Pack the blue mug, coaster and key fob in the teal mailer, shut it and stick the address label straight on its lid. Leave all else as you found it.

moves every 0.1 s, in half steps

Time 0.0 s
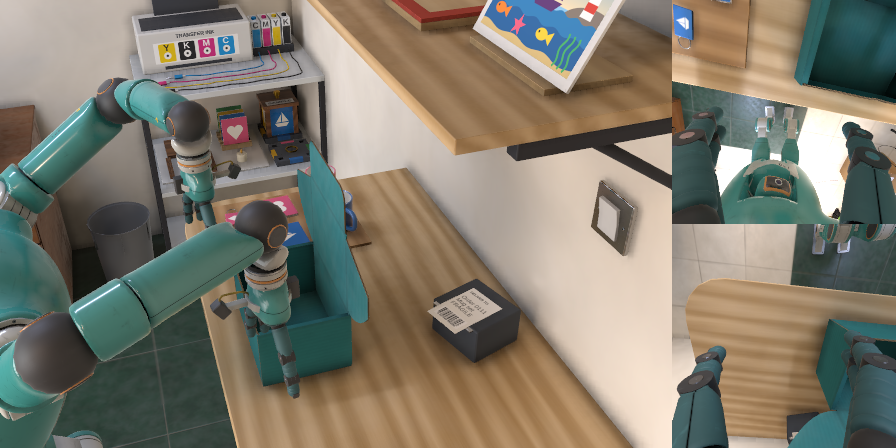C533 R469696458500600500457500590126t500425646i512574647m488574647e412648410 L430696542500600500543500410126t500575645i512426647m488426647e384652599

Rt500501500i500499500m500499500 Lt500499500i500501500m500501500
R497498511507494500500t500509500i500491500m500491500 L504500507488494500500t500491500i500509500m500509500
R494496529518484499500t500512500i500488500m500488500 L510502517469486502500t500488500i500512500m500512500
R491492547528472497500t500511500i500489500m500489500 L514500524454480504500t500489500i500511500m500511500
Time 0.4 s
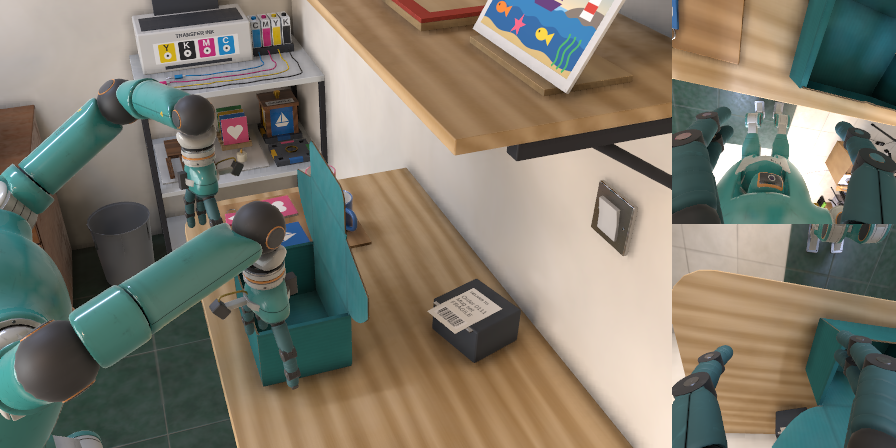C533 R469696462501600509450492586111t500435646i512563647m488563647e413650409 L431696544500599485549487414112t500565646i512436647m488436647e383655604

R485486562539464496500t500508499i500490499m500490499 L516494523445476502500t500494500i500501500m500501500
R481476574549458492500t500506500i500489500m500489500 L516484516440474500500t500494502i500505501m500505501
R472464583556452488500t500506500i500489500m500489500 L516472511434474499500t500502500i500504500m500504500
R465450590561450485500t500506500i500488500m500488500 L518458510428474496500t500500499i500503499m500503499
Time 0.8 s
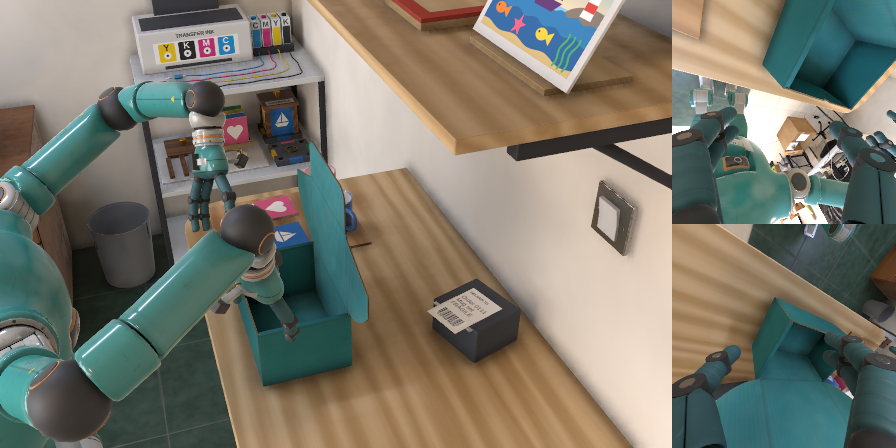C533 R464689480499589545424470558091t500443646i512551647m488551647e416660402 L435691546507582443563452439103t500561647i512441647m488441647e376666620

R459436592565448480500t500507500i500489500m500489500 L519444512424474493500t500499498i500502499m500502499e449558567
R452422584568450478500t500508500i500489500m500489500 L518426515421472491500t500494500i500504500m500504500e443556561
R447410575567452477500t500508500i500488500m500488500 L518410519418470490500t500482501i500514501m500514501e442558555
R443400566569456476500t500509500i500488500m500488500 L514400531416470491500t500499500i500499500m500499500
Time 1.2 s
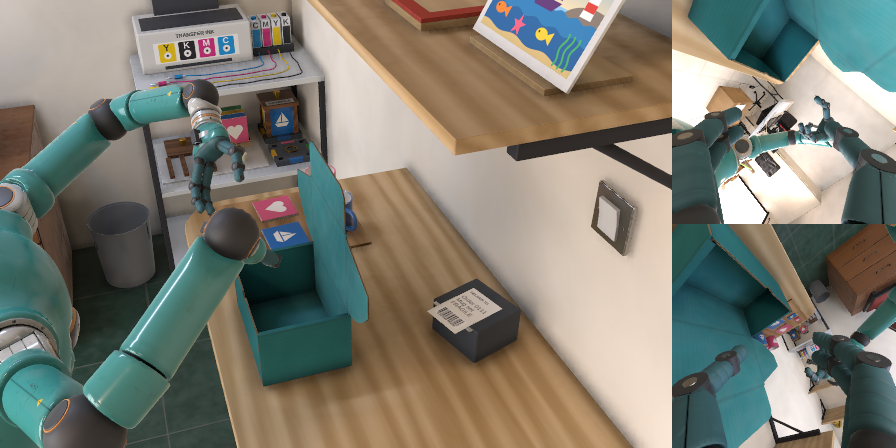C533 R453671498488559580406468510068t500452646i512537647m488537647e420670398 L440673549527536411567426491085t500551647i512449647m488449647e364678633

R440394556571462475500t500509500i500488500m500488500 L510394545414470492500t500504499
R438390541571466475500t500509500i500489500m500489500 L508396558415470494500
R438382529571468475500t500511500i500494500m500494500 L505400569417470497500
R437378516572472476500t500512500i500495500m500495500 L501414576422470502500i500499500m500499500
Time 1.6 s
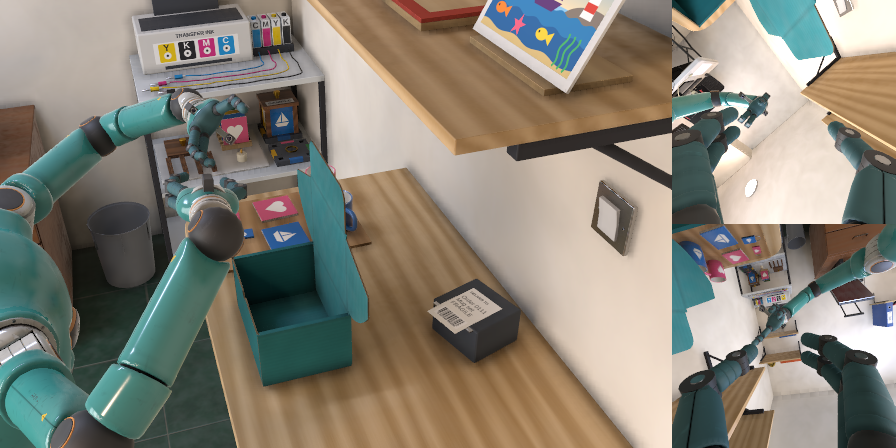C533 R441648506475521594403488477047t500462646i512526647m488526647e421674397 L441652560545486412562434542099t500558645i512442647m488442647e353692641

R438376504573478478500t500512500 L499430582426470509500
R442378492573484483500t500504499i500495499m500495499 L502454578435474515500
R449382484571488486500t500511496i500490497m500490497 L505478569444476519500
R456390477565492492500t500504499i500498499m500498499 L510498557454478525500
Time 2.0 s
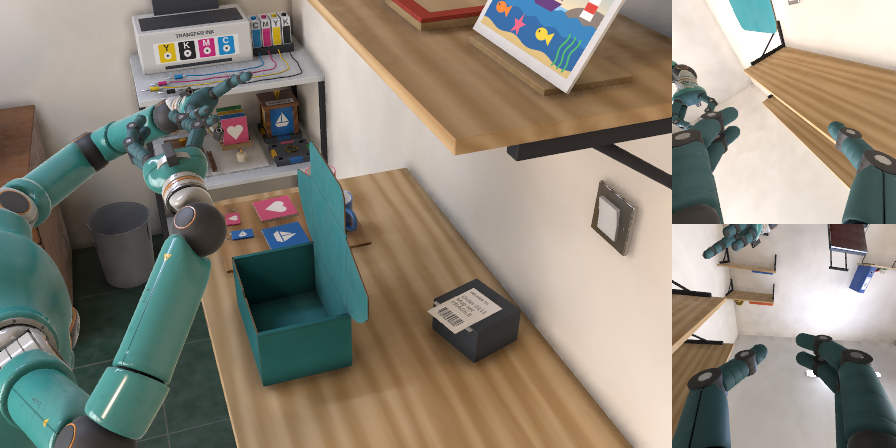C533 R427618504462471588408520467027t500475644i512519645m488519645e422676397 L442641579567454442553474581100t500559645i512442647m488442647e346703643

R467398475558498496500t500509498i500496499m500496499 L511514542465482527500
R473408474553502499500t500498502i500505502m500505502 L512524532475484529500
R483414480549508504500 L514534524482484532500
R497420488542514512500i500505501m500505501 L513544518487484533500
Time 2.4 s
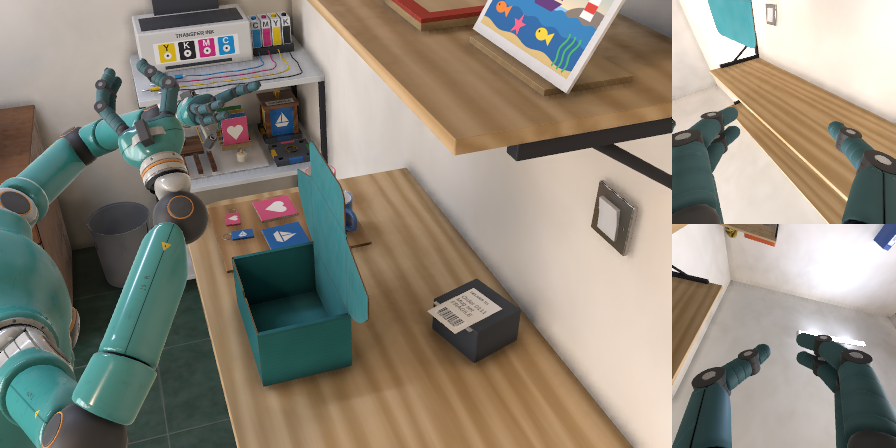C533 R422597499465440572407530480029t500476645i512522647m488522647e419671397 L446647586583462459545501589100t500559645i512442647m488442647e339700645

R507424496538518517500 L513552514491486536500
R519444517524526521500e480460509 L510562513495484540500
R534472545501536525500e479460512 L506572515501482546500
R543500565482542525500e463448512 L502584520505482553500
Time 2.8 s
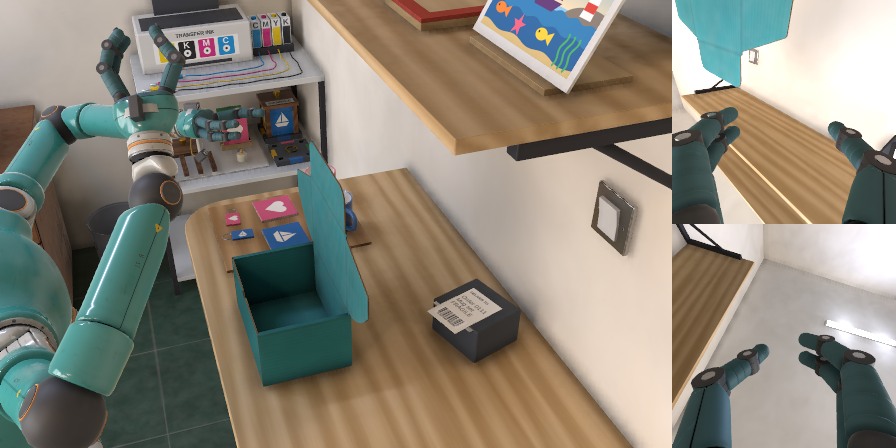C533 R427587505491430571401516503032t500475646i512524647m488524647e415662399 L448662590595489471531515594100t500559645i512442647m488442647e331687645

R546530575465544520500 L492592530510480557500
R548558578452542517500 L480600537514476564500
R551584567443540513500 L465604544517474569500
R555600554436536510500 L450598550518474570500
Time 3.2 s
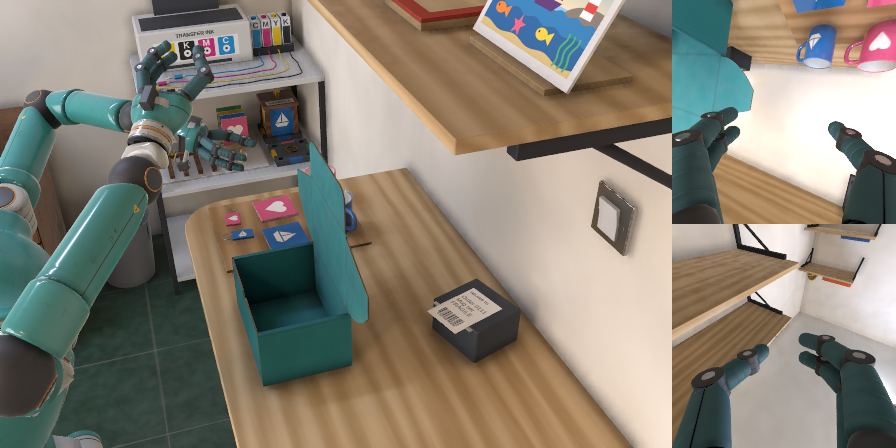C533 R438602521522461590405512528032t500475646i512524647m488524647e402649402 L443684599593536490506513599100t500559645i512442647m488442647e325676643

R554612533433532509500 L434582557517476569500
R556620516432530510500 L423566559514476568500
R552626493432528510500e499496505 L412546559511476566500
R549628473431526513500e499496505 L407530555506476561500
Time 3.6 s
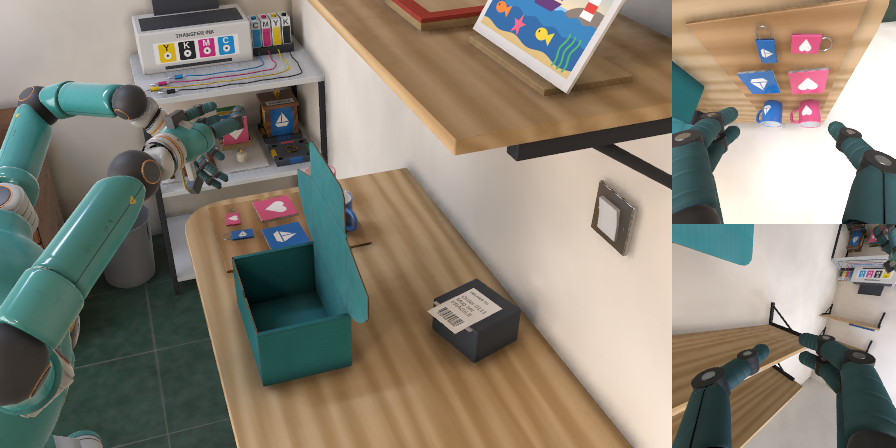C533 R451629523542509590411522540032t500475646i512524647m488524647e400646404 L425698612566575509485501599100t500559645i512442647m488442647e323673642

R543626451430522515500e512506500 L405512547501478557500
R541624432432518519500e520512498 L404498538497482555500
R534620413435516524500 L407486527493486548500
R523614401438516529500 L412478519489490544500
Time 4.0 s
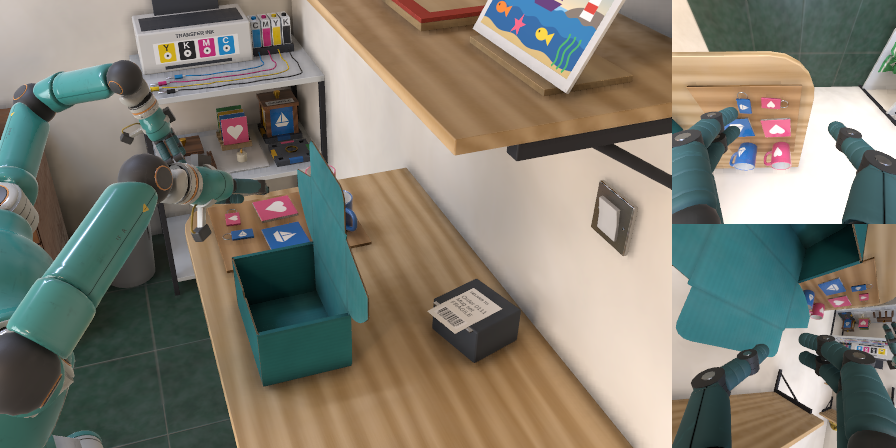C533 R459657507548555568412528538032t500475646i512524647m488524647e403649403 L403698619532594512475496597100t500559645i512442647m488442647e321671641

R512606386440514533500 L418470511486494539500
R503600378445512537500e504518486 L430468507484496532500
R492586380453510539500e503520482 L460478503491498519500
R482570386459508538500e505524481
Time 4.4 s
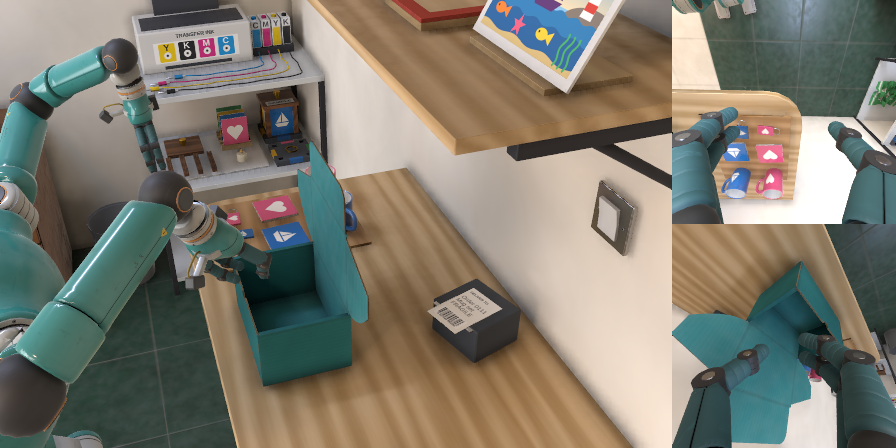C533 R458678482532586538409518536032t500475646i512524647m488524647e405654399 L390693620514599504474500597100t500559645i512442647m488442647e320670641

R476556396468506537500e503526482
R474546409474506534500e495520484
R474536425479506528500e486508488 L500500500
R476526440486504524500e481500491
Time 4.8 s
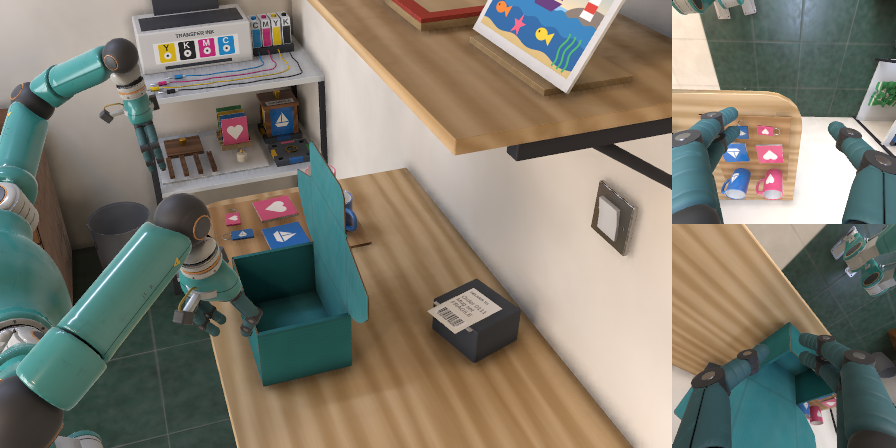C533 R453687465514596523407505537032t500475646i512524647m488524647e404659395 L391693620514599504474500597100t500559645i512442647m488442647e321670641

R486516464492502514500
hold
hold
hold
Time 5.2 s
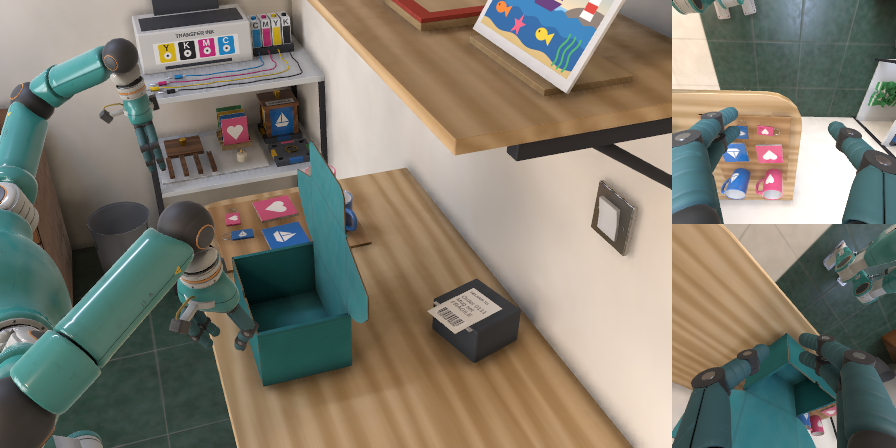C533 R451689460508598520407500537032t500475646i512524647m488524647e402658395 L391693620514599504474500596100t500559645i512442647m488442647e321670641

hold
L500502500
R500502500e501492497 Le496490500
Re498484497 Le493482500
Re495478496 Le490478499
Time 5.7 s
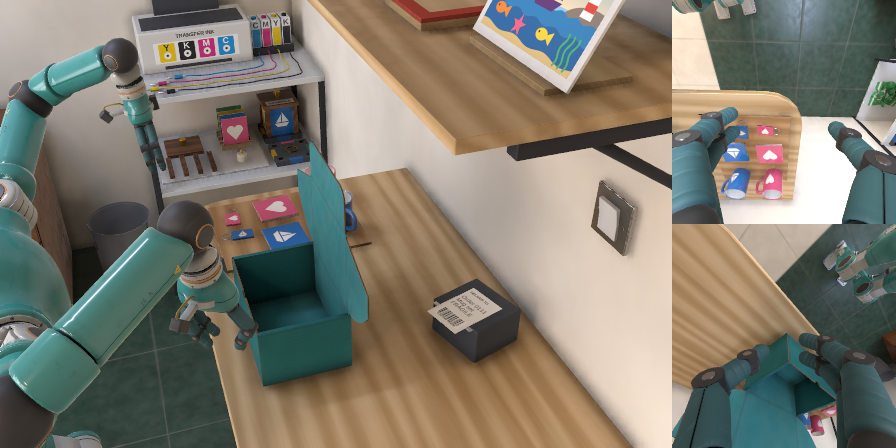C533 R451689460508598520407500537032t500475646i512524647m488524647e402657394 L391693620514599504474500596100t500559645i512442647m488442647e320668641

Re495478496 L500504500e489478497
Re495474496 Le487472498
Re495468496 Le486470499
R500502500e494464494 L500502500498500501500e485464497
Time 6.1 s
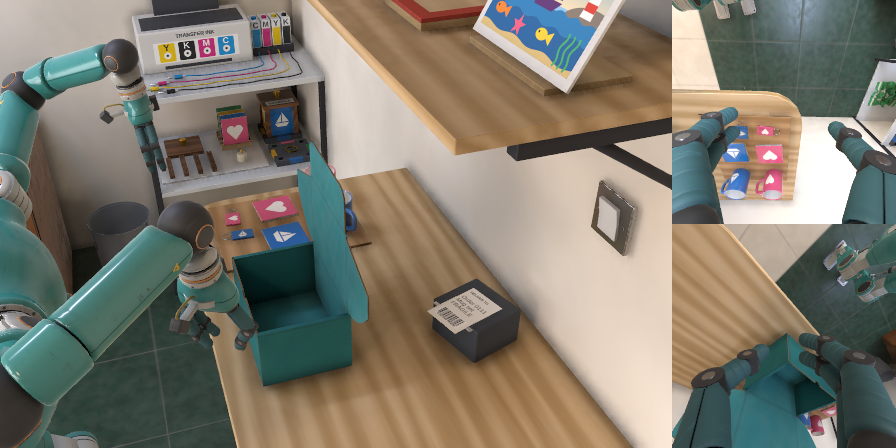C533 R451689460508598519407500537032t500475646i512524647m488524647e400651393 L391693620514599504474500596100t500559645i512442647m488442647e317662641

Re494464494 Le485460497
R500504500499500503500e497462495 Le485460497
R502502499e500462496 Le486460496
Re500466493 Le488458495
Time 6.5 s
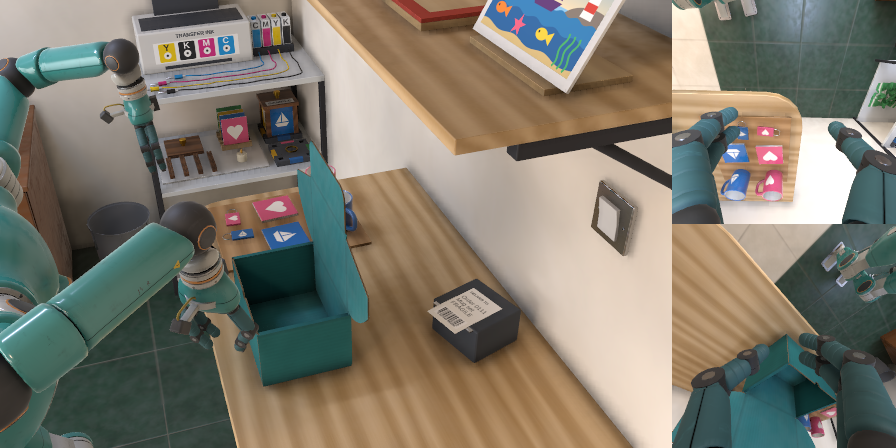C533 R451689460507598519407499537032t500475646i512524647m488524647e400643392 L391693620513599503474500596100t500559645i512442647m488442647e314654640

Re502468492 L500502500e488458495
Re504470491 Le490458494
Re506472490 Le491458496
R500500500e507474489 L498500501e491454493
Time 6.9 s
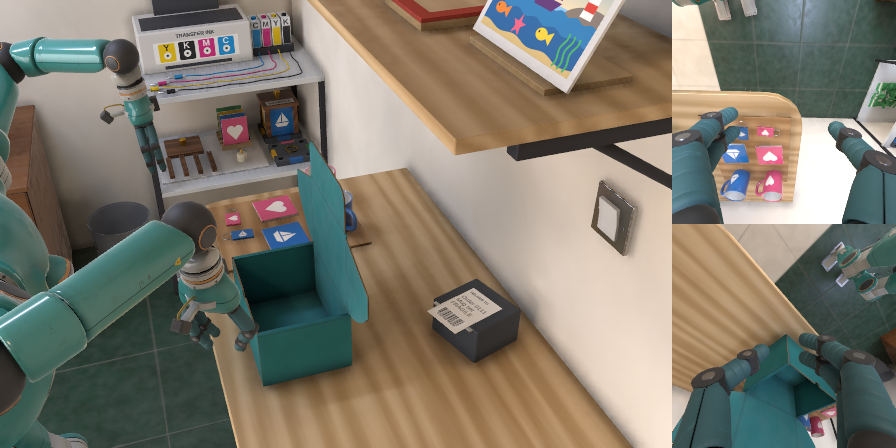C533 R451689460507598519407499537032t500475646i512524647m488524647e401637390 L391693620513599503473500596100t500559645i512442647m488442647e312645639

Re508478490 Le493452492
Re508486490 L500500500e496460493
R500500500e507492491 L500500500e497472495
Re506496494 Le497478495
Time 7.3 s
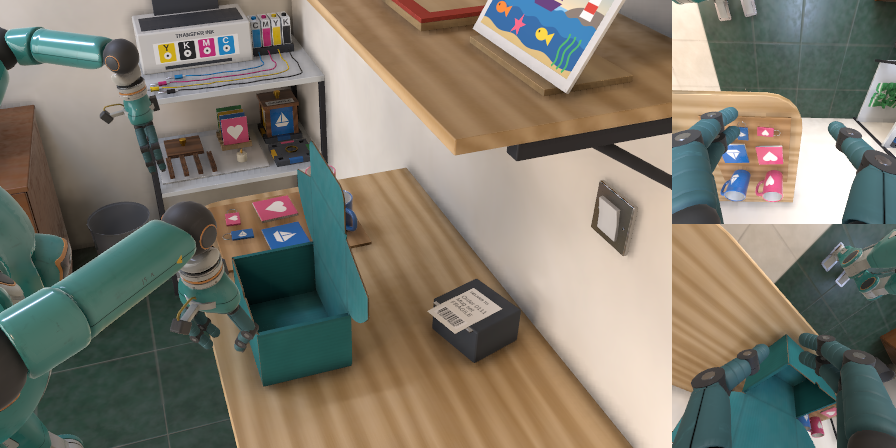C533 R451689460507598519407499537032t500475646i512524647m488524647e403633388 L391693620513599503474500596100t500559645i512442647m488442647e311636637

R500496500501500497500e501496495 L500498500e498484497
L500496500e499492498
Le496492498
hold
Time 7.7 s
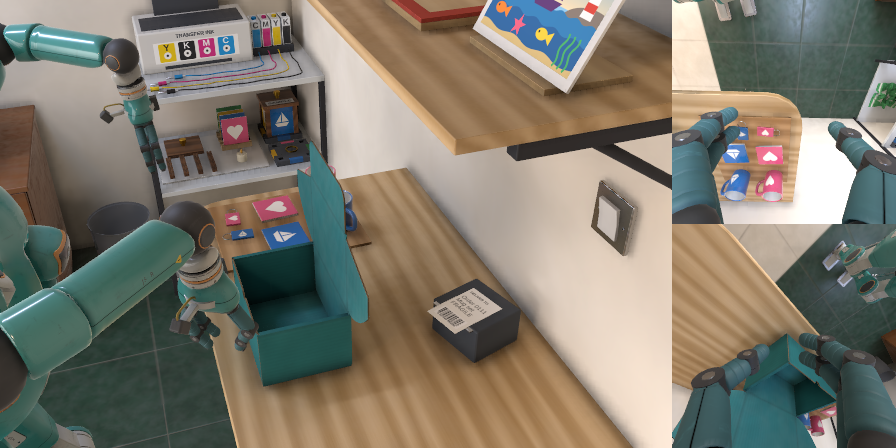C533 R451689460508598519407500537032t500475646i512524647m488524647e403633388 L391693620513599503474500596100t500559645i512442647m488442647e311634637

R500496500 L500496500
hold
hold
B501500499
B508496494
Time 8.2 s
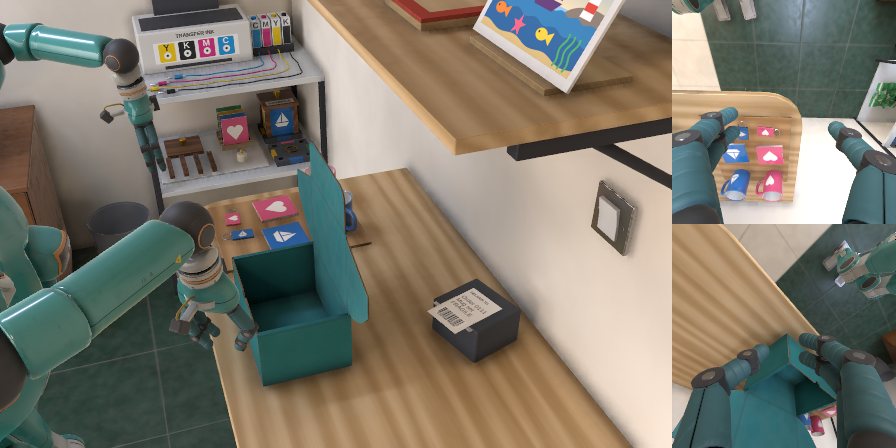C533 R451689460508598519407500537032t500475646i512524647m488524647e403633388 L391693620513599503474500596100t500559645i512442647m488442647e311633637

B520488485
B533480476
B543474469
B547472466
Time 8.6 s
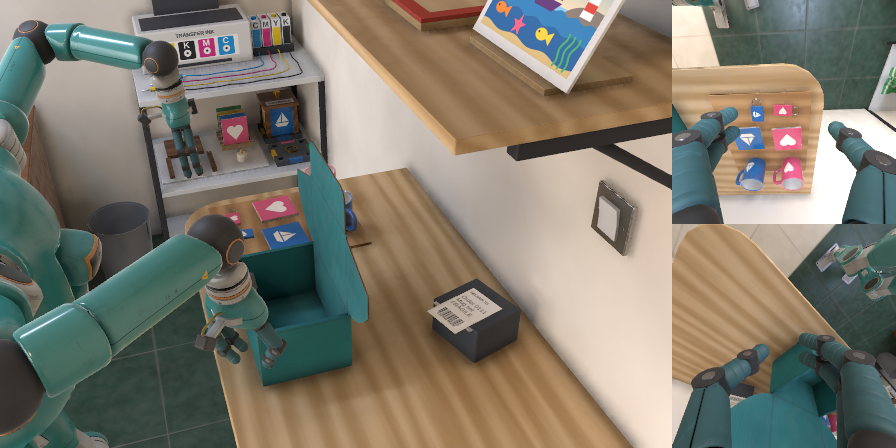C533 R465689449510598519410500544032t500475646i512524647m488524647e410633382 L417693613513599502481500598100t500559645i512442647m488442647e334633636

B544473467
B536478473
B524486482
B510494492
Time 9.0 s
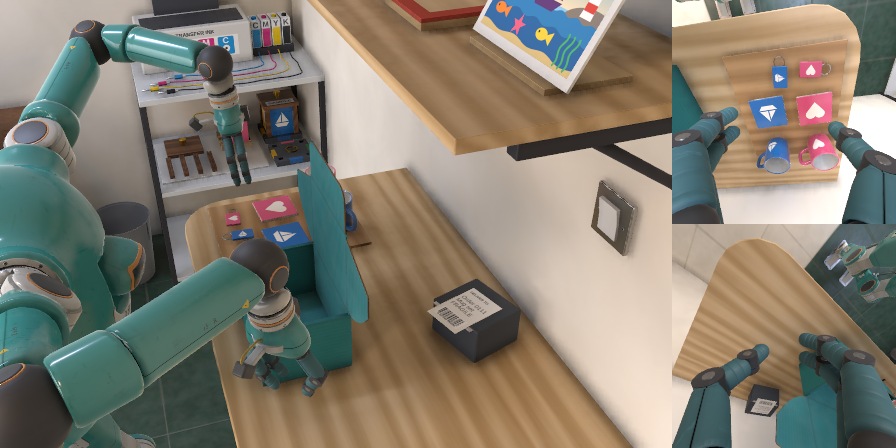C533 R478689437511598518414500551032t500475646i512524647m488524647e418633373 L442693604513599502488500599100t500559645i512442647m488442647e364633633

hold
hold
hold
hold
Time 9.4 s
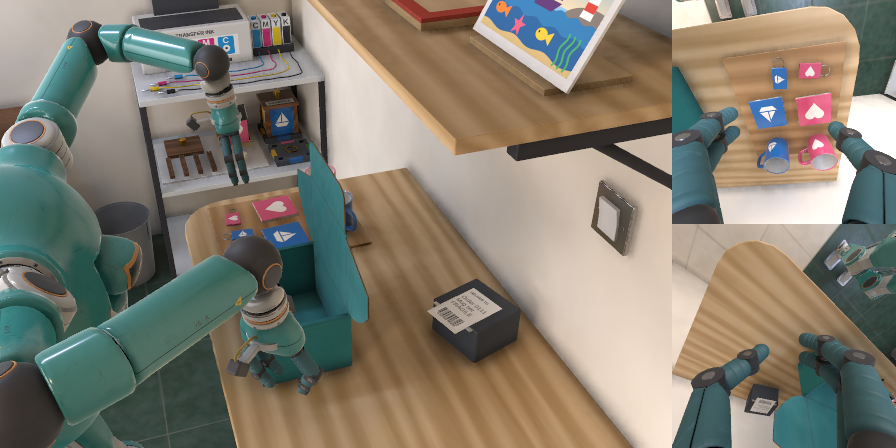C533 R476688438511598518414500551032t500475646i512524647m488524647e418633373 L440693605514599501488500599100t500559645i512442647m488442647e364633633

hold
hold
hold
hold
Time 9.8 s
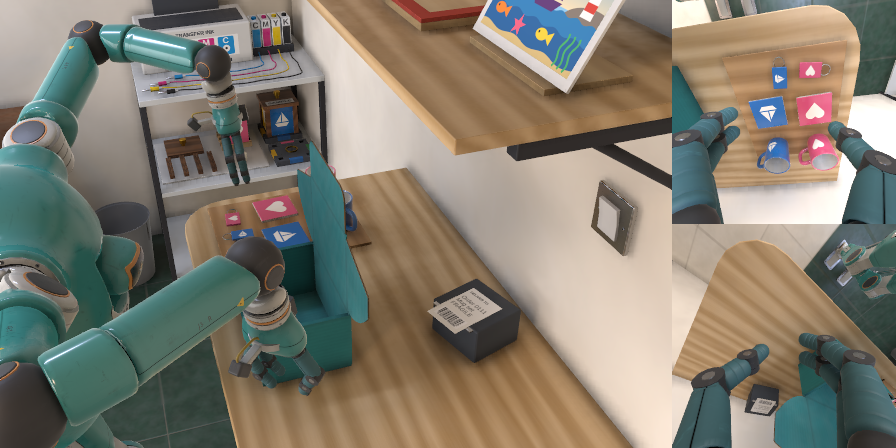C533 R476689438511598518414500551032t500475646i512524647m488524647e418633373 L440693605514599501488500599100t500559645i512442647m488442647e364633633

hold
L518520494499496503500
L535540489499492505500
L553560483498486508500
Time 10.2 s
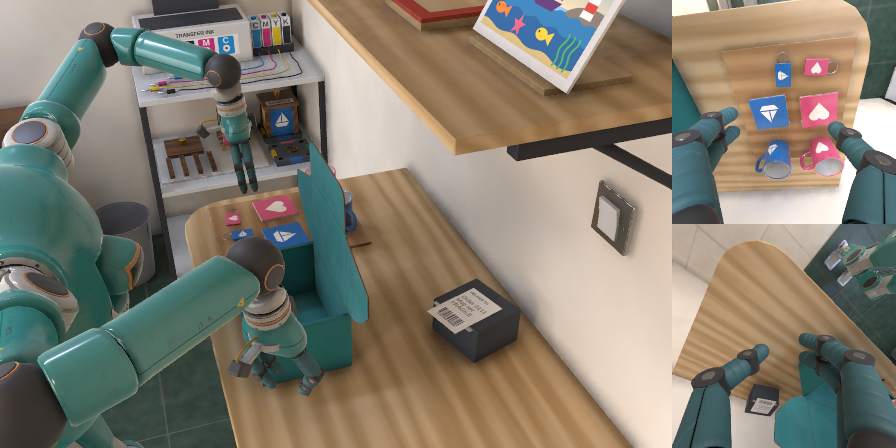C533 R477689438511598518414500551032t500475646i512524647m488524647e418633373 L445699603511599501484501599100t500559645i512442647m488442647e369634633

L563570481497480511500
L567576479495478512500
L565574480497478511500
L553560483497484506500e571526475
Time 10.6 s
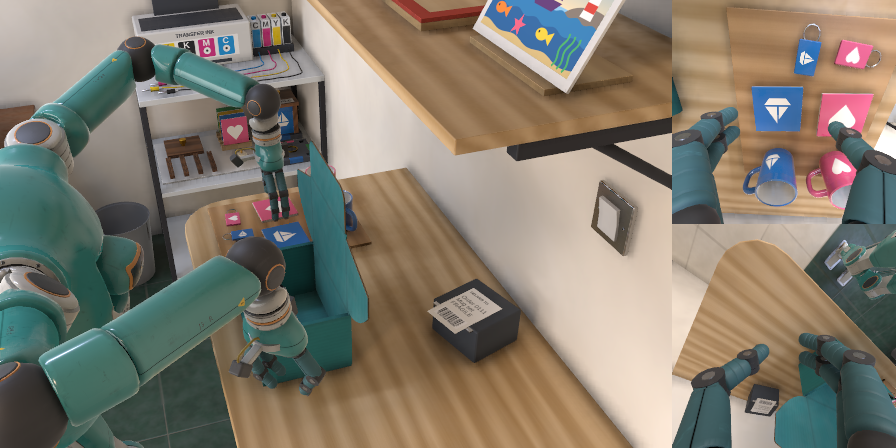C533 R477689438511598518414500551032t500475646i512524647m488524647e418633373 L459715599501600499469501595100t500559645i512442647m488442647e389641628

L537542488498490504500
L519520493
L506506499
hold
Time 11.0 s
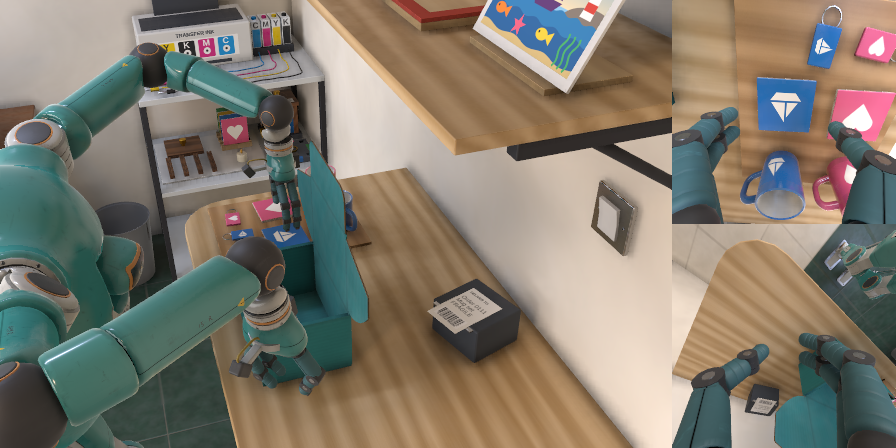C533 R477689438511598518414500551032t500475646i512524647m488524647e418633373 L463719598500600499466501594100t500559645i512442647m488442647e395644626

hold
L500522500
L500544500
L497552499
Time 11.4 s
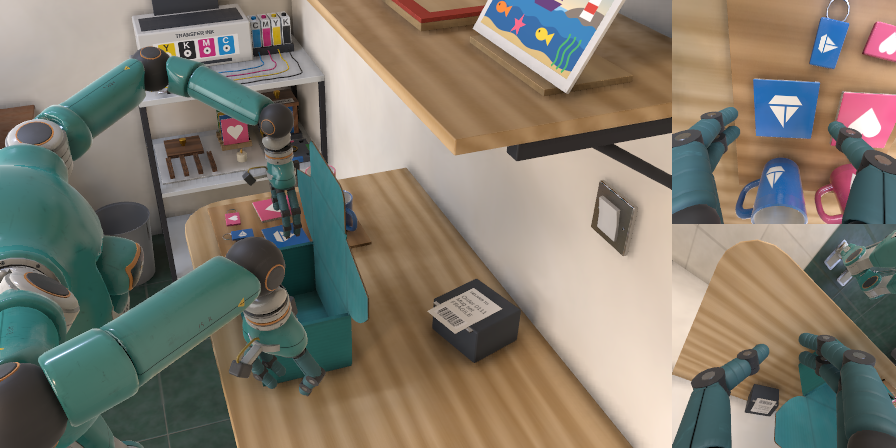C533 R477689438511598518414500551032t500475646i512524647m488524647e418633373 L463725598500600499466502594100t500559645i512442647m488442647e396646626

L498544501
L498538501
L500532500
L500520500
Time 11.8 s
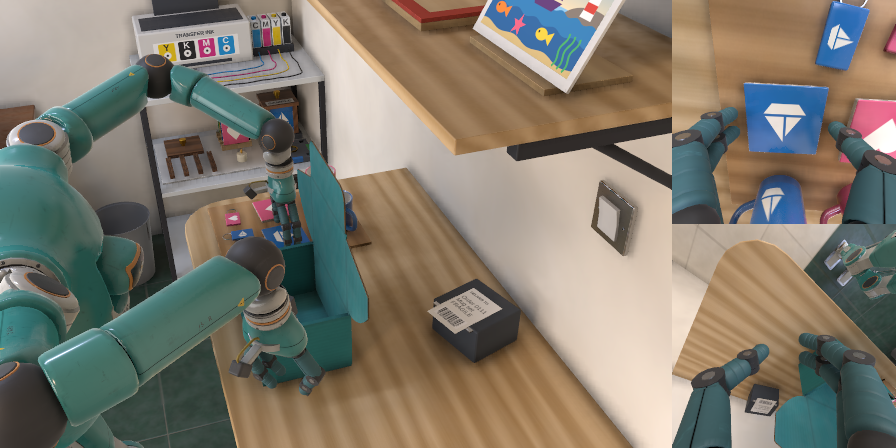C533 R477689438511598518414500551032t500475646i512524647m488524647e418633373 L463732598500600499466501594100t500559645i512442647m488442647e397650626

hold
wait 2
L500502500
L500508500
L500514500
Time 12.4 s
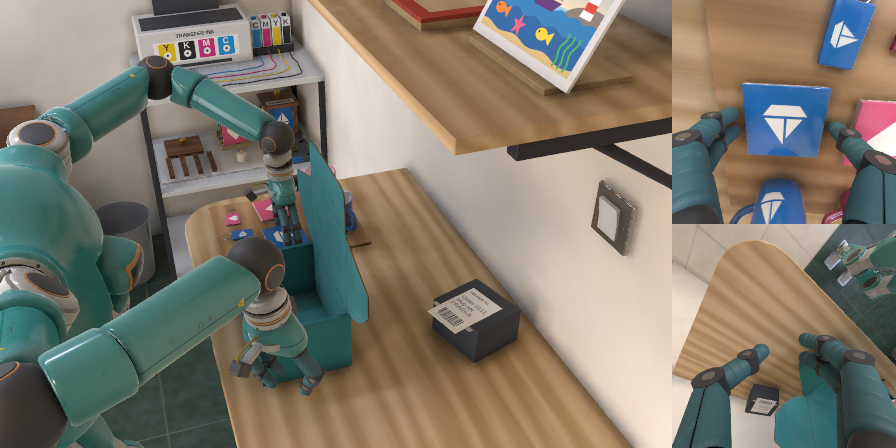C533 R477689438511598518414500551032t500475646i512524647m488524647e418633373 L463733598501600499466502594100t500559645i512442647m488442647e397651626

L500514500
L498514501
L498514501
Lt500500501
hold
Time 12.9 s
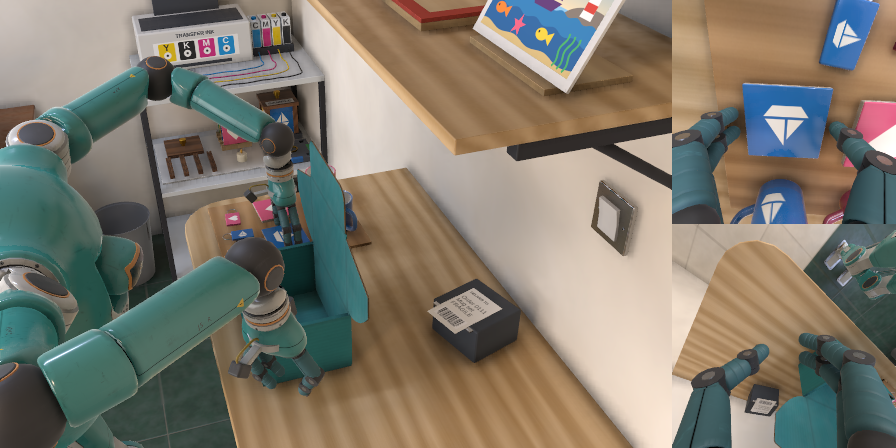C533 R476689438511598518414500551032t500475646i512524647m488524647e418633373 L463734598501600499466502594100t500560645i512442647m488442647e397651626

hold
L499512503t500499501
L499508503501500502500
Lt500494500i500505500m500504500
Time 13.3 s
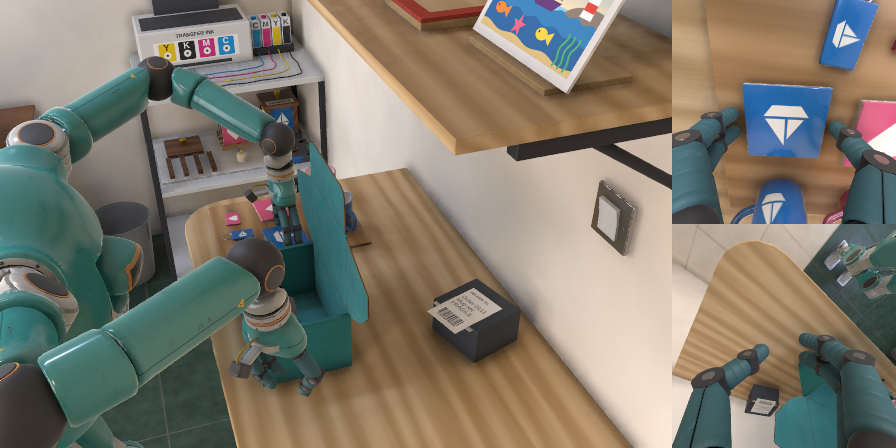C533 R477689438511598518414500551032t500475646i512524647m488524647e418633373 L463734598500600499466501594100t500559646i512442647m488442647e398651625

L498510501t500495500i500505500
L498512501m500505500
Lt500495500i500506500m500506500
hold
L498514504i500506500m500506500
Lt500495501i500507501m500506501
Lm500507501
L498516504t500499501i500507501
hold
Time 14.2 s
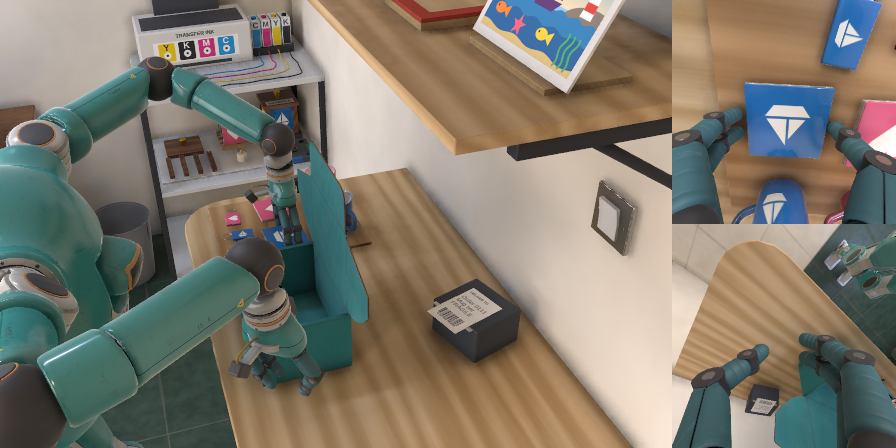C533 R476689437511598518414500551032t500475646i512524647m488524647e418633373 L463734597501600499466501594095t500558645i512447646m488447646e398651625

hold
Lm500506500
L497514506
Li500501500
Lm500506500
L497516506m500506500
Lm500507501
Li500502501
Lm500507501
Lm500506501
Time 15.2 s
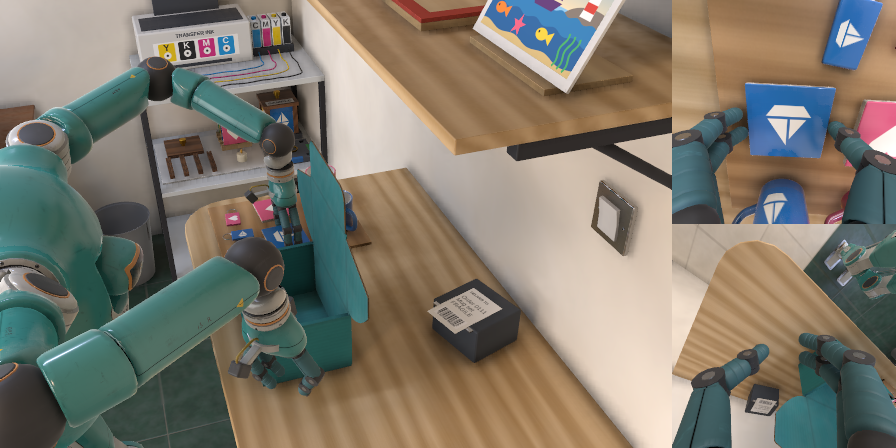C533 R476689437511598518414500551032t500475646i512524647m488524647e418633373 L463734597501600499466501594092t500558645i512447646m488451646e398651625

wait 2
Li500501500
L496514505t500496500m500501500
Lt500491500i500504500m500504500
L496516505t500487501i500508501m500508501
Lt500484501i500511501m500511501
Li500511501
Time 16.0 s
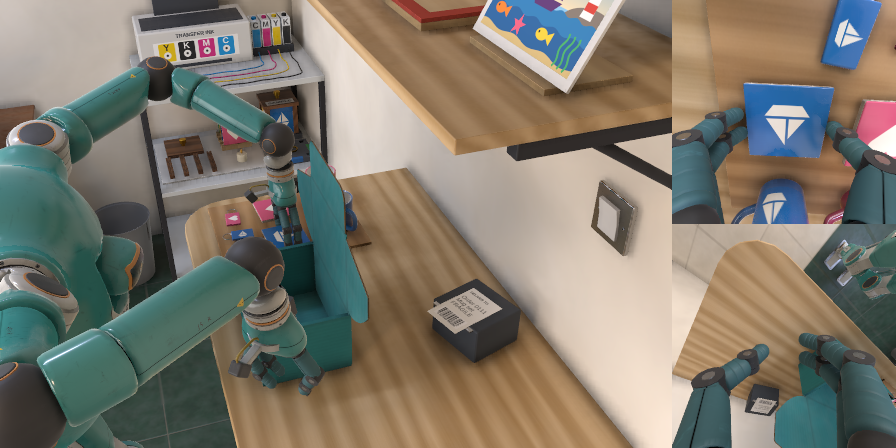C533 R476688438511598518414500551032t500475646i512524647m488524647e418633373 L463734597501600499466501594088t500555645i512449646m488451646e397651626

Lt500486500m500512500
Lm500513500
L496516505
hold
Lt500487500i500510500m500514499
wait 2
L498512504
L496508505
L496506505
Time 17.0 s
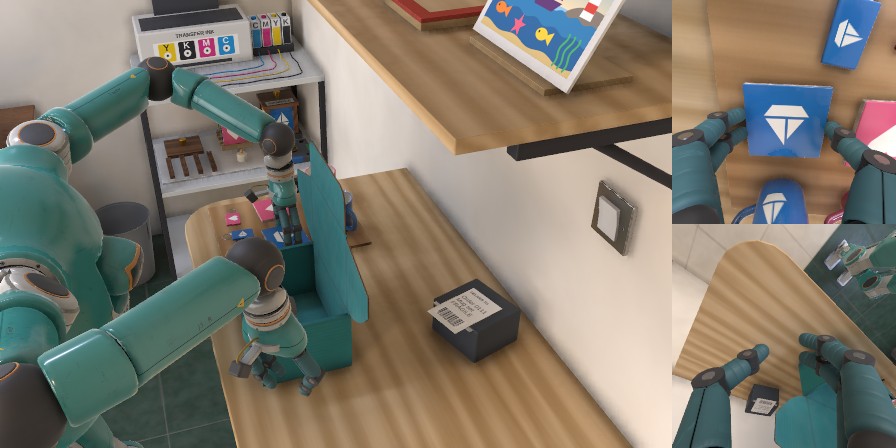C533 R477689438511598518414500551032t500475646i512524647m488524647e418633373 L463734597501600499466501594085t500553645i512451646m488452646e397651626

L498502504
L498500504
L498498501
L500494500
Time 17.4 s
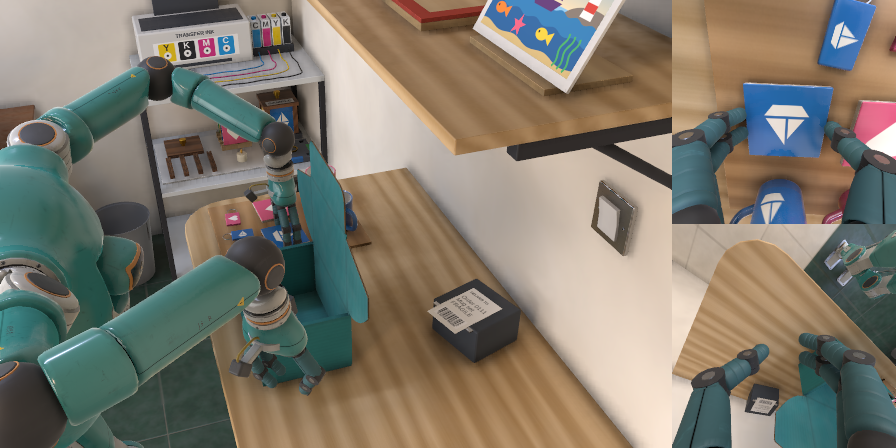C533 R477688438511598518414500551032t500475646i512524647m488524647e418633373 L463733598500600499466501594085t500554645i512451646m488452646e397651626

L500490500
L500486500
L499480498
L496464489
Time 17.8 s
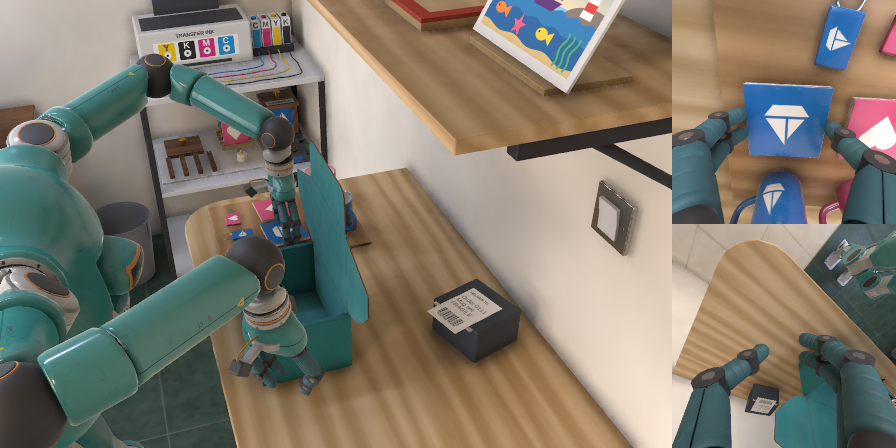C533 R477688438511598518414500551032t500475646i512524647m488524647e418633373 L463730598500600499466501594085t500554645i512451646m488452646e397650626

L490450476
L484440456
L481434439
L482436430500502500500e508462486
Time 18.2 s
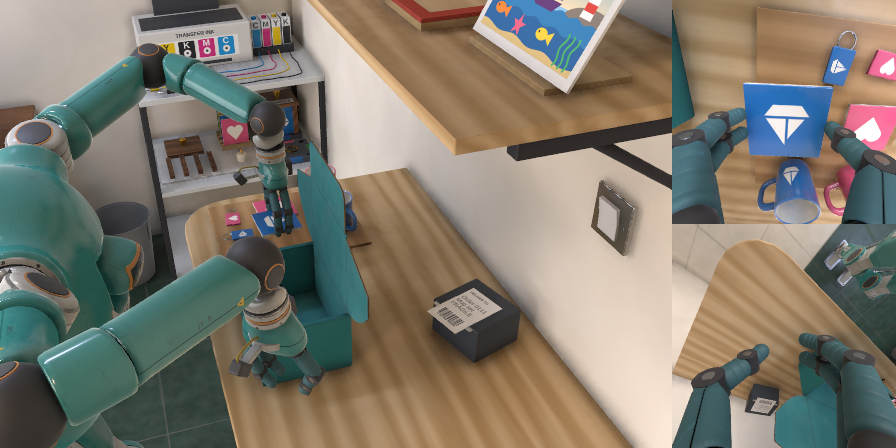C533 R477688438511598518414500551032t500475646i512524647m488524647e418633373 L459716587501600500466501594085t500554645i512452646m488452646e396644625

L485440423
L492444419501502502500
L497450416499502503500
L505456414498504501500
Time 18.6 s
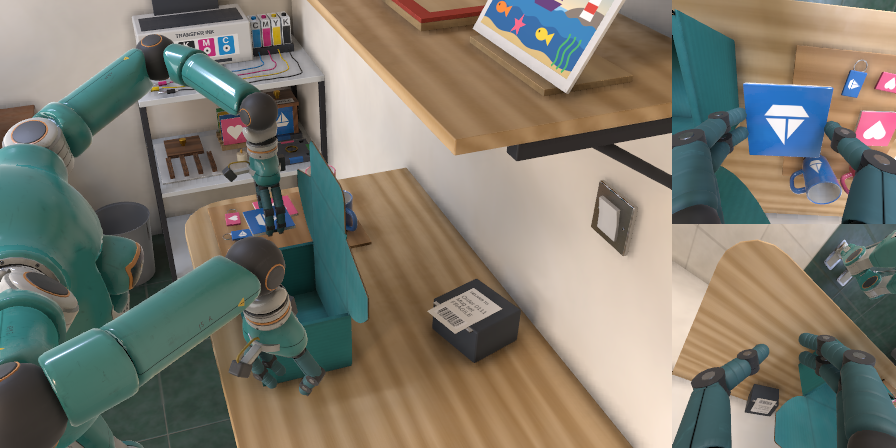C533 R477689438511598518414500551032t500475646i512524647m488524647e418633373 L457704570500600500468500595085t500554645i512452646m488452646e401638620

L512460410e549478453
L520470407500502500500e555480444
L526478406e559484435
L531488407501502502500
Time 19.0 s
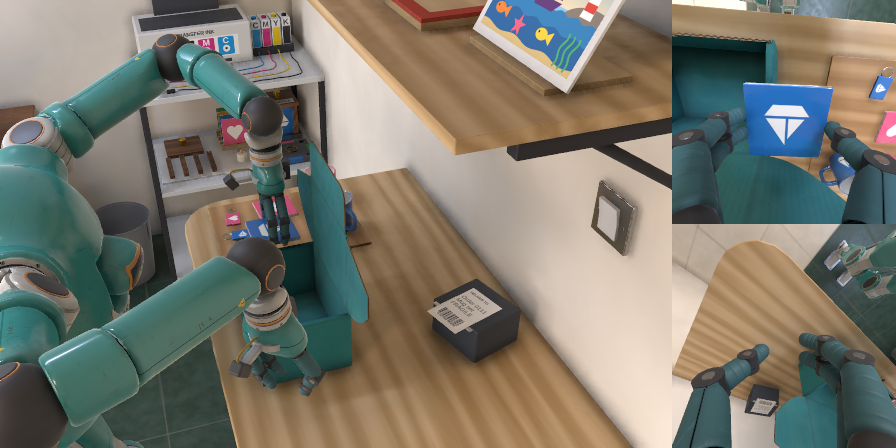C533 R477689438511598518414500551032t500475646i512524647m488524647e418633373 L462698550500600500469500595085t500554645i512452646m488452646e413634608

L535492410
L538504411498502501500
L538510415
L533512430e536506435
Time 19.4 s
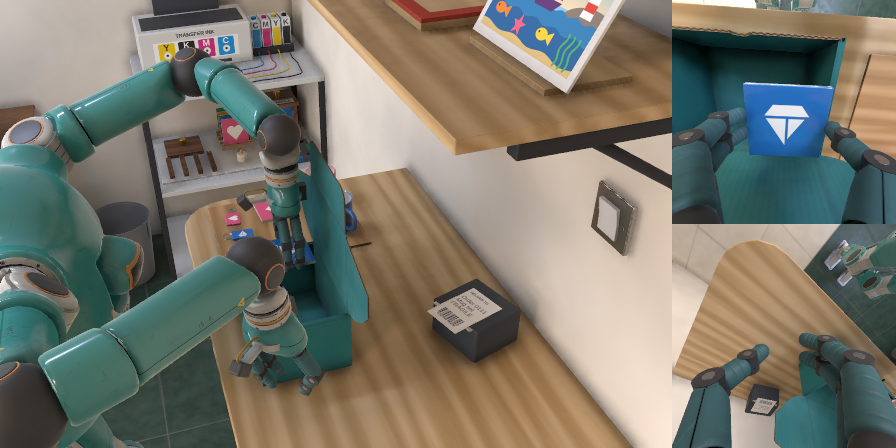C533 R477689438511598518414500551032t500475646i512524647m488524647e418633373 L470699531499600500470500596085t500554645i512452646m488452646e424635592

L525510448
L514504473
hold
hold
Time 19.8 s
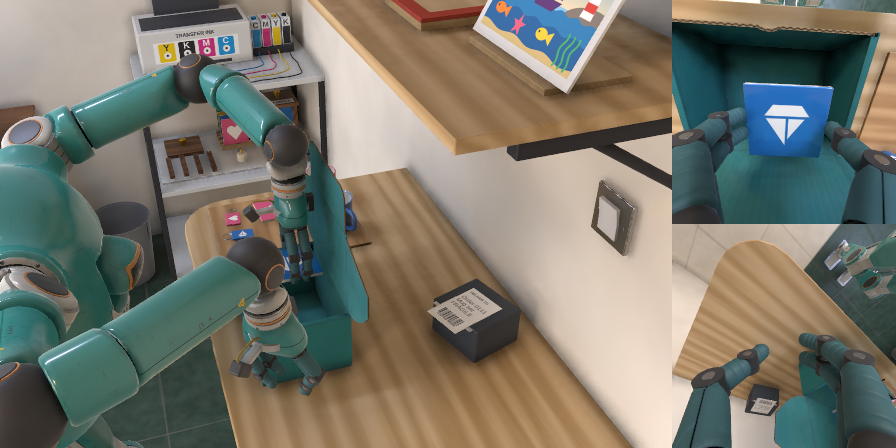C533 R477689438511598518414500551032t500475646i512524647m488524647e418633373 L472700526499600500470500595085t500554645i512452646m488452646e428636585

hold
L500526500501502497500
L499552498500502496500
L497574499
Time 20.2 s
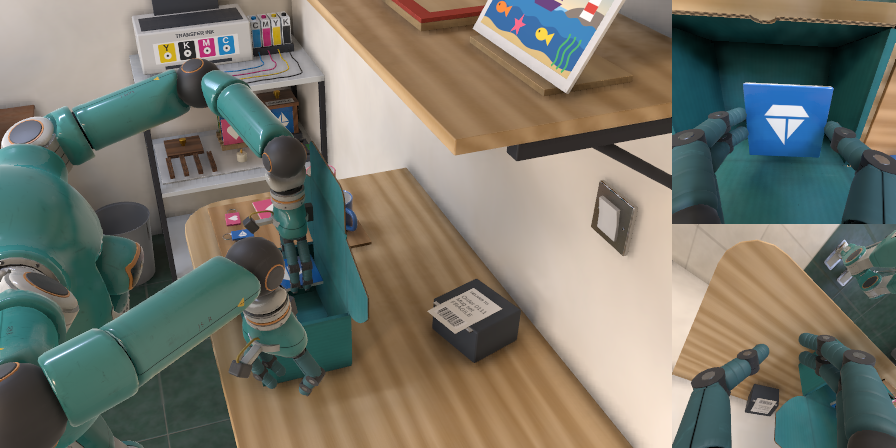C533 R477689438511598518414500551032t500475646i512524647m488524647e418633373 L472707526501600500471501596085t500554645i512452646m488452646e428638586

L498584501
L500592500e510544497
L500588500e510542494
L500572500e507536496
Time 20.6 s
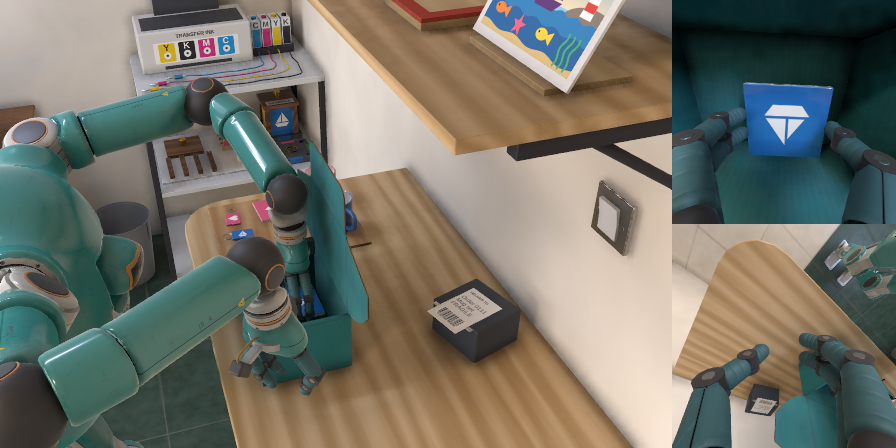C533 R477689438511598518414500551032t500475646i512524647m488524647e418633373 L472726526501600500471501596085t500554645i512452646m488452646e430648586

L498556501
L500538500
L500530500t500489500i500505500m500510500
L500516500t500496500i500502500m500503500
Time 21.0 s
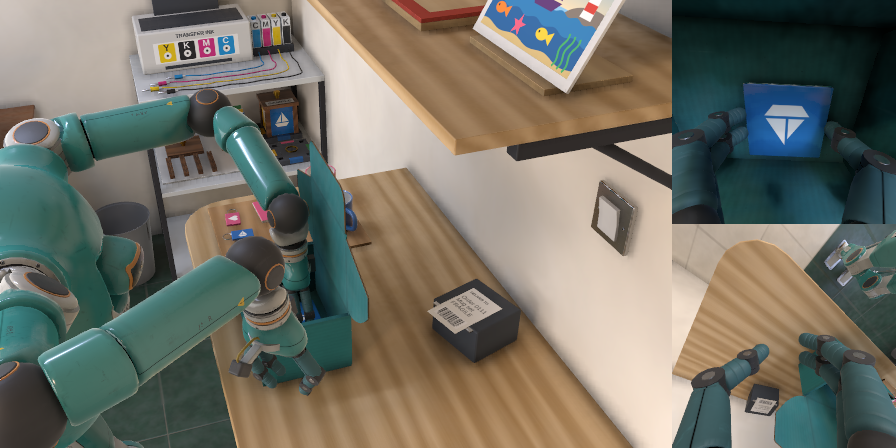C533 R477689438511598518414500551032t500475646i512524647m488524647e418633373 L472734526501600500471501596085t500554645i512451646m488452646e431654585

L500504500t500501500i500499500m500499500
Lt500502500i500498500m500498500
Lt500503500i500497500m500497500
Lt500504500i500496500m500496500
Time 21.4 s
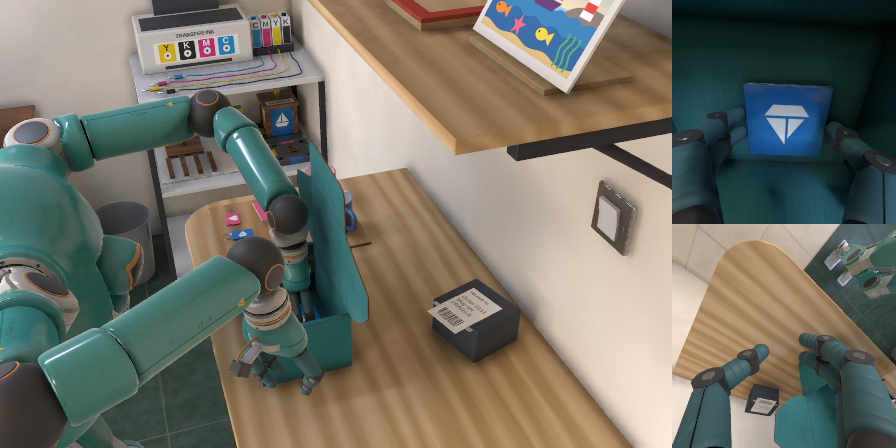C533 R477689438511598518414500551032t500475646i512524647m488524647e418633373 L472735526501600499471501596089t500556645i512449646m488450646e431654585

Lt500504500i500494500m500493500
Lt500501500
hold
Lt500499500
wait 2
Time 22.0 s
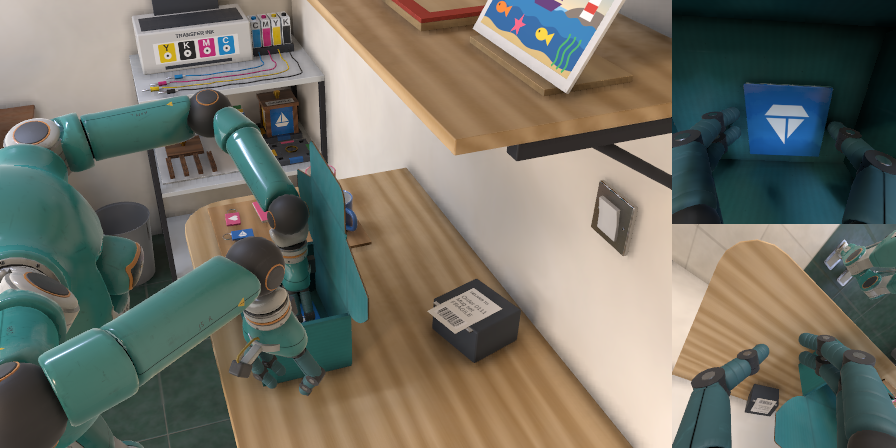C533 R477689438511598518414500551032t500475646i512524647m488524647e418633373 L472734526501600499471501596097t500558645i512444646m488443646e431654585

L500496500
L500474500
L500446500
L500420500
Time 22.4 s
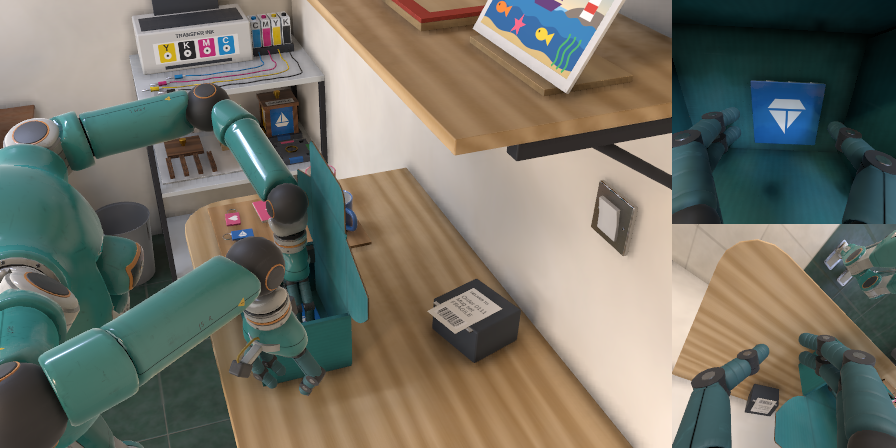C533 R477689438511598518414500551032t500475646i512524647m488524647e418633373 L472727526501600500471501596098t500558645i512444646m488443646e431651586

L500404500e490444503
L500396500e488440500
L500398500t500499500e488446500
L500420500e490458499
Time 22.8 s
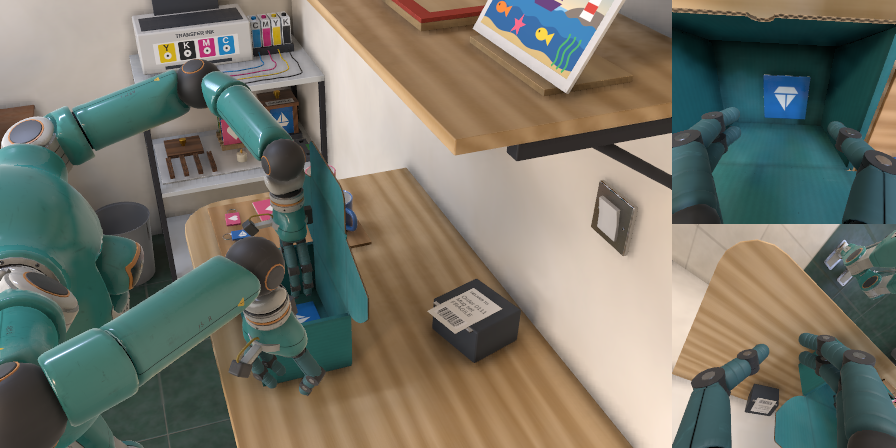C533 R477689438511598518414500551032t500475646i512524647m488524647e418633373 L472705526501600499471501596097t500558645i512444646m488443646e428639586

L500444500
L502468499
hold
L500500500
L500500500
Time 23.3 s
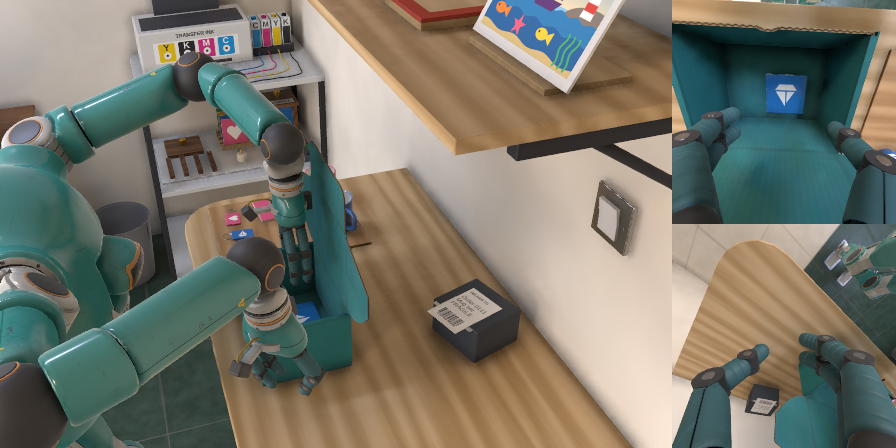C533 R477689438511598518414500551032t500475646i512524647m488524647e418633373 L472699526501600499471501596097t500558645i512444646m488443646e427635586

hold
Lt500503501i500497501m500498501
Lt500509501i500491501m500492501
Lt500512501i500488501m500487501
Lt500511501i500488500m500486500
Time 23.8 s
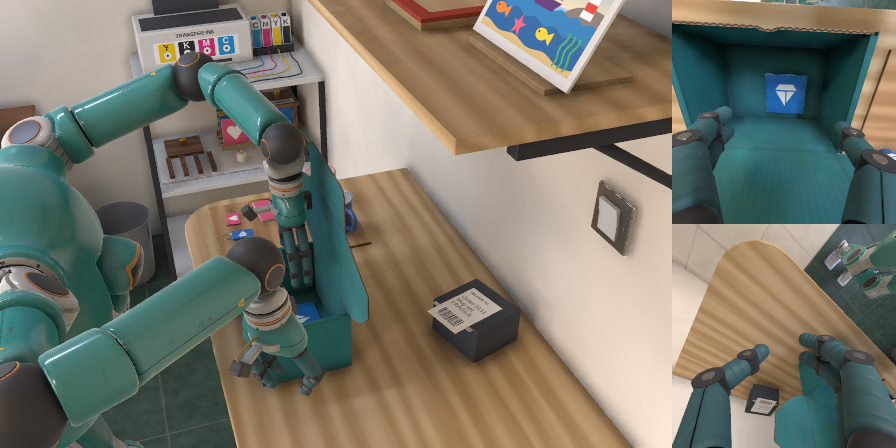C533 R477689438511598518414500551032t500475646i512524647m488524647e418633373 L472699526501600499471501596118t500568646i512433647m488433647e427635586

Li500491499
Lt500506499
hold
hold
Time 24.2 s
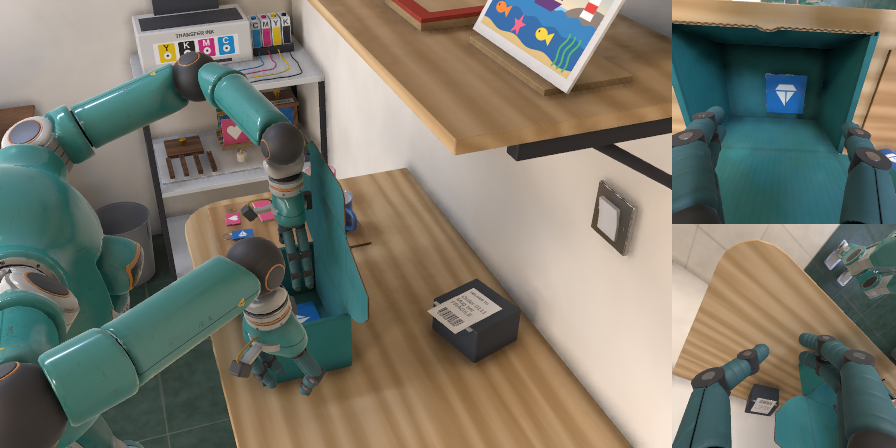C533 R477689438511598518414500551032t500475646i512524647m488524647e418633373 L472699526501600499471501596126t500574646i512427647m488426647e427635586

L490498522500502500500t500496500i500504500m500504500
L479496547500504500500t500488500i500512500m500512500
L470494571500506500500t500488500i500512500
L462496585500508500500t500490499i500511499m500510499e453492574
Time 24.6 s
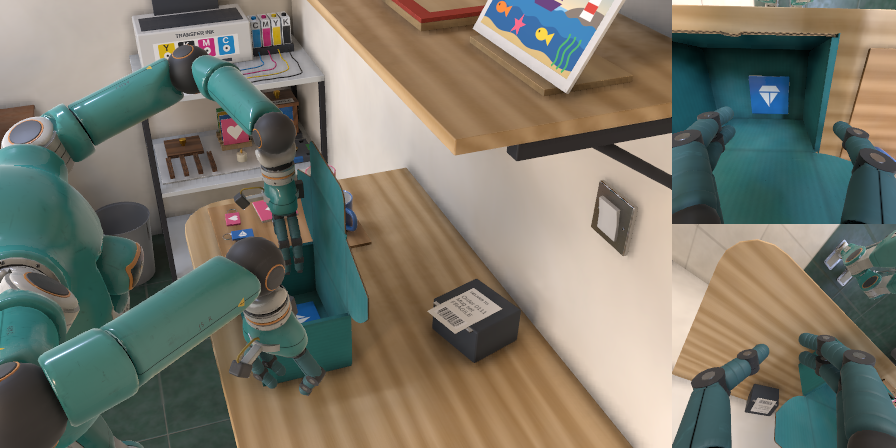C533 R477689438511598518414500551032t500475646i512524647m488524647e418633373 L467699537501600500475501597108t500563646i512438647m488437647e423635594

L459498592501508502500t500493500i500511500m500511500e444494579
L458502594501510502500t500494500i500512500m500511500e441498577
R500502500 L458510594501512502500t500495500i500512500m500512500e437506574
L458514594501512502500t500494500i500512497m500511499e434508569
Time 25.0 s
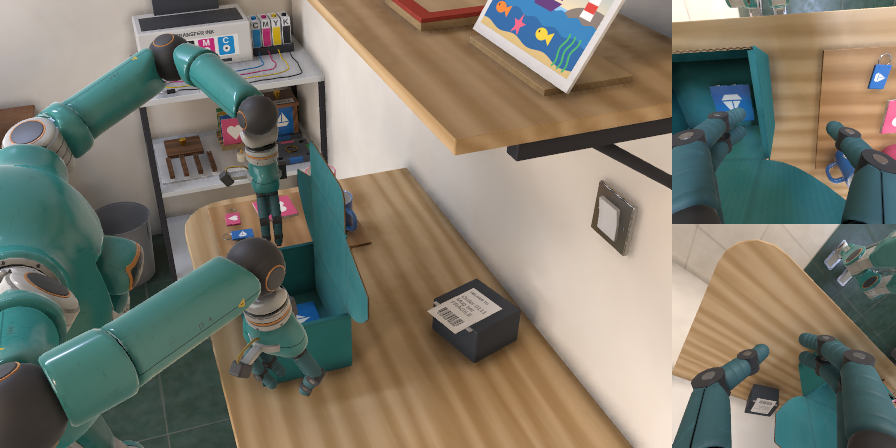C533 R477689438511598518414500551032t500475646i512524647m488524647e418633373 L458700557501600500482501598087t500556646i512452646m488451647e410634611

L460520593501512502500t500493500i500512492m500512494e431510564
L460530591501512502500t500492500i500513485m500512489e433514556
L463534587500512500500t500491498i500511487m500513485
L463542587500512500500t500491494i500503493m500509489
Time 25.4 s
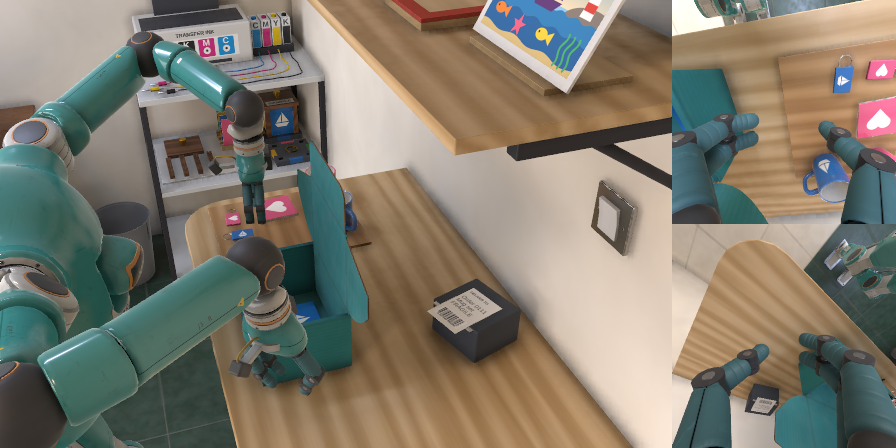C533 R477689438511598518414500551032t500475646i512524647m488524647e418633373 L450706576501600499491501600061t500546645i512468632m488468634e395637624

L463548584501510502500t500491491i500503497m500503494
L465550583503510501500t500490488m500501498
L466554580500510500500t500490493i500500499m500501500
L469552574500508500500t500495501i500502499m500504499
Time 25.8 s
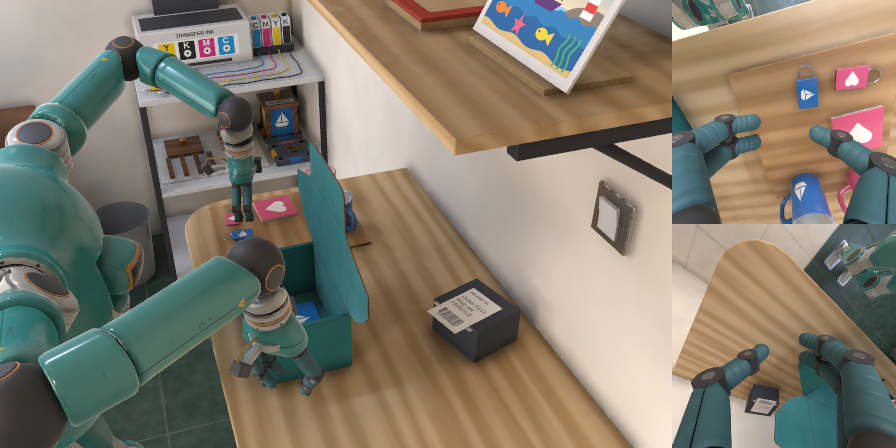C533 R477689438511598518414500551032t500475646i512524647m488524647e418633373 L442718594501600500499500600047t500533634i512469631m488470630e381642631

L476540558502506499500t500501501i500501500m500501500e461506513
L482528541t500499495m500499500e474498506
L492514521500502500500t500498493e488500503
L498504508t500499498i500502500m500501500
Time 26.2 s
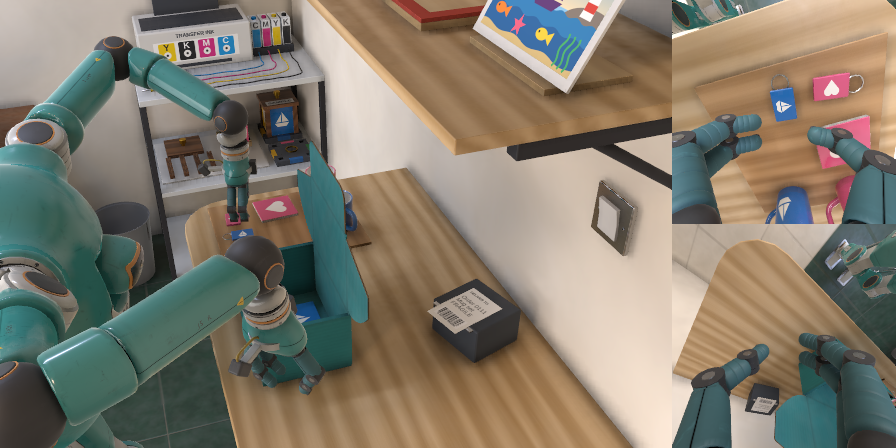C533 R477688438511598518414500551032t500475646i512524647m488524647e418633373 L439723602501600500501500600044t500532630i512471630m488470630e375642633

Lt500500499i500499500m500499500
Li500501500m500501500
Lt500496498i500502499m500503499
Lt500495499i500504499m500504499
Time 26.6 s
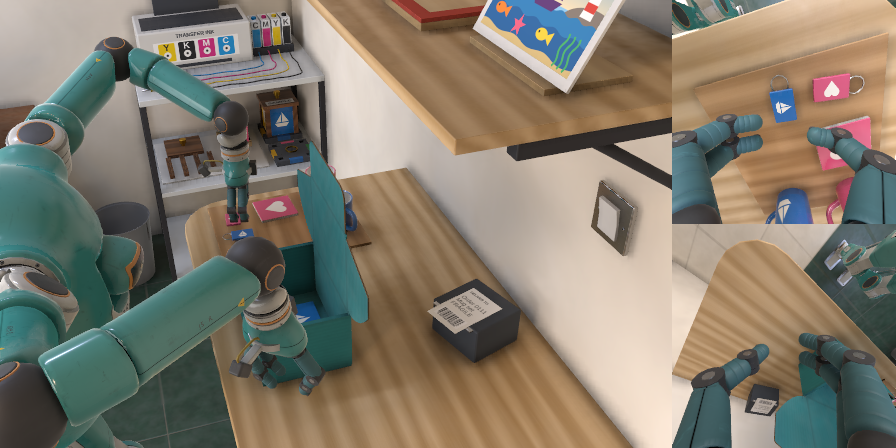C533 R477689438511598518414500551032t500475646i512524647m488524647e418633373 L439723602501600500501500600042t500531629i512472630m488472630e375643634

L499512498t500499500i500499501m500499501
L499534498501498502500i500497501m500497501
L499548498501496502500t500502500
L499548498
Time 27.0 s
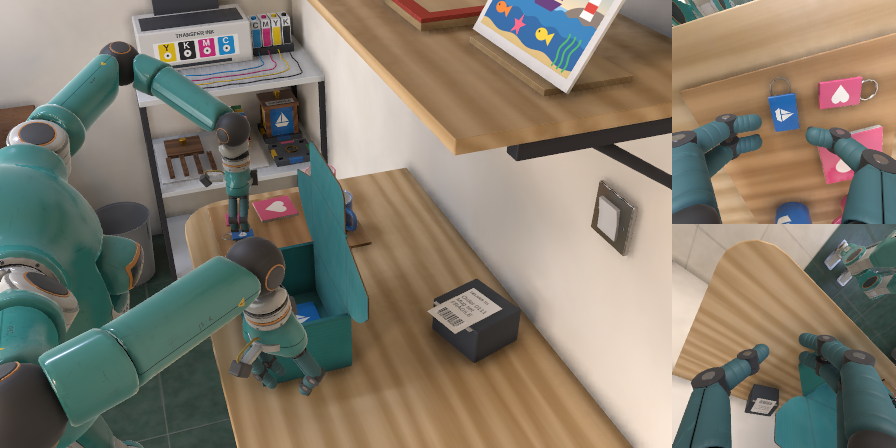C533 R477689438511598518414500551032t500475646i512524647m488524647e418633373 L439730601500600500500500600043t500530629i512470631m488470631e377645634

L497542499
L498538501
L500528500
hold
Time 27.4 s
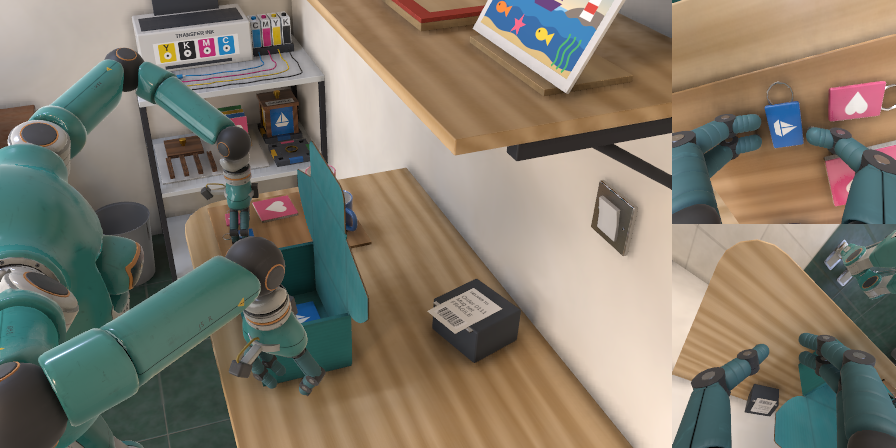C533 R477689438511598518414500551032t500475646i512524647m488524647e418633373 L439737601500600500499500600044t500531629i512470631m488470631e379649634

hold
hold
L500500500
L500502500
hold
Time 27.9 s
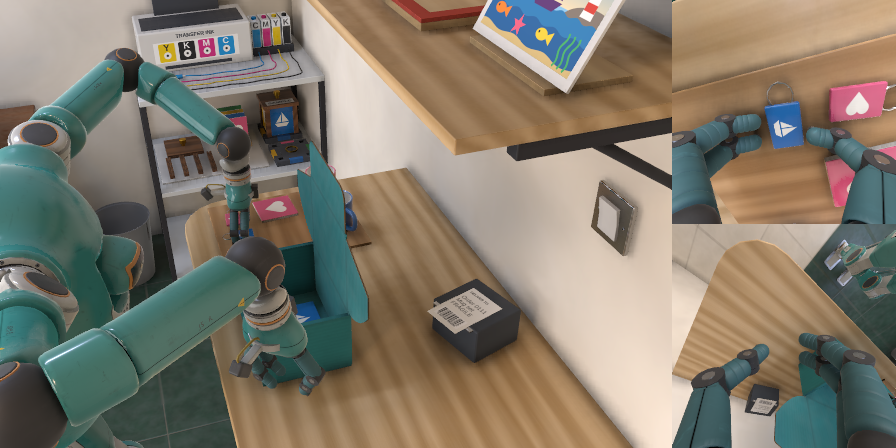C533 R477689438511598518414500551032t500475646i512524647m488524647e418633373 L439737601500600500499500600044t500531629i512470631m488470631e379649634

L500504500
hold
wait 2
Lt500493500i500505500m500505500
hold
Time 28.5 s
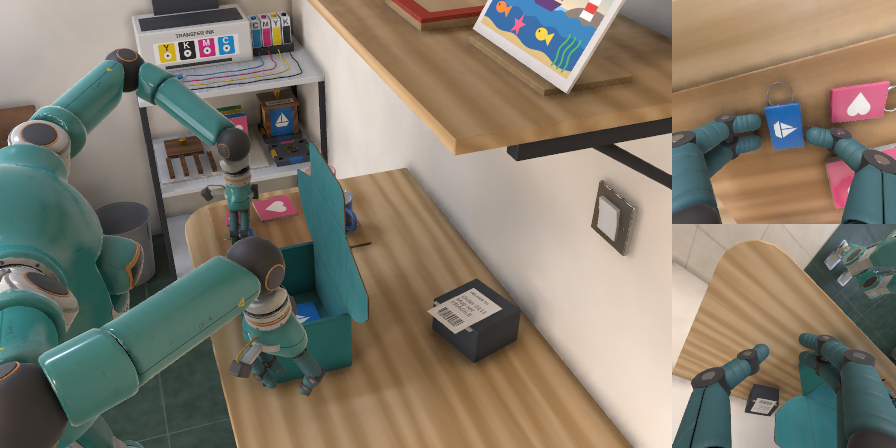C533 R477689438511598518414500551032t500475646i512524647m488524647e418633373 L439738601500600500499500600042t500529629i512471631m488471631e379649634

Li500505500m500505500
Li500505500m500505500
Lt500503500i500501500m500505500
L500502500m500505500
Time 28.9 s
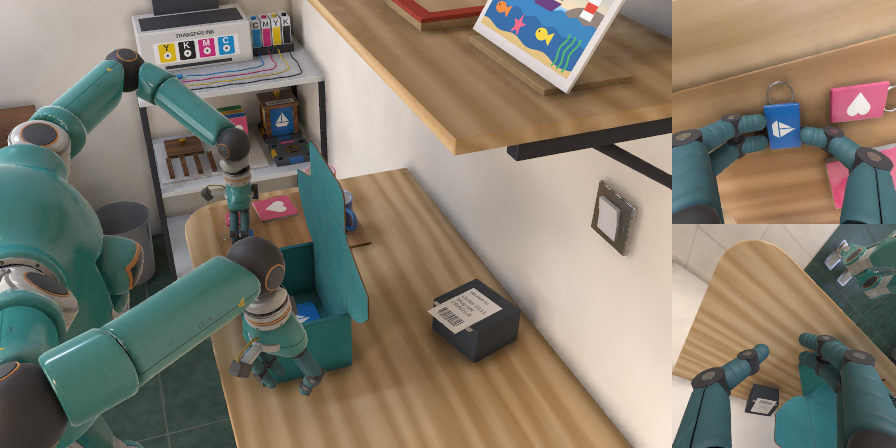C533 R477689438511598518414500551032t500475646i512524647m488524647e418633373 L439738601500600500499500600032t500525630i512475631m488477631e379649634

Lt500503500i500499500m500505500
L500504500m500505500
Lt500499500i500501500m500501500
Lt500496499i500502499
Lt500495498i500503499m500501499
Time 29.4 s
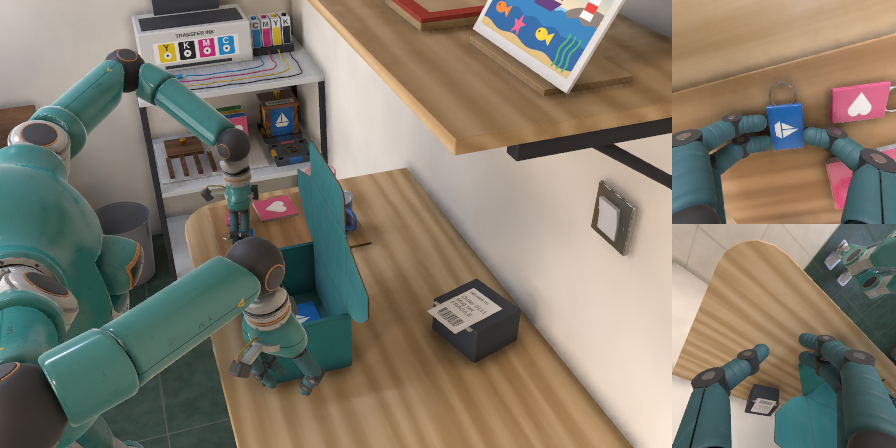C533 R477689438511598518414500551032t500475646i512524647m488524647e418633373 L439738601500600500499500600031t500527629i512476630m488481630e379649634

hold
Lt500496499m500503499
L500500500i500502500
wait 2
L500496500
L500490500
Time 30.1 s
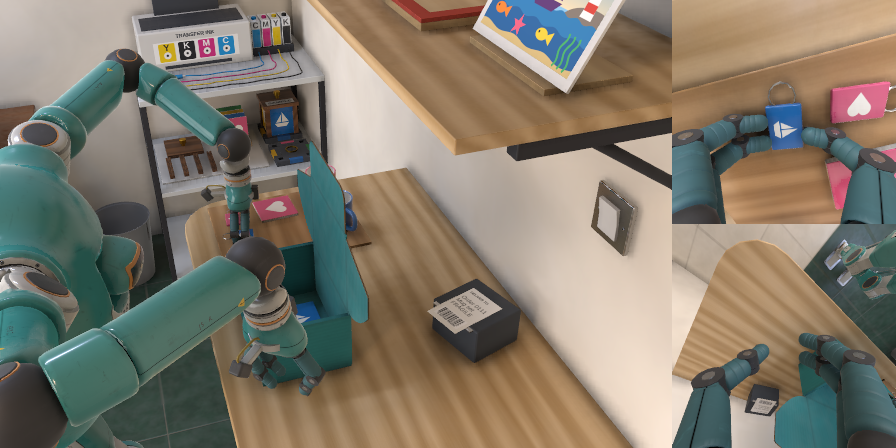C533 R477689438511598518414500551032t500475646i512524647m488524647e418633373 L439738601500600500499500600030t500526629i512477630m488481630e379649634

L500484500
L502478499
L504466491500504500500
L507452477500510500500
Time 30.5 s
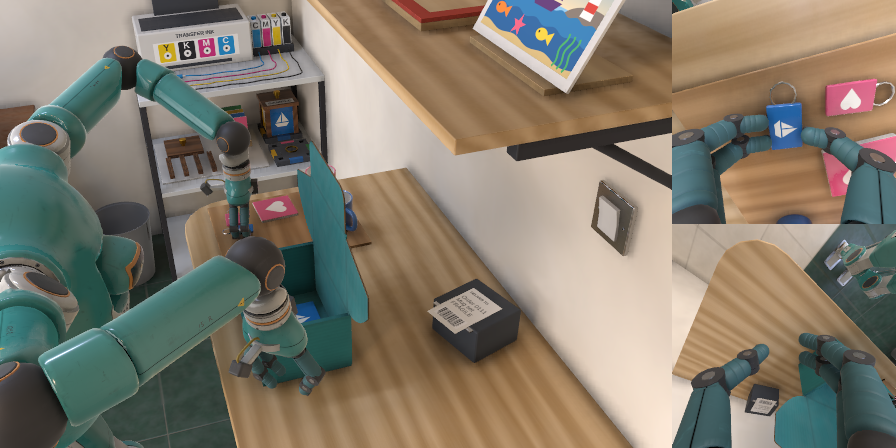C533 R477689438511598518414500551032t500475646i512524647m488524647e418633373 L439733601500600500500500600030t500526629i512477630m488481630e378647634

L516438456500516500500t500496499i500503499
L523430436498522501500
L527432424498526501500
L529438416501528502500e560478472
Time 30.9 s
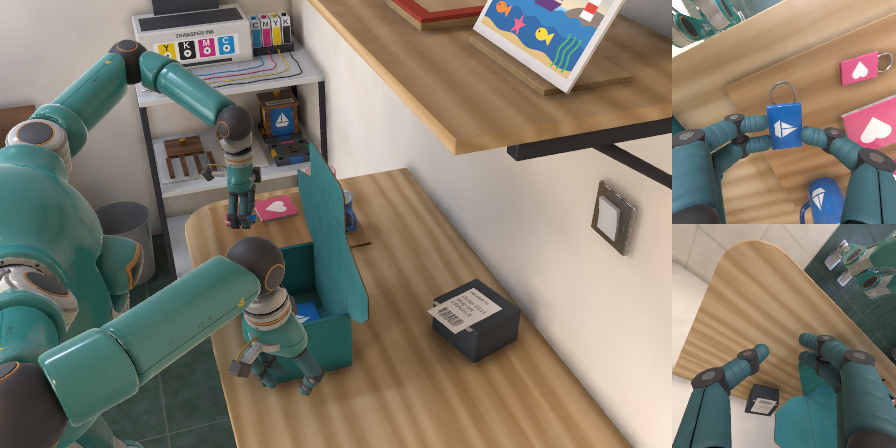C533 R477689438511598518414500551032t500475646i512524647m488524647e418633373 L443719588500600500516500599029t500525630i512478630m488481630e384644631

L531444410501530502500e568476465
L531450410500532500500e567480461
L531456407500534500500e569486455
L533458406498534501500e571486447
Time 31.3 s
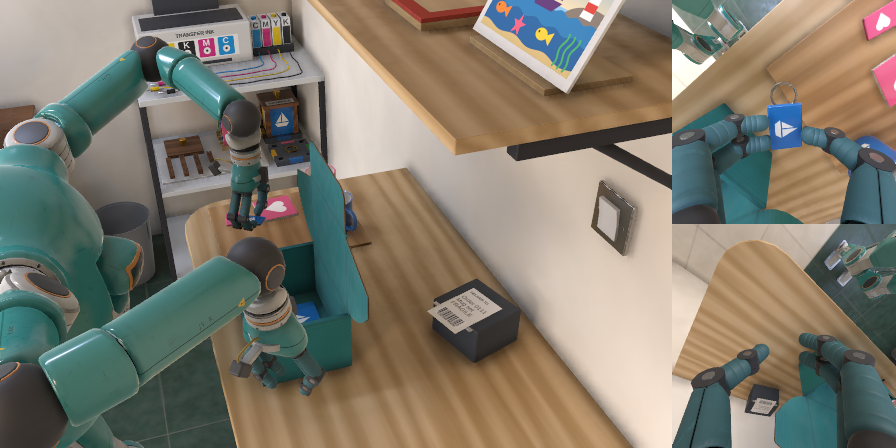C533 R477688438511598518414500551032t500475646i512524647m488524647e418633373 L450707569500600501539499592029t500525630i512478630m488480630e399639622

L534466404498534501500e571488442
L535470401499536498500e571490435
L536476400499536498500e568494430
L538478399500534500500e564496423
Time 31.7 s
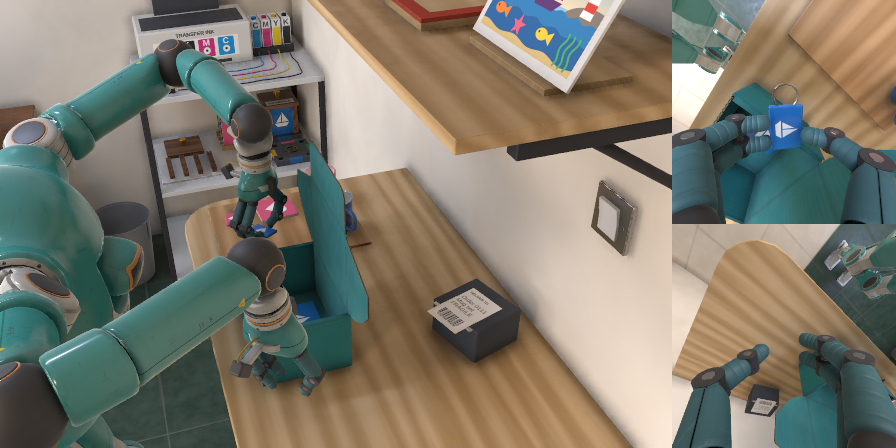C533 R477689438511598518414500551032t500475646i512524647m488524647e418633373 L457701548500600500561500579029t500525630i512479630m488480630e414637608

L538486399498532501500e561498418
L538492399498532501500e556502414
L539498401499530498500e550506411
L539498401499530498500e543506407
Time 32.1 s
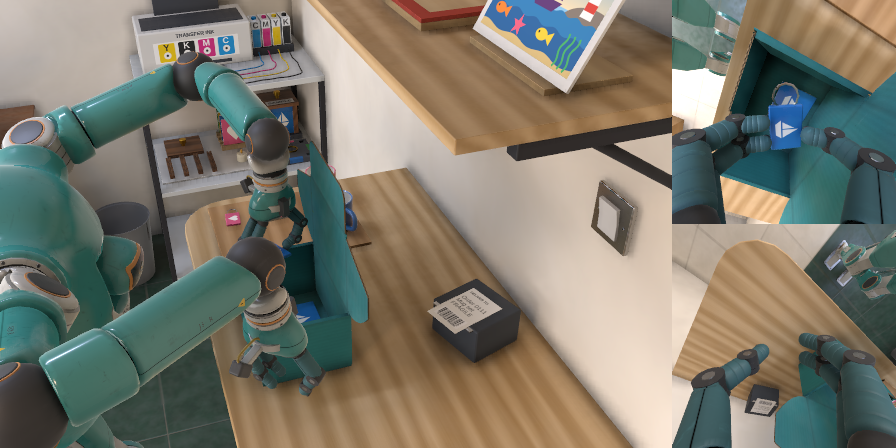C533 R477689438511598518414500551032t500475646i512524647m488524647e418633373 L466698526499600500578501562029t500525630i512479630m488480630e427637589

L538506403499526498500
L537510409499522498500
L531506426499516498500
L522506447500512500500
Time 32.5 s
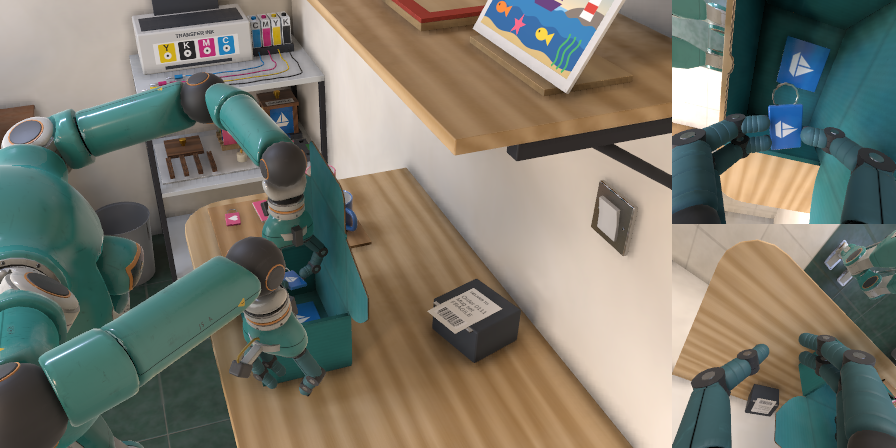C533 R477689438511598518414500551032t500475646i512524647m488524647e418633373 L473700507499600500588501548029t500525630i512479630m488480630e434640570

L513504474
hold
L500500500499500498500
hold
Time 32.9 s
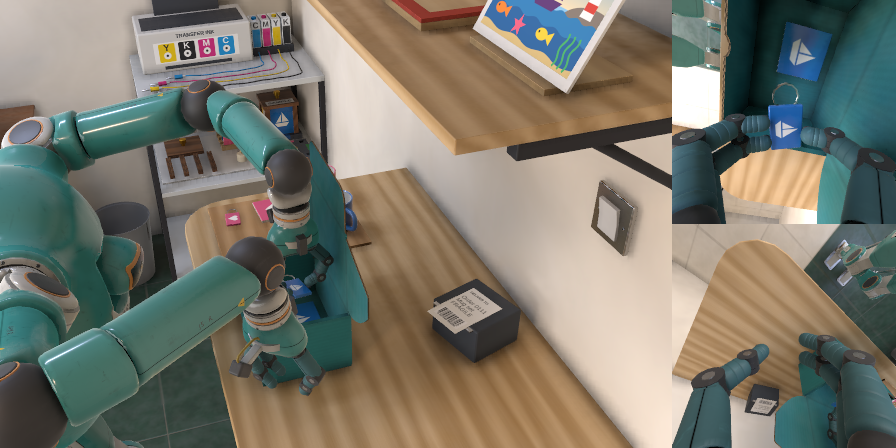C533 R477689438511598518414500551032t500475646i512524647m488524647e418633373 L475700503499600500589501546029t500525630i512479630m488480630e434641566

L500504500
L501520502t500496498i500501500
L501540502501502497500e502514503
L500558500e504522502
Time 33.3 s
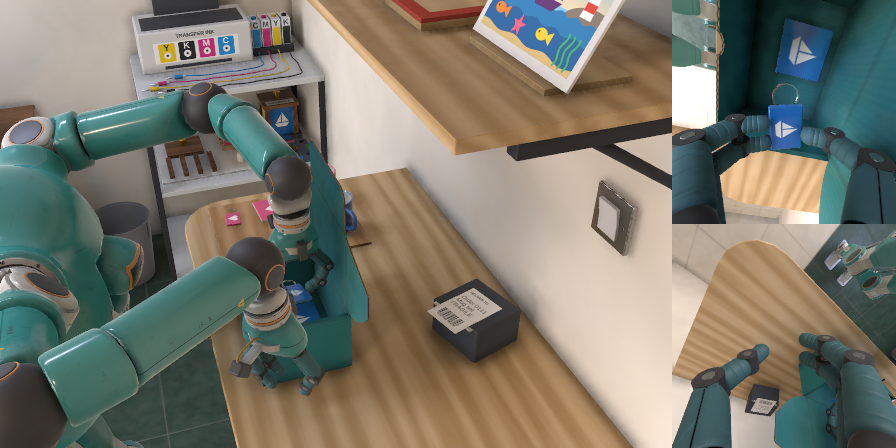C533 R477689438511598518414500551032t500475646i512524647m488524647e418633373 L475705503500600500589500545029t500525630i512479630m488480630e435643566

L500568500e505532501
L500578500e505542501
L500582500e503546498
L500584500e502546496
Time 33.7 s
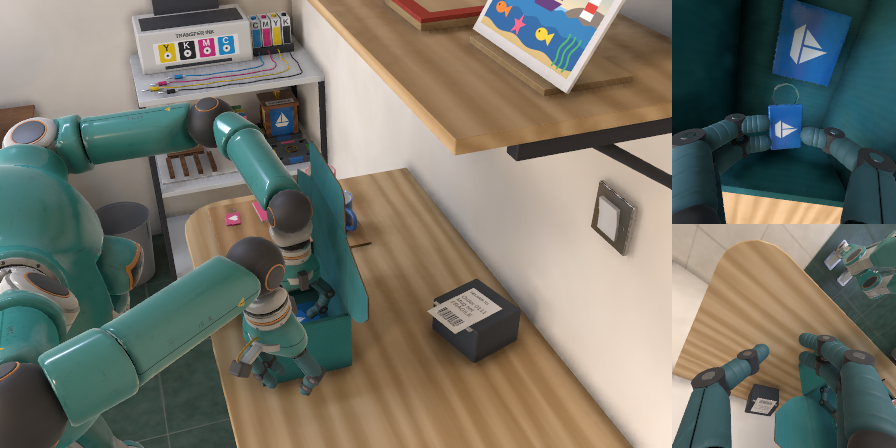C533 R477689438511598518414500551032t500475646i512524647m488524647e418633373 L475721503501600500589499545029t500525630i512478630m488480630e436651566

L500580500e504546495
L500568500e502540496
L500550500e500528496
L500534500e500518496
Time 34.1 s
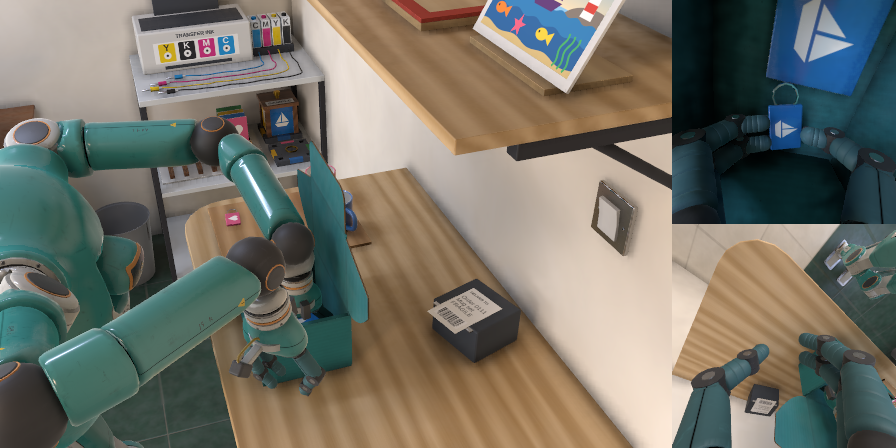C533 R477688438511598518414500551032t500475646i512524647m488524647e418633373 L475735503501600500589499545029t500525630i512479630m488480630e436660565

L500528500i500501500m500503500
L500516500t500499500i500501500m500501500
L500510500t500501501i500499500m500499500
Lt500503501i500497500m500498500
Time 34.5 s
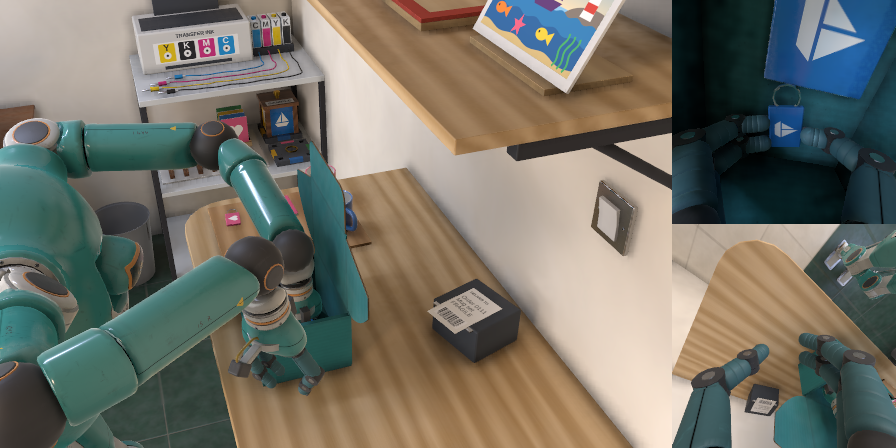C533 R476689438511598518414500551032t500475646i512524647m488524647e418633373 L475738503501600500589499545028t500525629i512479630m488480630e436661565

Lt500504501i500496501m500496501
Lt500505500i500496500m500496500
hold
Li500497500m500497500
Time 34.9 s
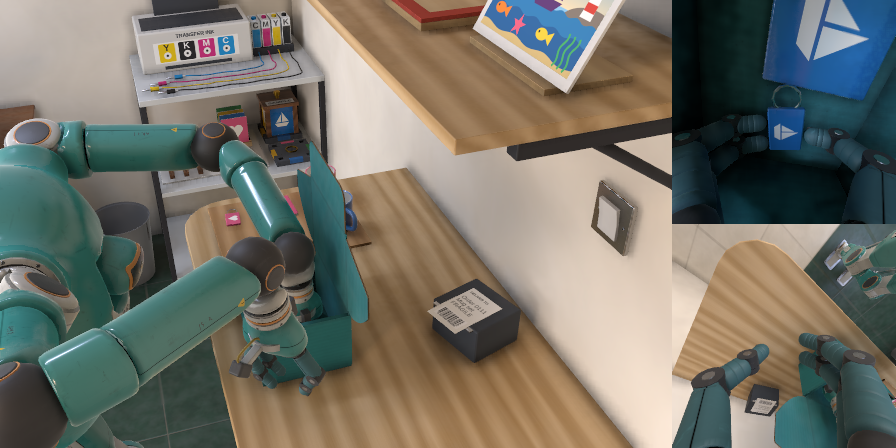C533 R477689438511598518414500551032t500475646i512524647m488524647e418633373 L475739503501600500589499545037t500530629i512475630m488476630e436662564

Lt500502501m500497501
Li500498501
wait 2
L500476500
L500446500m500499501
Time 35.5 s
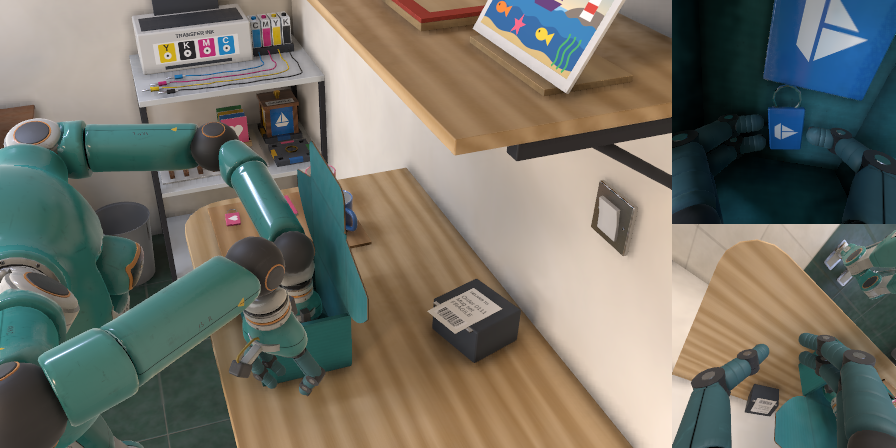C533 R477689438511598518414500551032t500475646i512524647m488524647e418633373 L475737503501600500589499545041t500531630i512473630m488474631e436661565

L501416502t500498500i500501500m500499500
L498404504t500497500e497442511
L492400514500498500500e492438521
L483406531500494500500t500503500i500496500m500495500e487442538
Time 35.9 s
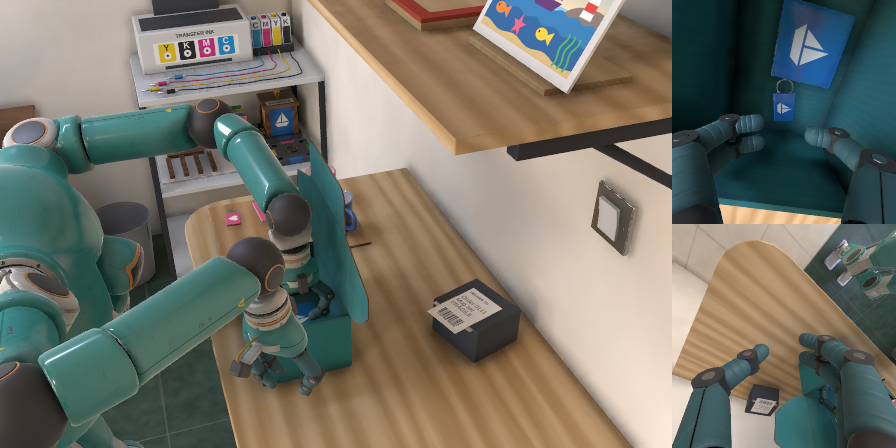C533 R477689438511598518414500551032t500475646i512524647m488524647e418633373 L474718504501600500589499545039t500529630i512473630m488473631e435649568

L471424557501492502500t500507505i500487510m500487510e480452565
L458450578499490503500t500514513i500479516m500479516e473464585
L453464590498488501500t500522515i500482513m500482513
L453472595500488500500t500518510
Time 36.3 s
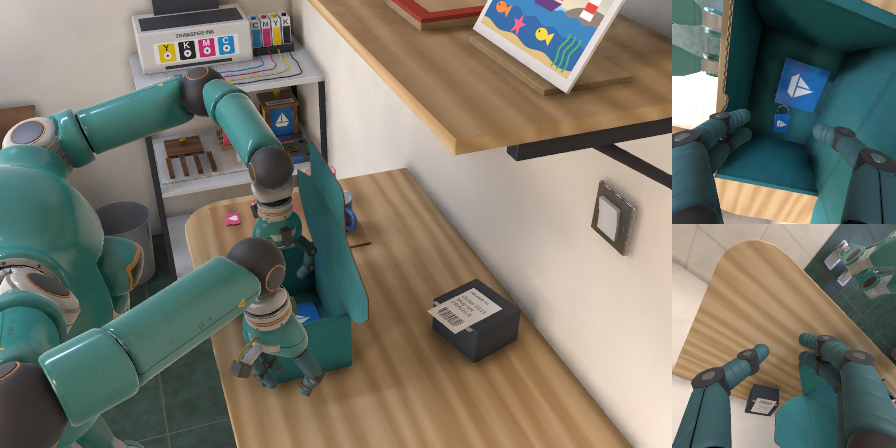C533 R477689438511598518414500551032t500475646i512524647m488524647e418633373 L466705520501600499586499552073t500543642i512454645m488453645e429641585

L455484598501488502500i500493502m500494502
L459488600501486502500t500503500e445488588
L465492602501486502500e439486582
L471494605501486502500m500499500
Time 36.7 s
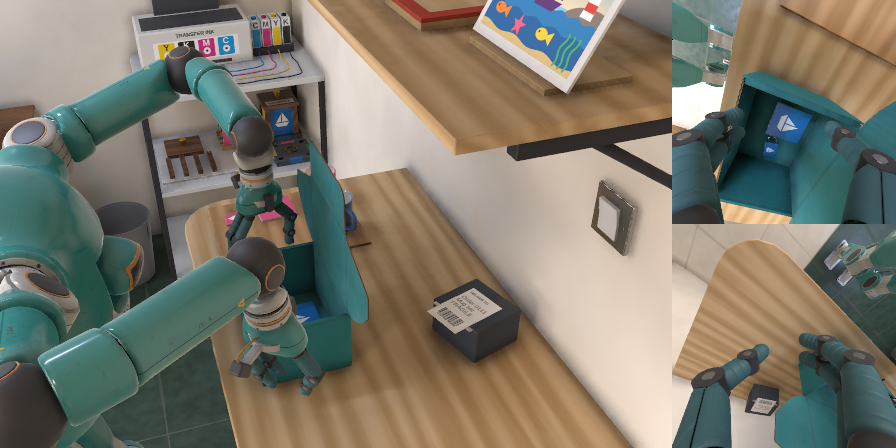C533 R477689438511598518414500551032t500475646i512524647m488524647e418633373 L458702541502600500580499560089t500554646i512447647m488447647e417638605

L479500607499486503500
L488502609501484502500
L503504607501484502500
L515506605500486500500e449504539
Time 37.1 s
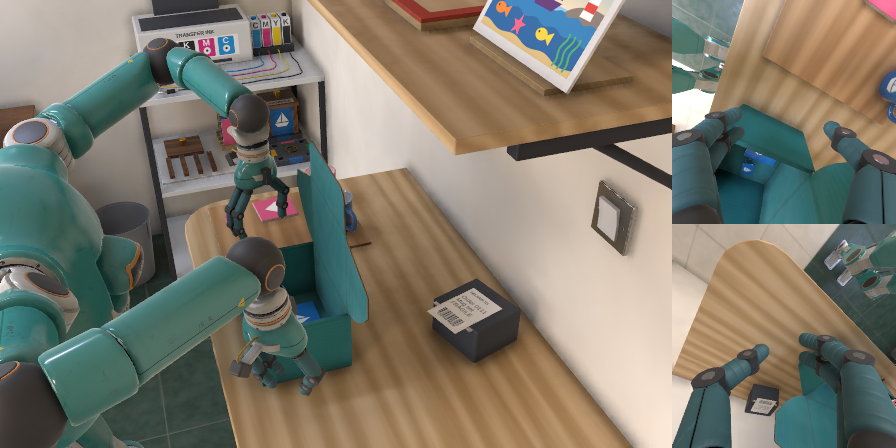C533 R477689438511598518414500551032t500475646i512524647m488524647e418633373 L455702565501600500573500569089t500554645i512447647m488447647e403639619

L530508603500486500500e464502526
L544508599500486500500
L558510591500486500500
L568508585502486499500
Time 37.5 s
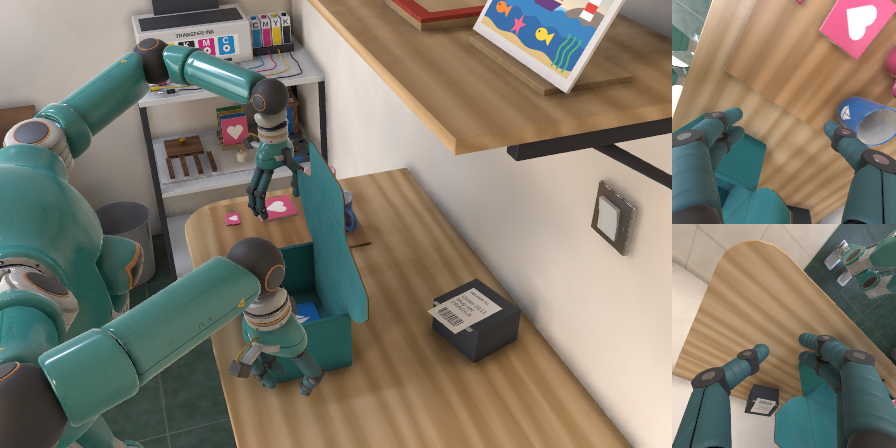C533 R477689438511598518414500551032t500475646i512524647m488524647e418633373 L464704586500600499565501576089t500554645i512447647m488447647e398641623

L575508577502488499500
L580508569502488499500
L586508563502488499500
L585508557502490499500e563514449
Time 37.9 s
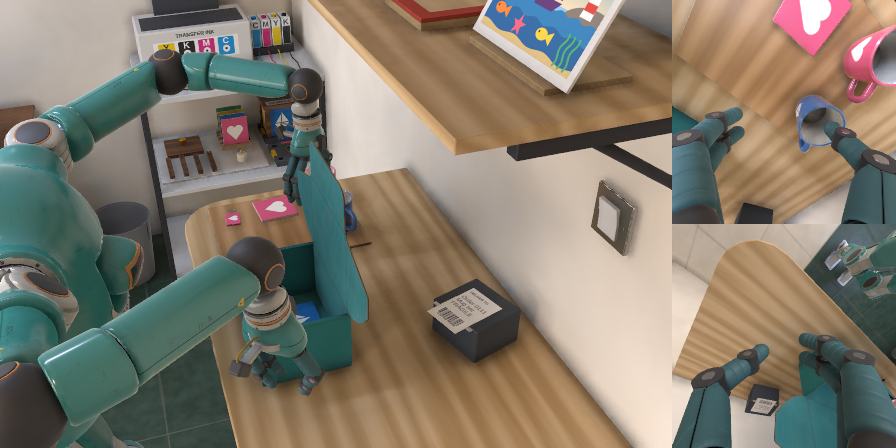C533 R477689438511598518414500551032t500475646i512524647m488524647e418633373 L481706602500600499558501582089t500554645i512447647m488447647e408646617

L569504543502494499500
L551500528502496499500
L529500513
hold
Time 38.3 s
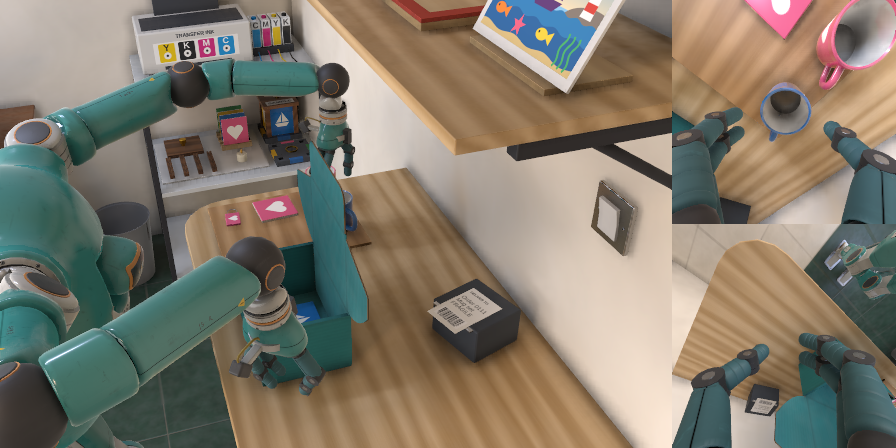C533 R477689438511598518414500551032t500475646i512524647m488524647e418633373 L492706608500600499555501584089t500554645i512447647m488447647e417648608

hold
hold
Lt500501500
Lt500504501i500497501m500497501
Lt500511501i500490501m500490501
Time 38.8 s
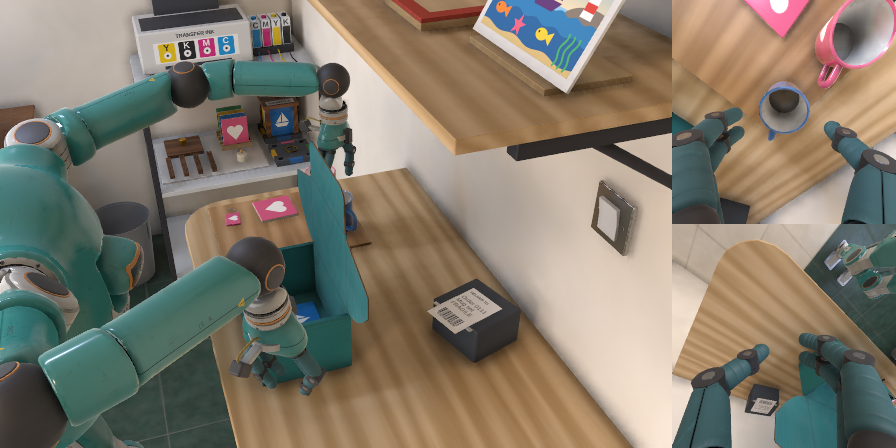C533 R477689438511598518414500551032t500475646i512524647m488524647e418633373 L492706608500600500555500584091t500555646i512446647m488446647e417648608

Lt500516501i500487501m500487501
Lt500515500i500484500m500484500
Li500488499m500488499
Lt500506499
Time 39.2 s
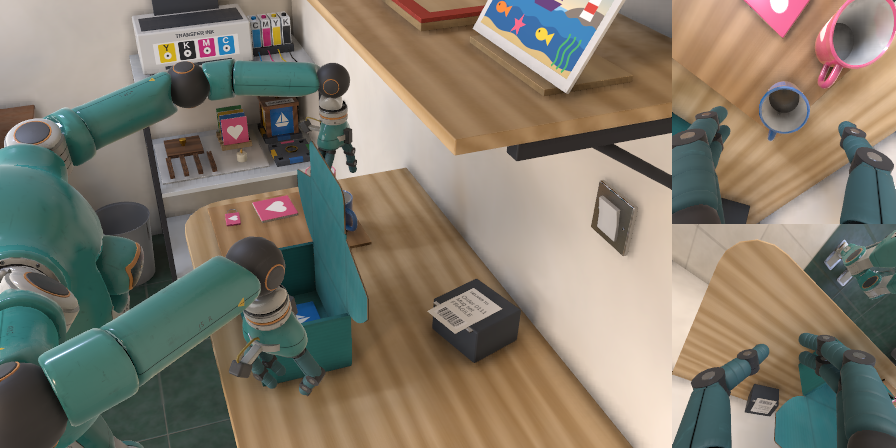C533 R477689438511598518414500551032t500475646i512524647m488524647e418633373 L492706608500600500555500584126t500572646i512428647m488428647e417648608

Lt500503499
hold
L500504500t500496500i500504500m500504500
L500516500t500488500i500512500m500512500
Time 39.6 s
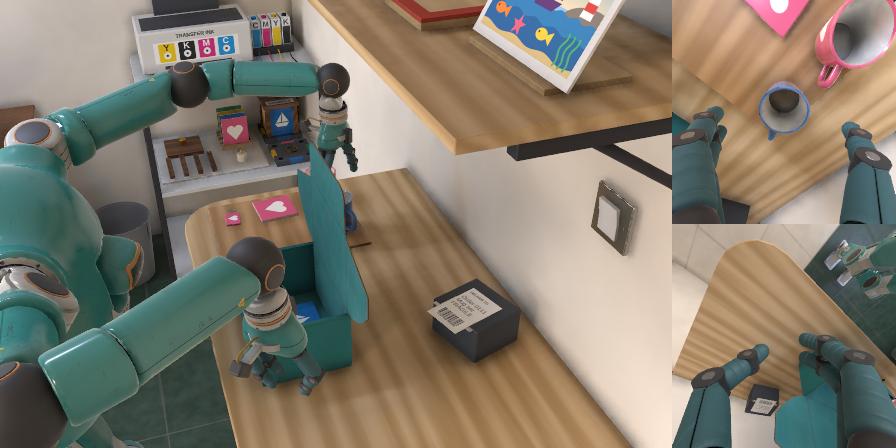C533 R477689438511598518414500551032t500475646i512524647m488524647e418633373 L492706608500600500555500584126t500574646i512427647m488427647e417648608

L500530500t500488500
L500538500t500490499i500510499m500510499
L500542500503500501500t500493499i500509499m500509499
L500546500t500494500i500504500m500504500
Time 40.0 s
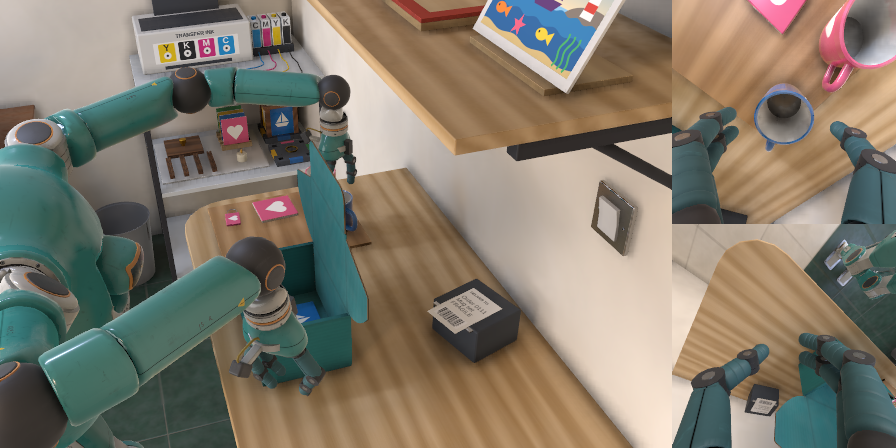C533 R477689438511598518414500551032t500475646i512524647m488524647e418633373 L492714608500600500555500584101t500560645i512442647m488442647e417652608

L500550500i500501500m500500499
L501548502t500502501i500504501m500503501
L500544500t500502500i500503500m500503500
L500526500t500501500i500500499m500501500
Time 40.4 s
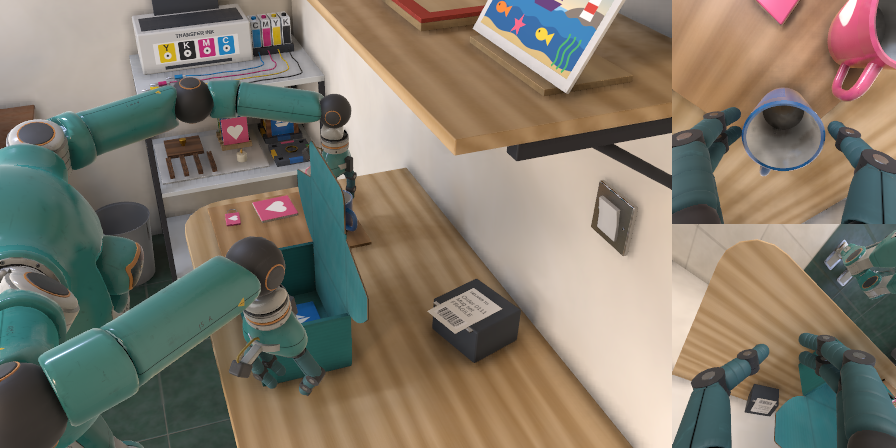C533 R477689438511598518414500551032t500475646i512524647m488524647e418633373 L492724609500600501555499584097t500559646i512446647m488445647e418657608

Lt500495500i500502500m500503500
Lt500496500i500501500m500501500
Li500503500m500503500
Lt500498500i500504500m500504500
Lt500497500i500505500m500505500
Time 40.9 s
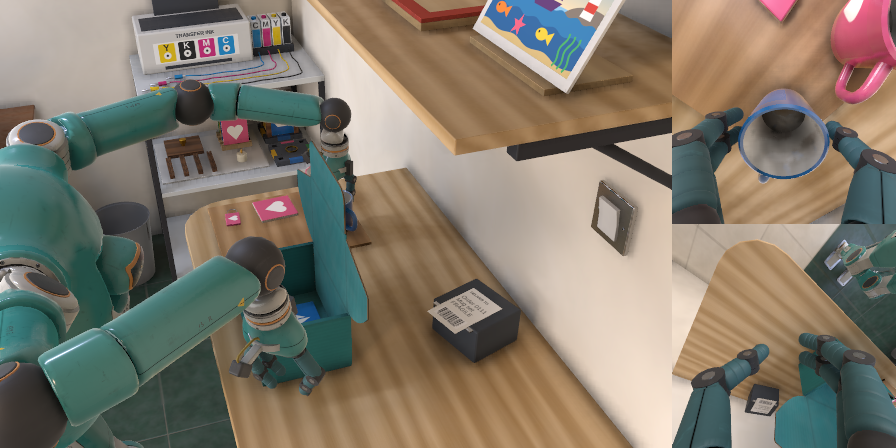C533 R477689438511598518414500551032t500475646i512524647m488524647e418633373 L492725609500600501555499584088t500554646i512449647m488450647e418658608

Lt500496500i500505500m500505500
Li500505500m500505500
Lt500497500i500505500m500505500
Lt500497500i500505500m500505500
Lt500496500i500505500m500505500
Lt500496500i500505500m500505500
Lt500496500i500505500m500505500
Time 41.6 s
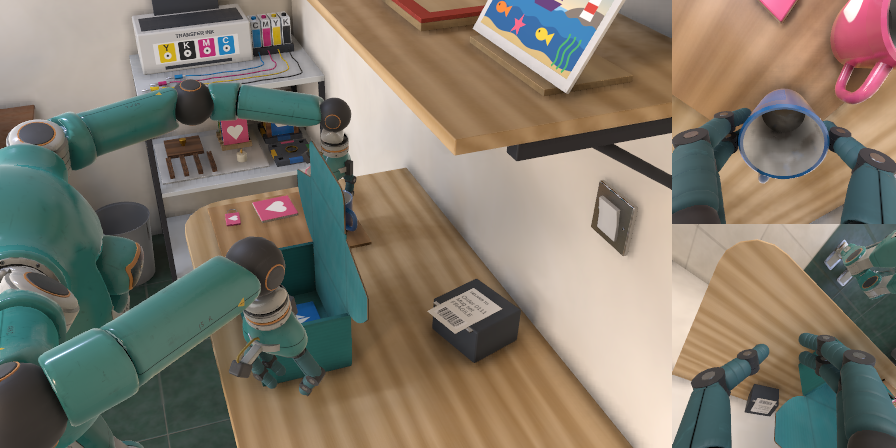C533 R477689438511598518414500551032t500475646i512524647m488524647e418633373 L492725609500600501555499584073t500548646i512458647m488458647e418658608

Lt500496500i500505500m500505500
Lt500496500i500505500m500499500
L500500500t500496500i500505500m500499500
Lt500497500i500502500m500503500
Lt500491499i500507499m500508499
Lt500485498i500511498m500513498
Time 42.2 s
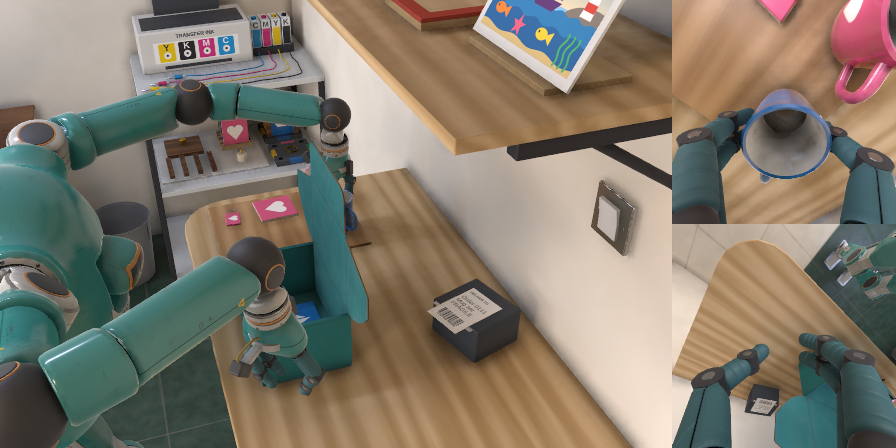C533 R477689438511598518414500551032t500475646i512524647m488524647e418633373 L492725609500600501555499584065t500544646i512462646m488461646e418658608

Lt500484498i500512498
Lt500483497i500514498m500513498
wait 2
L500486500t500484498
L495472499
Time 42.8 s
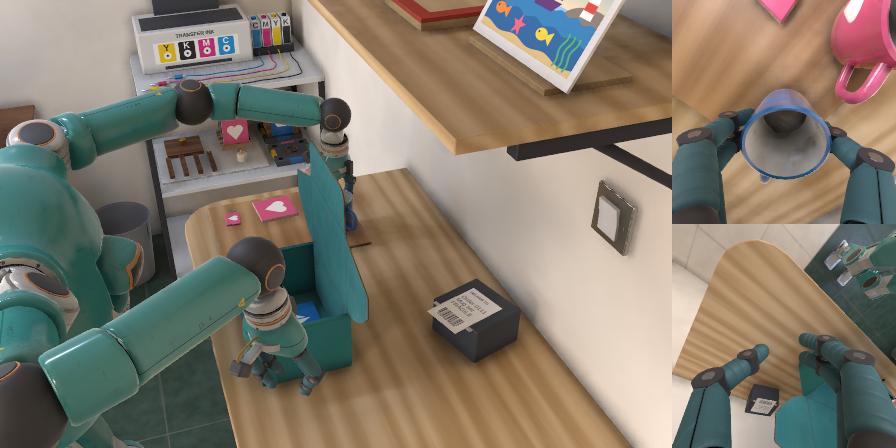C533 R477689438511598518414500551032t500475646i512524647m488524647e418633373 L492725609500600501555499584064t500543645i512462646m488462646e418658608

L476460491e476466526
L451460480e456460544
L429462470498498501500e441462553
L419466461e437466551
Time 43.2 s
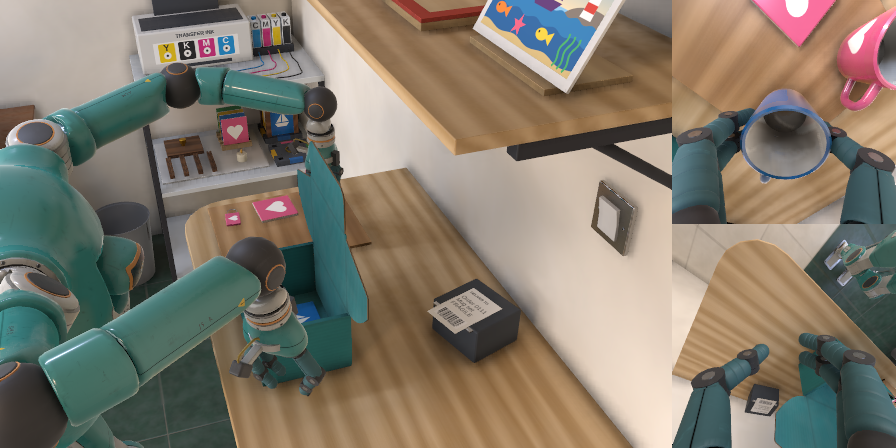C533 R477689438511598518414500551032t500475646i512524647m488524647e418633373 L483717605500600501554499584064t500543645i512462646m488462646e410650616

L418468455498498501500e439466543
L420468447500496500500e448470533
L428462440500496500500e458470523
L434460435498496501500e470474513
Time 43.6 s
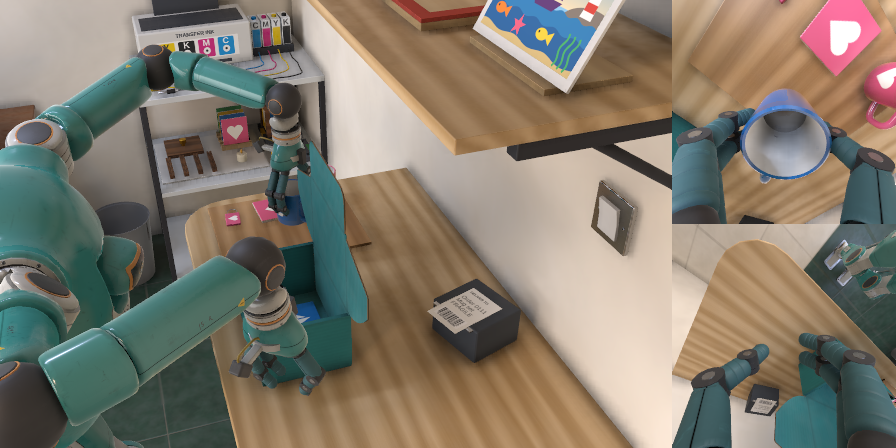C533 R477689438511598518414500551032t500475646i512524647m488524647e418633373 L466710594501600501553499585064t500543645i512462646m488462646e398644624

L446456427498494501500e485472502
L457454423498494501500e501470490
L471454415498496501500
L485456411498496501500
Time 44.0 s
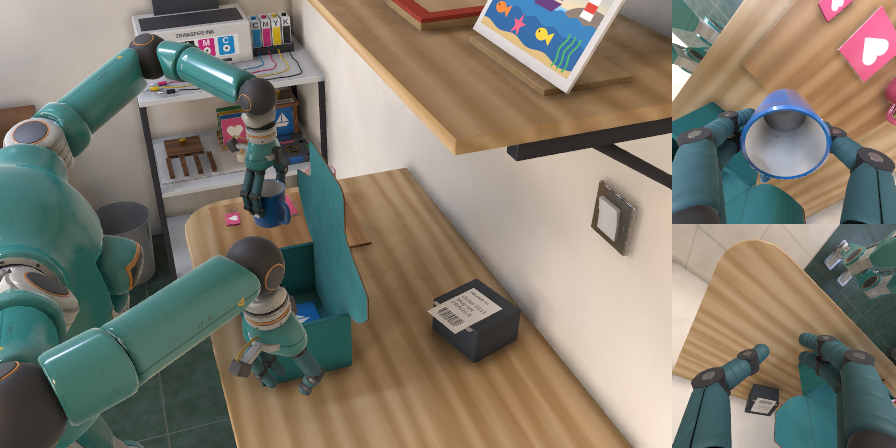C533 R477688438511598518414500551032t500475646i512524647m488524647e418633373 L456700577501600501549499587064t500543645i512462646m488462646e397638623

L497462409498496501500
L508464407500496500500
L520468407500494500500e559478442
L529474407e561480434
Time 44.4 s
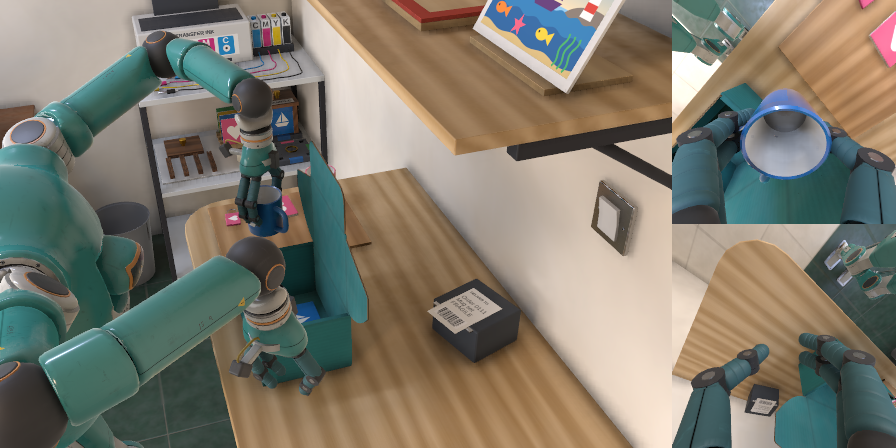C533 R477689438511598518414500551032t500475646i512524647m488524647e418633373 L457693560501600501547499588064t500543645i512462646m488462646e408633613

L534482408498496501500e561488430
L540488409500496500500e557494427
L542494410500496500500e554498422
L543498415e548502423
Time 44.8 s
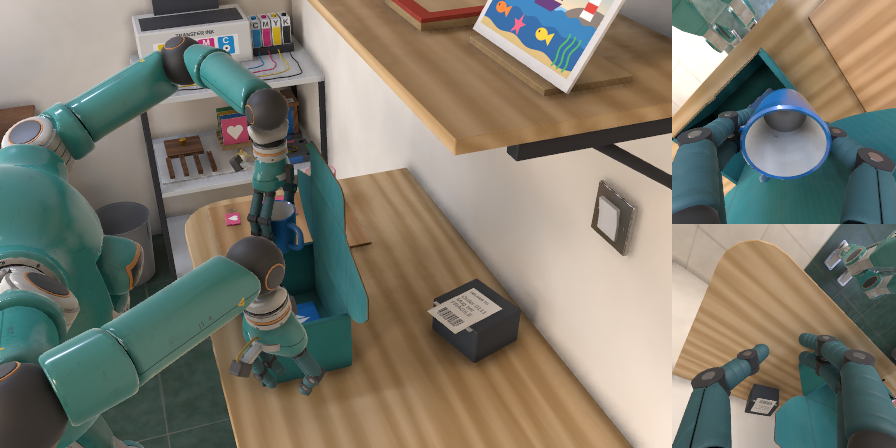C533 R477689438511598518414500551032t500475646i512524647m488524647e418633373 L466690538500600501543500590064t500543645i512462646m488462646e421632597

L537502429499498498500e538502434
L527504452
L515500475
L504498491
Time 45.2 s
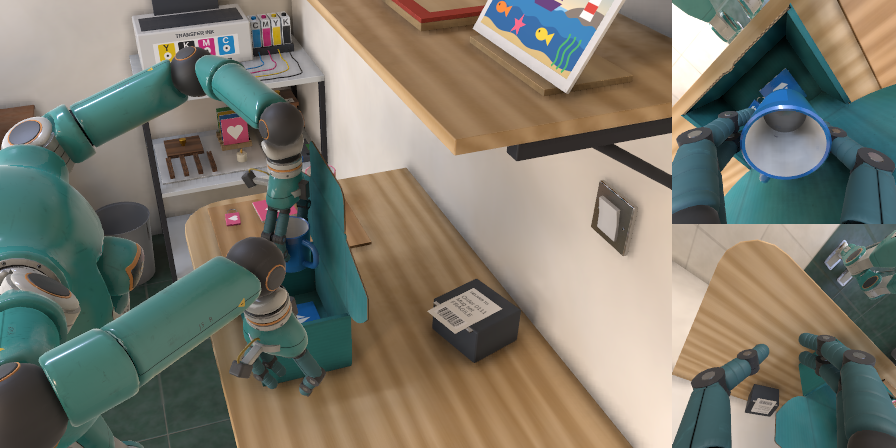C533 R477689438511598518414500551032t500475646i512524647m488524647e418633373 L472691526500600501543500590064t500543645i512462646m488462646e427633586

hold
hold
L501516502
L498536501
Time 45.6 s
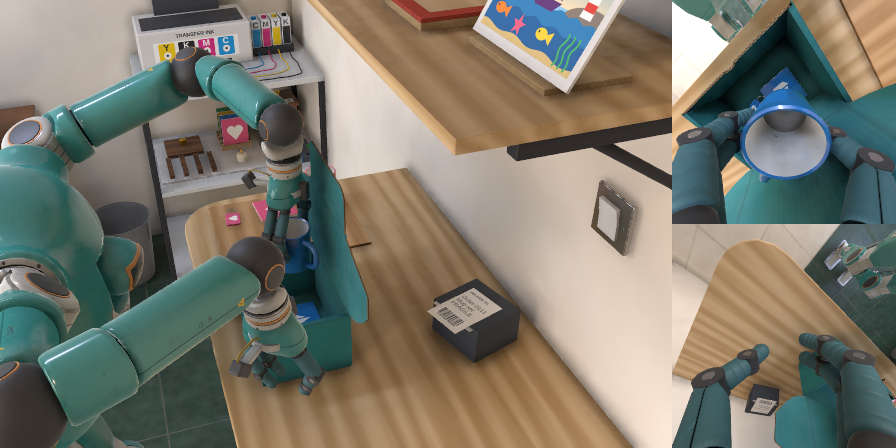C533 R477689438511598518414500551032t500475646i512524647m488524647e418633373 L472692526500600500543500590064t500543645i512462646m488462646e427633586

L498554501498500501500
L500562500
L500568500e506530503
L500568500e505528501
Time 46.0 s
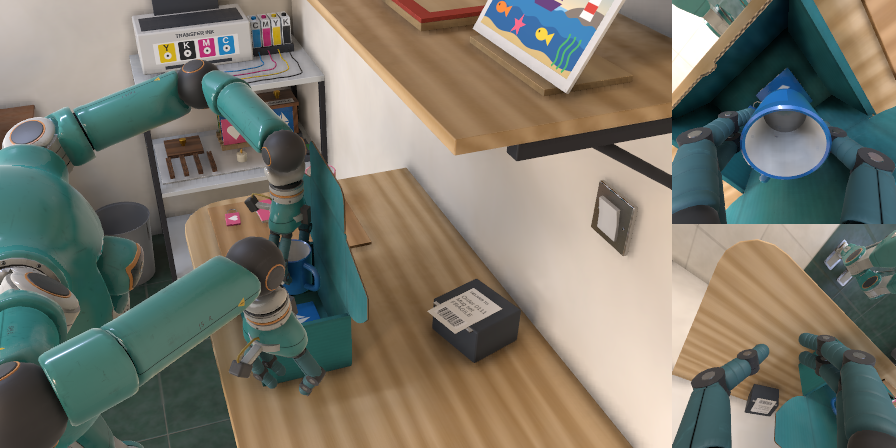C533 R477689438511598518414500551032t500475646i512524647m488524647e418633373 L472705526500600500543500590064t500543645i512462646m488462646e428640587

L498566501
L498566501
L500556500
L499542498
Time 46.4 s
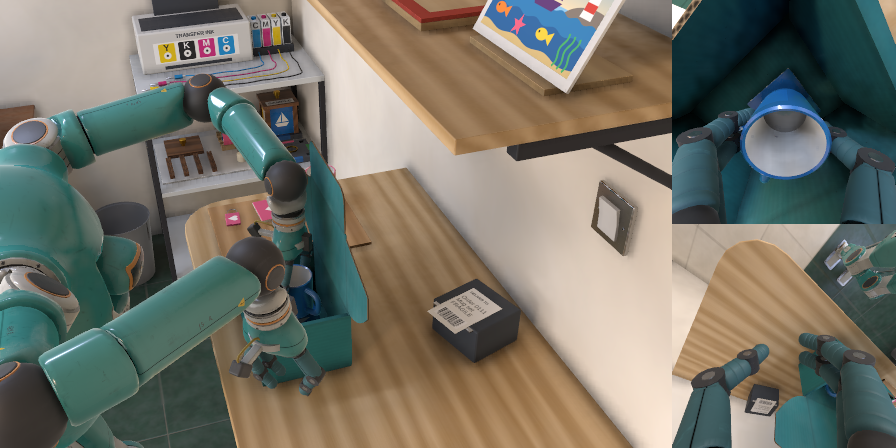C533 R477689438511598518414500551032t500475646i512524647m488524647e418633373 L472719527500600500543500590064t500543645i512462646m488462646e430647587

L499522498
hold
hold
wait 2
L501500502
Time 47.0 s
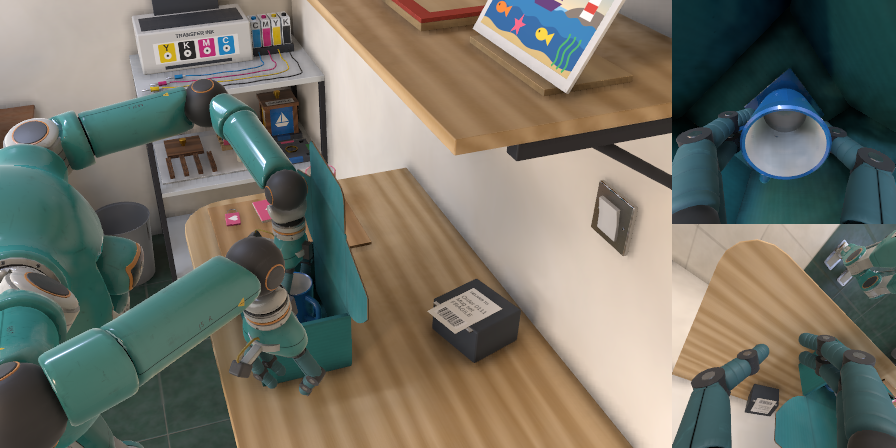C533 R477689438511598518414500551032t500475646i512524647m488524647e418633373 L472722526500600500543500590064t500543645i512462646m488462646e430649587

L500506500
L500510500
L500510500
L500510500
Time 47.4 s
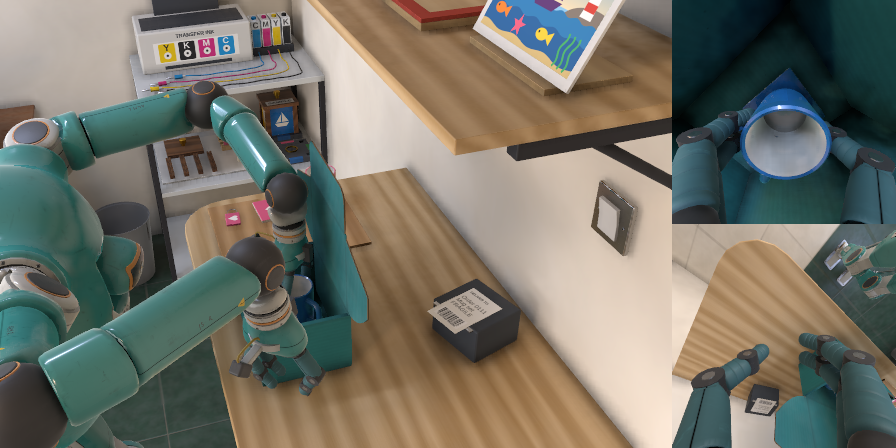C533 R477689438511598518414500551032t500475646i512524647m488524647e418633373 L472724526500600500543500591064t500543645i512462646m488462646e430650587

L500510500
L500498500
hold
hold
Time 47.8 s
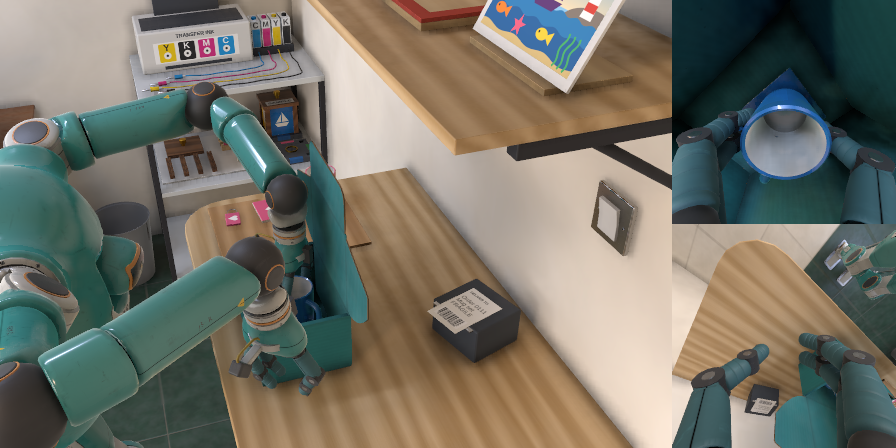C533 R477689438511598518414500551032t500475646i512524647m488524647e418633373 L472725526500600500543500591064t500543645i512462646m488462646e430651587

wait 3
Li500513498
L500500500t500493500i500506500m500506500
Lt500501500i500499500m500499500
Lt500502500i500498500m500498500
Lt500503500i500497500m500497500
Lt500503500i500497500m500496500
Lt500506500i500492500m500493500
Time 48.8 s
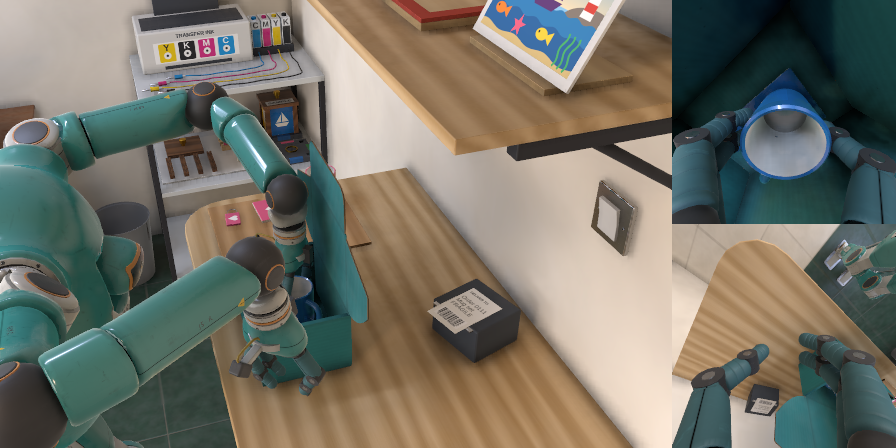C533 R477689438511598518414500551032t500475646i512524647m488524647e418633373 L472725526500600500543500590072t500547645i512459647m488458647e430651587

Lt500503500
hold
Lm500498500
hold
L498484501
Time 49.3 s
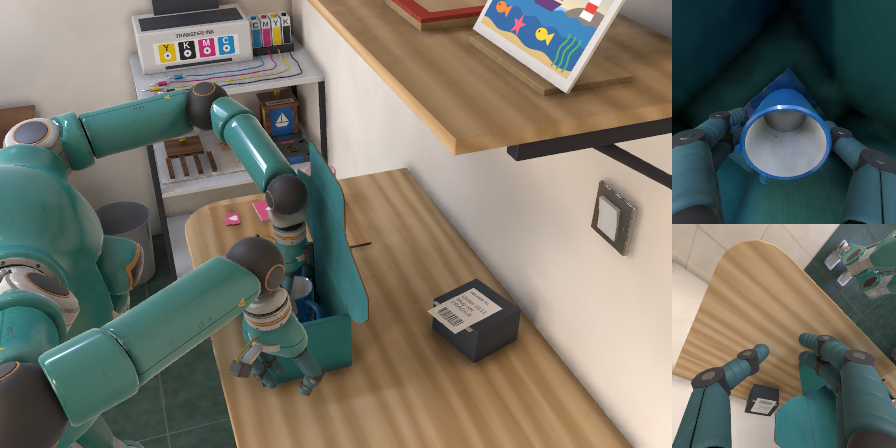C533 R477689438511598518414500551032t500475646i512524647m488524647e418633373 L472725526500600500543500591080t500549645i512452646m488453647e430651587

L500460500
L500434500
L500416500
L498406501e489450502
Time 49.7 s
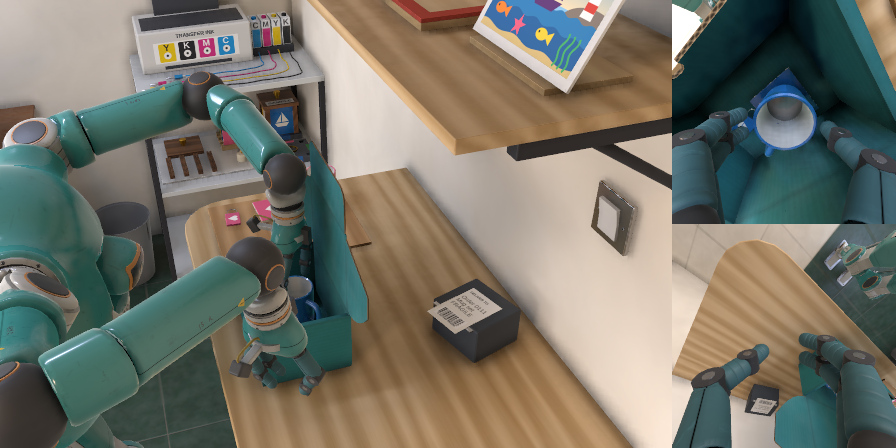C533 R477689438511598518414500551032t500475646i512524647m488524647e418633373 L472712527500600500543500590080t500549645i512452646m488453647e429645588

L499404505t500498500i500501500m500501500e487446501
L495408519t500490500i500509500m500509500e481450511
L490414534t500488500i500512500m500512500e475456524
L488430542t500490500i500512500m500512500
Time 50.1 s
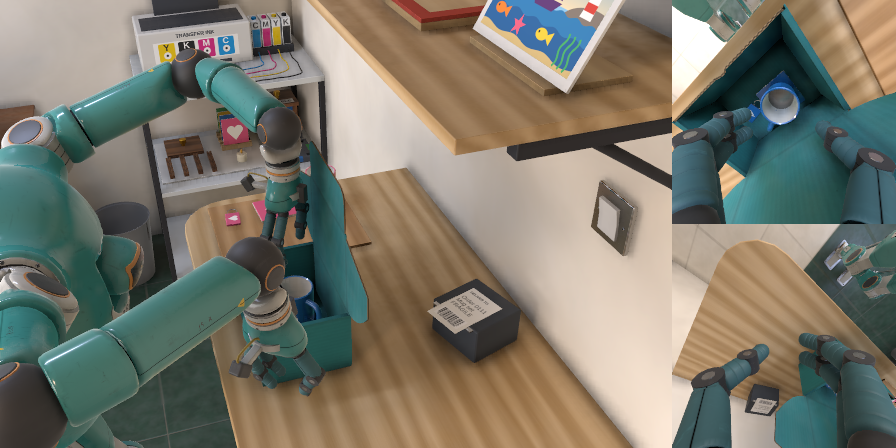C533 R477689438511598518414500551032t500475646i512524647m488524647e418633373 L470692530500600499543500590066t500542645i512459647m488459647e425634590

L487450538t500489500i500512500m500512500
L492470526t500489500i500512500m500512500
Lt500489500i500511500m500510500
Lt500496499i500504499m500504499
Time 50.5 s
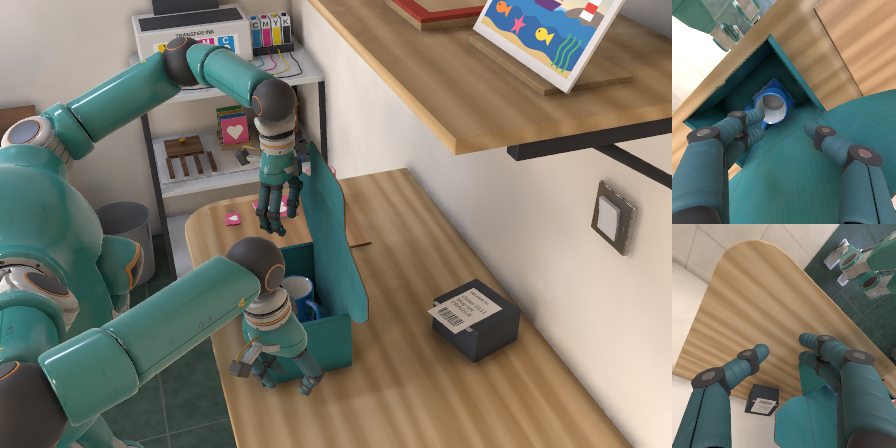C533 R477689438511598518414500551032t500475646i512524647m488524647e418633373 L468685536500600499543501590040t500529646i512473647m488473647e422631594

Lt500497500i500503500m500503500
L500500500t500496499i500503499m500503499
Lt500498500i500502500m500502500 B498498500
Lt500495499i500504499m500504499 B494493500
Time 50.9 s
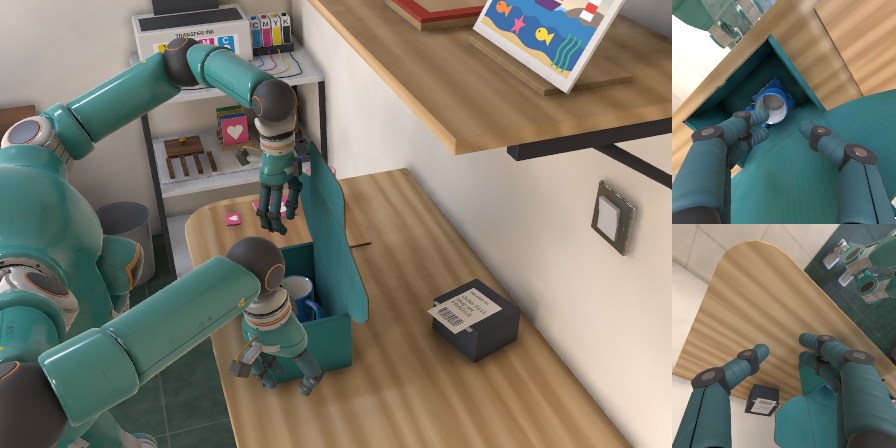C533 R477689437511598518414500551032t500475646i512524647m488524647e418633373 L468685536500600499543501590032t500525645i512476646m488476646e422631594

Lt500500501i500499500m500499500 B488486500
Lt500495499i500503500m500503500 B483479501
Lt500502501i500499501m500499501 B478474501
B475470501
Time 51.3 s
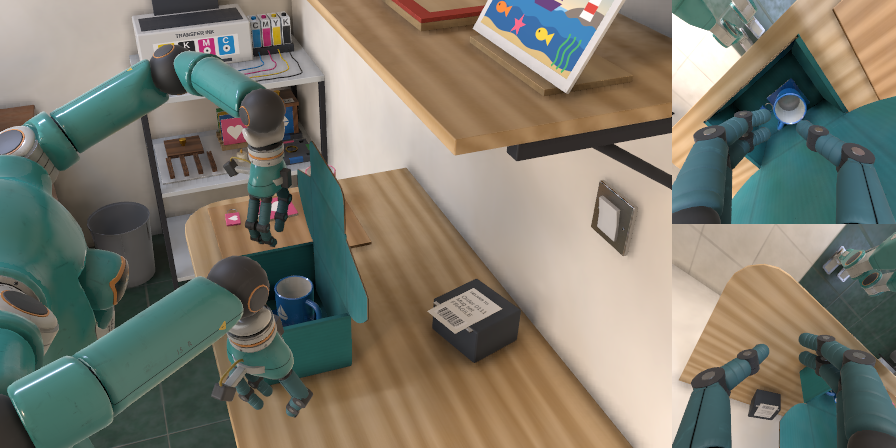C533 R472689426511598518414500550032t500475646i512524647m488524647e414633363 L463685524500600500542501591029t500523645i512477646m488477646e417631584

B472467500
Lt500501500 B471465501
B472466501
B474468501
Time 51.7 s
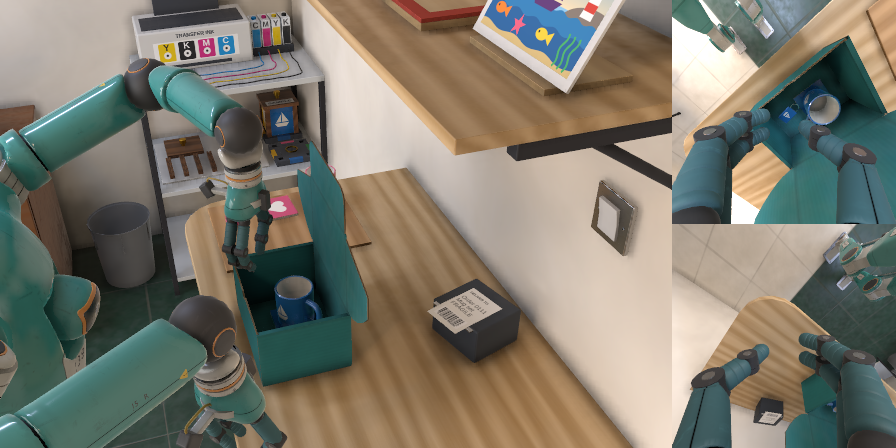C533 R464689408511598518414500550032t500475646i512524647m488524647e407633346 L456685506500600500542500591031t500525645i512477647m488477647e410631567

B477472500
B481478500
B486484500
B491490501
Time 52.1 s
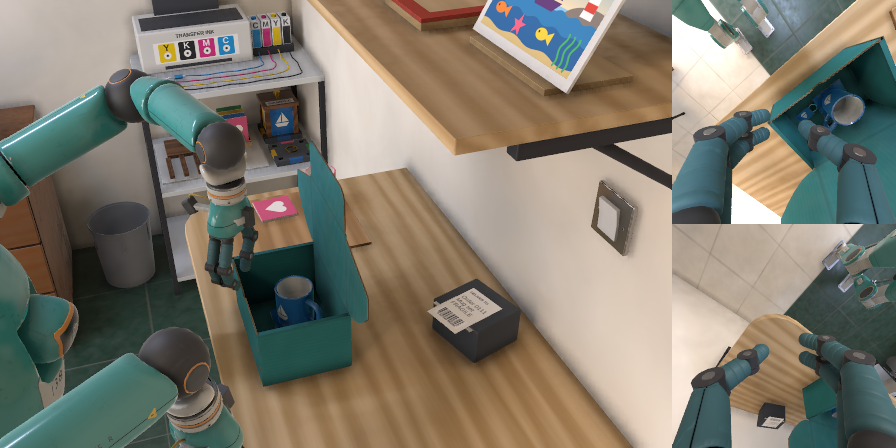C533 R460689397511598518414500550032t500475646i512524647m488524647e402633333 L451685496500600500542500591031t500525645i512477647m488477647e405631555

hold
hold
hold
hold
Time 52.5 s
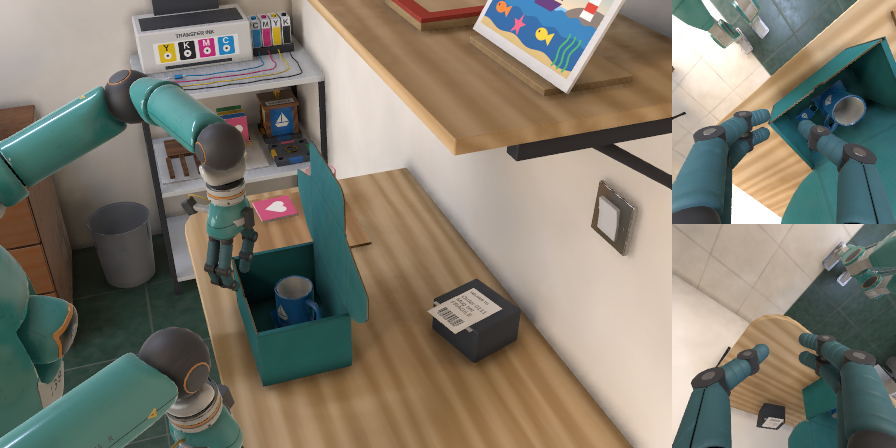C533 R460689398511598518413500550032t500475646i512524647m488524647e402633332 L451685496500600500542500591031t500525645i512477647m488477647e404631554

hold
R511496519502496499500 L504492523500506500500
R527490542502490499500 L511486551500512500500
R543484565503484501500 L519478579500518500500
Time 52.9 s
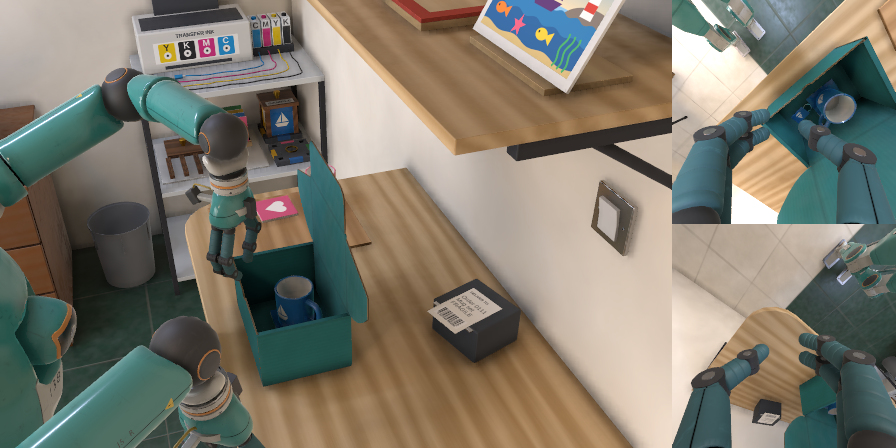C533 R463687403510598520411500546032t500475646i512524647m488524647e408637334 L453683503500600500547500588031t500525645i512477647m488477647e402631557

R551480579504478500500 L522474594500526500500
R552480585506474499500 L524468600500532500500
R553478587506472499500 L522466601500534500500e475494529
R553478587506470499500 L524468600500536500500e478492522
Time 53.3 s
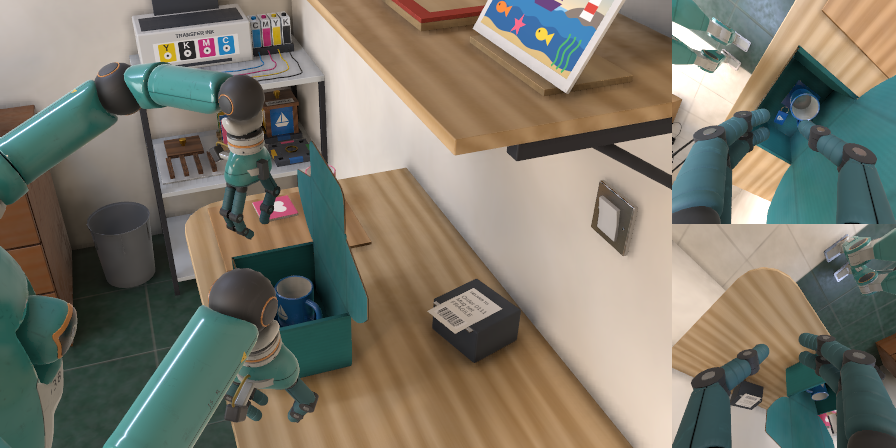C533 R475682422506597525404498528032t500475646i512524647m488524647e430650346 L458676524500600499566501575031t500525645i512477647m488477647e397631564

R553480587506468499500 L524468600502538499500
R555482586506468499500e565510587 L525470599502538499500
R556478588508468498500 L528468599502538499500
R555476586508468498500 L533472599501536502500
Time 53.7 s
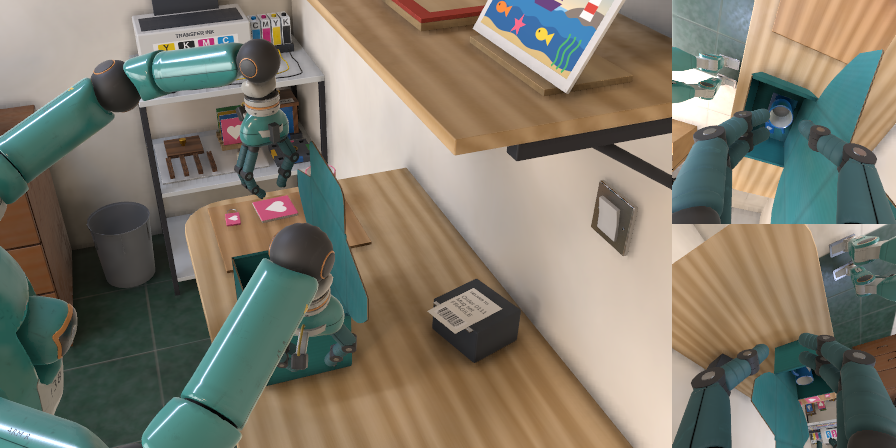C533 R486678441499595531400498503032t500475646i512524647m488524647e445653365 L463669546500600499584500554031t500525645i512477647m488477647e394631567

R555478586508470498500 L536478597501536502500
R552480581508474498500 L539490586502532499500
R546482575506476499500 L541498578502526499500
R547480572506478499500 L539504563502520499500
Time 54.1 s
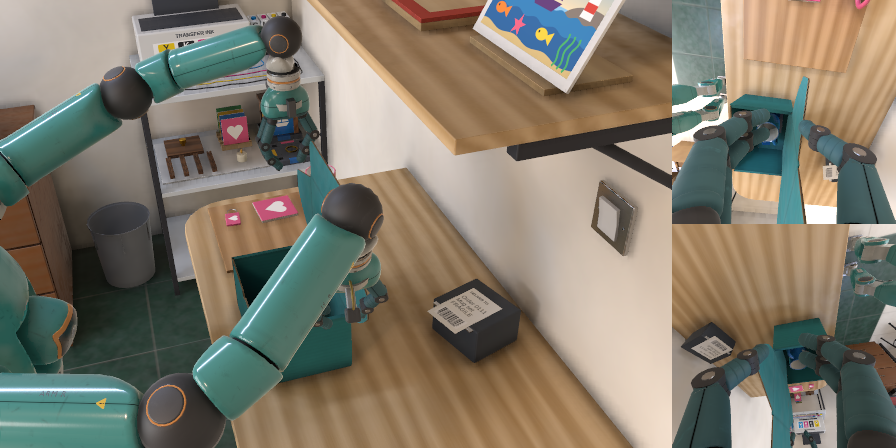C533 R497674458493594534401498483032t500475646i512524647m488524647e452651387 L472667564499600499594501535031t500525645i512477647m488477647e400632561

R549480576506478499500 L536510546503514498500
R545482569505482497500 L525512527503510498500
R534486554503488498500 L511508510
R522490533501494497500
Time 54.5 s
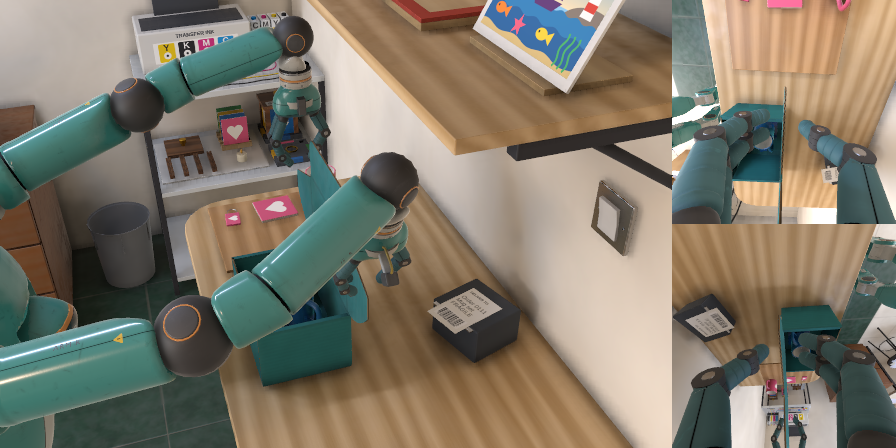C533 R504670471488593536404499471032t500475646i512524647m488524647e453644411 L476669569500600500596500529031t500525645i512477647m488477647e407633550

R510496513 L500500500
hold
hold
R502500499
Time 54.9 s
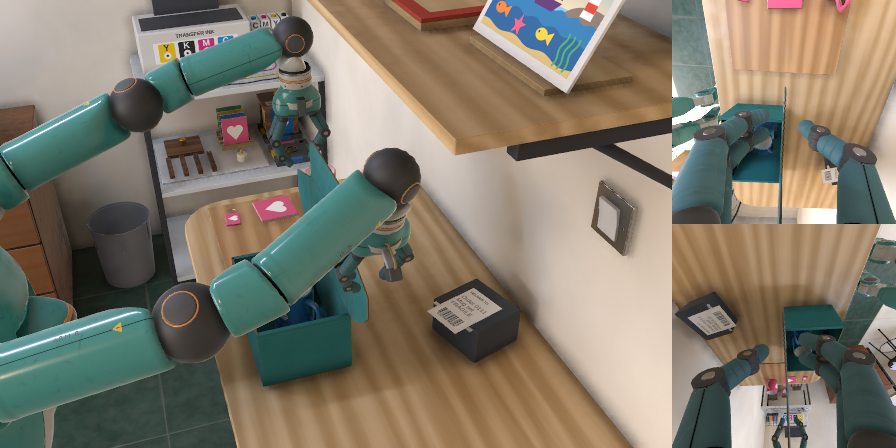C533 R505670472489593536404500471032t500475646i512524647m488524647e452642415 L476669569500600500596500529031t500525645i512477647m488477647e407633550

hold
hold
hold
hold
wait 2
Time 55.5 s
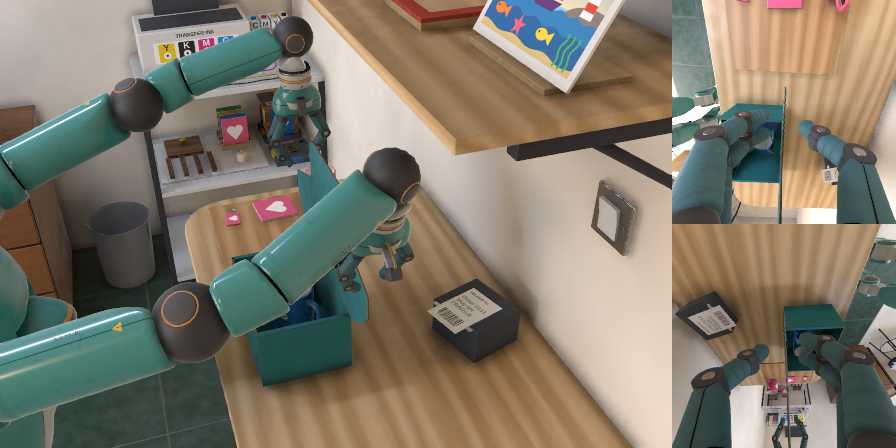C533 R505670472489593536404500471032t500475646i512524647m488524647e452642415 L476669569500600500596500529031t500525645i512477647m488477647e407633550

R498512508t500501500i500499500m500499500 L503514501t500499500i500501500m500501500
R497526515501498502500t500506498i500496499m500496499 L507528500498500501500t500495499i500504499m500504499
R497538518t500503500i500497500m500497500 L507540500t500497500i500503500m500503500
R497540518t500504499i500497499m500497499 L503544498t500496499i500503499m500503499
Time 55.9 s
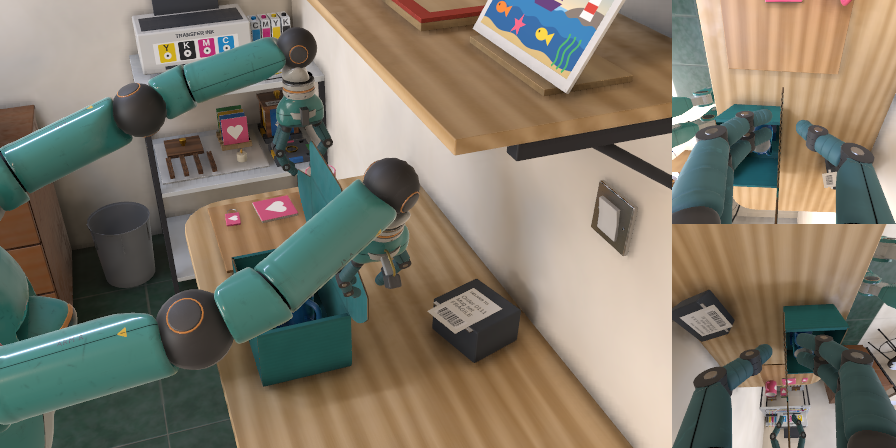C533 R505676475488593536405500470026t500478645i512521646m488521646e452645415 L477675569500600500596500529025t500522645i512479646m488479646e407636551

R494542517t500509497i500493498m500493498 L498546501t500491497i500508498m500508498
R493536516t500501500i500499500m500499500 L498538501t500499500i500501500m500501500e489528529
R496524509t500505499i500496499m500496499 L500522500t500494498i500505499m500505499
Rt500497502i500501501m500501501 L500508500t500501501i500499501m500499501
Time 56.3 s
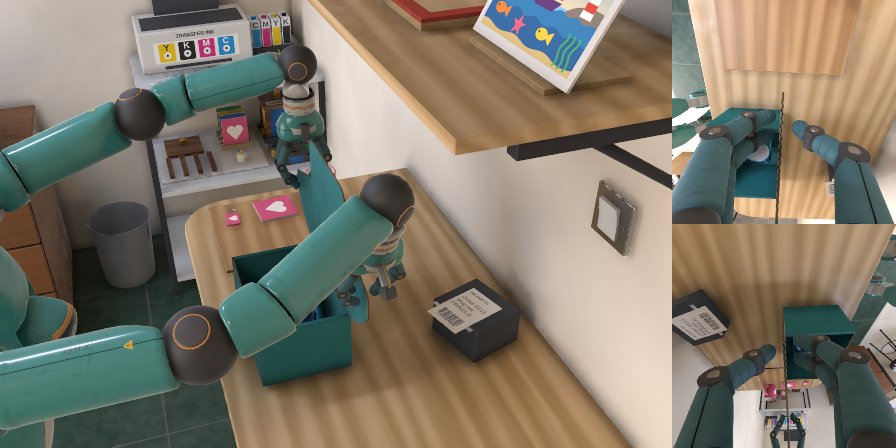C533 R504682478488593536405500470017t500483644i512518645m488518645e453650414 L477682569500600500596500529016t500516643i512484645m488484645e405641558

Rt500502500i500498500m500498500 Lt500503502i500498501m500498501
Rt500500501i500500501m500500501 Lt500501502i500501501m500501501
Rt500503501i500497501m500497501 Lt500498501i500503501m500503501
Ri500497501m500497501 Lt500496500m500504500
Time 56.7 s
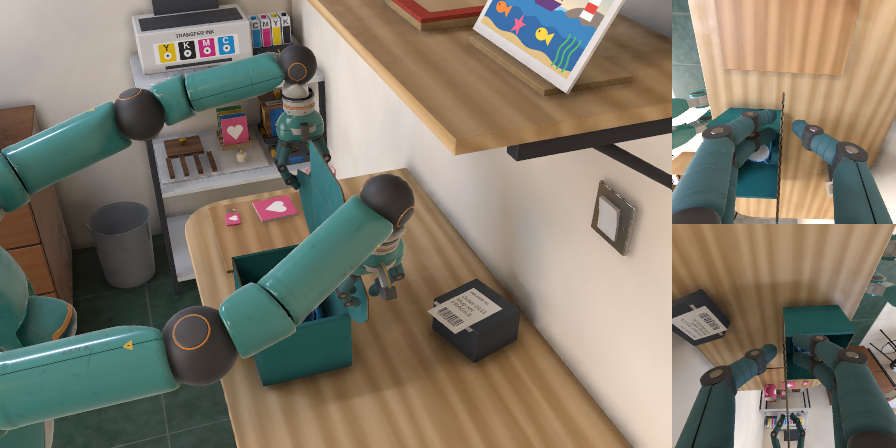C533 R504682478488593536405500470016t500484645i512517646m488517646e453650414 L477682569500600500596500529017t500517645i512484646m488484647e405641558

Rt500503501i500496501m500496501 Lt500495500i500505500m500505500
Rt500504500i500495500m500495500 Lt500496500i500505500m500505500
Rt500505500i500495500m500495500 Lt500496500i500505500m500505500
Rt500505500i500494500m500494500 Lt500496500i500505500m500505500
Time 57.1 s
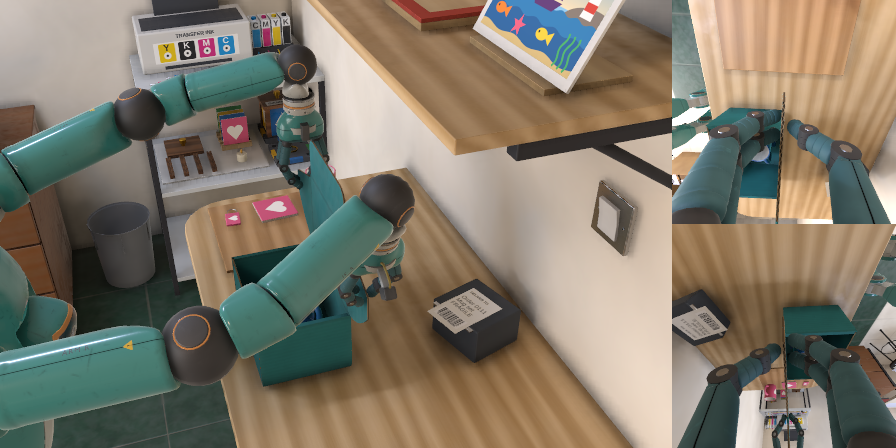C533 R504682478488593536405500470005t500489645i512511647m488511647e453650414 L477682569500600500596500529005t500512645i512489647m488489647e405641558

Rt500505500i500495500m500494500 Lt500496500i500505500m500505500
Rt500505500i500494500m500494500 Lt500496500i500506500m500505500
Rt500503499i500497499m500497499 Lt500499500i500502500m500501500
Rt500509495i500493496m500493496 Lt500494497i500505497m500505497
Rt500515492i500489494m500489494 Lt500488494i500509495m500510495
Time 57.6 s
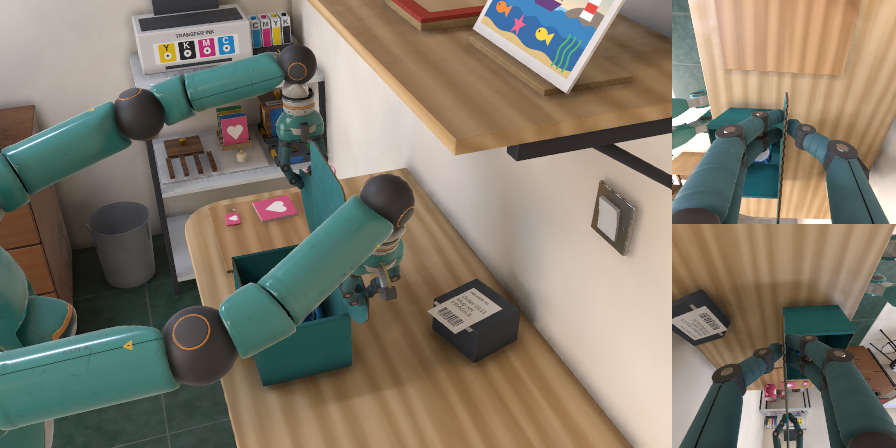C533 R504682478488593536405500470000t500491646i512508647m488508647e453650414 L477682569500600500596500529000t500510646i512493647m488492647e405641558

Rt500516491i500488494m500488494 Lt500483491i500512493m500513493
Rt500516491i500487494m500487494 Lt500484492i500512494m500512494
Rt500516492 Lm500513494
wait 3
R495500499500508500500 L496500498500492500500
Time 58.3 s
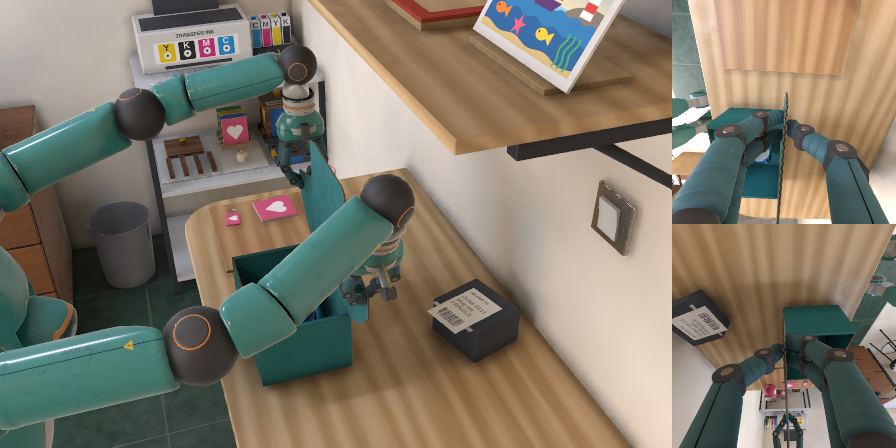C533 R504682478489593536404500471000t500493645i512507646m488507646e453651414 L477682569500600500596500530000t500508645i512494646m488493646e405641558

R488500495500516500500e504506463 L491500496500484500500
R484498496500520500500e503508454 L485500495500480500500
R481500495500522500500 L484500493500478500500
R479502496500524500500 L484502493500476500500
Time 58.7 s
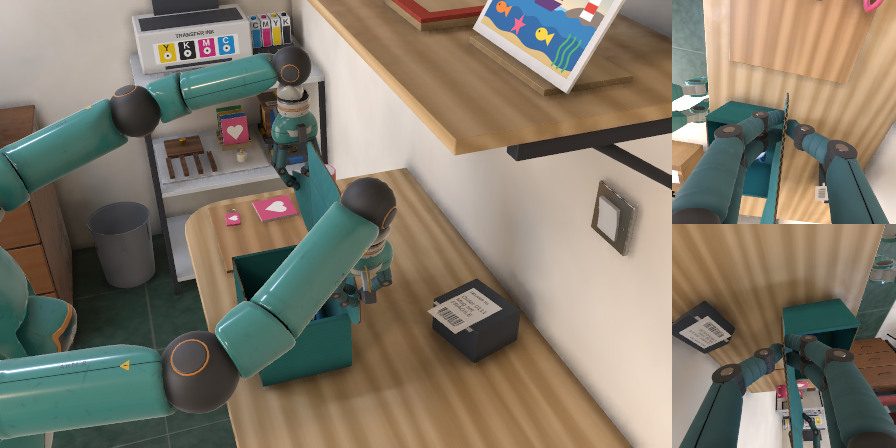C533 R501682477494593537401500484000t500493645i512507646m488507646e454653406 L474682568500600500591500542000t500508645i512494646m488493646e402642563

R478498499500524500500 L486498492500476500500
R477500500500526500500 L485498490500474500500
R477500500501528502500 L484498489500472500500
R474500504499528503500 L483498487500472500500
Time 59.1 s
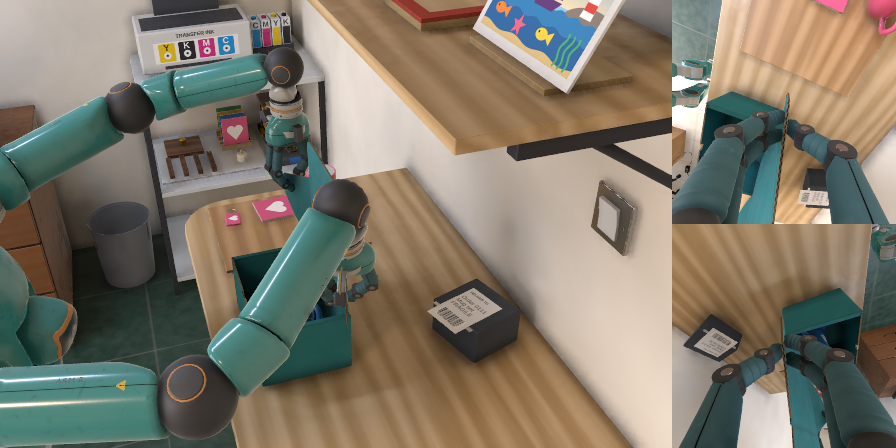C533 R496682477502593538400500506000t500492645i512507646m488507646e454655398 L470682566500600500579500561000t500508645i512494646m488493646e398642567

R474498504498530501500 L484500484500470500500
R474500506500532500500 L484500481500468500500
R474500506500532500500 L486498480498468501500
R473500509500532500500 L485498479498468501500
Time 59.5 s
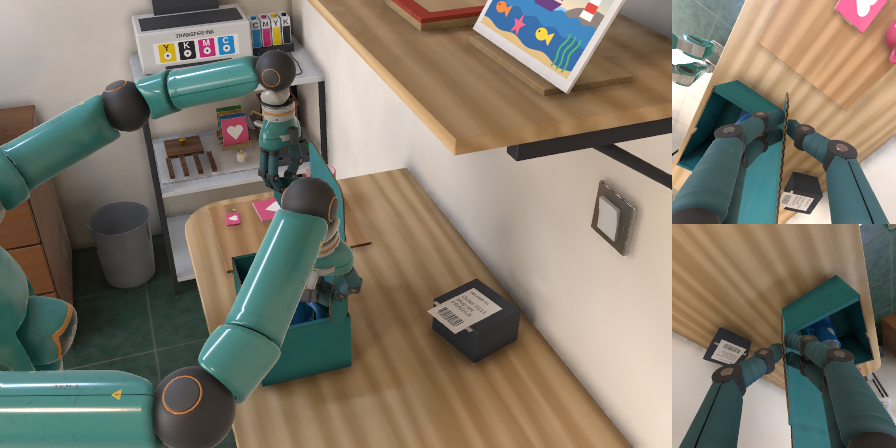C533 R491682478511593536404500529000t500492645i512507646m488507646e454656394 L467682563499600500563501578000t500508645i512494646m488493646e395642570

R474500511500534500500 L487498478500466500500
R473500513501536502500 L487500478500466500500
R474500515500536500500 L489500477499464498500e491494508
R475502517498536501500 L490500476500464500500e493492504
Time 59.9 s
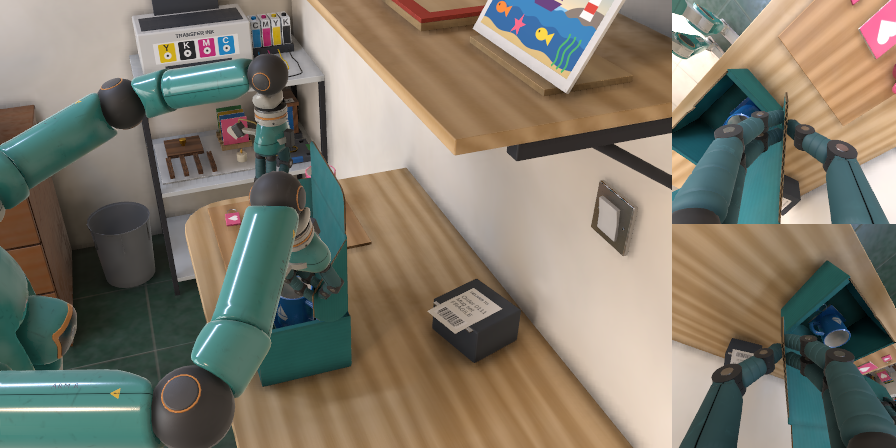C533 R485682480520593532415500553000t500492645i512507646m488507646e454655394 L464682558500600500541500591000t500508645i512494646m488493646e393642573

R476502519498536501500 L492500475500464500500
R476502519500536500500 L495500475500464500500
R478500522500536500500 L496498474500464500500
R481500523500538500500e500484532 L498498473500462500500
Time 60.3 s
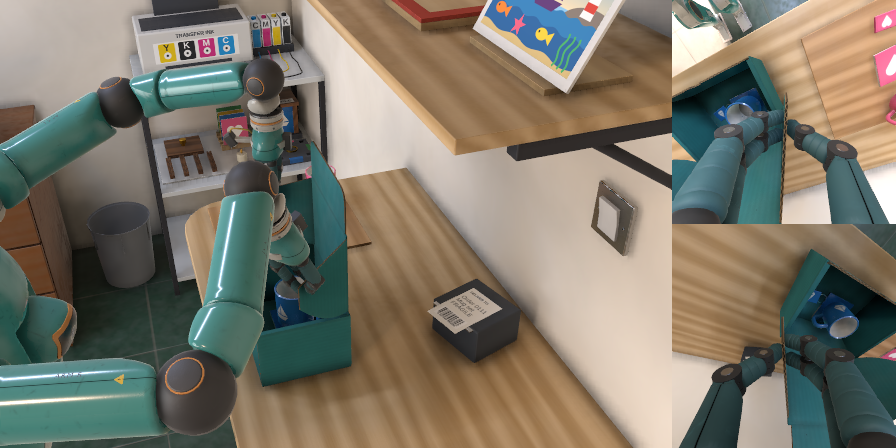C533 R480682484528593526432500574000t500492645i512507646m488507646e454653398 L463682553500600500514500599000t500508645i512494646m488494646e393642573

R481502523500538500500 L498498473500462500500
R482502525500536500500 L498500473499464498500
R480504526501536497500 L498502473500464496500
R482506525501536495500 L496504474500466493500
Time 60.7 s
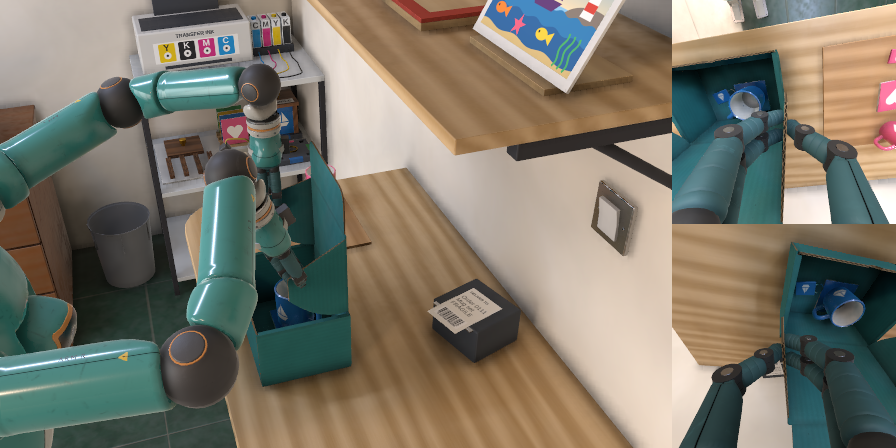C533 R476682489535592518455500589000t500492645i512507646m488507646e454651406 L462682547502600500487500599000t500508645i512494646m488494646e393641572

R480510521504532491500 L493506476501468490500
R481514518505528488500 L491510477502472487500
R480516514506524487500 L490512478503476485500e478496518
R480518509507520484500 L486514480503482482500
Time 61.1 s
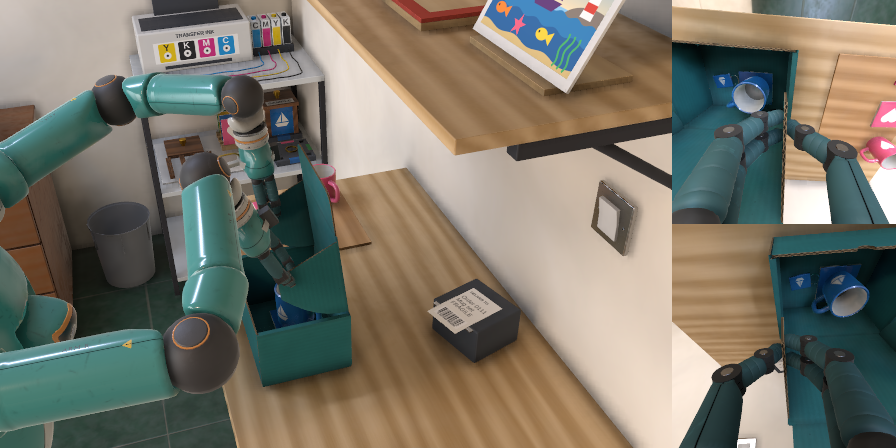C533 R473684493545588514472500596000t500492645i512507646m488507646e453651412 L461684543510599503469501595000t500508645i512494646m488494646e390641575

R481520507508514482500 L486516485503486482500i500511495m500511495
R482526501507508480500i500489495 L484520489505492481500
R485524497507502480500 L484520493506498478500
R487526494507500480500 L484520496504500479500
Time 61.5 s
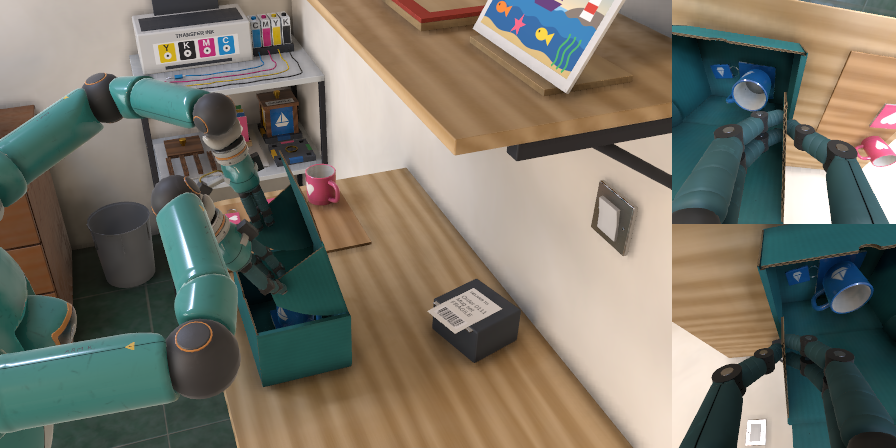C533 R468689493560579516478497598000t500492645i512507646m488507646e453654412 L457688541527596508463503593000t500508645i512493646m488494646e384642580

R490526494505500481500 L485520495505500481500
R490524494503498482500 L486520496506502483500
R491524493503496482500 L487520498507506484500
R495522491502494483500 L489518502508506486500
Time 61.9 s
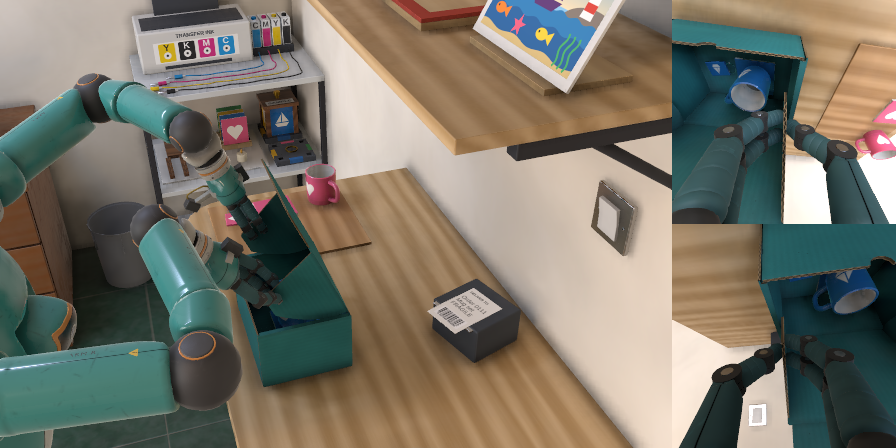C533 R466694492570569519476497597000t500492645i512507646m488507646e454657411 L454692540539591511466503594000t500508645i512493646m488494646e378644584

R497522490500494484500 L490518503508506486500
R497520490501494486500 L490518503508508486500
R497520490501492486500 L490518503509508488500
R498518492499494487500 L493516504507506489500
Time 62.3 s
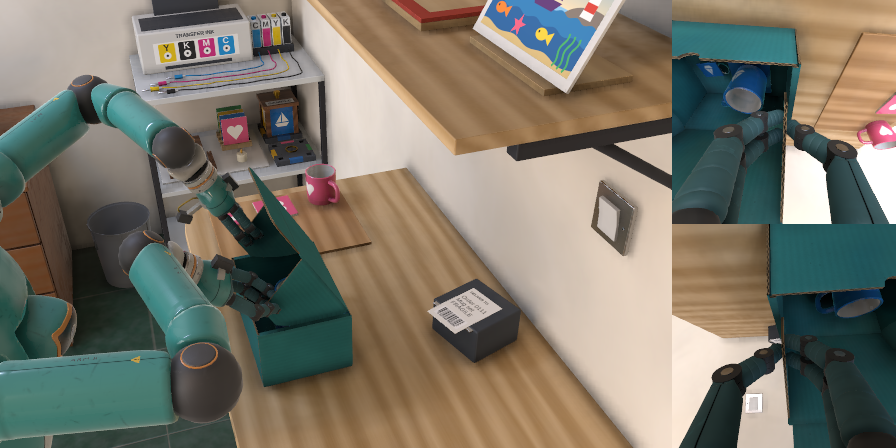C533 R465697490575562523471499596000t500492645i512507646m488507646e454660409 L452695541548587514470501595000t500508645i512493646m488494646e374646587

R499516494500496488500 L494514501506506490500
R501510497
R502504499499498498500
hold
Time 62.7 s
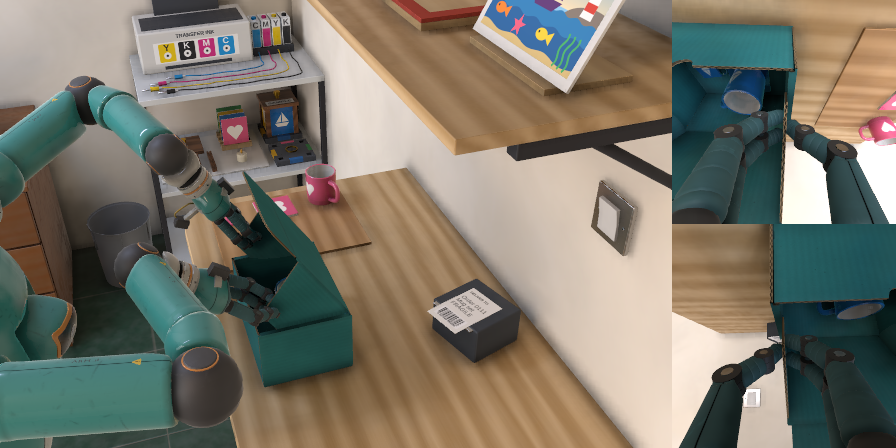C533 R464699489578557525469501595000t500493645i512507646m488507646e454661408 L452697541552584515473500596000t500508645i512493646m488494646e372647588

hold
Lt500492496i500506498m500506498
Lt500499500i500501500m500501500
Lt500502500i500499500m500499500
Lt500503500i500497500m500497500
R502502499 Lt500503499i500496499m500496499
Lt500505500i500494500m500494500
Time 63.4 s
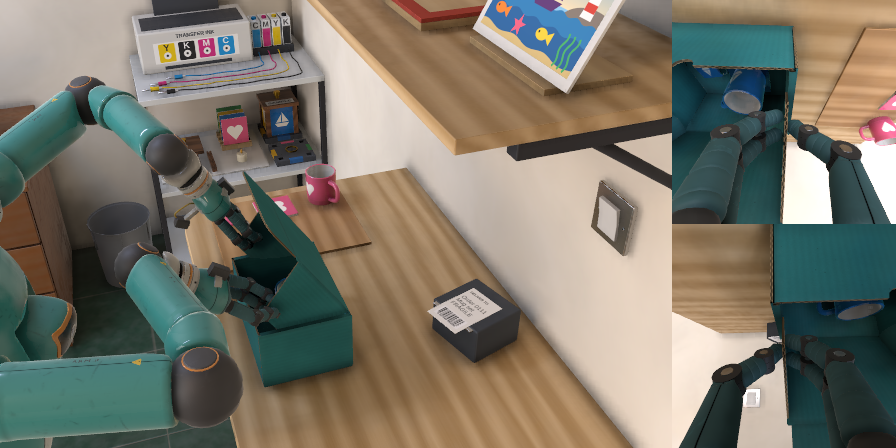C533 R464699489578557525469501595000t500493645i512507646m488507646e454661408 L452697541552584515473500596005t500512645i512490646m488490646e372647588

Lt500505500m500494500
Lt500503501i500496501
hold
hold
L495492499t500508500i500491500m500491500
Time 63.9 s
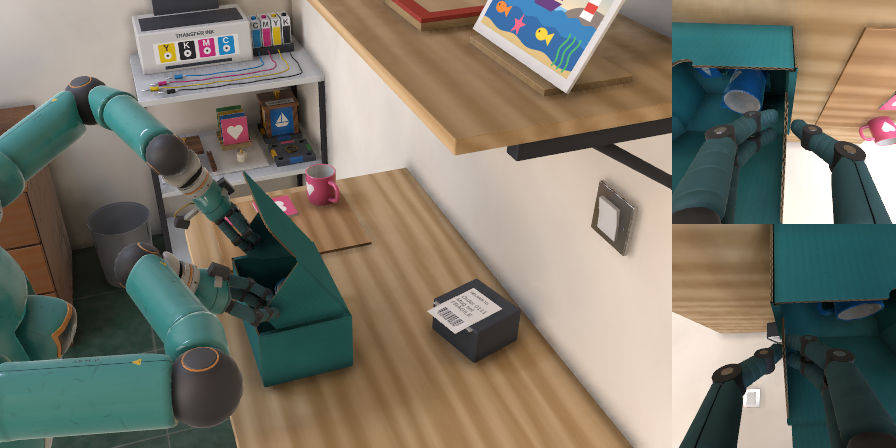C533 R464699489578557525469501595000t500493645i512507646m488507646e454661408 L452697541552584515473500596014t500516646i512486647m488485646e372647588

L486476496500502500500t500517500i500483500m500483501
L477456493504508502500t500524500i500476500m500476501
L468444489507518505500t500521500i500478500m500479500
L467438487511526507500
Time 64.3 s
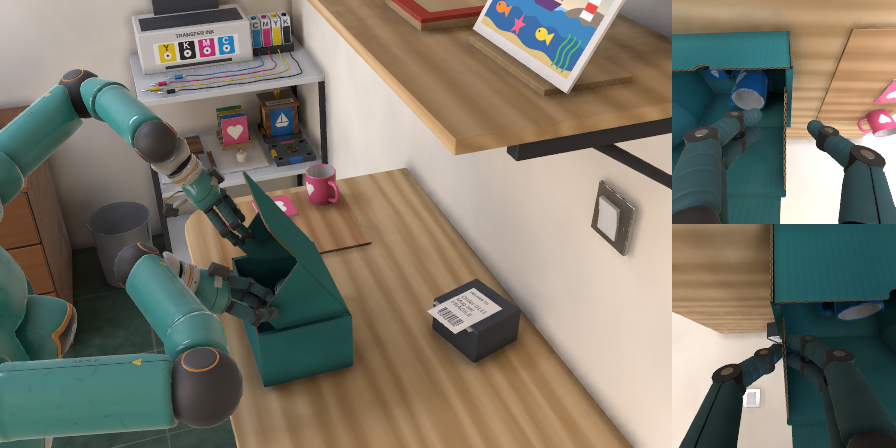C533 R464699489578557525469501595000t500493645i512507646m488507646e454661408 L447689539552584514479497598057t500538646i512464647m488464647e369642589

L471438487512530509500
L478438485513532511500e488462495
L483442487515532510500
L487444486514532508500
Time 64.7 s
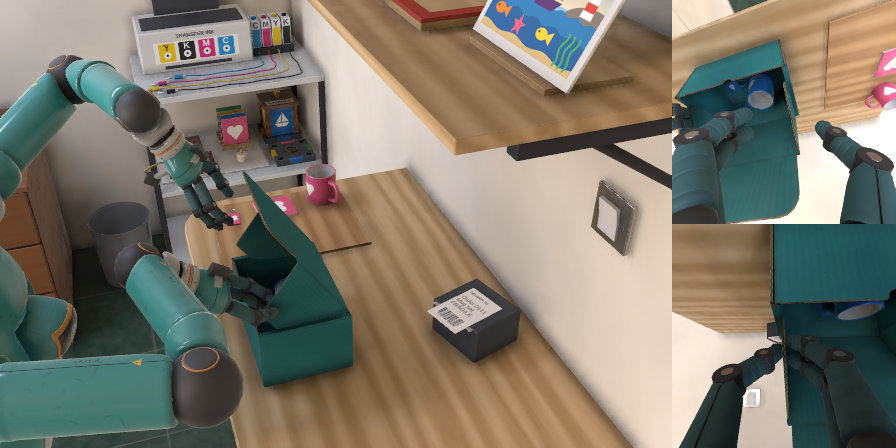C533 R464699489578557525469501595000t500493645i512507646m488507646e454661408 L441676536549586511503486599069t500544646i512457647m488458647e366635588

L492446486512534509500
L496448486513534511500
L503450485513532511500
L509450483514532508500
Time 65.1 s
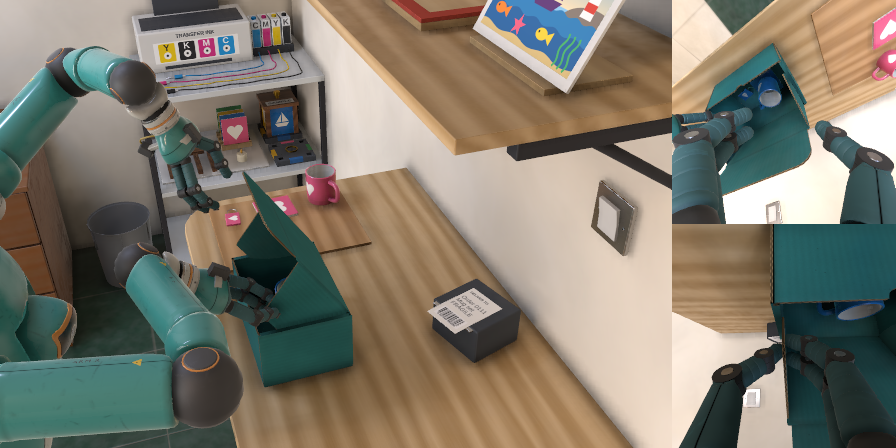C533 R464699489578557525469501595000t500493645i512507646m488507646e454661408 L440664533545589508528477593069t500544646i512457647m488457647e369631585

L515454482514532508500
L522458482515532510500
L530460485513532511500
L538466485512534509500
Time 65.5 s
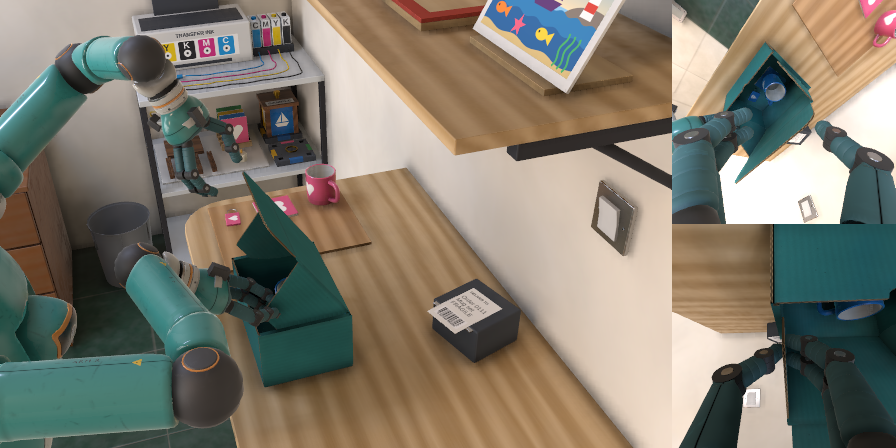C533 R464699489578557525469501595000t500493645i512507646m488507646e454661408 L444655530540591507551471581069t500544646i512457647m488457647e376627580

L544472484514534508500
L547476486514532508500
L552482486514532508500
L555488486514532508500e539490461
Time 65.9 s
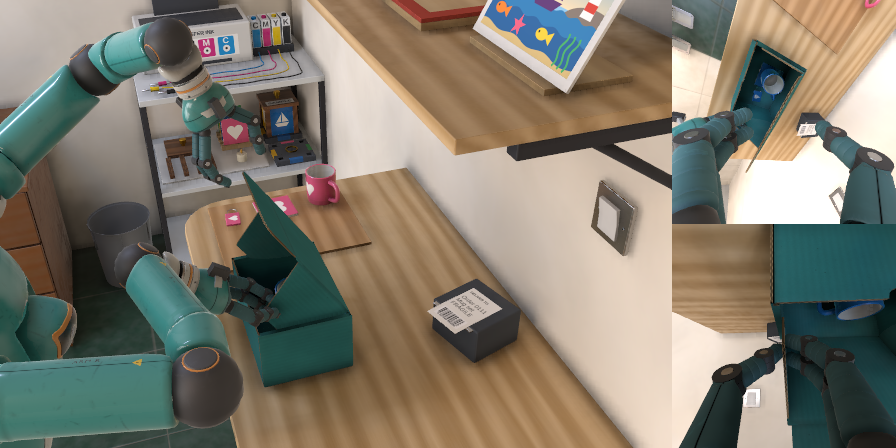C533 R464699489578557525469501595000t500493645i512507646m488507646e454661408 L454649526536593506571468562069t500544646i512457647m488457647e386625572

L560494488514532508500e541488455
Re500494500 L565500488514532508500
L567508488514534508500
L557516487513530506500
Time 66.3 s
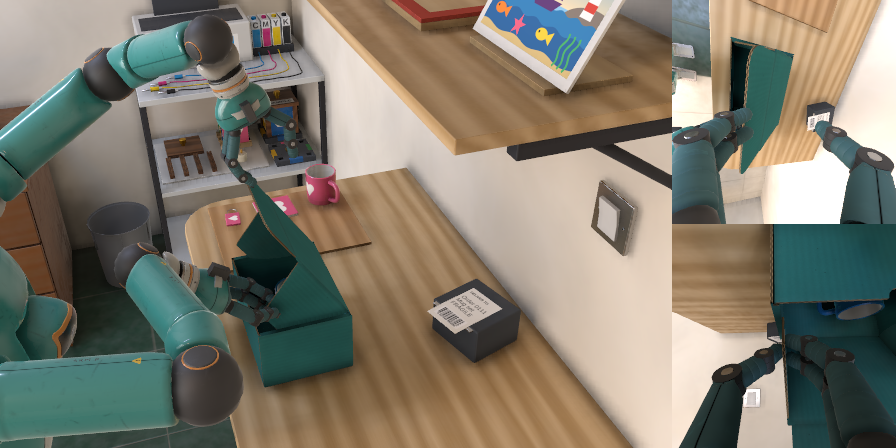C533 R465699489578557525469501595000t500493645i512507646m488507646e454661408 L468649524531595507586469540069t500544646i512457647m488457647e395624561

L539526487510524506500
L520524491506516503500
L507514496
hold
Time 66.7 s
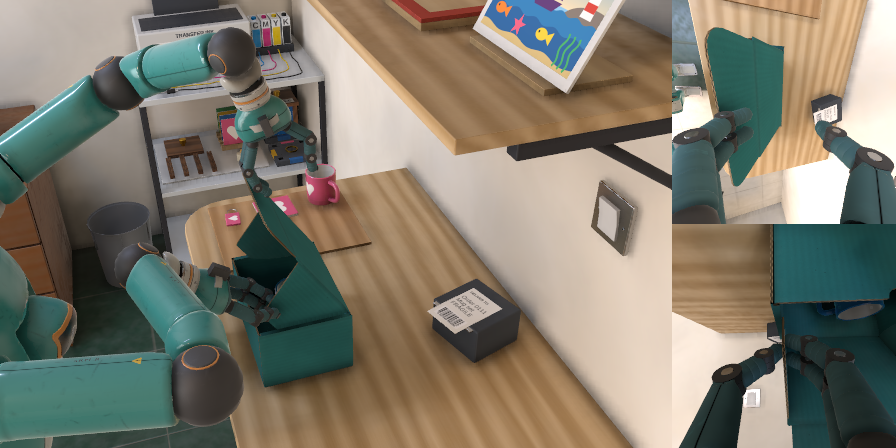C533 R465699489578557525469501595000t500493645i512507646m488507646e454661408 L473653522529595509591470527069t500544646i512457647m488457647e399626557

hold
hold
L488508495500498500500
L476516491500496500500
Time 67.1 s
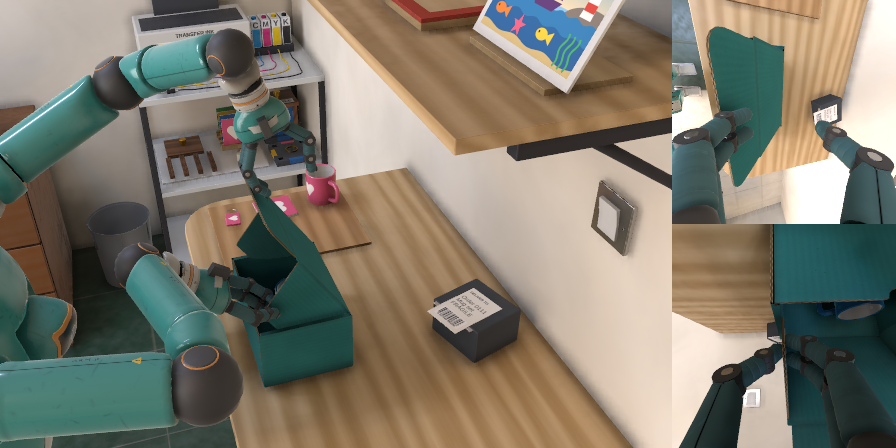C533 R465699489578557525469501595000t500493645i512507646m488507646e454661408 L472654521529595509591469528069t500544646i512457647m488457647e399626558

L476518491
L482516492499500503500
L485516495
L485516495498500504500m500499500
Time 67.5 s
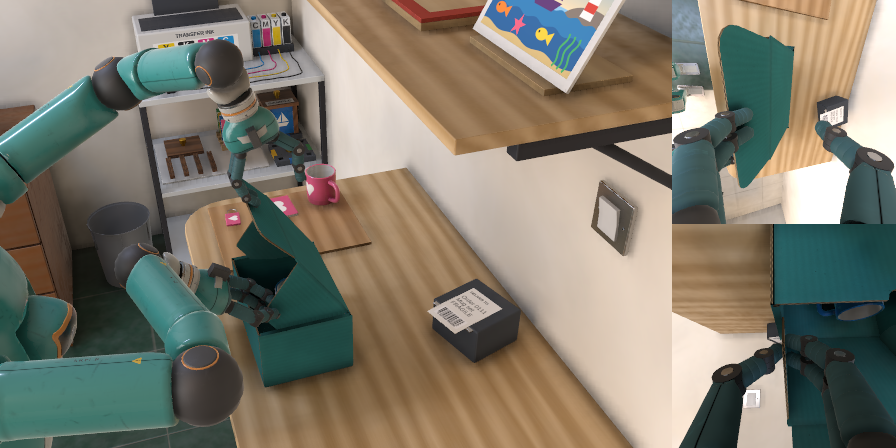C533 R464699489578558525469501595000t500493645i512507646m488507646e454661408 L467657520529595509591470529069t500544646i512458647m488458647e398627561

L485520495
L485522495499500503500m500498500
L485524495500500504500i500497500
L488528495m500497500
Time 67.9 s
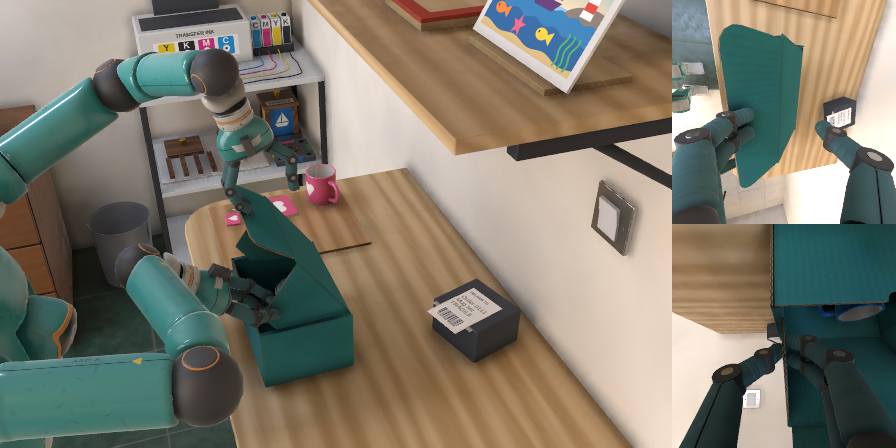C533 R465699489578558525469501595000t500493645i512507646m488507646e454661408 L464661519526596508592473529068t500544646i512459647m488459646e397629562

L489532497499500503500
L492532498498500504500i500496500m500496501
L495534499499500505500
L496534498499500505500i500495500m500495501
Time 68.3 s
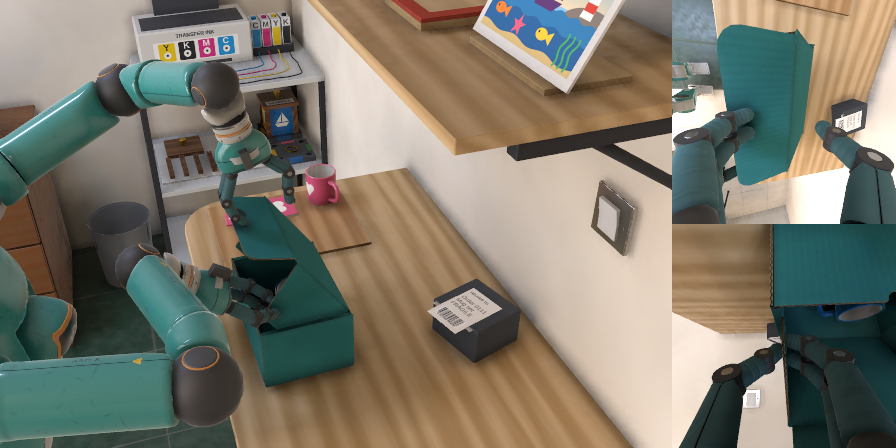C533 R465699489578558525469501595000t500493645i512507646m488507646e454661408 L462667518523597507592476529068t500544646i512458646m488459647e397632564

L499534498499500505500m500495500
L500534500499500505500
L504534502497500506500m500494500
L508534502498500508500e507510496
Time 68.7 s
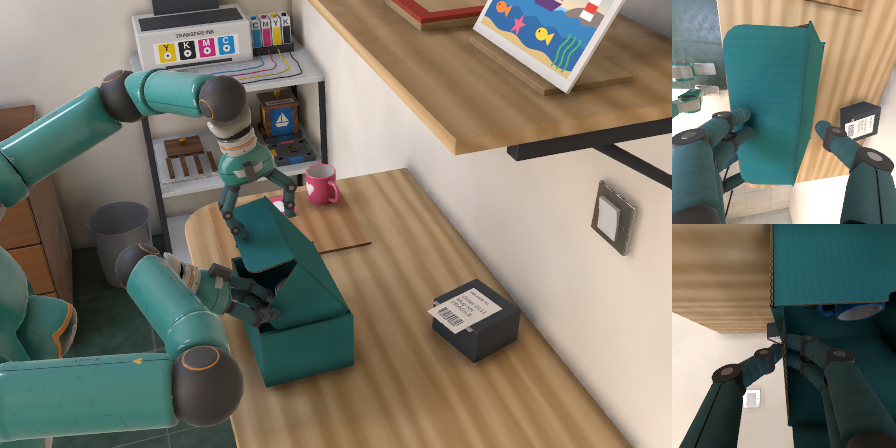C533 R465699489578557525469501595000t500493645i512507646m488507646e454661408 L462673518519598505593481530071t500544646i512455646m488457647e398635564

L511534503499500510500
L514530504499500510500i500502500
L515528505496500509500
L515526505496500509500i500503500m500499500
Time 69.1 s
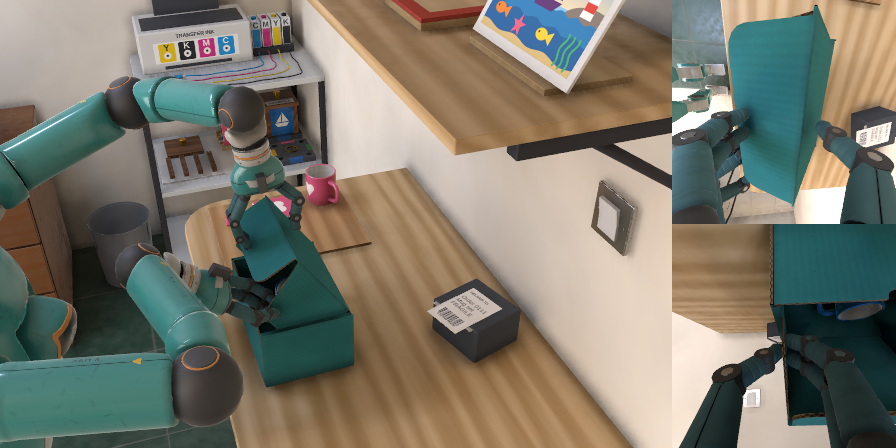C533 R465699489578557525469501595000t500493645i512507646m488507646e454661408 L465679519511599503595489530073t500544646i512454646m488453647e401638562

L517524506496500514500m500502500
L517522506497500515500i500504501m500503500
L517520506496500514500m500504500
L515516505495500512500m500505500
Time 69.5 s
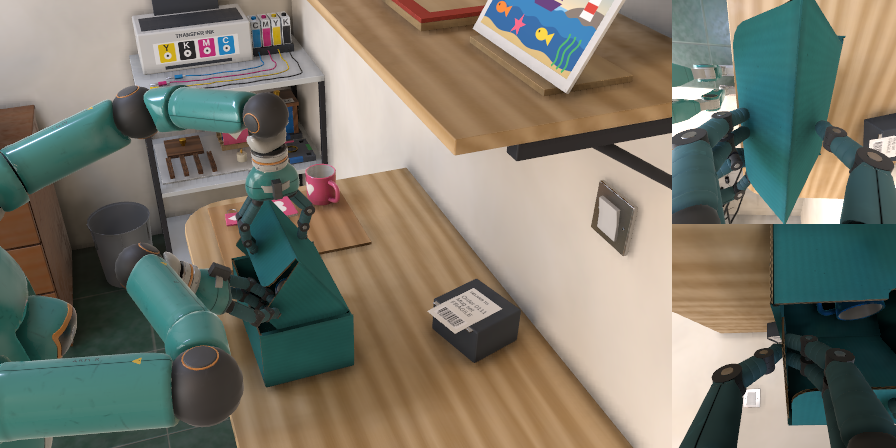C533 R465699489578557525469501595000t500493645i512507646m488507646e454661408 L467684520500600500595500530073t500544646i512455647m488454647e405641558

L509510504497500506500i500505500
Lm500505500
Li500506500
Rt500517491m500488495 L503500501t500496500i500501500m500501500
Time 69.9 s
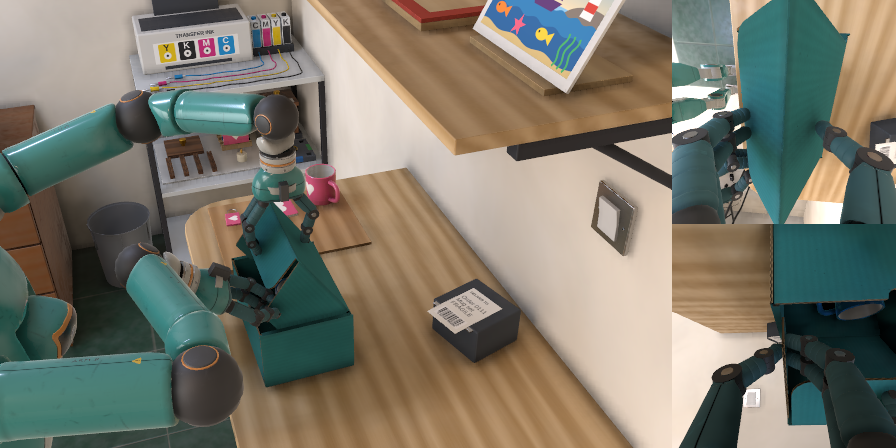C533 R465699489578557525469501595000t500493645i512507646m488507646e454661408 L468685520496600499595504530071t500544646i512456647m488455647e406641556

Lt500498500i500502500m500502500
Lt500495500i500504500m500504500
Lt500496499m500505500
Lt500495499i500506500m500506500
Lt500496499i500507499m500507499
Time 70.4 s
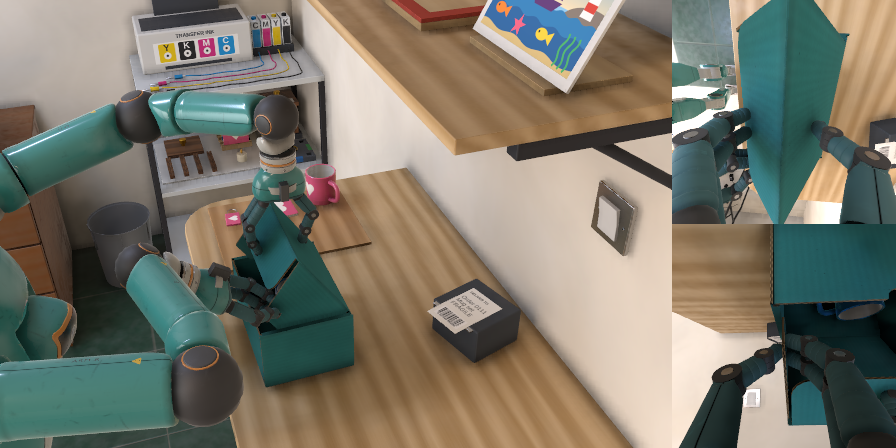C533 R465699489578557525469501595000t500493645i512507646m488507646e454661408 L468685520497600499595504530065t500539645i512456647m488456647e406642556

hold
Lt500496500i500507500m500507500
Lt500496500
Lt500495500i500506500m500506500
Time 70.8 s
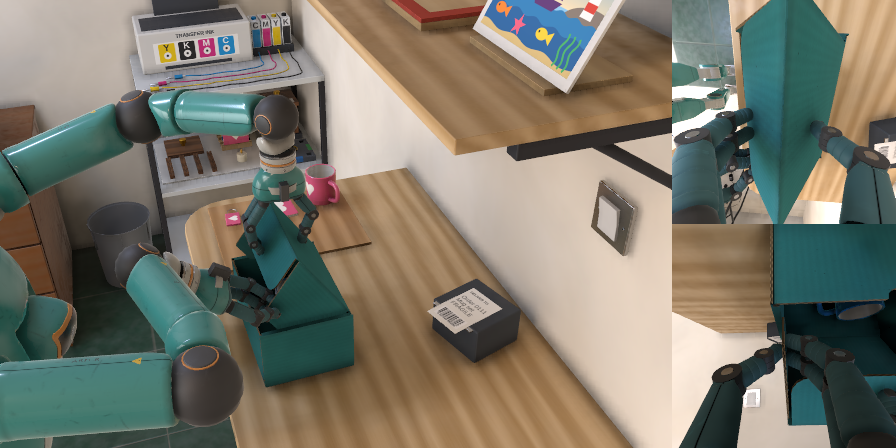C533 R465699489578557525469501595000t500493645i512507646m488507646e454661408 L468685520497600499595503530061t500537645i512459647m488459647e406642556

hold
Rt500513494i500491497m500490496 Lt500498500i500504500m500504500
Rt500504498i500497499m500497499 Lt500499500i500503500m500503500
Rt500499500i500501500m500501500 Lm500502500
Rt500498500i500502500m500502500 Lt500500499i500502500
Rt500497500i500503500m500503500
Rt500496500i500504500m500504500
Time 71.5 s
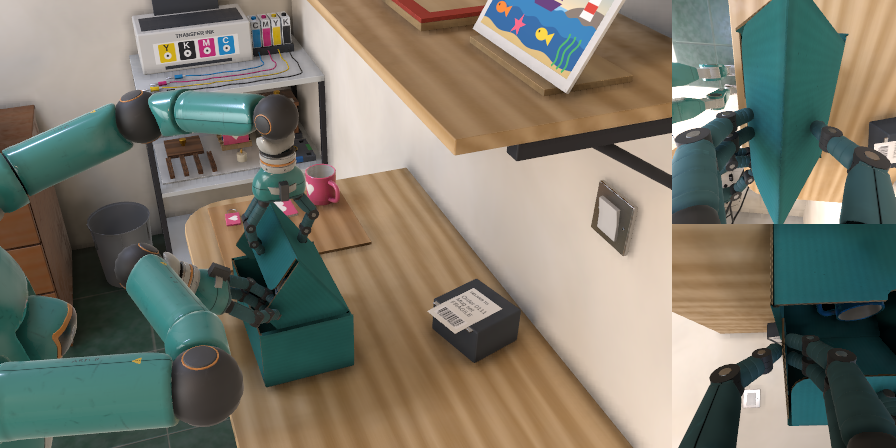C533 R465699489578558525469501595002t500490645i512510647m488510647e454661408 L468685520497600499595503530062t500538645i512459647m488459647e406641556

Rt500493500i500506500m500506500 Lt500500501
Lt500500501
hold
Lm500501500
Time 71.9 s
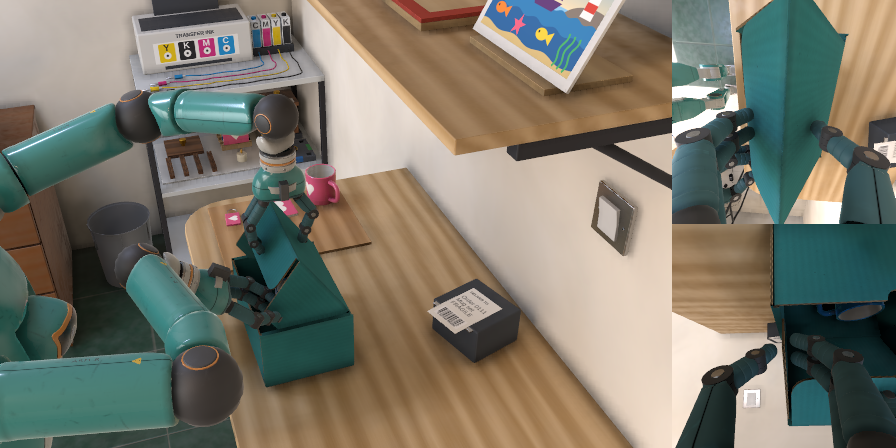C533 R465699489578558525469501595014t500483645i512515647m488515647e454661408 L468685520497600499595503530062t500539646i512459647m488459647e406641556

R497498499
R483486494
R469474486
R473472465500506500500e500460493
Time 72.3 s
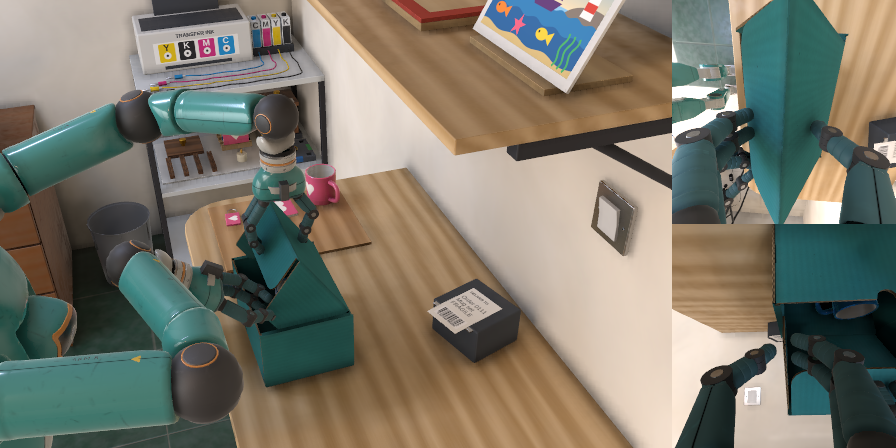C533 R461696488578558525468501595015t500483645i512515647m488516647e454659408 L468685520497600499595503530062t500539646i512459647m488459647e406641556

R488478444499510498500t500496500i500504500m500504500e498442473
R520490435493504495500t500495500i500505500m500505500e497452444 L495506499501500495500
R548502435485494490500t500496500e495472424 L489512497505500488500
R561512450479486487500 L485520495506500483500i500501500
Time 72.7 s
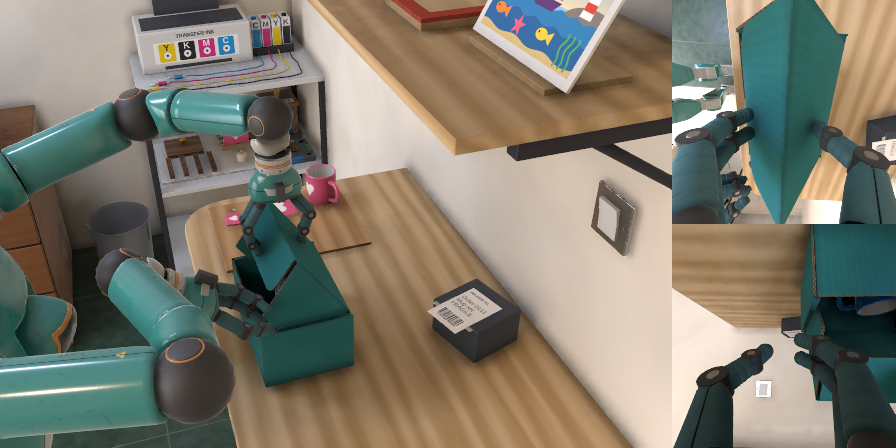C533 R464694475581555521470507595023t500479645i512519647m488520647e454650398 L467685520501600500595499530062t500539646i512459647m488459647e405641558

R565514469475482485500 L484520496505500481500
R564516486474478483500 L484522496506500478500
R561520497474478483500 L484524496507500477500
R557520502475478485500 L483526494507500477500
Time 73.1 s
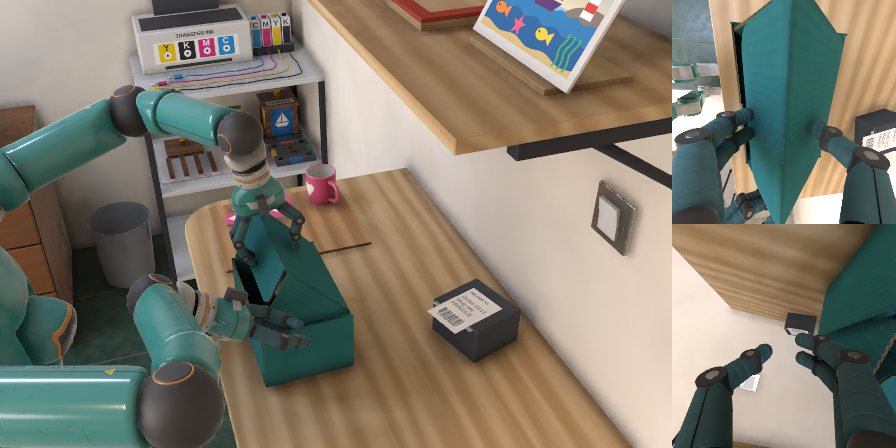C533 R478697471584549523459529586025t500478645i512520647m488520647e452649388 L464689519517598505594482530062t500539646i512459647m488459647e400643566

R553520508475478485500 L484528496507500477500
R551520512474478483500 L484530496506500475500e479504524
R548520514474478483500 L485530495506500475500
R547520517474478483500 L488528495507500477500
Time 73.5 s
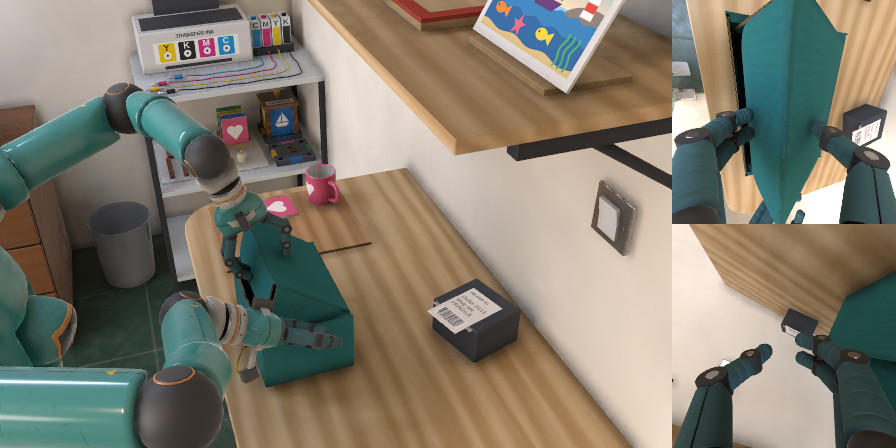C533 R489701473585544528451550571025t500478645i512520647m488520647e452649387 L461695518534593511589464528062t500539646i512459647m488459647e395644571

R545520518475478485500e503494512 L489528497507500480500
R544520520475478485500 L492524498506500483500
R544518520474478483500 L495520499504500486500
R545518522474478483500 L497512499502500492500i500502500m500502500
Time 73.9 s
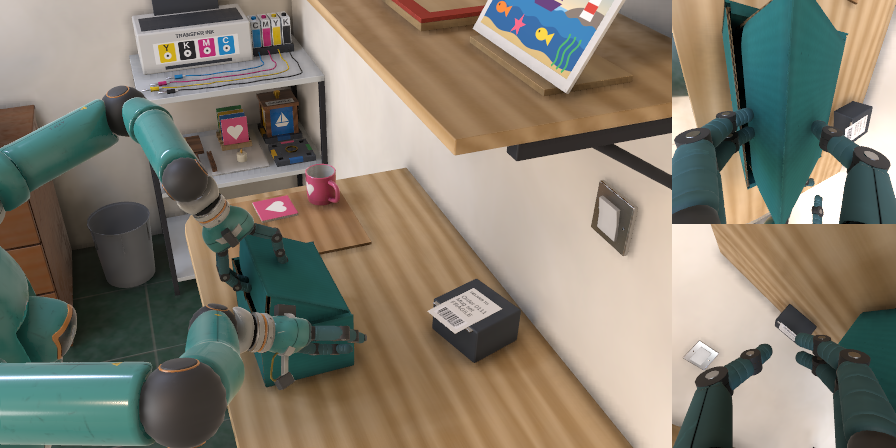C533 R499705477586539534449569551025t500478645i512520647m488520647e453649390 L459699517546588515584452526063t500539646i512459647m488459647e394646573

R544520523475476485500 L500506500
R542520524475478485500
R543520526474478483500 Lt500497500
R544520528474478483500
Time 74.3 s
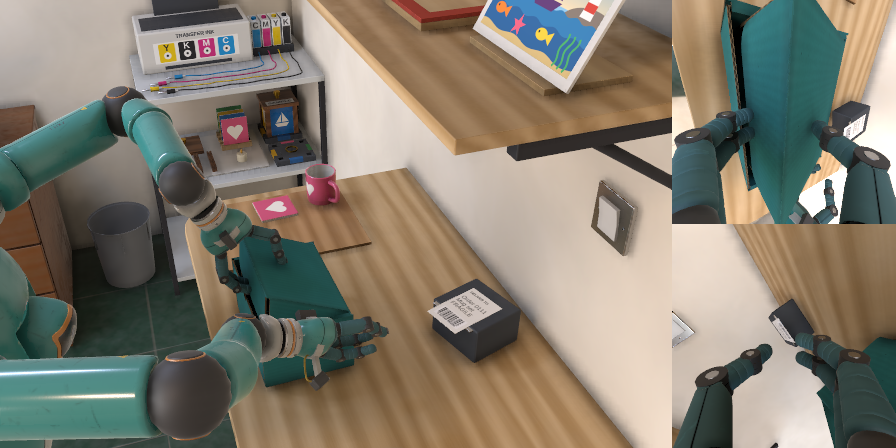C533 R508709483584536540452583527025t500478645i512520647m488520647e453650395 L459700517547587515583451526063t500539646i512459647m488460647e394646573

R547520528474478483500
R548520530473478486500e501502537 Lt500498500
R549522532473478486500e501502541
R553520536474478483500e500510544 Lt500499500
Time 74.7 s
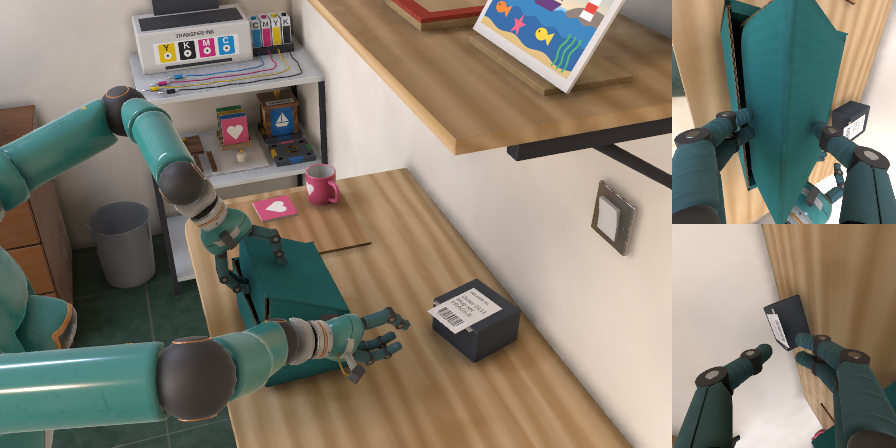C533 R518713490581534547460592502025t500478645i512520647m488520647e454651402 L459699517547587515583451526062t500539646i512459647m488459647e394646573

R553528536475478485500e502522547
R551520535480482486500
R541518530484486489500
R524510516490492494500
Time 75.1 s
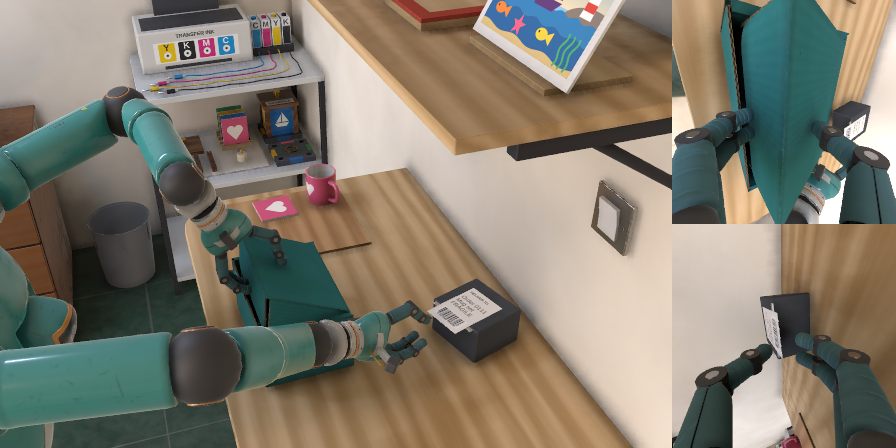C533 R528718497578534553471594483025t500478645i512520647m488520647e454656412 L459700517547587515583451526063t500539646i512459647m488459647e394646573

hold
hold
hold
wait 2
R501502502
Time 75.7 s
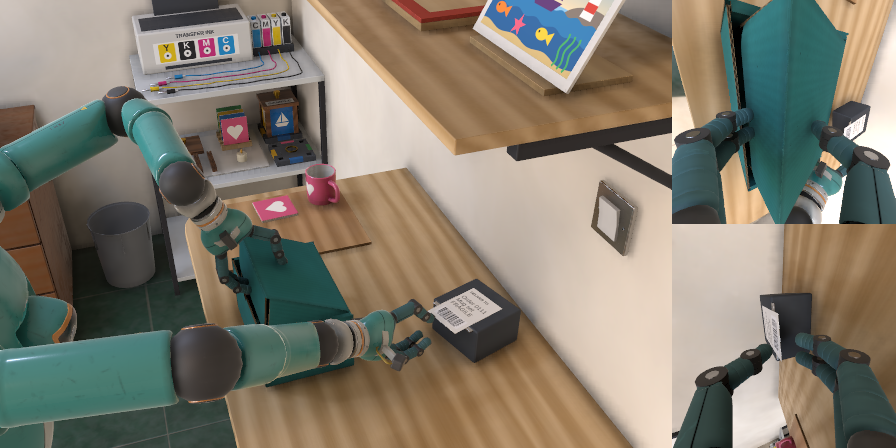C533 R529719498578535553472594481025t500478645i512520647m488520647e454656413 L459700517547587515583451526063t500539646i512459647m488459647e394646573

hold
R501502502
hold
hold
L500504500498500508500i500501500m500501500
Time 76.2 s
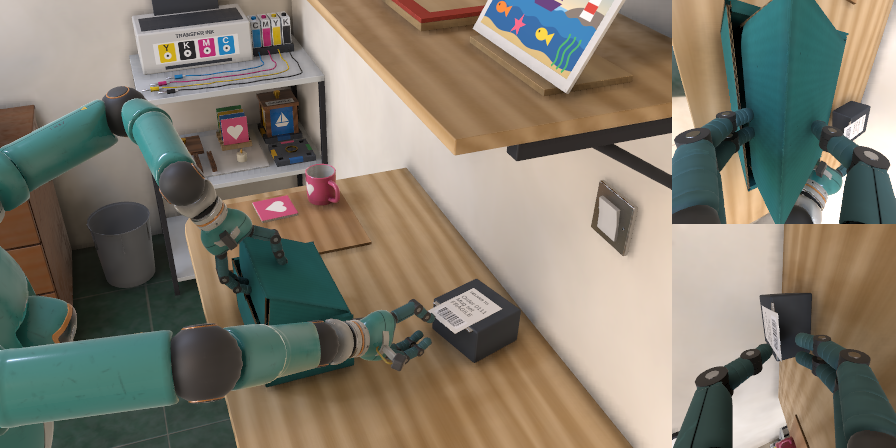C533 R530719498578534553471594481025t500478645i512520647m488520647e454656413 L459700517547587515583451526063t500539646i512459647m488459647e394646573

L500506500494500517500t500499500
L499508498493500523500t500501500i500499500m500499500
L497510499493500523500t500502500i500498500m500498500
L497510499491500524500
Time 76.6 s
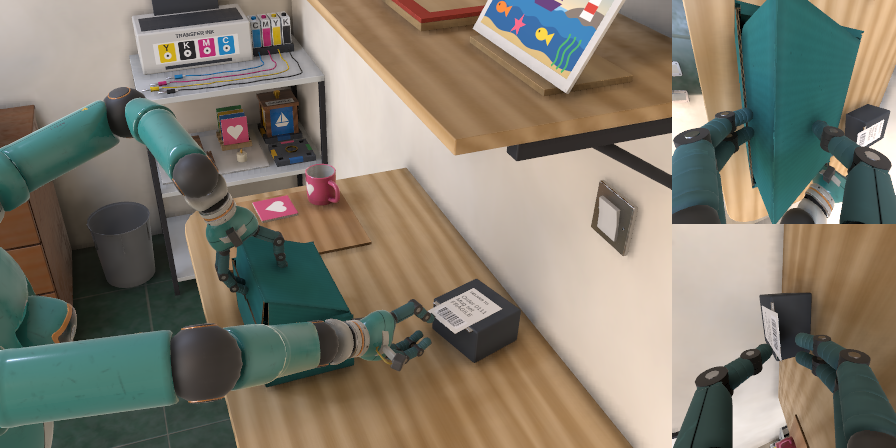C533 R529719498578535553471594481025t500478645i512520647m488520647e454656413 L458700517536592511588462528065t500540646i512458647m488458647e395646572

L495510499492500526500m500499500
L495512499492500526500i500501500m500501500
L495514499492500526500i500501500m500501500
L496518500492500526500
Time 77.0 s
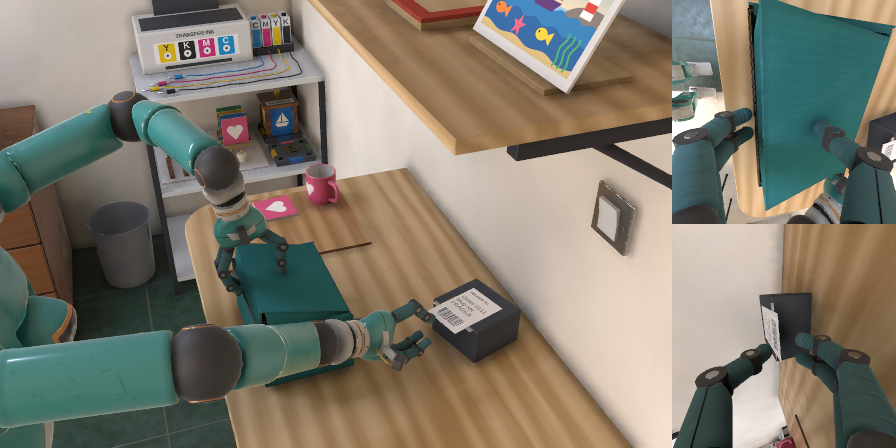C533 R529719498578535553471594481025t500478645i512520647m488520647e454656413 L457702516518598505594481530067t500542646i512458647m488458647e397648570

L496520500494500525500
L497520499493500523500
L497518499495500519500
L497512499495500512500
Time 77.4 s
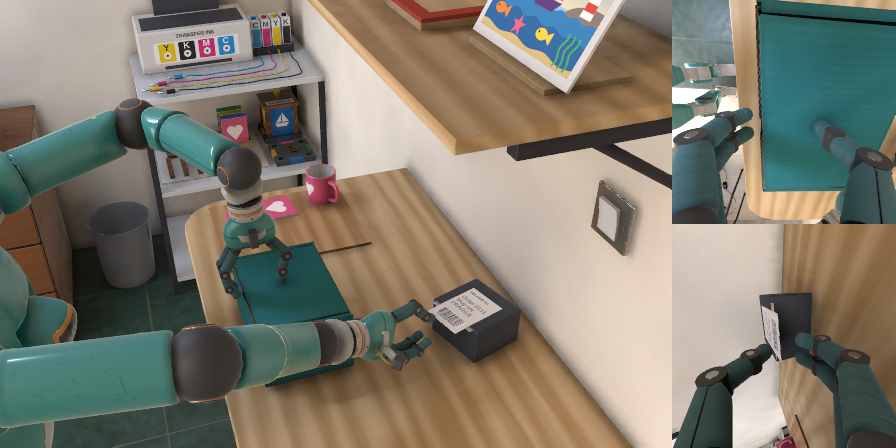C533 R530719498578535553471594481025t500478645i512520647m488520647e454656413 L457705516504600501595496531068t500543646i512458647m488458647e400650567

hold
hold
Lt500498500
R503500501i500499500m500499500 L498500501
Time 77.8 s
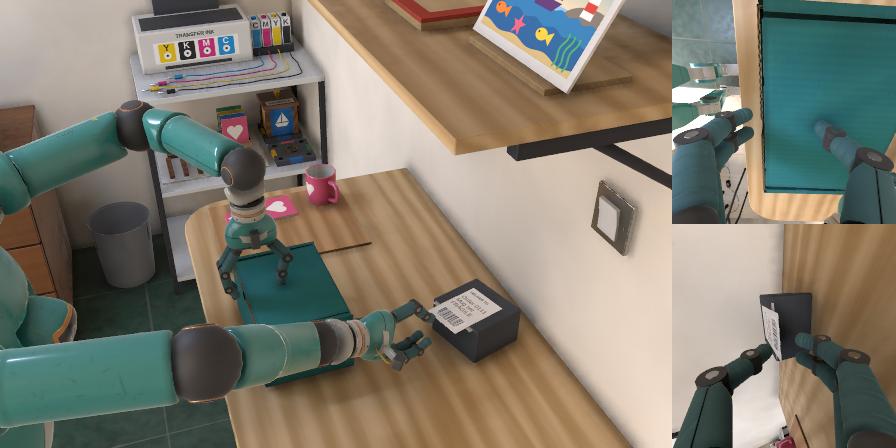C533 R530719498578534553471594481025t500478645i512520647m488520647e454656413 L456706516501600499595499531068t500543646i512458647m488458647e400651567

R511502510t500504499i500497499m500496499 L499484503501498502500t500497501
R518504519502498499500t500502500i500498500m500498500 L501464506501494502500t500495500i500504500m500504500e498474497
R520504523t500503499i500497499m500497499 L507458519500484500500t500489500i500512500m500512500
R521504520t500499500i500501500m500500501 L512464532500474500500t500488499i500512500m500512500
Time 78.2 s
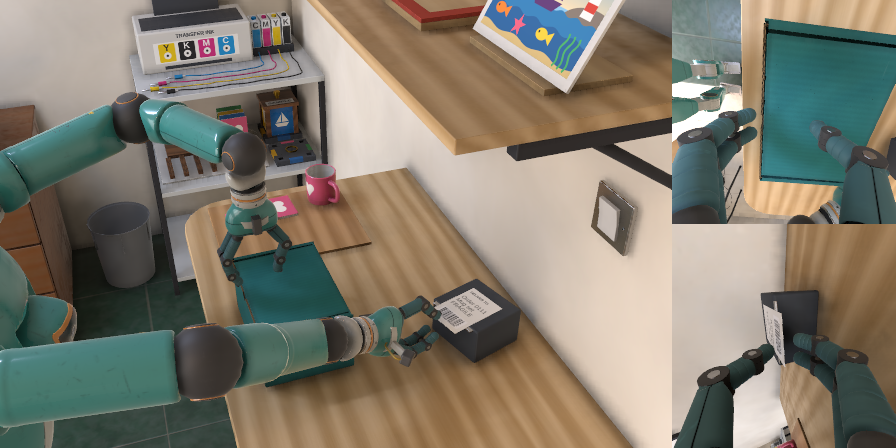C533 R533719501577534554472594481020t500481645i512518646m488518646e453659417 L457700518501600500593500536059t500538646i512462647m488462647e400647567

R520506518t500500501i500499500m500500501 L512478540500468500500t500488500i500512500m500512500
R521504516i500500501m500501500 L514484543499464498500t500487500i500512500m500512500
R520504514 L514488543499464498500t500490500i500513500m500512500
R520504514t500504500i500496500m500494500 L515488545499462498500t500496499i500503499m500503499
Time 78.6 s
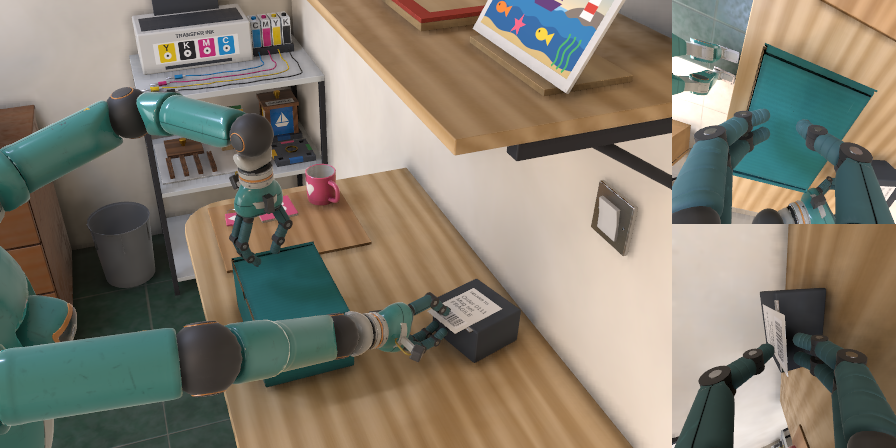C533 R538720505577534554472594481020t500481646i512518647m488518647e452663422 L460695528501600499579499561026t500521646i512478647m488478647e397645569

Rt500506500i500494500m500495500 L515488542500464500500t500497500i500503500m500503500
R504500502t500506500i500494500m500495500 L515488542500464500500t500497499i500502499m500502499
Rt500506500i500494500m500494500 L514488540499464498500t500494498i500505499m500505499
Rt500506500i500494500m500494500 L514488543499462498500t500499500i500501500m500501500
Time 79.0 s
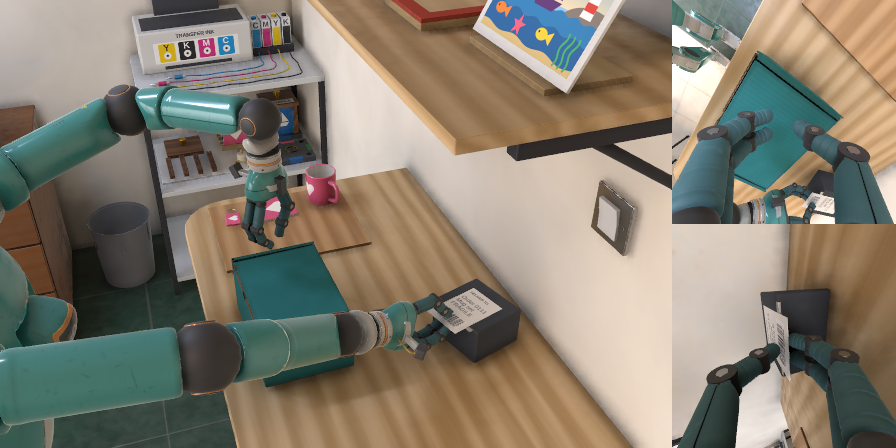C533 R539720506577534554472594481006t500488646i512511647m488512647e451664424 L463693537502600499559500580019t500517644i512481646m488481646e396645571

Rt500506500i500494500m500494500 L514488543500464500500t500497500i500502500m500502500e493488504
Rt500506500i500494500m500494500 L514488543500464500500t500502501i500501501m500501501
Rt500503499i500497499m500497499 L515488542499464498500t500498500i500502500m500502500
Rt500506497i500495498m500496498 L515488542501464497500t500502500i500501500m500501500
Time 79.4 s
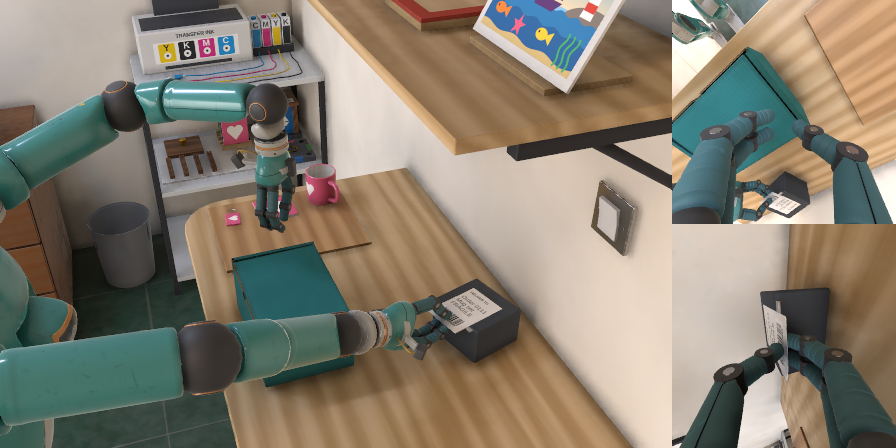C533 R539720506577534554472594481000t500492646i512507647m488507647e452664424 L466690547503600499535500594018t500517645i512482646m488482646e395643571

Rt500507496i500495497m500495497 L512490537502470499500
Rt500508497i500494498m500494498 L509494527500476500500
L504496514
Rt500507497 L500498504500496500500
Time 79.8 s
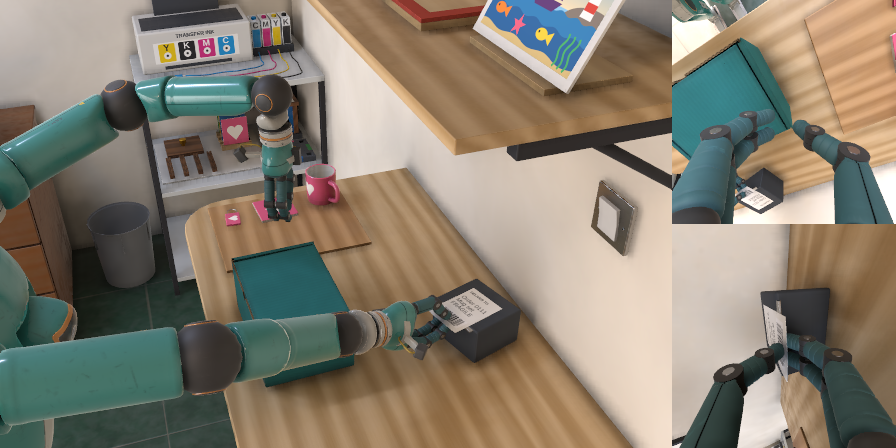C533 R539720506577534554472594481000t500493646i512506647m488507647e452664424 L468689551503600499522500598019t500519645i512482646m488482646e395642571

L500500500
hold
hold
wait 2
L500502500
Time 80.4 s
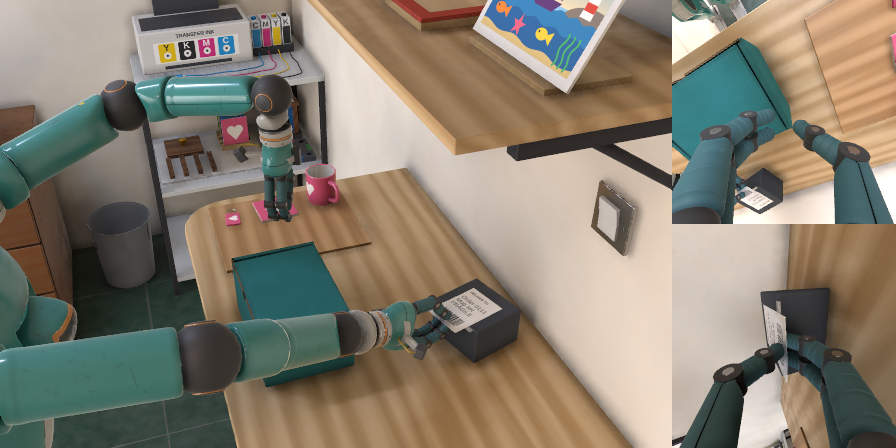C533 R539720506577534554472594481000t500493646i512506647m488506647e452664424 L468689551503600499521500598019t500519645i512482646m488482646e395642571

hold
hold
hold
R495490496
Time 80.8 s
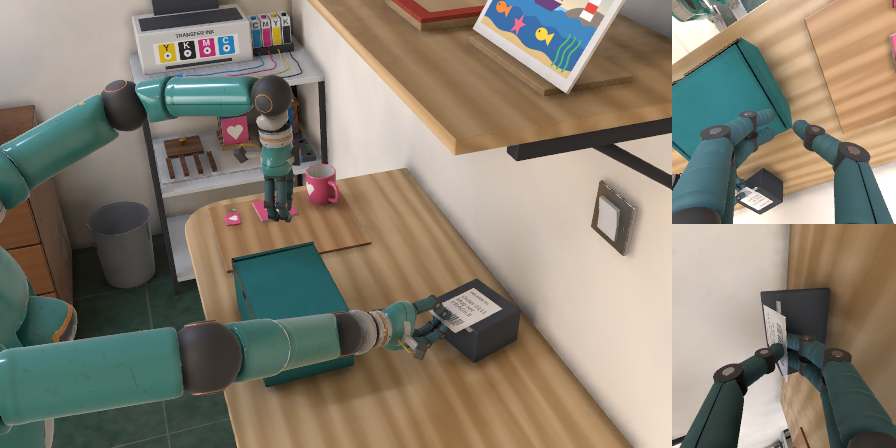C533 R539720506577534554472594481000t500493646i512506647m488506647e452664424 L468689551503600499521500598019t500519645i512482646m488482646e395643571

R489480493
R485474490
R481468491
R470462497499502503500
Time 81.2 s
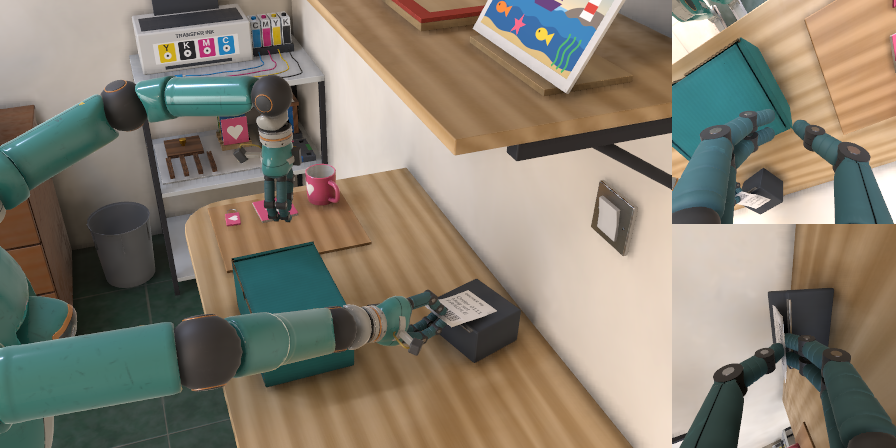C533 R536715504577534554472594481000t500493646i512506647m488507647e453658420 L468689551503600499521500598019t500519645i512482646m488482646e395642571

R455456503498504504500 L500500500
R434450511497508506500
R418448514497510506500
R409450519495510507500e476416523
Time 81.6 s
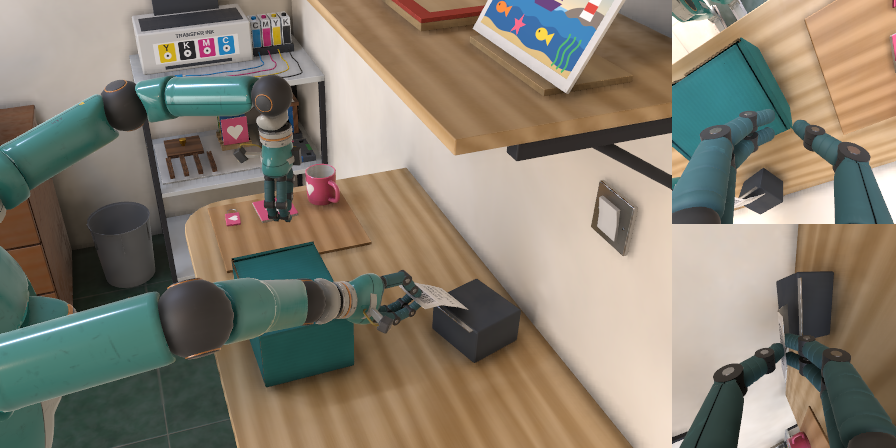C533 R525706505578537550468593481000t500493646i512506647m488507647e451642419 L468689551503600499521500598019t500519645i512482646m488482646e395642571

R407456520494512510500
R404456522494514510500
R404460522494514510500
R403458524496512509500
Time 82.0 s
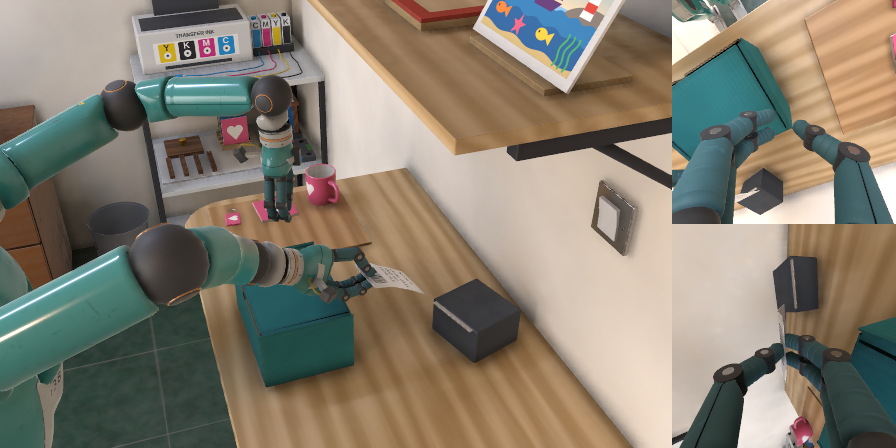C533 R502696509580544540460590481000t500493646i512506647m488507647e444626425 L468689551503600499521500598019t500519645i512482646m488482646e395642571

R403462524496512509500
R402468523496512509500
R400474524496512509500e457460546
R402486523495512507500
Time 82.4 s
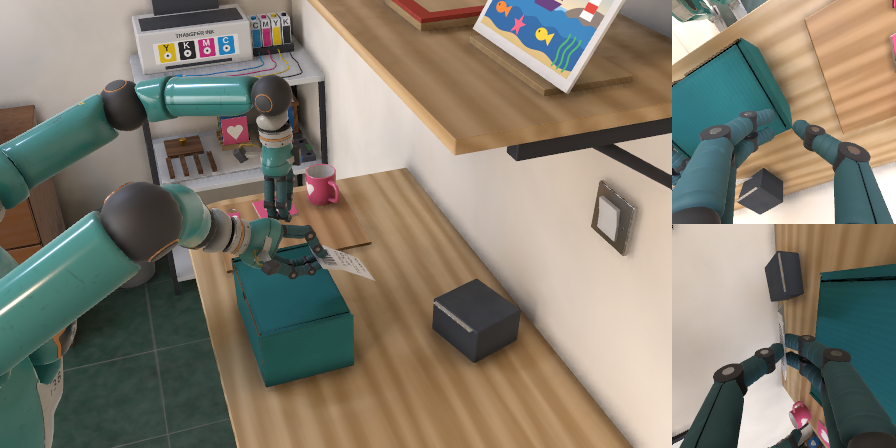C533 R481689514580551532452586483000t500493646i512506647m488507647e436616433 L468689551503600499521500598019t500519645i512482646m488482646e395642571

R406498522495510507500 L501502497
R427514517 L507506477
R452524509499504503500 L515512454
R473536502 L524516435
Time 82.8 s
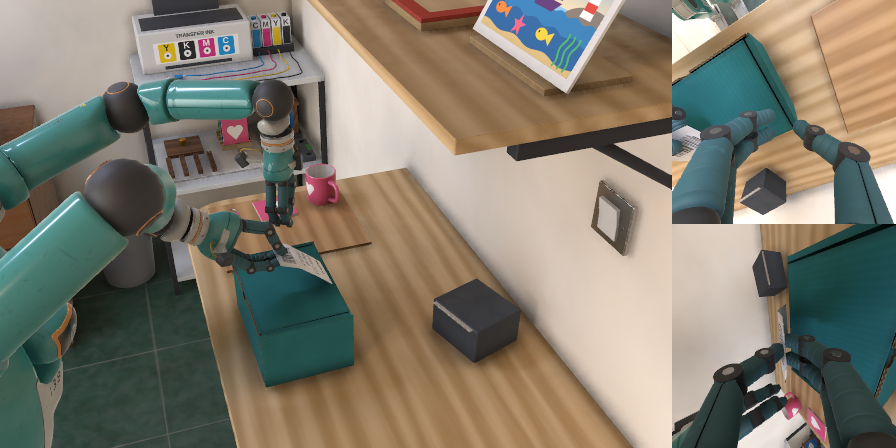C533 R465691517580554526449584483000t500493646i512506647m488507647e431615442 L469690547503600499521500598019t500519645i512482646m488482646e397643569

R483538498 L527520424500498500500
R491534496 L528520421e535504454
R492530498 L527520424e533502453
R492526498 L522516434
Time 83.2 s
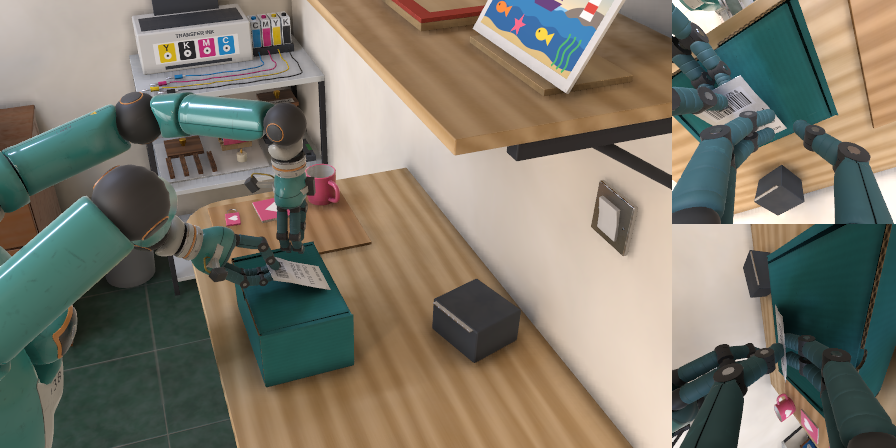C533 R462698517580554526448584484000t500493646i512506647m488507647e431619445 L474694532503600499521500598019t500519645i512482646m488482646e405644559

R494524497 L516516451
R496514498 L510506473
R497506499
hold
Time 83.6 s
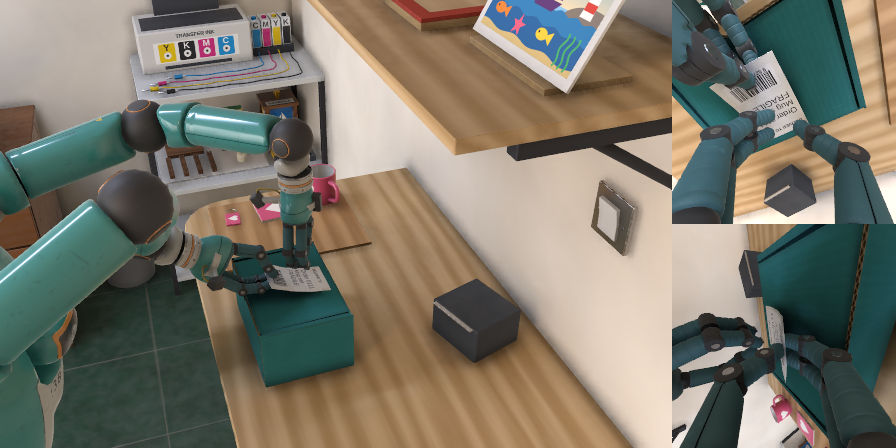C533 R461702516580554526448584484000t500493646i512506647m488507647e432621446 L477696523503600499521500598019t500519645i512482646m488482646e408645555

hold
hold
hold
L510512501500498500500
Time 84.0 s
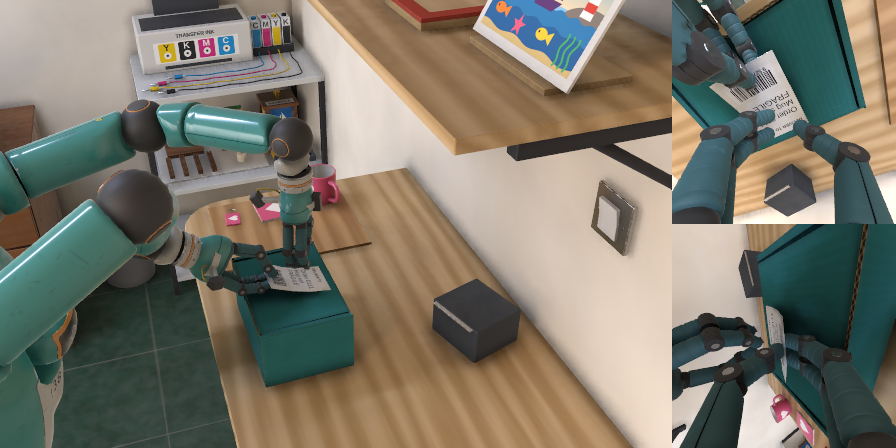C533 R461702516580554526448584484000t500493646i512506647m488507647e432621446 L477696524503600499520500598019t500519645i512482646m488482646e408645555

L519522501
L521528500
L514526501
L507524500
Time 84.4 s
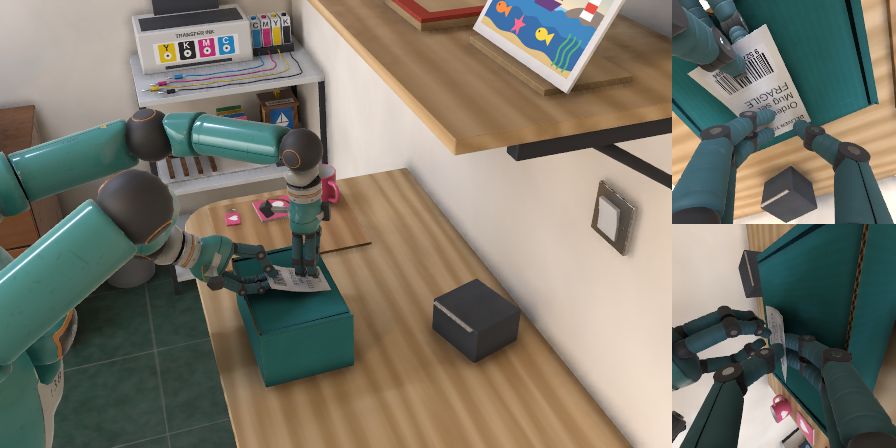C533 R461702516580554526448584484000t500493646i512506647m488507647e432621446 L481701523503600499520500598019t500519645i512482646m488482646e410648552

Rm500494497 L503518501
L503510501
L500504500
hold
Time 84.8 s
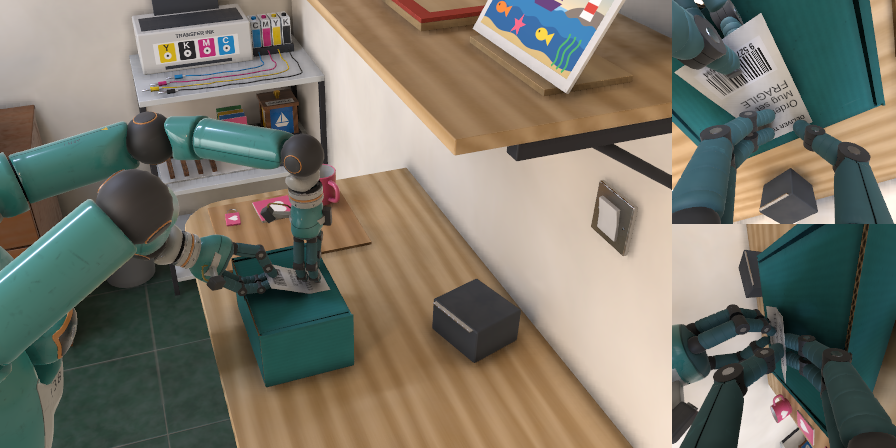C533 R461702516580554526448584484000t500493646i512506647m488506647e432621446 L481704524503600499520500598019t500519645i512482646m488482646e410650551

hold
hold
L500504500
L500510500
L500512500
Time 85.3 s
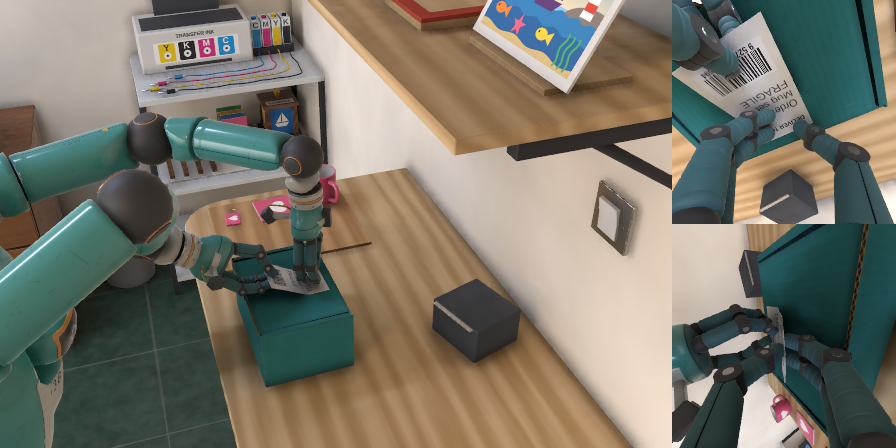C533 R461702516580554526448584484000t500493646i512506647m488506647e432621446 L481705524503600499520500598019t500519645i512483646m488482646e410650552

L500512500
L500512500i500499501
Lt500501501
L502512499500500500500
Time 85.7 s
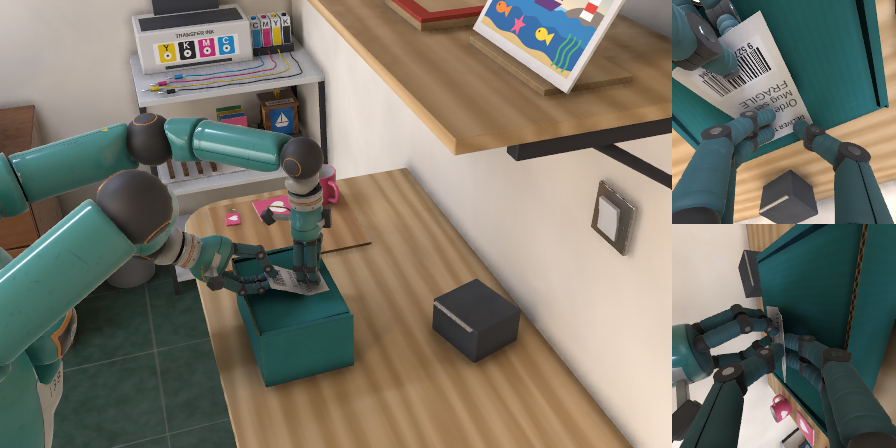C533 R461702516580554526448584484000t500493646i512506647m488506647e432621446 L481705524503600499520500598019t500518645i512483646m488482646e410651552

Li500498501
Lm500499501
hold
Rt500505498i500496498m500496498 Lt500502502
Rt500502499i500499499m500498499 Li500497501
Rt500499500i500501500m500501500
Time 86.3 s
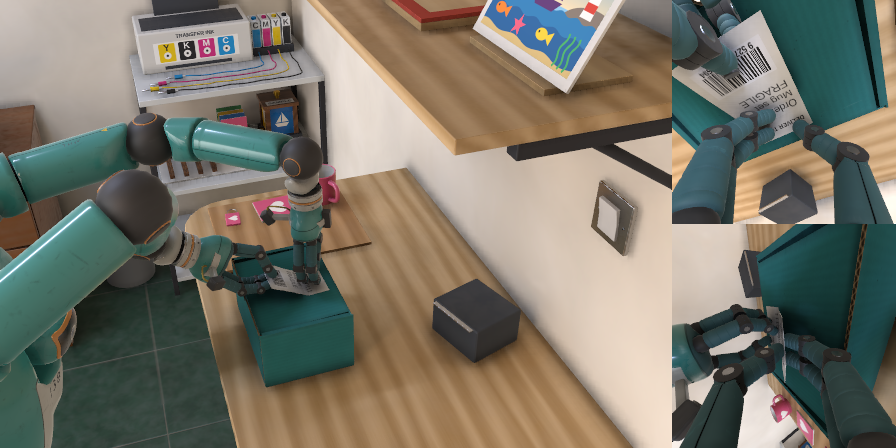C533 R461702516580554526448584484000t500493646i512506647m488507647e432621446 L481705524504600500519500598019t500518645i512483647m488482647e410651552

Rt500498500i500502500m500502500 L500512500
Rt500496500i500503500m500503500
Rt500495500i500505500m500504500 L502510499t500503501
Rt500493500i500510500m500507500 Lm500499500
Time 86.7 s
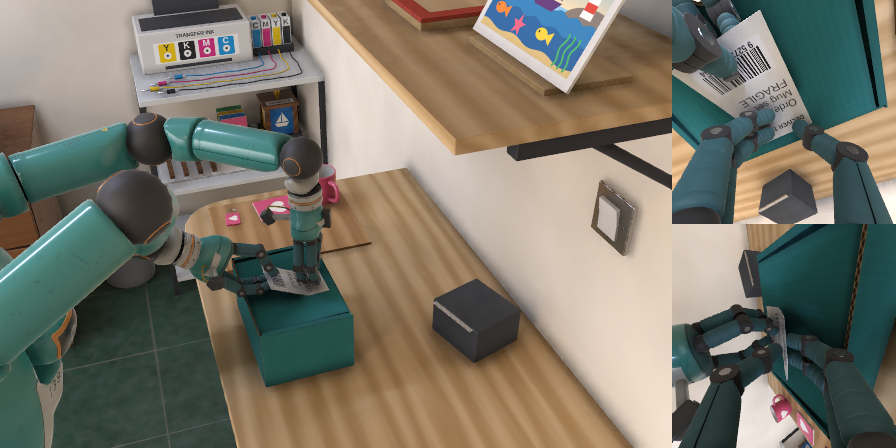C533 R461702516580554526448584484004t500489646i512509648m488510647e432621446 L481705524504600500519499598019t500518645i512482647m488482647e410651552

Ri500509499
Ri500507498m500504499 Lt500504501
Ri500504498
R499500498499500503500 L500510500
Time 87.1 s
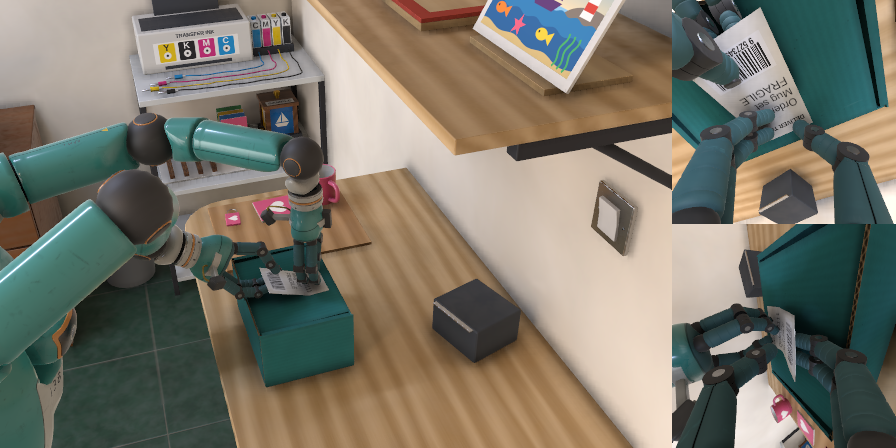C533 R461702517580554527448584484016t500484646i512517646m488517647e432621446 L481705523503600500520500598020t500519645i512482647m488482647e410651551

R499500498495500515500m500499499 Li500498500
R499500498488500528500i500500499m500498499
R498500501488500535500i500499500e510488473 L501512502
R498500501489500537500m500498500 Lm500501500
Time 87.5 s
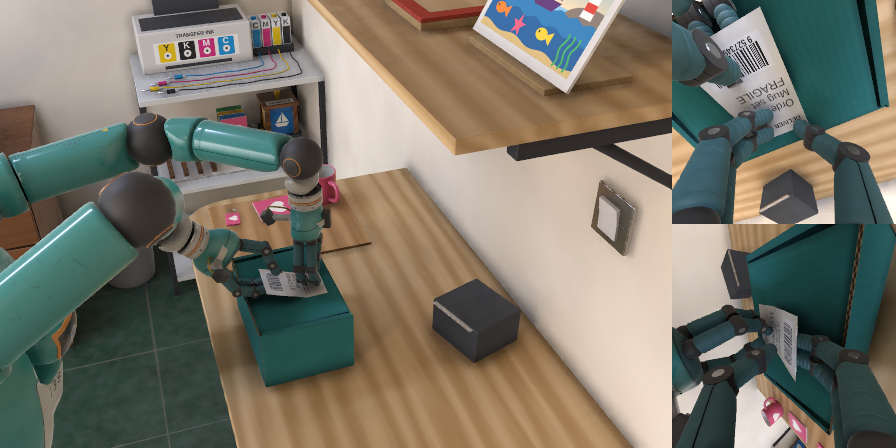C533 R461702516572566523438575479016t500484646i512518646m488517646e434620442 L481705523504600500520500598021t500519645i512480647m488481647e410651552

R496500500490500534500i500499501m500498500
R495502499490500531500i500498501 Lt500504502i500500501
R493500500492500526500
R489498497494500517500 Li500501500
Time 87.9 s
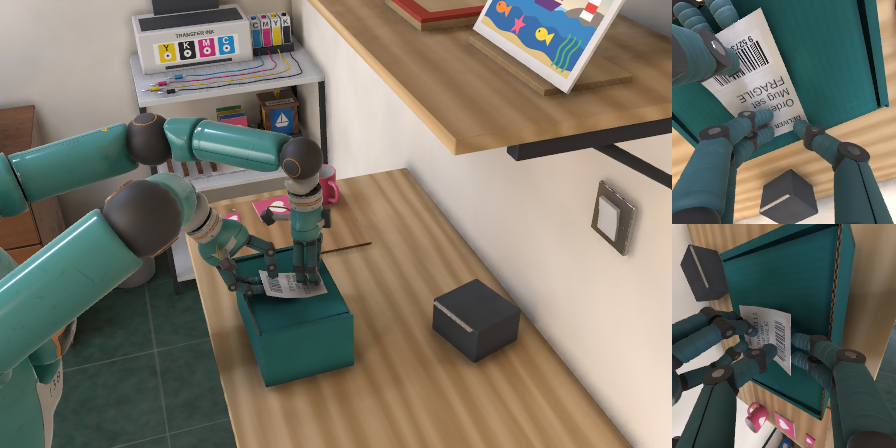C533 R459702516552584517421555474014t500484646i512516647m488515646e437621438 L481705523504600500520500598021t500519645i512481647m488482647e410651551

R486496496498500508500i500499500
R483494494 L501514502i500501500
R480490493
R479486492 L501512502i500501500
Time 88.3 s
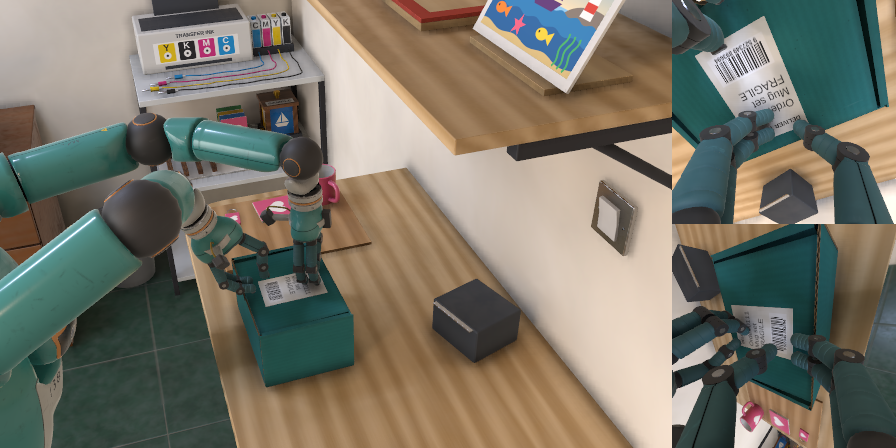C533 R455701514549585516419552474014t500484646i512515647m488515646e436620437 L481705523504600500520500598020t500519646i512481647m488482647e410651551

R481476483e491472484
R486468471
R507466445
R531470419
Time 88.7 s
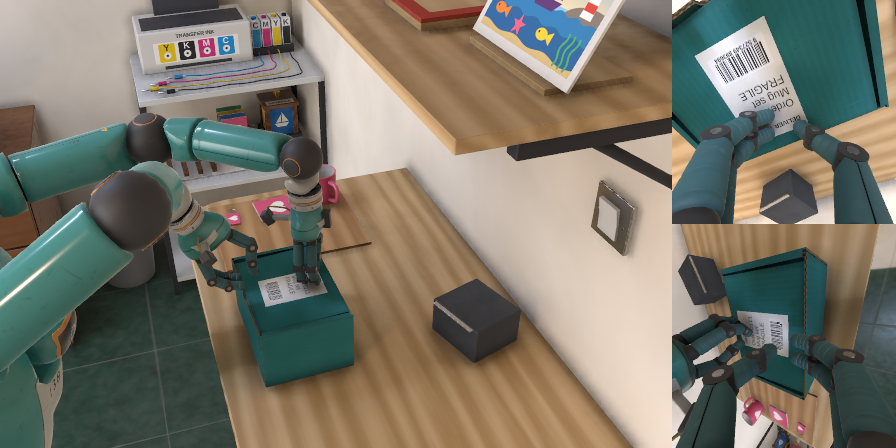C533 R453695508550585516419552474014t500484646i512515647m488515646e436614430 L481705523504600500520500598020t500519646i512482647m488482647e410651551

R545470406e516476398
R542472410e508478403
R532478428e504484419
R525484448
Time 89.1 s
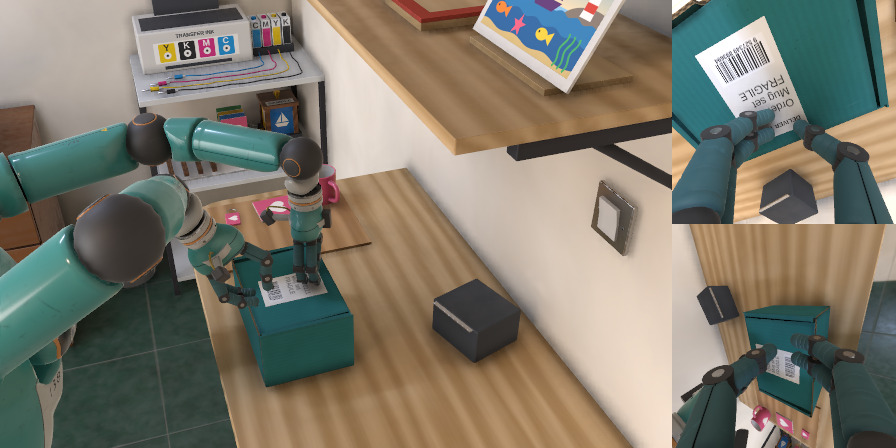C533 R461688489549585517419552474014t500484646i512515647m488515646e438609410 L481705523504600500520499598020t500519646i512482647m488482647e410651551

R514494473498500501500
R505498493
hold
hold
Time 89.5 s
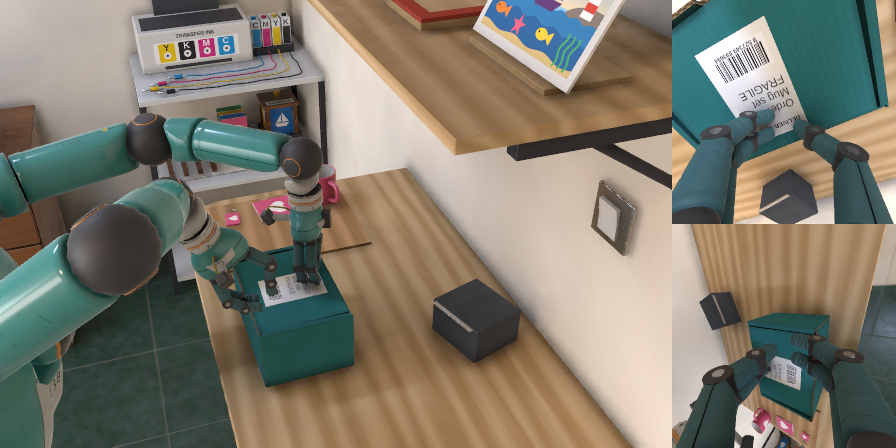C533 R462688485549586516419552473014t500484646i512515647m488515646e438609406 L481705523504600500520499598020t500519646i512482647m488482647e410651551

Lt500505501
hold
R504500502
hold
L501512502m500499500
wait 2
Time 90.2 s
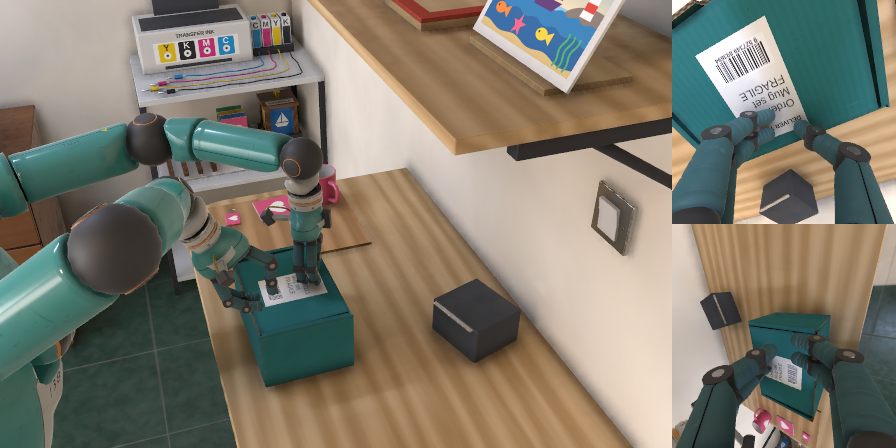C533 R463687485549586516419552473014t500484646i512515647m488515646e438609406 L481705523504600500520500598020t500519645i512482647m488482647e410651551

L493512500500500500500t500504502
L481510495501500497500i500499500
L471510489501502495500
R500500500 L465510488t500502501
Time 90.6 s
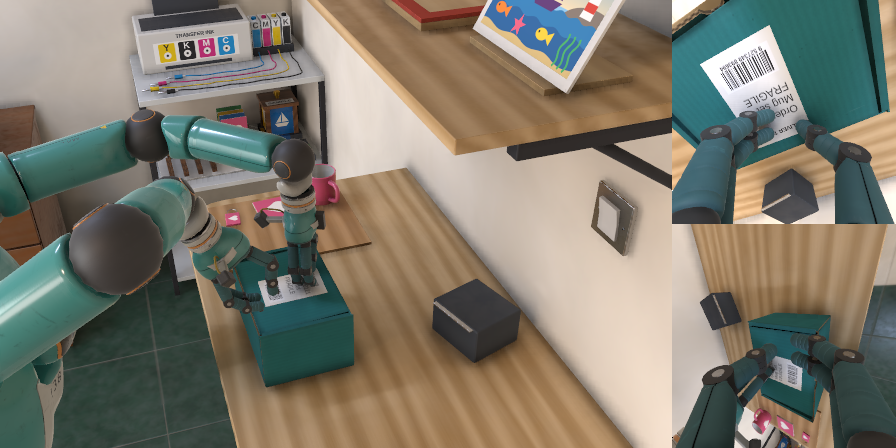C533 R463688485549586516419552473014t500484646i512515647m488515646e438609406 L479705522507600501520498598023t500522646i512482647m488482647e408650555

L465510488t500500501
L467510487t500499500
L469510486498500501500t500498500
L466510485t500497499
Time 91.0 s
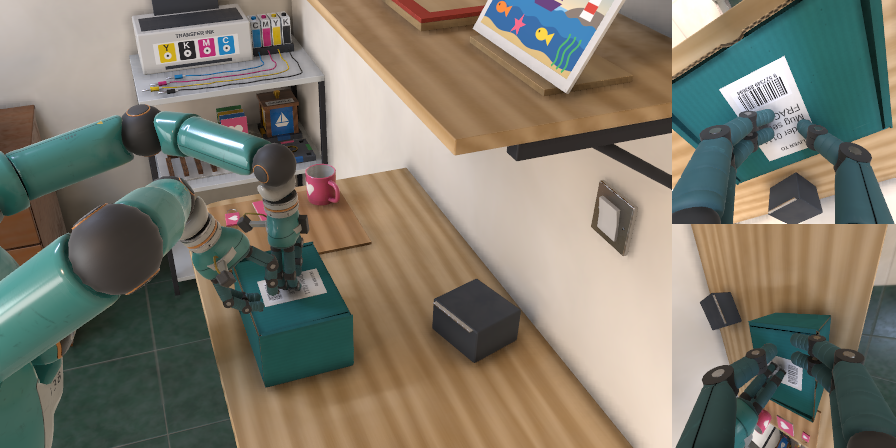C533 R463687485549586516419552473014t500484646i512515647m488515646e438609406 L473705520507600501520497598024t500523647i512482647m488482647e405650560

L466510485t500496499
L469510486
L483510491498500504500t500497499
L508508498496500509500t500497500
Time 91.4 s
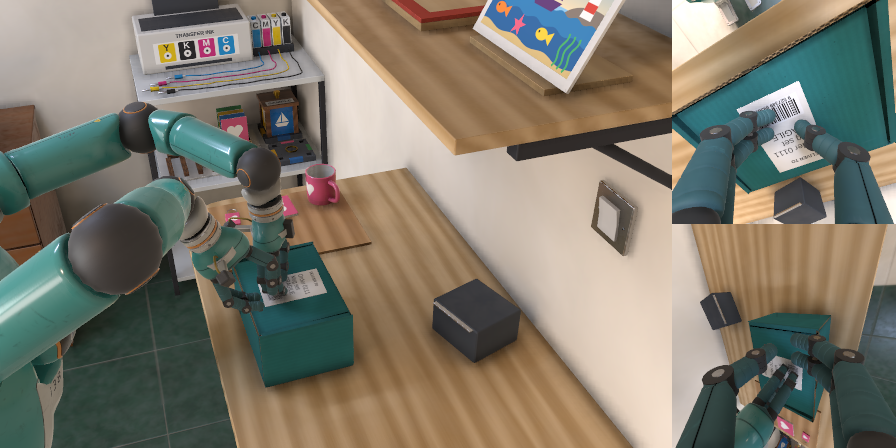C533 R463687485549586516419552473014t500484646i512515647m488515646e438609406 L466706517507600501520498598021t500520646i512483646m488482647e403650563

L527508503495500512500
L535506505496500509500t500499500
L536508507499500505500
L535508508t500503501
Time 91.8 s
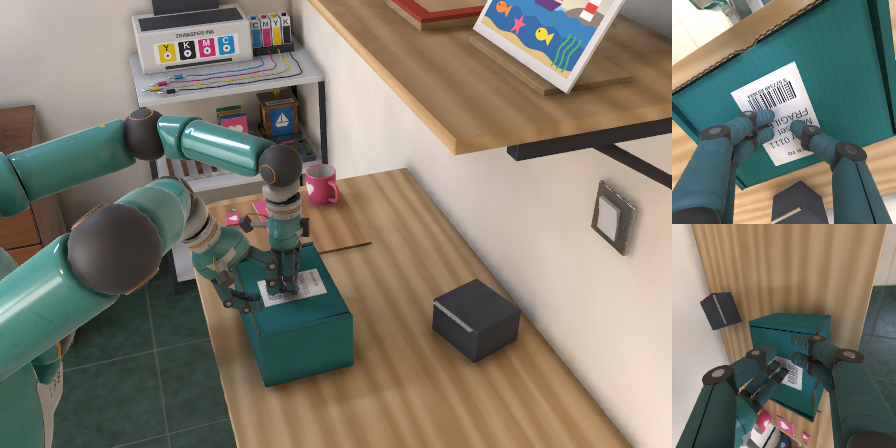C533 R463687485549586516419552473014t500484646i512515647m488515646e438609406 L472706518501600499520501598016t500515644i512482647m488482646e408651556

L536508509t500504501
L536508509
L536508507t500505502
L535508508t500505502
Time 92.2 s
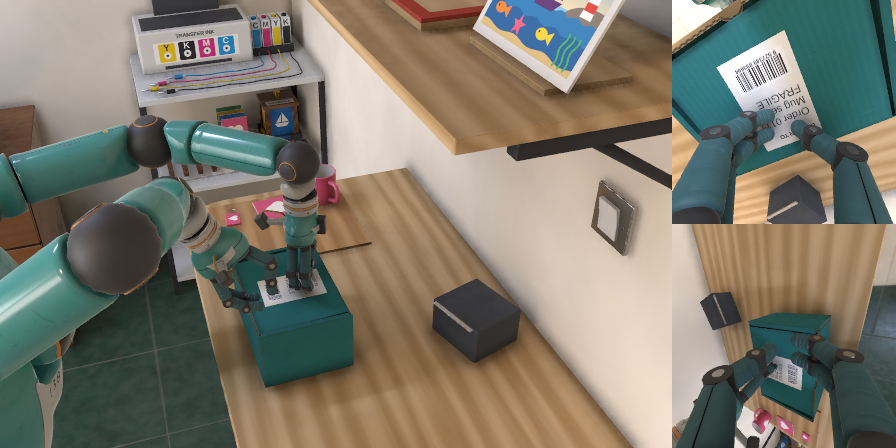C533 R463687485549586516419552473014t500484646i512515647m488515646e438609406 L479705519500600499520501598018t500517644i512482647m488482646e411652550

L529508506t500505502
Lt500506502
hold
Lt500506502
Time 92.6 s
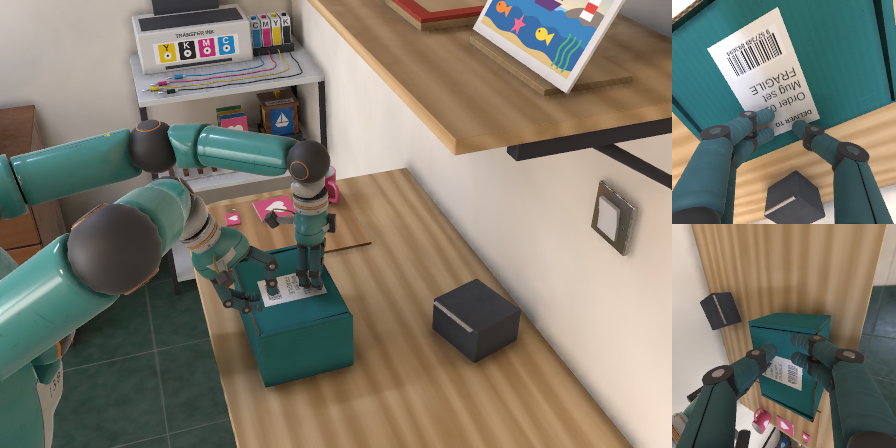C533 R463687485549586516419552473014t500484646i512515647m488515646e438609406 L483705520501600499520501598019t500518645i512482647m488482646e413652547

hold
L501498502t500506502
L500480504
L493460511t500514501i500492500m500491500
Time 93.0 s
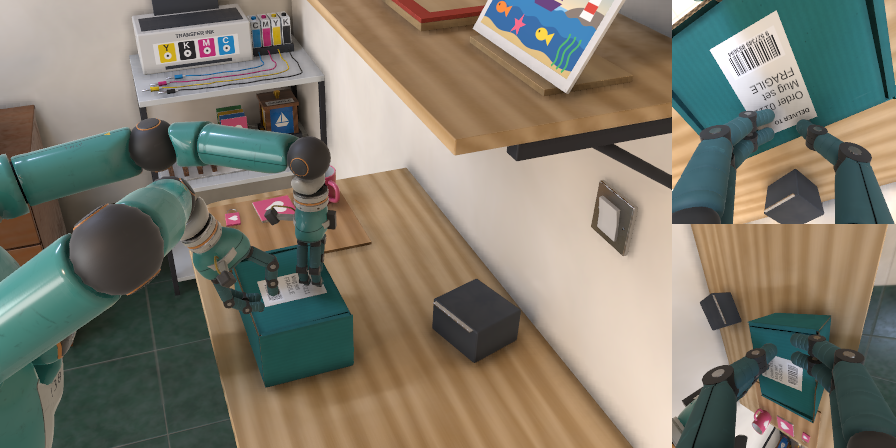C533 R463688485549586516419552473014t500484646i512515647m488515646e438609406 L483703521500600499520501598025t500523647i512482647m488482647e412651547

L481446523t500513499i500485500m500485500
L467444535t500509499
L457446549
L451448554e458470559
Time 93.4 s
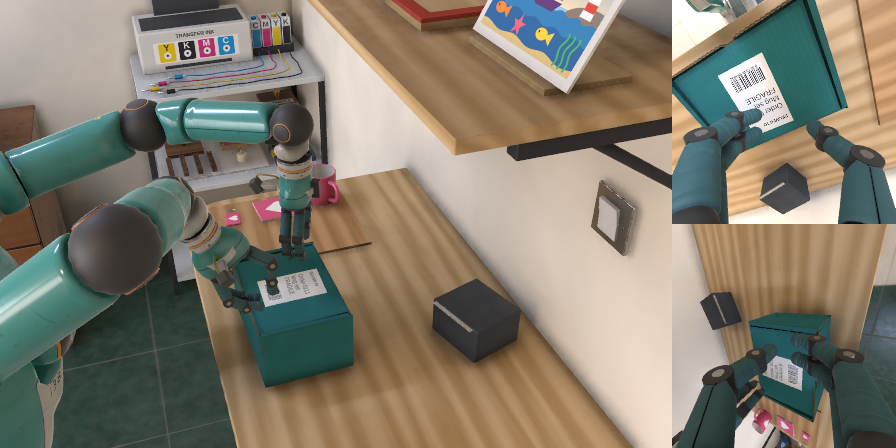C533 R463687485549586516419552473014t500484646i512515647m488515646e438609406 L475690529501600499520501598049t500534646i512468647m488468647e407645555

L452450553e458470555
L459456545
L469470534
L480478521
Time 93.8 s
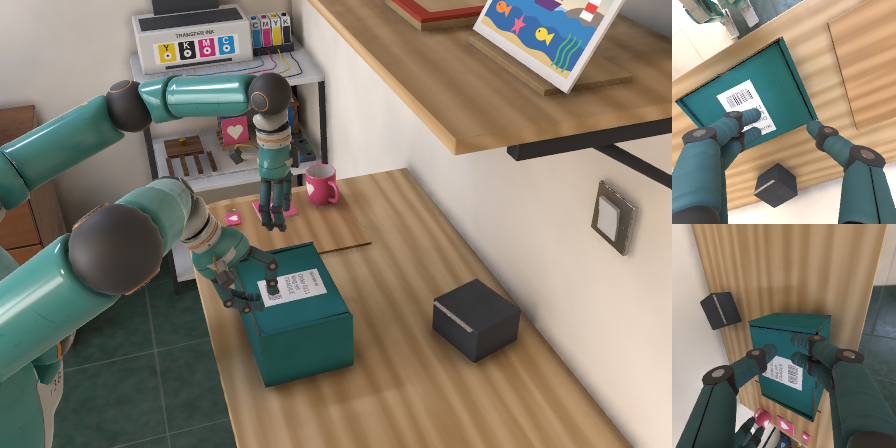C533 R463687485549586516419552473014t500484646i512515647m488515646e438609406 L467682538501600499520501598050t500534646i512467647m488467647e399640565

L492492510
hold
hold
L500502500
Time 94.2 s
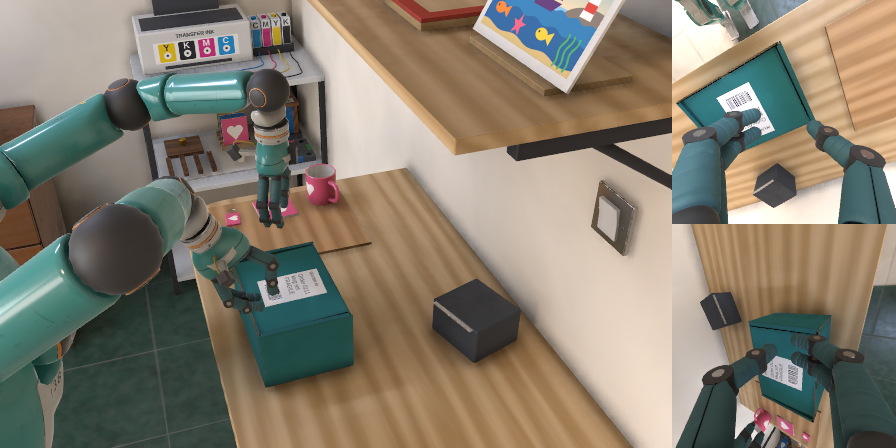C533 R463687485549586516419552473014t500484646i512515647m488515646e438609406 L466681538500600499520501598050t500534646i512467647m488467647e398640566

hold
hold
hold
hold
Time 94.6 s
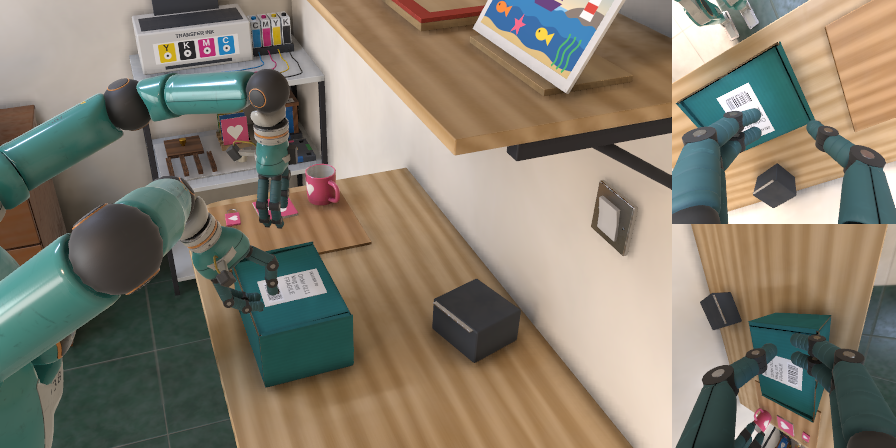C533 R463687485549586516419552473014t500484646i512515647m488515646e438609406 L466681539500600499520501598050t500534646i512467647m488467647e398640566

hold
hold
hold
hold
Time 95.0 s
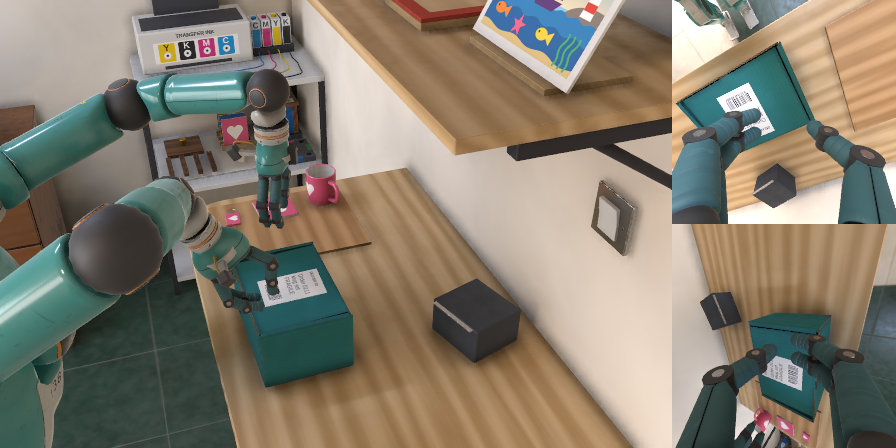C533 R463687485549586516419552473014t500484646i512515647m488515646e438609406 L466681539500600499520501598050t500534646i512467647m488467647e398640566

done
